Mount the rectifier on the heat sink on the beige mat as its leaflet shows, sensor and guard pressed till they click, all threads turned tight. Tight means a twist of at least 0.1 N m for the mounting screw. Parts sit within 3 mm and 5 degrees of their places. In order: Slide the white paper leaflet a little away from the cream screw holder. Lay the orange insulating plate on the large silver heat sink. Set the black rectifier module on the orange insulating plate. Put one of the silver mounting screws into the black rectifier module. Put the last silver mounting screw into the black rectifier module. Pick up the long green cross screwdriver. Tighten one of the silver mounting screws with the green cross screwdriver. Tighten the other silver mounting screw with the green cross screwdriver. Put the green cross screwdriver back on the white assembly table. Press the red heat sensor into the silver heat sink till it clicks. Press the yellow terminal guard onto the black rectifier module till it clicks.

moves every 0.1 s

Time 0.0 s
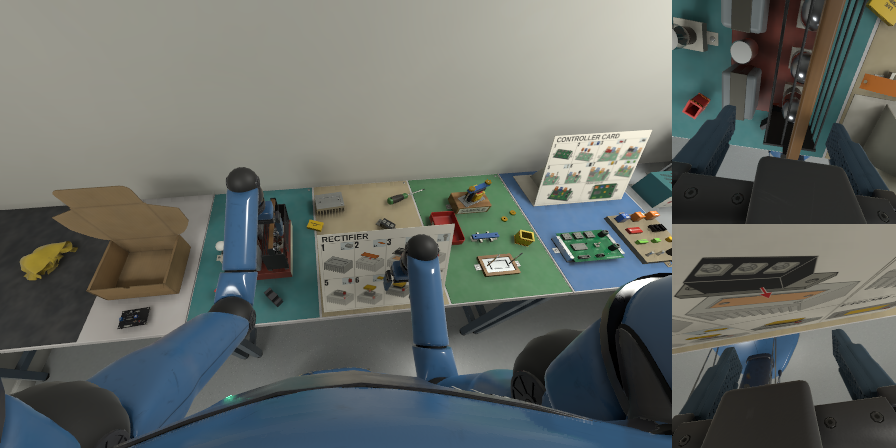C555 R556698327500600500600500510094e556654248 L446675361500600500600500509094e447642285

hold
L501496503501501500500
L502490508504503500500
L504487511505507499500
L507487511505511498500
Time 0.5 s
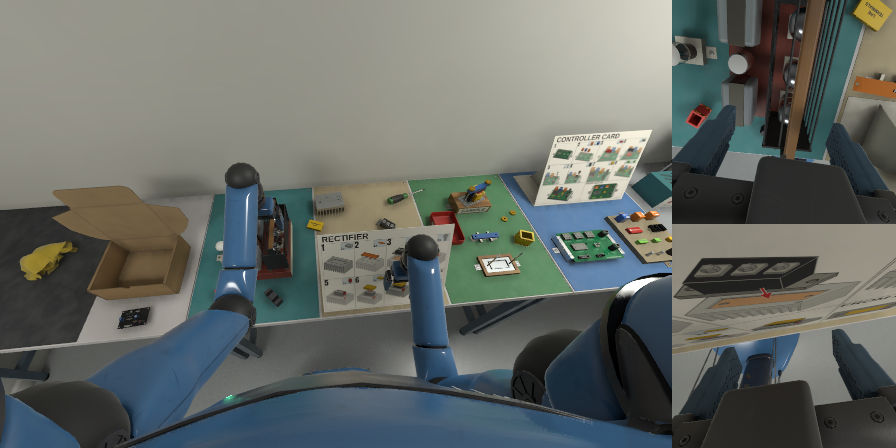C555 R556698327500600500600500510094e556654248 L447671365501600505600499501094e448641287

L510487511505515498500
L511489510504517498500
L512491508504518498500
L512493506504518499500
L512494505503519499500
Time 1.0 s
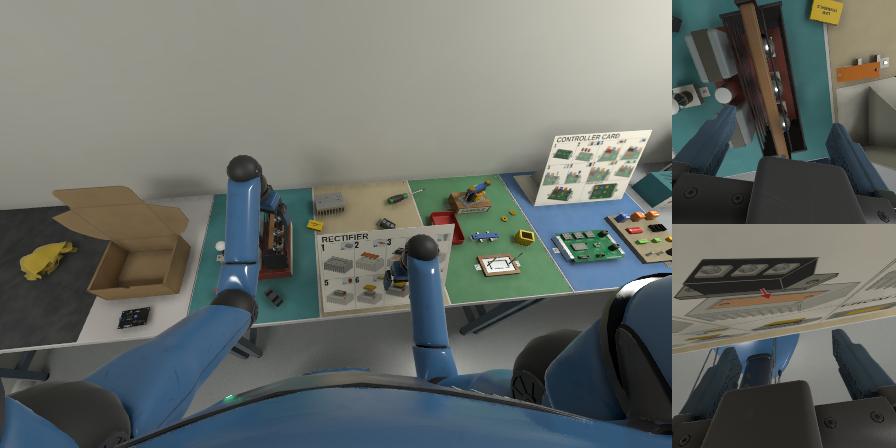C555 R556698327500600500600500510094e556654248 L454666369507599512595497468094e449639289

L512495504503519499500
L512496504503518499500
L512496504503518498500
L512496503503518498500
L512497502503518499500
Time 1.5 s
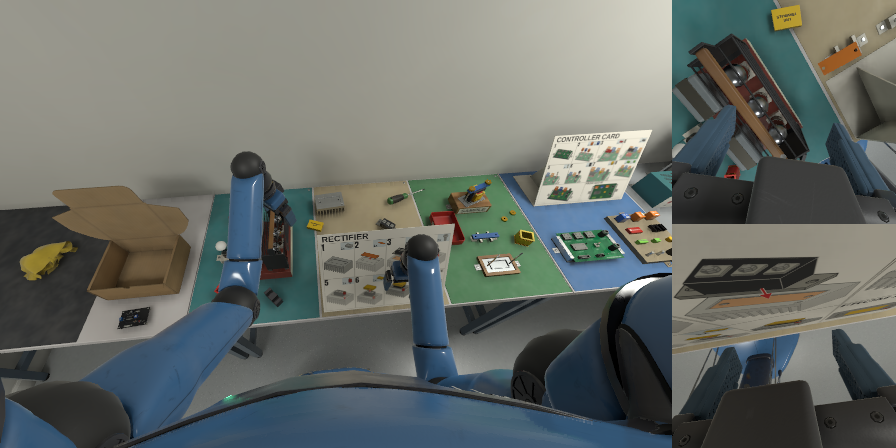C555 R556698327500600500600500510094e556654248 L460664372514598513578497437094e450638290

L513497502503518499500
L513497502503518499500
L512497501503518499500
L512498501503518499500
L512498500503518499500
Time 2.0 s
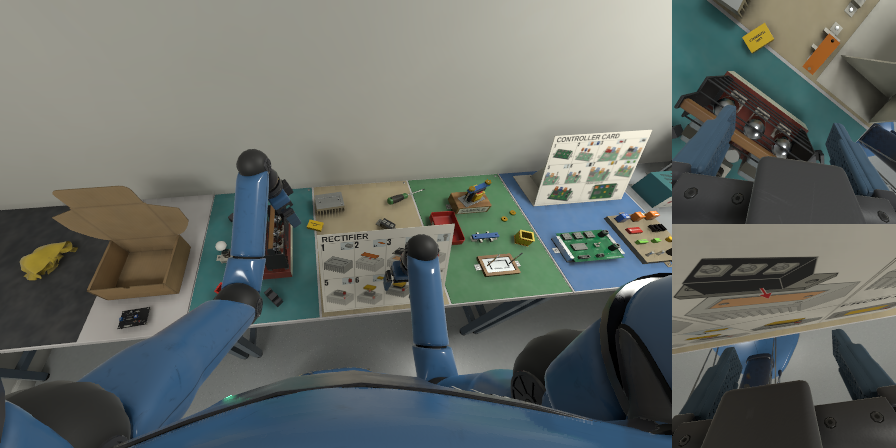C555 R556698327500600500600500510094e556654248 L467662372521597513551500414094e451637292

L511498500503517499500
L509498500503513498500
L506499500502509499500
L504499500501505500500
L502499500
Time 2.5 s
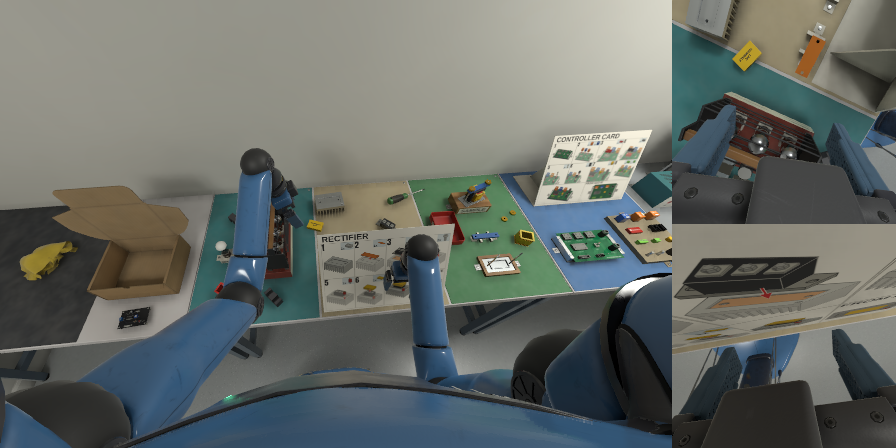C555 R556698327500600500600500510094e556654248 L471662373524596512534503406094e452637292

hold
hold
R504494503502502501460 L502494500500500497460
R510487506504504502460 L505490500500500494460
R518479510507507504460 L509491497498501491460
R525472513510510505460 L513495492496501488500
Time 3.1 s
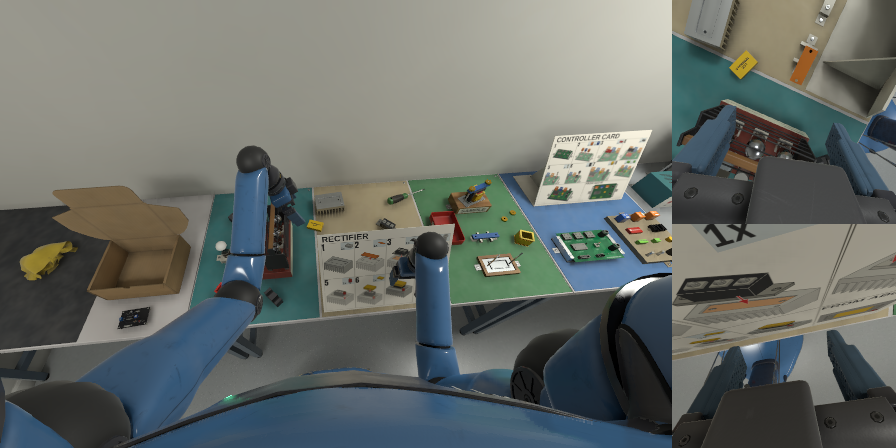C555 R560693330496600506600503504077e556654249 L473659372532594511534499406087e451637293

R530466513511511505460 L514498488494501485460
R534462510512512504464 L514500485493502484463
R536461507513512503500 L513501484492502483500
R536461504513511502500 L511501484492502483500
R534462501513510501500 L510500483492502484500
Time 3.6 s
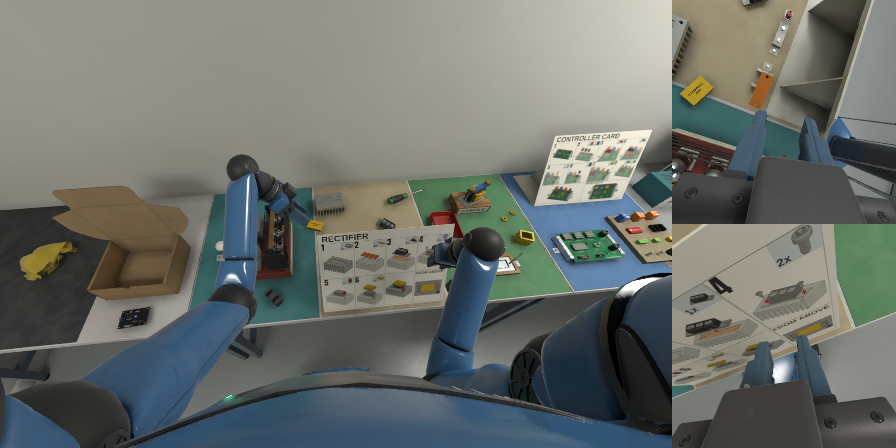C555 R579672335493595530598513484027e557654251 L481659364559581498527477407035e447638290

R531466498511509500500 L509499483491501484500
R524475496508507500500 L508499484491501483500
R515483497506504500500 L507499484492502484500
R507492499503502499500 L505501484492502485500
R502497500 L503503486493501487500
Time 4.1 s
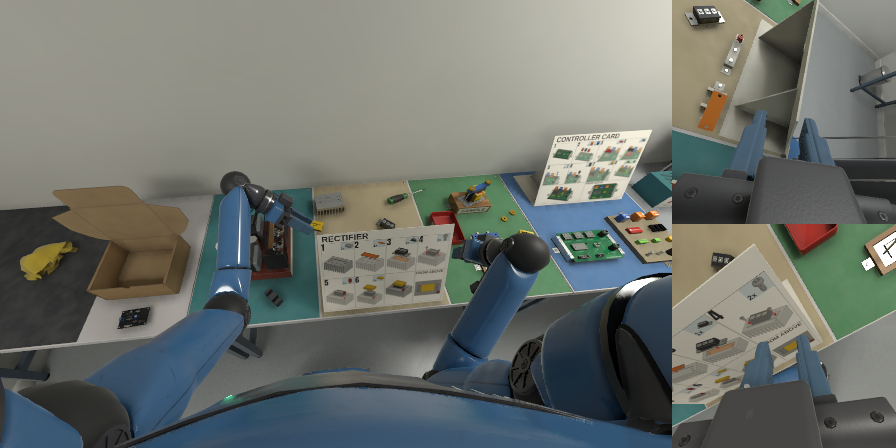C555 R590660333497590544596516475027e558654252 L485659355580558484514456411035e444641287

L501507489495501490500
L500509492496501494500
L500506495
L500502498
hold
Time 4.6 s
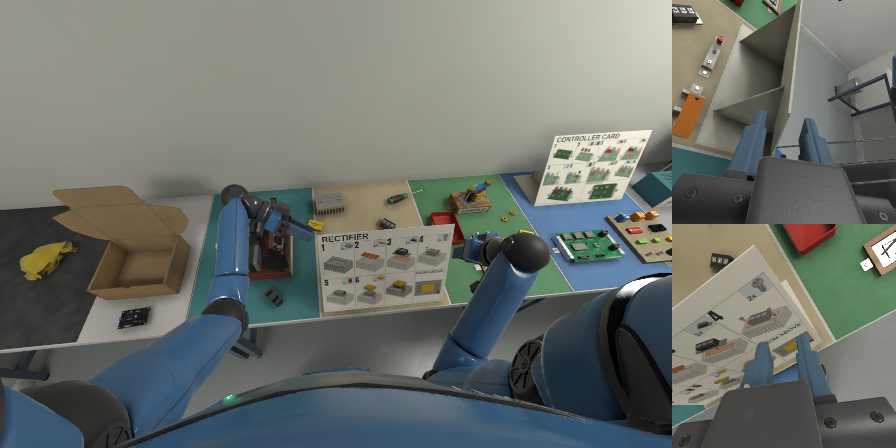C555 R590660333497590544596515475027e558654252 L485662352585548480509450414035e443642284

hold
L505503499
L512507497
L519511495
L523512494
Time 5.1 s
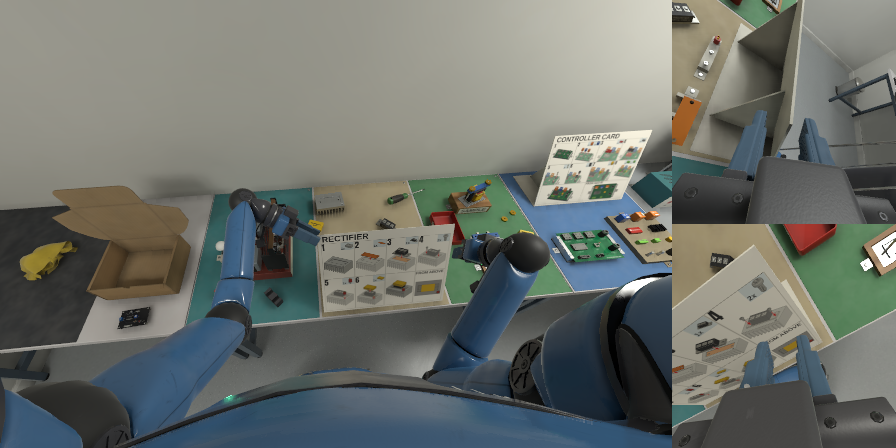C555 R590660333497590544596515475027e558654252 L491665350585549480509450414035e445643283

L521511495
L515508496
L508504498
hold
hold
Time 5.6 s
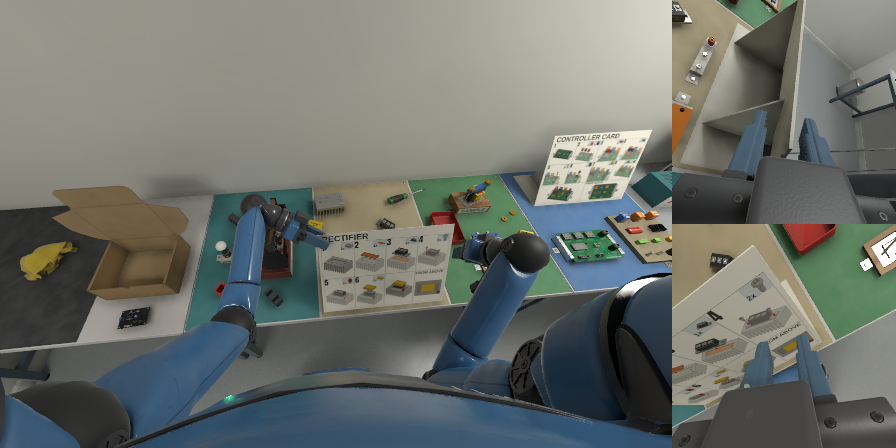C555 R590660333497590544596515475027e558654252 L497668349585549480509450414035e448644281

L499500500500500500464
hold
hold
hold
hold
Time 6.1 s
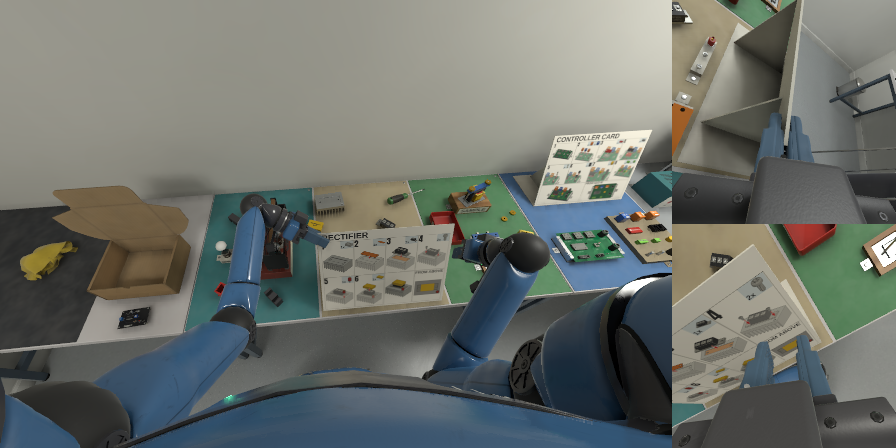C555 R590660334497590544596515475027e558654252 L497668349585549480509450414007e448644281

R500500500
hold
L500500500500500500500
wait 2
L500500496500498500500
L500500491500495500500
L499500484500492500500
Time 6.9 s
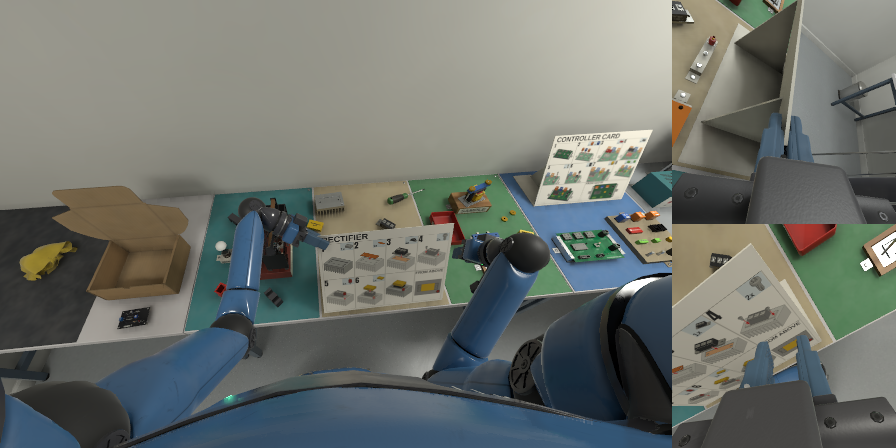C555 R590660333497590544596515475027e558654252 L497668346586549484512450414007e448646277

L500500478500490500500
L501499474500488500500
L501499472499487500500
L502499472499486500500
L503500473500486500500
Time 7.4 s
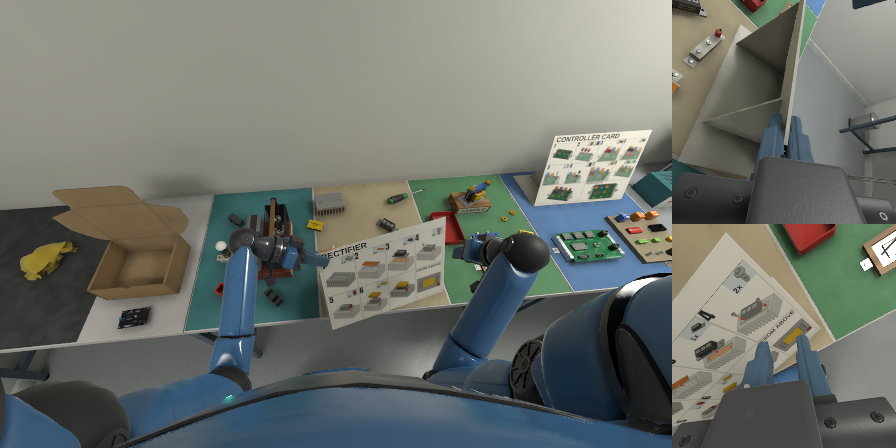C555 R590660333497590544596515475027e558654252 L497668332587549505532450420007e448653253

L504500475500488500500
L504500478500489500500
L503500484500491500500
L502500489499494499529
L502500495
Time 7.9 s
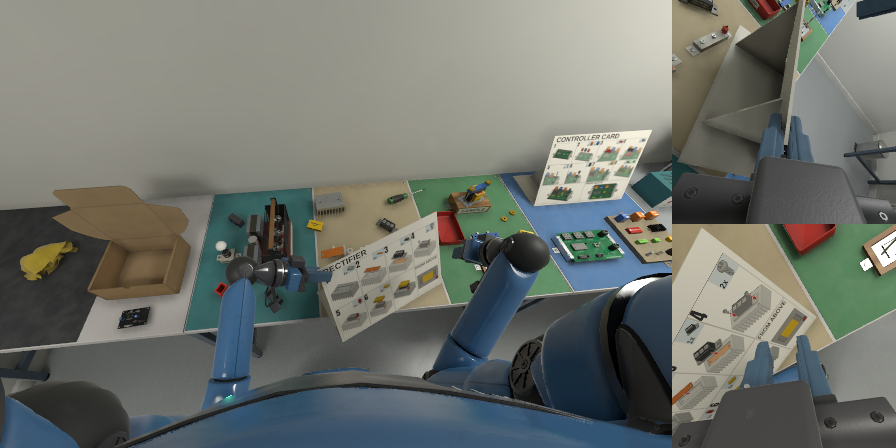C555 R590660334497590544596515475027e558654253 L499668323586548518544450426008e448654234

L500500499500499500500
hold
hold
hold
hold
hold
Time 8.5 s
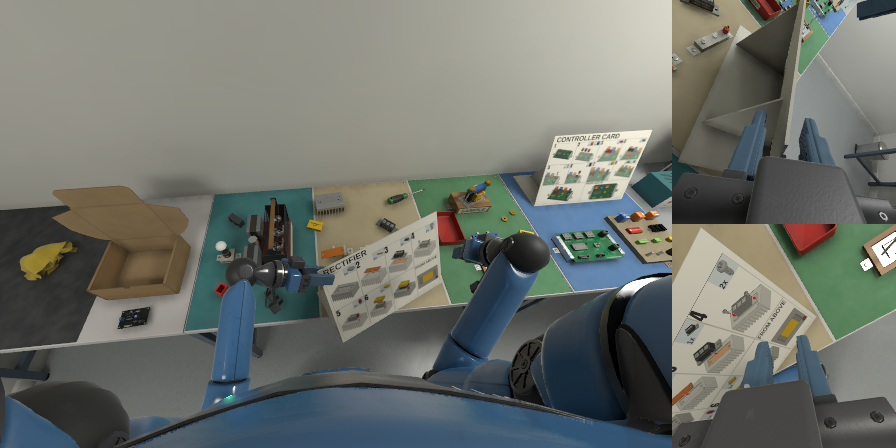C555 R590660333497590544596515475027e558654252 L499668322586548519544450426036e448654233

L494496498
L486492497
L477487495
L472485494
L475488498501499503500
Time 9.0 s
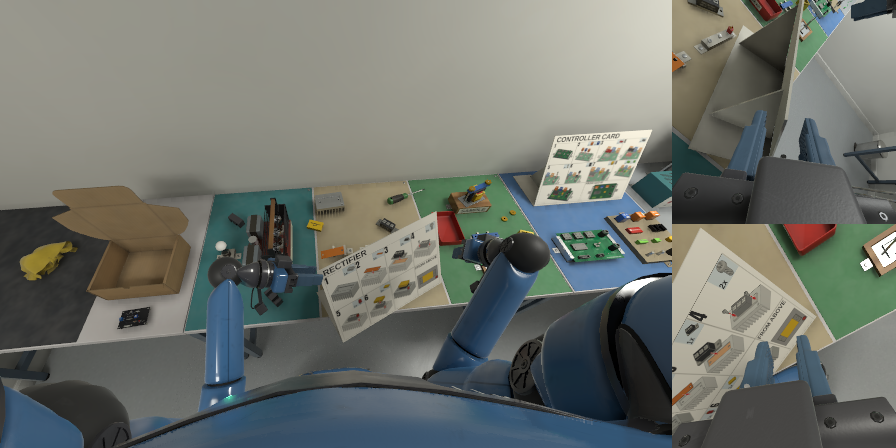C555 R590660333497590544596515475027e558654252 L490663320586548519545450426036e449654232

L479494503503497506500
L478497509506495509500
L474498512508494511509
L470497513508493513500
L467496512508492514500
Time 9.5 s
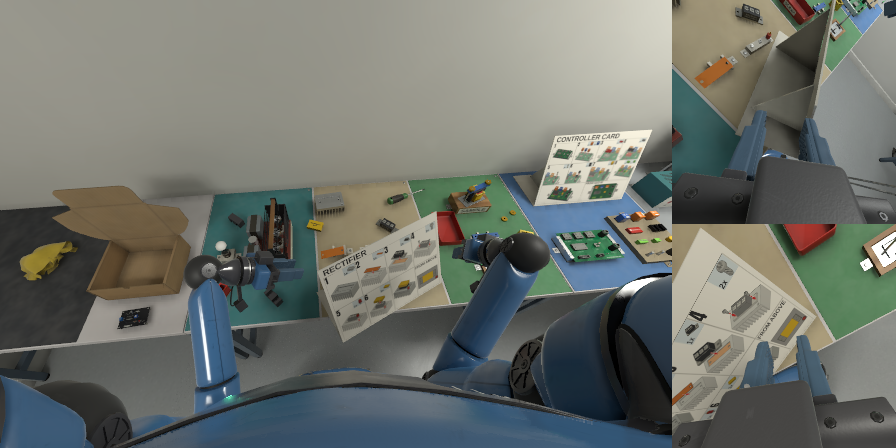C555 R590660333497590544596515475027e558654252 L476661325573560533559468426036e450654233

L465495511508492515500
L464494509508492515500
L463493508507491515500
L463492506506491515500
L462490504506491515500
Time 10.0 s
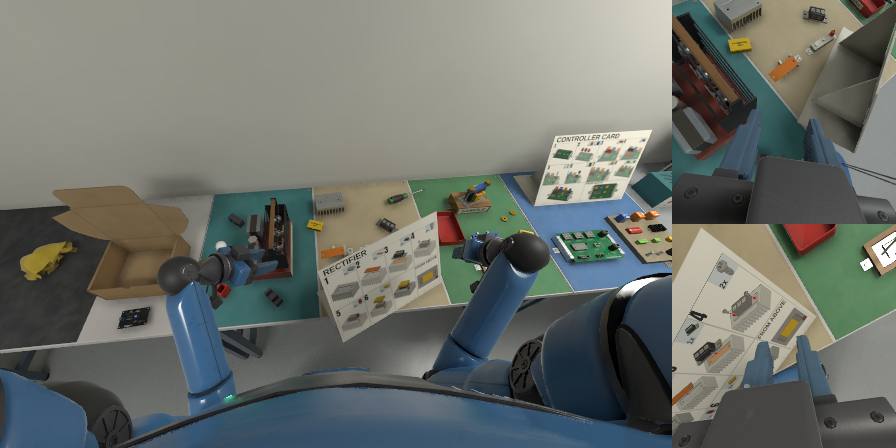C555 R590660333497590544596515475027e558654252 L456658330548571552575497434045e450654233

L462489502506491514500
L463489501505492514500
L467489499504492513500
L475491498503493509500
L483494498502496506500
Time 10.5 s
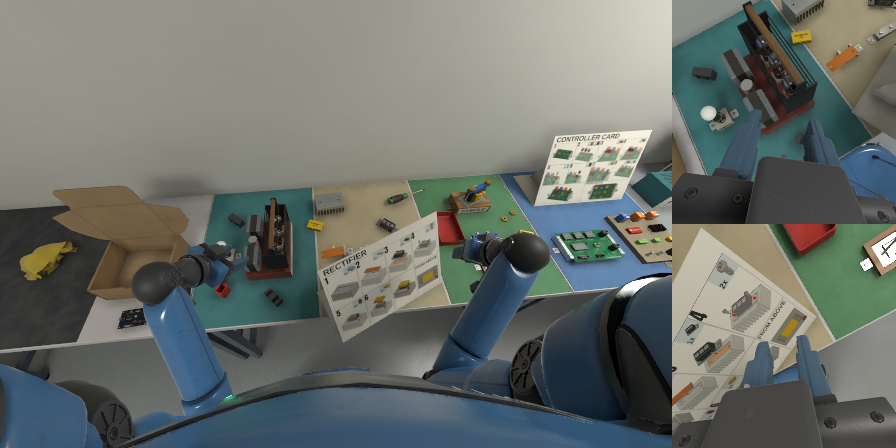C555 R590660333497590544596515475027e558654252 L437652330522574563582521447045e451654233

L492497500501498504500
L498499500
hold
hold
hold
B501501495
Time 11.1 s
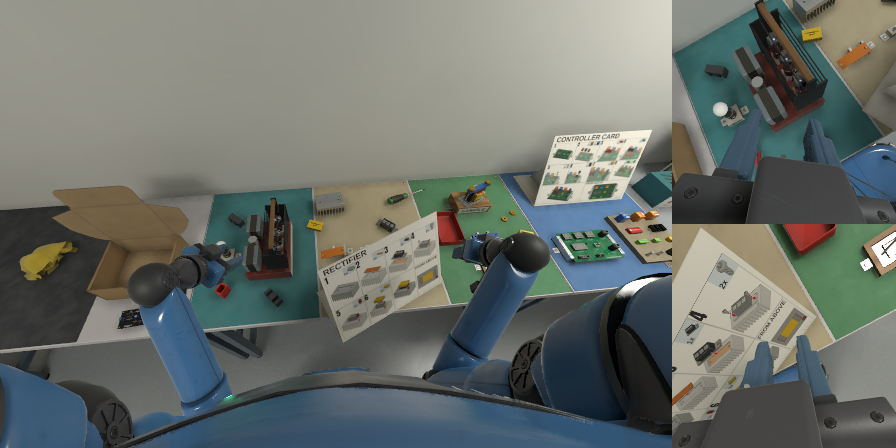C555 R590660333497590544596515475027e558654252 L435651330518574564582524449045e451654233

B502503485
R500500500 B504505474
B505506464
L499500501 B507508455
B508509447
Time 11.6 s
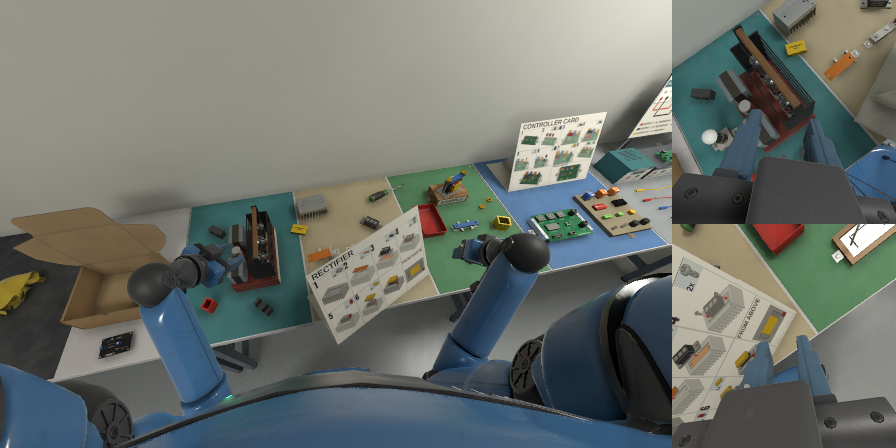C555 R590660333497590544596515475027e558654253 L435651330518574564582524449045e452654232

B510511439
B510512433
B511512428
B512512425
B512513423
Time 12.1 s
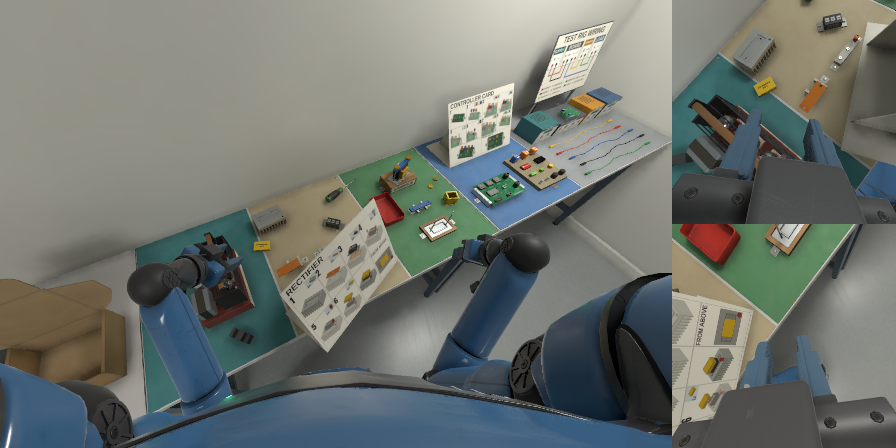C555 R590660333497590544596515475027e558654254 L435651330518574564582524449045e452654231

B512514422
B512513423
B512513425
B511512429
B510511435
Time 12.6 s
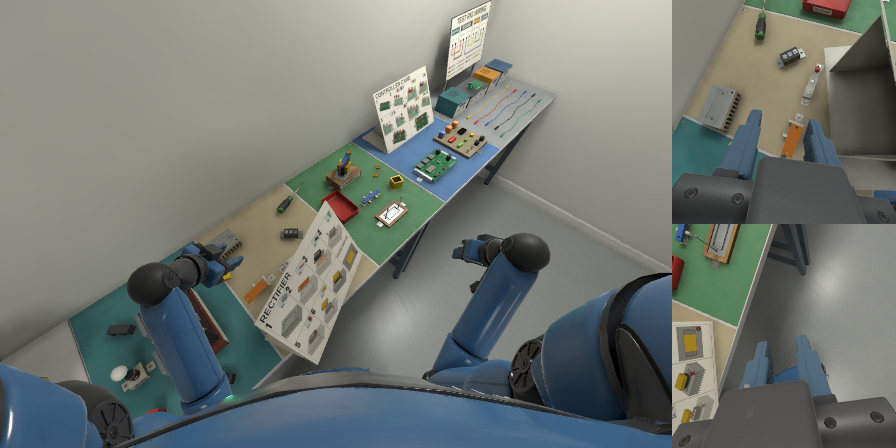C555 R590660333497590544596515475027e558654253 L435651330518574564582524449045e452654231

B509510441
B508509449
B506507457
B505506466
B503504476
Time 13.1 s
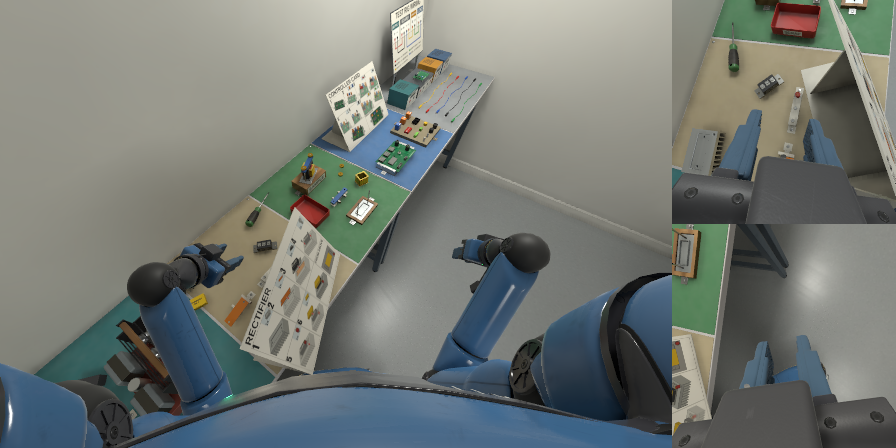C555 R590660333497590544596515475027e558654252 L435651330518574564582524449045e451654232

B502502488
hold
hold
hold
R500504500e500505500 L500504500e500505500
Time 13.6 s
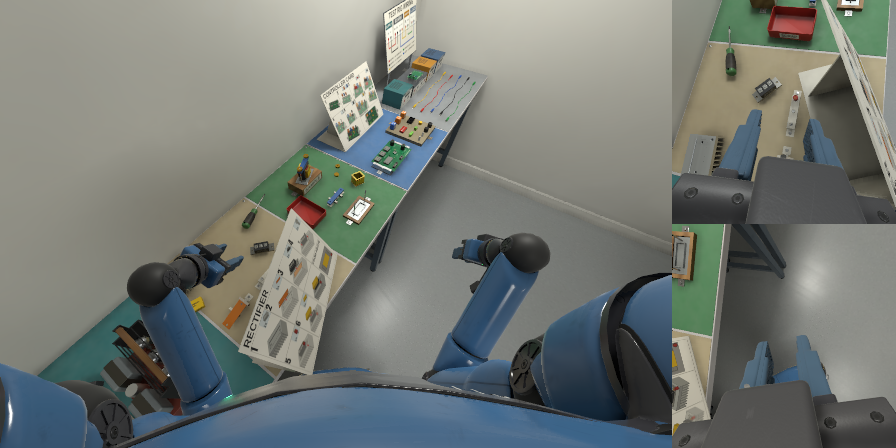C555 R590660333497590544596515475027e558654252 L435651330518574564582524449045e451654233

R500512500e500512500 L500512500e500512500
R500518500e500518500 L500518500e500518500
R500519500e500520501 L500519500e500520501
R500515500e500517501 L500515500e500517501
R500507500e500508501 L500507500e500508501
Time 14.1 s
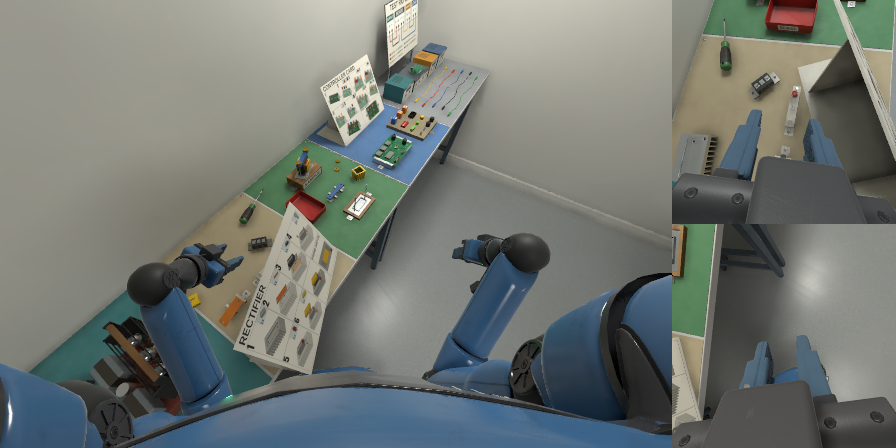C555 R590660333497590544596515475027e558654252 L435651330518574564582524449045e451653233

hold
hold
hold
hold
L496499500498500500500
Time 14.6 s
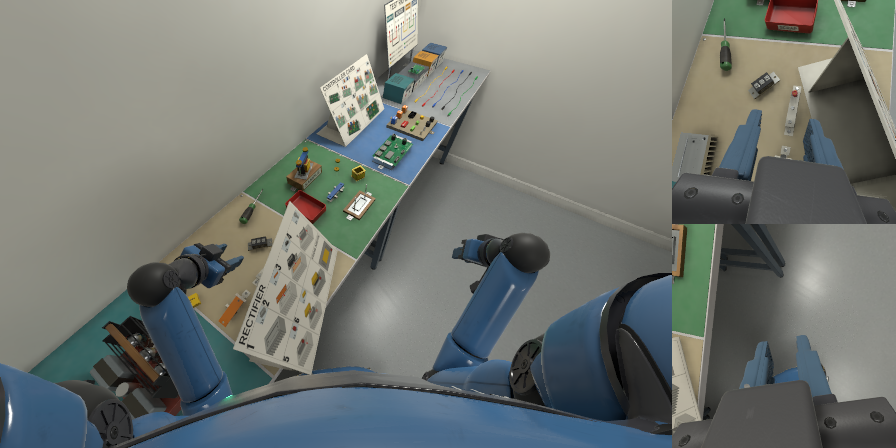C555 R590660334497590544596515475027e558654252 L435651330518575564582524449045e451654233

L492501499495499500500
L485515497491499501500
L480530493488499502500
L478540489487498502500
L479545486487498501500
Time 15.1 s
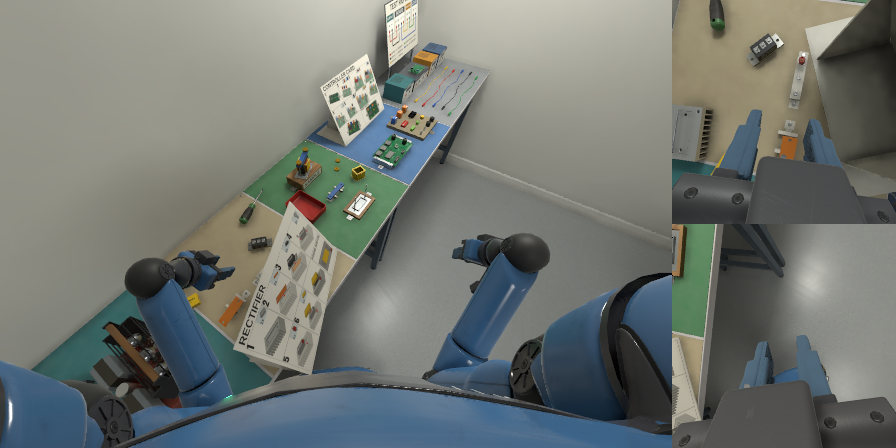C555 R590660333497590544596515475027e558654252 L425665326515586549583515447045e450654237

L481547483487499501500
L484547482488500501500
L487547480489500501500
L490546479489500501500
L493543480491501500500
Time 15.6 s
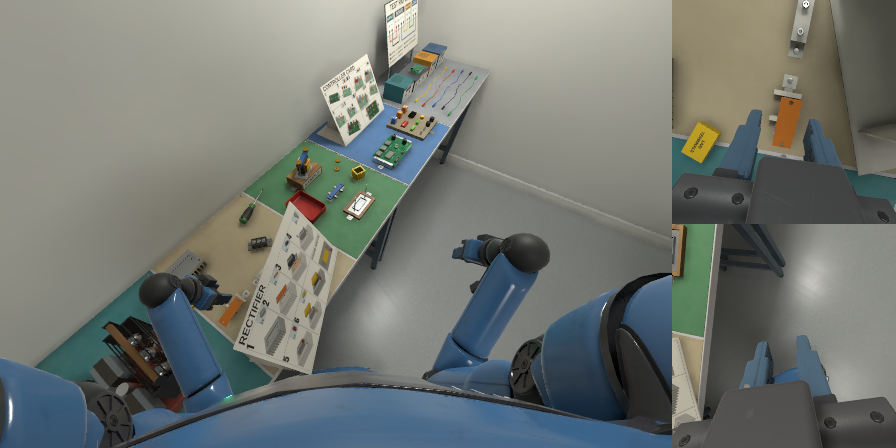C555 R590660333497590544596515475027e558654252 L418691316515595529583504445045e452654234

L495538483493501500500
L497529487495500500500
L499519492497500500500
L500510497
hold
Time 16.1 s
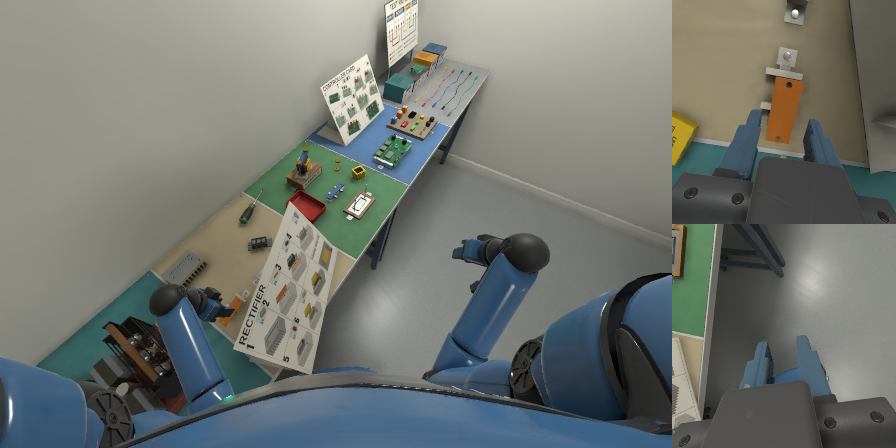C555 R590660333497590544596515475027e558654252 L417703311515596523583500444045e453654232

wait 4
L500499501
hold
hold
hold
L500506499
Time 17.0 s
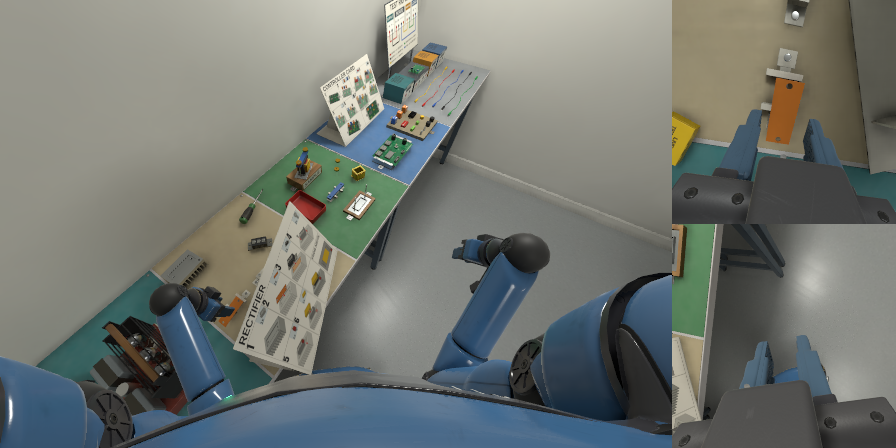C555 R590660333497590544596515475027e558654252 L417703311515596523583500444045e453654232

L501513499
L501521500
L500525500
L500521500
L500515500
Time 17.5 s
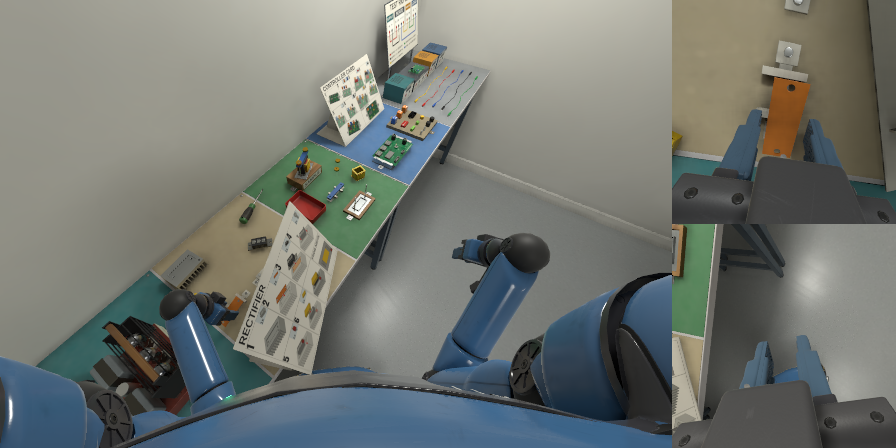C555 R590660333497590544596515475027e558654252 L417713311515596523583500444045e453654232

L500508500
hold
hold
L500501500500500500484
hold
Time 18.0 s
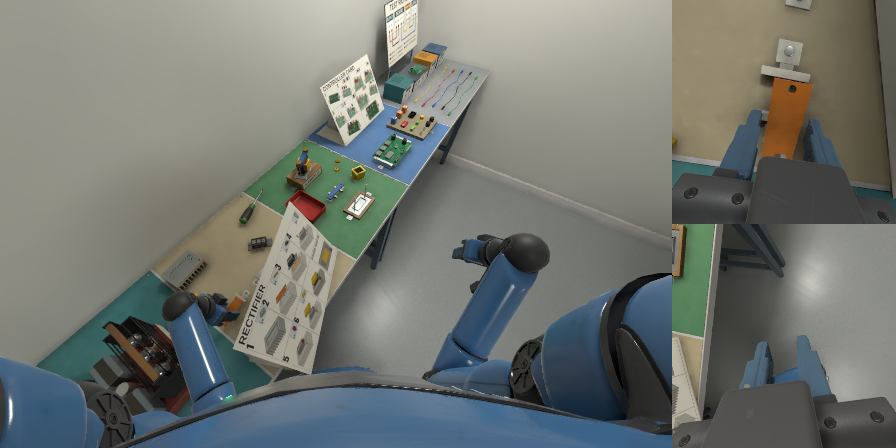C555 R590660334497590544596515475027e557654252 L417715311515596523583501444045e453654232

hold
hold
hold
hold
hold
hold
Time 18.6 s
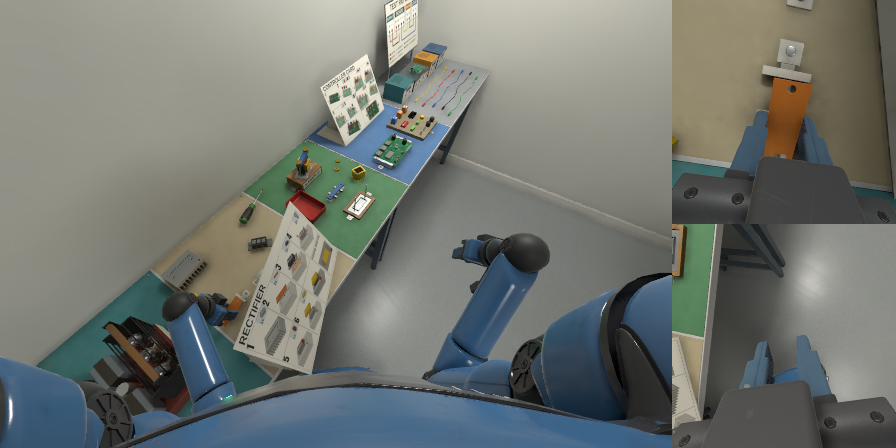C555 R590660333497590544596515475027e558654252 L417715311515596523583501444033e453654232

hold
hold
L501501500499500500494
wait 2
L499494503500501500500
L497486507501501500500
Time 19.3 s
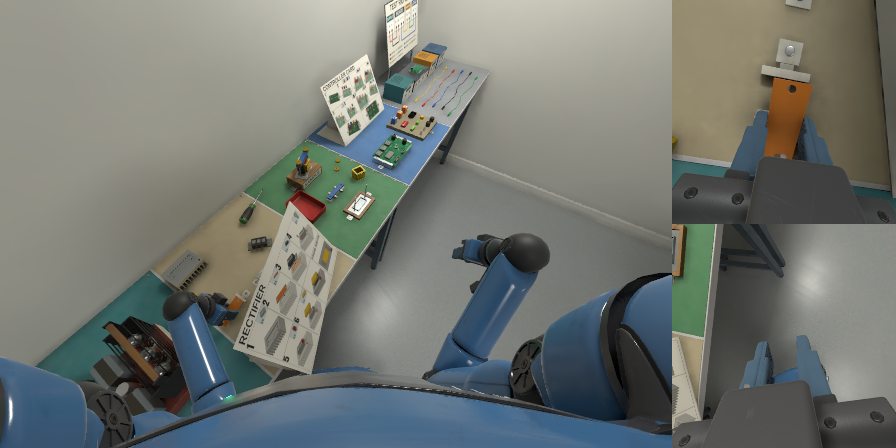C555 R590660333497590544596515475027e558654252 L417714312514596523582501443033e453654232

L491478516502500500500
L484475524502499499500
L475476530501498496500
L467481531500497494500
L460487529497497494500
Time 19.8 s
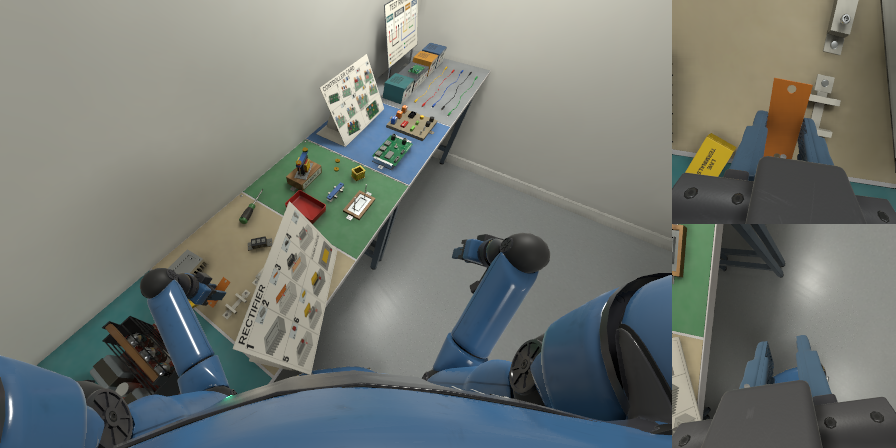C555 R590660334497590544596515475027e557654252 L406702325519595525584498446033e443654247

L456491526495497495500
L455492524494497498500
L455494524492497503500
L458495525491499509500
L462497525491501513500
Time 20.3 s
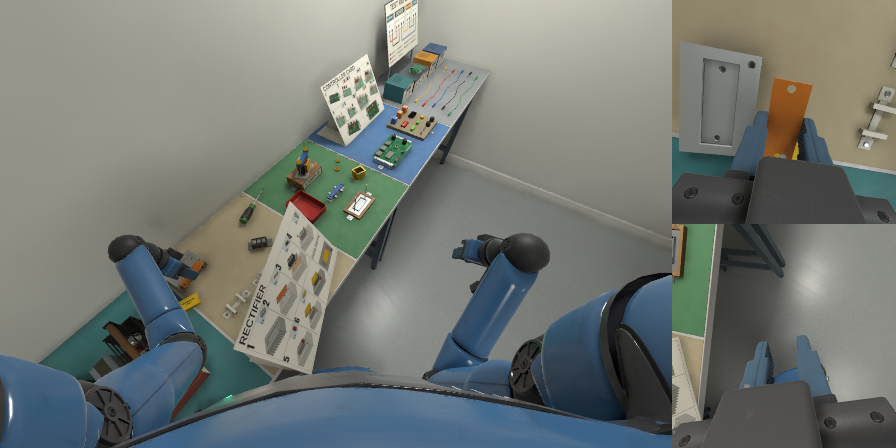C555 R590660333497590544596515475027e558654252 L382699339517598513586492450033e423645270

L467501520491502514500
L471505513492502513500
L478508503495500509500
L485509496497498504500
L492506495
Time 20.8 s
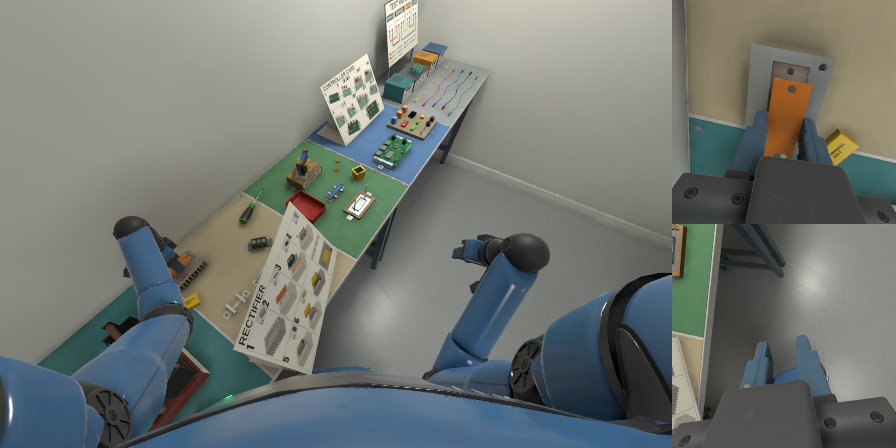C555 R590660333497590544596515475027e558654252 L367702344499600501587501450033e416638280

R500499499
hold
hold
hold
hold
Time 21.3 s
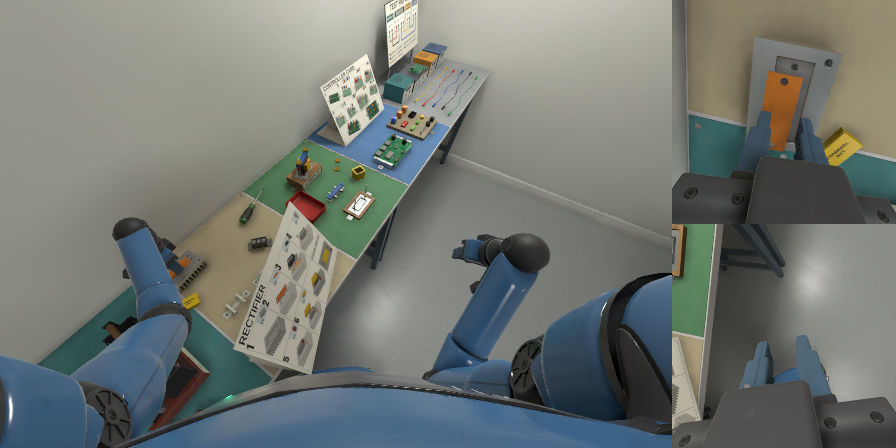C555 R590660333497590544596515475027e558654252 L367702344499600501587501450027e416638280

L500500500500500500518
hold
hold
hold
hold
hold
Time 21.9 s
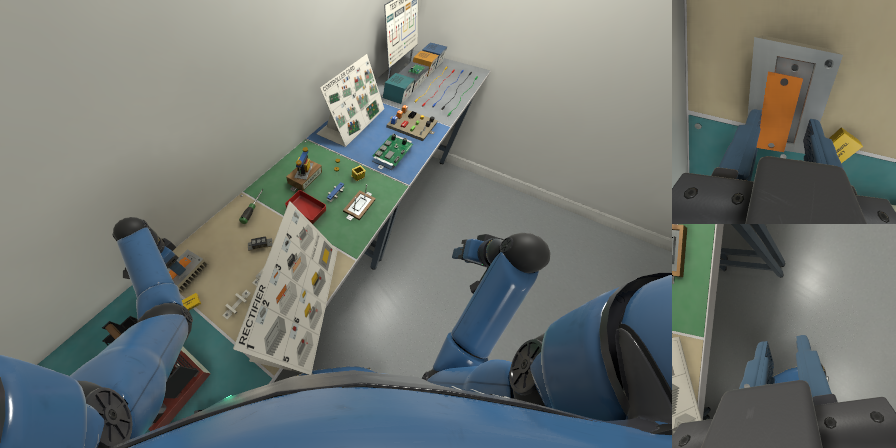C555 R590660333497590544596515475027e558654252 L367702344499600501587501450045e416638281

L499501500
L496504502
L495508503499501499500
L497510502
L499509500500500500500
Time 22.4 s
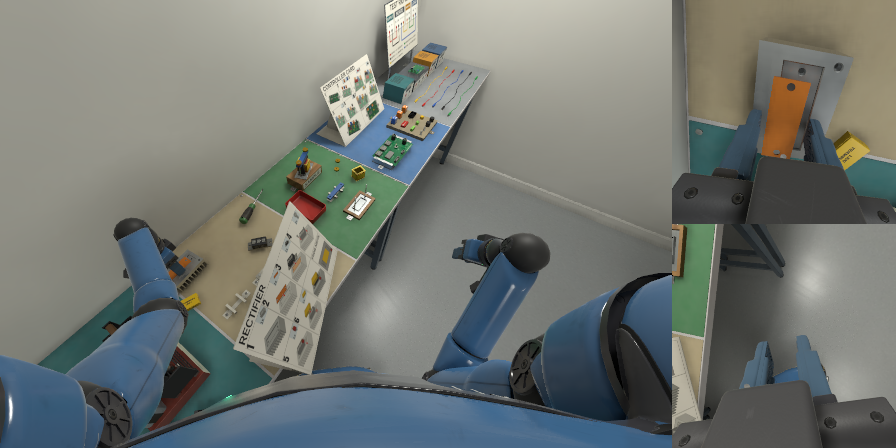C555 R590660333497590544596515475027e558654252 L365706345500600500586499450045e414635283

L500504500
hold
L500501500
L500501500500500500484
hold
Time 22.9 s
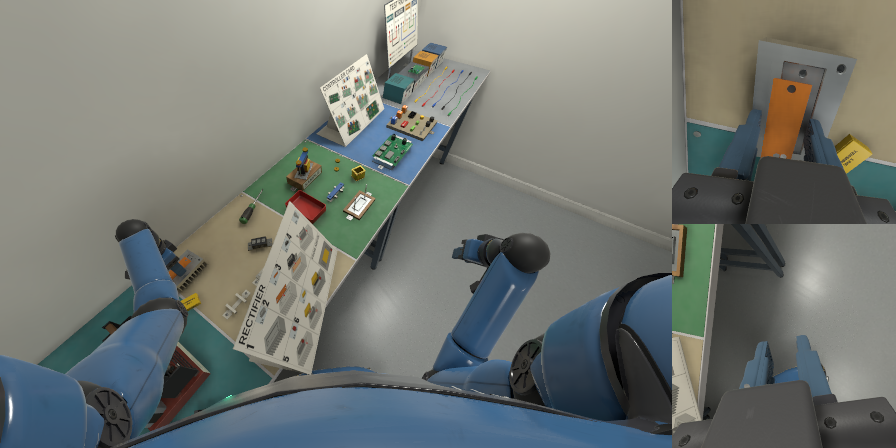C555 R590660333497590544596515475027e558654252 L365707345500600500586500450045e414635283

hold
hold
hold
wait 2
L499501500500500500494
hold
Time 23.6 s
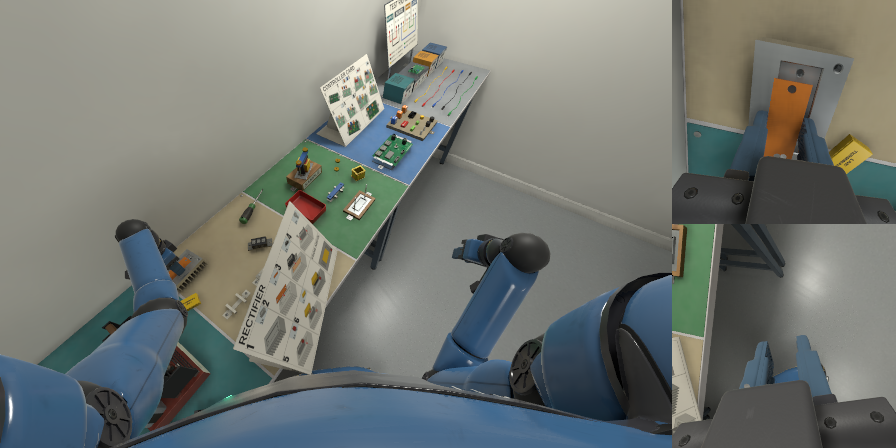C555 R590660333497590544596515475027e558654252 L365707345500600500586500450033e414635283

hold
L500499500
L501497500
L503497502
L505498505
L506500506500499500500
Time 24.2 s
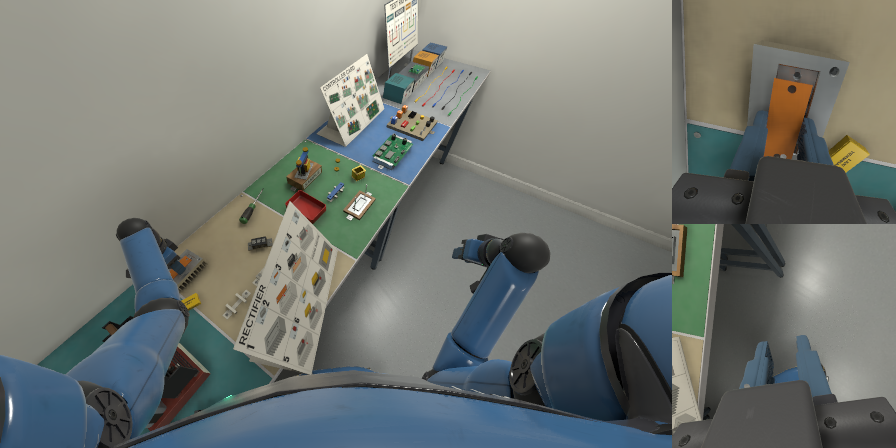C555 R590660333497590544596515475027e558654252 L367706346500600500586500450033e415635283

L506500505
L504500503
hold
hold
L499499500
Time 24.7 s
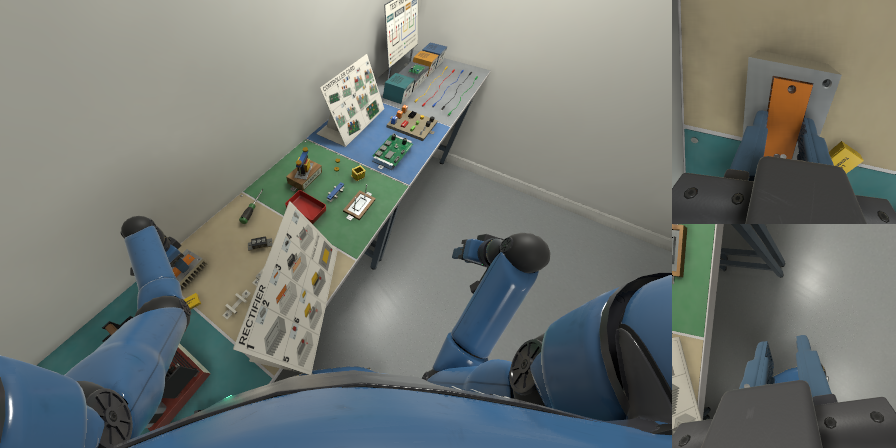C555 R590660333497590544596515475027e558654252 L368706347500600500587500451033e415635284

hold
L500501500
L500502500500500500512
L500501500
hold
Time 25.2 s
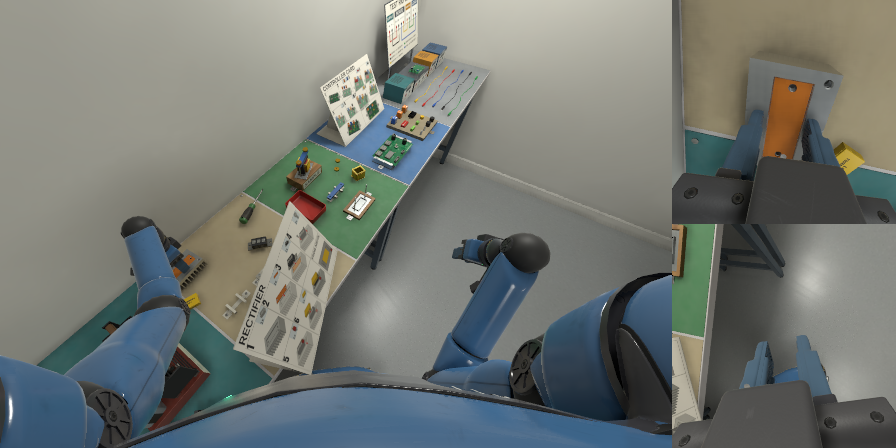C555 R590660333497590544596515475027e558654252 L368706347500600500587500451045e415635284

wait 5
L500500499
hold
hold
L501492500
L503483503500502500503
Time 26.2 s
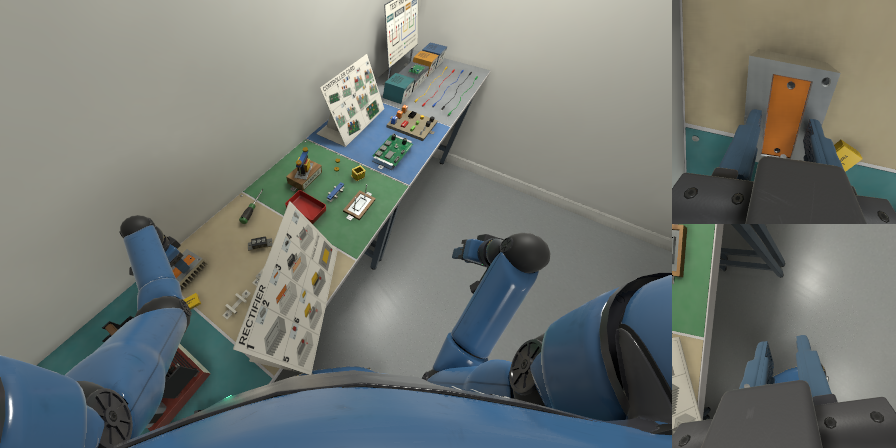C555 R590660333497590544596515475027e558654252 L368704347500600500587500450045e415635283

L514479512500506500500
L526480520500511500500
L536484525500516500500
L542489527500518500500
L546494527500518500500
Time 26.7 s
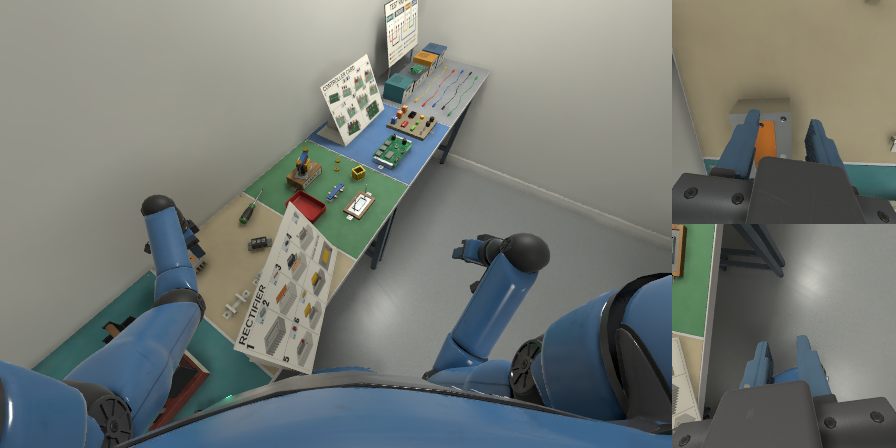C555 R590660333497590544596515475027e558654252 L386696359500600500571500430048e422635288

L546497526500518500500
L547500523500519500500
L548501520500519499500
L549504518500518499500
L549506517500518500500
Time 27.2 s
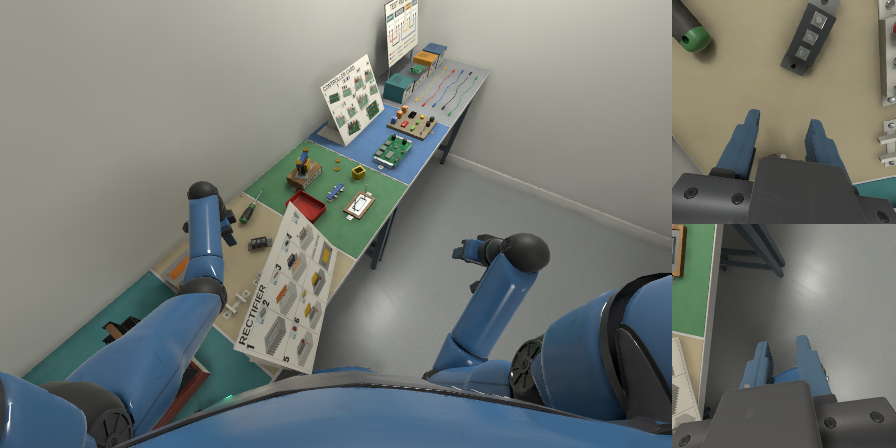C555 R590660333497590544596515475027e558654252 L412697371500600500542500409048e432634294

L547509513500517500500
L541512510500514500500
L529513506500510499500
L516512503501506499500
L506508501
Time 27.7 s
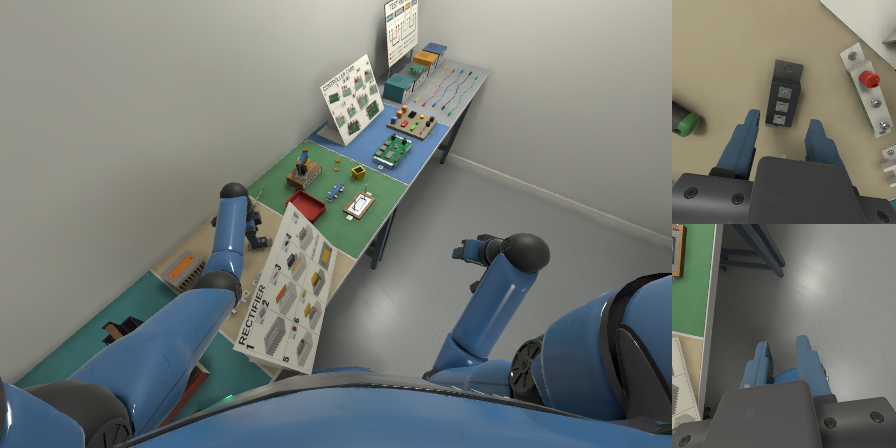C555 R590660333497590544596515475027e557654252 L429703375500600500522500403048e440633297

hold
L500499500500500500500
hold
L500501500
L501506501
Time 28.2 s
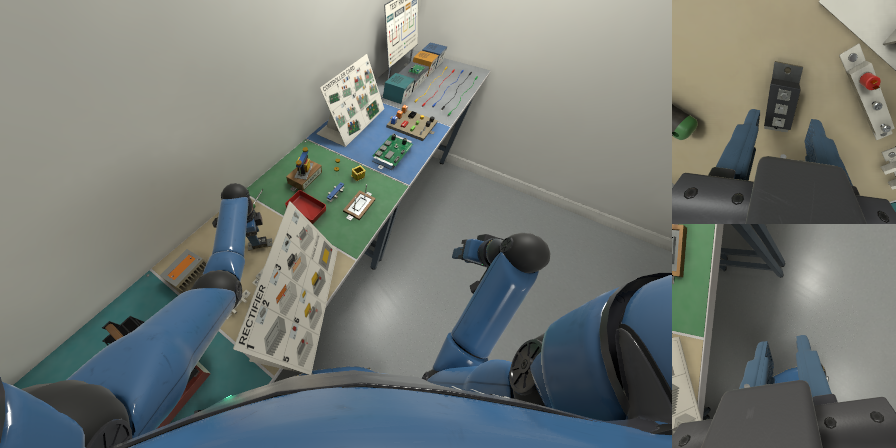C555 R590660333497590544596515475027e558654252 L429704375500600500522500403048e440633297

L501512502
L501519502
L500524502
L500521501
L500515500
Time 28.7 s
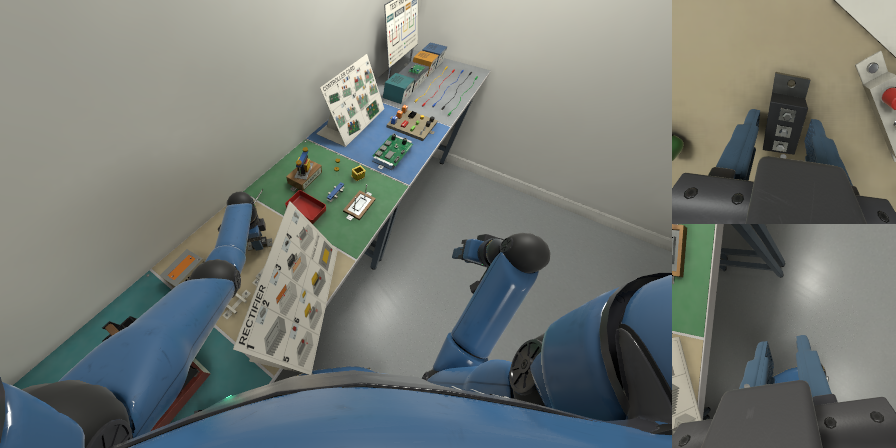C555 R590660333497590544596515475027e558654252 L429714376500600500522500403048e440629301

L501507500
hold
L500499500
L499500500500500500478
L500500500
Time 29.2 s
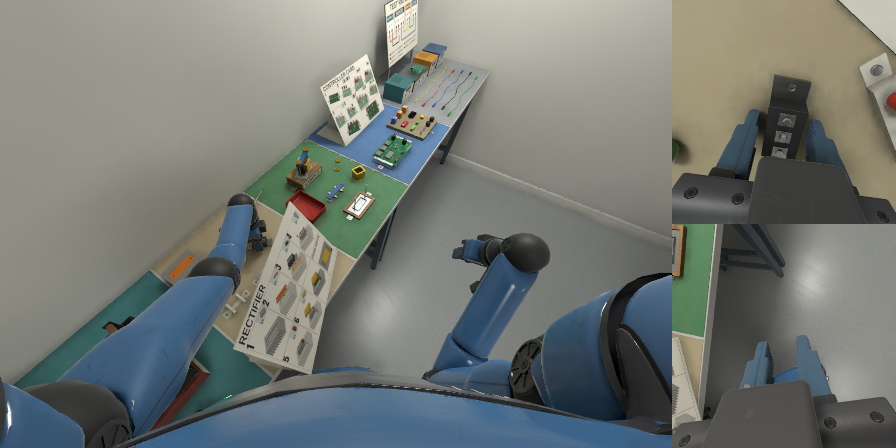C555 R590660333497590544596515475027e558654252 L429716376500600500523500403048e439628303

L500499500
hold
hold
hold
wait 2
L499493500500500500490
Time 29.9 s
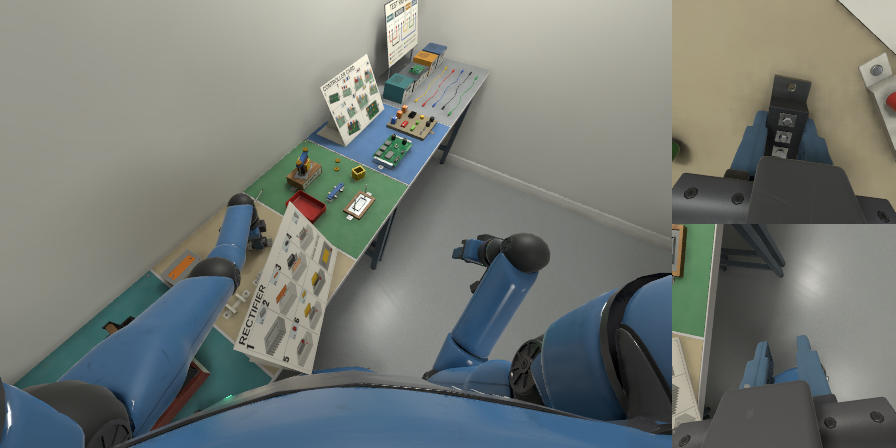C555 R590660333497590544596515475027e558654252 L429716376500600500523500403033e440628302

L496485500500499500500
L485479498500495500500
L473477495500491500500
L463478491500488500500
L458482487500486500500
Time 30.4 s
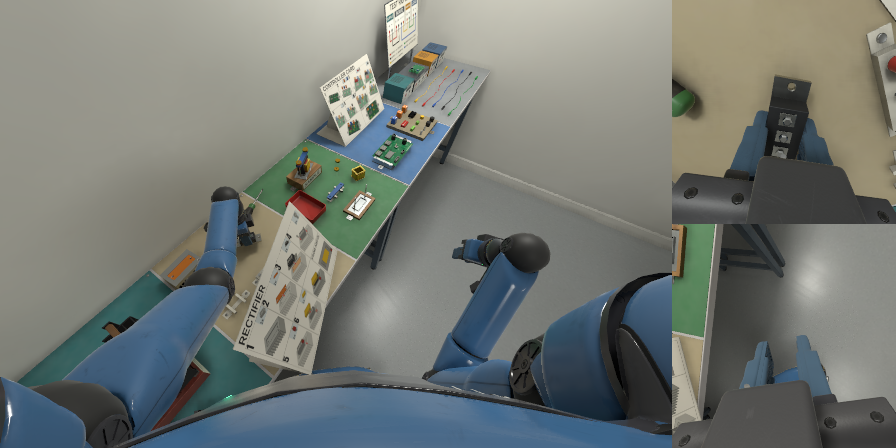C555 R590660333497590544596515475027e558654252 L418705374500600500534500406033e435632297

L456484485500485500500
L456486483500484500500
L457488480500484500500
L457489478500484500500
L458491476499484501500
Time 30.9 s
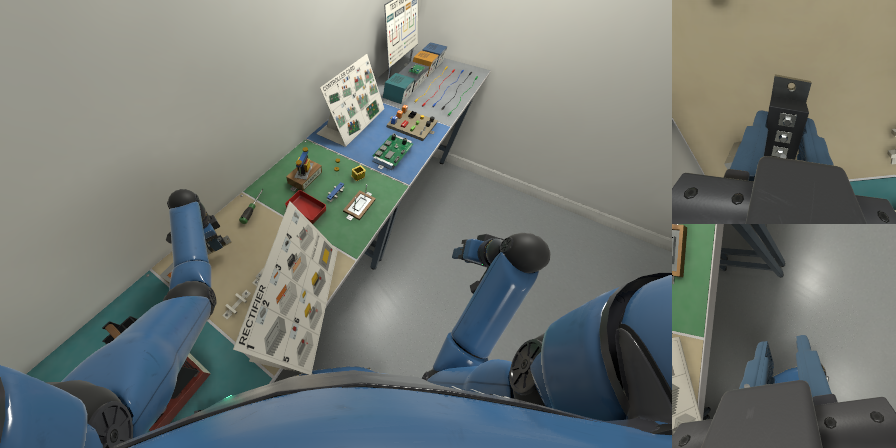C555 R590660333497590544596515475027e558654252 L394698364501600500561500421033e426635291

L458493474499484501500
L459494473500484500500
L461496472500484500500
L465500473500485500500
L471504475500487500500
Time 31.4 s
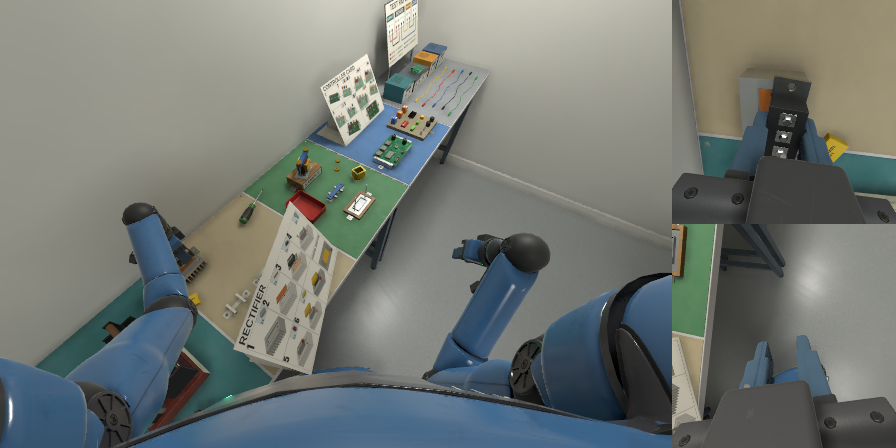C555 R590660333497590544596515475027e558654252 L372697349500600500582500443033e418636284

L481507482500491501500
L489509489500495501500
hold
L499501499
hold
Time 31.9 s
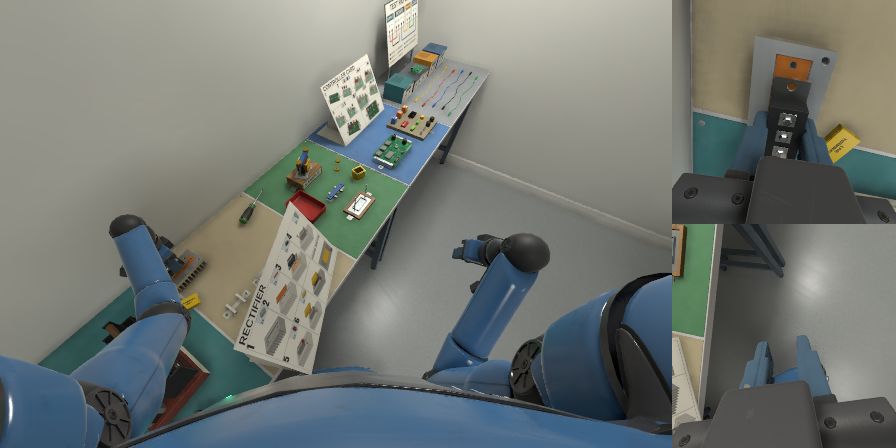C555 R590660333497590544596515475027e558654252 L366700344500600500587500450033e416637281

hold
L502500504
L504503507
L504506507
L504508505
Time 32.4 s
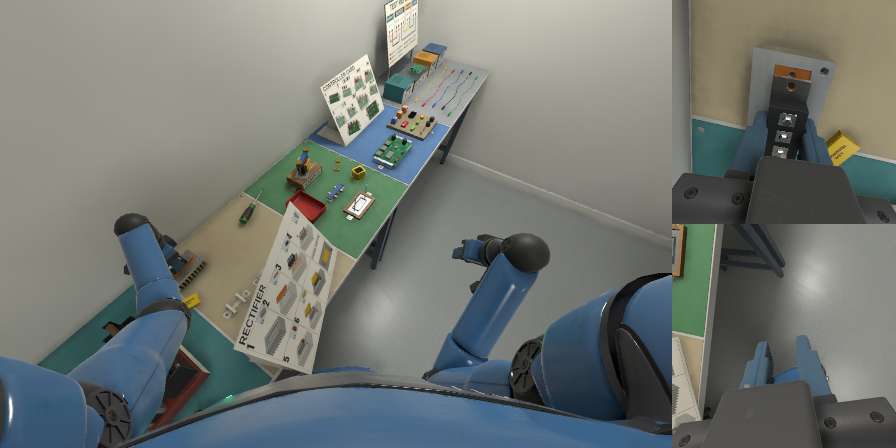C555 R590660333497590544596515475027e558654252 L368702346500600500587500450033e416636283

L502507503
L501505501
L500502500
hold
hold
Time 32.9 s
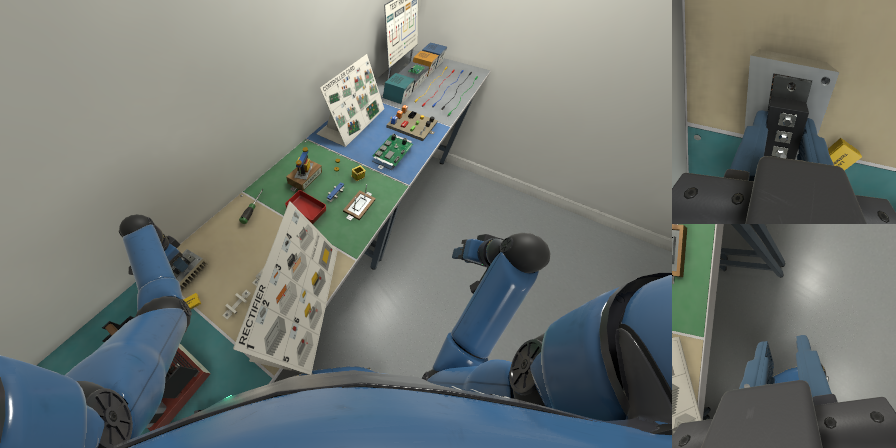C555 R590660333497590544596515475027e558654252 L368704347500600500587500450033e415636284

hold
L500500500500499500515
hold
L500500500500500500500
hold
hold
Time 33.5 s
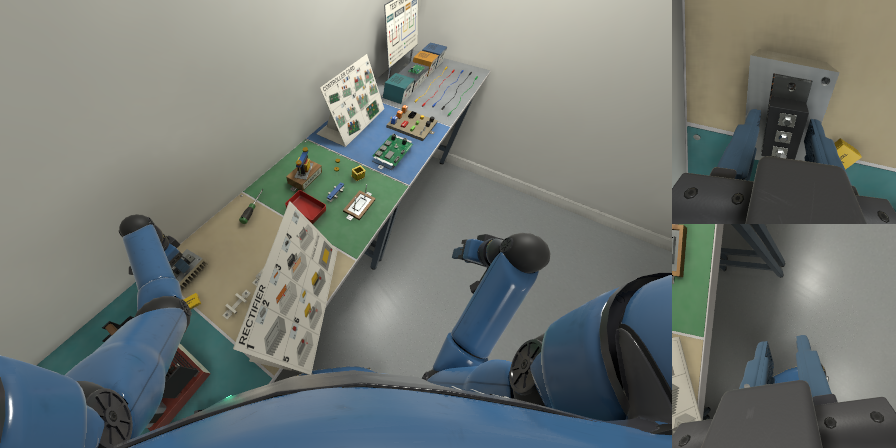C555 R590660333497590544596515475027e558654252 L368704347500600500587500451048e415635284

hold
hold
hold
L500493500
L500485500
L504476504501501500500
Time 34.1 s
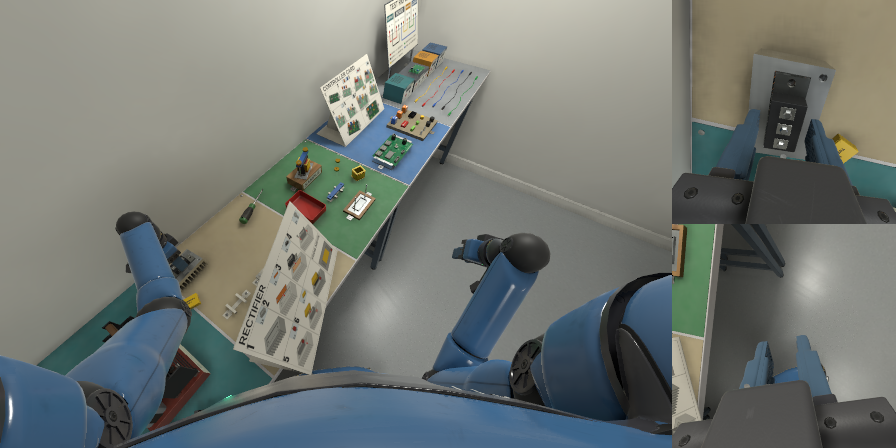C555 R590660333497590544596515475027e558654252 L368700347500600500587500451048e416636283

L510472509502503499473
L520473518503506497500
L530477525505509496500
L535481528506510496500
L538484527507511496500
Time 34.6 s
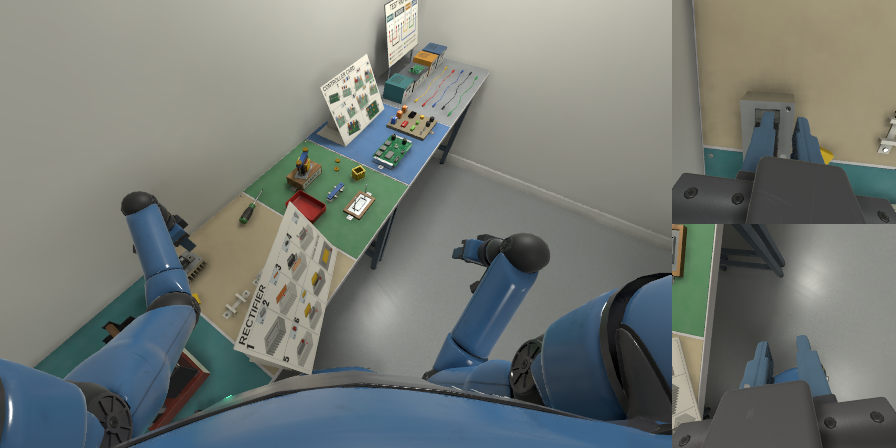C555 R590660333497590544596515475027e558654252 L383687359506599508579500438021e419636286

L539485526507511496500
L541485525507511496500
L542485523507512495500
L542487521506512495500
L539489518505510496500
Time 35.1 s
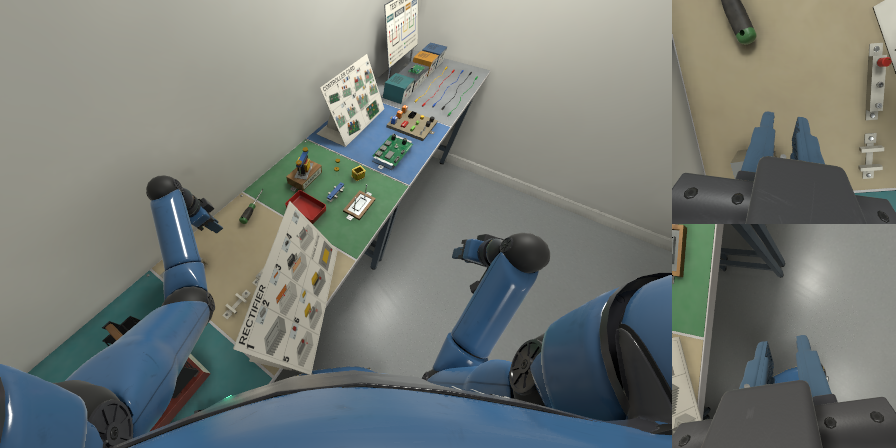C555 R590660333497590544596515475027e558654252 L405679372517597518564503423021e426636289

L534490515505509496500
L526492510504507497500
L518494506503504498500
L509497502
L502499501500501499500
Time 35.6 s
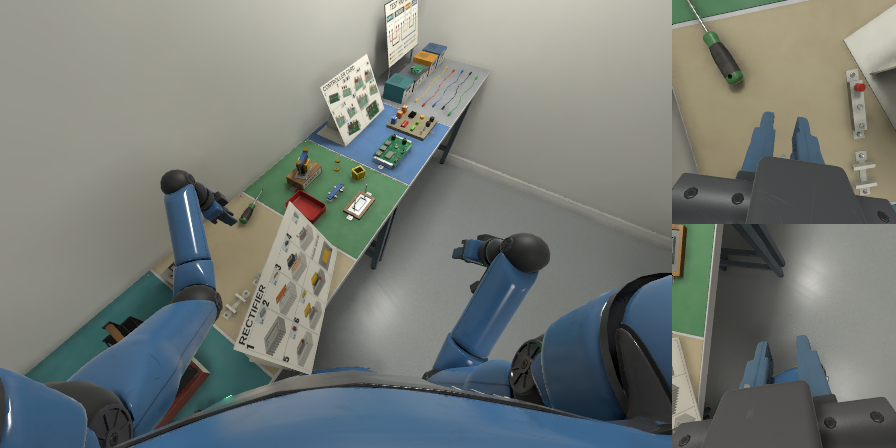C555 R590660333497590544596515475027e558654252 L416676376522595521557505418021e430636290

L500500500
hold
hold
hold
B500502505
B499509518
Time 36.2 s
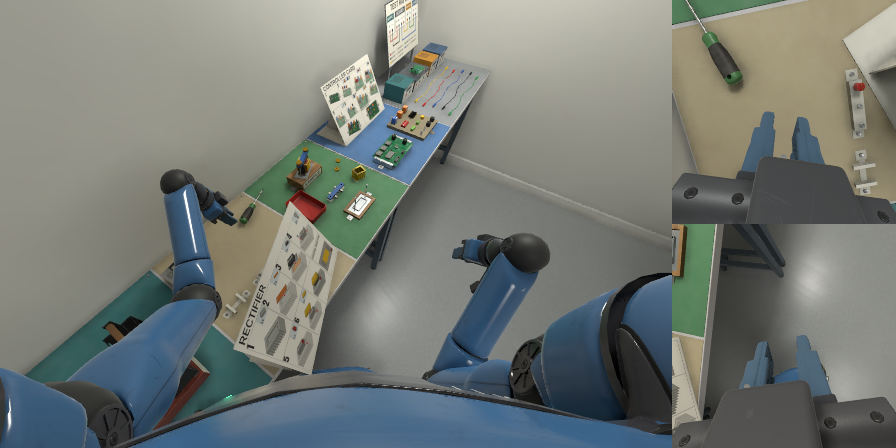C555 R590660333497590544596515475027e557654252 L416676376522595521556505417021e429636290

B498519535
B498527550
B497531558
B497531558
L498500499 B497526551
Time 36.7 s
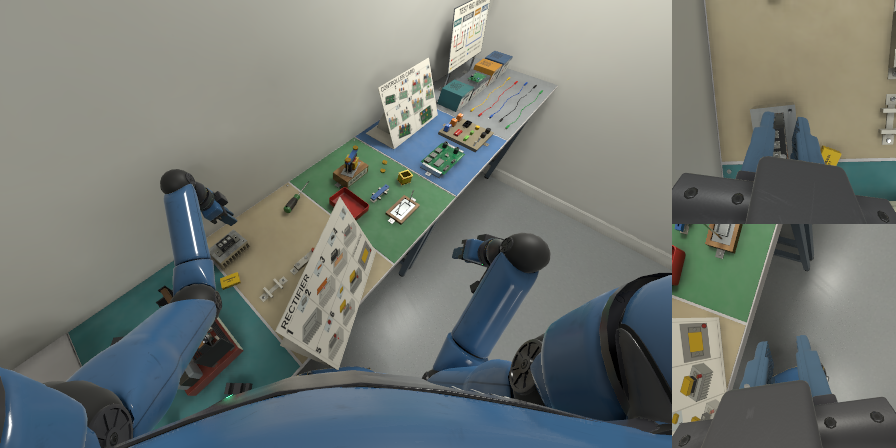C556 R590660333497590544596515475027e559654252 L416677376523595521556505418021e431636290

B498519538
B499509520
hold
hold
hold
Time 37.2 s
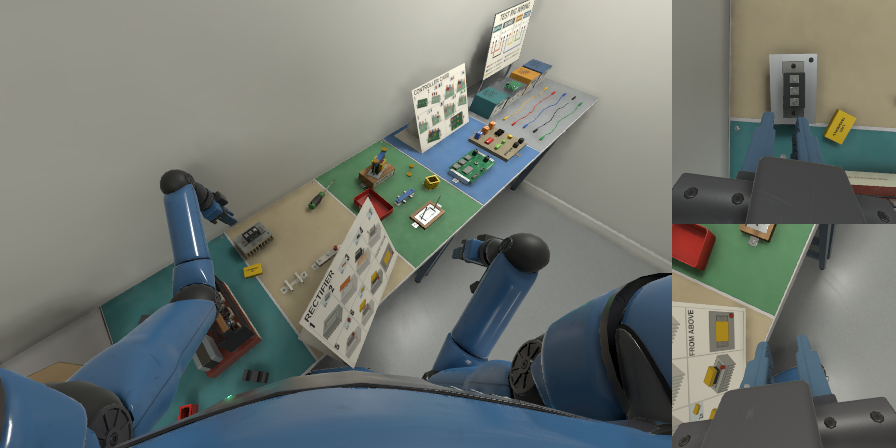C555 R590660334497590544596515475027e557654253 L416676376523595521556505417021e429636291

hold
hold
hold
hold
hold
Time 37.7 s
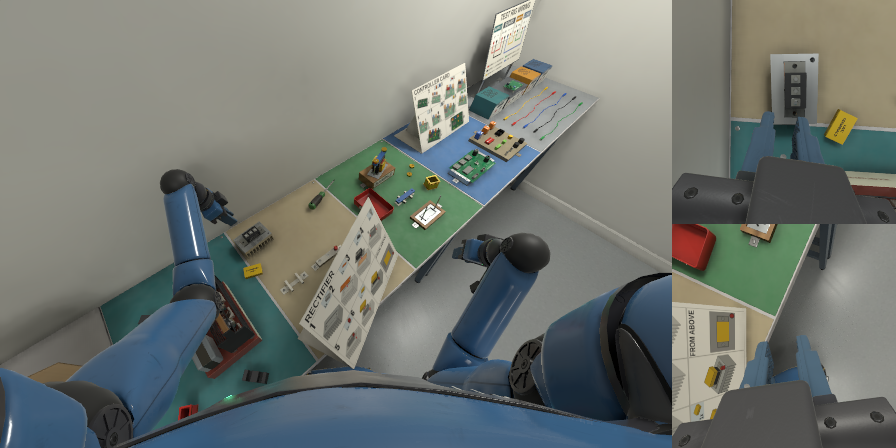C555 R590660333497590544596515475027e559654252 L416676376523595521556505418021e431636291

hold
L502499501
L505495501500501500500
L510491501500503500500
L523493503499505501500
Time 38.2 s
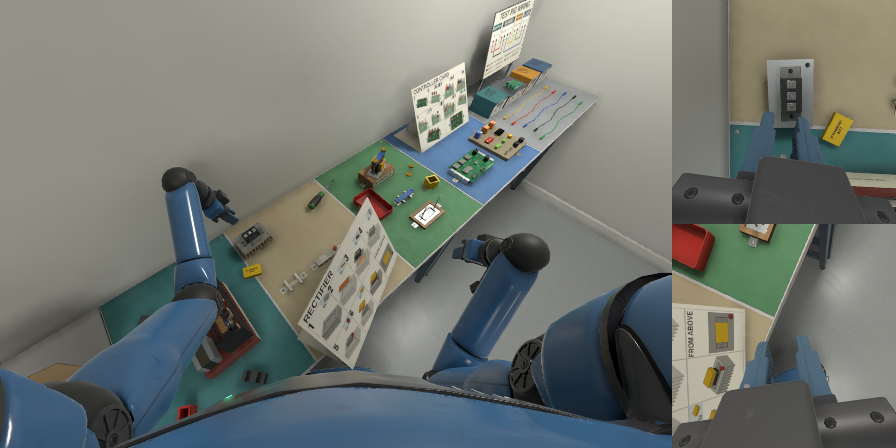C555 R590660333497590544596515475027e558654252 L418674377523595520555505416021e430636291

L536499504498507501500
L546504504498510501500
L550508503499511501500
L550511500499511501500
L548513497498510502500
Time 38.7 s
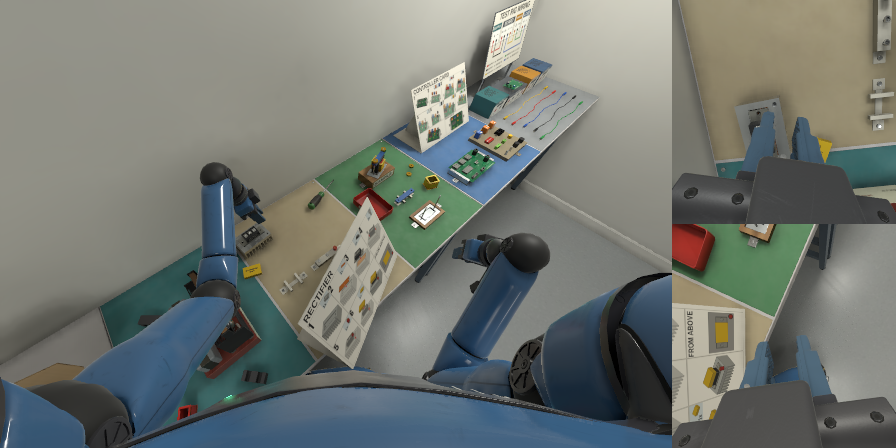C555 R590660333497590544596515475027e557654252 L442677378523596513539503408021e440636293

L548515495498510502500
L548516493498511501500
L547517492499511501500
L546517490499510502500
L545518488499510502500
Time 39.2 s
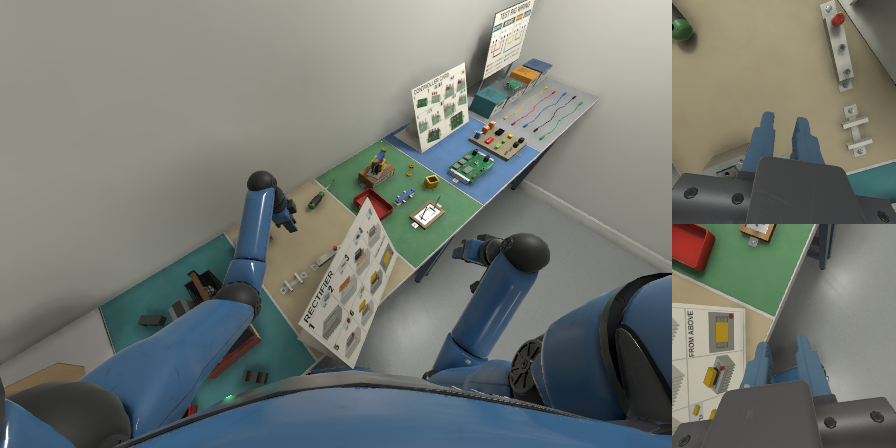C555 R590660333497590544596515475027e558654252 L469686374522597506519501402021e451638292

L544520486499511502500
L543521483499511502500
L541522482499510501500
L536523482499509501500
L530522483500508502500
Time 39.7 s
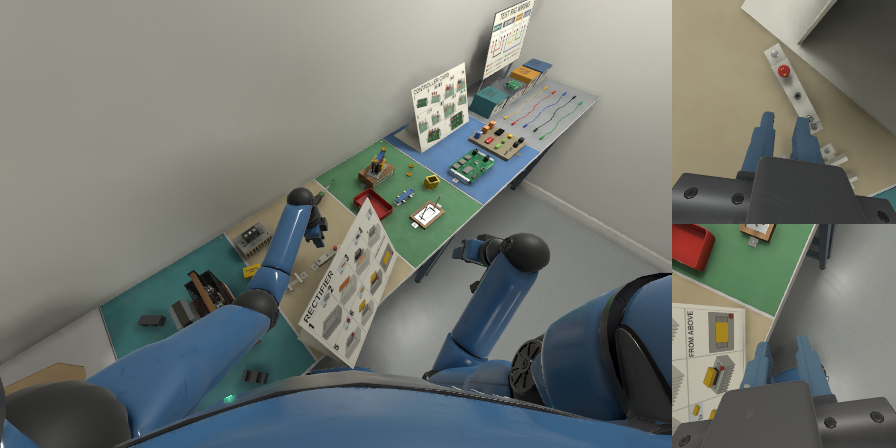C555 R590660333497590544596515475027e558654252 L492699365519598499500499400021e461639288

L520519488500506501500
L510515493500504500500
L504508497
hold
hold
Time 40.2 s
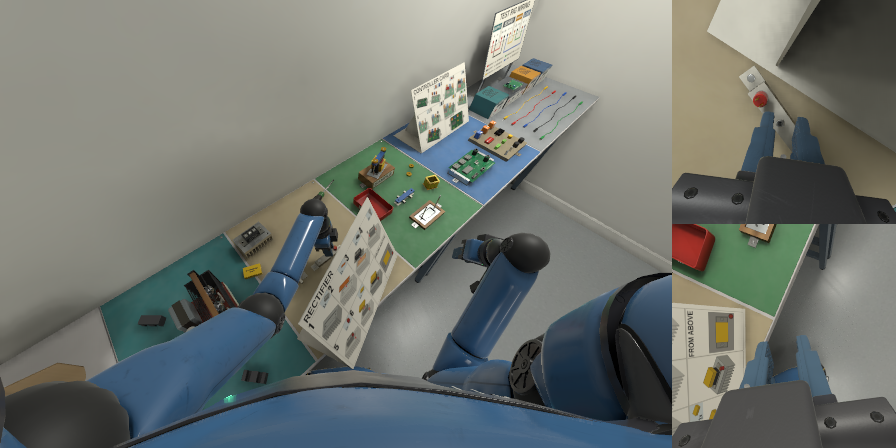C555 R590660333497590544596515475027e558654252 L498705362517598498493500400021e463639287

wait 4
L499500500
hold
hold
L500499500
hold
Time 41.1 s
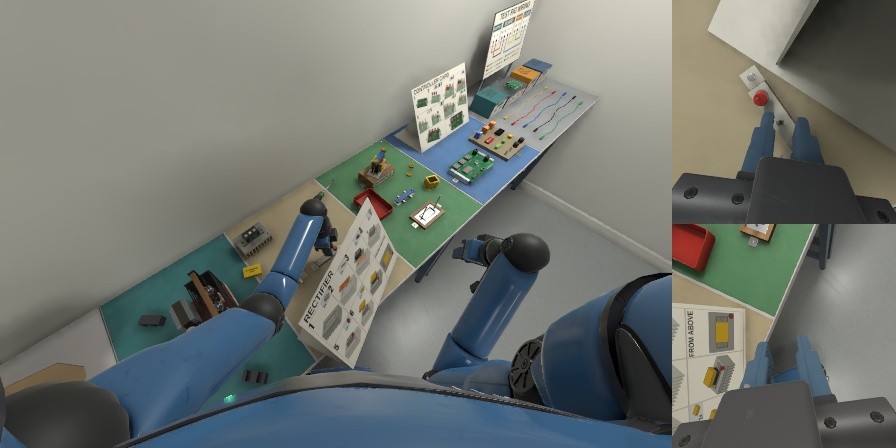C555 R590660333497590544596515475027e558654252 L497705362517598498493500400021e463639287

L500503500
L499511500500501500500
L498516500
L499518500
L499514500
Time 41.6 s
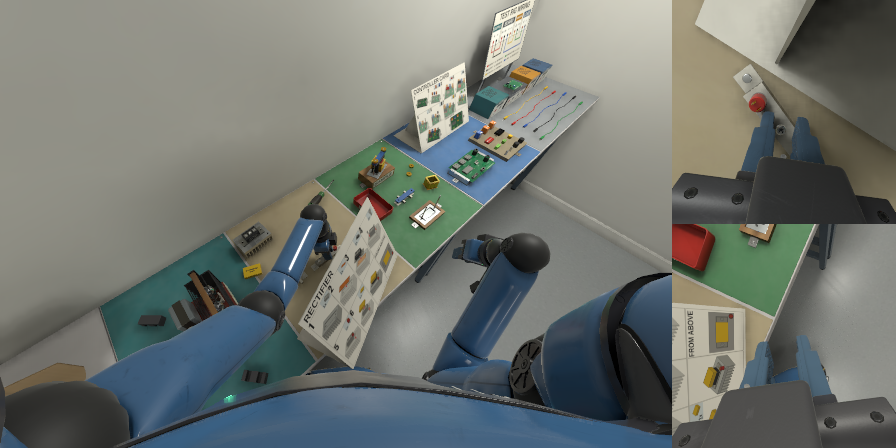C555 R590660333497590544596515475027e558654252 L497712362517598498492499400021e463639288

hold
L500500500
L500499500500500500486
hold
hold
L500500500
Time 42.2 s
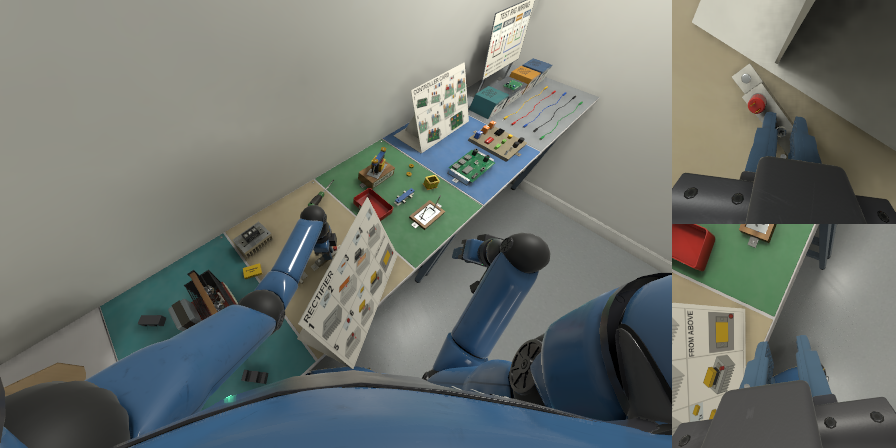C555 R590660333497590544596515475027e558654252 L497713362517598498492499400010e463638288

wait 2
L500500500500500500497
hold
L500500500500500500497
L500500500500500500497
L500500500500500500497
L500499500500500500497
L500493500500500500497
L499485501500499500497
L491478507500496500497
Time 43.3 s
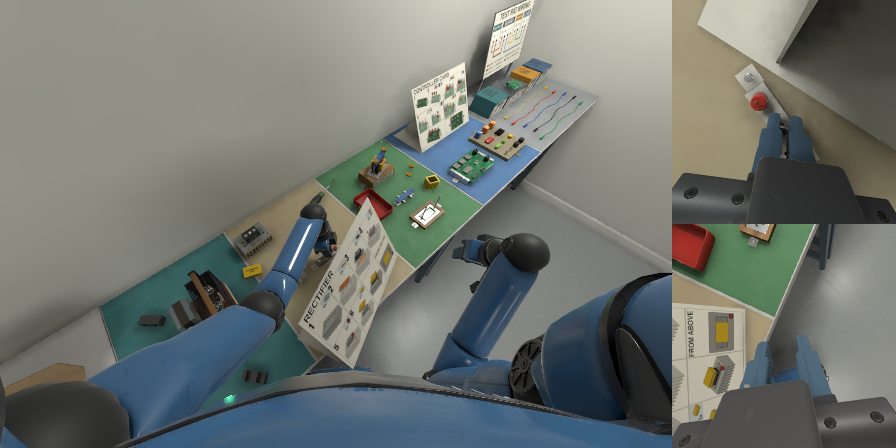C555 R590660333497590544596515475027e558654252 L497710362517598498493499400009e463639288

L481475514500492500500
L471477519500487500500
L464481522500484501500
L460485523500483501500
L458487522500483500500
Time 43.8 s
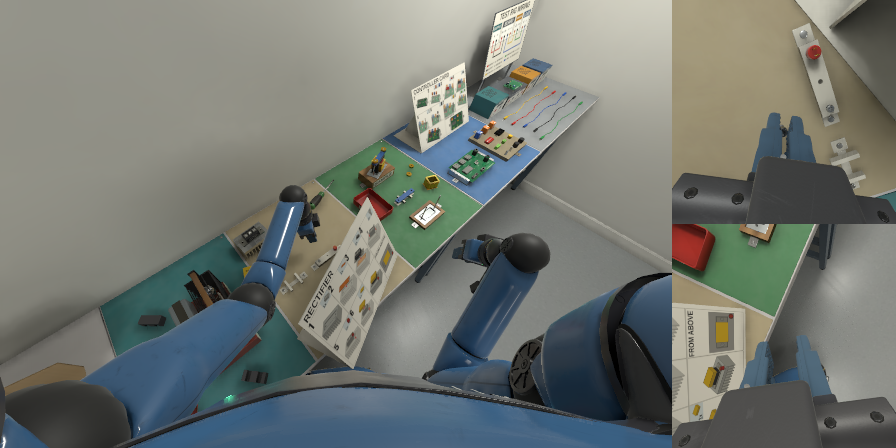C555 R590660333497590544596515475027e558654252 L480698372517599503518500402009e457637292

L457489520500483500500
L457491518500483500500
L456493516500483500500
L454495514500483501500
L453496513500483501500
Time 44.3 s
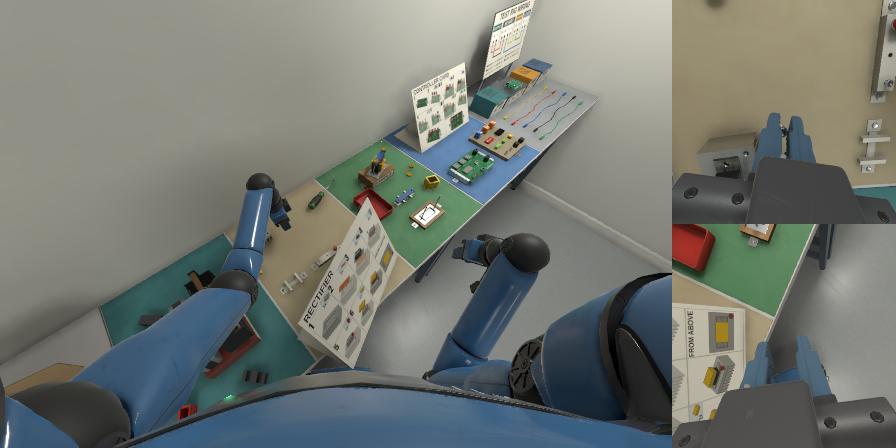C555 R590660333497590544596515475027e558654252 L456694382515599507548499413009e448633298

L453498512500483500500
L456501509500485500500
L462504506501487501500
L474508503501491501500
L485509501500494500500
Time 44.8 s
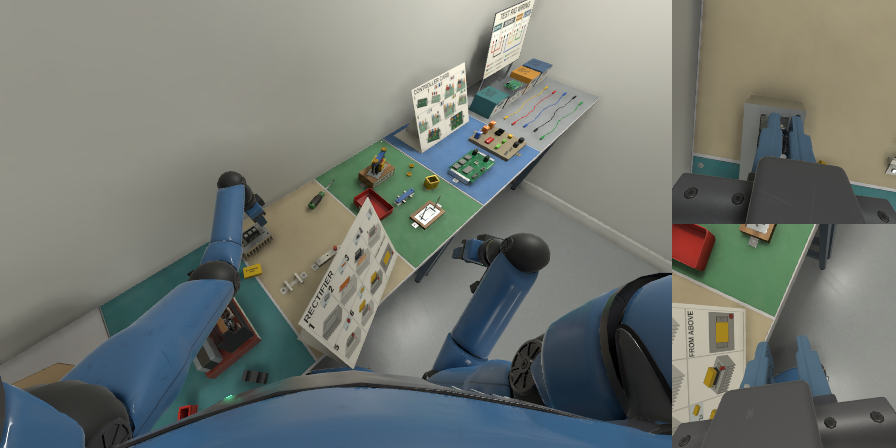C555 R590660333497590544596515475027e558654252 L435696387513599512569500428009e439629301

L493506500
hold
hold
hold
L500504500
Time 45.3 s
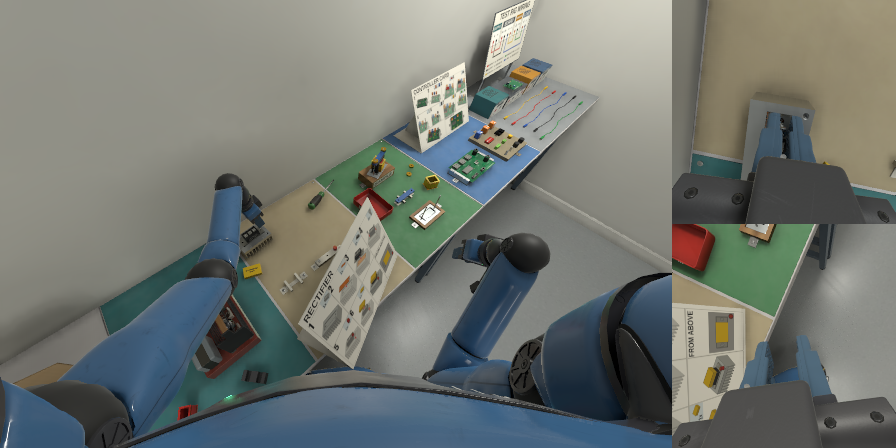C555 R590660333497590544596515475027e558654252 L433697387512599512571499430009e438629302

L500509500
L500510500
L500509501
L500505501
hold
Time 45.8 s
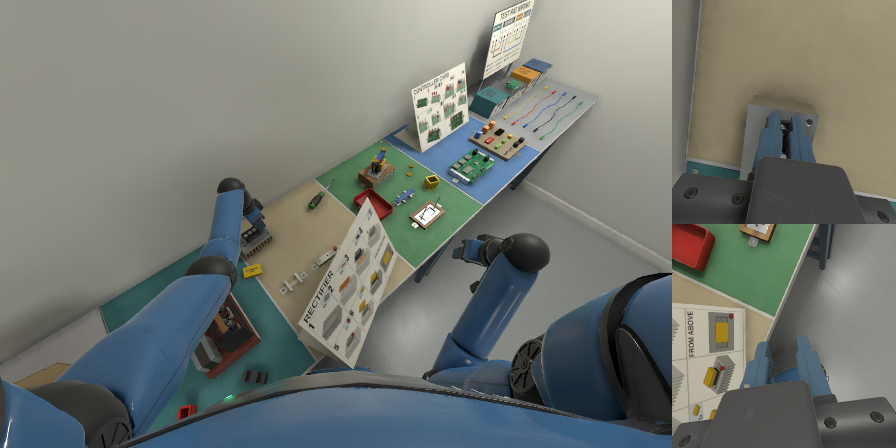C555 R590660333497590544596515475027e558654252 L433702387512599512571499430009e438627303

L500500499
hold
hold
hold
L499502501
L499505501
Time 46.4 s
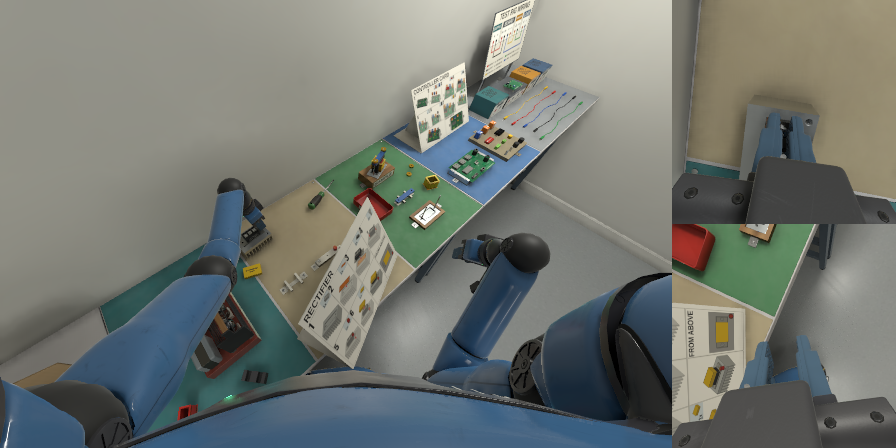C555 R590660333497590544596515475027e558654252 L432702387512599512571499430009e438627303

L500506500
L500507499
hold
hold
L500507500
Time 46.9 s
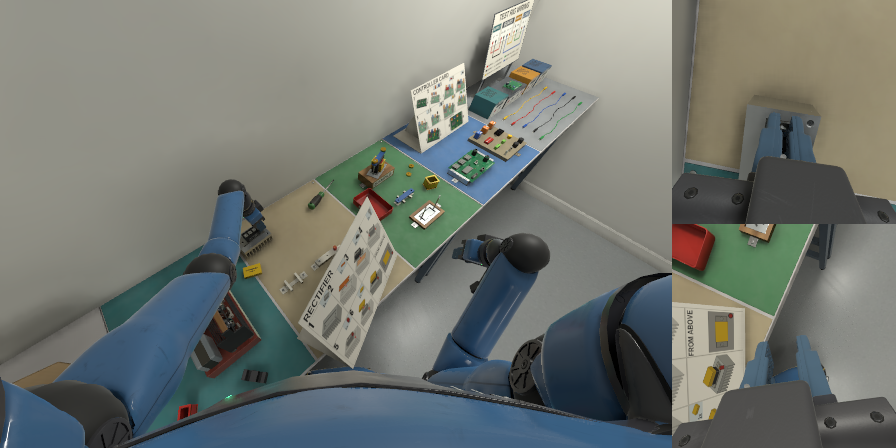C555 R590660334497590544596515475027e557654253 L432704387512599512571499430009e437626304

L500501501500500500497
hold
L500500500501500501511
hold
L500500500500500500500
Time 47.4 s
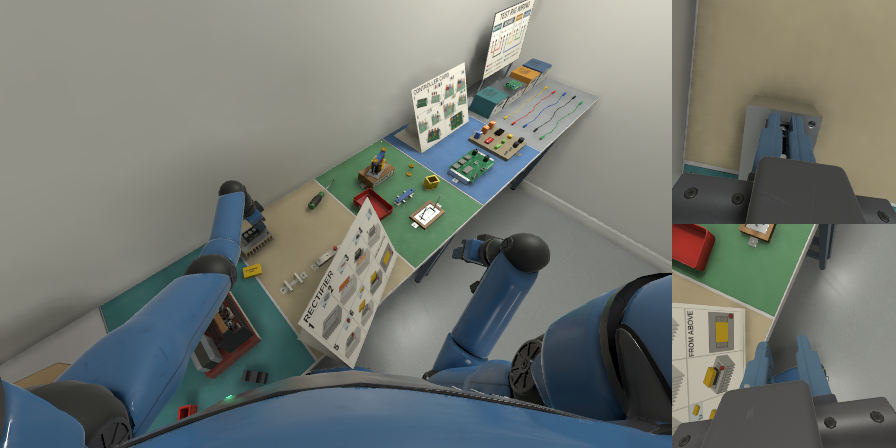C555 R590660333497590544596515475027e558654252 L432704387512599512571500430013e438627304

hold
hold
hold
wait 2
L500493500
L501485500
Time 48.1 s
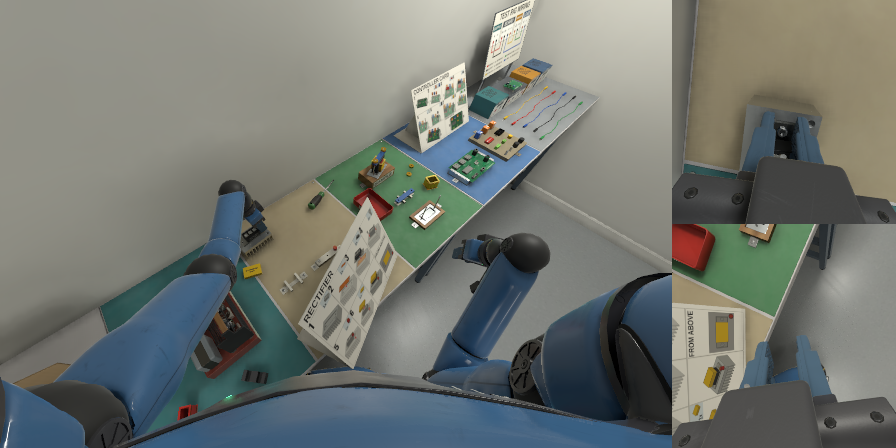C555 R590660333497590544596515475027e558654252 L432703387512599512571500430020e438627303

L505477499499498500500
L512474497498496499500
L527480492495493499500
L539489486493489500500
L545496482492487500500
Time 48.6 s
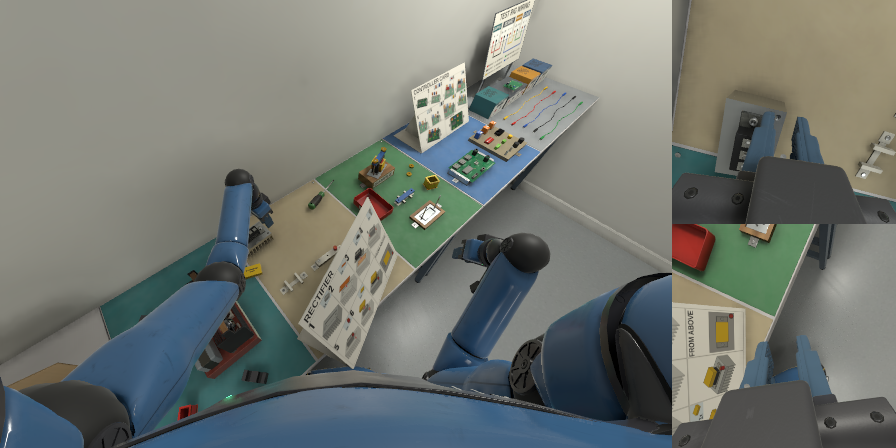C555 R590660333497590544596515475027e558654252 L443693384511599507579495438020e443631300

L545500480491486501500
L544503478491486502500
L543504477492486502500
L541507474492486503500
L539507473492485504500
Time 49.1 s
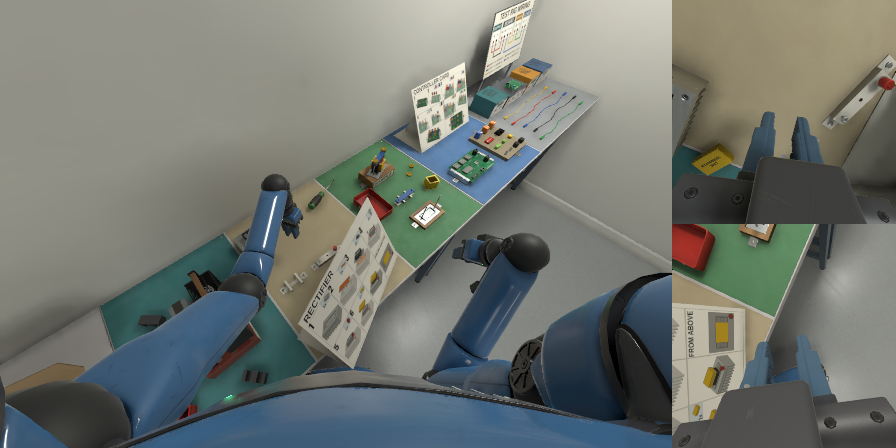C555 R590660333497590544596515475027e558654252 L467695371507600494592491463020e454634295

L538510471493485505500
L536511471494486505500
L531513472494487505500
L525515476495489505500
L516515483497492504500
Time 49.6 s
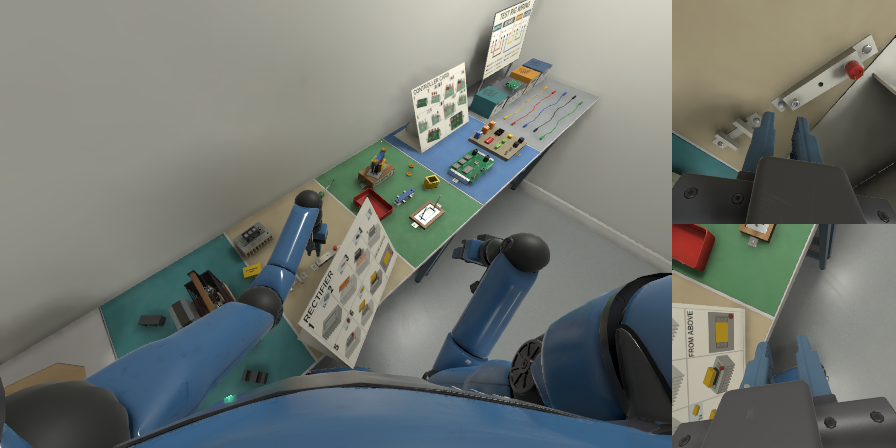C555 R590660333497590544596515475027e557654252 L485701356500599483599498488020e463638289

L509513490499496502500
L503508496
L501503499500500500500
L500500500
hold
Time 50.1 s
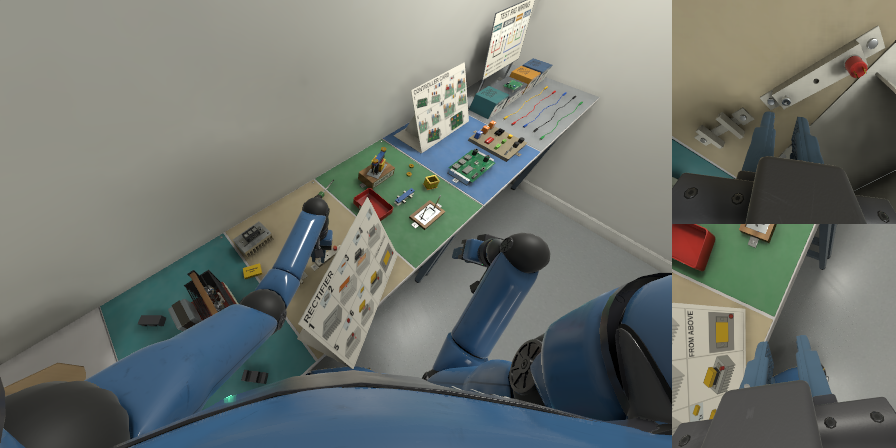C555 R590660333497590544596515475027e558654252 L488705353499598482600500492020e464638288

L500500500
L500507500
L500514501
L500517501
L500516500
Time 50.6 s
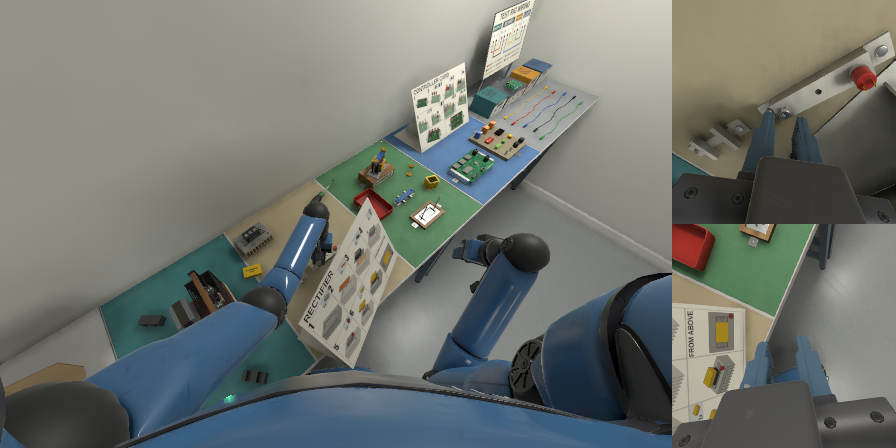C555 R590660333497590544596515475027e558654252 L488711354499598482600500492020e465637290

L500510500
hold
hold
L500499500500500500486
hold
hold
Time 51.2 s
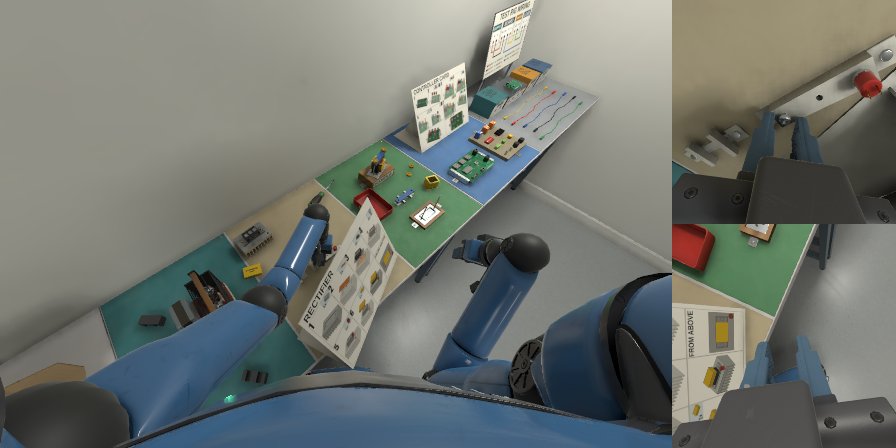C555 R590660333497590544596515475027e558654252 L488713354499598482600500492020e465637290

hold
hold
L500500499
hold
L500500499500500500497
L500500500500500500497
L500500500500500500497
L500500500500500500497
L500500500500500500497
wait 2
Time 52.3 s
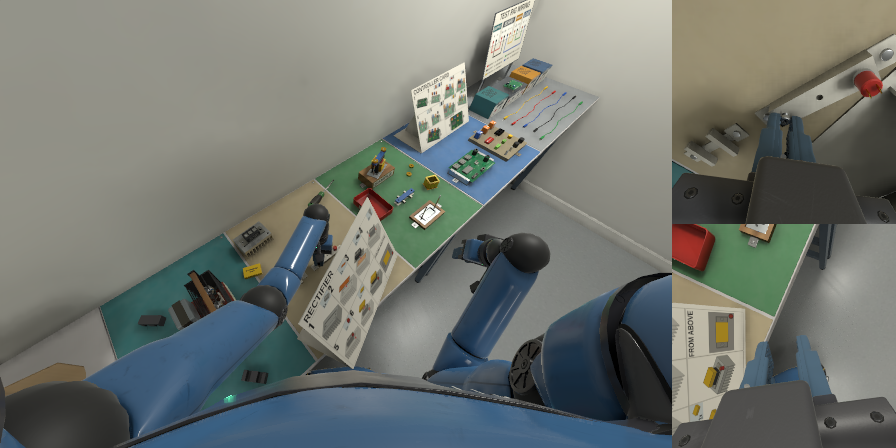C555 R590660333497590544596515475027e558654252 L488713354499598482600500492009e465637290

L499492500
L497483502
L488475508500504500500
L477471514501508500500
L465473518501511499500
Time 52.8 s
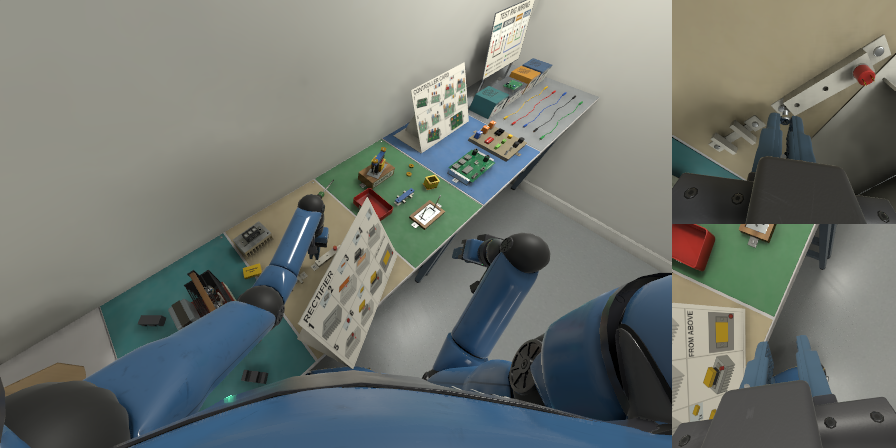C555 R590660333497590544596515475027e557654252 L483703357498599483599500486009e462637290

L457477519501513499500
L453480518501513500500
L452483516501513501500
L451486514501514501500
L450487512501514501500
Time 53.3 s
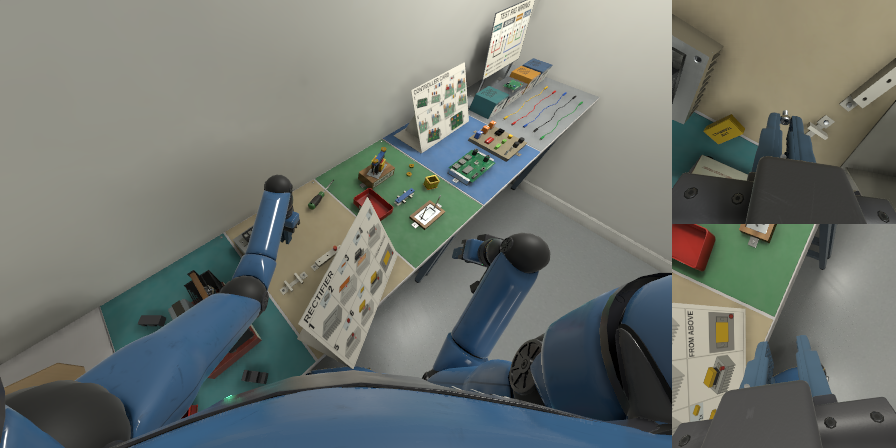C555 R590660333497590544596515475027e558654252 L457693367495599486592499462009e453635295

L448490510500514501500
L447492508499514501500
L447496505499514501500
L448500503499514501500
L452508500499513501500
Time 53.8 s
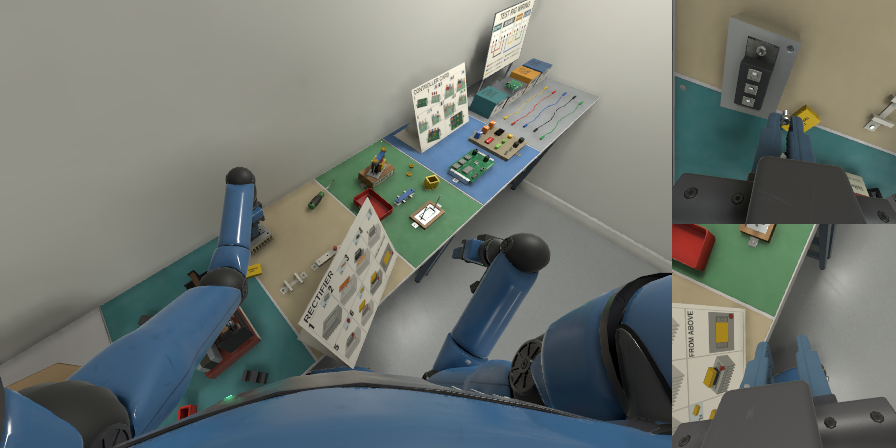C555 R590660333497590544596515475027e558654252 L428689370490599487579500439009e442632299

L459513499499511501500
L475517498500507501500
L489516498500503501500
L497510498
hold
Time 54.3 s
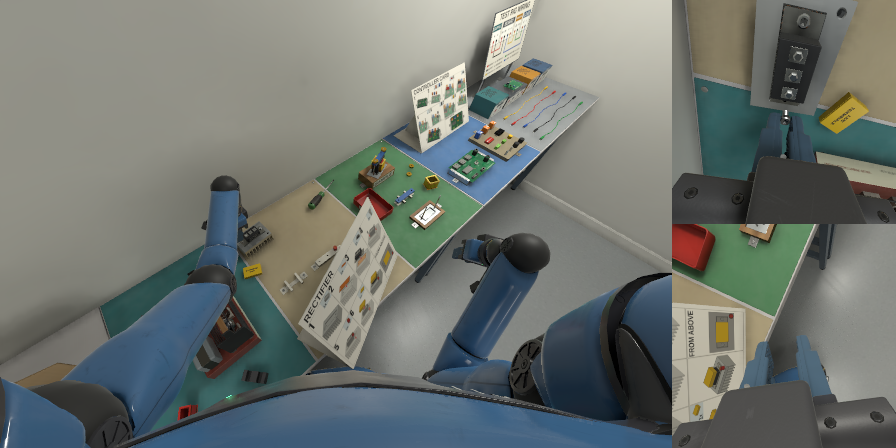C555 R590660333497590544596515475027e558654252 L416697370488598487571500430009e437631299

hold
hold
L500505500
L499509500
L499510500
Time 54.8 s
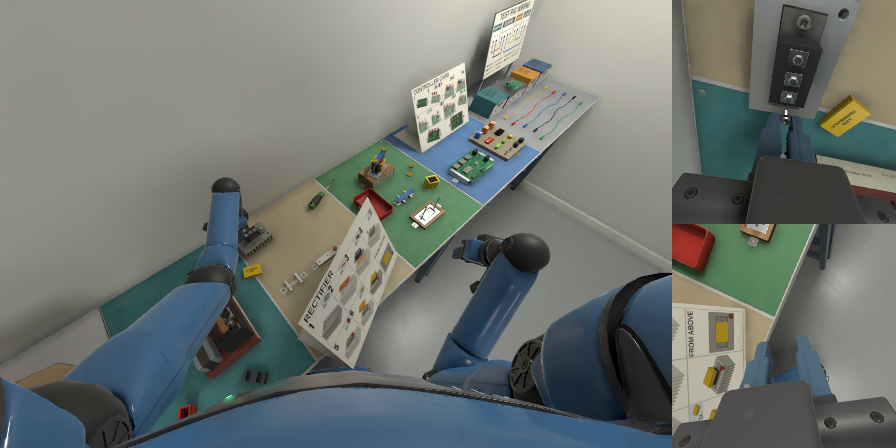C555 R590660333497590544596515475027e558654252 L416699370488598487571500430009e437630300

L500510500
L500506500
hold
hold
hold
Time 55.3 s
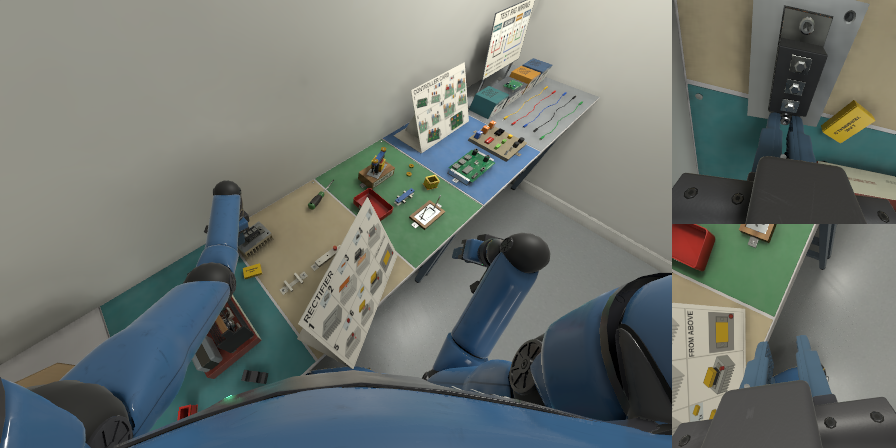C555 R590660333497590544596515475027e558654252 L415702370488598487571500430009e437630300

L500502500
L501505500
L501506500
L500505500
hold
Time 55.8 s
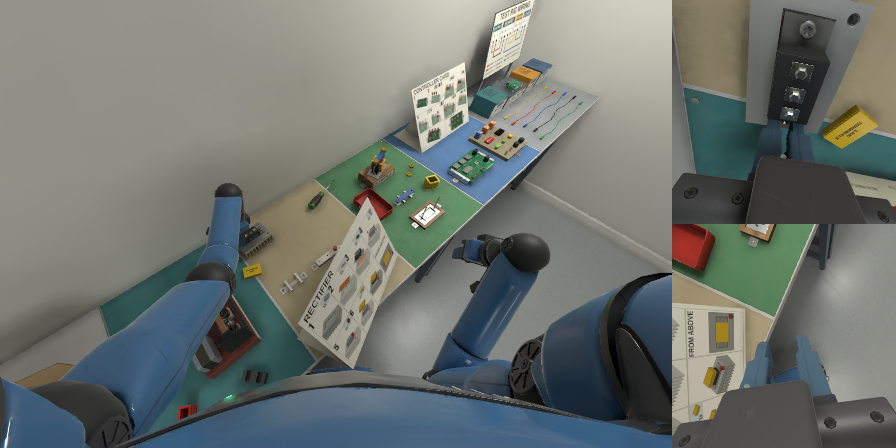C555 R590660333497590544596515475027e558654252 L416704370487598487571500430009e437630300

L500500500
hold
hold
L500500500500500500511
hold
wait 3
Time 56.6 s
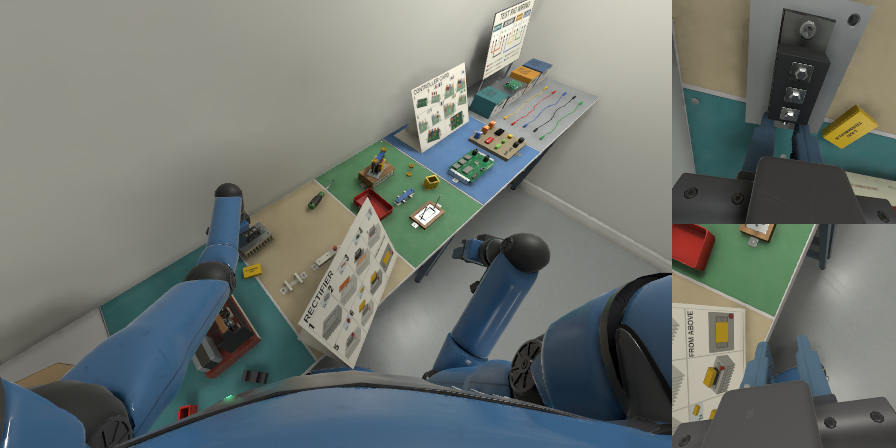C555 R590660333497590544596515475027e558654252 L416704370487598487571500430020e437629301

hold
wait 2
L500492500
L500483500
L500473500
L500465500500500500527
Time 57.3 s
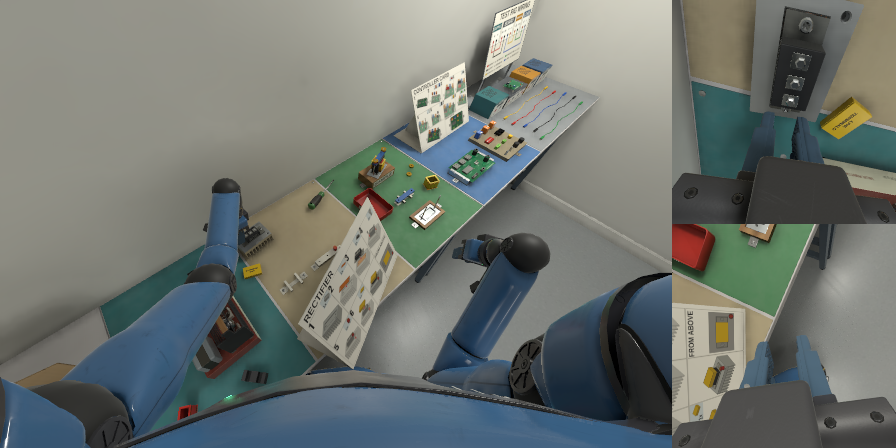C555 R590660333497590544596515475027e558654252 L416697370487598487571500430020e437631299

L500461500
L500463500
L500470500
L500480499
L500490499
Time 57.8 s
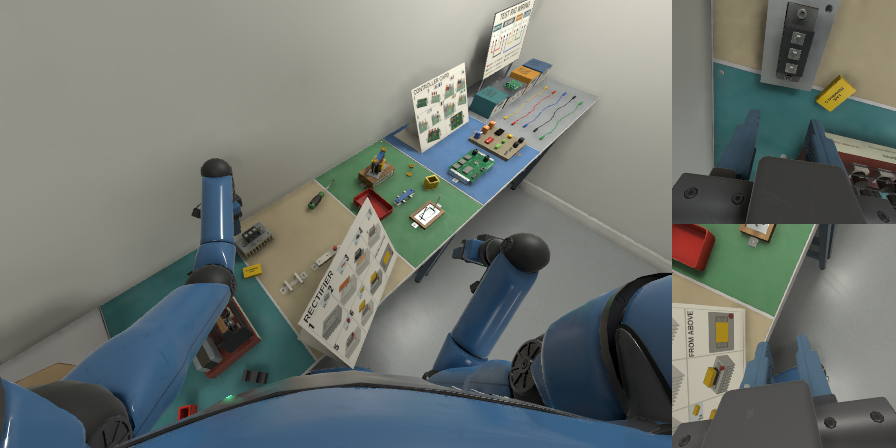C555 R590660333497590544596515475027e558654252 L416680370487598487571500430047e437631299

hold
hold
hold
R500497500 L500497500
R500491500e500491500 L500491500e500491500
R500485500e499484499 L500485500e500484500
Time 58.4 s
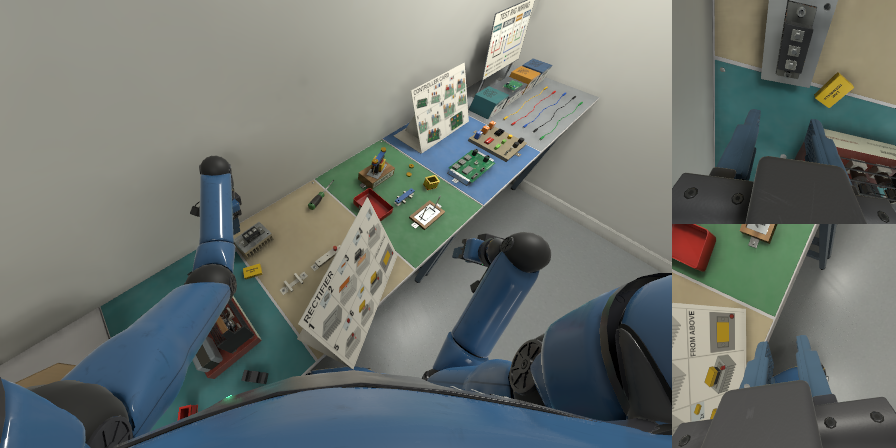C555 R590659333497590544596515475027e558654252 L416679370487598487571500430047e437630299

R500484499e499483498 L500484500e500483500
R500490499e499489499 L500490499e500489500
hold
hold
L500500500
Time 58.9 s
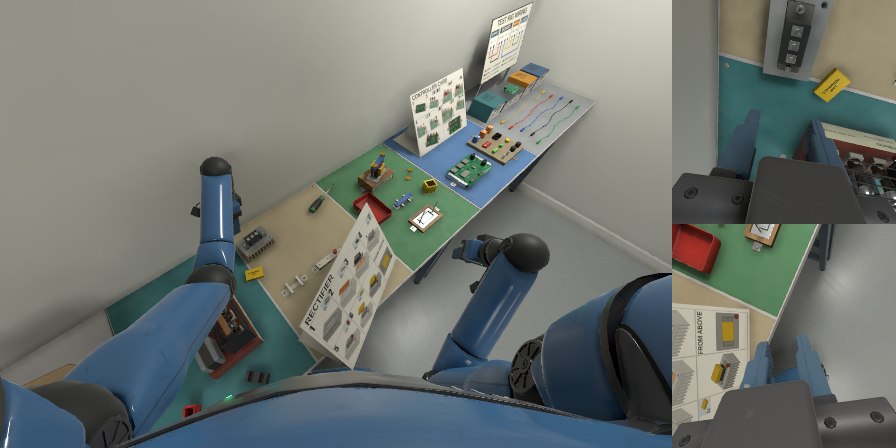C555 R590660333497590544596515475027e558654252 L416680370487598487571500430047e437631300

hold
hold
B501498499
B502489496
B505475492
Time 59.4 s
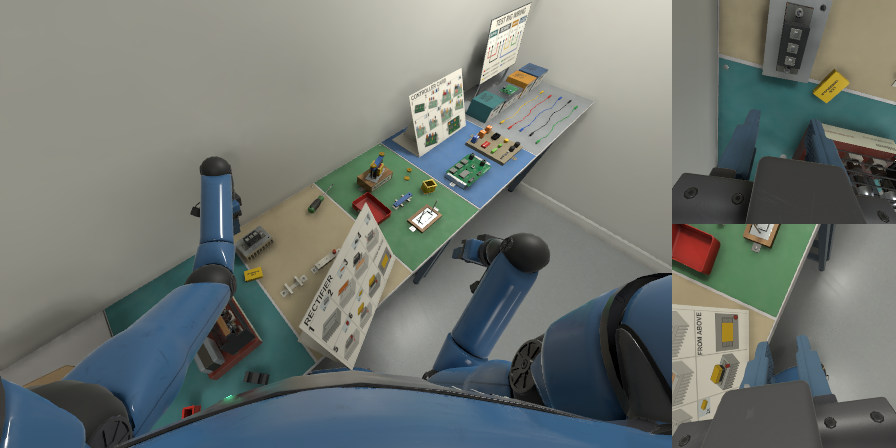C555 R591659334498590544596515475027e559654253 L416680370488598487571500430047e439631300

B508462488
B510452484
B511445481
B512441480
B512442480
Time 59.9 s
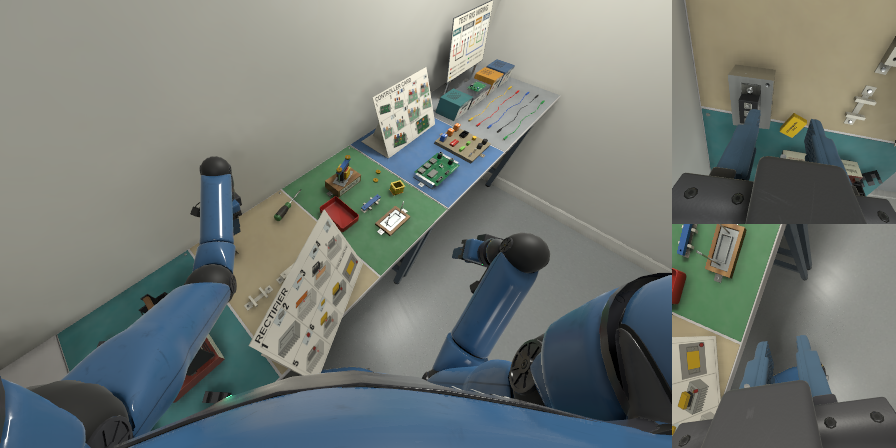C556 R590660333497590544596515475027e557654252 L415679370487598487571500430047e436631299

B511447481
B509455484
B507464488
B505476492
B503489496
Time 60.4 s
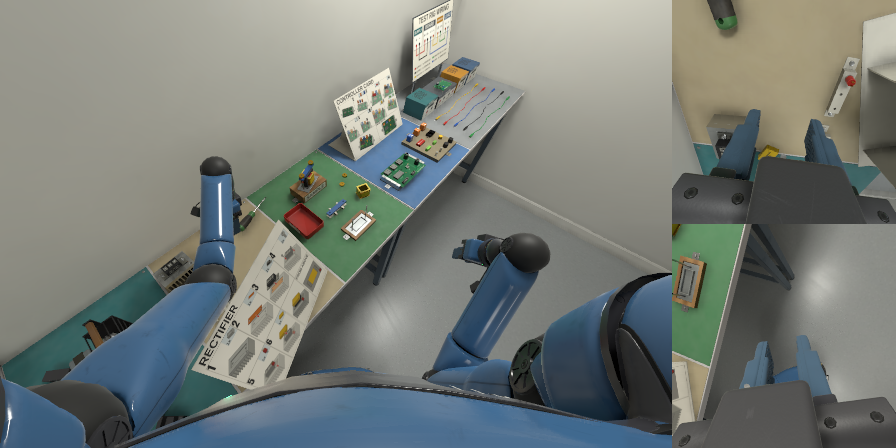C555 R589660333497590544596516475027e556654252 L415679370487598487571500430047e436631299

B503497498
B507498497
B512494494
B518489492
B523485490
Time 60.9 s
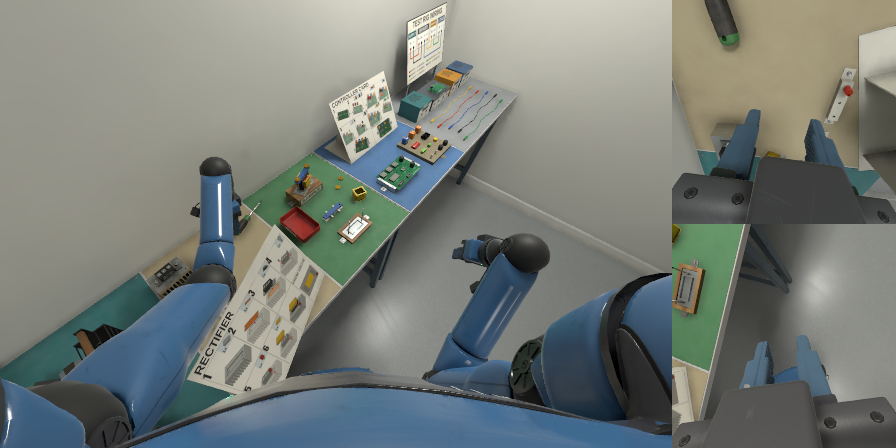C555 R591659334498589545596515475027e560654254 L417679371488599488571500430047e440631301

B528483488
B530482486
B532481486
B532481486
B532482486
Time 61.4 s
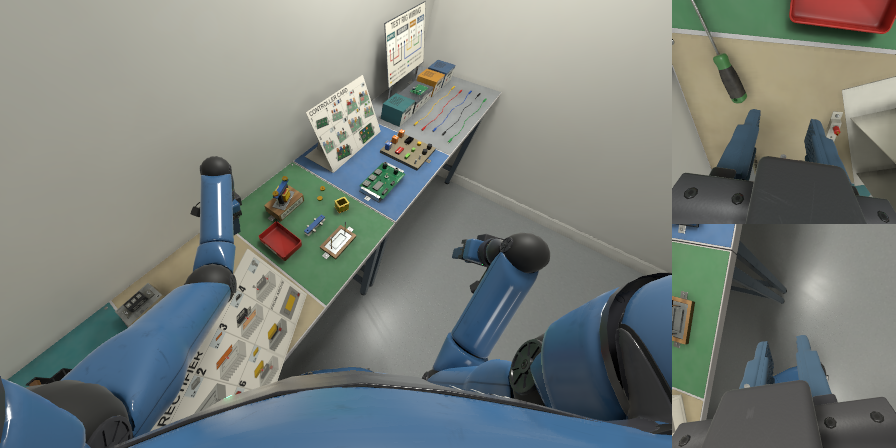C555 R590660333497590544596515475027e558654252 L416679370487598487571500430047e437631299

B532482485
B531482486
B528483487
B525485489
B520488491
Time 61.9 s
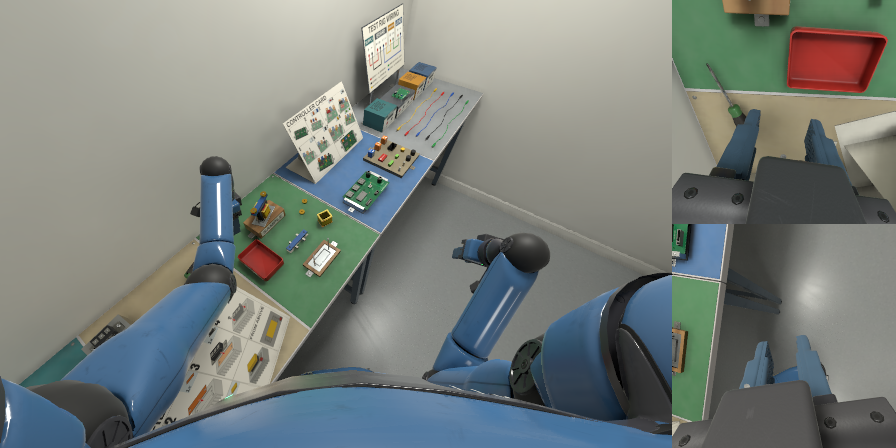C556 R590660333497590544596515475027e557654251 L415679369487598487571500430047e437630298

B515492493
B510495495
hold
hold
hold
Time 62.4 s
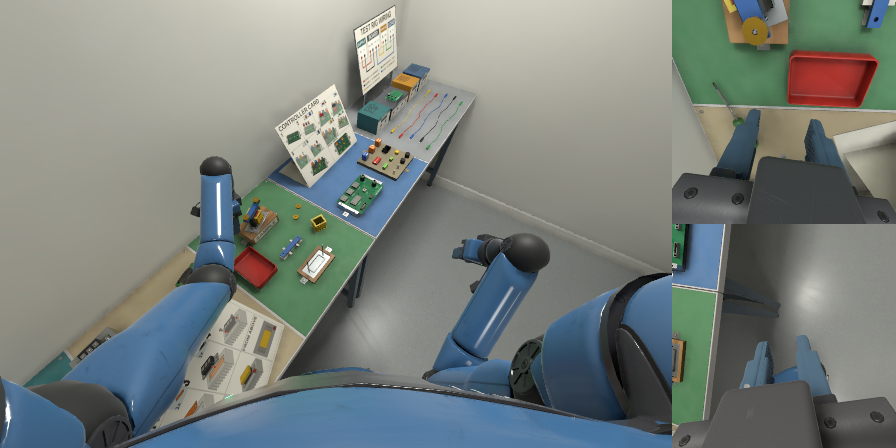C555 R590660333497590544596515475027e558654252 L416679370487598487571500430047e437630299

hold
hold
hold
L495495502501499500500
L488492501502498500500
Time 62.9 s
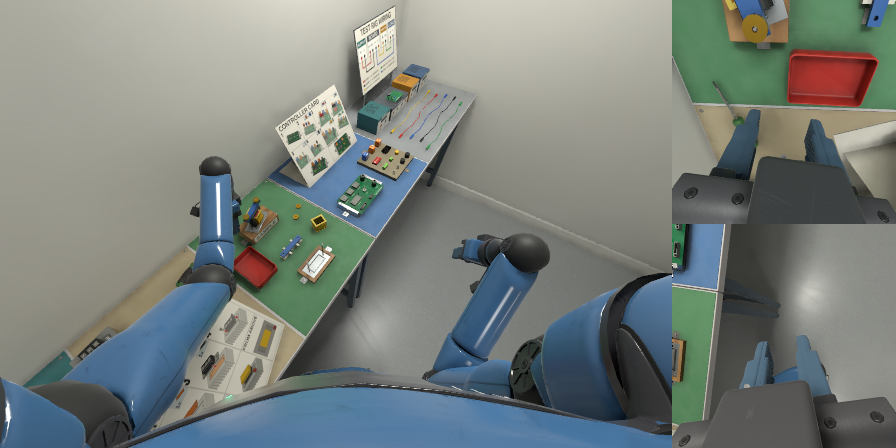C555 R590660333497590544596515475027e557654252 L415679370487598488572500430047e437630299

L476496496503495499500
L465504490504493498500
L458512486504491498500
L456518483503490498500
L458522481503490498500
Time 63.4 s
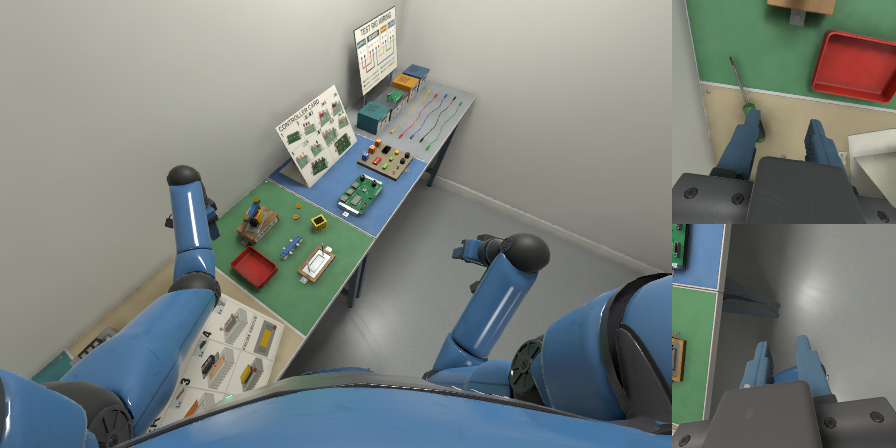C555 R590660334497590544596515475027e558654252 L396682365492599492581502441047e428632295

L461524479503490498500
L463525477502490498500
L464525476503490499500
L467527474503490499500
L470529473503490498500
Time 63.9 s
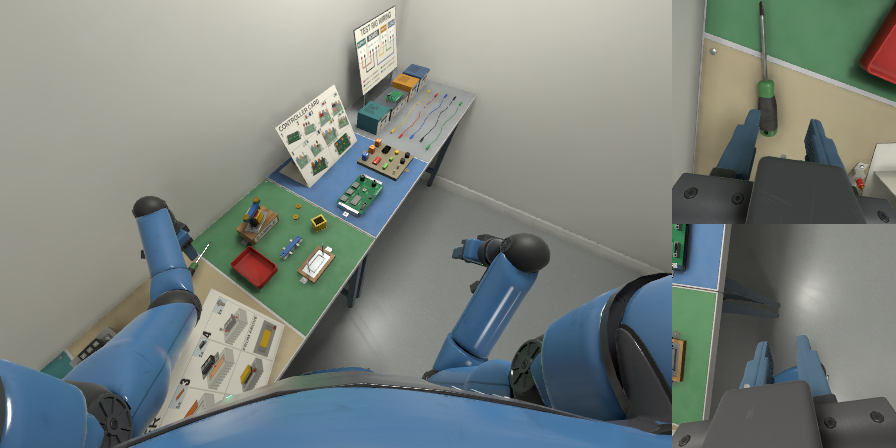C555 R590660333497590544596515475027e558654252 L376697352497600496591501458047e419636286

L474529475502491498500
L479528477502492499500
L487523484502495500500
L494517491501497500500
L498508497
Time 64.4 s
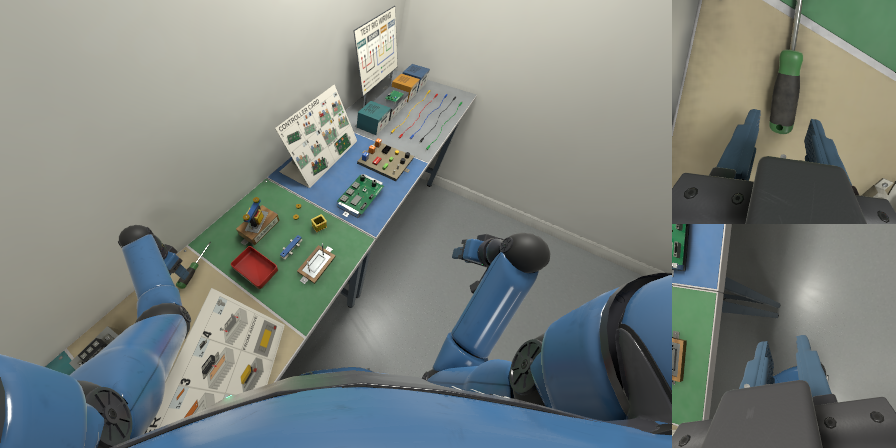C555 R590660333497590544596515475027e558654252 L366710342500600500595500470047e415637280

L499502499
hold
hold
L501506502500499500500
L502513504500497500500
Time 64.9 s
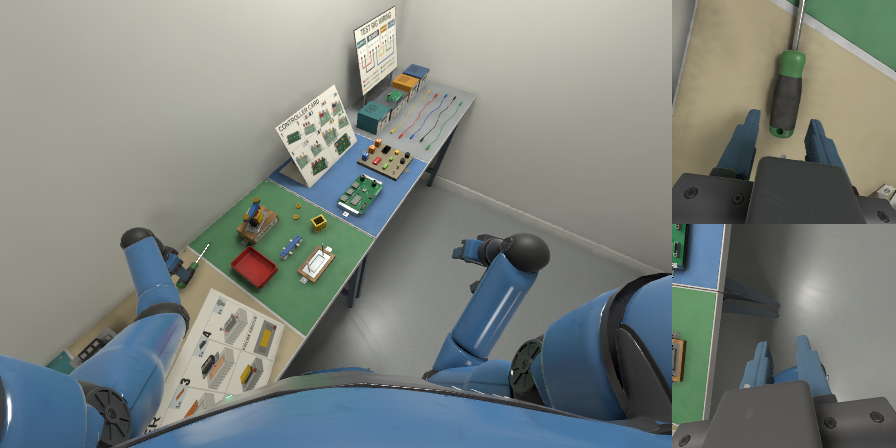C555 R590660333497590544596515475027e558654252 L366713342500600500596500471047e415637281

L501520505500497500500
L501526504500498500500
L501523502
L501516501500499500500
L500508500
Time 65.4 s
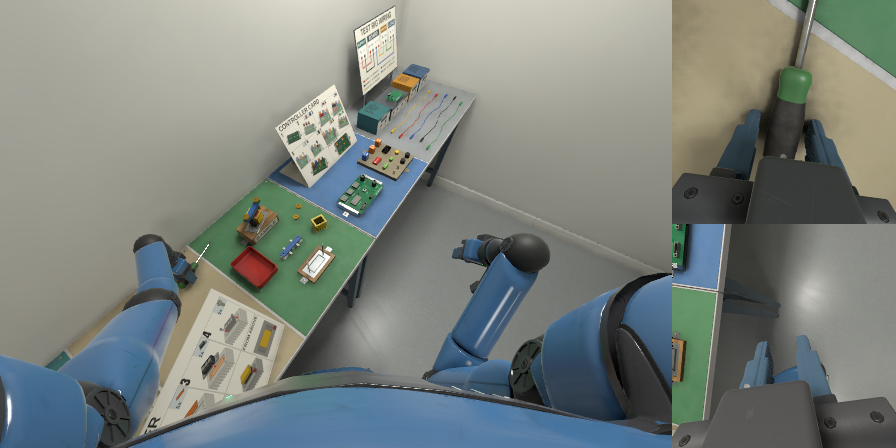C555 R590660333497590544596515475027e558654252 L366724343500600499597500475047e411631286

hold
hold
L500499499500500500460
L500500500500500500460
L500500500500500500460
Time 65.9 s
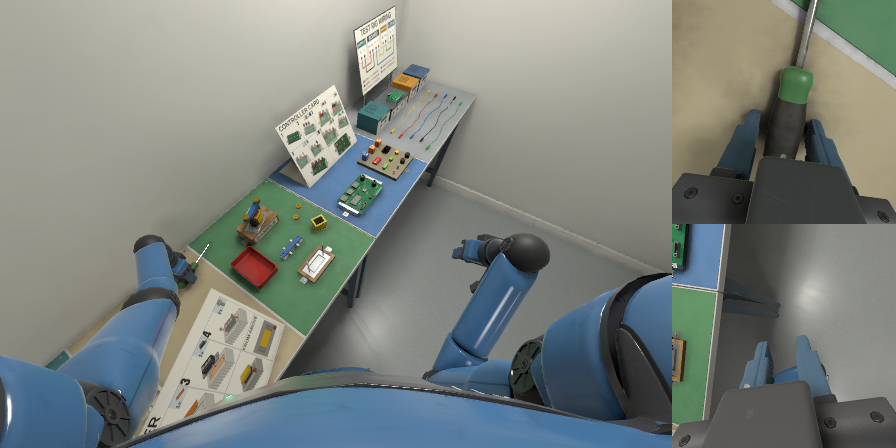C555 R590660333497590544596515475027e558654252 L366724343500600499597500475047e411631287

hold
L500500500500500500460
L500500500500500500490
L500500500500500500490
L500500500500500500490
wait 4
R496501505501497501500 L500491501
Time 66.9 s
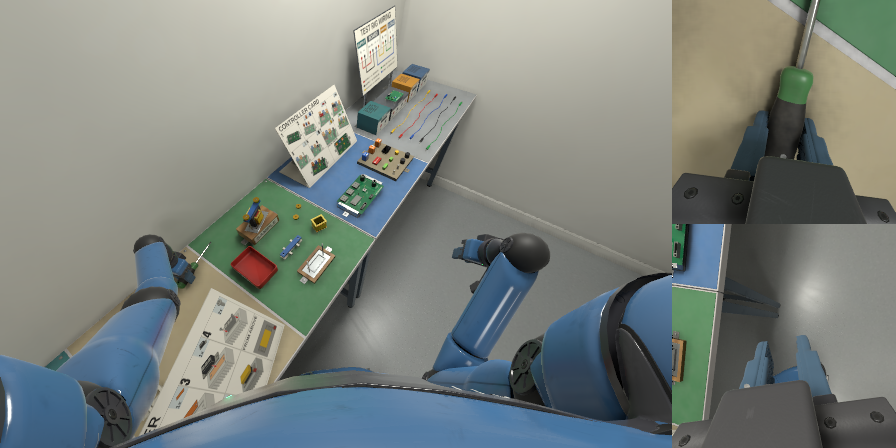C555 R590660333497590544596515475027e558654252 L366724343500600500597500475032e411631287

R491502512501494502500 L499481503
R484503519502491503500 L497471508501500501500
R478504525503488505500 L496462513
R473504529504486506500 L499456518502499502500
R469503531504485507500 L504452521504499503500
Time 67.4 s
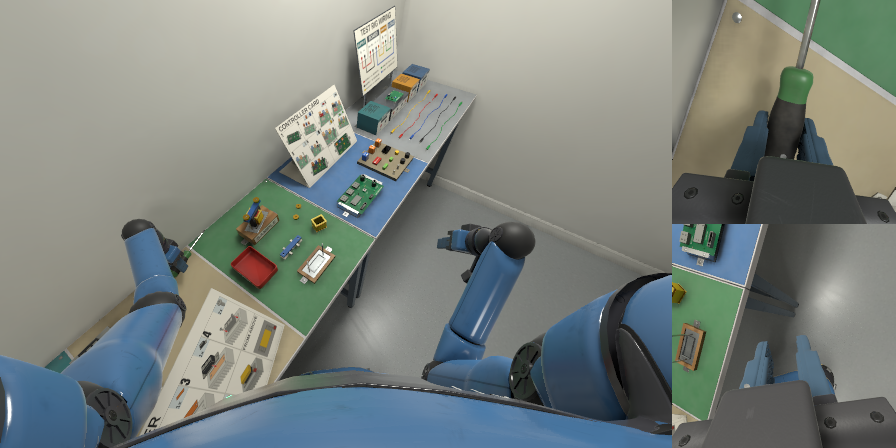C555 R580662345482587546597523494027e560654257 L365707349498600502597503475032e414634285

R465503530504484508500 L511453521504498503500
R464502528504484508500 L516454521505498504500
R462501526505485508500 L521457521506498504500
R460499525505485509500 L526458520507497504500
R458498523504485509500 L531460518507497503500
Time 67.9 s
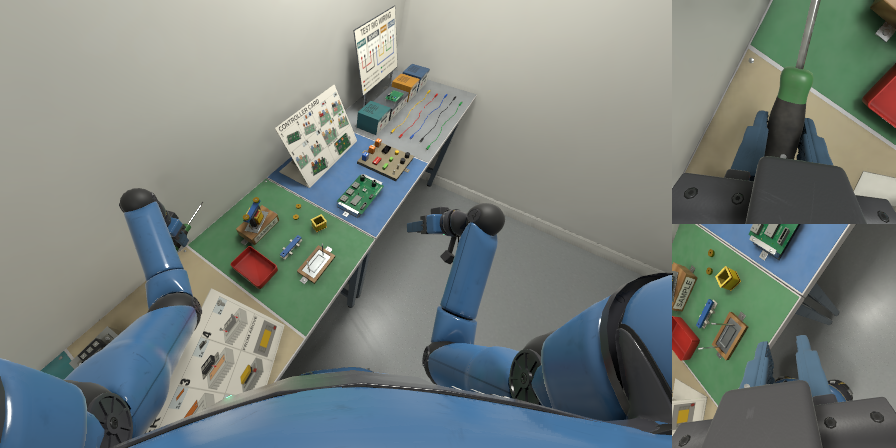C555 R559663360456579543590536524027e562652267 L375682361489599512597513480032e421637285

R457497521504485510500 L534463517508497503500
R456496520504486511500 L537466515509496503500
R455495518504486511500 L540468513510496502500
R453493516504486511500 L542470511511496501500
R451492514503486512500 L544472508511496500500
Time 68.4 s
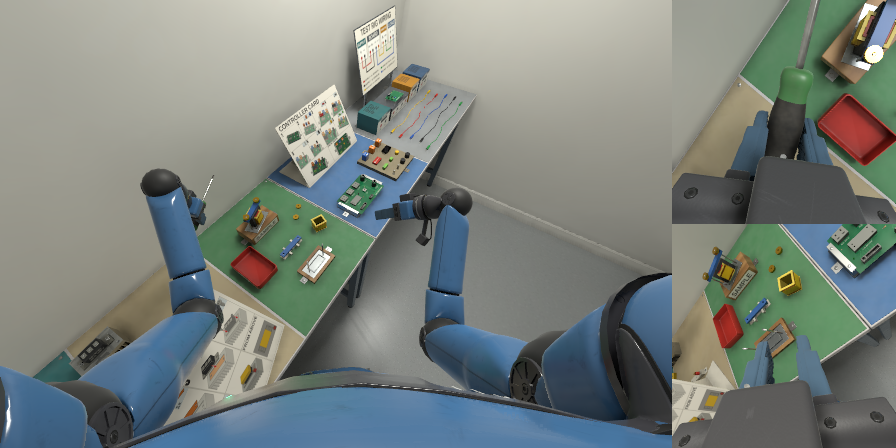C555 R535661371432565533571550550027e561649277 L396663368483594528597520490032e431641283

R450490512503487512500 L546474505512496500500
R450489511503488513500 L548476503512497499500
R449488509502488513500 L549479501513497497500
R449487506502488513500 L549481498514496496500
R448485504501489514500 L550485495514496495500
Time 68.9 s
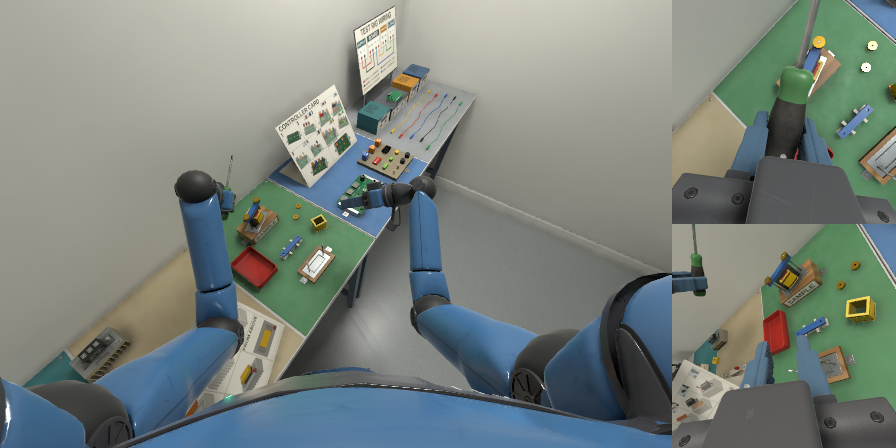C555 R507655377412545516544561566027e556645289 L423651369483586549598518503032e443646276

R449484503500490514500 L551489492514497494500
R449484502500491514500 L550497489514498492500
R449484500499491515500 L547507487513499492500
R449484498498492515500 L536519487511499493500
R450484498498493514500 L523527488507500495500
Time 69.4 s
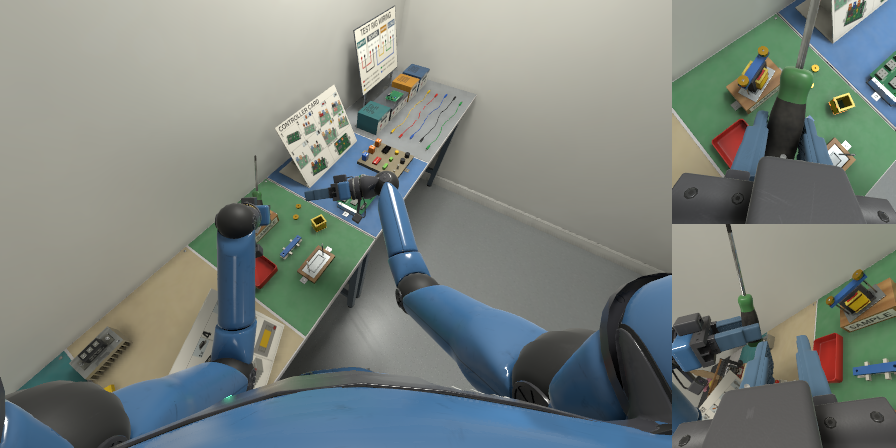C555 R478647377402519499513570570027e548639299 L448652364490573568599504510032e449652257

R452486497497494513500 L511527490504500497500
R456490496497495512500 L503521494
R466497497498497509500 L501511497
R475502497498499505500
R476502497 L501500500500501500500
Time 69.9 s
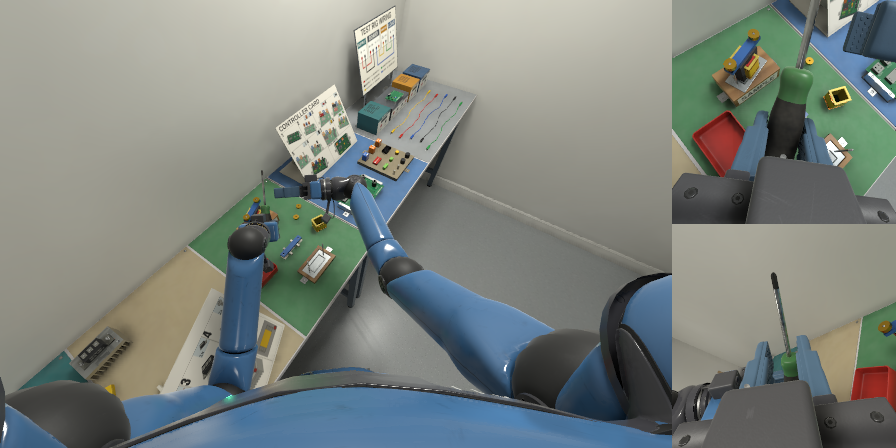C555 R457643376400501491494574567027e539633305 L451661361492571570599501510032e449654247

R473501497 L500499500
R475499497
R480500498500500500500
R489501499
R497499500
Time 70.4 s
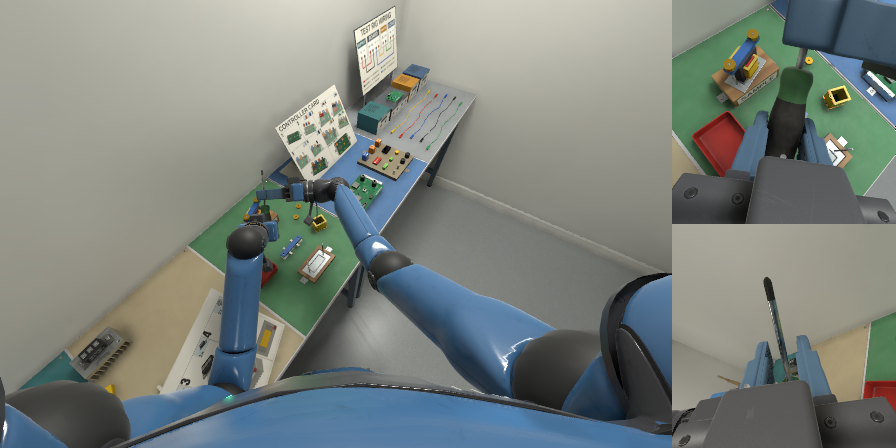C555 R446644375400500491494574567027e533630307 L451661361493571570600501509032e449654248

hold
R501500499500500500473
R501500499
hold
hold
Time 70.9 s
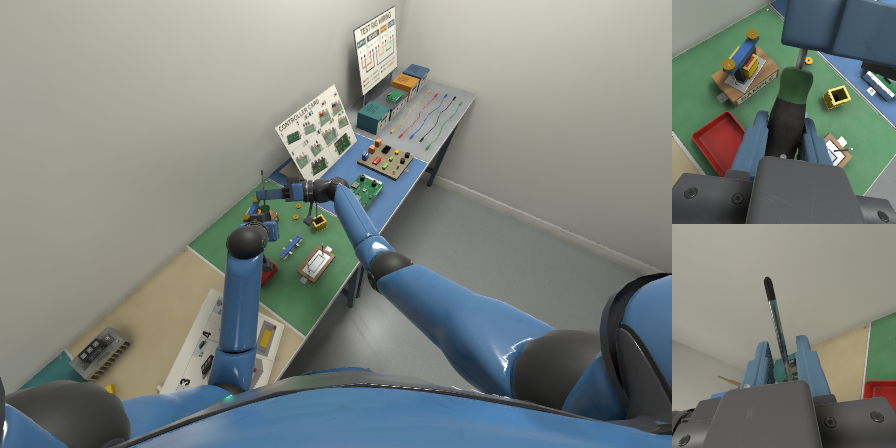C555 R446644375400500491494574567020e533630307 L451661361493571570600501509032e449654248

hold
hold
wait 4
R499499499
hold
R500499499
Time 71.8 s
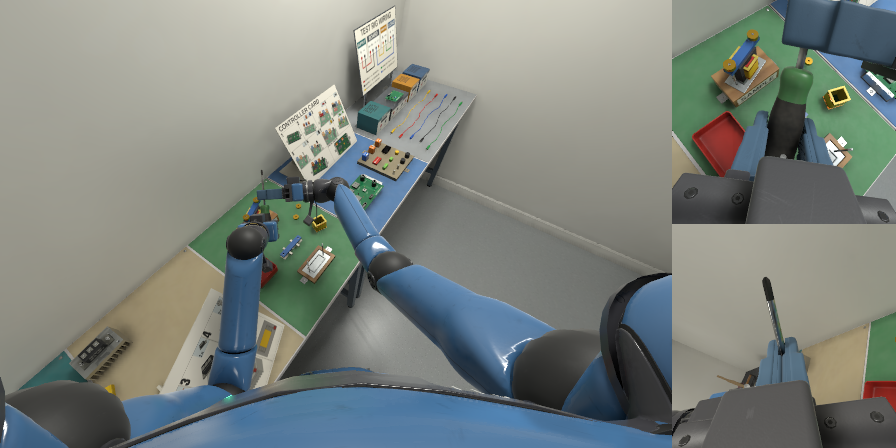C555 R446644375400500491494574567005e533630307 L451661361493571570600500509032e449654247

hold
hold
L501500500500500500511
hold
L500500500
hold
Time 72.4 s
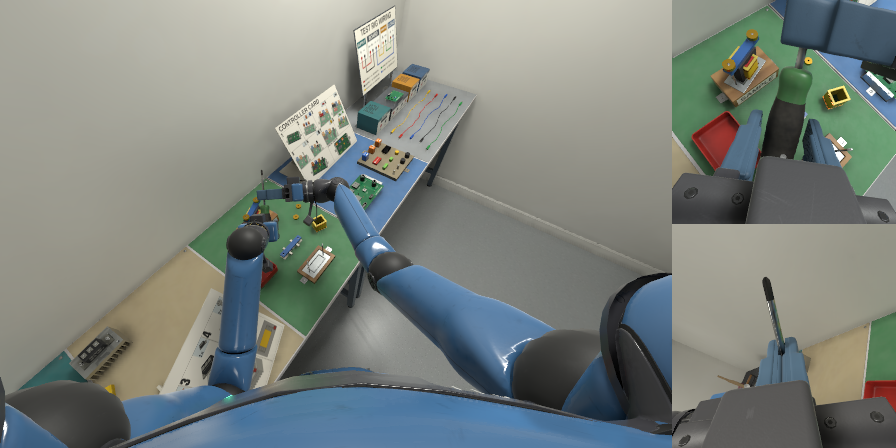C555 R446643374400500491494574567005e533630306 L451661361493571570600500509043e449654247

R500499500497500500500 L500498498
R500499500490500499500 L501494495
R500499500479500498500 L501487492
R500500499467500497500 L501479490
R500500499458500496500 L501472492
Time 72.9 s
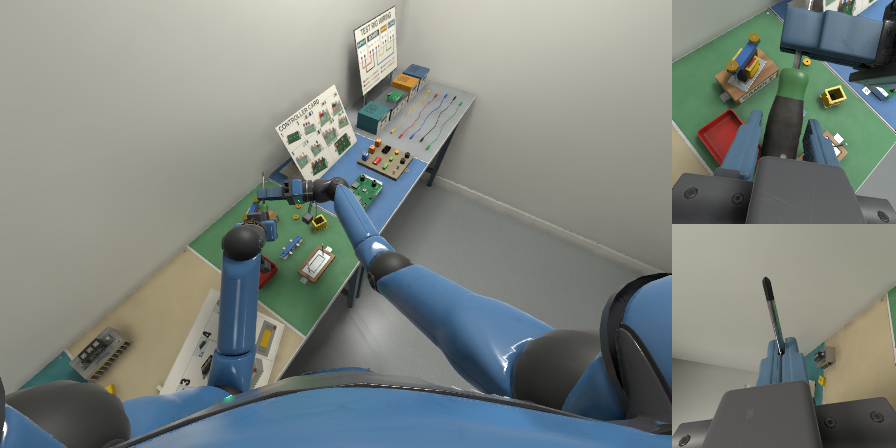C555 R446643374400500491497594533005e533630307 L451654357493571570600500509043e449654247

R500500500453500496500 L501467496
R500499500451501496500 L500466503
R501499500451500495500 L499466510
R501500500456500496500 L498471514
R500500501463500497500 L499477515
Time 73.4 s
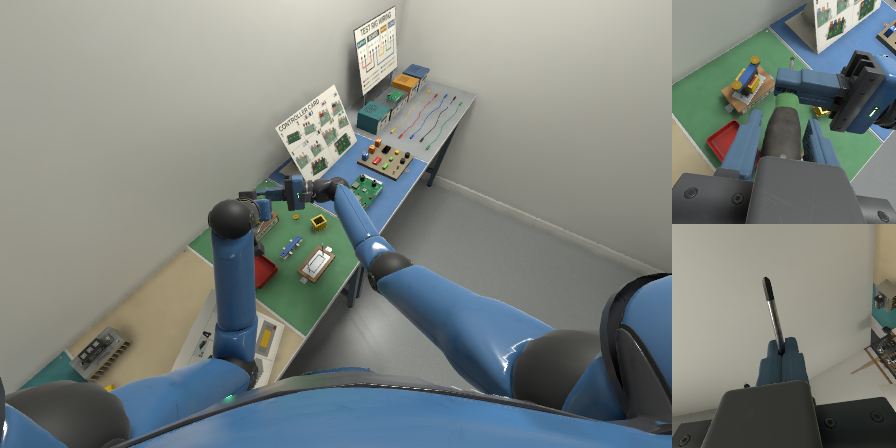C555 R446644374400500491505586449005e533630306 L451637361493571570600501509043e450651261

R500500500472500498500 L499483513
R500499499482500498500 L499489509
R500499499491500499500 L499495505
R500499499497500500500
R500499499499500500500
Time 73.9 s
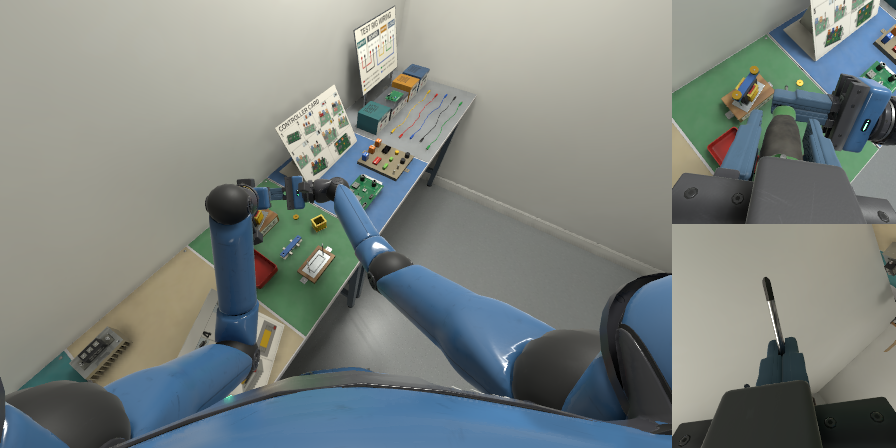C555 R446643374400500491507571430005e533630307 L451633365493571570600501509043e451649269

hold
L500500500500500500460
L500500500500500500460
L500499500500500500460
hold
L501499499500500500490
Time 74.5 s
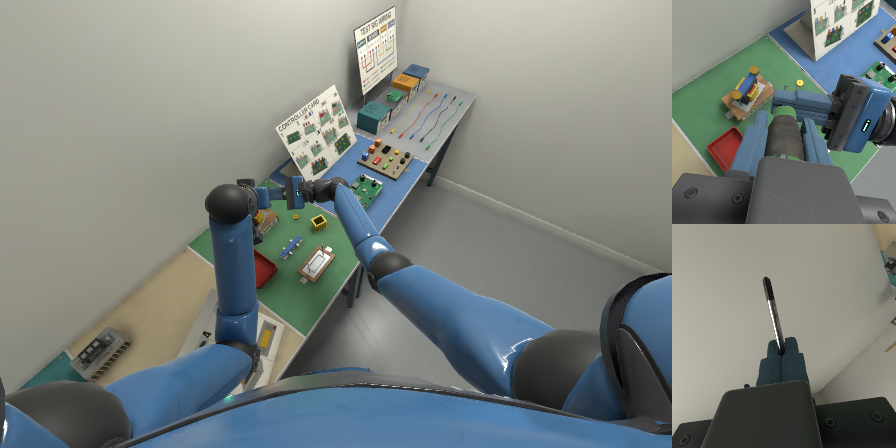C555 R446643374400500491507570429005e533630306 L451633365493571570600501509033e451649269

L501500499500500500490
L500500499500500500490
hold
L500499500
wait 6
L501500499
hold
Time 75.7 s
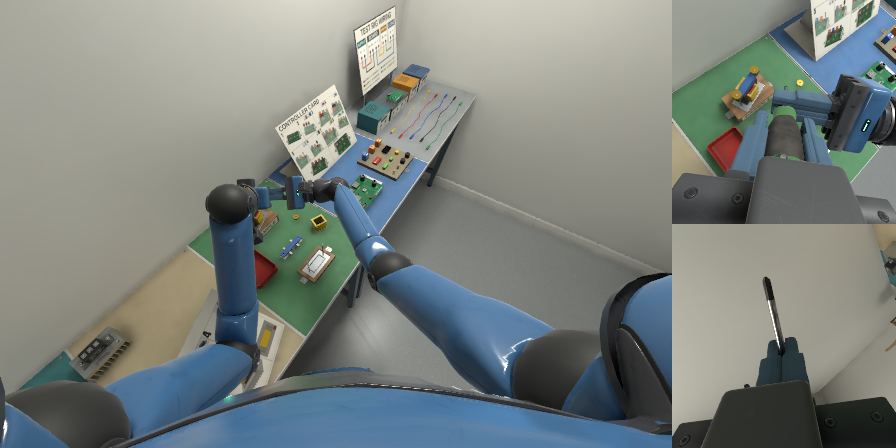C555 R446643374400500491507570429005e533630307 L451633365493571570600501510033e451649269

L501499499
hold
hold
R499500500500500500521
hold
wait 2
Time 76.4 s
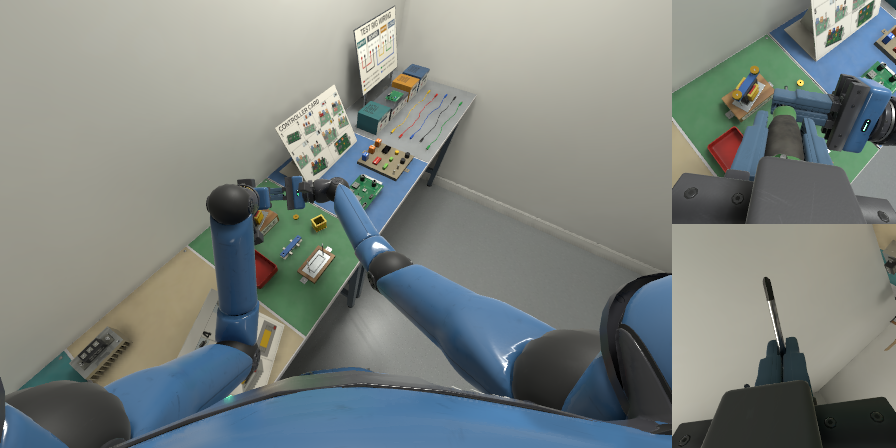C555 R446643374400500490507570429013e533630307 L451633365493571570600501510033e451649269

hold
hold
hold
hold
R509500500
R518500501
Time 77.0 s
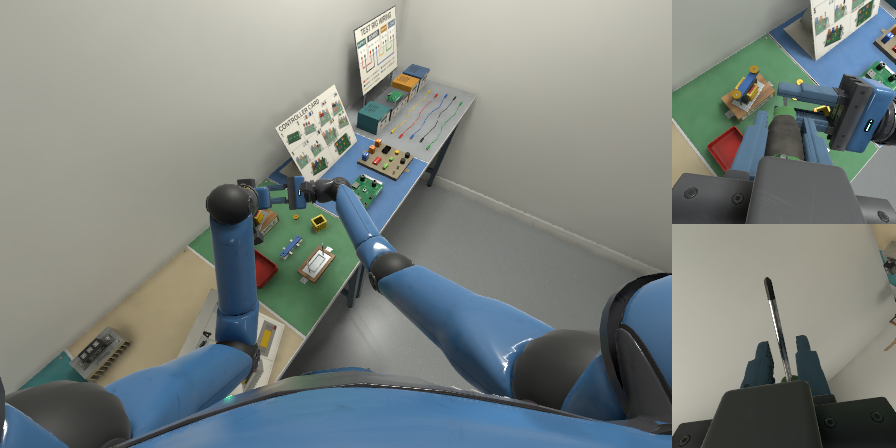C555 R448644375400500491507570429026e534630306 L451633365493571570600500509033e451649269

R528499502
R535500503501500499500
R534503503505501498500
R530506502509501496500 L499499500
R530510501512502493500 L492497501499499500500
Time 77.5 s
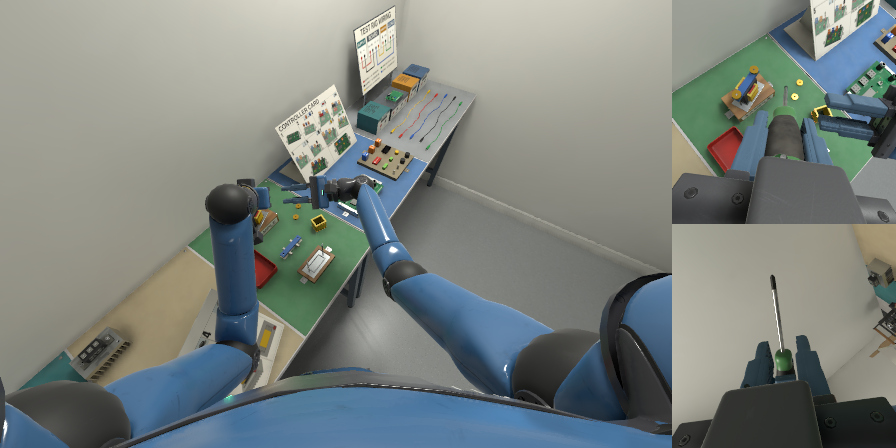C555 R465645376400506492509577436026e542635304 L450633365493571570600501510033e450649269

R533512502514502491500 L483496502498497501500
R536513502515502491500 L470499503496495501500
R537513501515502490500 L458504504494493502500
R538513500515502489500 L450508503492492502500
R539513500514502489500 L447510500492492502500
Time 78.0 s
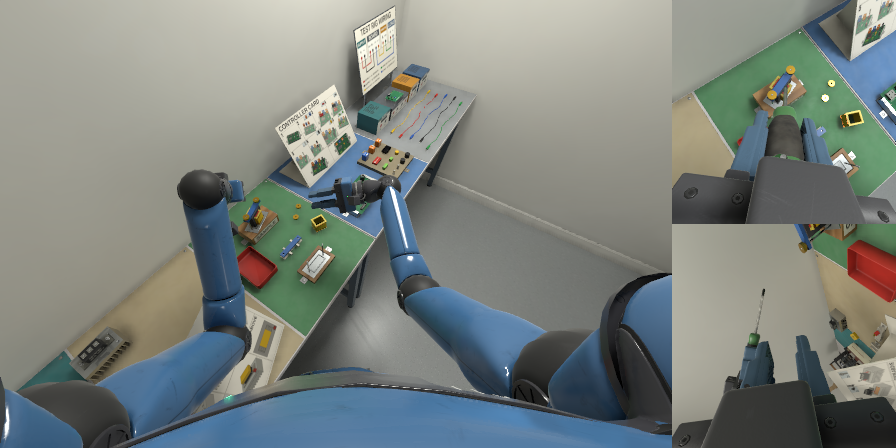C555 R486653377403526501523588459026e550640297 L429635367484578560598505521033e446647275

R540512499513503489500 L446511496492492501500
R540512498513503488500 L446512493492492501500
R541512497513502487500 L447512490493492501500
R543511495512502486500 L448512487493492500500
R544510494511503486500 L449512485493492499500
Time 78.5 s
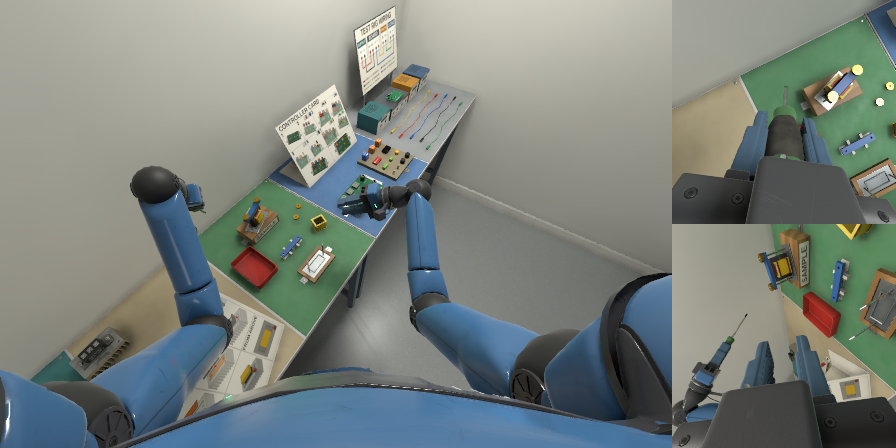C555 R509660375413546515543588480026e557645289 L400642362475586545594509534033e436644278

R545509493511503486500 L450512483492492499500
R546509491510503485500 L451513479492492498500
R546508490509503485500 L452512477493493498500
R546507488508503484500 L453512474494493498500
R548506486507504484500 L455513472493493497500
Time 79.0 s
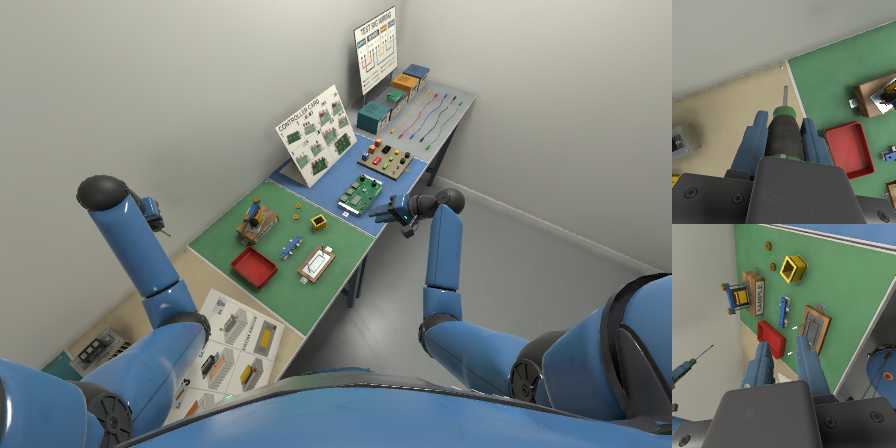C555 R535664370431565530566574491026e561649278 L373649349474592529589510545033e424642278

R548504483506504484500 L457513470493493497500
R548503481506504483500 L458512468494493497500
R548501478505505482500 L460512465494493496500
R548499475504505483500 L462512463494493496500
R547498472502505483500 L464513461495493496500
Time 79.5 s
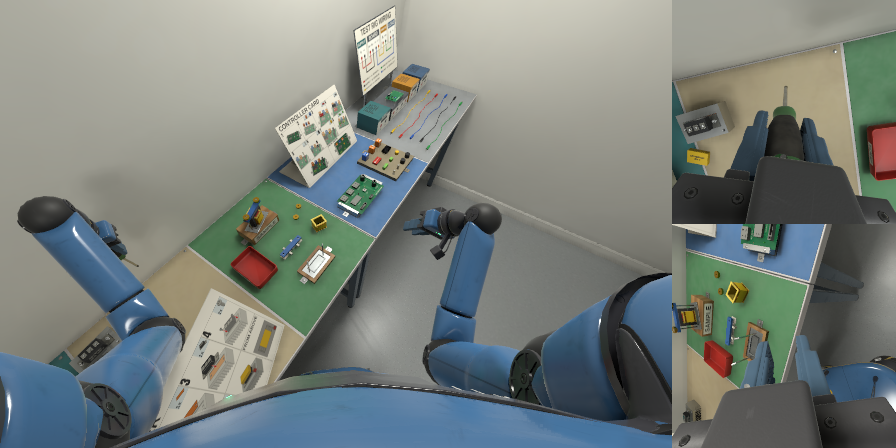C555 R562665358457580542586551491026e562652266 L351657331479597515583509555033e414640274

R546496470501506483500 L467513459495493495500
R544494468500507483500 L469513458495493494500
R541494466500507484500 L471513457495493494500
R537493465499506485500 L474513455496493494500
R531492467498506487500 L477514454496493494500
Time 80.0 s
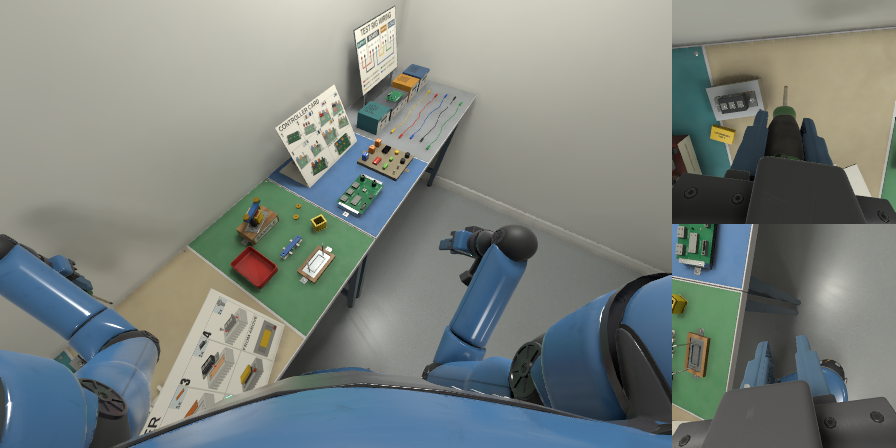C555 R584661340488588546595523480026e559654255 L334665307489599505576505565033e404638267

R523493474498505490500 L481514455496493493500
R515495483498503494500 L485513459497494494500
R507498492499502497500 L492511470498496495500
L497509481498494496500
L500505491499476498500
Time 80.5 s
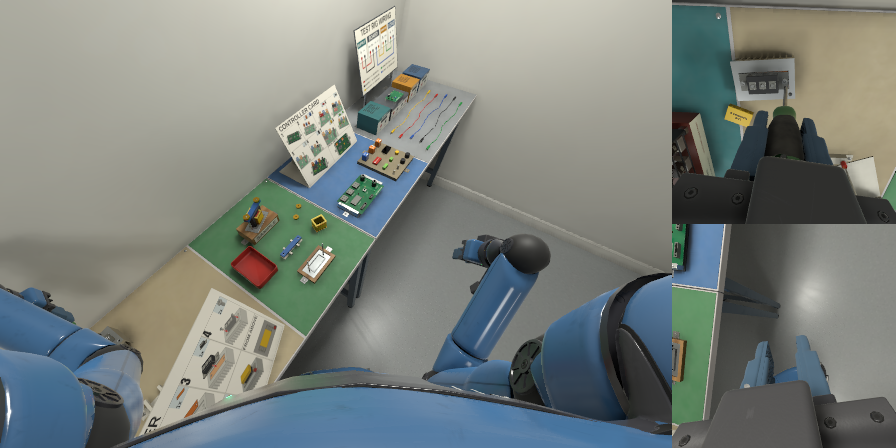C555 R590660333497590545596515475026e558654252 L329671290499600500565501576033e399637260

L501501497500457500500
L501499500500449500500
L500499500500448500500
L500499499500447500500
L501500499501447500500
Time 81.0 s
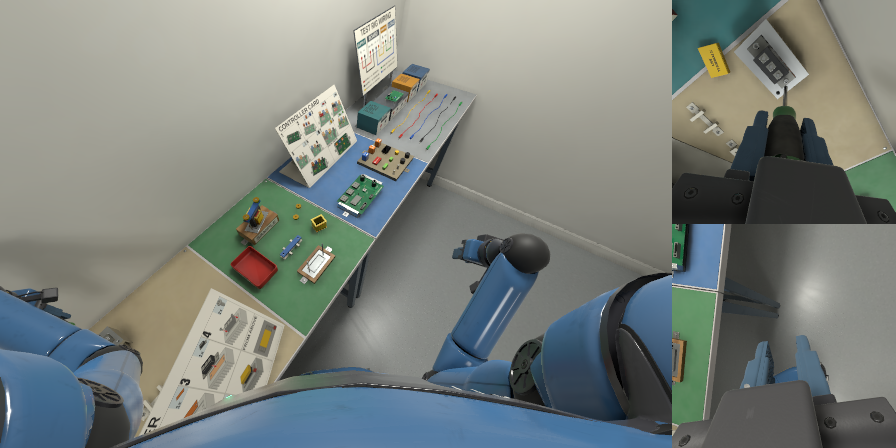C555 R590660333497590544596515475026e558654252 L329671289500600499474501596033e399637260

L501499499501447501500
L501499500500447501500
L501499500500447500500
L501499500500447500500
L500500500500447500500
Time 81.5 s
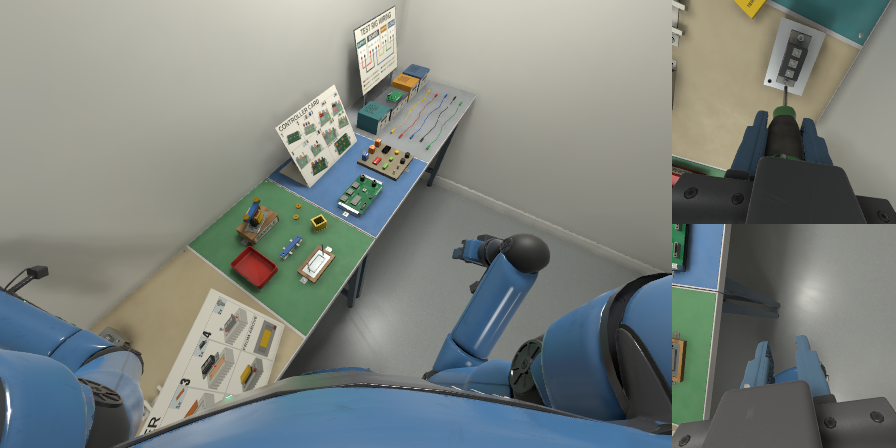C555 R590660333497590544596515475026e557654252 L329671289500600499404500529033e400637260

L500500500501451500500
L500499500501469501500
L501499500500489501500
hold
hold
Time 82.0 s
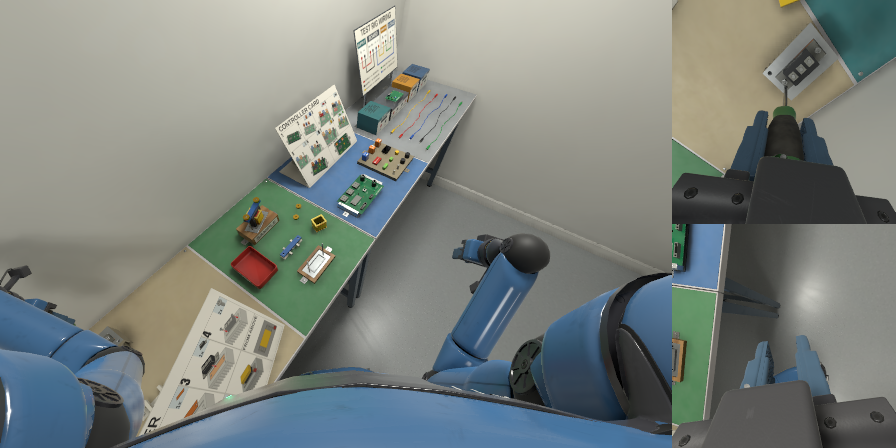C555 R590660333497590544596515475026e558654252 L330671289499600500400499492033e400637260

hold
hold
L500506501
L500511502
L500513502
L500512501
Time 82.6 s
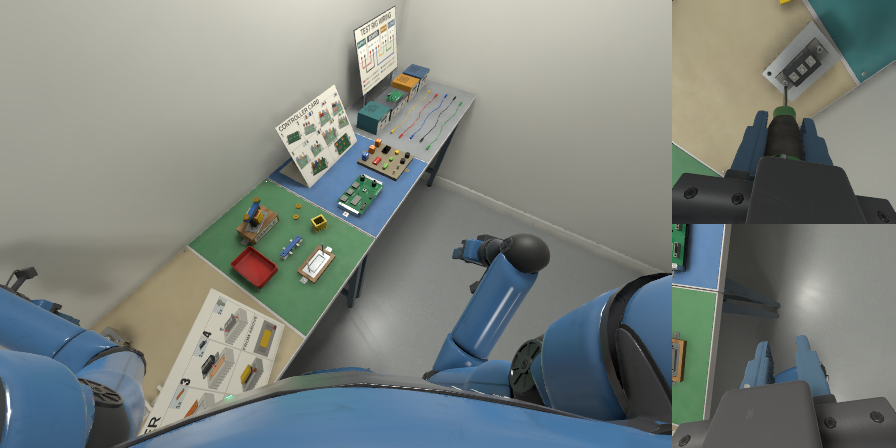C555 R590660333497590544596515475026e558654252 L330675290499600500400499492033e401638260

L500510500
L500507500500503500500
L500506499500522500500
L499507499500543499500
L499507500499552499500
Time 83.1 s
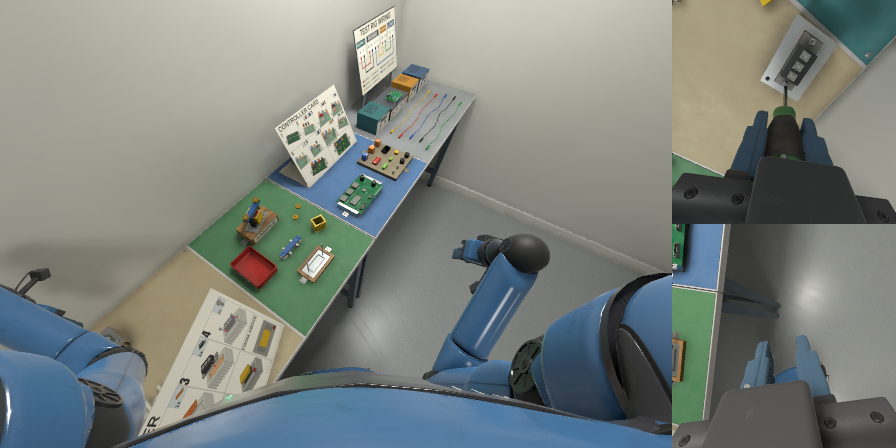C555 R589660333497590544596516475026e556654252 L328677290499600500403499525033e400638260

L499507500499553499500
L499507500499553499500
L499507500500553499500
L499507500500554500500
L499507501500554500500
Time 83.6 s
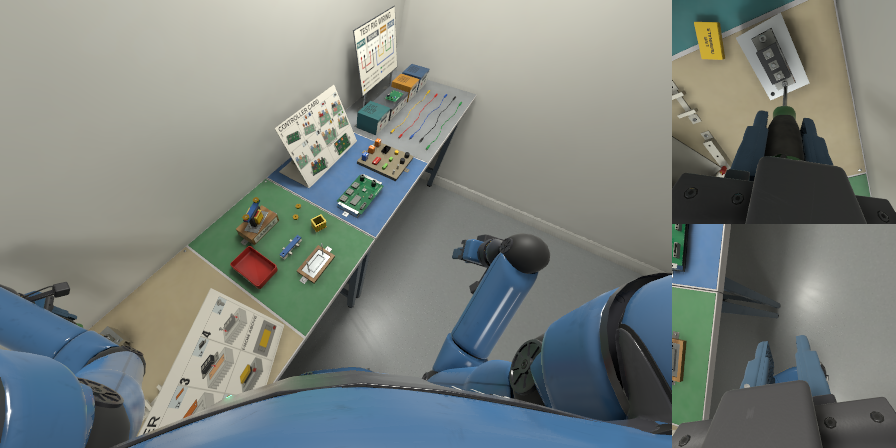C555 R590660333497590544596515475026e557654252 L328677290500600500469500595033e400638260

L499507501500554500500
L498507501500554500500
L499507501500554500500
L499507502500554500500
L499507502500553500500
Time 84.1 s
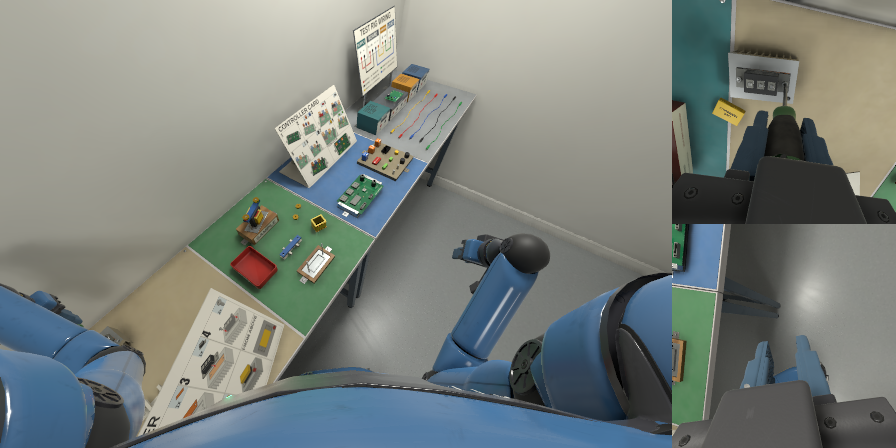C555 R590660333497590544596515475026e557654252 L328677291499600499564501577033e399638260

L499507502501553499500
L500507501501554499500
L500507501501554500500
L500507502501554500500
L500507502500554499500
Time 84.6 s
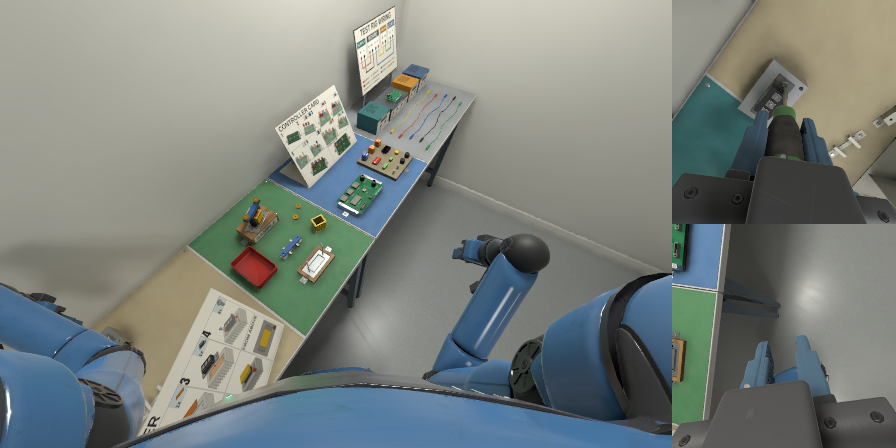C555 R590660333497590544596515475026e557654252 L328677291499600499599501487033e400638261

L501507502501554499500
L501507501501554499500
L501507501501554499500
L501507500501554499500
L501507500501553499500
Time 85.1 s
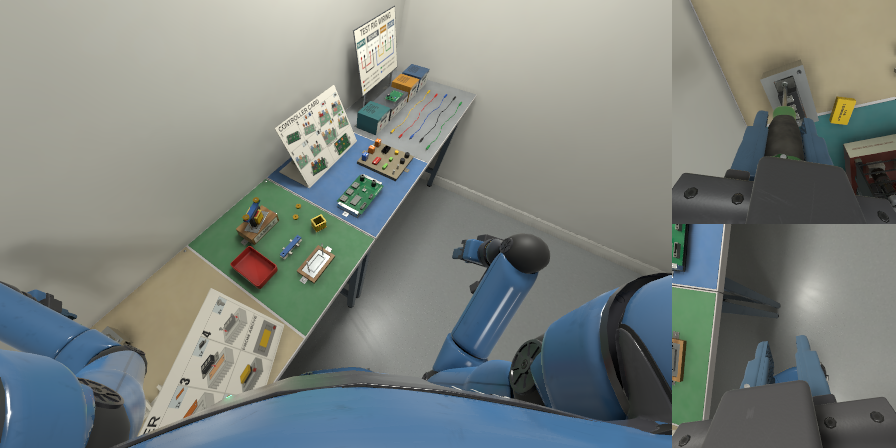C555 R590660333497590544596515475026e557654252 L329677291498600499541499409033e400638260

L501507500501550498500
L500507501500531498500
L500506501501512499500
L501506500501503499500
hold
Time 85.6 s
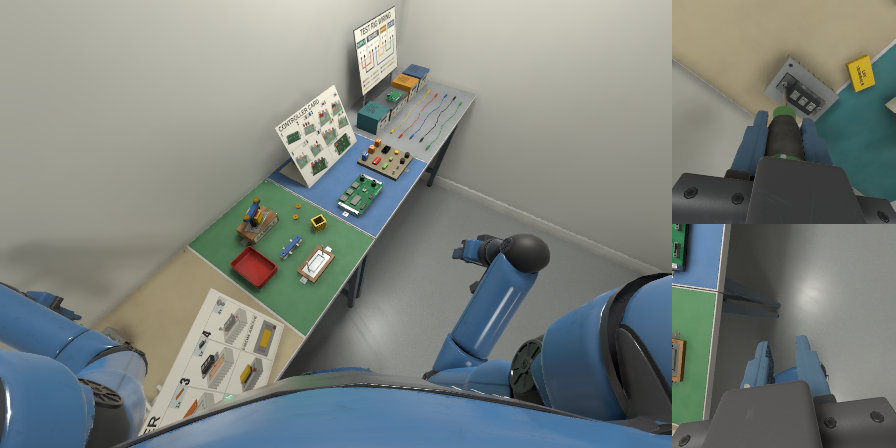C555 R590660333497590544596515475026e557654252 L329677291498600499494499400033e400638260

hold
L500502501
L500498501
L499494500
L499491499500496500500
L500494499500477500500
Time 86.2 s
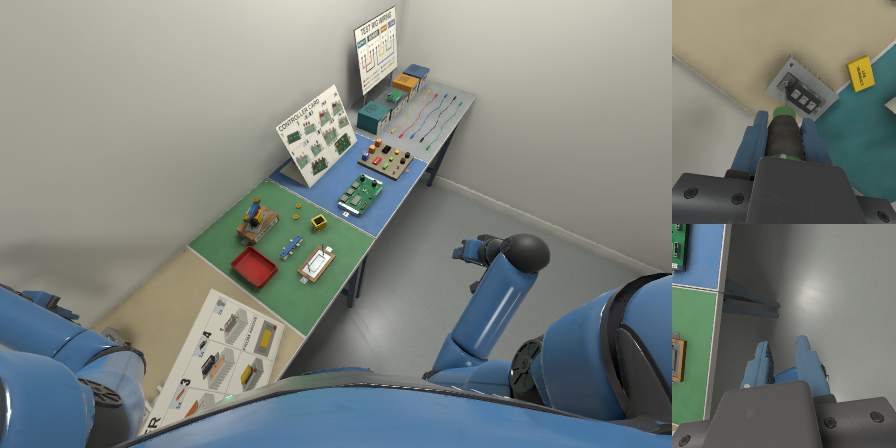C555 R590660333497590544596515475026e558654252 L329676290500600500497500400033e401638260

L500497500500457500500
L500499500500449500500
L499500500500448500500
L499500500500447500500
L499499500500447501500
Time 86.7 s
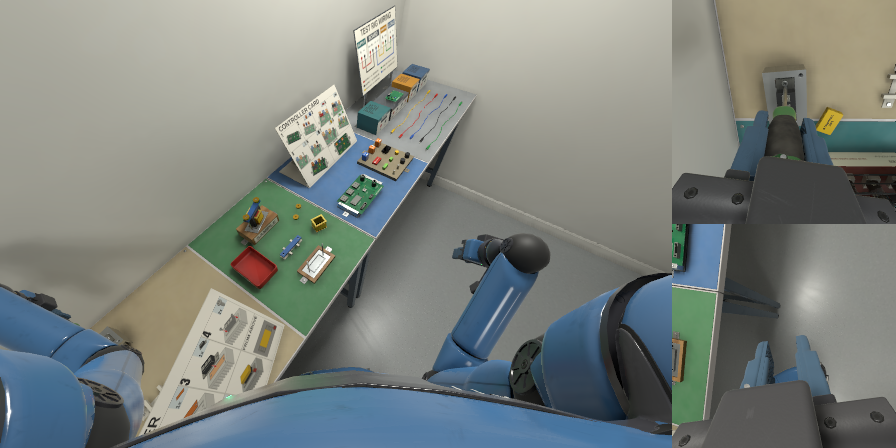C555 R590660333497590544596515475026e558654252 L329675290500600499577500437033e400637260

L499499500500447501500
L500500500500447500500
L500499500501447500500
L500499499501447501500
L500500499500447500500
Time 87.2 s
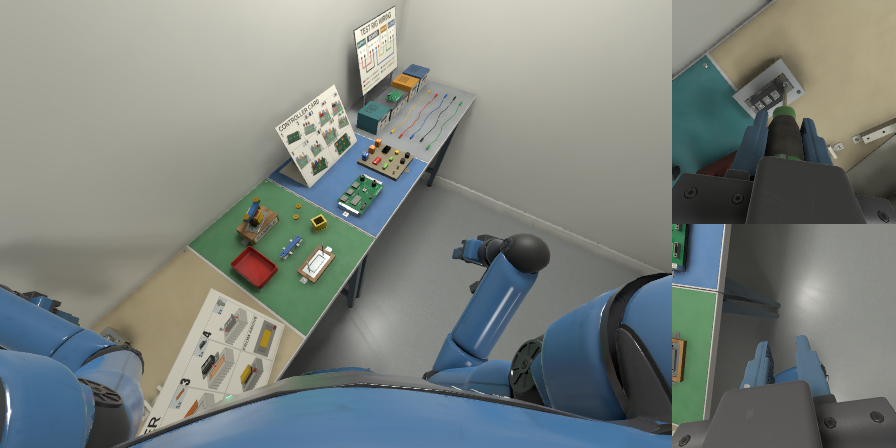C555 R590660333497590544596515475026e558654252 L329675290499600500595501532033e400637260

L500500499500448500500
L499499499500447500500
L500499499500447500500
L500499500500447500500
L501500500500447501500
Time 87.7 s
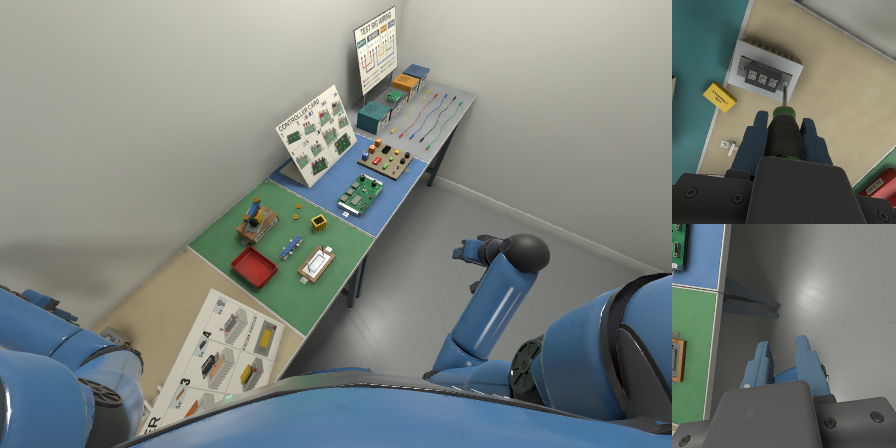C555 R590660333497590544596515475026e558654252 L328675290500600499523501597033e399637260

L501500499501447501500
L501500499501447500500
L500499499500447500500
L500499500500447500500
L501499500500447500500
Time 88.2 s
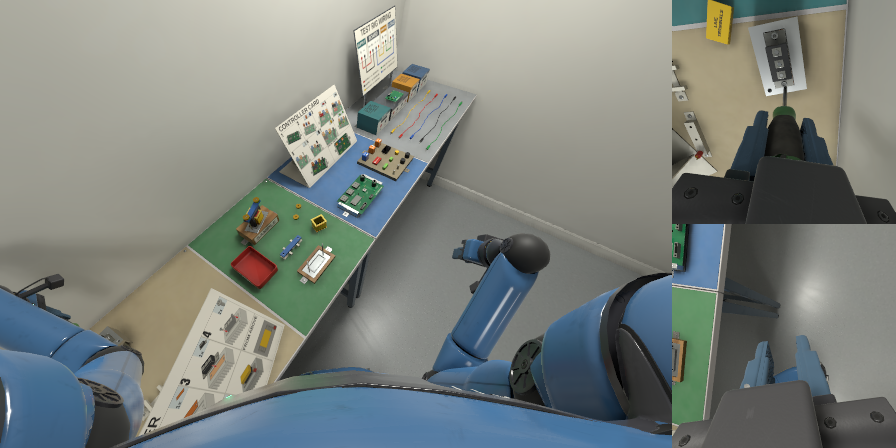C555 R590660333497590544596515475026e558654252 L329675290500600499430500571033e400637260

L501500500500447500500
L501500500500447501500
L501499500500451501500
L501499500500470500500
L500500500500489500500
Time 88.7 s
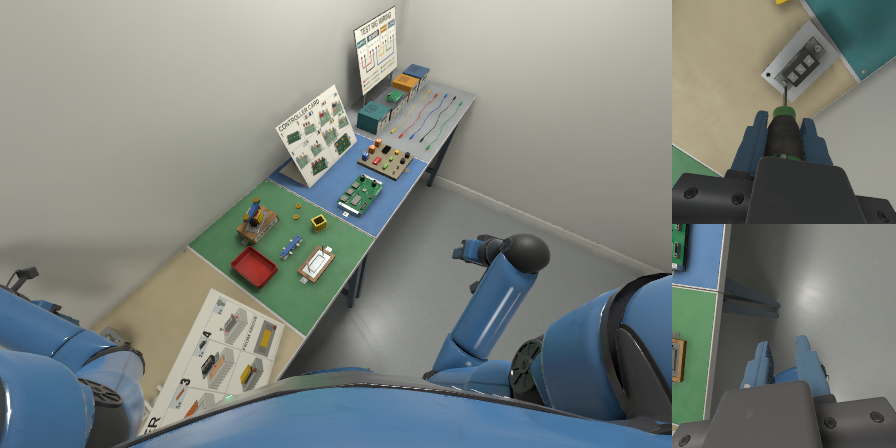C555 R590660333497590544596515475026e558654252 L329675290500600499400500493033e400637260

L500500500
hold
hold
L501501500
L502503500
L501504500
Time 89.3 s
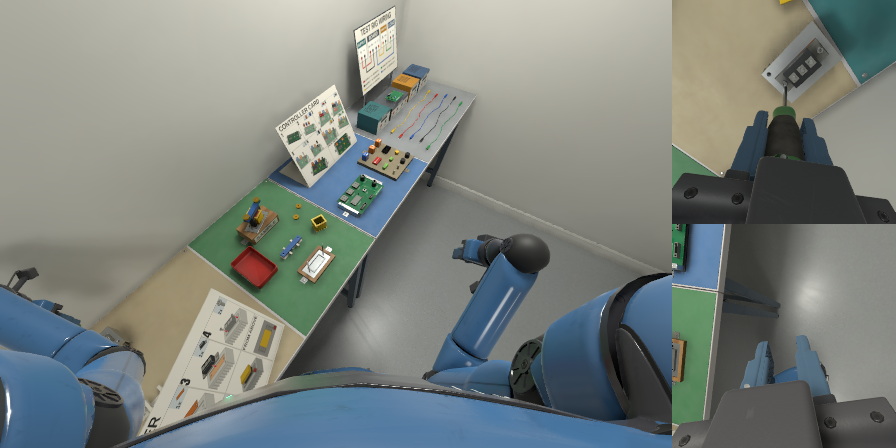C555 R590660333497590544596515475026e558654252 L329676290500600499400500492033e400638260

L500503500
hold
hold
hold
L501500499
L501501499
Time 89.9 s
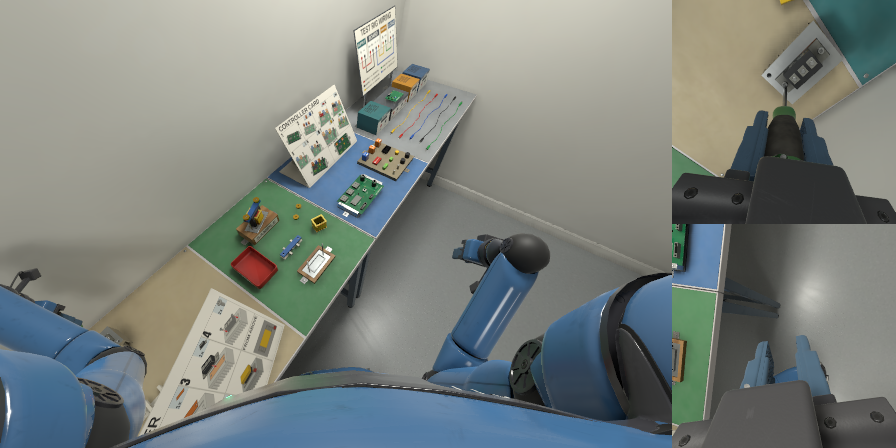C555 R590660333497590544596515475026e558654252 L330677290500600499400500492033e401638260

L501502499
L500503500
L500503500
L500502500
L500503500
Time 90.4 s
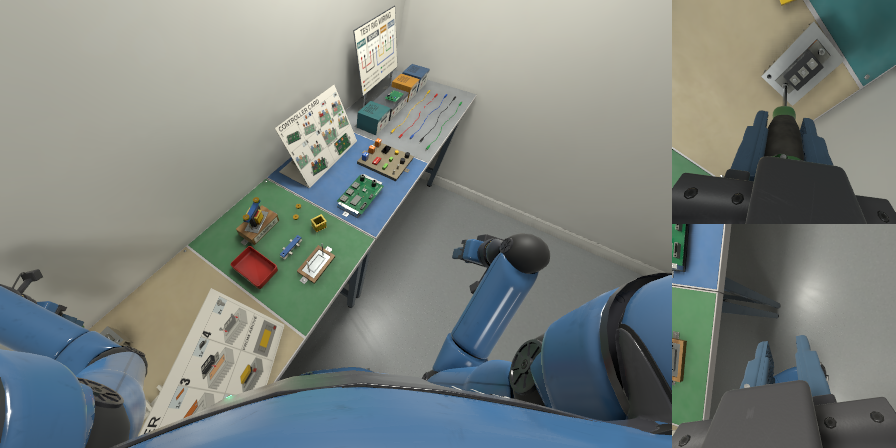C555 R590660333497590544596515475026e557654252 L329678290500600499400499492033e401638260

hold
hold
L499503500500522500500
L499502499500545500500
L499502500500553499500
L498502500500553499500
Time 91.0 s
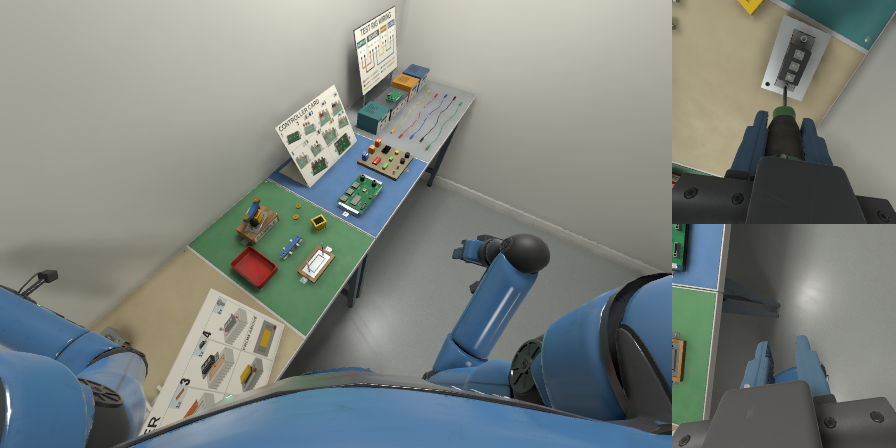C555 R590660333497590544596515475026e557654252 L329678290500600499410500543033e401638260

L499501500500553500500
L499501500501553500500
L499501501500553500500
L499501502500553500500
L499501502500553499500
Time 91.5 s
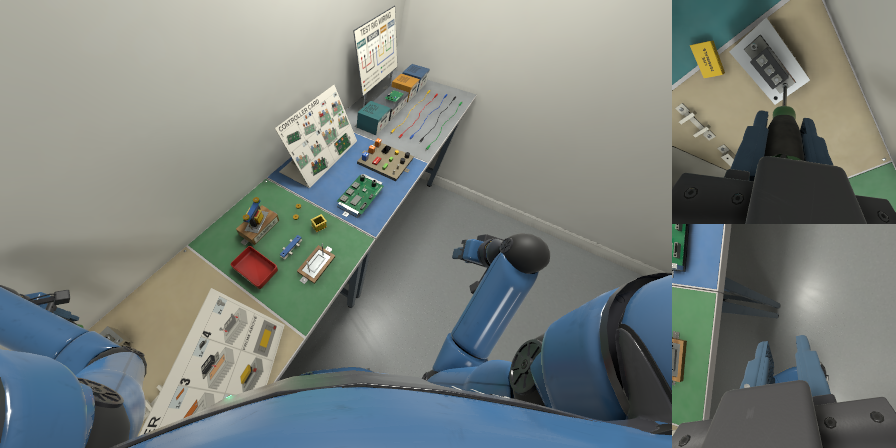C555 R590660333497590544596515475026e557654252 L329678290499600499489501599033e400638260

L500501502500553499500
L500501501500553500500
L501502501501554499500
L501501501500553499500
L501501502500553499500
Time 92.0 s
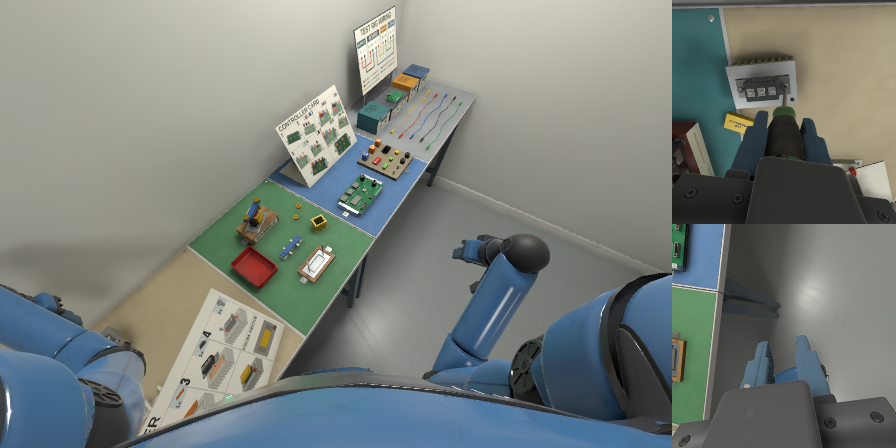C555 R590660333497590544596515475026e557654252 L328678290499600499578501562033e400638260

L501501501500553499500
L501501501500553499500
L501502501500553499500
L502502500500553499500
L502501500500553499500
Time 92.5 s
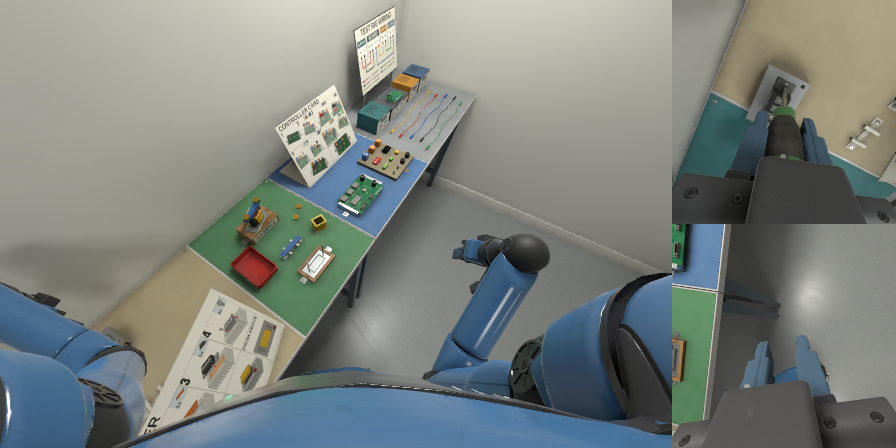C555 R590660333497590544596515475026e557654252 L329678291499600499594501466033e401638260

L501501500500553499500
L501501500500553499500
L501501499500552499500
L501501499500553499500
L501502499500549499500
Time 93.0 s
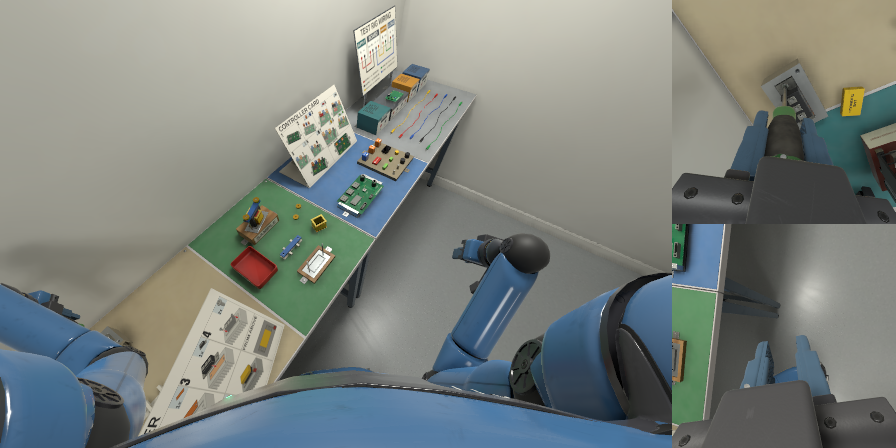C555 R590660333497590544596515475026e557654252 L329678291499600500522500402033e401638260

L501501499500531499500
hold
hold
hold
L500498500500492500500
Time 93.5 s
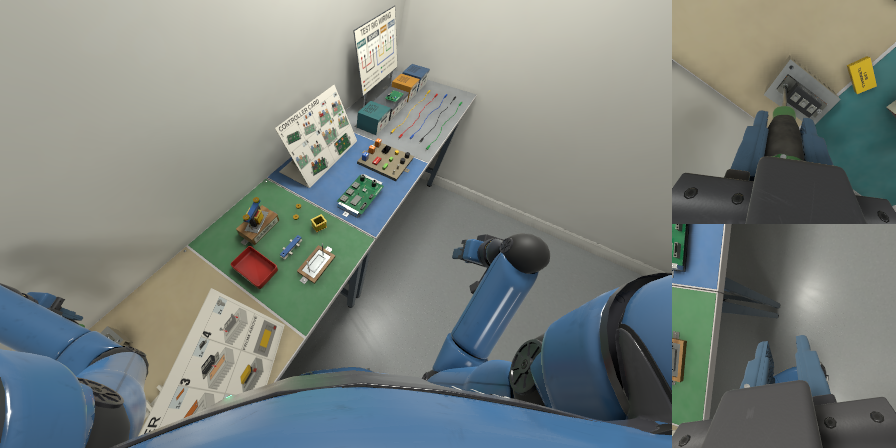C555 R590660333497590544596515475026e557654252 L330678291499600500494500400033e401638260

L500495500500481500500
L500494501500466500500
L499497501500452500500
L499499500500446500500
L499499500500446500500
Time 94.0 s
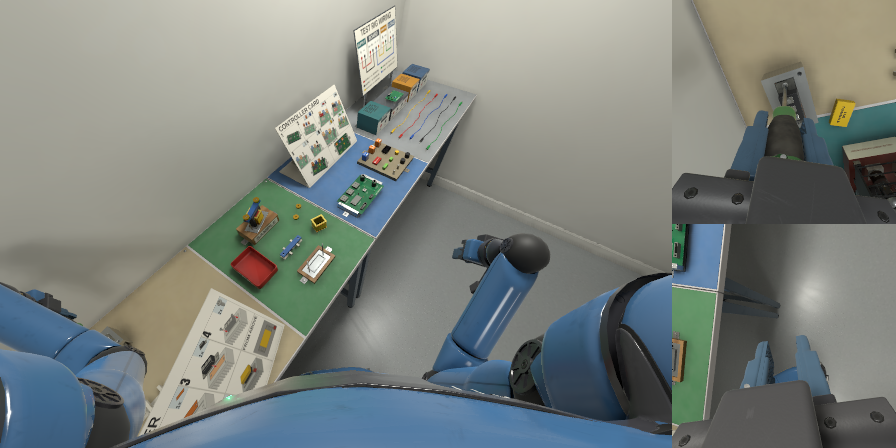C555 R590660333497590544596515475026e558654252 L329677291500600499560500420033e401638260

L499499500500446500500
L499500500500446500500
L499500499501445501500
L499499499501445501500
L500499499500445500500
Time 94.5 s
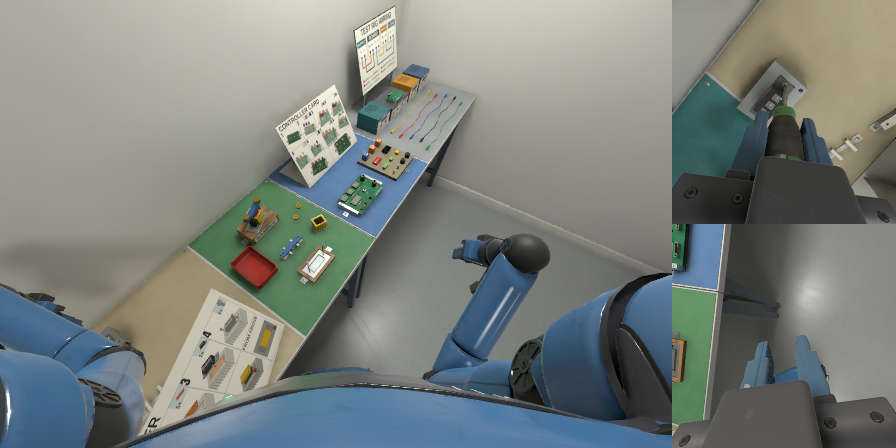C555 R590660333497590544596515475026e558654252 L329677291499600500599501511033e401638260

L500499499500446500500
L500500499500446500500
L500500499500445500500
L500499499500445500500
L500499499501445500500
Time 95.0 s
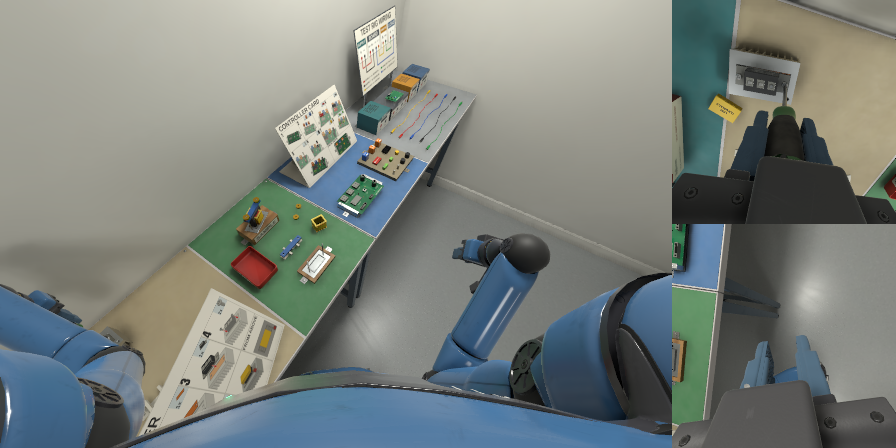C555 R590660333497590544596515475026e558654252 L329677290500600499541501591033e400637260

L500500499501445501500
L501500499500446501500
L501499499500446500500
L501499499500445500500
L501500500500445500500
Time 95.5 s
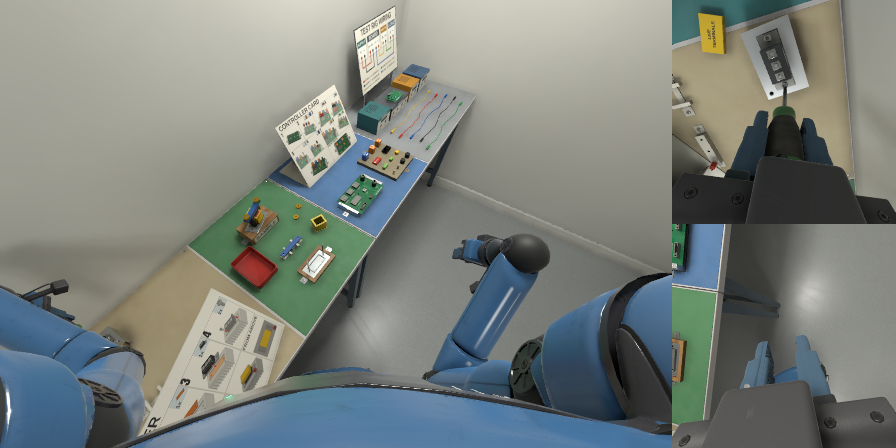C555 R590660333497590544596515475026e558654252 L329677290500600499441500581033e400638260

L501500500501446500500
L501499500501446501500
L501500500500448501500
L502503500500463500500
L501505500500483500500
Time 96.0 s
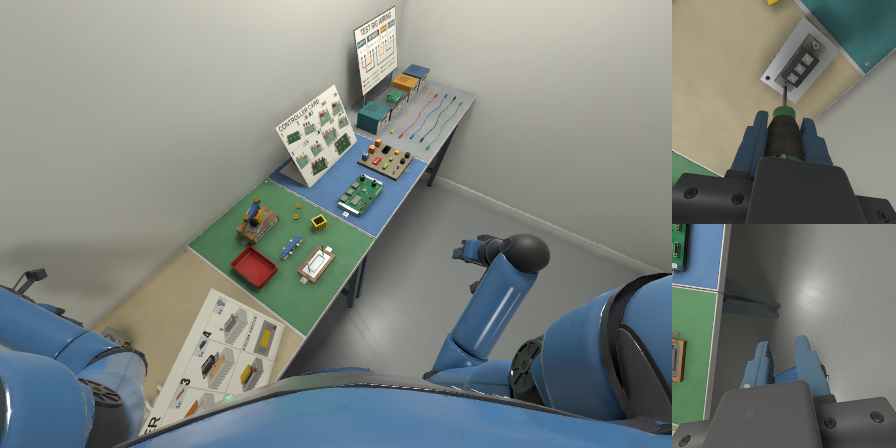C555 R590660333497590544596515475026e558654252 L330678290499600500400499502033e401638259

L500504500500514500500
L499502500500541500500
L499502500500553499500
L498502500500555499500
L499502500500556499500
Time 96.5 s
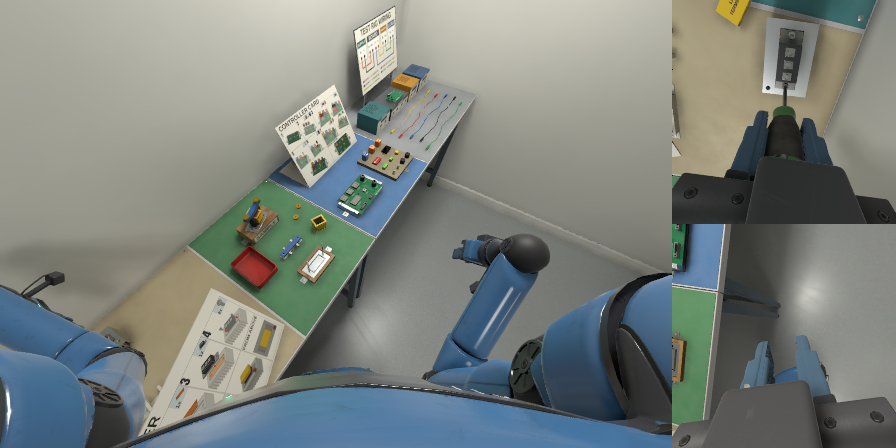C555 R590660333497590544596515475026e557654252 L329678290500600499423500563033e400638260

L499502501500556500500
L499502501500555500500
L499502501500556500500
L499502501500556499500
L500502501500556499500
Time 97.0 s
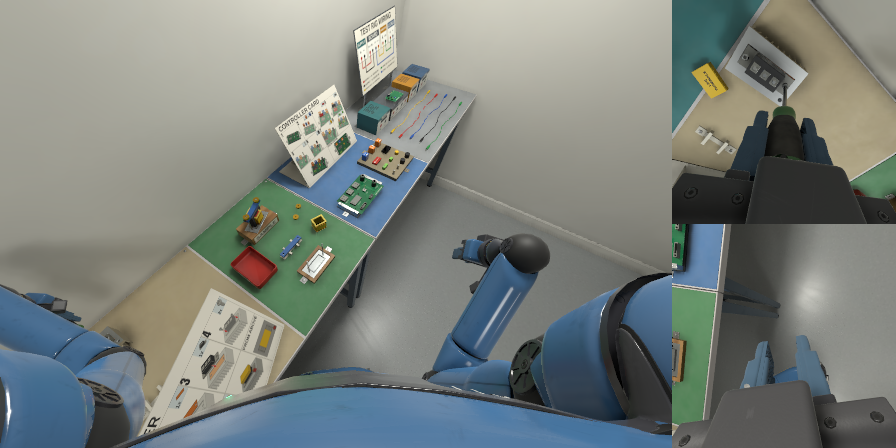C555 R590660333497590544596515475026e557654252 L328678290499600499516501599033e400638260

L500502501500556499500
L500502502500555499500
L501502501500555499500
L501502501501556500500
L501502501500556499500
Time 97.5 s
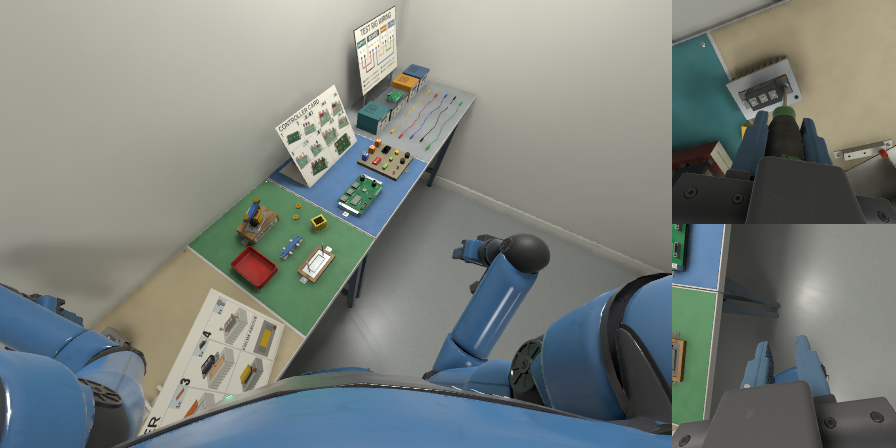C555 R590660333497590544596515475026e557654252 L329678290499600499593501536033e400638260

L501502501500556499500
L502502501500556499500
L502502500500556499500
L502502500500556499500
L502502500500555499500
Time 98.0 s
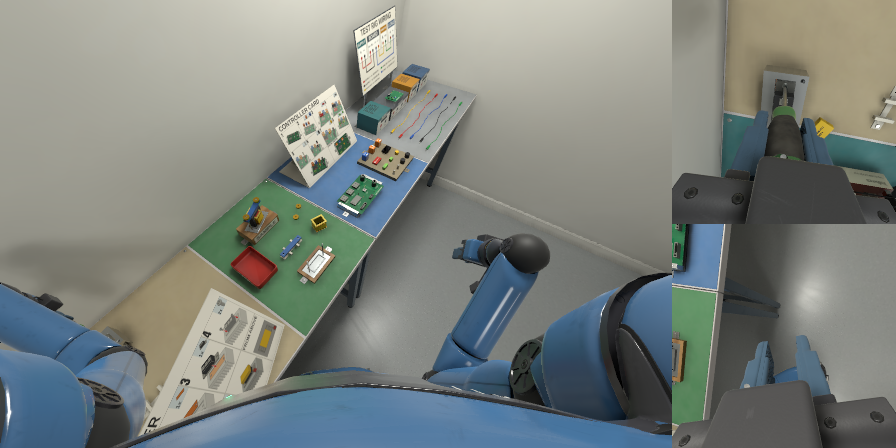C555 R590660333497590544596515475026e557654252 L329678291499600499578500438033e401638260

L502502499500556499500
L501502499500552499500
L501502499500533499500
hold
L500502500
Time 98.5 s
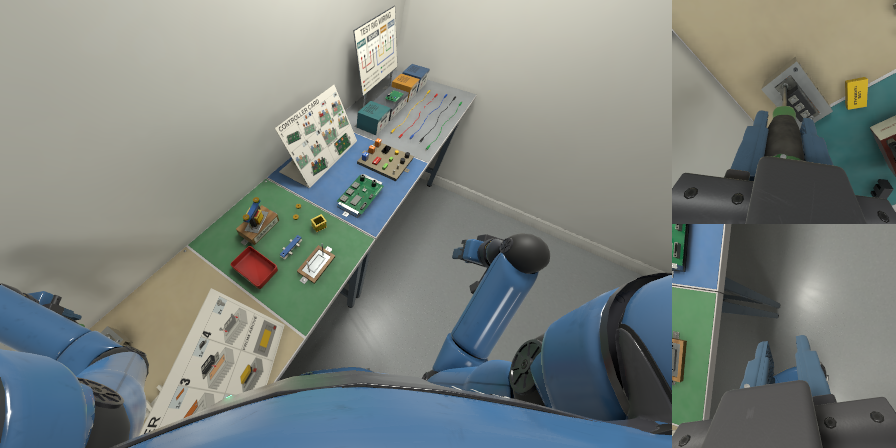C555 R590660333497590544596515475026e557654252 L329678291499600500519500402033e401638260

hold
L500501500500499499500
L500498500500493500500
L500495500500483500500
L500494500500467500500
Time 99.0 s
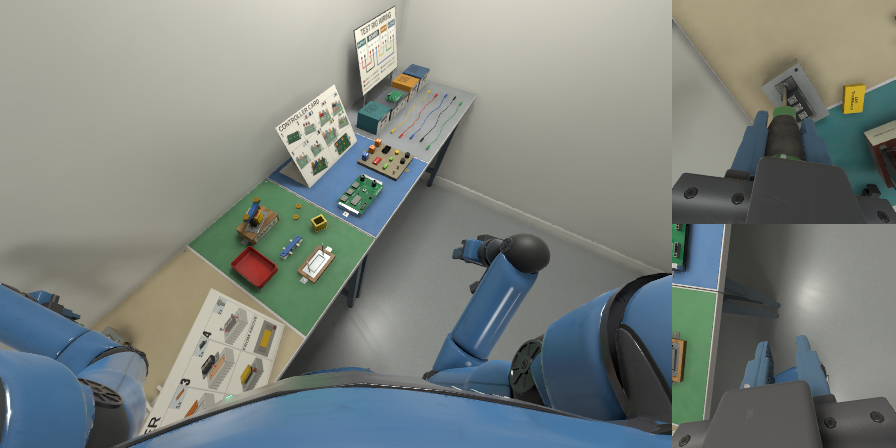C555 R590660333497590544596515475026e558654252 L330678291499600499532500405033e401638260

L500497500500453500500
L500499500500447500500
L499499500501445500500
L499499500501445500500
L499500500500445500500
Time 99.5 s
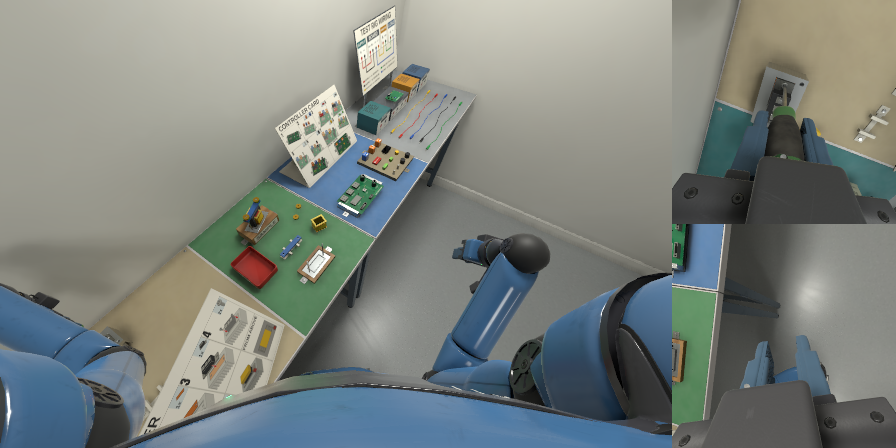C555 R590660333497590544596515475026e558654252 L329677291500600500596500474033e400638260

L499500499500446500500
L499500499500446500500
L500499499500445500500
L500499499500445501500
L500499499500445501500
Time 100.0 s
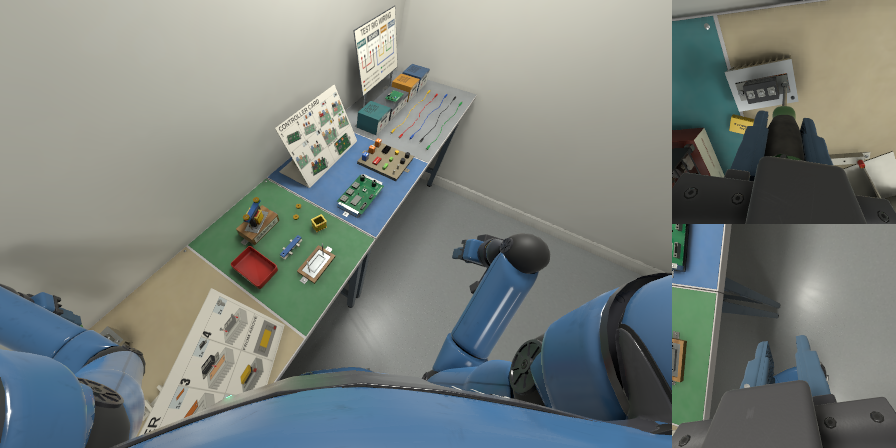C555 R590660333497590544596515475026e558654252 L329677290499600499572501570033e400638260

L500500499500445500500
L500500499501445500500
L500500499501446500500
L501499499500446500500
L501499499500445500500
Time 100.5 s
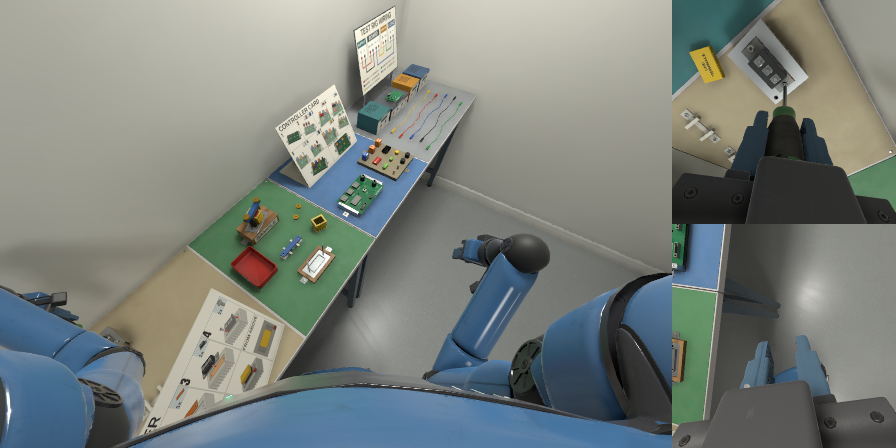C555 R590660333497590544596515475026e558654252 L329677290500600500476500597033e400638260

L501499499500445501500
L501500499500445501500
L502500500500445500500
L502500500501446500500
L501499500501446500500
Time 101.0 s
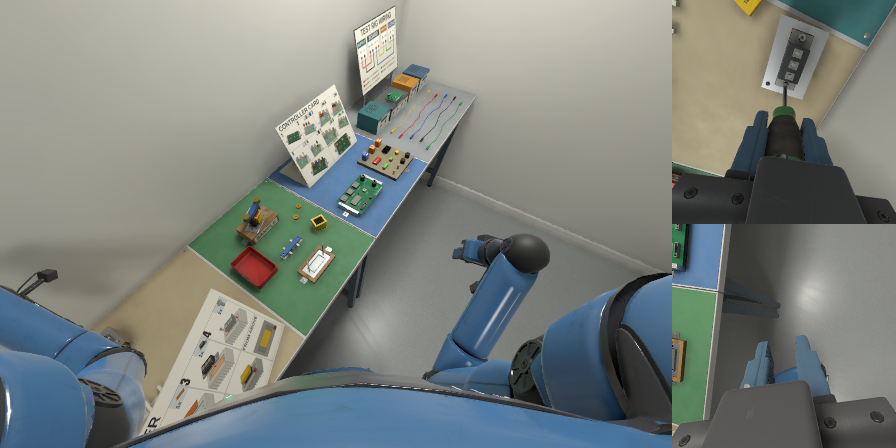C555 R590660333497590544596515475026e558654252 L329677290500600500404500528033e401638259

L501500500500448500500
L500503500500463500500
L500505500500483500500
L500504500500514500500
L500502500500541500500
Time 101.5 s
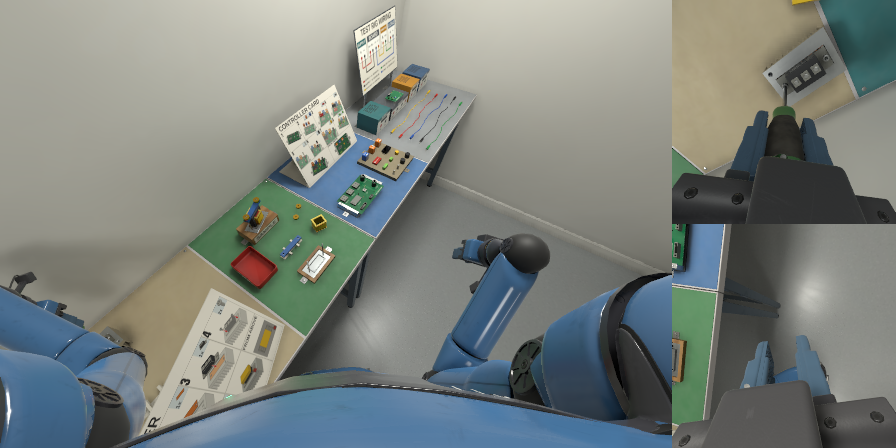C555 R590660333497590544596515475026e557654252 L329678290500600500401500484033e401638259

L499502500500553500500
L499502500500556500500
L499502500500556500500
L499502501500556500500
L499502501500556499500
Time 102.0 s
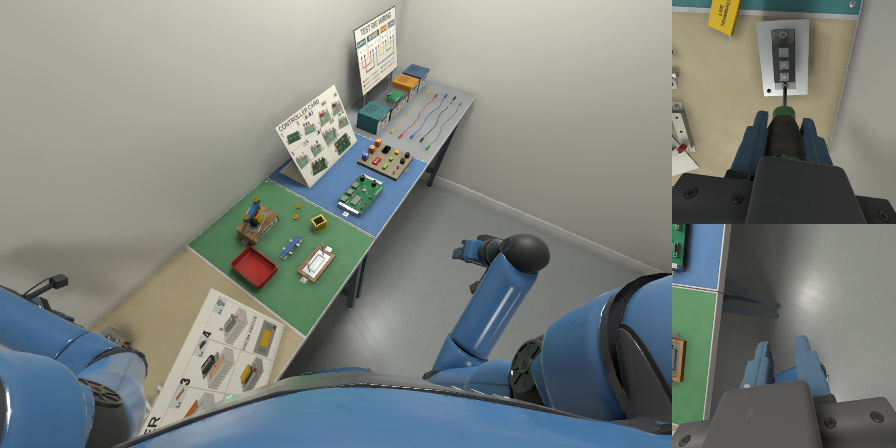C555 R590660333497590544596515475026e557654252 L329679290499600499434500575033e401638260

L499502501500556499500
L499502501500556499500
L499502501500556500500
L500502501500556500500
L500502501500556500500
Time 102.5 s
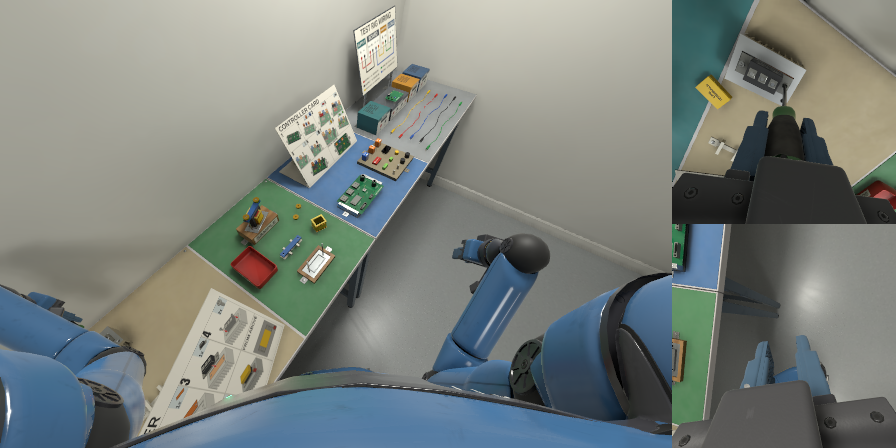C555 R590660333497590544596515475026e557654252 L328679290499600499532501595033e400638260

L500502502500556499500
L500502502500556499500
L501502501500556499500
L501502501500556500500
L501502501500556500500
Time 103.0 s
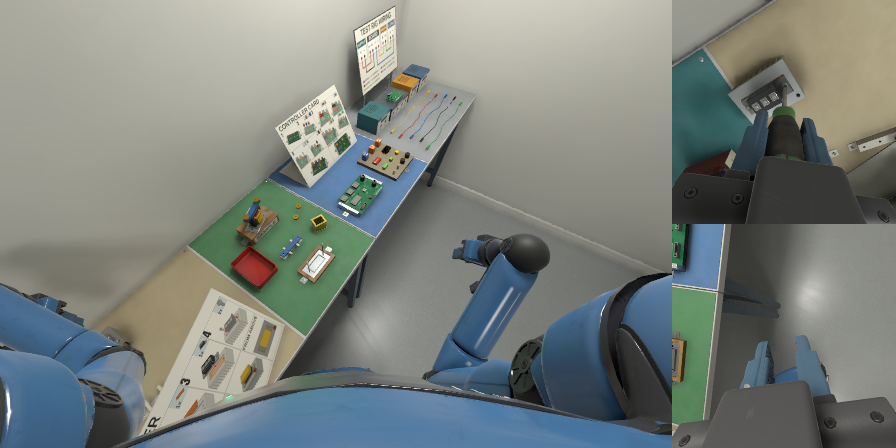C555 R590660333497590544596515475026e557654252 L329679291499600499598501520033e400638260

L501502501500556499500
L501502500500556499500
L501502500500556499500
L501502500500556499500
L502502500500552500500
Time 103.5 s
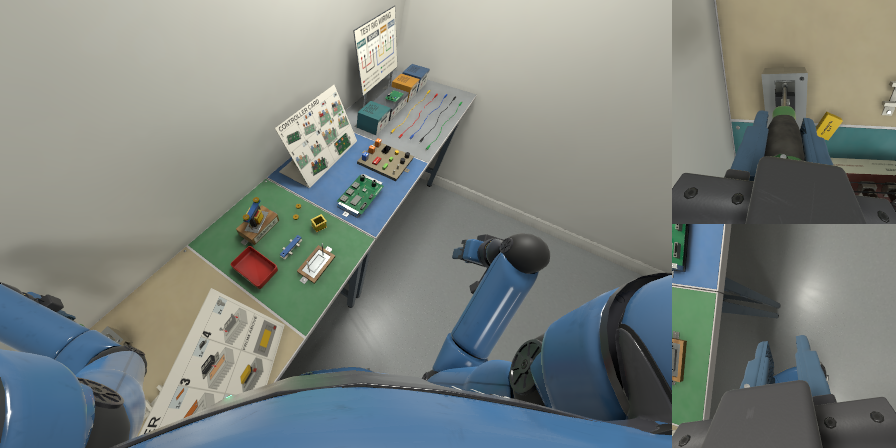C555 R590660333497590544596515475026e557654252 L329679291500600499567500425033e401638260

L501502500501533500500
hold
L500502500500503499500
hold
hold
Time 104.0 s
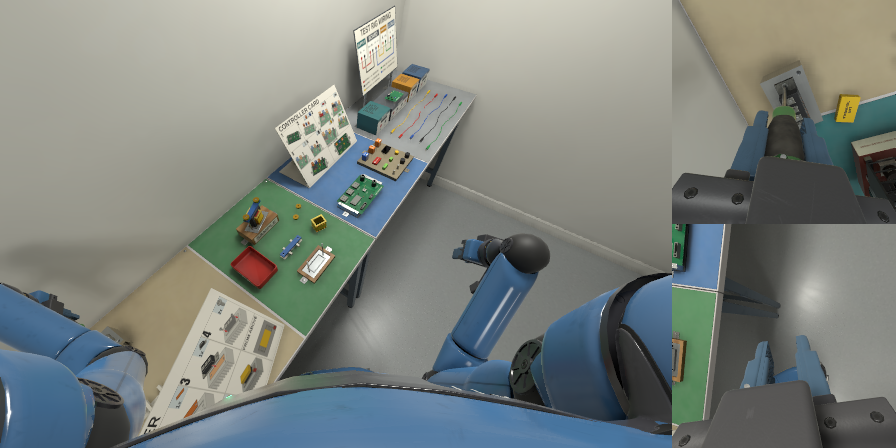C555 R590660333497590544596515475026e557654252 L329679291499600499543499410033e401638260

L500498500501493500500
L500495500501482500500
L500494500501466500500
L499497500500453500500
L499499500500447500500
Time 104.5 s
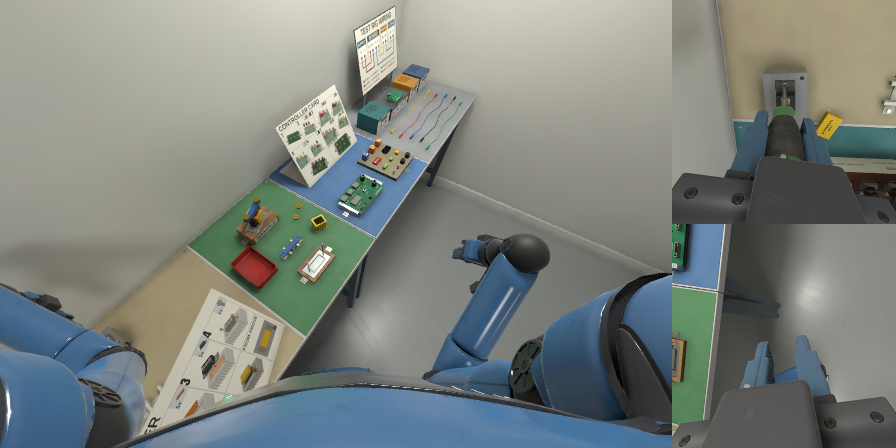C555 R590660333497590544596515475026e558654252 L329677291500600500580500440033e401638260

L499499500500445500500
L499499500500445500500
L500500499500445500500
L500500499500446500500
L500500499500446500500
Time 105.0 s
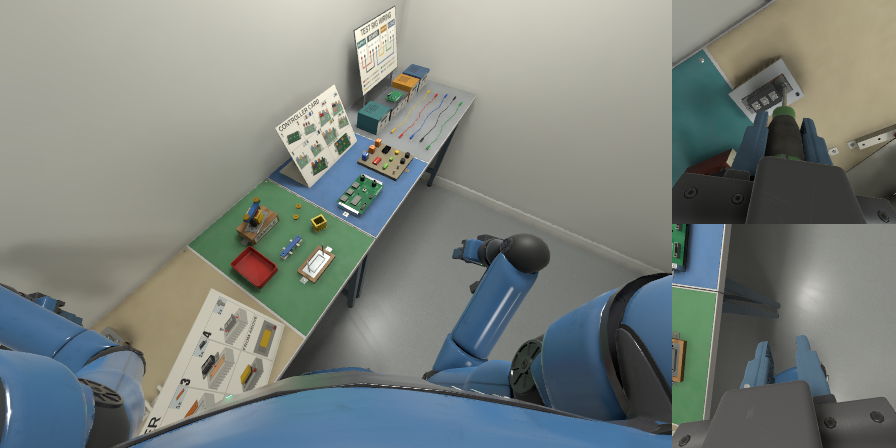C555 R590660333497590544596515475026e558654252 L329677291500600499592500538033e400638260

L500499499500445501500
L500499499500445501500
L500500499501445500500
L500500499501445500500
L500499499500446500500
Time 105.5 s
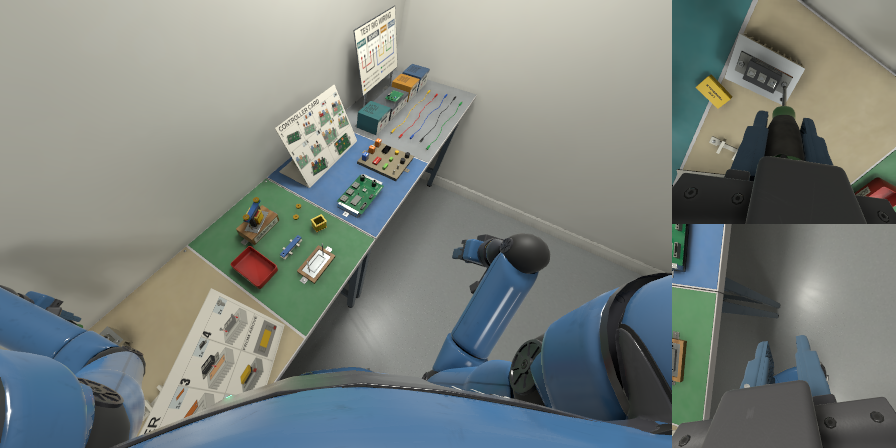C555 R590660333497590544596515475026e558654252 L329677290500600500513500599033e400638260

L501499499500446500500
L501500499500445500500
L501500499500445501500
L501499499500445501500
L502499500501445500500
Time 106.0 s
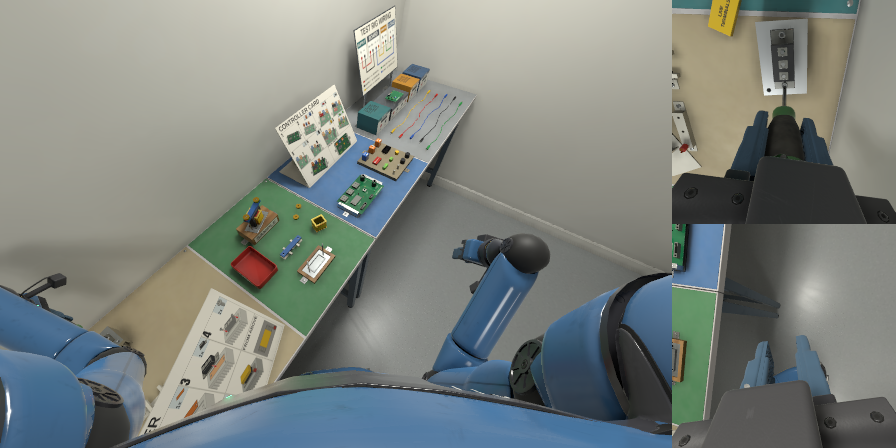C555 R590660333497590544596515475026e558654252 L329677290499600499421500561032e401638259

L501500500501446500500
L501500500500446500500
L501500500500445500500
L501500501500448500500
L501503501500463500500
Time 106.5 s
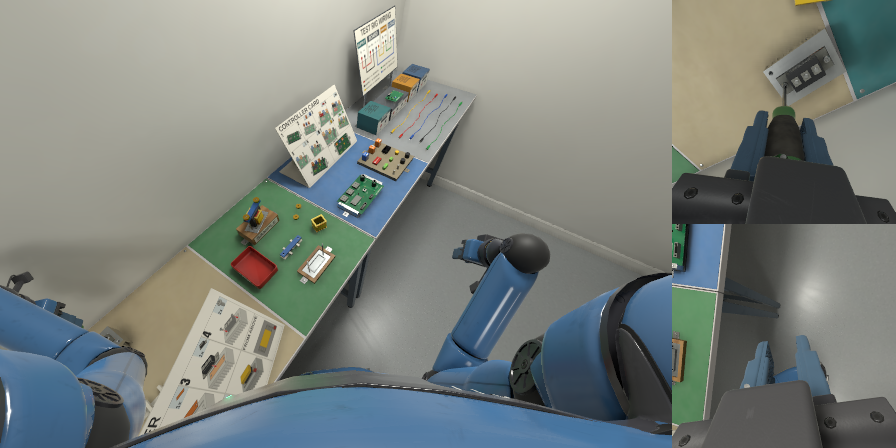C555 R590660333497590544596515475026e558654252 L330678290500600500407500464032e401638259

L500505500500483501500
L500504499500514500500
L500502499500541500500
L499502500500553500500
L499502500499556499500
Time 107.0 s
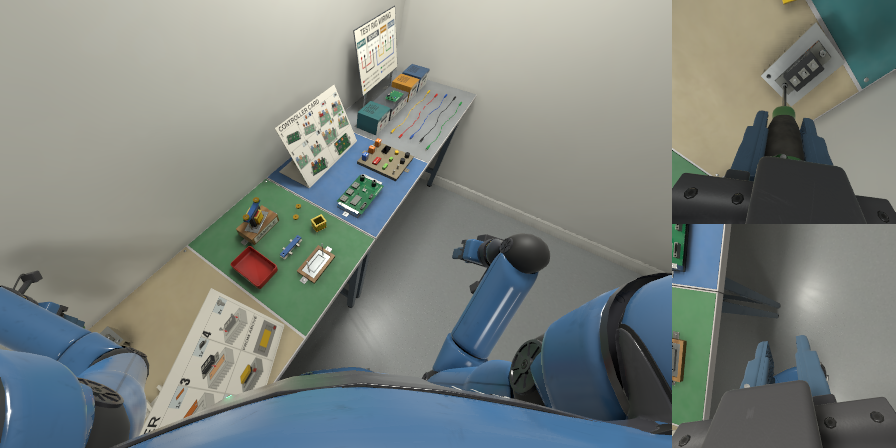C555 R590660333497590544596515475026e557654252 L329679290499600500400499498032e401639259

L499502500500556499500
L499502500500556499500
L499502500500556499500
L499502500500556499500
L499502501500556500500
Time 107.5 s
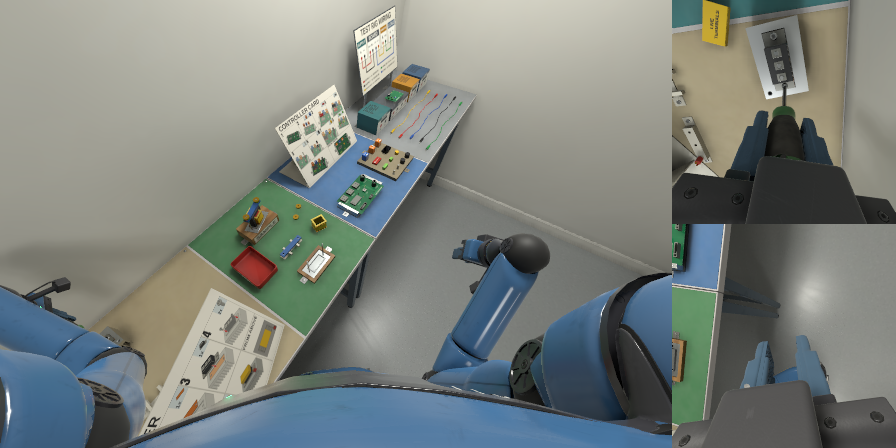C555 R590660333497590544596515475026e557654252 L329679290499600499448500586032e401638260

L499502501500556500500
L499502501500556499500
L500502501500556499500
L500502501500556500500
L500502501500556500500
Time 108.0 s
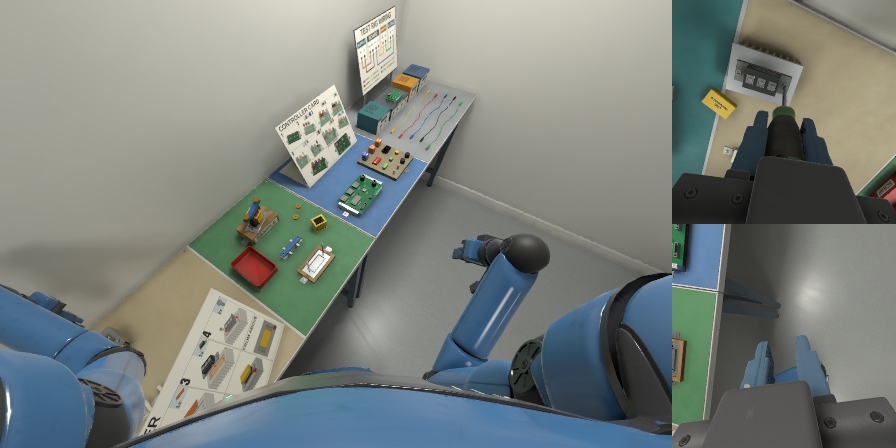C555 R590660333497590544596515475026e557654252 L329679290499600499548501588032e400638260

L500502501500556499500
L501502501500556499500
L501502501500556500500
L501502501500556500500
L501502501500556499500
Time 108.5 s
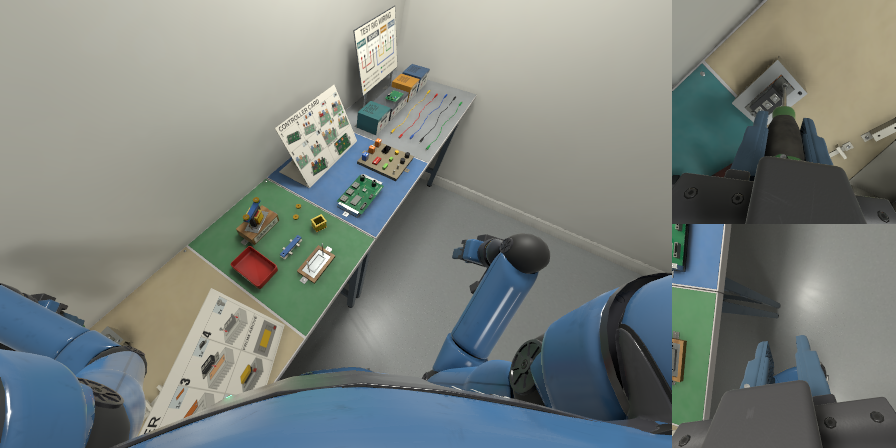C555 R590660333497590544596515475026e557654252 L329679291499600499600501503032e401638260

L501502500500556499500
L501502500500556499500
L501502500500552499500
L501502500500533500500
hold
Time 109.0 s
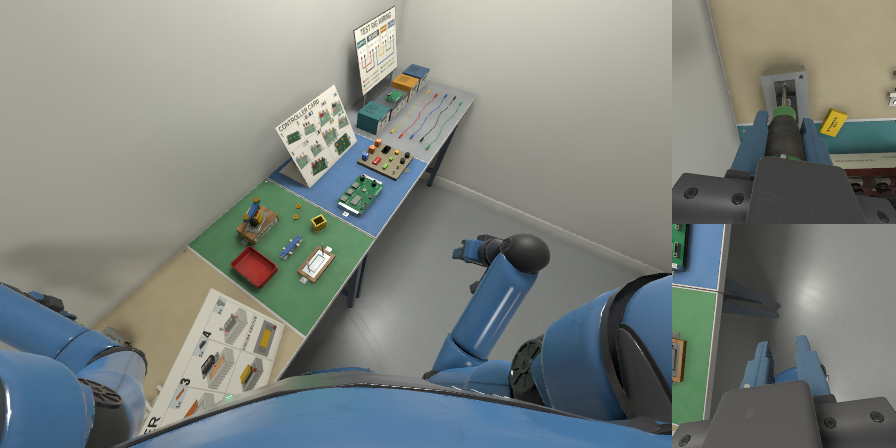C555 R590660333497590544596515475026e557654252 L329679291499600499565500424032e401638260

hold
hold
L500502500500521499500
L501502499500542499500
L501502499500549499500
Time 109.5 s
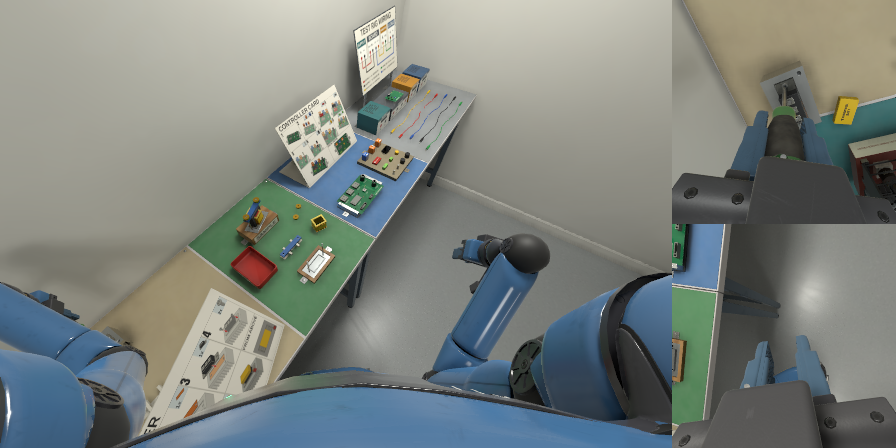C555 R590660333497590544596515475026e557654252 L329679291499600499538499407032e401638260

L501502499500546499500
L500502499500529499500
hold
L500502500
hold
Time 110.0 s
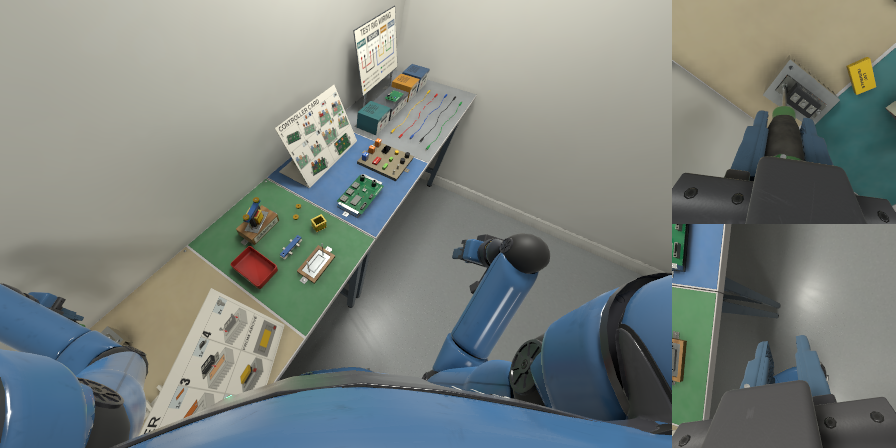C555 R590660333497590544596515475026e557654252 L329679291499600499495499400032e401638260

L500501500501500500500
L500498500501493500500
L500495500500483500500
L500494501500467500500
L500497501501453500500
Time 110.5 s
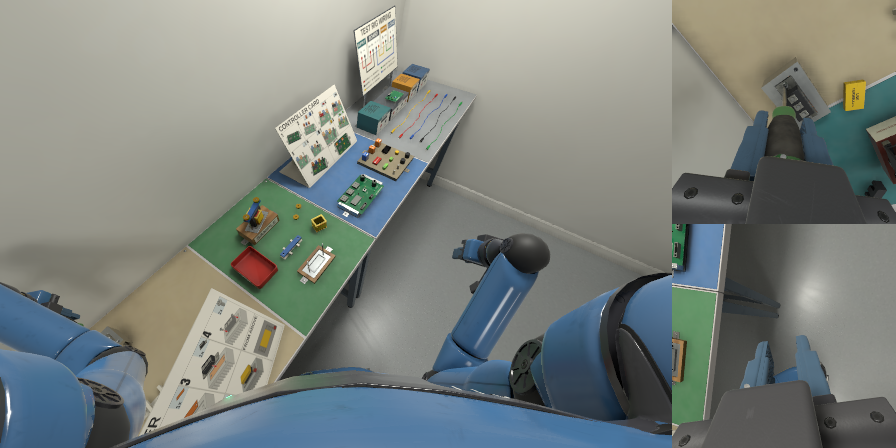C555 R590660333497590544596515475026e558654252 L330677291499600499532500405032e401638260

L500499500501447500500
L499500499500445500500
L499500500500445500500
L499499500500446500500
L499499500500446500500
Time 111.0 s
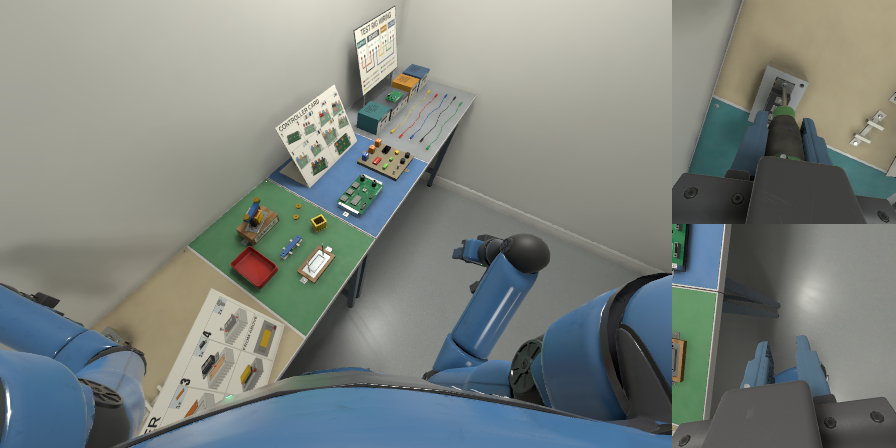C555 R590660333497590544596515475026e558654252 L329677291500600500598500480032e401638260

L499500499500445500500
L499500499500445500500
L500499499500445501500
L500499499500445501500
L500500499501446500500
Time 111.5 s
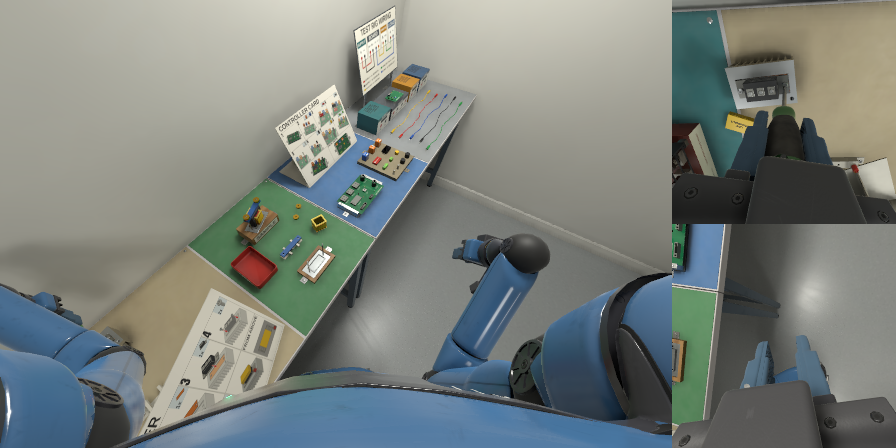C555 R590660333497590544596515475026e558654252 L329678290499600499567501575032e400638260

L500500499501446500500
L500499499500445500500
L500499499500445500500
L501500499500445500500
L501500499500445500500
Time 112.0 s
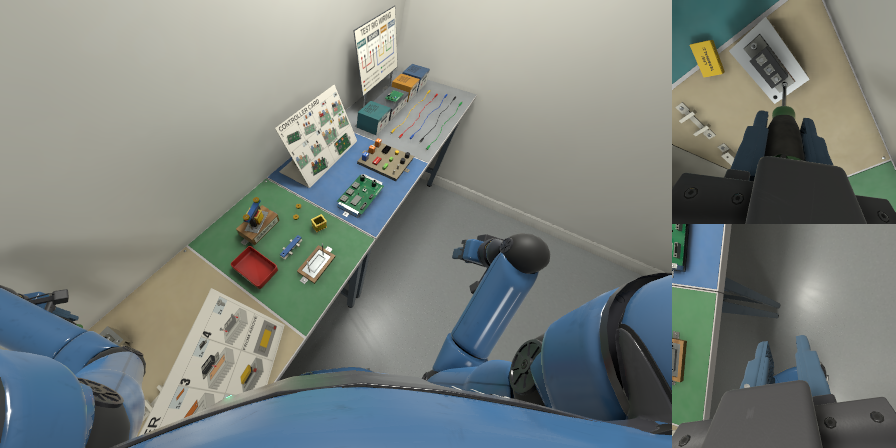C555 R590660333497590544596515475026e558654252 L329678290500600499469501595032e400638260

L501499499500446501500
L501499499500446501500
L502500500501445500500
L501500500501445500500
L501500500500448500500
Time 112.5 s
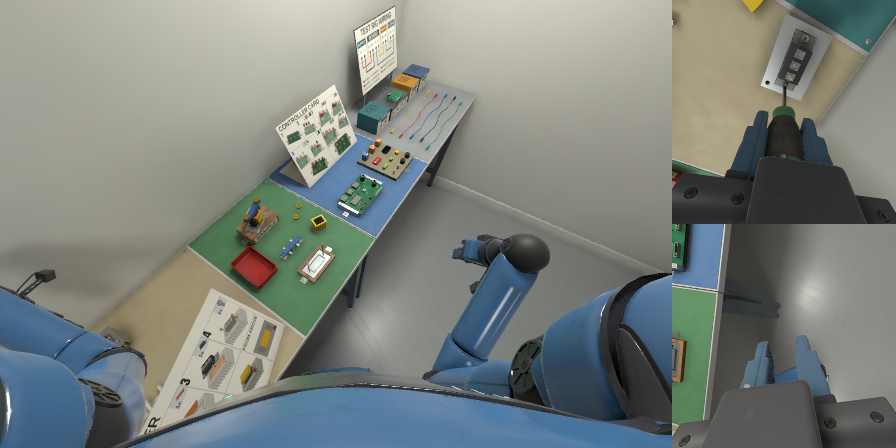C555 R590660333497590544596515475026e558654252 L329678290500600500402500521032e401638259

L501503500500463500500
L501505500500483500500
L500504500500511500500
L500502500500535500500
L499502500500546500500
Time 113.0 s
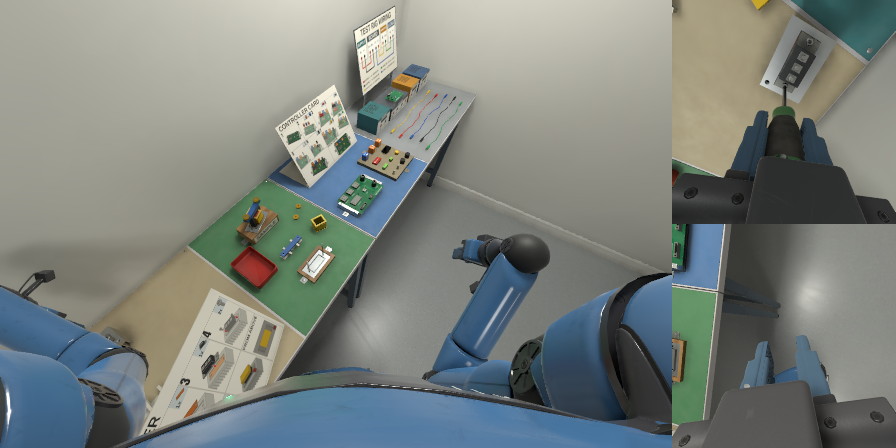C555 R590660333497590544596515475026e557654252 L329679290499600500405499530032e401638259

L499502500500548499500
L499502500500548499500
L499502501500548499500
L499502501500548500500
L500502501500548500500
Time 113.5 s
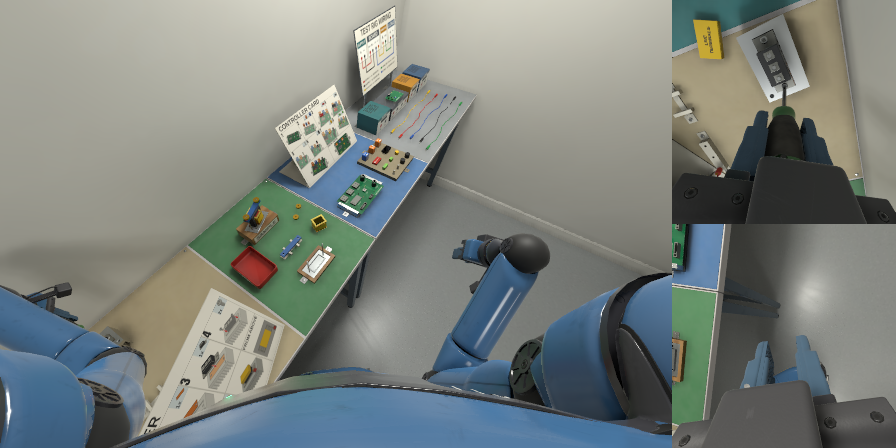C555 R590660333497590544596515475026e557654252 L329679290499600500464500593032e401638260

L500502501500548500500
L499502501500548499500
L499502501500548499500
L500502501500545500500
L500502501500529500500
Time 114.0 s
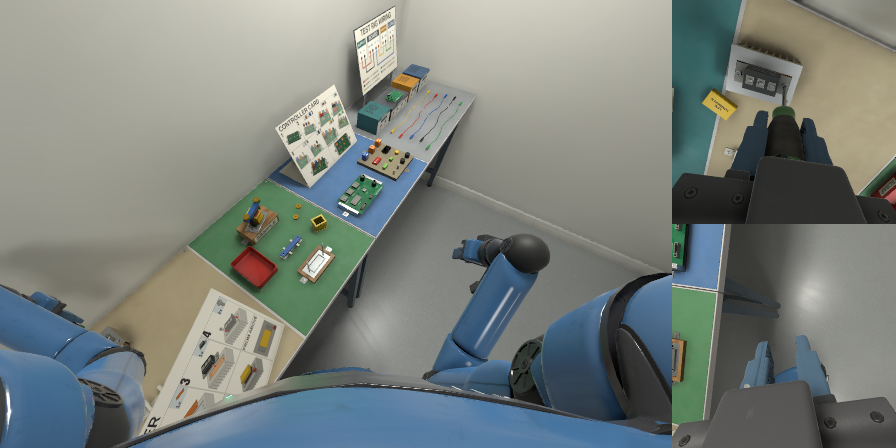C555 R590660333497590544596515475026e557654252 L329679290499600499545501589032e400638260

hold
L500502500
hold
L500502500500505500500
L500502500500521500500
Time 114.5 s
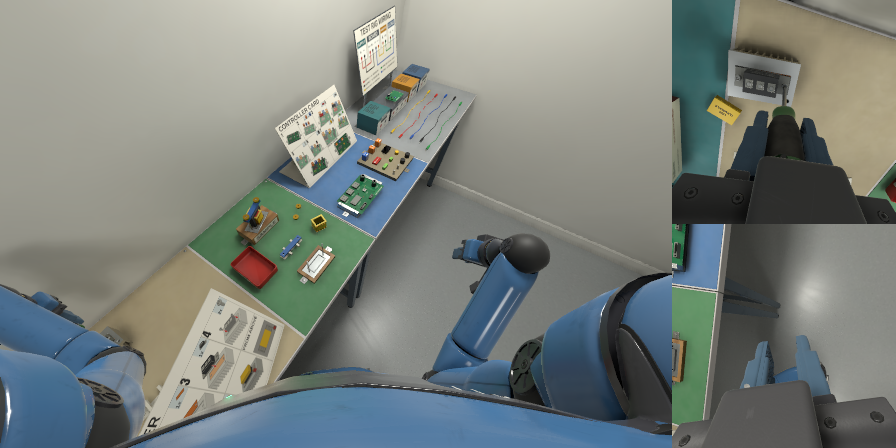C555 R590660333497590544596515475026e557654252 L328679290499600499553501585032e400638260

L500502501500535500500
L500502501500526500500
L500502500500511500500
hold
hold
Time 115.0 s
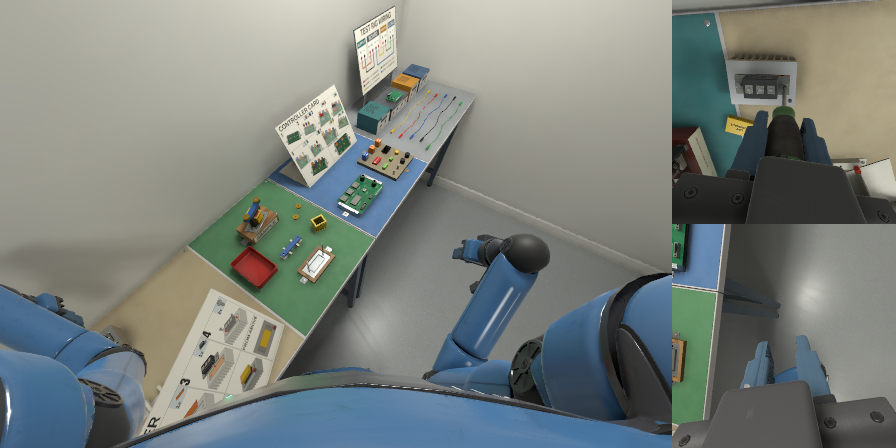C555 R590660333497590544596515475026e557654252 L328679291499600500575501566032e400638260

L500500500500498499500
L501499500500495499500
L501495500500495500500
L501493500500496500500
L501494500
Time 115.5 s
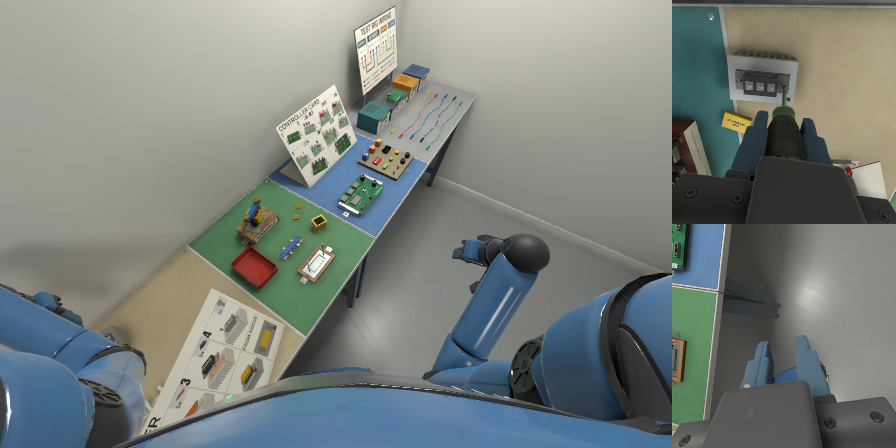C555 R590660333497590544596515475026e558654252 L329677291500600500570500571032e401638260

L500497500500499500500
hold
hold
hold
hold
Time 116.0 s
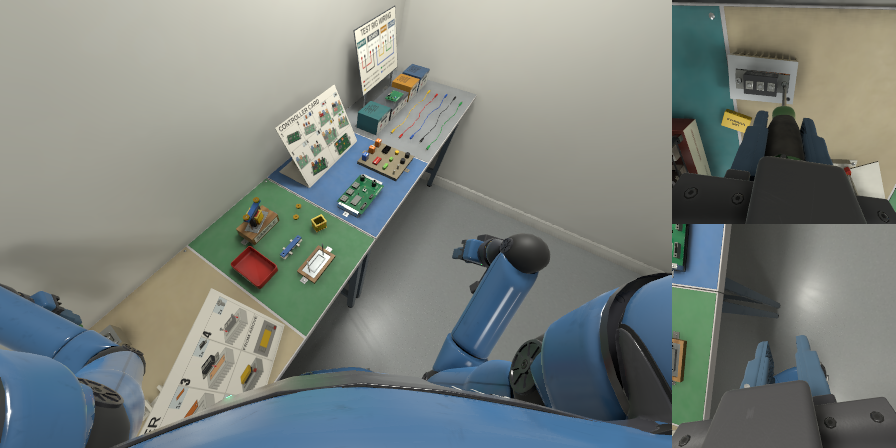C555 R590660333497590544596515475026e558654252 L329677291500600500570500572032e400638260

L500491500
L497482500500499501500
L490477498501494503500
L485477494502489504500
L484482490502485502500
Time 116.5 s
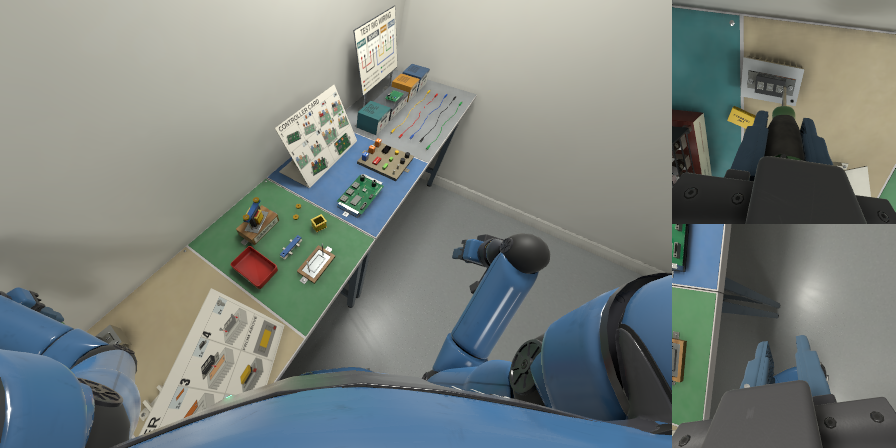C555 R590660333497590544596515475026e557654252 L324667289495600501561502579032e397636260

L486490487501482500500
L488496485500481500500
L490499484500482500500
L492501483500482499500
L493503483500482498500
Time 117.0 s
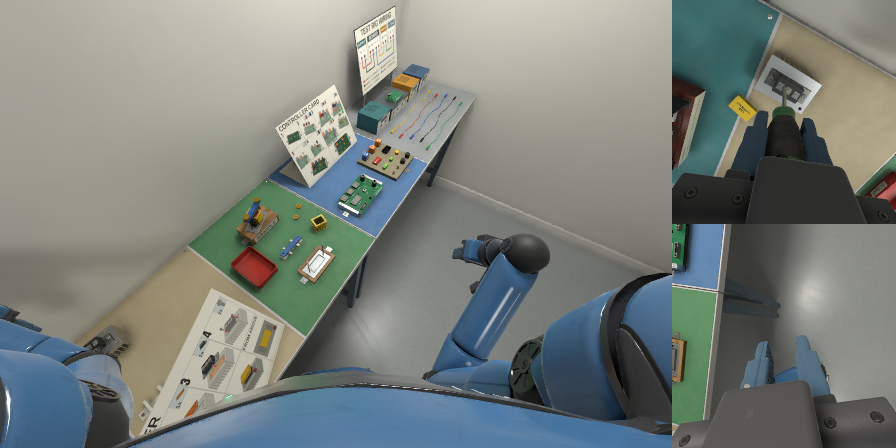C555 R590660333497590544596515475026e558654252 L318666280497600500529501596032e393633257

L494506484500483498500
L496508486500485498500
L497509489500489499500
L498508493500489499500
L500505496500474499500
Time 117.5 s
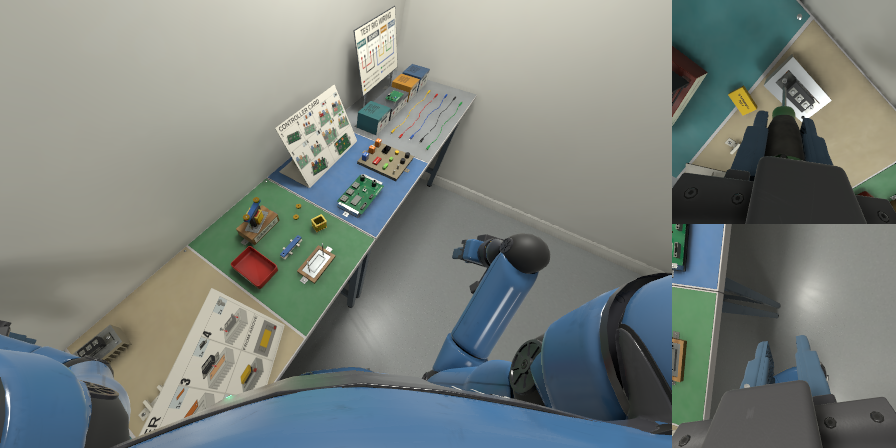C555 R590660333497590544596515475026e558654252 L316671275500600500501500600032e391632255

L501501498500458500500
L501499499500451501500
L501499499500449500500
L501500500500449500500
L501500500500449500500
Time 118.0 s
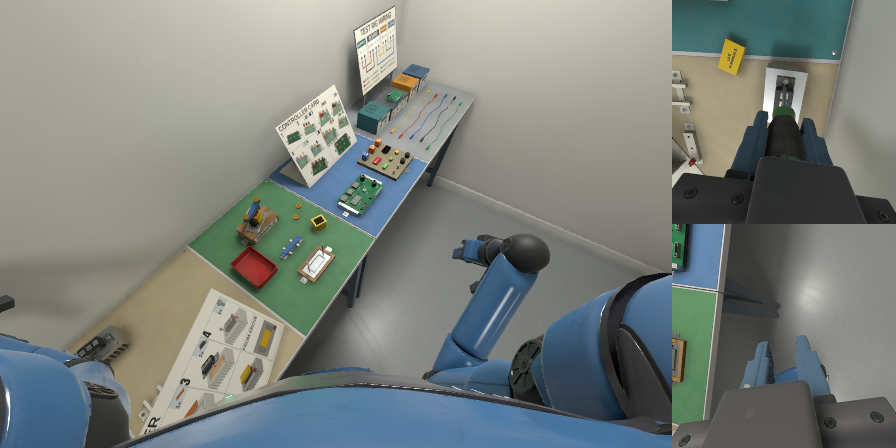C555 R590660333497590544596515475026e558654252 L316671274500600499420500560032e391632254

L501499500500449500500
L501499500500453500500
L501499500500471501500
L501500500500490501500
L500500500500498500500
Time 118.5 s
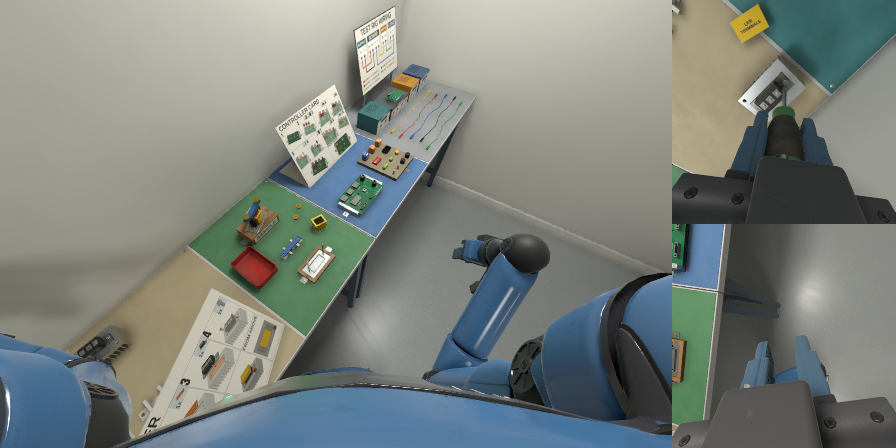C555 R590660333497590544596515475026e558654252 L317671274499600499400499508032e392633254

hold
hold
L500505500
L499511500
L500513501
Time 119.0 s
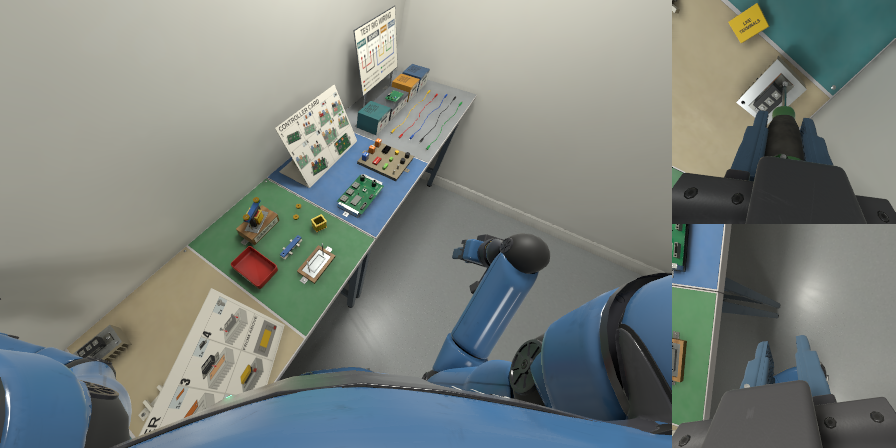C555 R590660333497590544596515475026e558654252 L316674274500600499400500508032e392633254

L500512501
L500510500
L500507500501504500500
L500503499500523500500
L499502499500543500500
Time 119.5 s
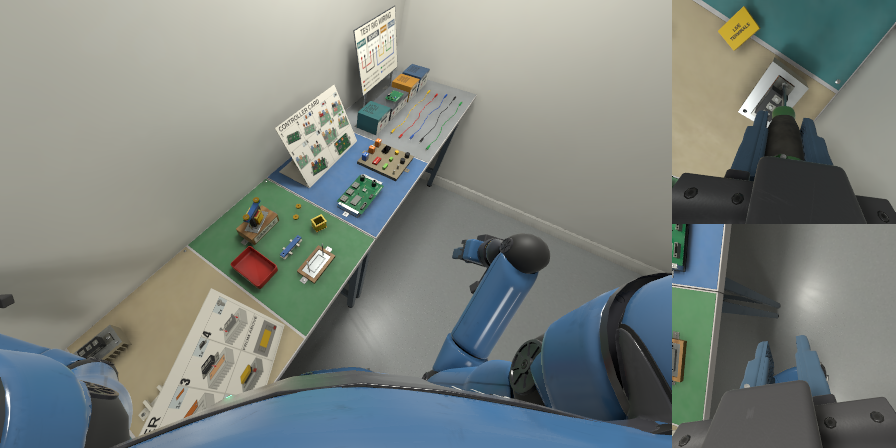C555 R590660333497590544596515475026e557654252 L316678275499600500405499532032e392634254

L499502500500552500500
L499502500499554500500
L499502501499555500500
L499502500499555499500
L499502500500555499500
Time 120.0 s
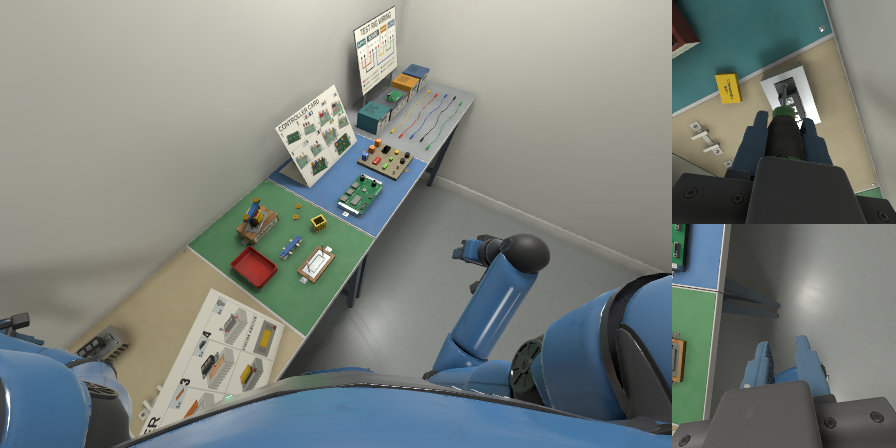C555 R590660333497590544596515475026e557654252 L316678275500600500478500597032e392633254

L499502500500555500500
L500502501500555500500
L500502501499555500500
L500502501499555500500
L500502501500555500500
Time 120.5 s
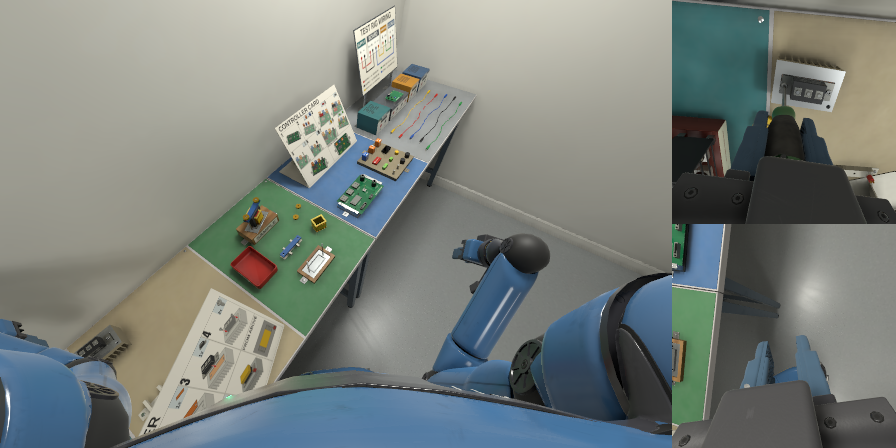C555 R590660333497590544596515475026e557654252 L316678275500600500572501569032e392633255

L500502501500554500500
L500502501500554500500
L500502501500555500500
L501502501500555500500
L501502501500555500500
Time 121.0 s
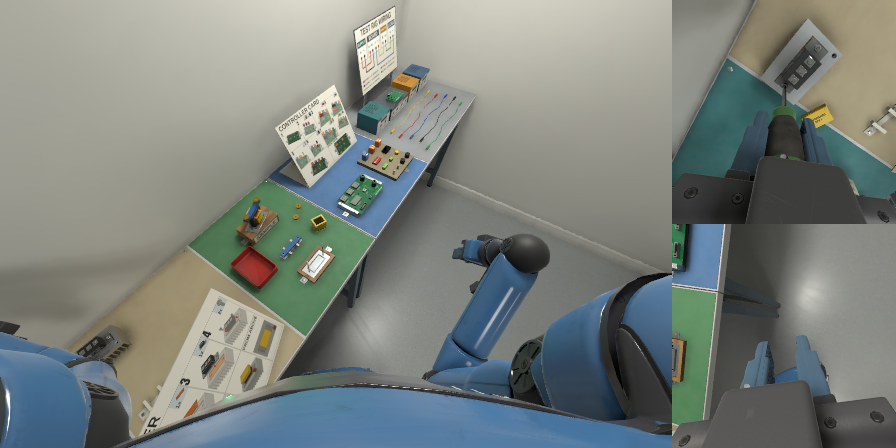C555 R590660333497590544596515475026e557654252 L316678276500600500596500473032e392633255

L501502500500555500500
L501502500500555500500
L501502500500555500500
L501502500500555500500
L500502500500551500500
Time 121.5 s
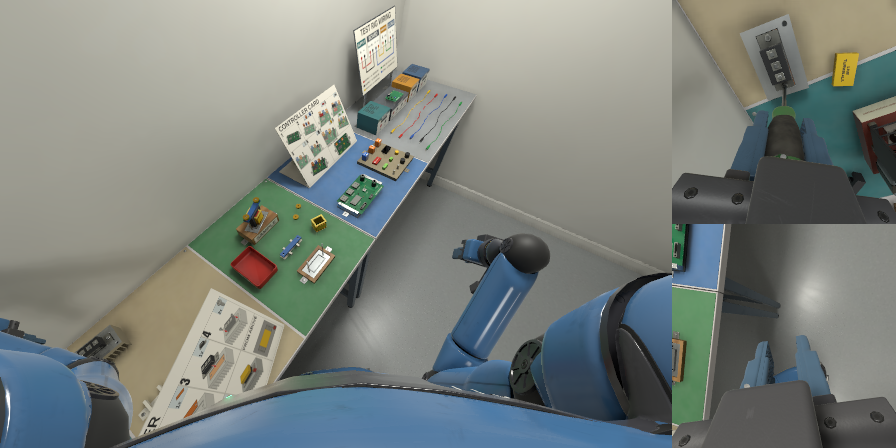C555 R590660333497590544596515475026e557654252 L316678275499600500527500404032e392634255

L500502500500532500500
L500502500500512500500
hold
hold
L500498500500492500500
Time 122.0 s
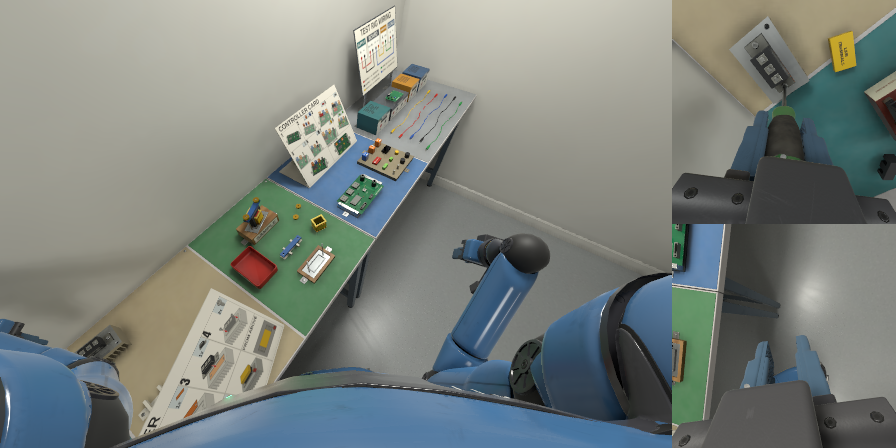C555 R590660333497590544596515475026e557654252 L317678275499600500510500401032e392634255

L500495501500481500500
L499494501500466500500
L499496500500453500500
L500499500500447500500
L500500500500446500500
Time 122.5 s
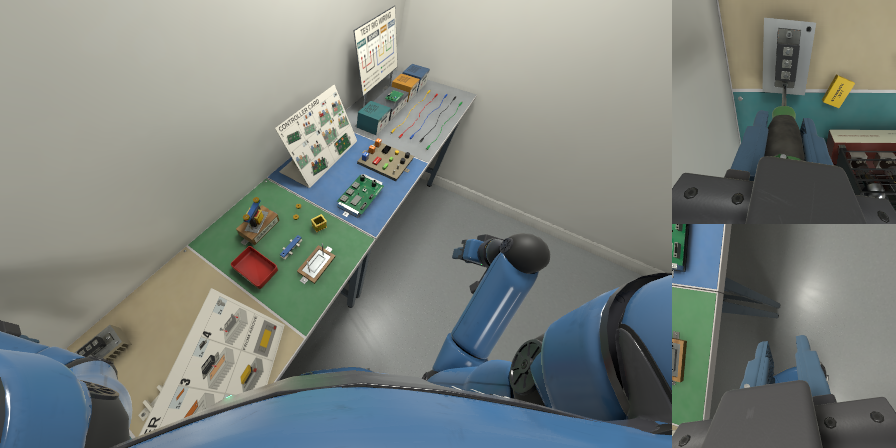C555 R590660333497590544596515475026e558654252 L316677275500600499578500437032e392633255

L499499500500446500500
L499499500500445501500
L499500500500445501500
L499500499501446500500
L499500499501446500500
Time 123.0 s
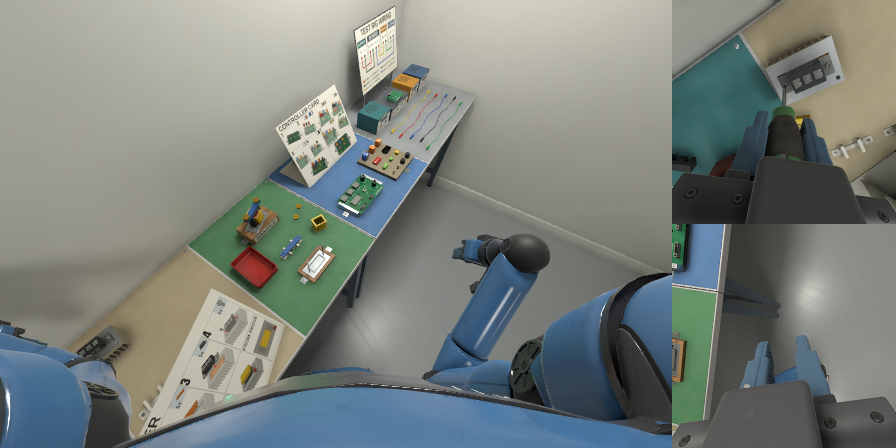C555 R590660333497590544596515475026e558654252 L316677275500600500594500535032e392633255

L500500499500445500500
L500499499500445500500
L500499499500445500500
L501499499500446500500
L501500499500445501500
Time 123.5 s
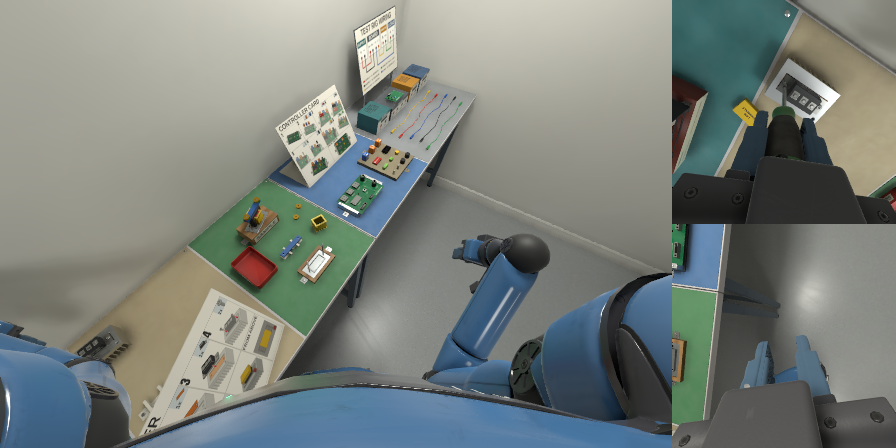C555 R590660333497590544596515475026e558654252 L316677275500600499517501599032e392633255

L501500499500445501500
L501500499501445500500
L501499499501446500500
L501499499500446500500
L501500499500445500500
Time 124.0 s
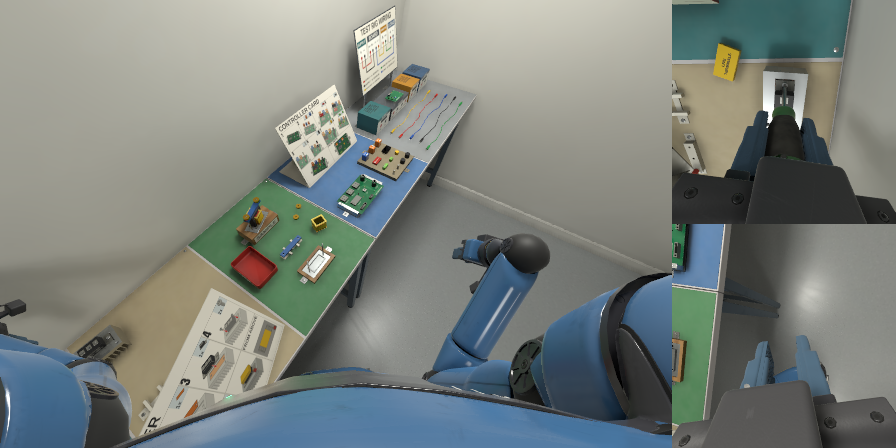C555 R590660333497590544596515475026e558654252 L316677275500600500424500564032e392633254

L501500500500445500500
L501499500500445501500
L501499500500448501500
L501503500500463500500
L500505500500483500500
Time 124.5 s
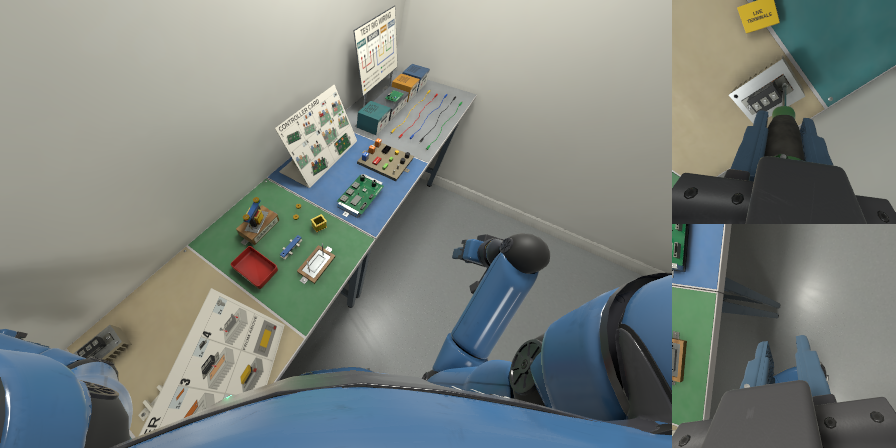C555 R590660333497590544596515475026e557654252 L316678275500600499401500485032e393633254

L499504500500514500500
L500502499500541500500
L499502499500553500500
L499502500500556500500
L499502500499556499500
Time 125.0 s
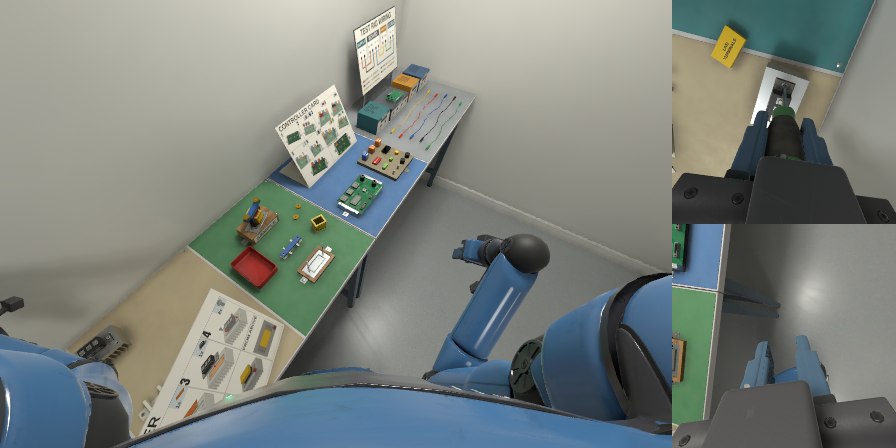C555 R590660333497590544596515475026e557654252 L316678275499600500420500560032e392633254

L499502500499556499500
L499502500500556500500
L499502500500555500500
L499502501500555500500
L499502501499556500500
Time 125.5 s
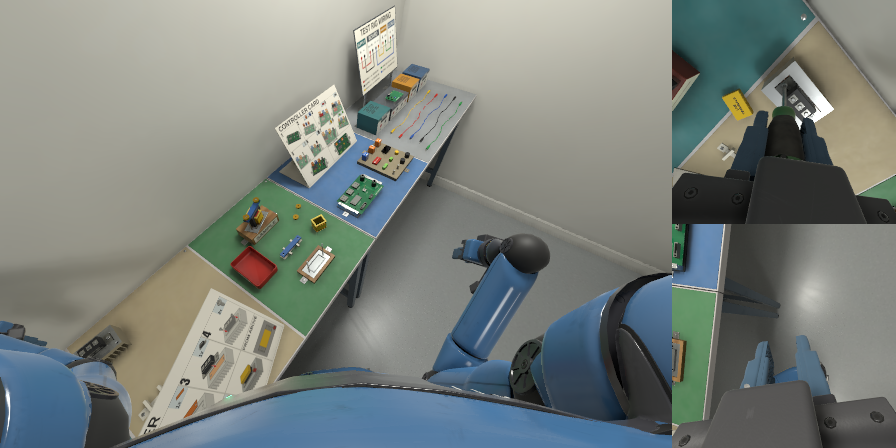C555 R590660333497590544596515475026e557654252 L315678275499600500512500599032e392633254

L499502501499556500500
L500502501500556500500
L500502501500555500500
L500502501500556500500
L500502501500556500500
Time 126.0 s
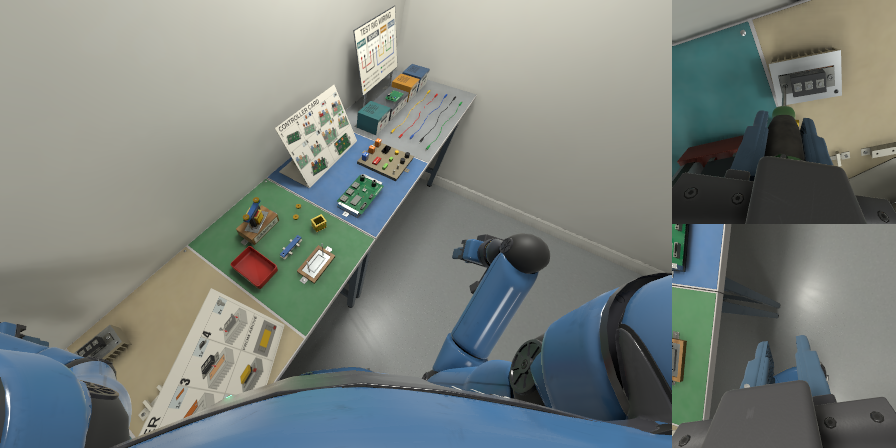C555 R590660333497590544596515475026e557654252 L316678275500600500592500540032e392633255

L500502501500556500500
L501502501500556500500
L501502500500555500500
L501502500500555500500
L501502500500556500500
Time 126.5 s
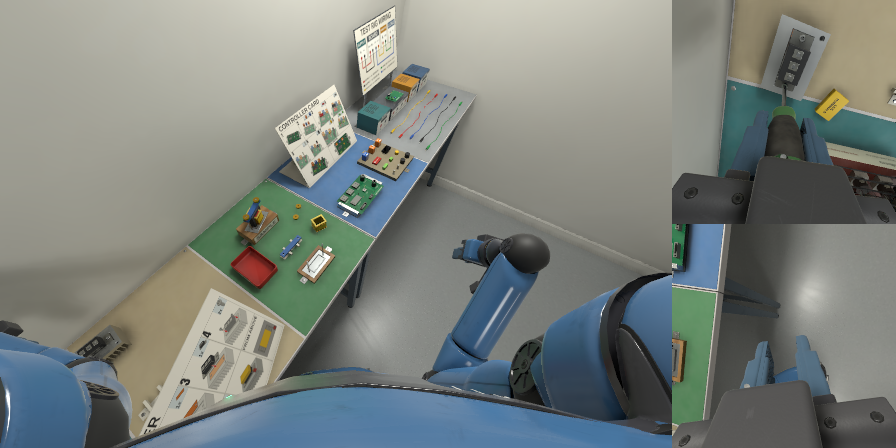C555 R590660333497590544596515475026e557654252 L316678275500600500581500441032e392633255

L501502500500556500500
L501502500500552500500
L500502500500533500500
hold
hold
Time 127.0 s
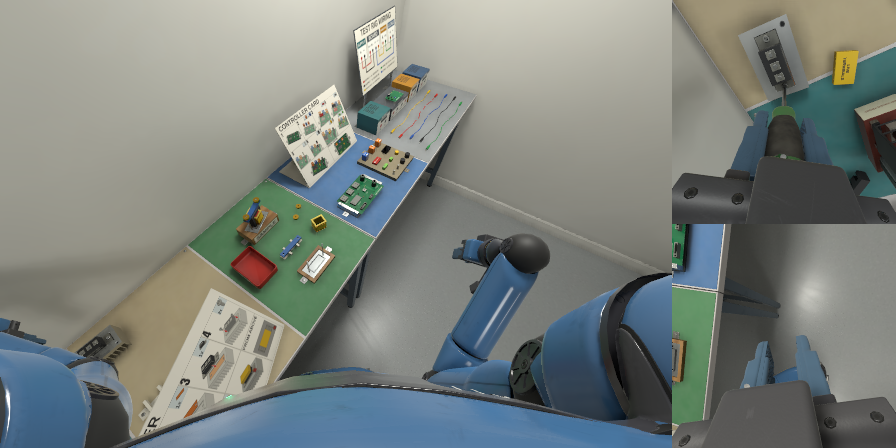C555 R590660333497590544596515475026e557654252 L316678275500600500533500406032e392633255

hold
L500498500500493500500
L500495501500482500500
L499495501500466500500
L499497500500453500500
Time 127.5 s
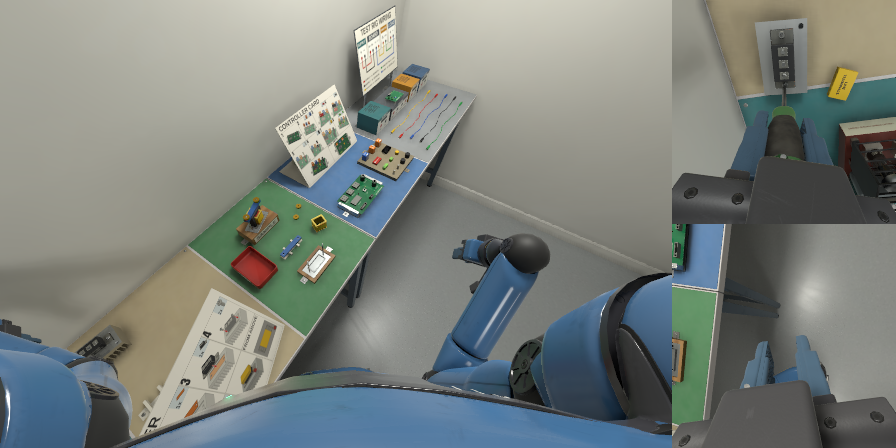C555 R590660333497590544596515475026e558654252 L316677276500600500566500425032e392633255

L500498500500447500500
L500499500500446500500
L499500500500446501500
L499500499500445501500
L500500499500445500500
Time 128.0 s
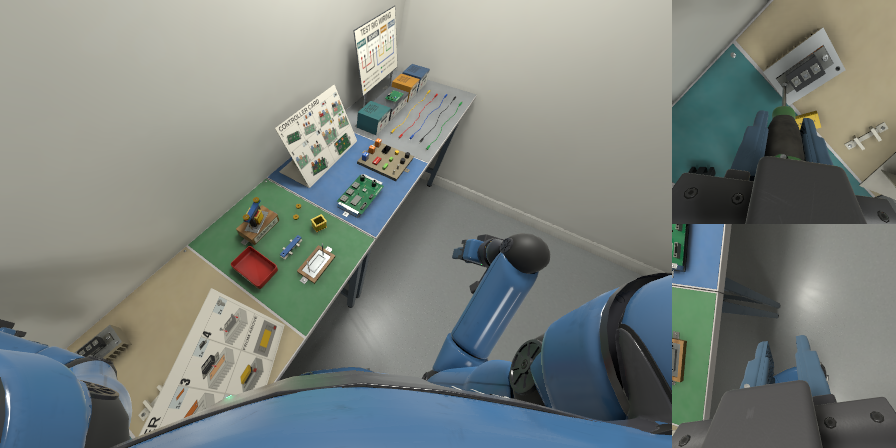C555 R590660333497590544596515475026e558654252 L316677275499600499598501519032e392633255

L500500499501445500500
L499499499501446500500
L500499499500446500500
L500499499500445500500
L500500499500445500500
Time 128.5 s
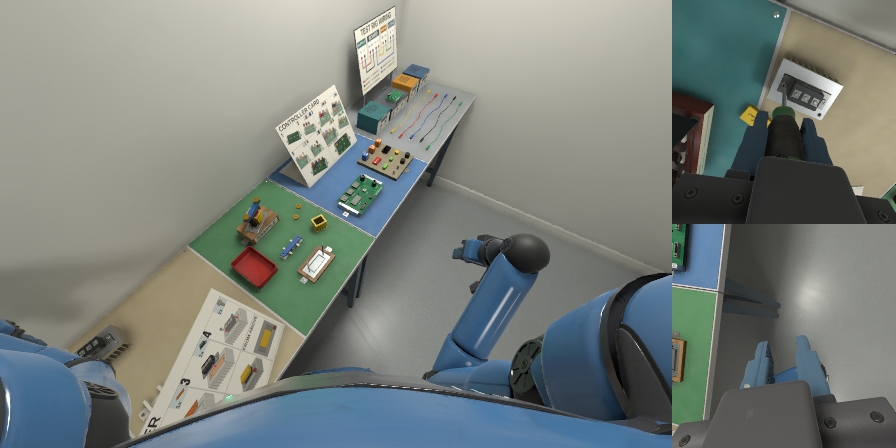C555 R590660333497590544596515475026e558654252 L316677275500600500533500594032e392633255

L500500499500445500500
L501499499500445501500
L501499499500445501500
L501500499501446500500
L501500499501446500500
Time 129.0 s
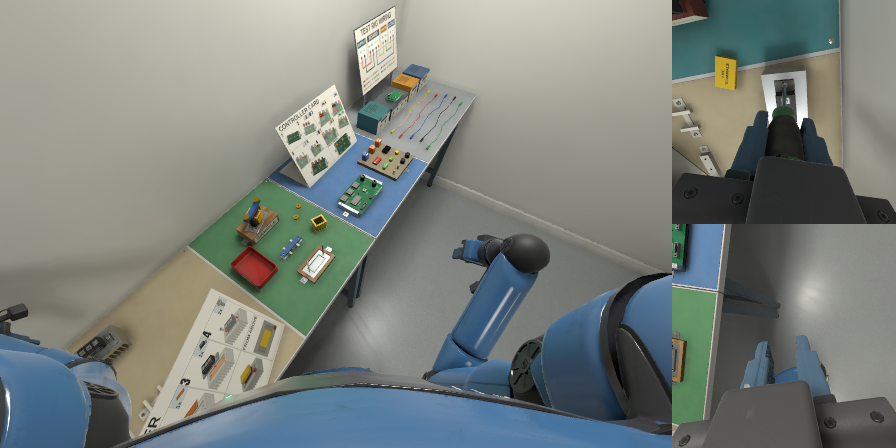C555 R590660333497590544596515475026e558654252 L316677275500600500436500576032e392633254

L501500499500445500500
L501499500500445500500
L501499500500445500500
L502500500500445501500
L502500500500448501500
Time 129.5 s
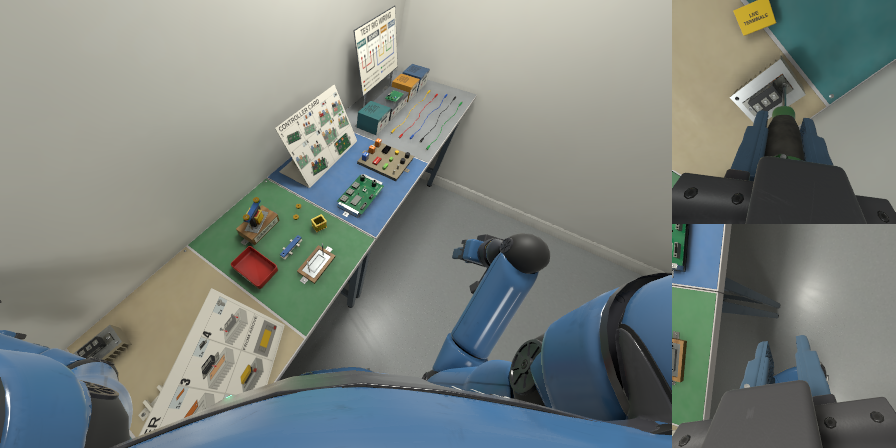C555 R590660333497590544596515475026e558654252 L317677274500600499401499483032e393633254

L501502501500463500500
L500505501500484500500
L499504500500515500500
L499502499500541500500
L499502499500552500500
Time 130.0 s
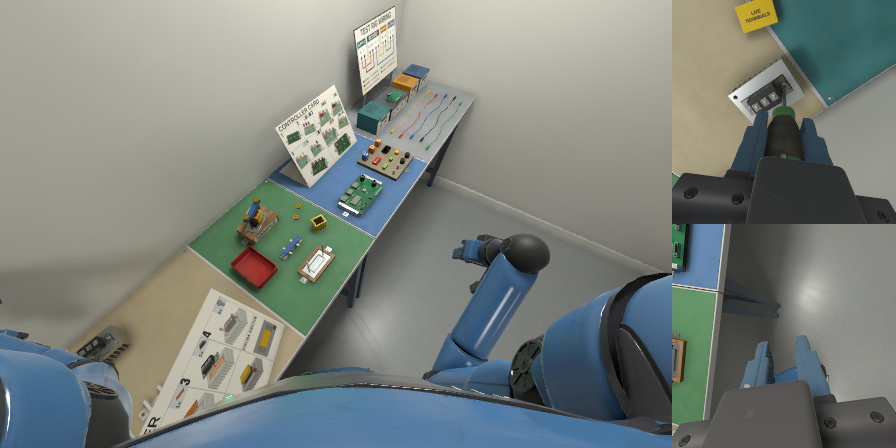C555 R590660333497590544596515475026e557654252 L316678275499600500400499499032e392634254

L499502499500555500500
L499502500500555499500
L499502500500556499500
L499502500500556500500
L499502500500556500500
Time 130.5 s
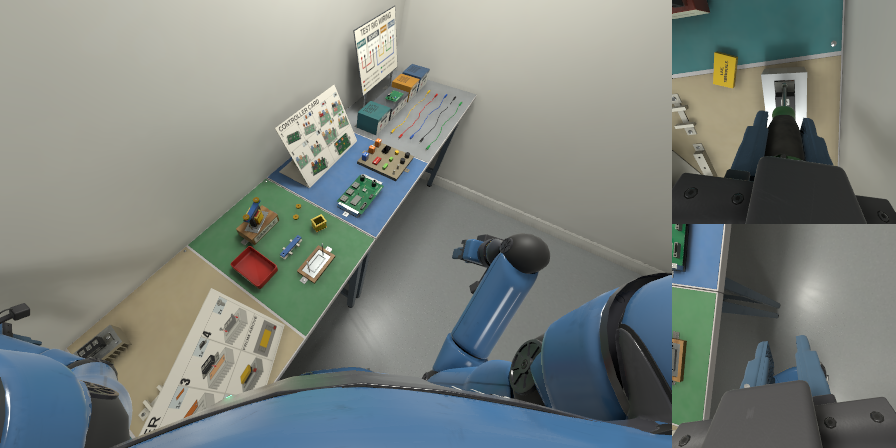C555 R590660333497590544596515475026e557654252 L316678275499600500448500586032e392633254

L499502500499556500500
L499502501499555500500
L499502501500555500500
L499502501500556499500
L500502501500556500500
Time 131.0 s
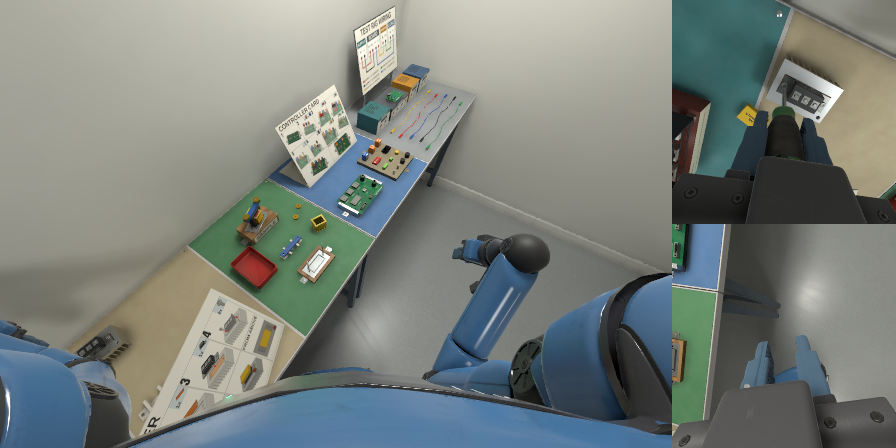C555 R590660333497590544596515475026e557654252 L315678275500600500548500588032e391633255

L500502501500556500500
L500502501500556500500
L500502501500555500500
L501502501500555500500
L501502500500556500500
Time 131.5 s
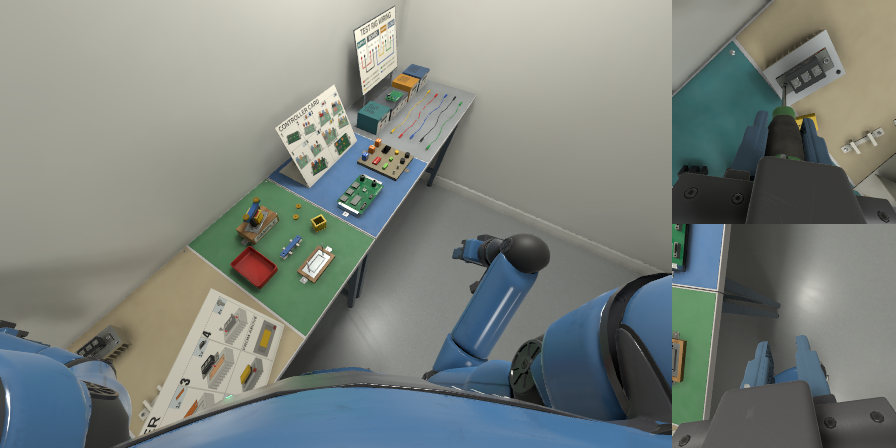C555 R590660333497590544596515475026e557654252 L316678276500600500600500503032e392633255

L501502500500556500500
L501502500500556500500
L501502500500556500500
L501502500500552500500
L500502500500532500500
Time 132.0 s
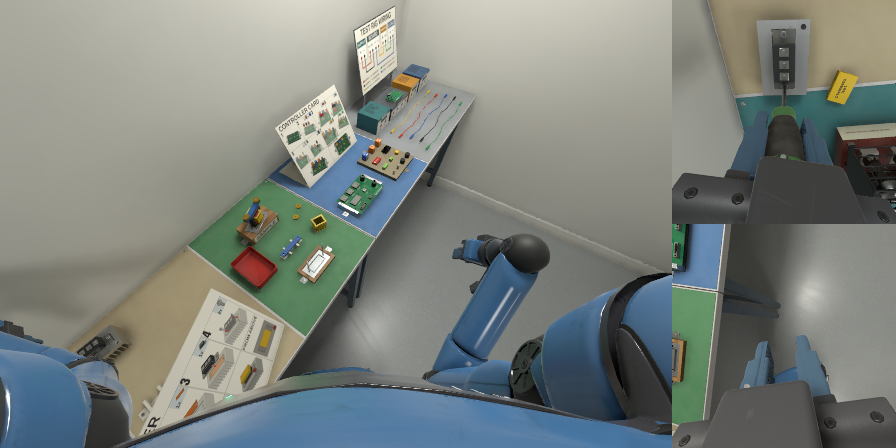C555 R590660333497590544596515475026e557654252 L316678275500600500558500419032e392633255

L500502500500512500500
hold
hold
L500498500500492500500
L499495500500481500500
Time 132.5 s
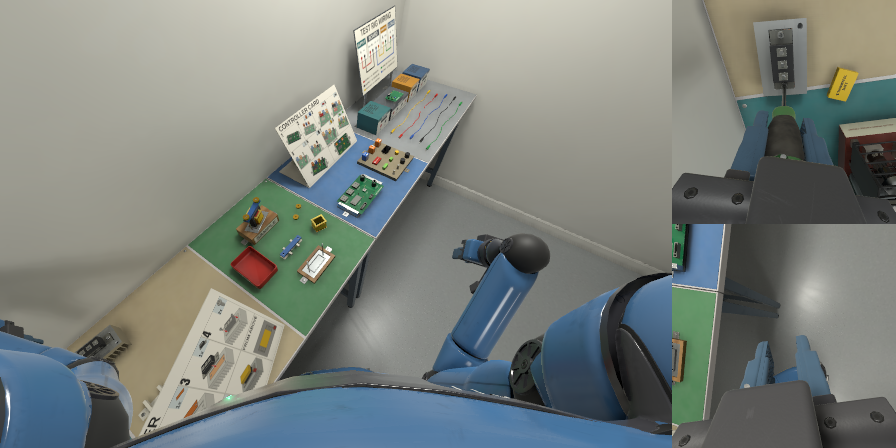C555 R590660333497590544596515475026e558654252 L317678275500600500562500422032e393633255

L499495501500466500500
L499497500500453500500
L500499500500447500500
L500499499500446500500
L499499499500445500500
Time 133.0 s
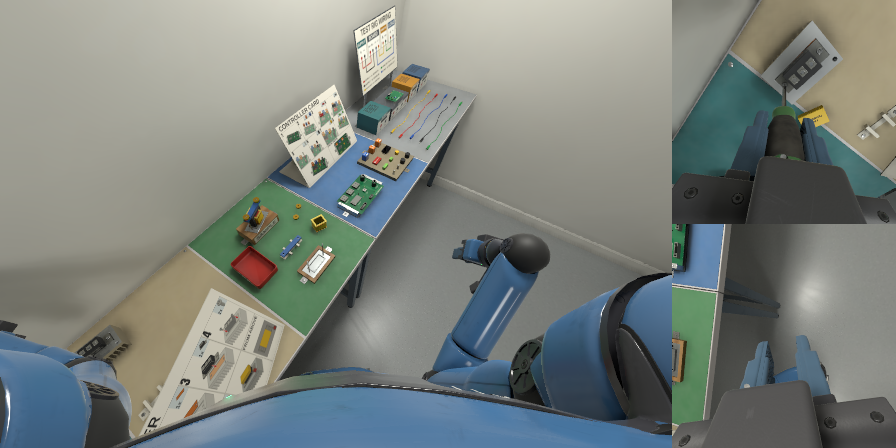C555 R590660333497590544596515475026e557654252 L316677275500600499600500502032e392633255

L499499499500445501500
L499500499500446501500
L500500499501445500500
L500499499501445500500
L500499499500446500500
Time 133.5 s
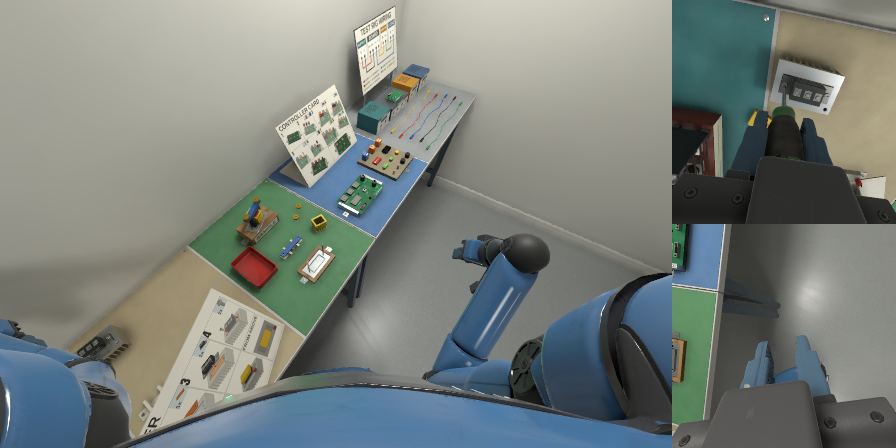C555 R590660333497590544596515475026e558654252 L316677275500600500549500587032e392633254

L500500499500446500500
L501500499500445500500
L501500499500445500500
L501499499500445501500
L501499499500445501500
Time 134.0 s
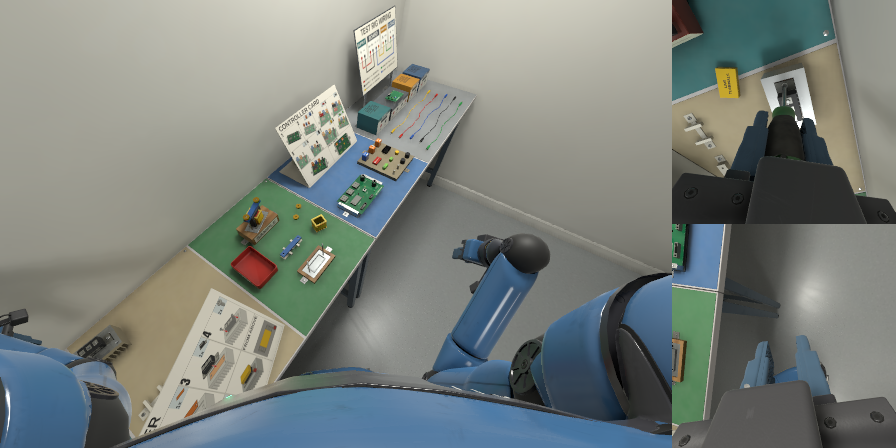C555 R590660333497590544596515475026e558654252 L316677274499600499449500586032e392633254

L501500499501446500500
L501500500501446500500
L501500500500445500500
L501499500500445500500
L501499500500445500500
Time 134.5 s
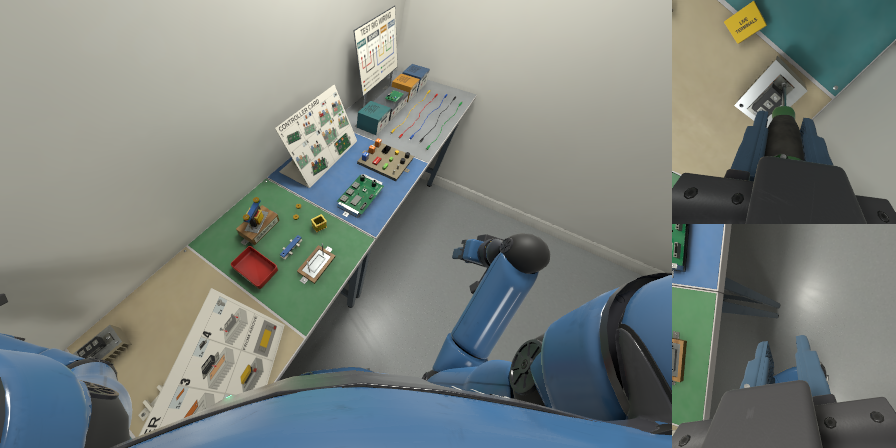C555 R590660333497590544596515475026e558654252 L316677274500600500400500500032e392633254

L501499501500445501500
L501500501500448501500
L501503500500463500500
L501505500500483500500
L500504500500514500500
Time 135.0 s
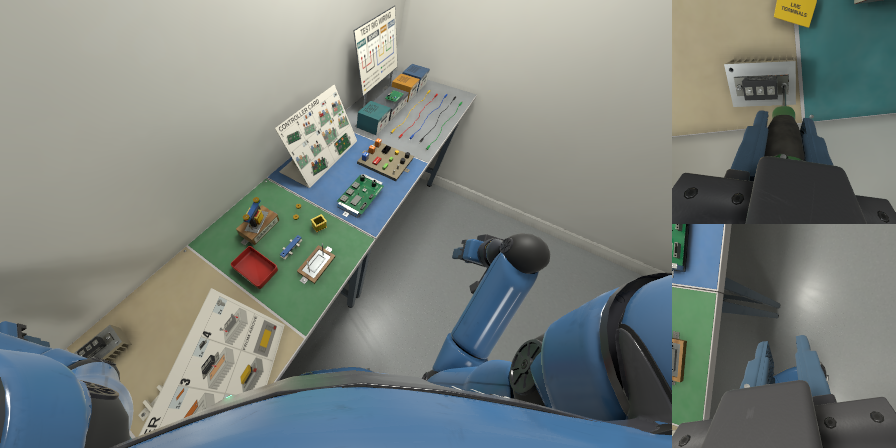C555 R590660333497590544596515475026e557654252 L317679275499600499419499441032e393634254

L500502499500541500500
L499502499500553499500
L499502499500556499500
L499502500500556499500
L499502500500556500500
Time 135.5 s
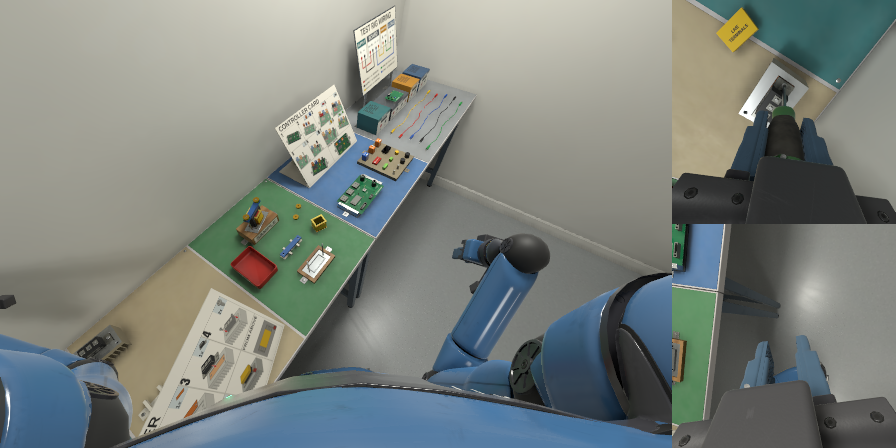C555 R590660333497590544596515475026e557654252 L316679275500600500406500535032e392633254

L499502500500556500500
L499502500500556500500
L499502500499556500500
L499502501499556500500
L499502501499556499500
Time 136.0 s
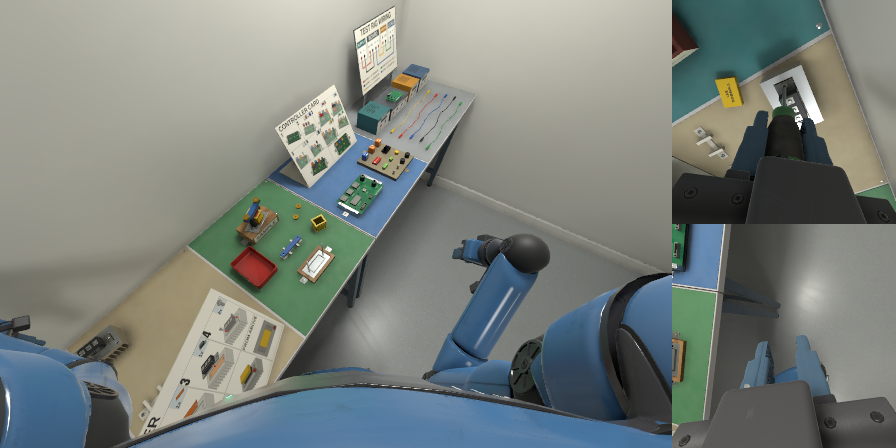C555 R590660333497590544596515475026e557654252 L316679275499600499484500599032e392633254

L499502500500556499500
L500502500500556500500
L500502501500556500500
L500502501499555500500
L500502501500555500500
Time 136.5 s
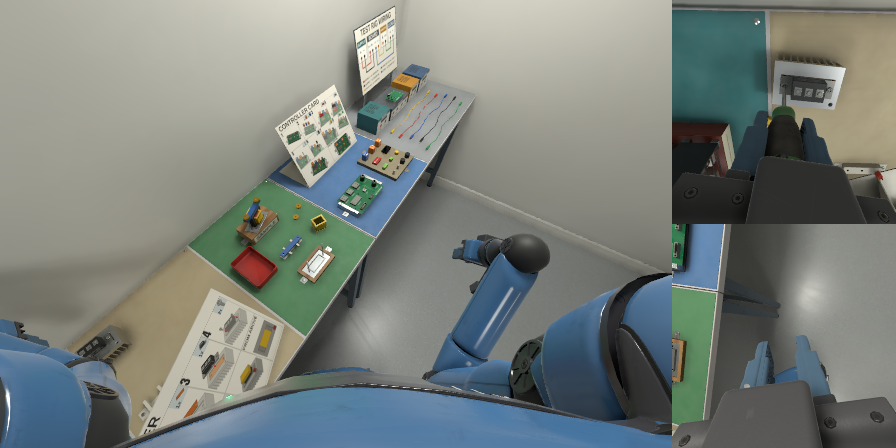C555 R590660333497590544596515475026e557654252 L316679275500600500577501564032e392633255

L500502501500556500500
L500502501500556500500
L501502500500556500500
L501502500500556500500
L501502500500556500500
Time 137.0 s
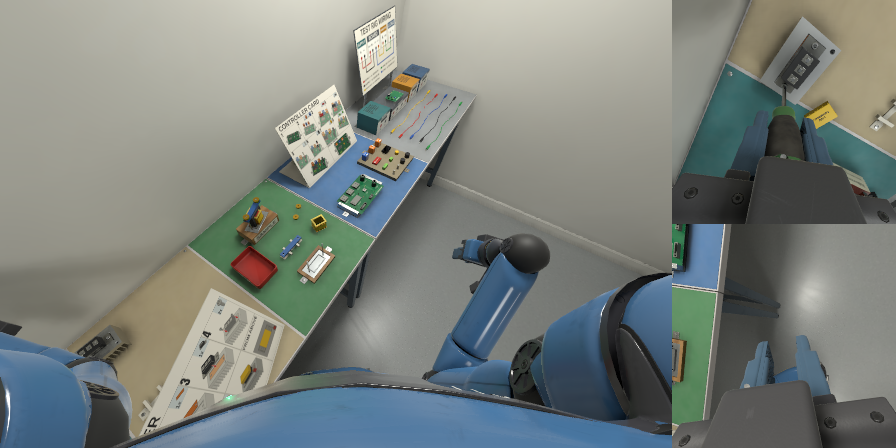C555 R590660333497590544596515475026e557654252 L316679275500600500594500466032e392633255

L501502500500552500500
L500502500500533500500
hold
L500502500500503500500
hold
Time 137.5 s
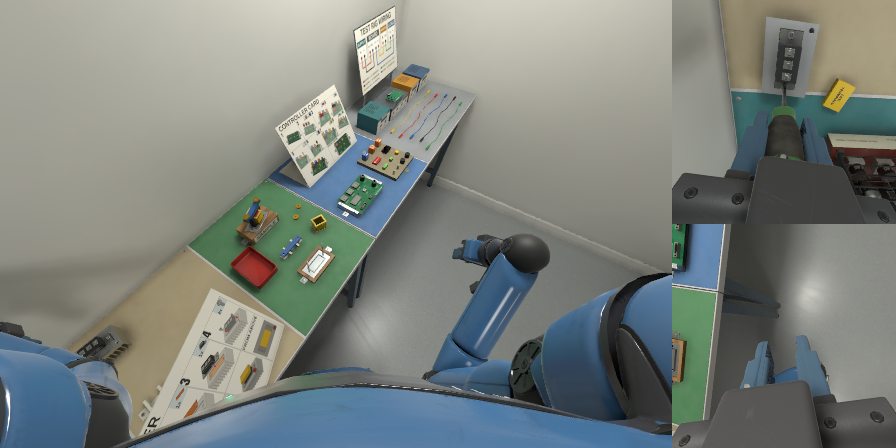C555 R590660333497590544596515475026e557654252 L316679275500600500573500432032e392633255

hold
L500502500500521500500
L500502500500541500500
L501502500500548500500
L501502500500546500500
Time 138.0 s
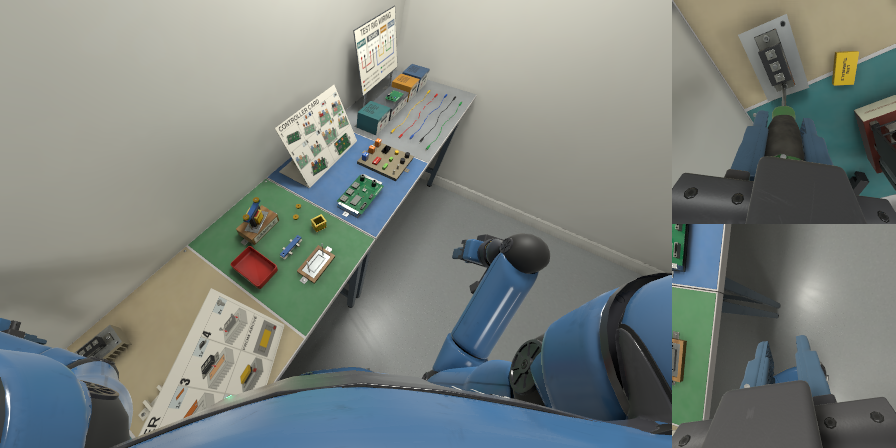C555 R590660333497590544596515475026e557654252 L316679275499600500526500403032e392633255

L500502500500529500500
L500502500500511500500
hold
hold
L499498500500492500500
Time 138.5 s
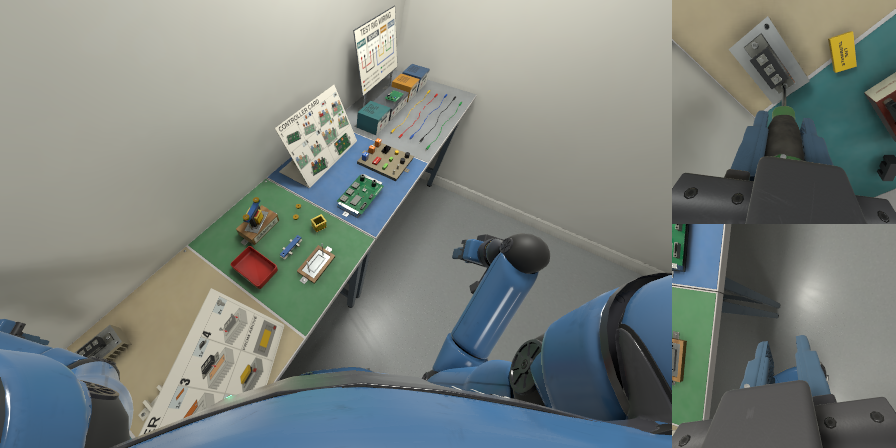C555 R590660333497590544596515475026e557654252 L317679275499600499511500401032e393634255

L499495501500482500500
L499494501500467500500
L500497500500453500500
L500499500500447500500
L500499500500445500500
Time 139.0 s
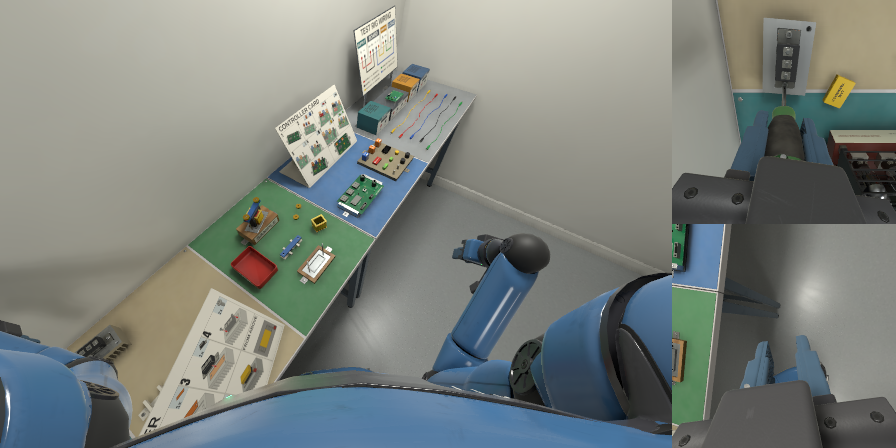C555 R590660333497590544596515475026e558654252 L316677275500600499577500437032e392633255

L499499500500445500500
L499500500500445501500
L499500500500445501500
L500500499501446500500
L500499499501446500500
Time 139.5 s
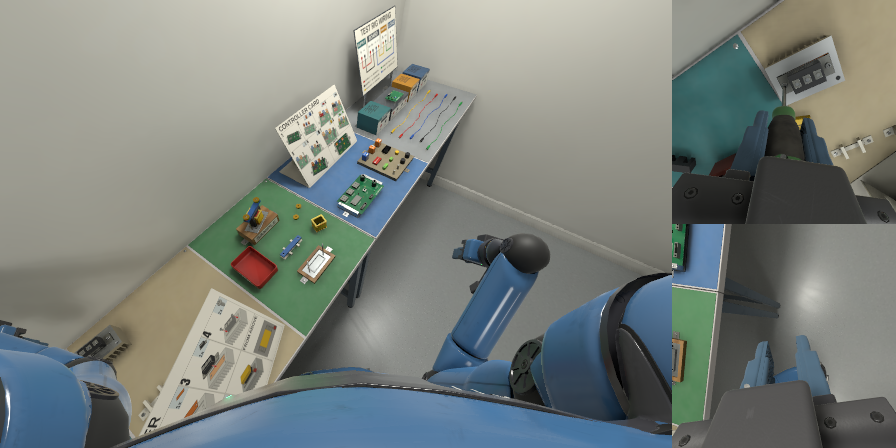C555 R590660333497590544596515475026e558654252 L316677275500600500594500535032e392633255

L500499499500445500500
L499500499500445500500
L500500499500445500500
L500499499500445501500
L500499499500445501500
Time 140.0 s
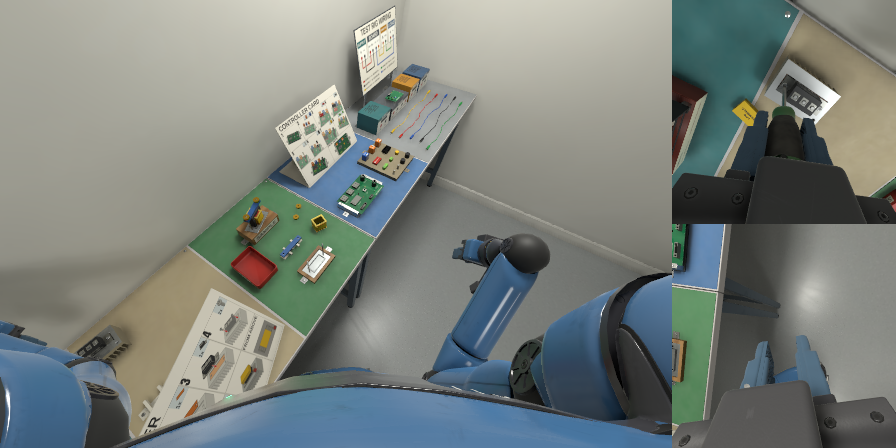C555 R590660333497590544596515475026e558654252 L316677275499600499517501599032e392633255

L501500499501446500500
L501500498501446500500
L501500498500445500500
L501499499500445500500
L501499500500445500500
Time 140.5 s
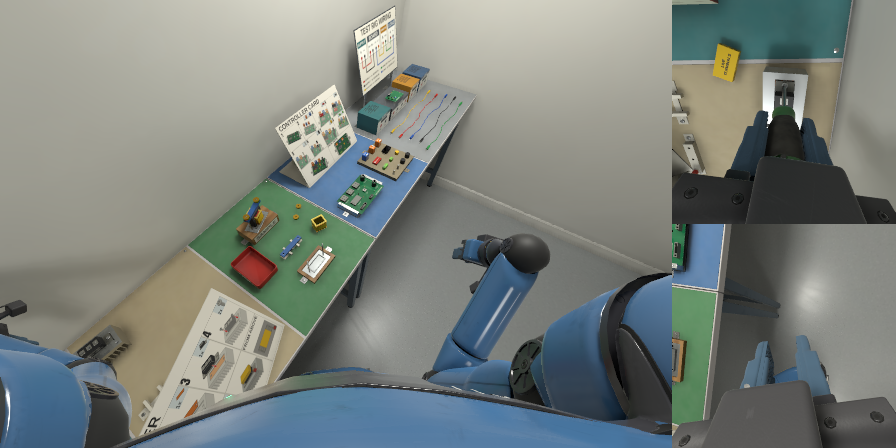C555 R590660333497590544596515475026e558654252 L316677274500600500423500564032e392633254

L501500500500445500500
L501500500500445501500
L502500500500448501500
L501502501500463500500
L500505500500484500500
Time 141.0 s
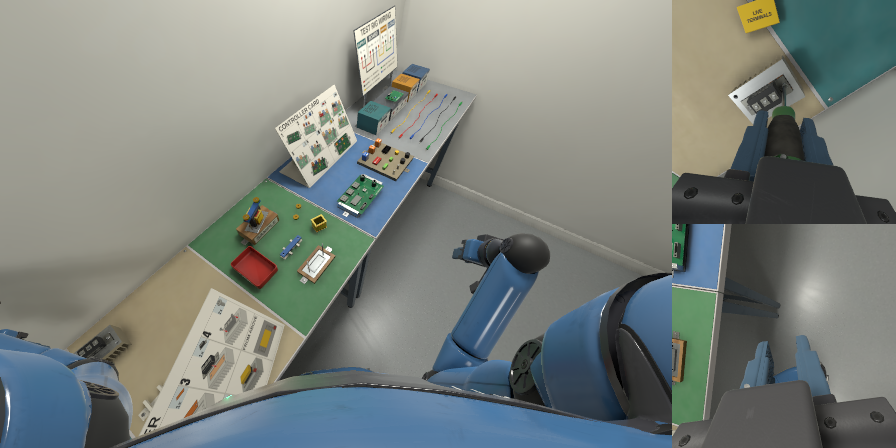C555 R590660333497590544596515475026e557654252 L316678275500600499401500485032e393634254

L500504500500515500500
L500502499500541500500
L499502499500553500500
L499502500500555499500
L499502500499555499500
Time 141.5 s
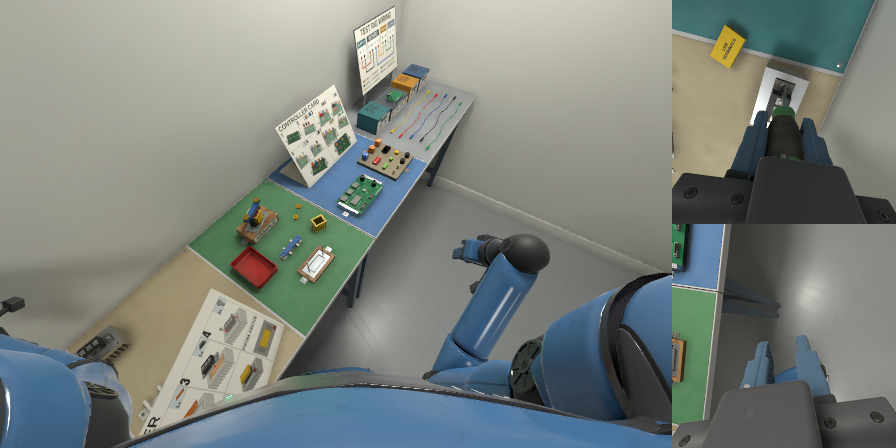C555 R590660333497590544596515475026e557654252 L316679275499600500420500560032e392634254

L499502500499556500500
L499502500500556500500
L499502500500555499500
L499502501499556500500
L499502501499556500500
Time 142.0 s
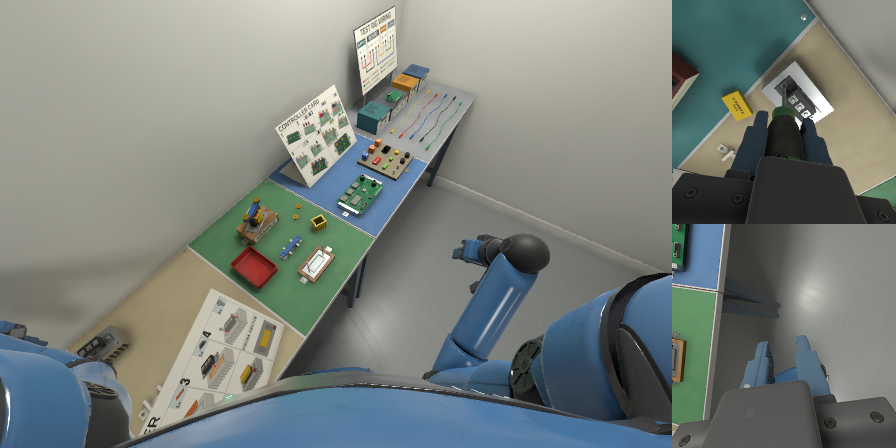C555 R590660333497590544596515475026e557654252 L316679275500600500512501599032e392633254

L500502501500556500500
L500502500500556500500
L500502500500556500500
L500502501500556500500
L500502501499555500500
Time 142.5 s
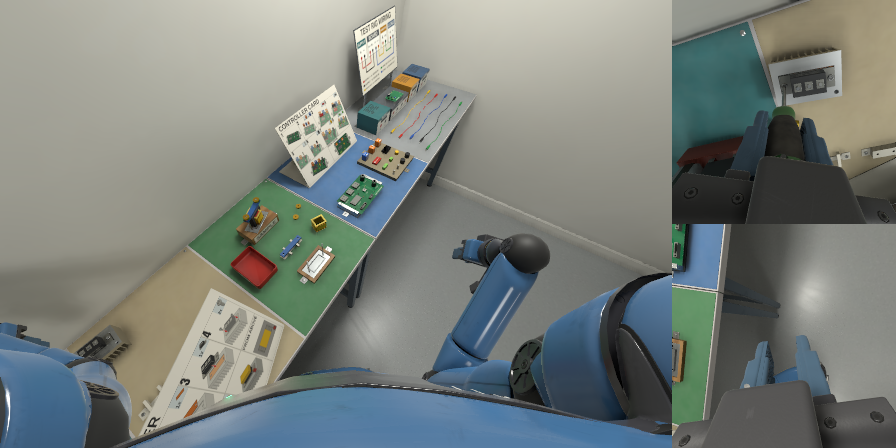C555 R590660333497590544596515475026e557654252 L316679275500600500592500540032e392633255

L500502501499555500500
L501502500500556500500
L501502500500556500500
L501502500500556500500
L501502500500556500500
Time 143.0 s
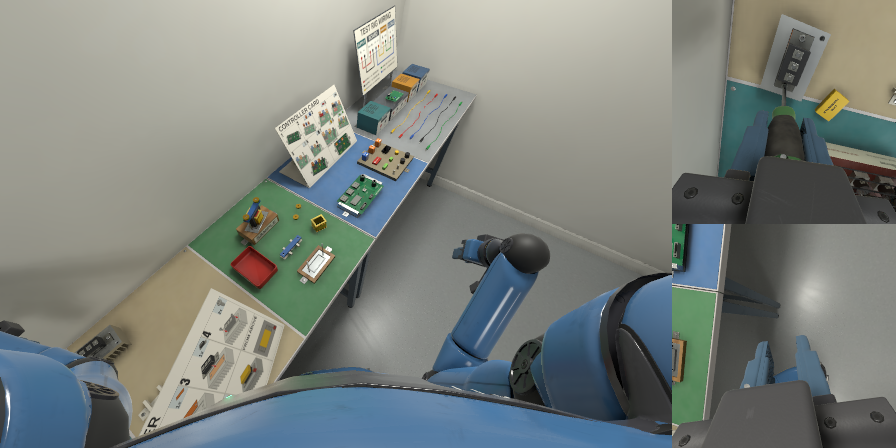C555 R590660333497590544596515475026e557654252 L316679276500600500581500441032e392633255

L501502500500556500500
L500502500500552500500
L500502500500533500500
L500502500500512500500
hold
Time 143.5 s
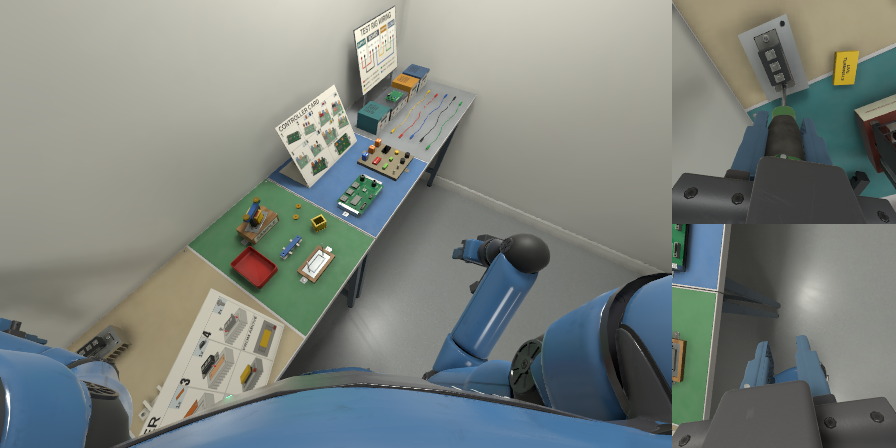C555 R590660333497590544596515475026e557654252 L316679275500600499533500406032e392634255

hold
L500498500500493500500
L499495500500483500500
L499495501500469500500
L499497501500457500500
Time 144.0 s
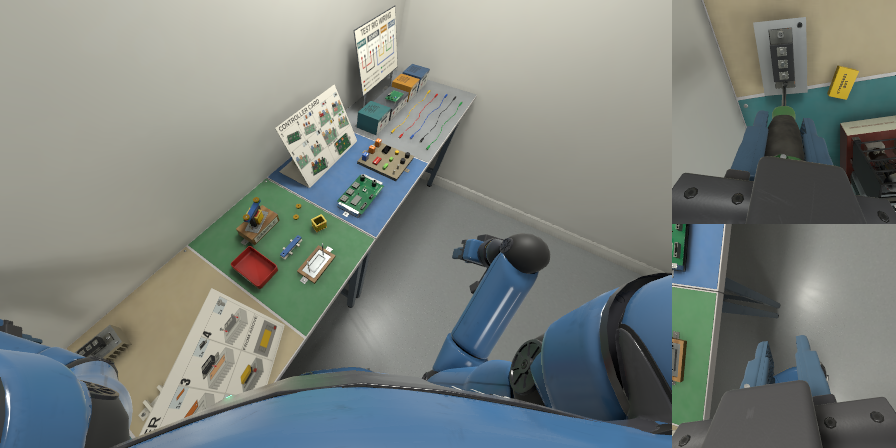C555 R590660333497590544596515475026e558654252 L316678275500600499564500423032e393633255

L500499500500452500500
L500499500500451501500
L500499499500451501500
L499500499501451500500
L499500499501450500500
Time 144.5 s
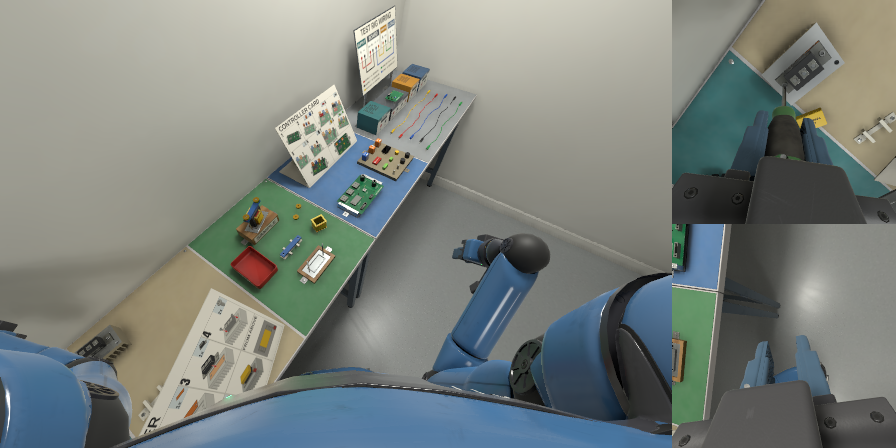C555 R590660333497590544596515475026e558654252 L316678275500600500600500506032e392633255

L499499500500450500500
L500499500500451500500
L500500499500451500500
L500500498500450500500
L500499499500451500500
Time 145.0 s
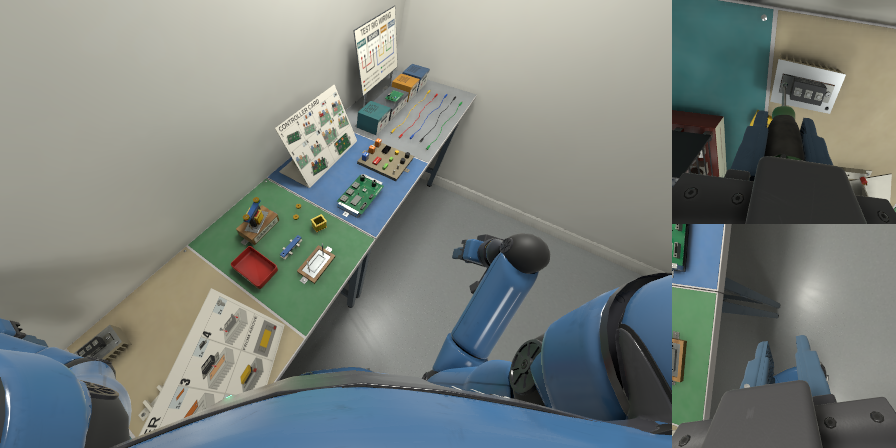C555 R590660333497590544596515475026e558654252 L316678275500600499553501585032e392633255

L500499499500451501500
L500500499500451501500
L501500499501451500500
L501500499501453500500
L501503499500465500500
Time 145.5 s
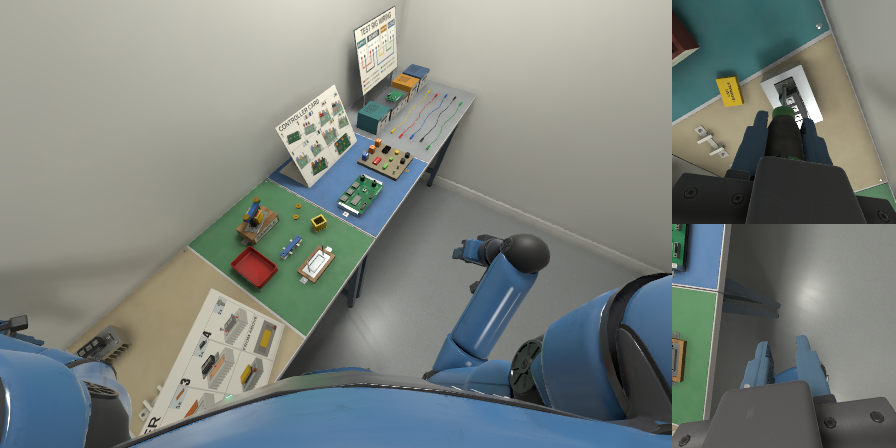C555 R590660333497590544596515475026e558654252 L316678275500600500467500594032e392633254

L500505500500484500500
L500504500500512500500
L500501500500536500500
L500502500500547500500
L499502501499549500500
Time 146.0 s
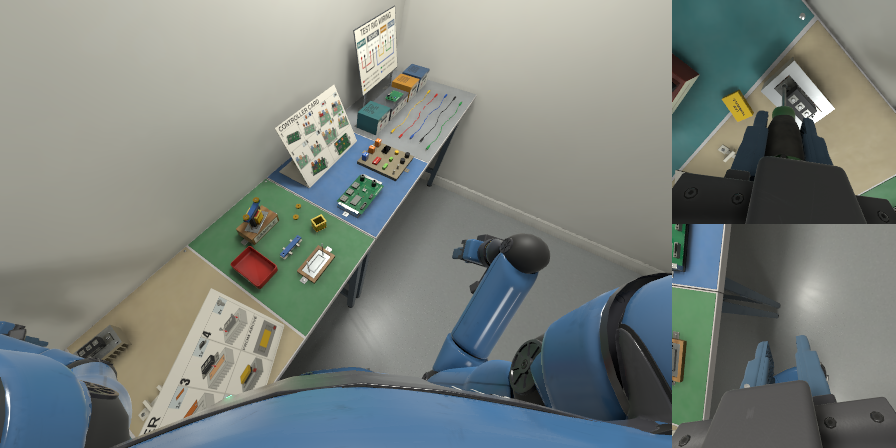C555 R590660333497590544596515475026e557654252 L316679275500600500513500599032e392633254

L499502501499550500500
L499502501499550500500
L500502500500549500500
L500502500500549500500
L500502501500550500500
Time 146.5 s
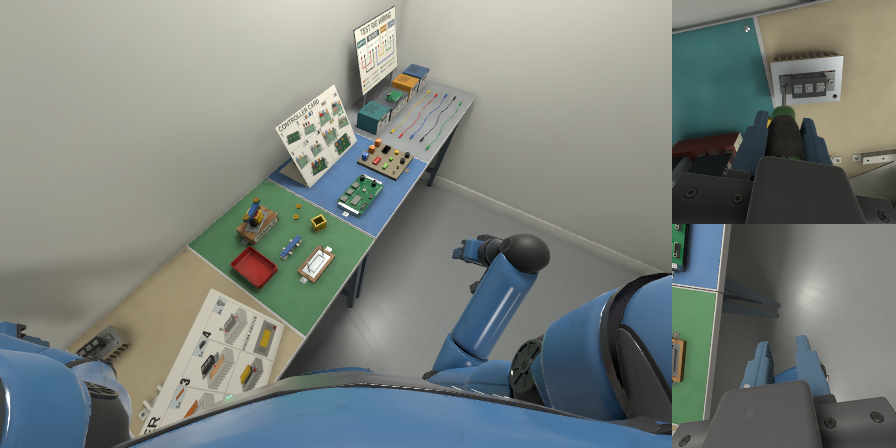C555 R590660333497590544596515475026e557654252 L316679275500600500587500549032e392633254

L500502501499550500500
L500502501500549500500
L500502500500549500500
L501502500500549500500
L501502500500546500500
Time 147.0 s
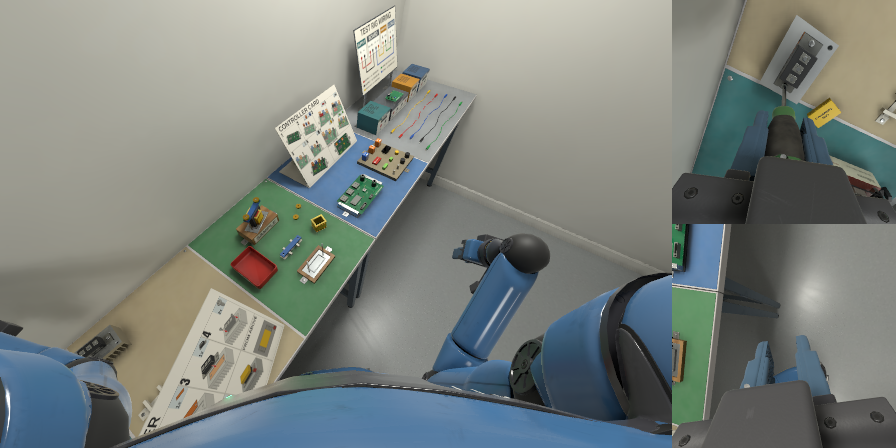C555 R590660333497590544596515475026e557654252 L316679275500600500592500460032e392633255

L500502500500530500500
hold
hold
hold
L500501501500510501500
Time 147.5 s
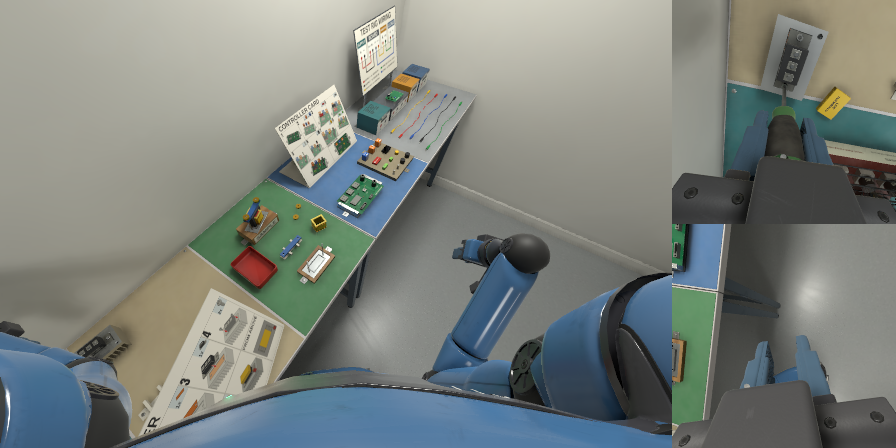C555 R590660333497590544596515475026e557654252 L316679275500600500583500444032e392633255

L500501501500517501500
L500501500500513500500
hold
hold
L500500500500498500500
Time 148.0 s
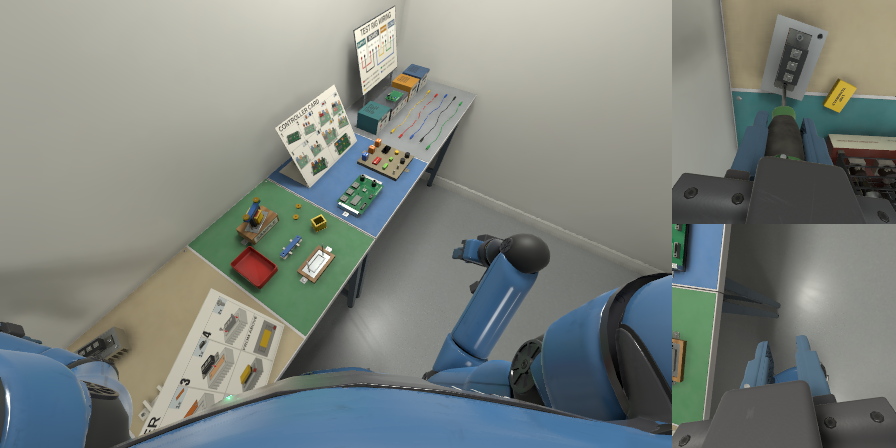C555 R590660333497590544596515475026e557654252 L316679275499600500574501433032e392633254

L500498500500495500500
L500495500500494500500
L500493500500495499500
L501494500
L501497500500499500500
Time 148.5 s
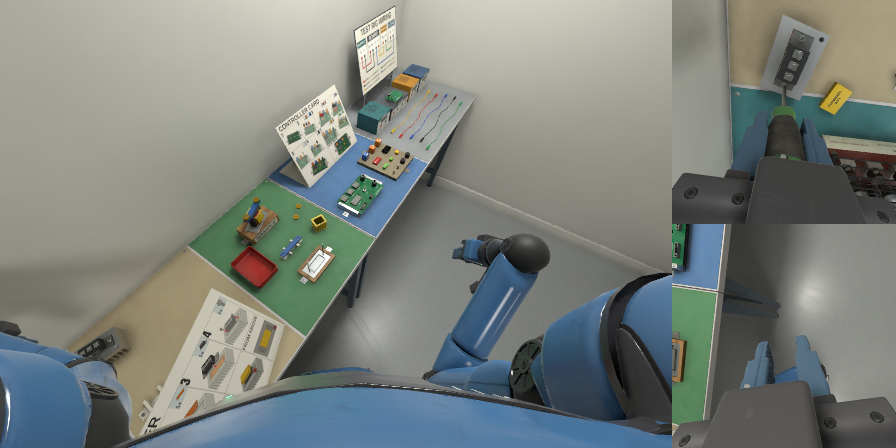C555 R590660333497590544596515475026e558654252 L316677275500600500579500439032e392633255

hold
L500500500
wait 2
L500491501
L500482504500500501500
L500476517500498504500
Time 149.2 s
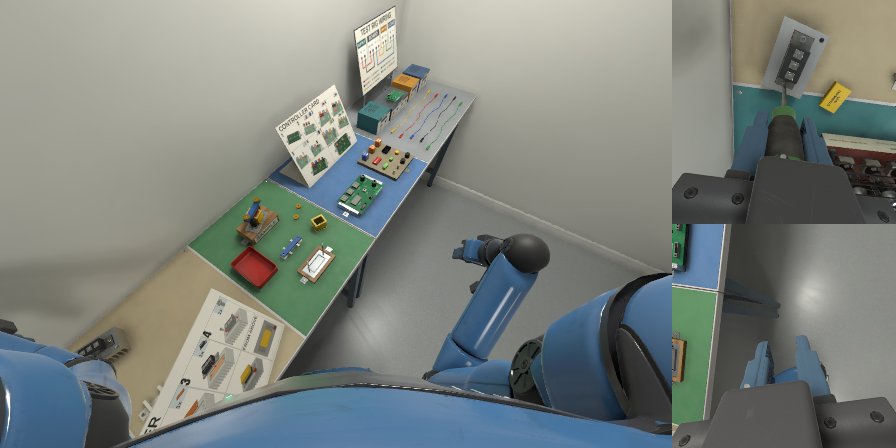C555 R590660333497590544596515475026e558654252 L316673276499600500579501439032e392633255

L503475531501497505500
L507475541502496506500
R500500502 L511477545503495506500
R495502507500498502500 L515479547504495506500
R489504513501497505500 L518481546504494506500
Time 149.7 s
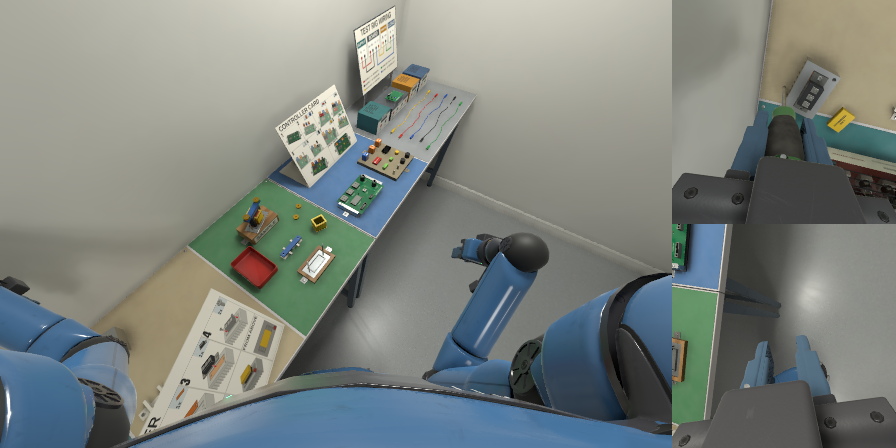C555 R589660334496590544596516476026e558654253 L321660298488599504583512446032e395632264

R481506522502496508500 L521482545505494505500
R473507530502494511500 L524482545506495505500
R465507534501494514500 L526483544506495504500
R461507535500494516500 L528484543506495504500
R457505534500493517500 L531484541507495503500
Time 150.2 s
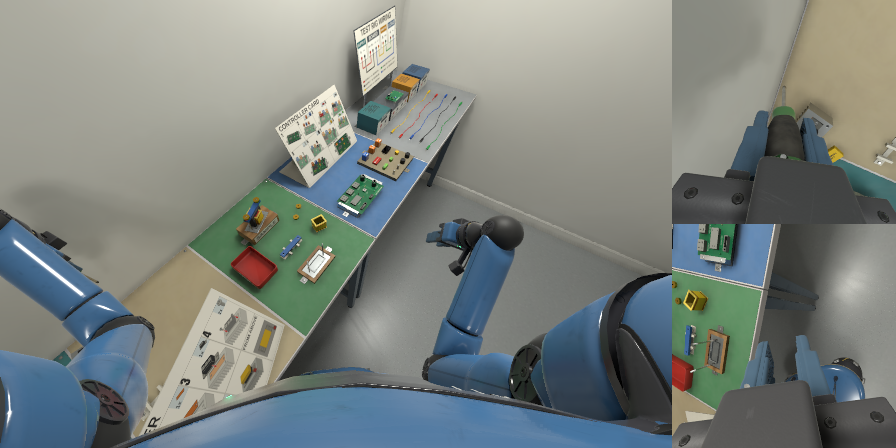C555 R573664350472585544592537486026e561653261 L334651323478597512587525457032e403634274

R455504531500494517500 L533485539508495503500
R453502528499495517500 L535485537508495502500
R452500525497495517500 L537485536508495501500
R451498522496495517500 L538486534508496501500
R451497520495495518500 L540486533509496501500
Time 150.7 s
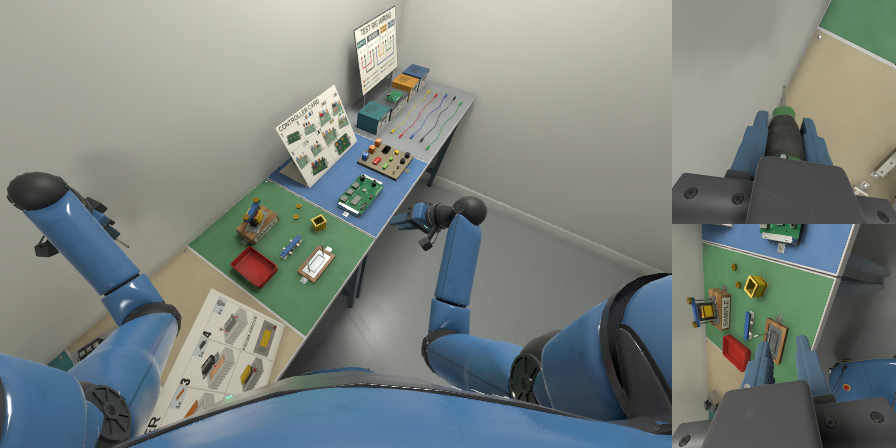C555 R547665366443573536577564492026e562651272 L354643343472593523589534470032e413636281

R451495518494495517500 L543486531510495500500
R451494516493496517500 L544487528510495499500
R452493513493497517500 L545487525510496498500
R453491510492497516500 L547487523510496497500
R453490508491496515500 L548488521510496497500
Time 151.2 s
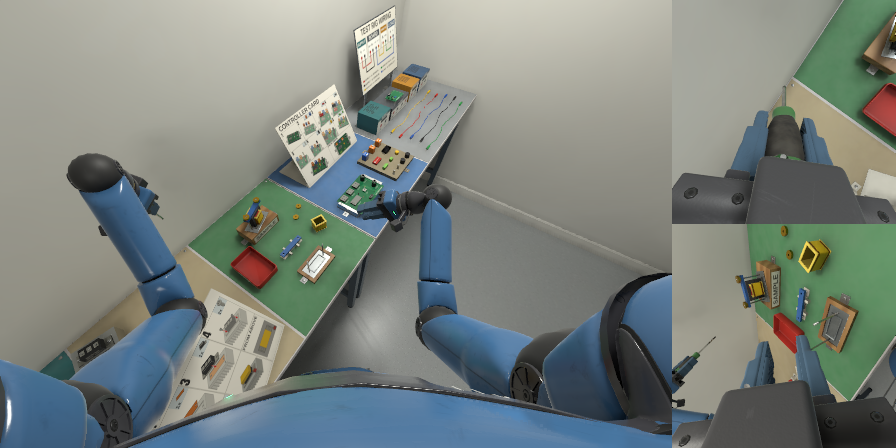C555 R520662374420556522554583486026e559647283 L379636359471588538592537485032e424638284

R454489507490497515500 L549488519510496496500
R455489506489497515500 L551488516510497495500
R456488504488497514500 L552489514510497495500
R458487503488498513500 L552490511510497494500
R459487501487498513500 L552490508510497493500
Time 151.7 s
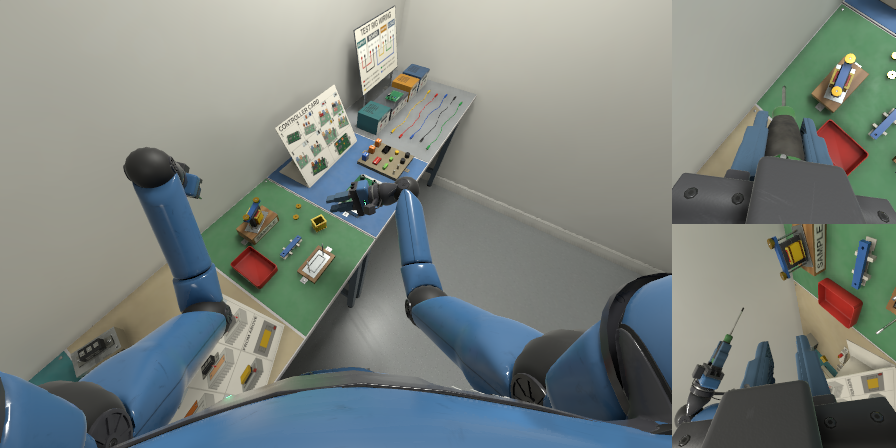C555 R495656377407535507532590470026e554643293 L407630367475582552595530498032e436641285

R459487500487498512500 L553492505510497491500
R460486500487498511500 L554493502510497490500
R461486499486497511500 L554495499510498490500
R462486498485498511500 L554497496509498490500
R463487497485498510500 L550502493508498489500
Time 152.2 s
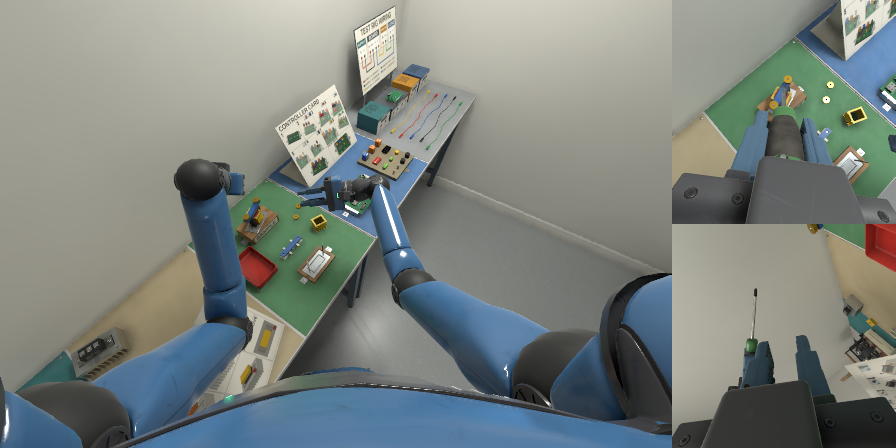C555 R473649377401515496515583447026e546638300 L437627368486574566599512508032e447645279

R465487497485498509500 L543507491506499490500
R468487497486498508500 L528512492504500493500
R470490497488498506500 L513514494
R468495497493499503500 L504510497500500499500
R466498497 L500503499500500499500
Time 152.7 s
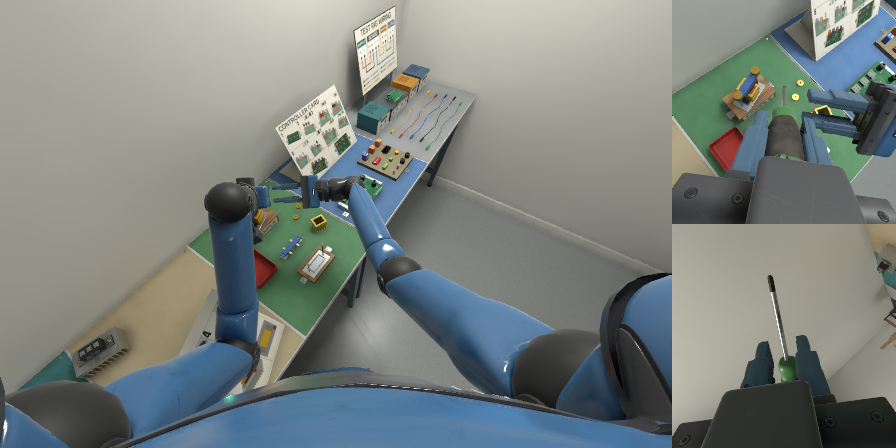C555 R455643375400500490507570429026e538632306 L451632365493571570600501510032e451649270

R472499497
R480499498 L500499500
R490500499
hold
hold
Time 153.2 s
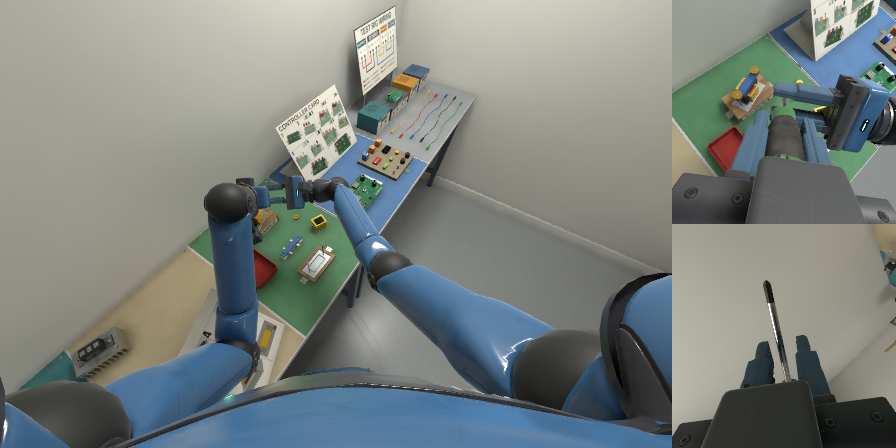C555 R445643375400500491507570429026e533630307 L451632365493571570600500510032e451649269

R501500499500500500474
hold
hold
hold
hold
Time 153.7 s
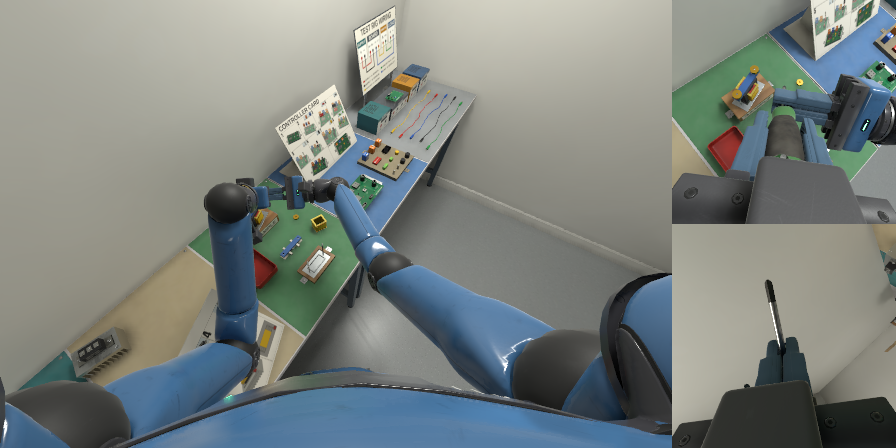C555 R446643375400500491507570429005e533630306 L451632365493571570600500510032e451649269

hold
hold
hold
L500499500500500500511
hold
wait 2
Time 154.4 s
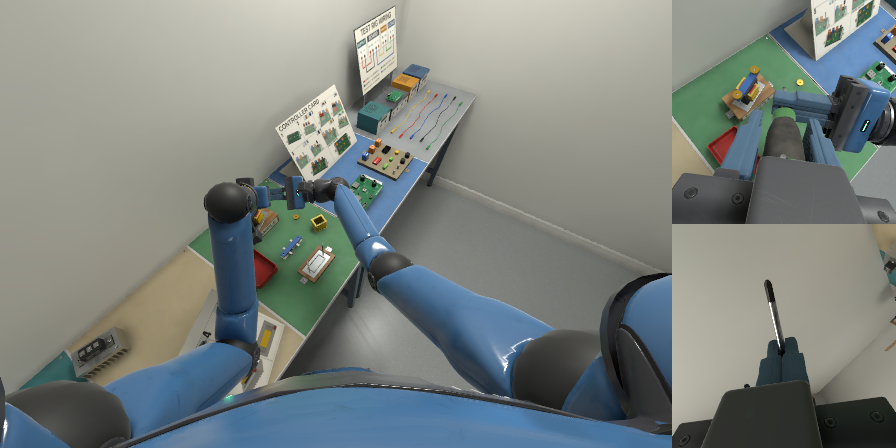C555 R446644374400500490507570429005e533630306 L451632365493571570600500510043e451649270

hold
hold
R500499500504500501500 L501503497
R500499500510500501500 L501507493
R500499500521500502500 L502513488
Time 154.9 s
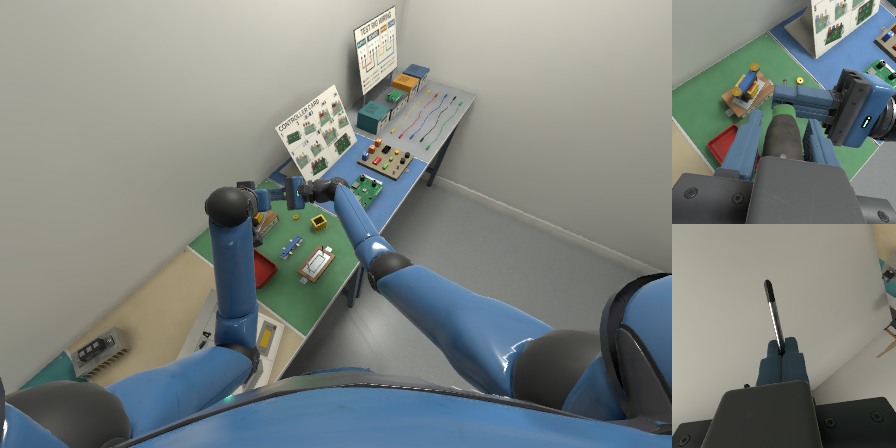C555 R446643374400500491506578438005e533630306 L451634363493571570600500510043e451650267

R500499500533500503500 L502521483
R500499499542500504500 L502527483
R500499499547500504500 L501531486
R500499500548500504500 L501533492
R500499500548500505500 L500533500
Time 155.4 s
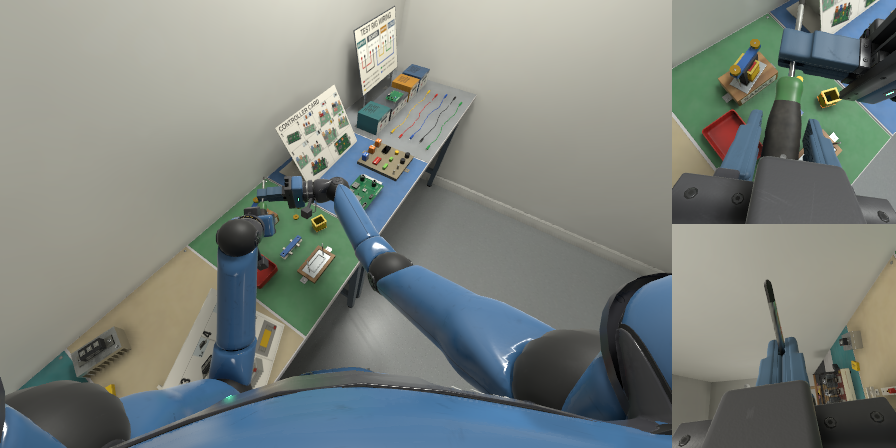C555 R446643375400500491499599517005e533630307 L452651357493571570600500509043e449653251

R500500500544500504500 L499530505
R500501500537500503500 L499524508
R500500500528500503500 L499517508
R500499500518500502500 L500509506
R500499500509500501500 L500504503
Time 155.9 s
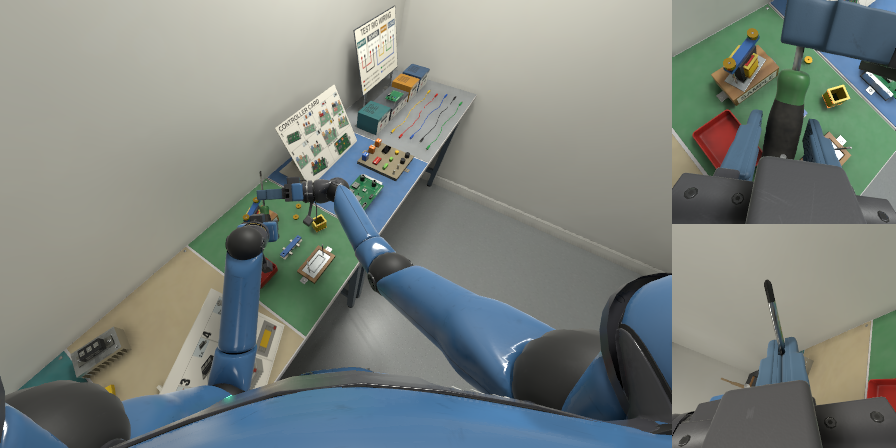C555 R446643374400500491494575566005e533630306 L451661360493571570600500509043e449654247

R500499499504500500500 L500501501
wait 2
L500499500500500500460
L500499500500500500460
L500500500500500500460
hold
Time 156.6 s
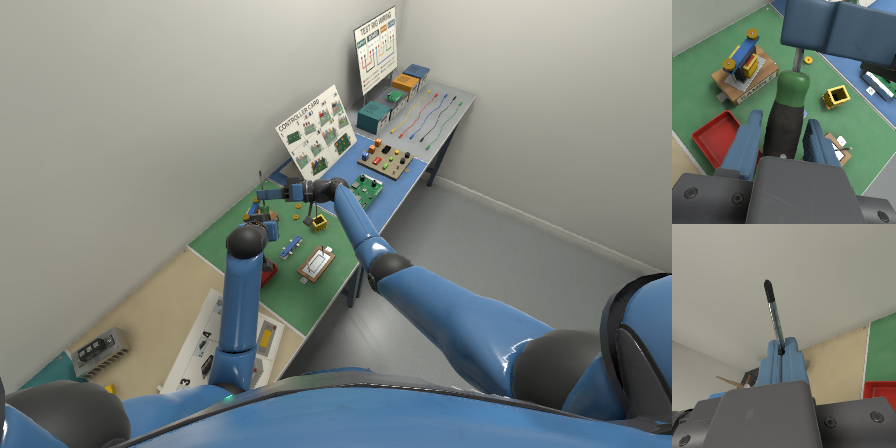C555 R445643374400500491494574567005e533630306 L451661361493571570600500509038e449654248

hold
L500499499500500500466
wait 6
R501499500500500500521
hold
hold
R500500500
hold
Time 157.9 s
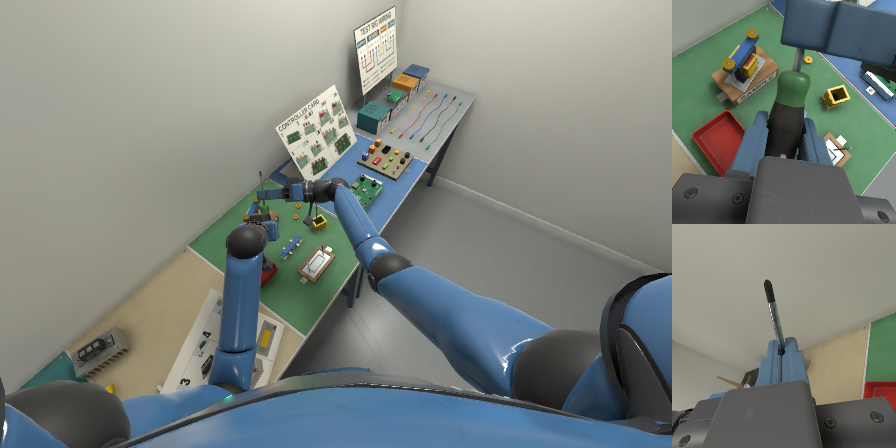C555 R446643374400500491494574567005e533630306 L451661361493571570600500509033e449654248

hold
hold
hold
hold
hold
R508499500
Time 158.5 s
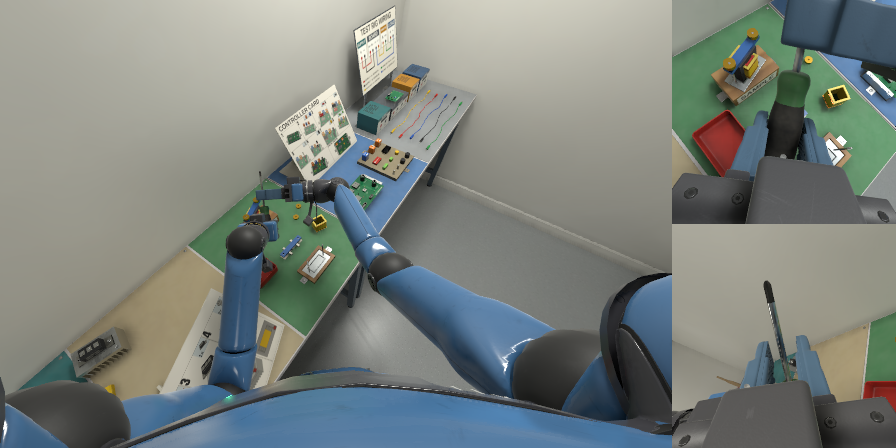C555 R446643374400500491494574567026e533630306 L451661360493571570600500509033e449654248

R517499501
R526500502
R531500503
R528497503500500499500
R524496502501500497500 L500498500
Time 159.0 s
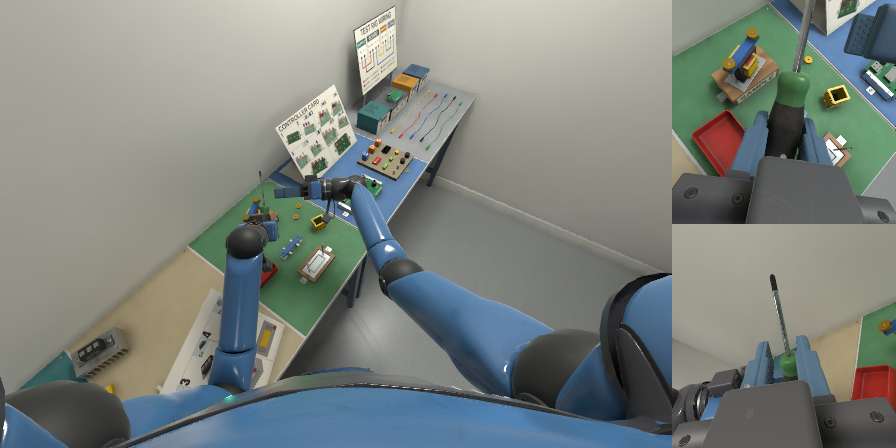C555 R460643376400502491495574567026e539633304 L451661360493571570600500509033e449654248

R529500502502502494500 L499492502
R537506503503504490500 L497484504500500501500
R545511502503505487500 L492475507498500502500
R549513502503507486500 L485470511496500504500
R551515501502508486500 L472475513492500506500
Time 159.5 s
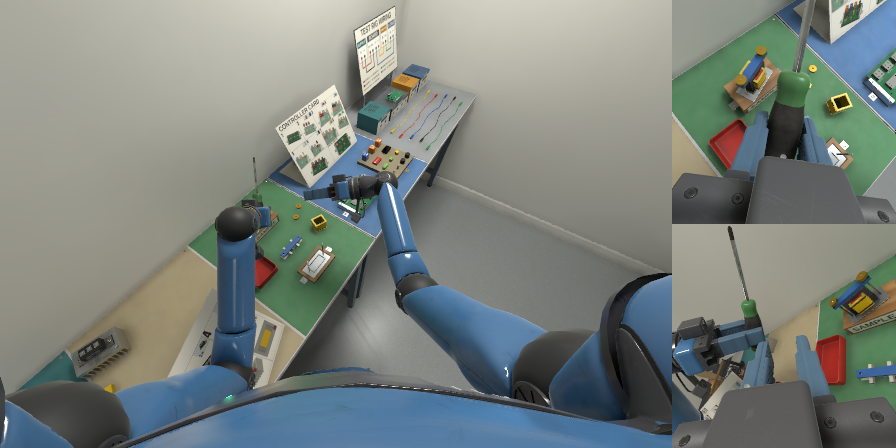C555 R483648377403524502518569570026e549640298 L446650365490574567599505509033e449652258

R551516500501508486500 L460485514489501508500
R550516499501509486500 L452496512487502508500
R549515497500510486500 L449505509486502507500
R550513494499510486500 L448510506487503506500
R551512492499511487500 L449514504487503504500
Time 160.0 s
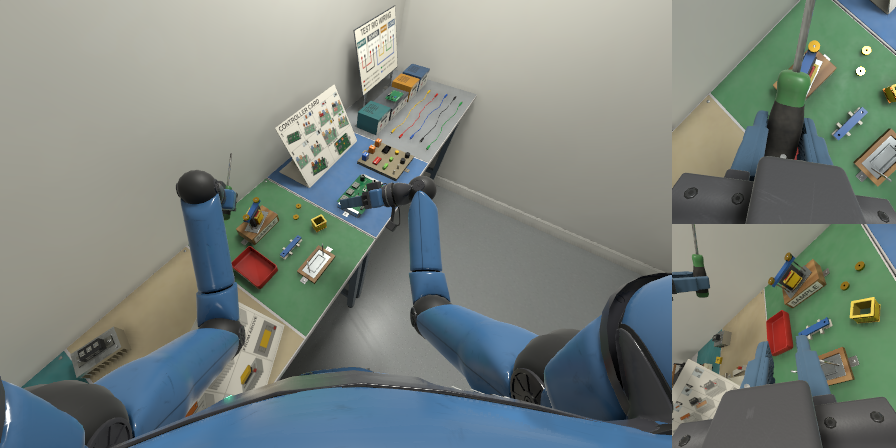C555 R512656375414548519548560564026e557646287 L419651370483587547598519501033e442646277

R550512491499512487500 L452517501488503503500
R550511490498512487500 L453519498488504503500
R549509488497512488500 L454522495489504502500
R548508487497513488500 L455524494489503500500
R546506484497514489500 L457526492490503499500
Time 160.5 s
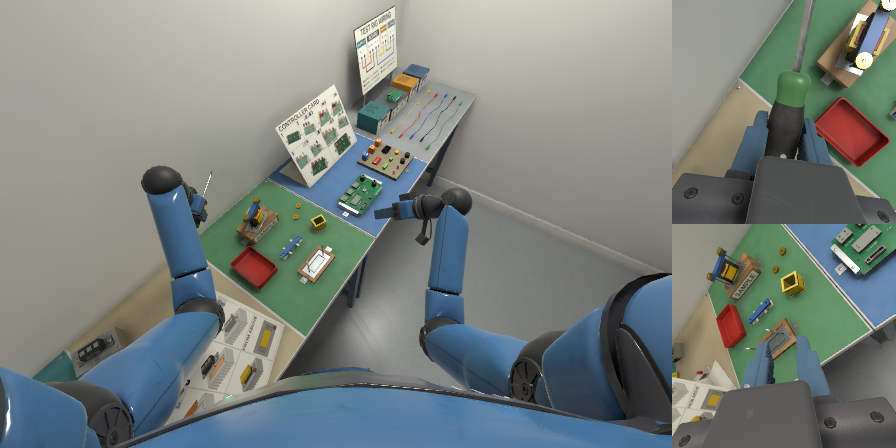C555 R539661369435567535574548546026e561650276 L393663368484595527597520490033e431640284

R545505482496514489500 L459528489490504499500
R545504480496514489500 L461531486491504498500
R543503479496514490500 L464532485492503498500
R541502477496514491500 L468535482492503497500
R540500476496515491500 L471537481493503497500
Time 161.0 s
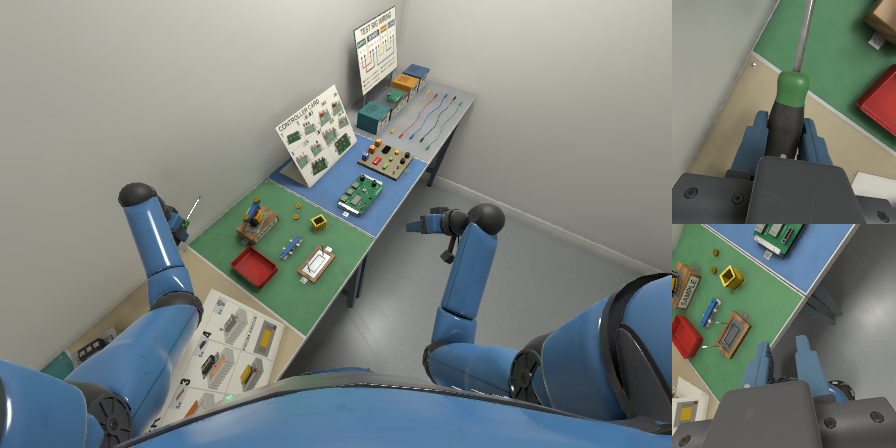C555 R563663357460580544592535520026e562652266 L373682360490599511597512480033e421636286

R539499474496515491500 L476540480494502496500
R537498472496515492500 L480542480495502496500
R535497470496515492500 L485543479495502497500
R533497470496516493500 L491545478496502497500
R529496471496515494500 L497544480497501497500
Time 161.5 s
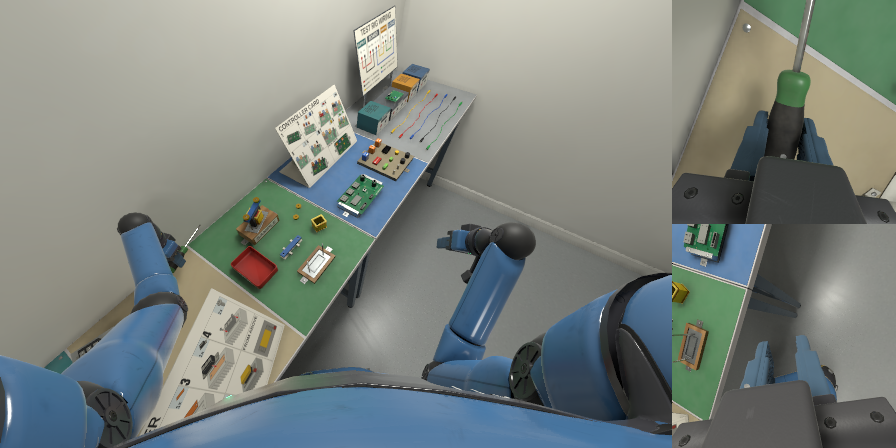C555 R583661341486587547597522489026e560654256 L365707349498600502597503475033e414634285

R525496473496513494500 L501543482498501498500
R518497479497510496500 L504537485498500499500
R512498486498507497500 L505529490
R506498493 L503519495
L501511499
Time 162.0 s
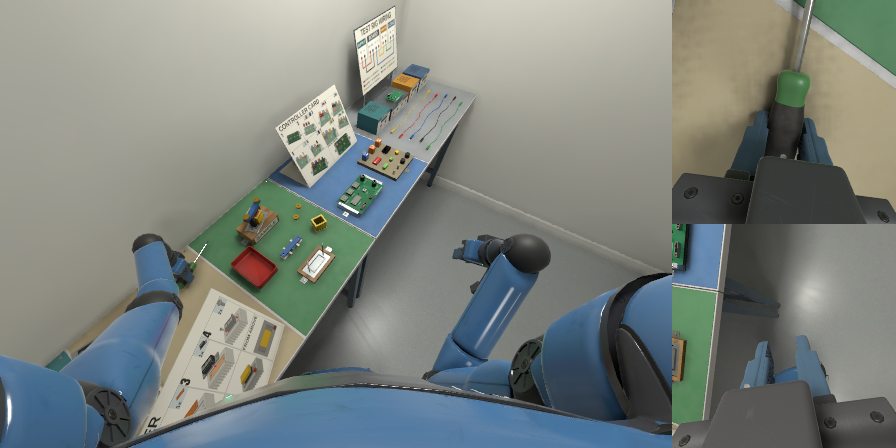C555 R590660333497590544596515475026e558654252 L366723343499600499597501475033e412632286

L500505500
hold
hold
R500500500
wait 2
L500500501
hold
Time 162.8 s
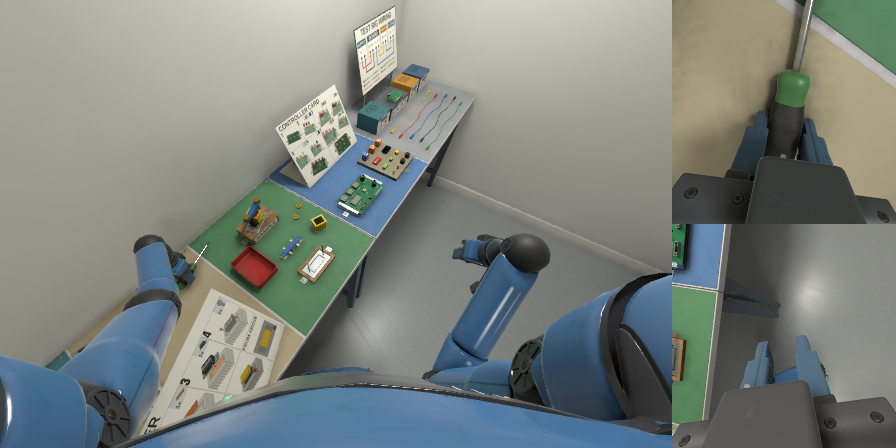C555 R590660333497590544596515475026e558654252 L366724343499600499597501475033e411631287

hold
hold
L500500500500500500515
hold
hold
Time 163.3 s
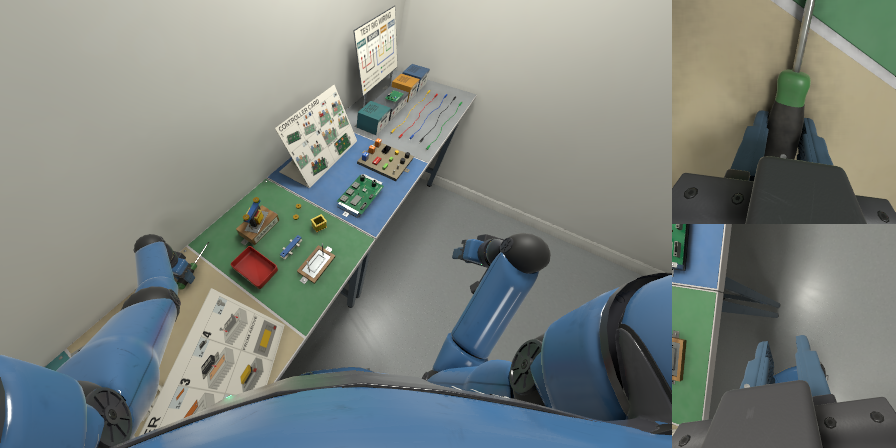C555 R590660333497590544596515475026e558654252 L366724343499600499597501475033e411631287

hold
hold
hold
hold
hold
L500492499
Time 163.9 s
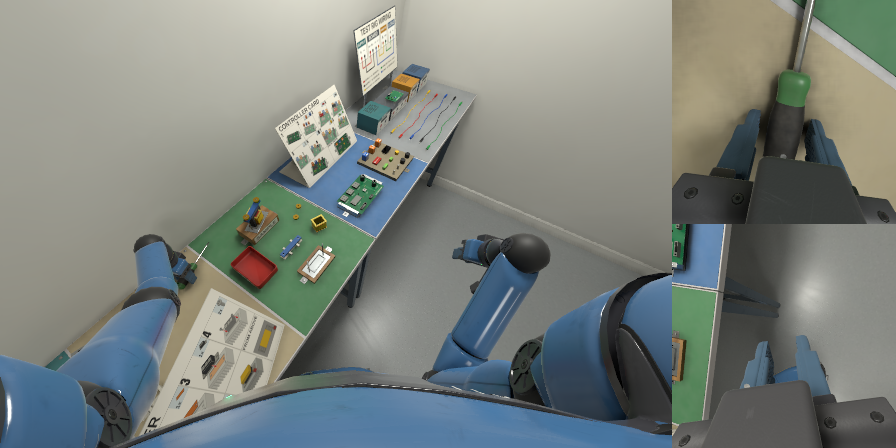C555 R590660333497590544596515475026e558654252 L366724343499600499597501475048e411631287

L501483500
L502472503500498499500
L503465506500495498480
L507463512501490497500
L512466516501486496500
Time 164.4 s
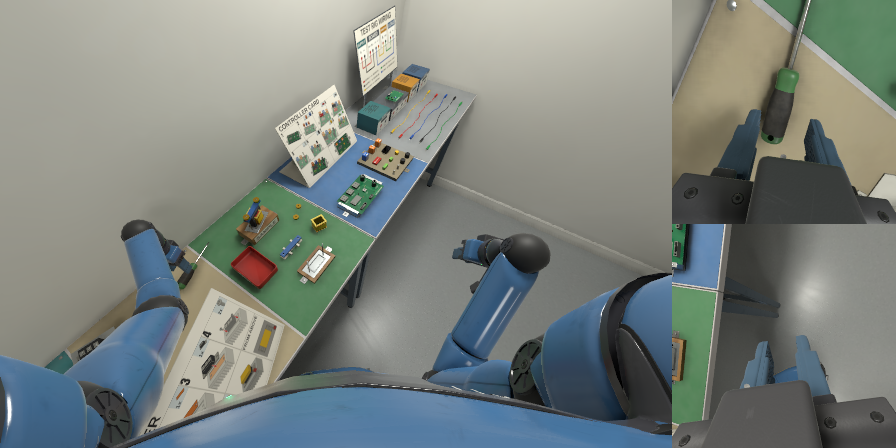C555 R590660333497590544596515475026e558654252 L368707347502600501599498486039e414635284

L514469518500484495500
L515471517500483495500
L516473517500483495500
L516475516500483495500
L515477514499485495500
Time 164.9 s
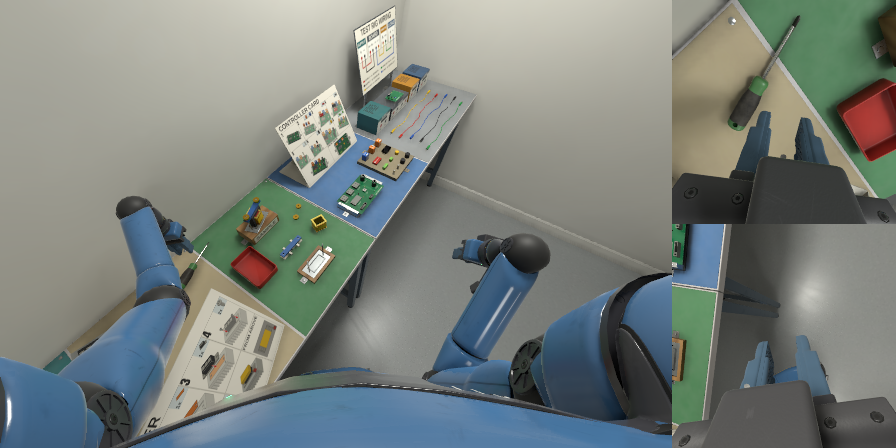C555 R590660333497590544596515475026e558654252 L377692356511599502598489518028e415632288

L514480512499487495500
L511485510499490496500
L508490506499493498500
L504495503
L501498501500499499500
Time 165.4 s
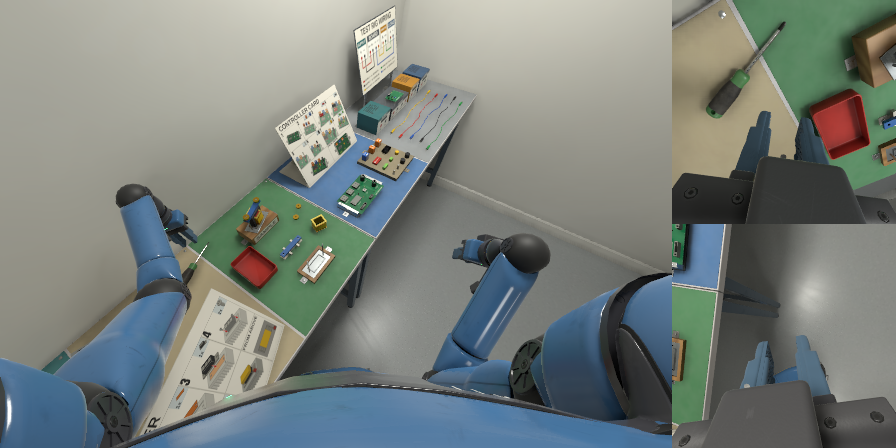C555 R590660333497590544596515475026e558654252 L381686360515599503594485532028e415630291

hold
hold
B499501500
B495503500
B488507500
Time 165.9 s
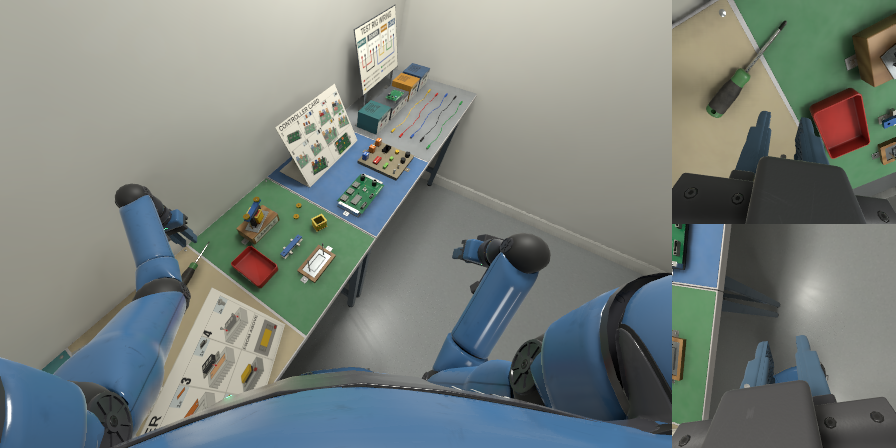C556 R590660333497590544596515475026e557654252 L381686360516599502593484532028e415630291

B480512500
B472517500
B465520500
B460523501
B457526501
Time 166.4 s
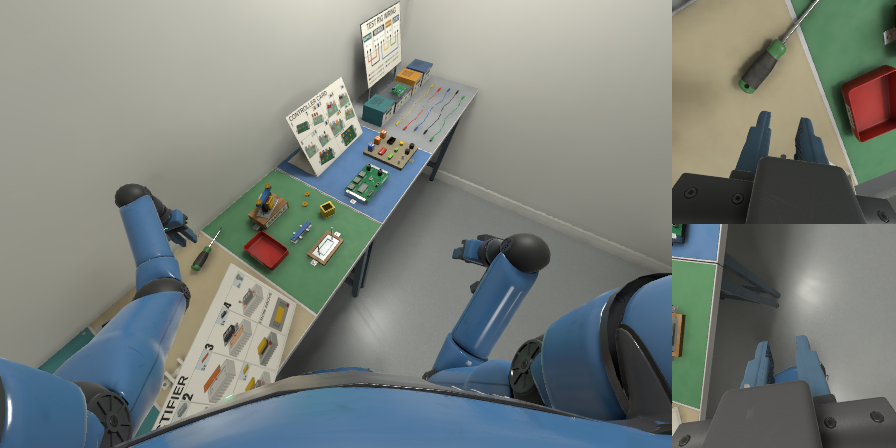C555 R590660333497590544596515475026e559654255 L381686360516599503593484532028e416630294

B454528500
B454527500
B455526500
L500500500 B458525500
B461523500
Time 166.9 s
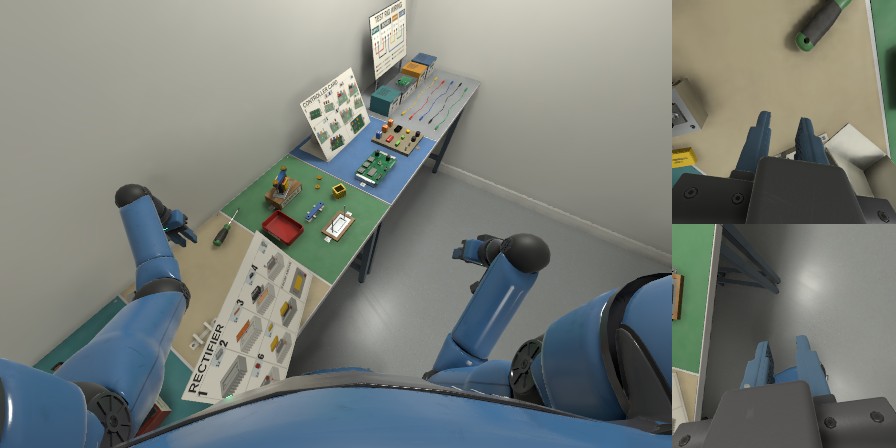C555 R590660333497590544596515475026e559654255 L381686361516599503593484532028e416630294

B466520501
B473516501
B481512500
B489507500
B495504500
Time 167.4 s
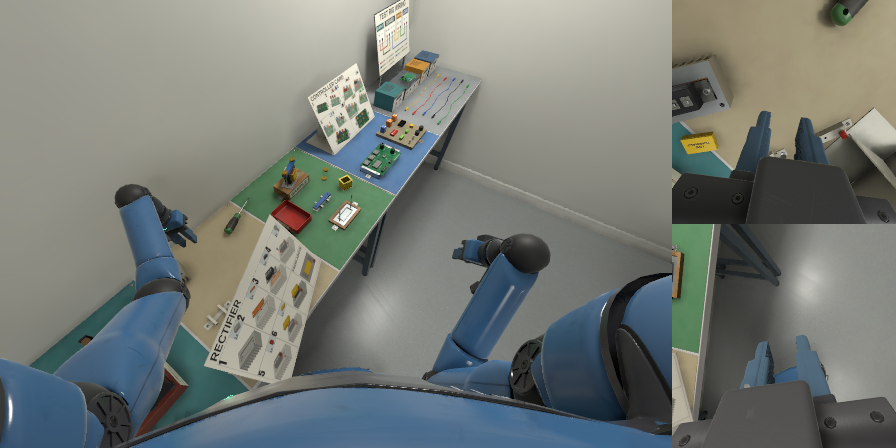C555 R590659334497589545596515475026e558654253 L381686361516599503593484532028e416630293

B496507500
B493517500
B488527500
B484533501
B483535501
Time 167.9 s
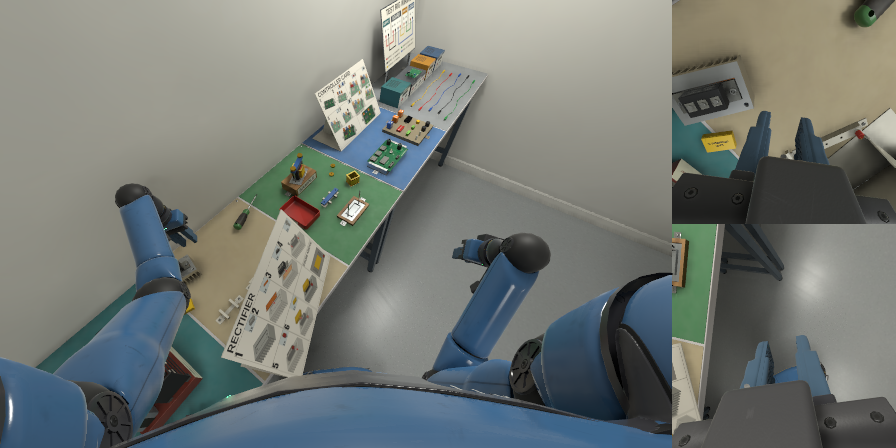C556 R590660333497590544596515475026e559654253 L381686360515599503594485532028e416630292

B485532501
B489524500
B494512500
hold
hold
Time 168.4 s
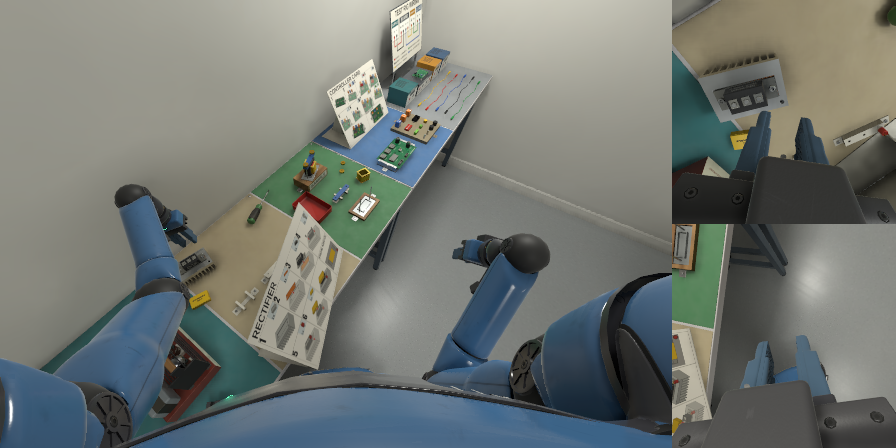C555 R590659333498590544596515475026e558654252 L381686360516599503593484532028e415630291

hold
hold
hold
hold
hold
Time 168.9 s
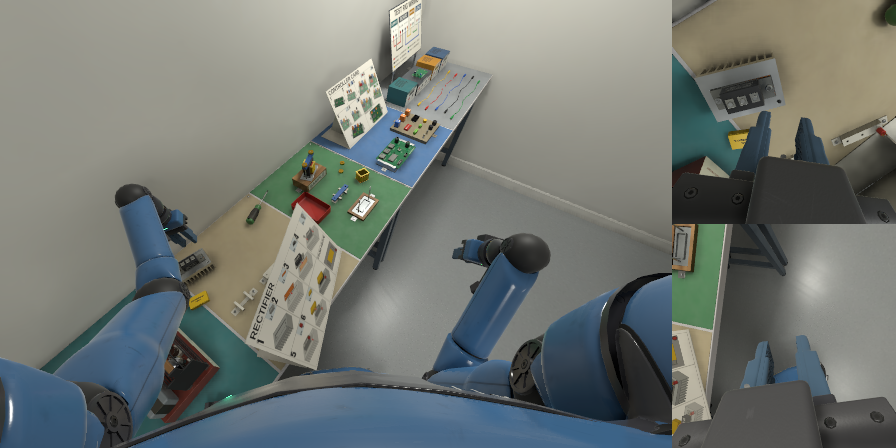C555 R590659333497590544596515475026e559654253 L382686361516599503593484532028e416630292

hold
hold
hold
L504494501
L509490503499502500500
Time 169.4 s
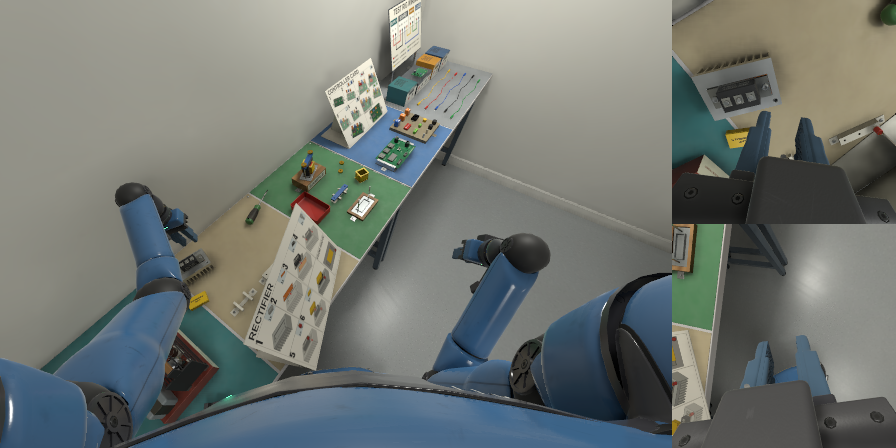C555 R590660333497590544596515475026e557654252 L382684361516599502594484532028e415630291

L521493506498504500500
L533497509497505501500
L543503511496507502500
L547507511495508502500
L548511508495507501500
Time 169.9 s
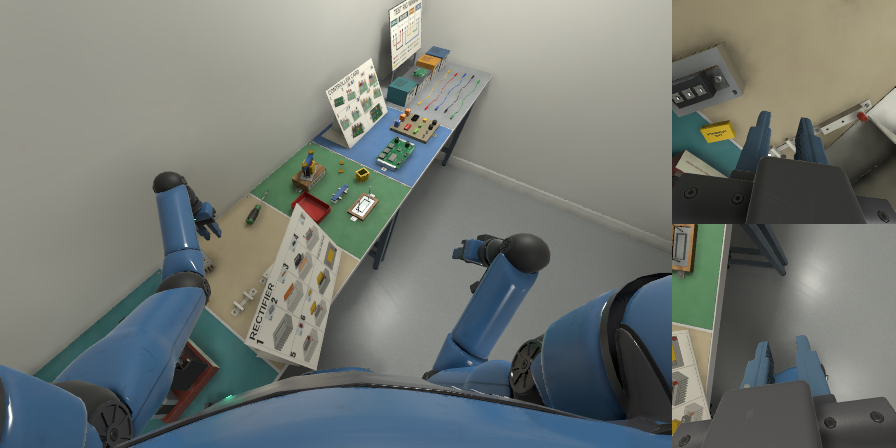C555 R590660333497590544596515475026e557654252 L403685366513599494597489521028e424631295

L547512506496507501500
L546514503496508502500
L545516501496508502500
L546517499497508502500
L546517498497508503500
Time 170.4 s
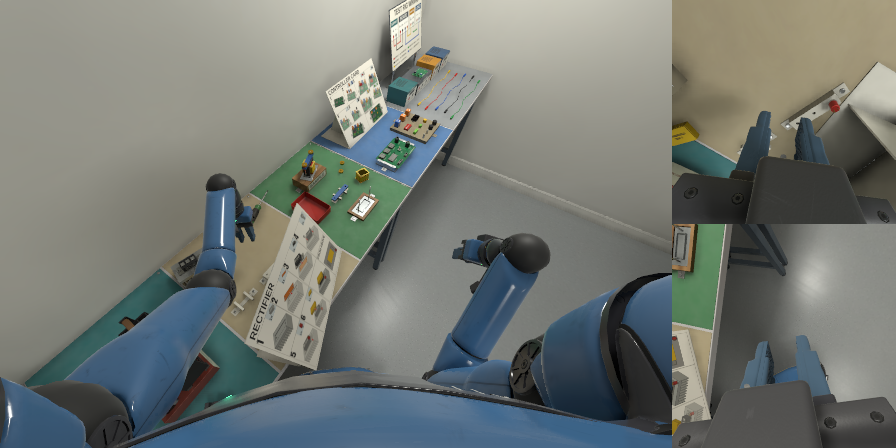C555 R590660333497590544596515475026e558654252 L429694367507599485600494507028e437632297

L545519496496508503500
L543521493497508503500
L537522492498507503500
L531522492498506502500
L521518494498504501500
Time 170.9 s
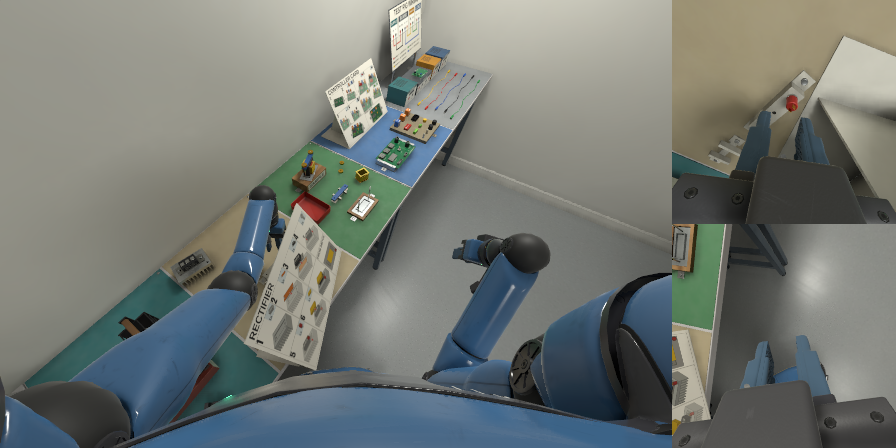C555 R590660333497590544596515475026e557654252 L449706363499598479600500494028e448633297

L511514496499502501500
L504508498500501500500
hold
hold
hold
L499509500
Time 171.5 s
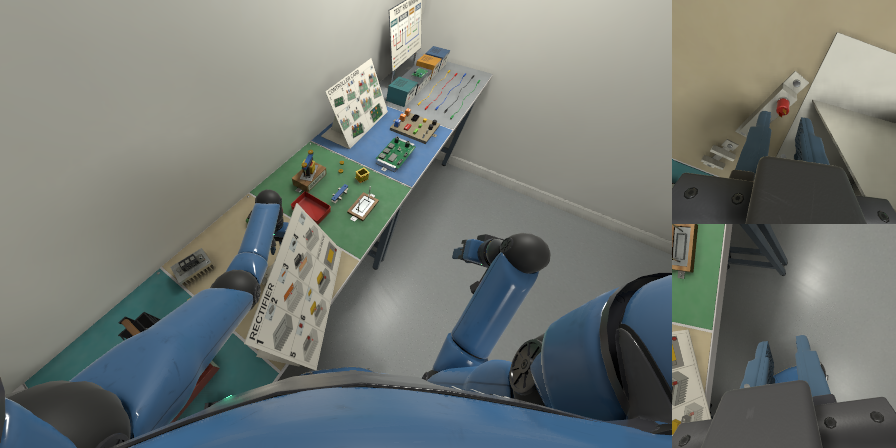C555 R590660333497590544596515475026e558654252 L451709363498598478600500492028e450633297

L498518499
L499521499
L499520500
L500512501
L500503500
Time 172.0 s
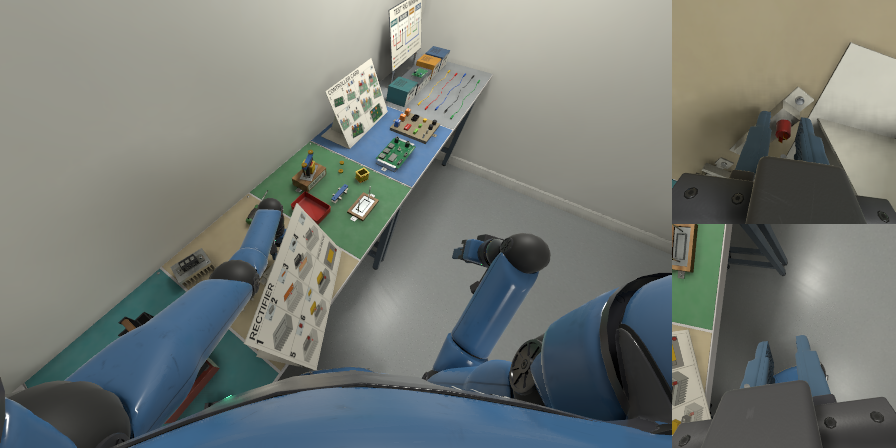C555 R590660333497590544596515475026e558654252 L451719362498598478600500492028e450629302

hold
L500500499500501500472
hold
hold
hold
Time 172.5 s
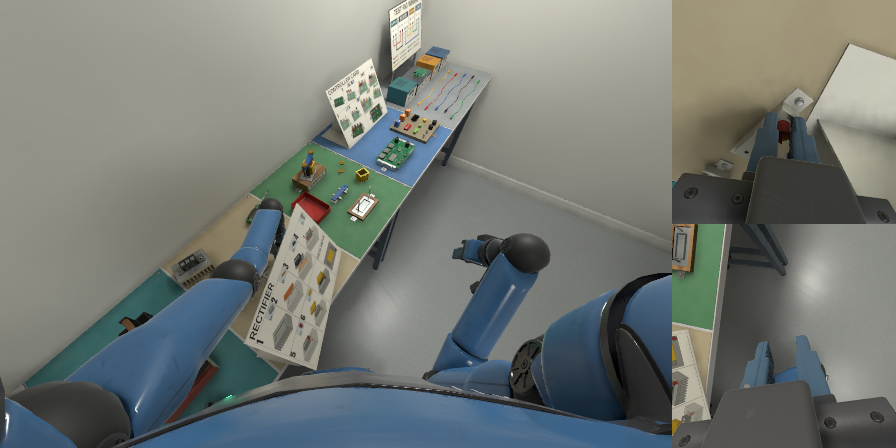C555 R590660333497590544596515475026e558654252 L451718362498598478600500491014e450629302

hold
hold
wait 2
L500491500
L497483500
L486477502501501500500
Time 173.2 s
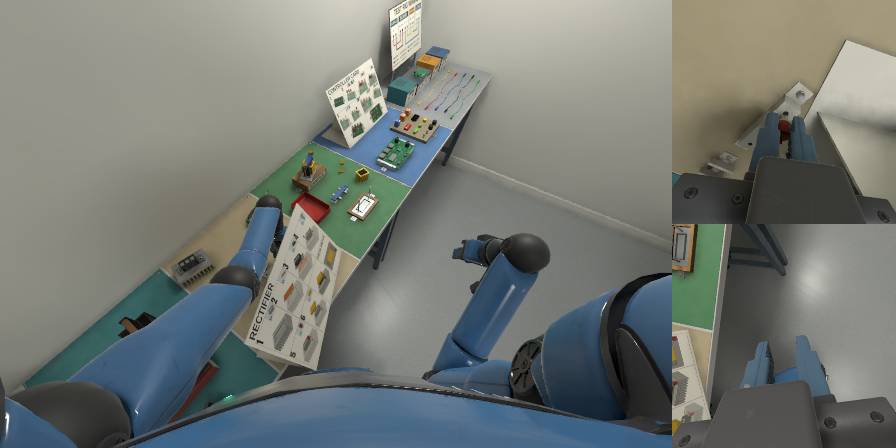C555 R590660333497590544596515475026e557654252 L449714363498598479600500491013e449631299

L473474504501503500500
L461476504500504500500
L453481502500505500500
L450485501500506500500
L449488498500506500500
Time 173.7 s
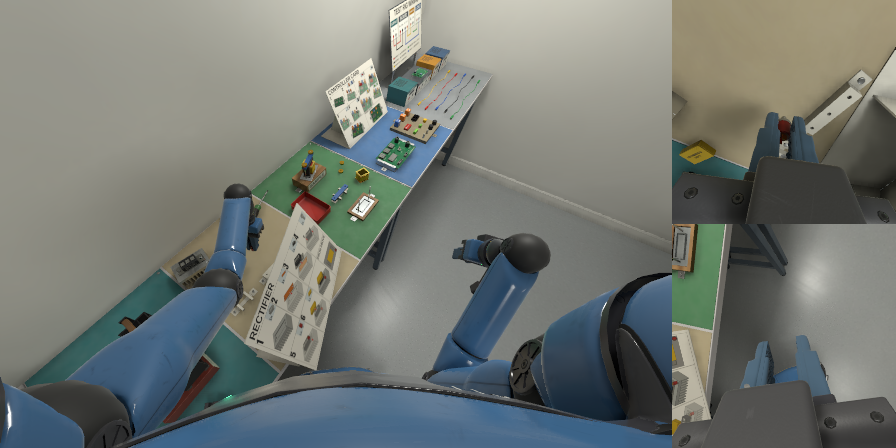C555 R590660333497590544596515475026e558654252 L426703364497598480598499482013e441632298

L449490495500505500500
L448492493500505501500
L448495491500505501500
L449497490500505501500
L453501488499505501500
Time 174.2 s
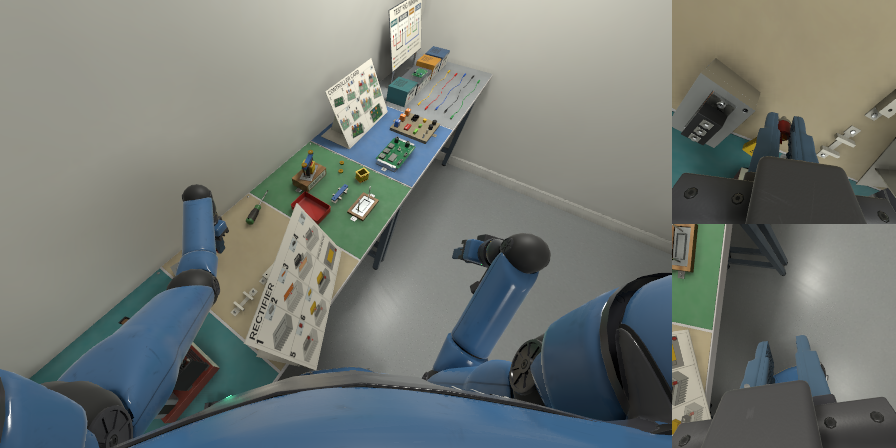C555 R590660333497590544596515475026e558654252 L397700360494598480596500473013e429631297

L459505487499505500500
L472509490500504500500
L485509494
L494506497
hold
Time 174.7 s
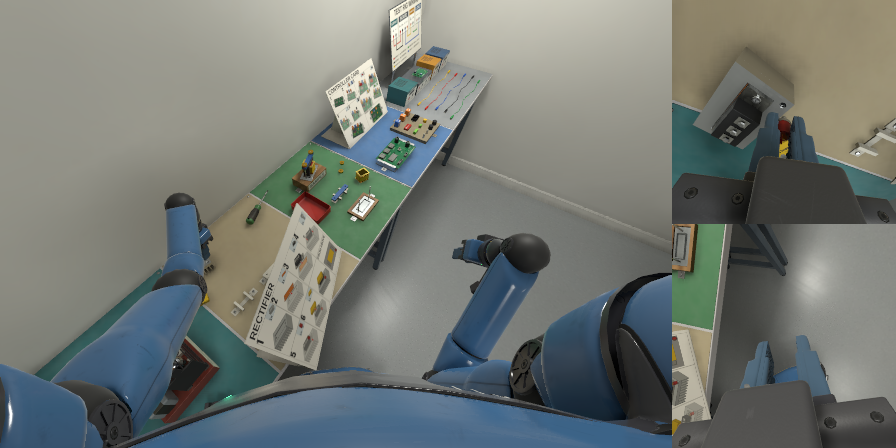C555 R590660333497590544596515475026e558654252 L387704356494598480595500468013e423629296

hold
hold
L499505500
L498509500
L498512500
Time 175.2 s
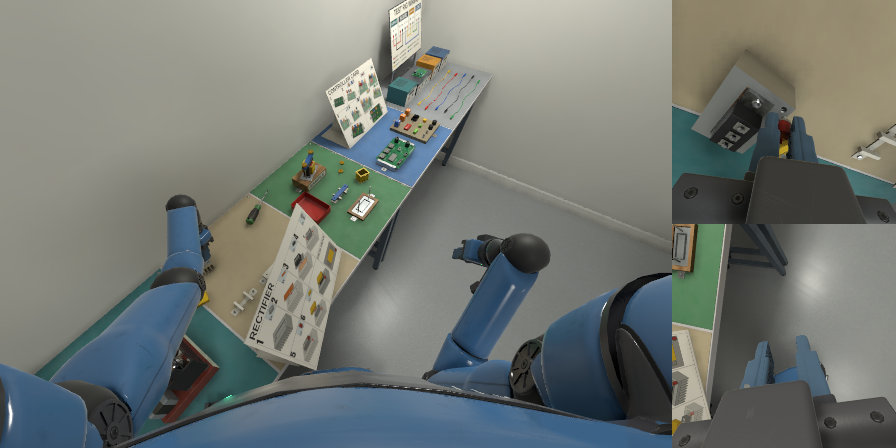C555 R590660333497590544596515475026e558654252 L386706356494598480595500468013e422628297

L499513500
L500510500
L500507500
hold
hold
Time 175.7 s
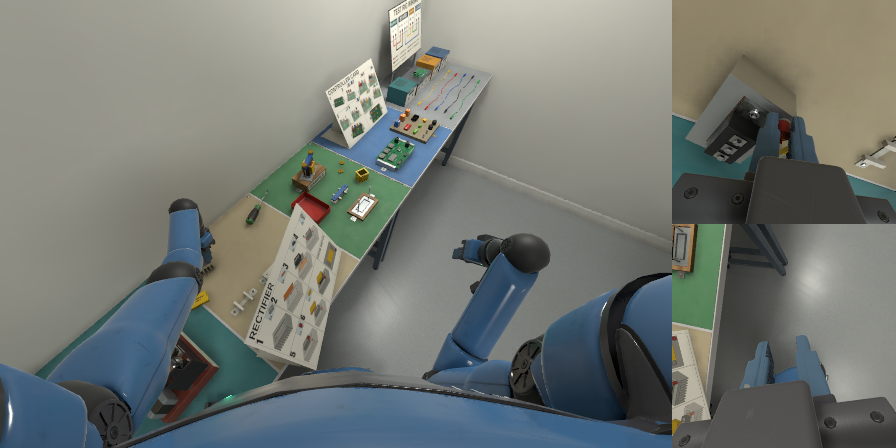C555 R590660333497590544596515475026e557654252 L386710356493598480595500468013e421626299

hold
L500505500
L500508500
L500510500500500500500
L500512500
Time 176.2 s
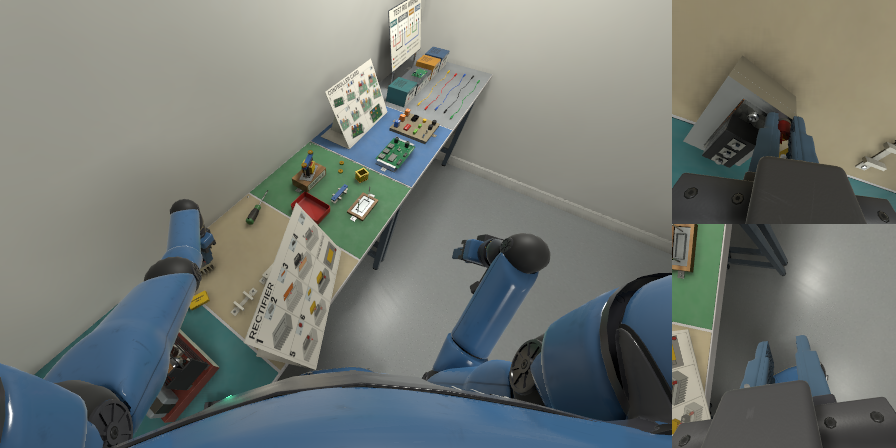C555 R590660333497590544596515475026e557654253 L385711356493598480595500469013e420624301

L500512500
L500513500
L500515500
hold
hold
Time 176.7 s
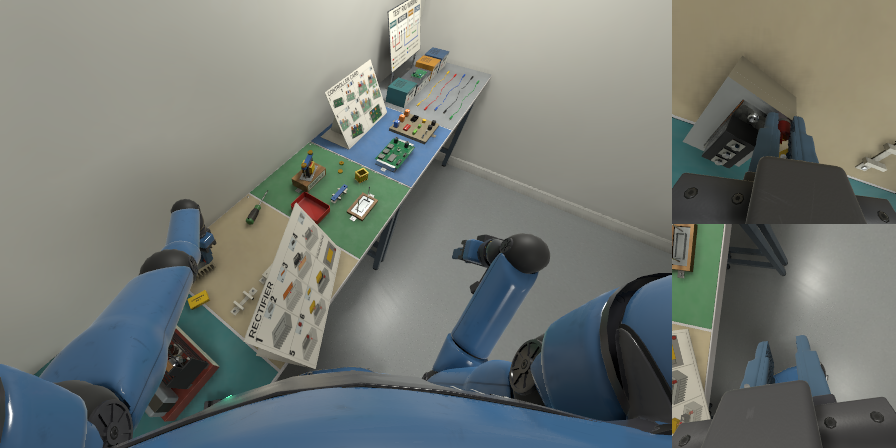C555 R589660334497589545596516475026e556654254 L385712358493598479595500469013e418621305

L500512500
L500508500
L500504500
L500501500
L500499500
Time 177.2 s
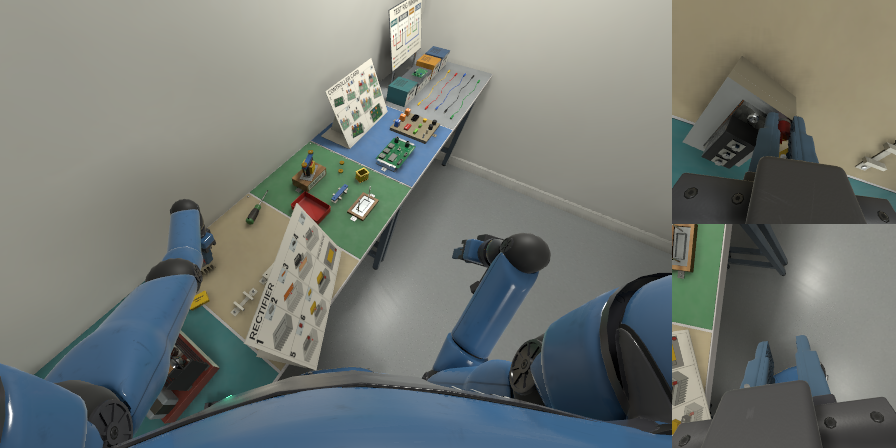C555 R590660333497590544596515475026e558654252 L386711356493598479595500469013e421625300

hold
hold
hold
L500500500500500500510
hold
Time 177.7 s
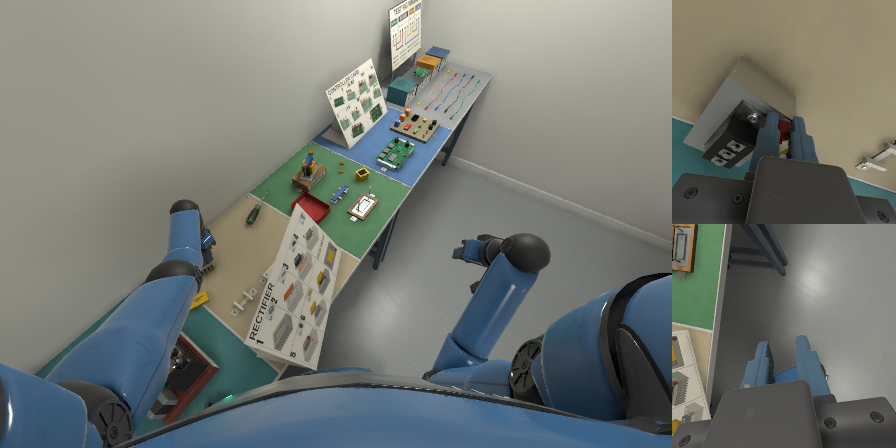C555 R590660333497590544596515475026e558654252 L386711356493598480595500468013e421625300

hold
hold
L500500500
hold
hold
L500492500
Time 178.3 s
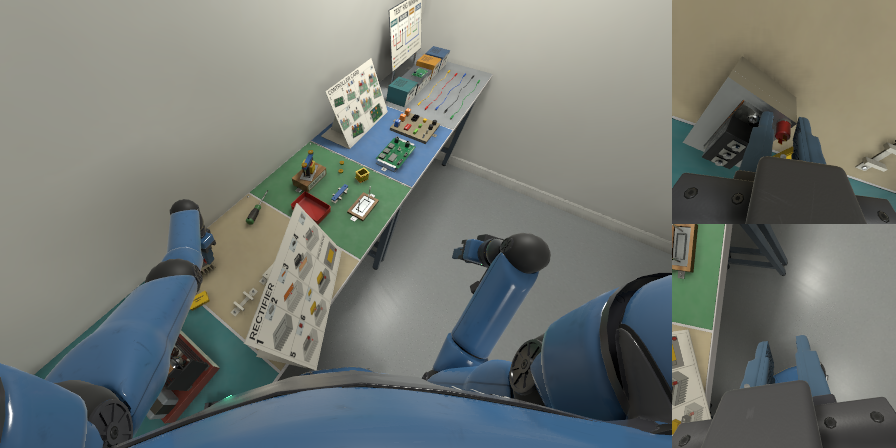C555 R590660333497590544596515475026e558654252 L386711356493598480595500468023e421625300

L500484499
L499481498501496501500
L498482497501491501531
L498487495501487502500
L498493493502484502500
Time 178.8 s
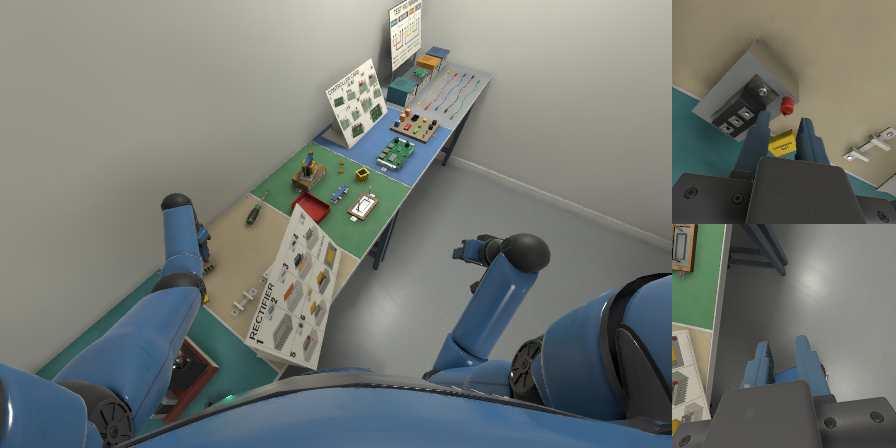C555 R590660333497590544596515475026e558654252 L385702354494598481599503483036e422630295

L497496493502483502500
L497498493502483503500
L498499492502482503500
L498500491502482502500
L498499492502482502500
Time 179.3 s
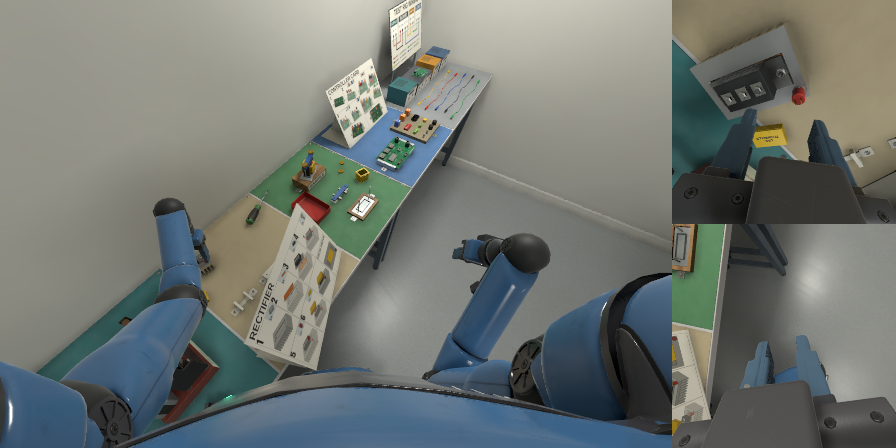C555 R590660333497590544596515475026e558654252 L384701350496598483598507518054e423634290

L499500492502482502500
L499501491502482502500
L498501491502482503500
L498501491502482502500
L499500491502483502500
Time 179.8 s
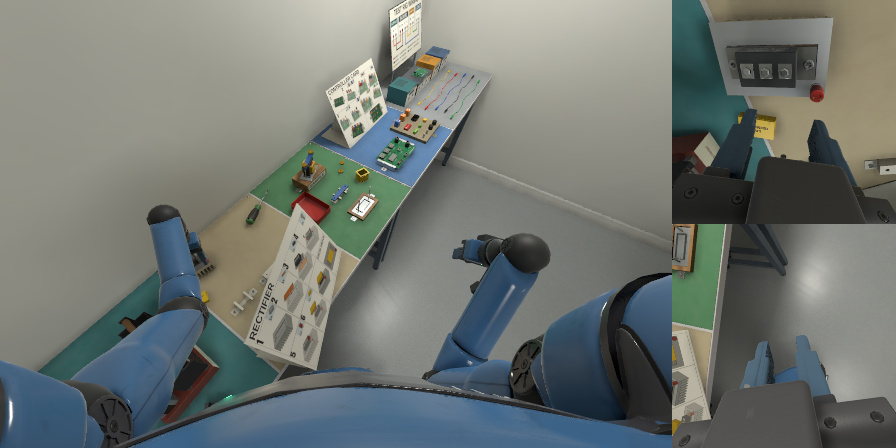C555 R590660333497590544596515475026e558654252 L383702345497599486586510550054e423638284

L499501491502483502500
L499502492502482502500
L499502491502482502500
L499501491502482502500
L500501491502482501500
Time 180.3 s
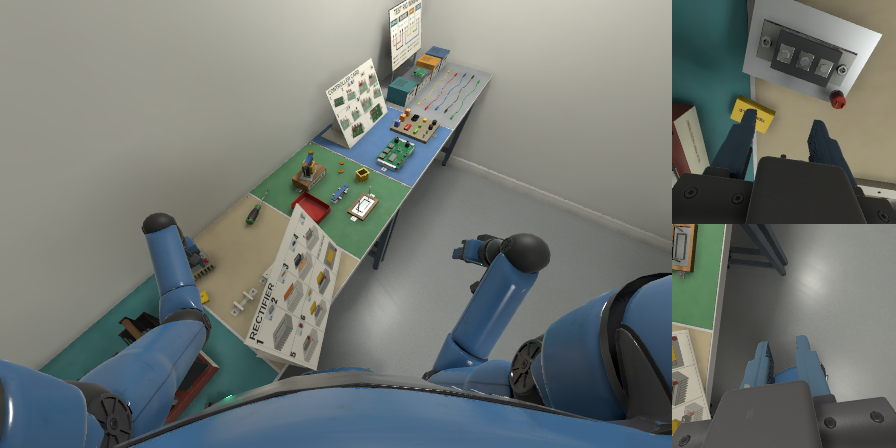C555 R590660333497590544596515475026e558654252 L382703340498599489563510577054e425642279

L500502491502482501500
L500502491502482502500
L500502490502482501500
L500501491502482501500
L500502491501482501500
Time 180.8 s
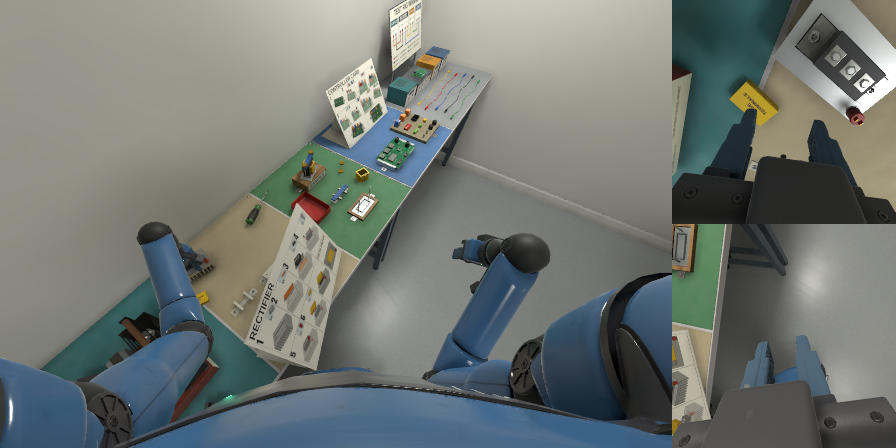C555 R590660333497590544596515475026e558654252 L382704335499600492533508594054e426645273

L500502491501482501500
L500502491502482501500
L501503491502483501500
L500502491502482501500
L501503490501482501500
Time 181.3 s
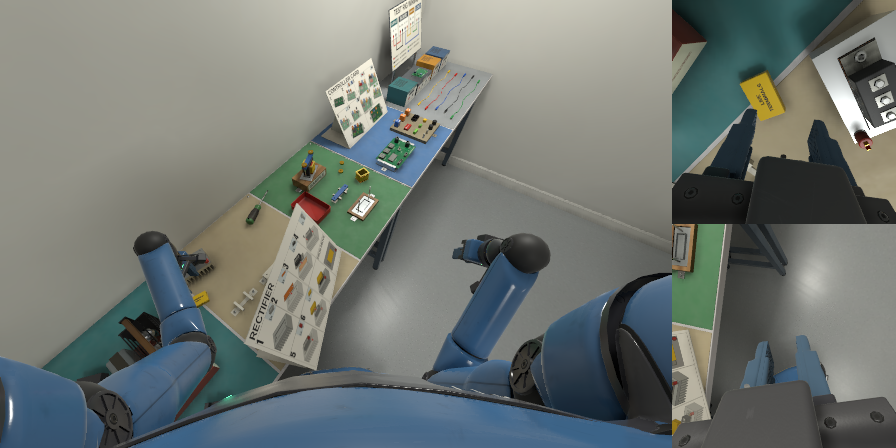C555 R590660333497590544596515475026e558654252 L383705330499600495498505600054e428647268

L501503491501482501500
L501503491502482500500
L501503491502482500500
L501504491501482500500
L501505491501483500500
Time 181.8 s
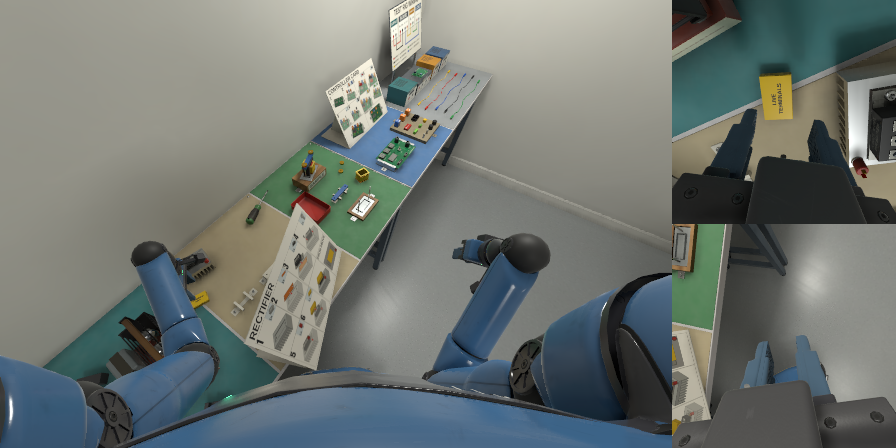C555 R590660333497590544596515475026e558654252 L383707326500600497464503593054e431649263

L501506492502484501500
L502508492502485501500
L501508494501489500500
L501508496500493500500
L501506498500496500500
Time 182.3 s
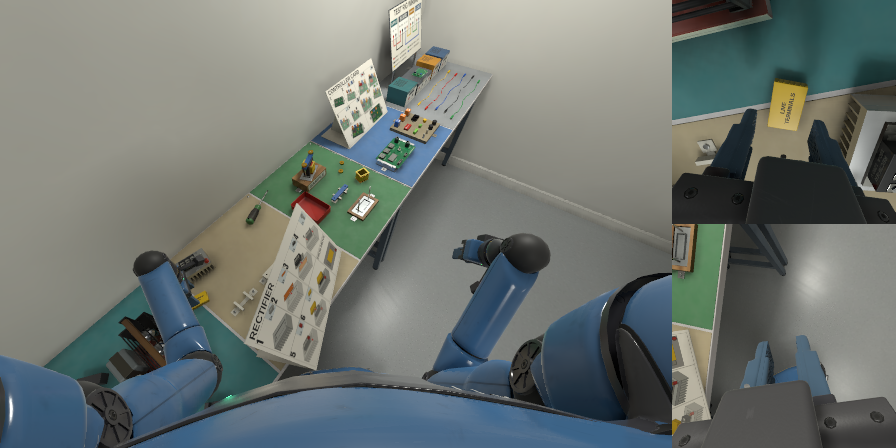C555 R590660333497590544596515475026e558654252 L384711322500600499445501584054e433650260

hold
hold
hold
L499505501
L499512501
L499519501
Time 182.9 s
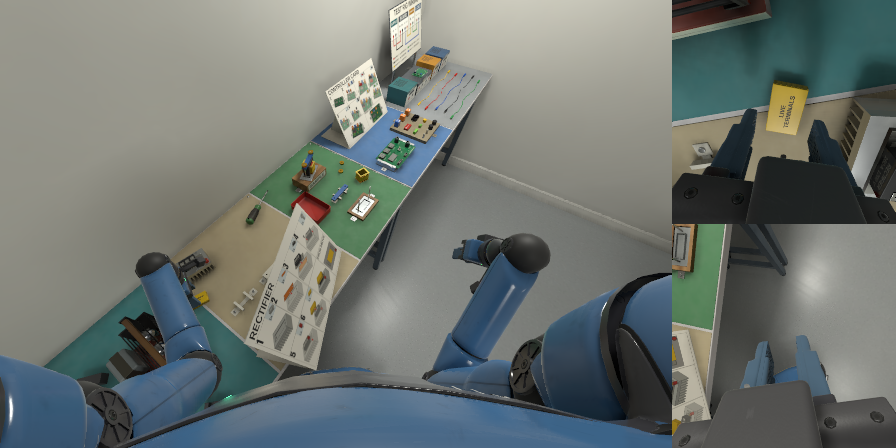C555 R590660333497590544596515475026e558654252 L384714323500600499445501583054e432650260

L499524501
L499521501
L500515500
L500507500
hold
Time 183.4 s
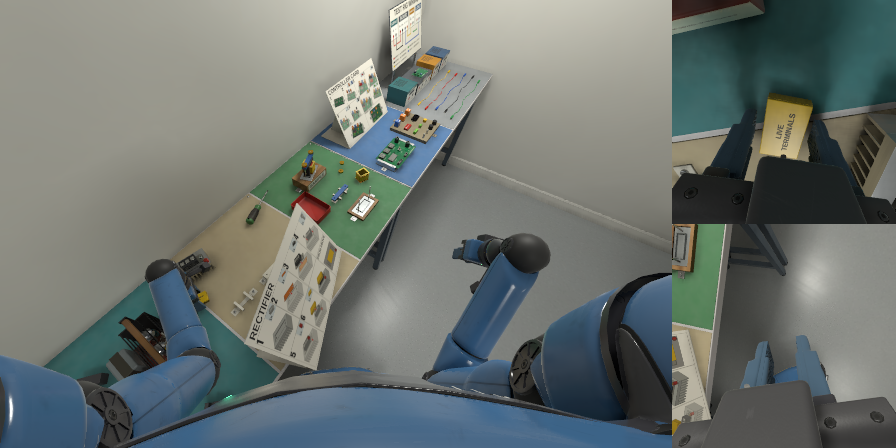C555 R590660333497590544596515475026e558654252 L383724323500600499445501583054e431650261

hold
L500500500500500500460
L500500500500500500460
L500500500500500500460
hold
L500500499500500500460
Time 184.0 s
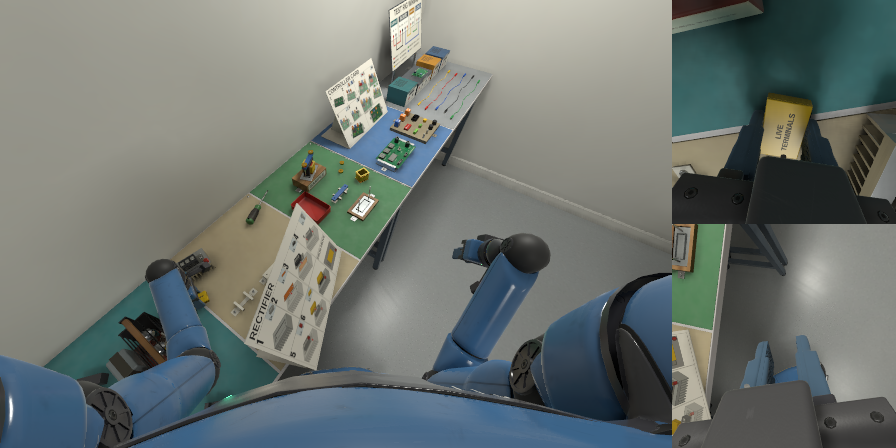C555 R590660333497590544596515475026e558654252 L383724323500600499445501583039e431650261

L500499500500500500460
hold
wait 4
L500492500
L499483502
L497473507500499500500
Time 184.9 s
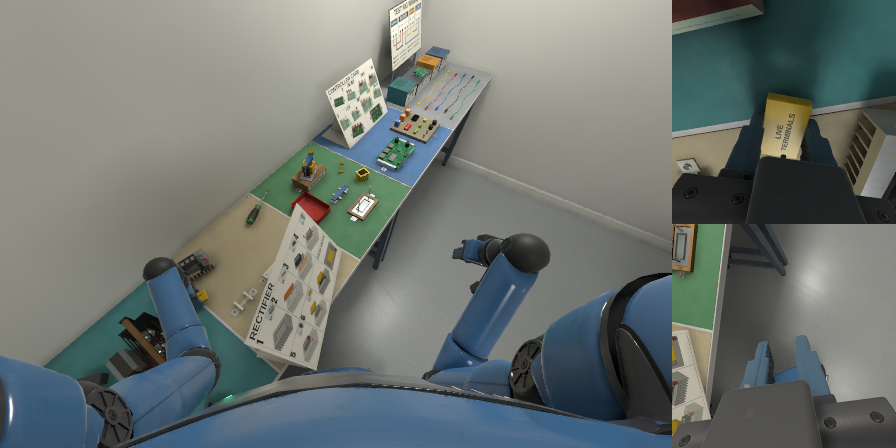C555 R590660333497590544596515475026e558654252 L383720323500600499445500583039e432650261

L494466514
L491464523500498500500
L489466530500496500500
L488470537500495500500
L488476542500495499500
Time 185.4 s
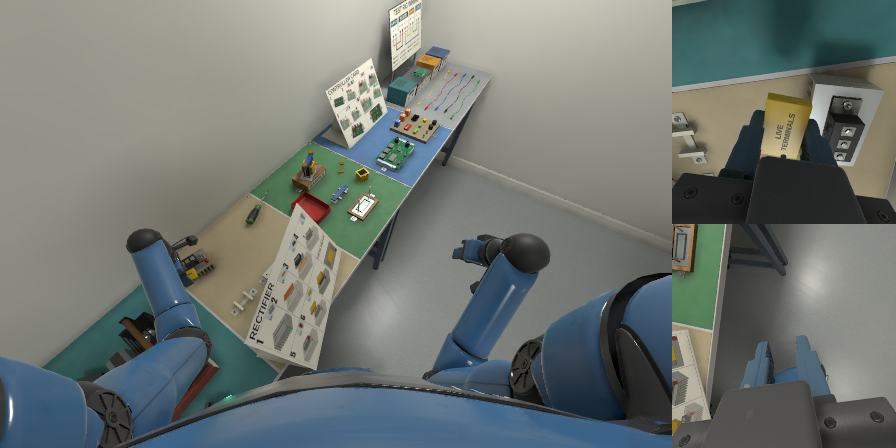C555 R590660333497590544596515475026e558654252 L378702337500600499440500580039e425645272

L490484542500494500500
L492492538500495500500
L495502526500497500500
L497508514501498500500
L500507505
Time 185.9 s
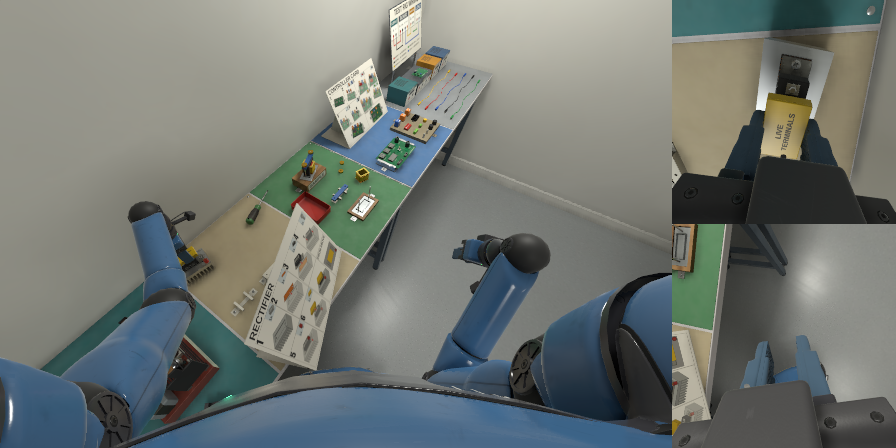C555 R590660333497590544596515475026e558654252 L374700354500600499434501575039e417634287

hold
L500500499
hold
hold
hold
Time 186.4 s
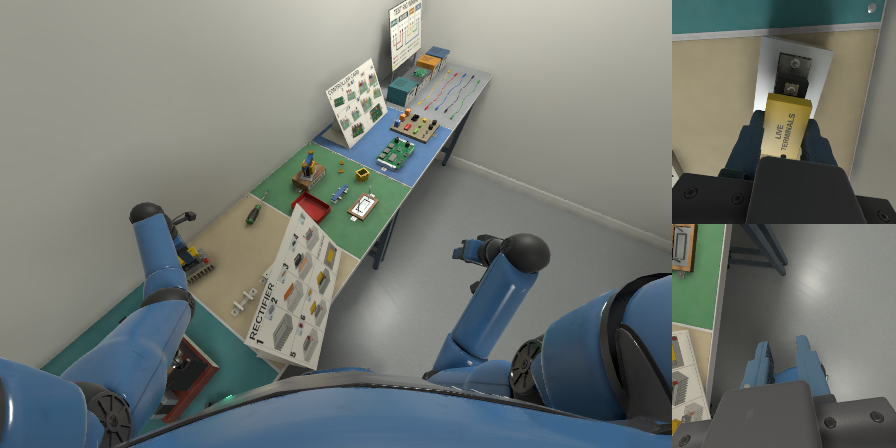C555 R590660333497590544596515475026e558654252 L374700354500600500434500575039e417634288

L497503497
L494507495
L493511495
L494512497
L497510498
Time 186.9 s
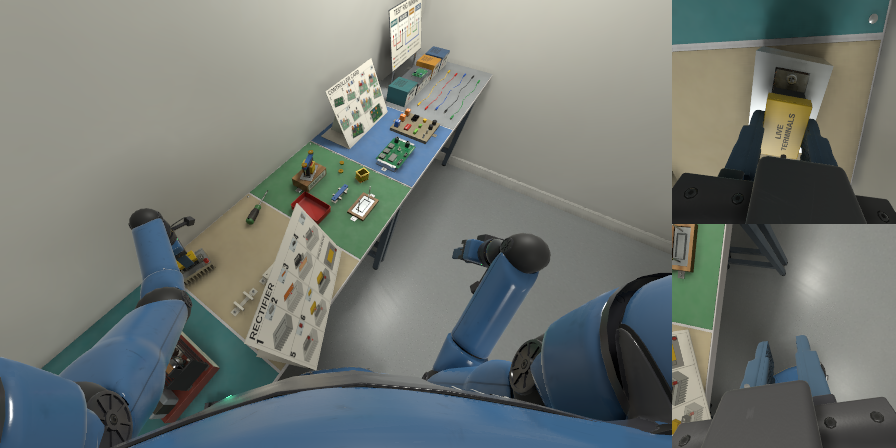C555 R590660333497590544596515475026e558654252 L372706353500600499434501575039e416633288

L500507499
hold
hold
L500502500
hold
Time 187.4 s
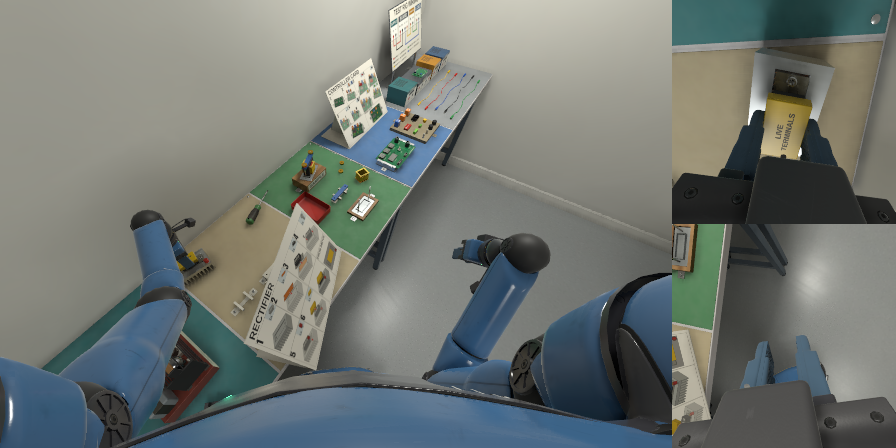C555 R590660333497590544596515475026e557654252 L371707353500600499434501575039e415633288

hold
L500504500
L500507500
L500510499
L500513499
L500516499
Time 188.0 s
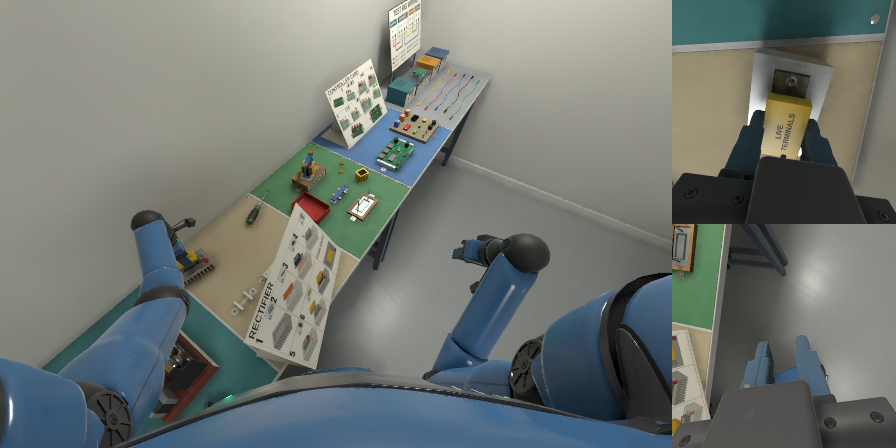C555 R589660334497590544596515475026e556654253 L371707354500600500434500575039e414632290

L500518499
L500518499
L500519499
hold
hold
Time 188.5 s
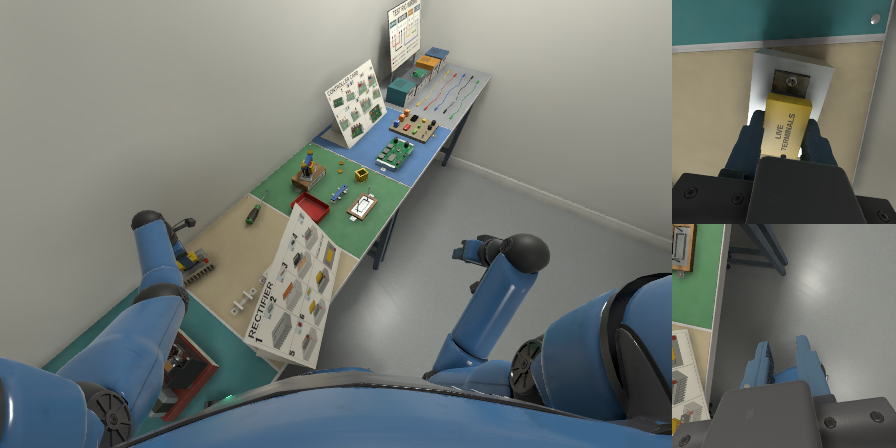C555 R589660334497589545596516475026e556654254 L370707354500600500434500575039e413631291

L500515499
L500510499
L500505499
L500501499
L500499499500499500500
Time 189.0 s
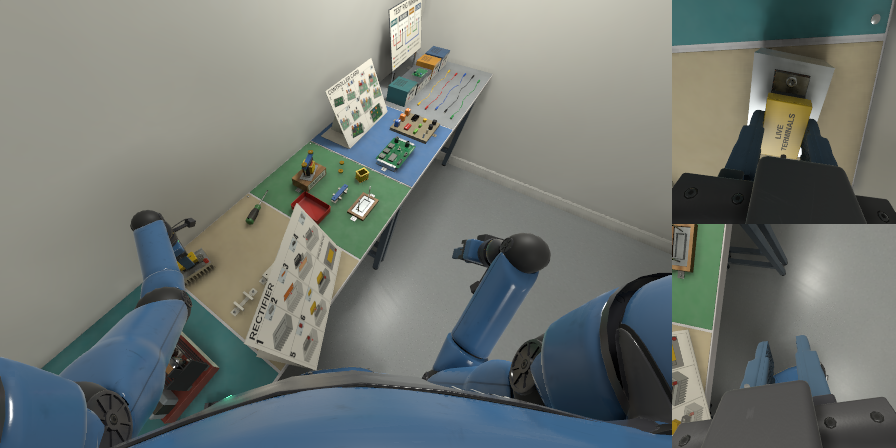C555 R590660333497590544596515475026e558654252 L372707352500600499434500575039e416633287

L500498500
hold
L500498500500500500500
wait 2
L500499499
L500500499500500500515
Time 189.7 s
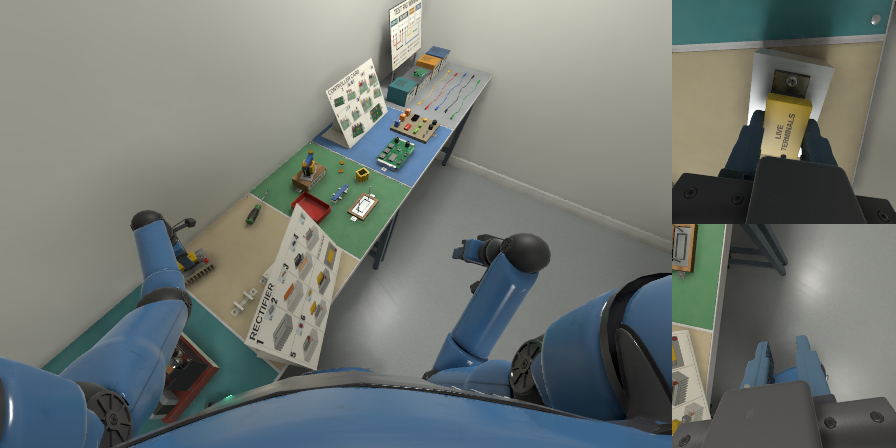C555 R590660333497590544596515475026e558654252 L372707352500600499434500575039e416633287

hold
hold
hold
hold
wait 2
L501493500
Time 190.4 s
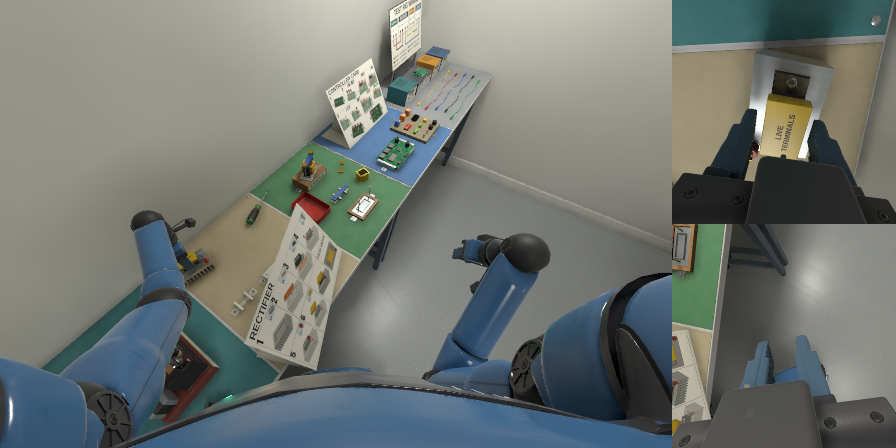C555 R590660333497590544596515475026e558654252 L372707352500600499434500575054e416633288

L501485500
L501475499
L502467497
L504464494
L506467491
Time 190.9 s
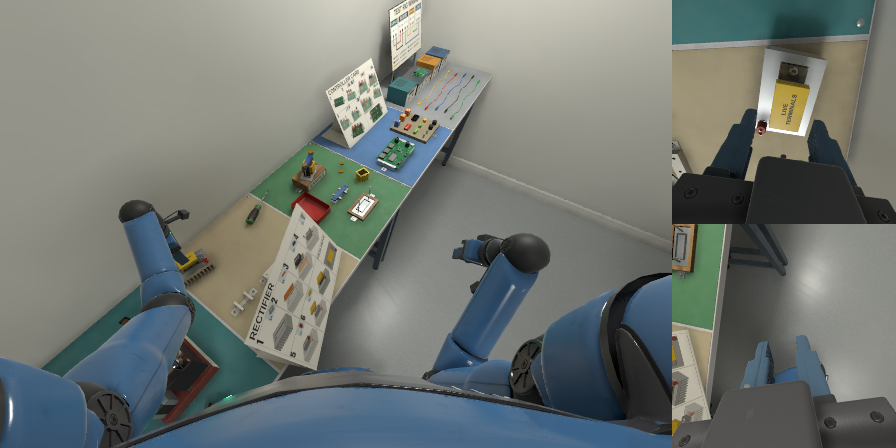C555 R590660333497590544596515475026e558654252 L373692351500600500434500575054e418636285

L505474492
L504483494
L502492497
hold
L500500500
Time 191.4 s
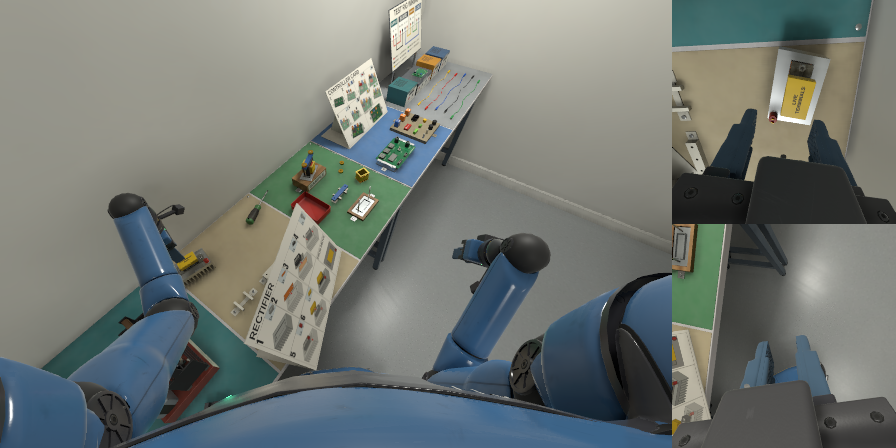C555 R590660333497590544596515475026e558654252 L374684348500600500434500575054e419637283

hold
hold
hold
hold
hold
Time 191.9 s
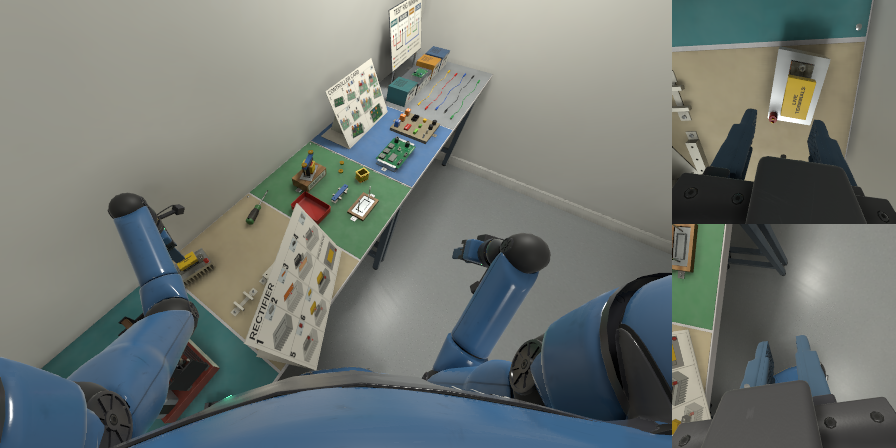C555 R590660333497590544596515475026e558654252 L374684348500600499434500575054e419637283

hold
hold
hold
hold
hold
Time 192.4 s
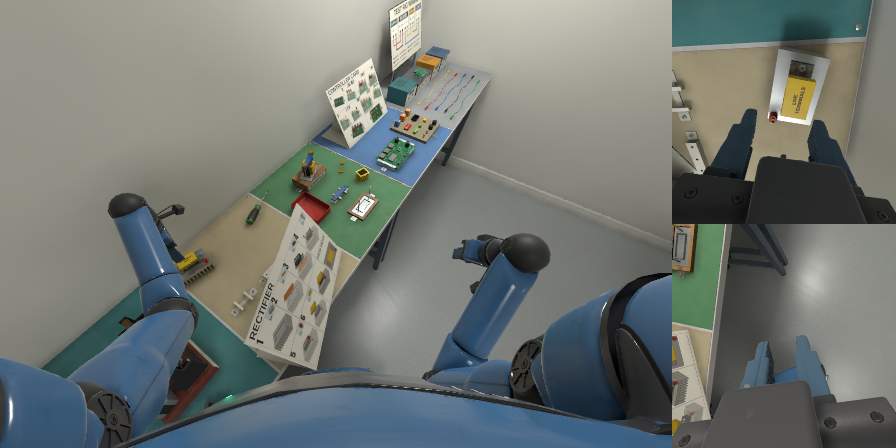C555 R590660333497590544596515475026e558654252 L374684348500600499434500575054e419637283

done
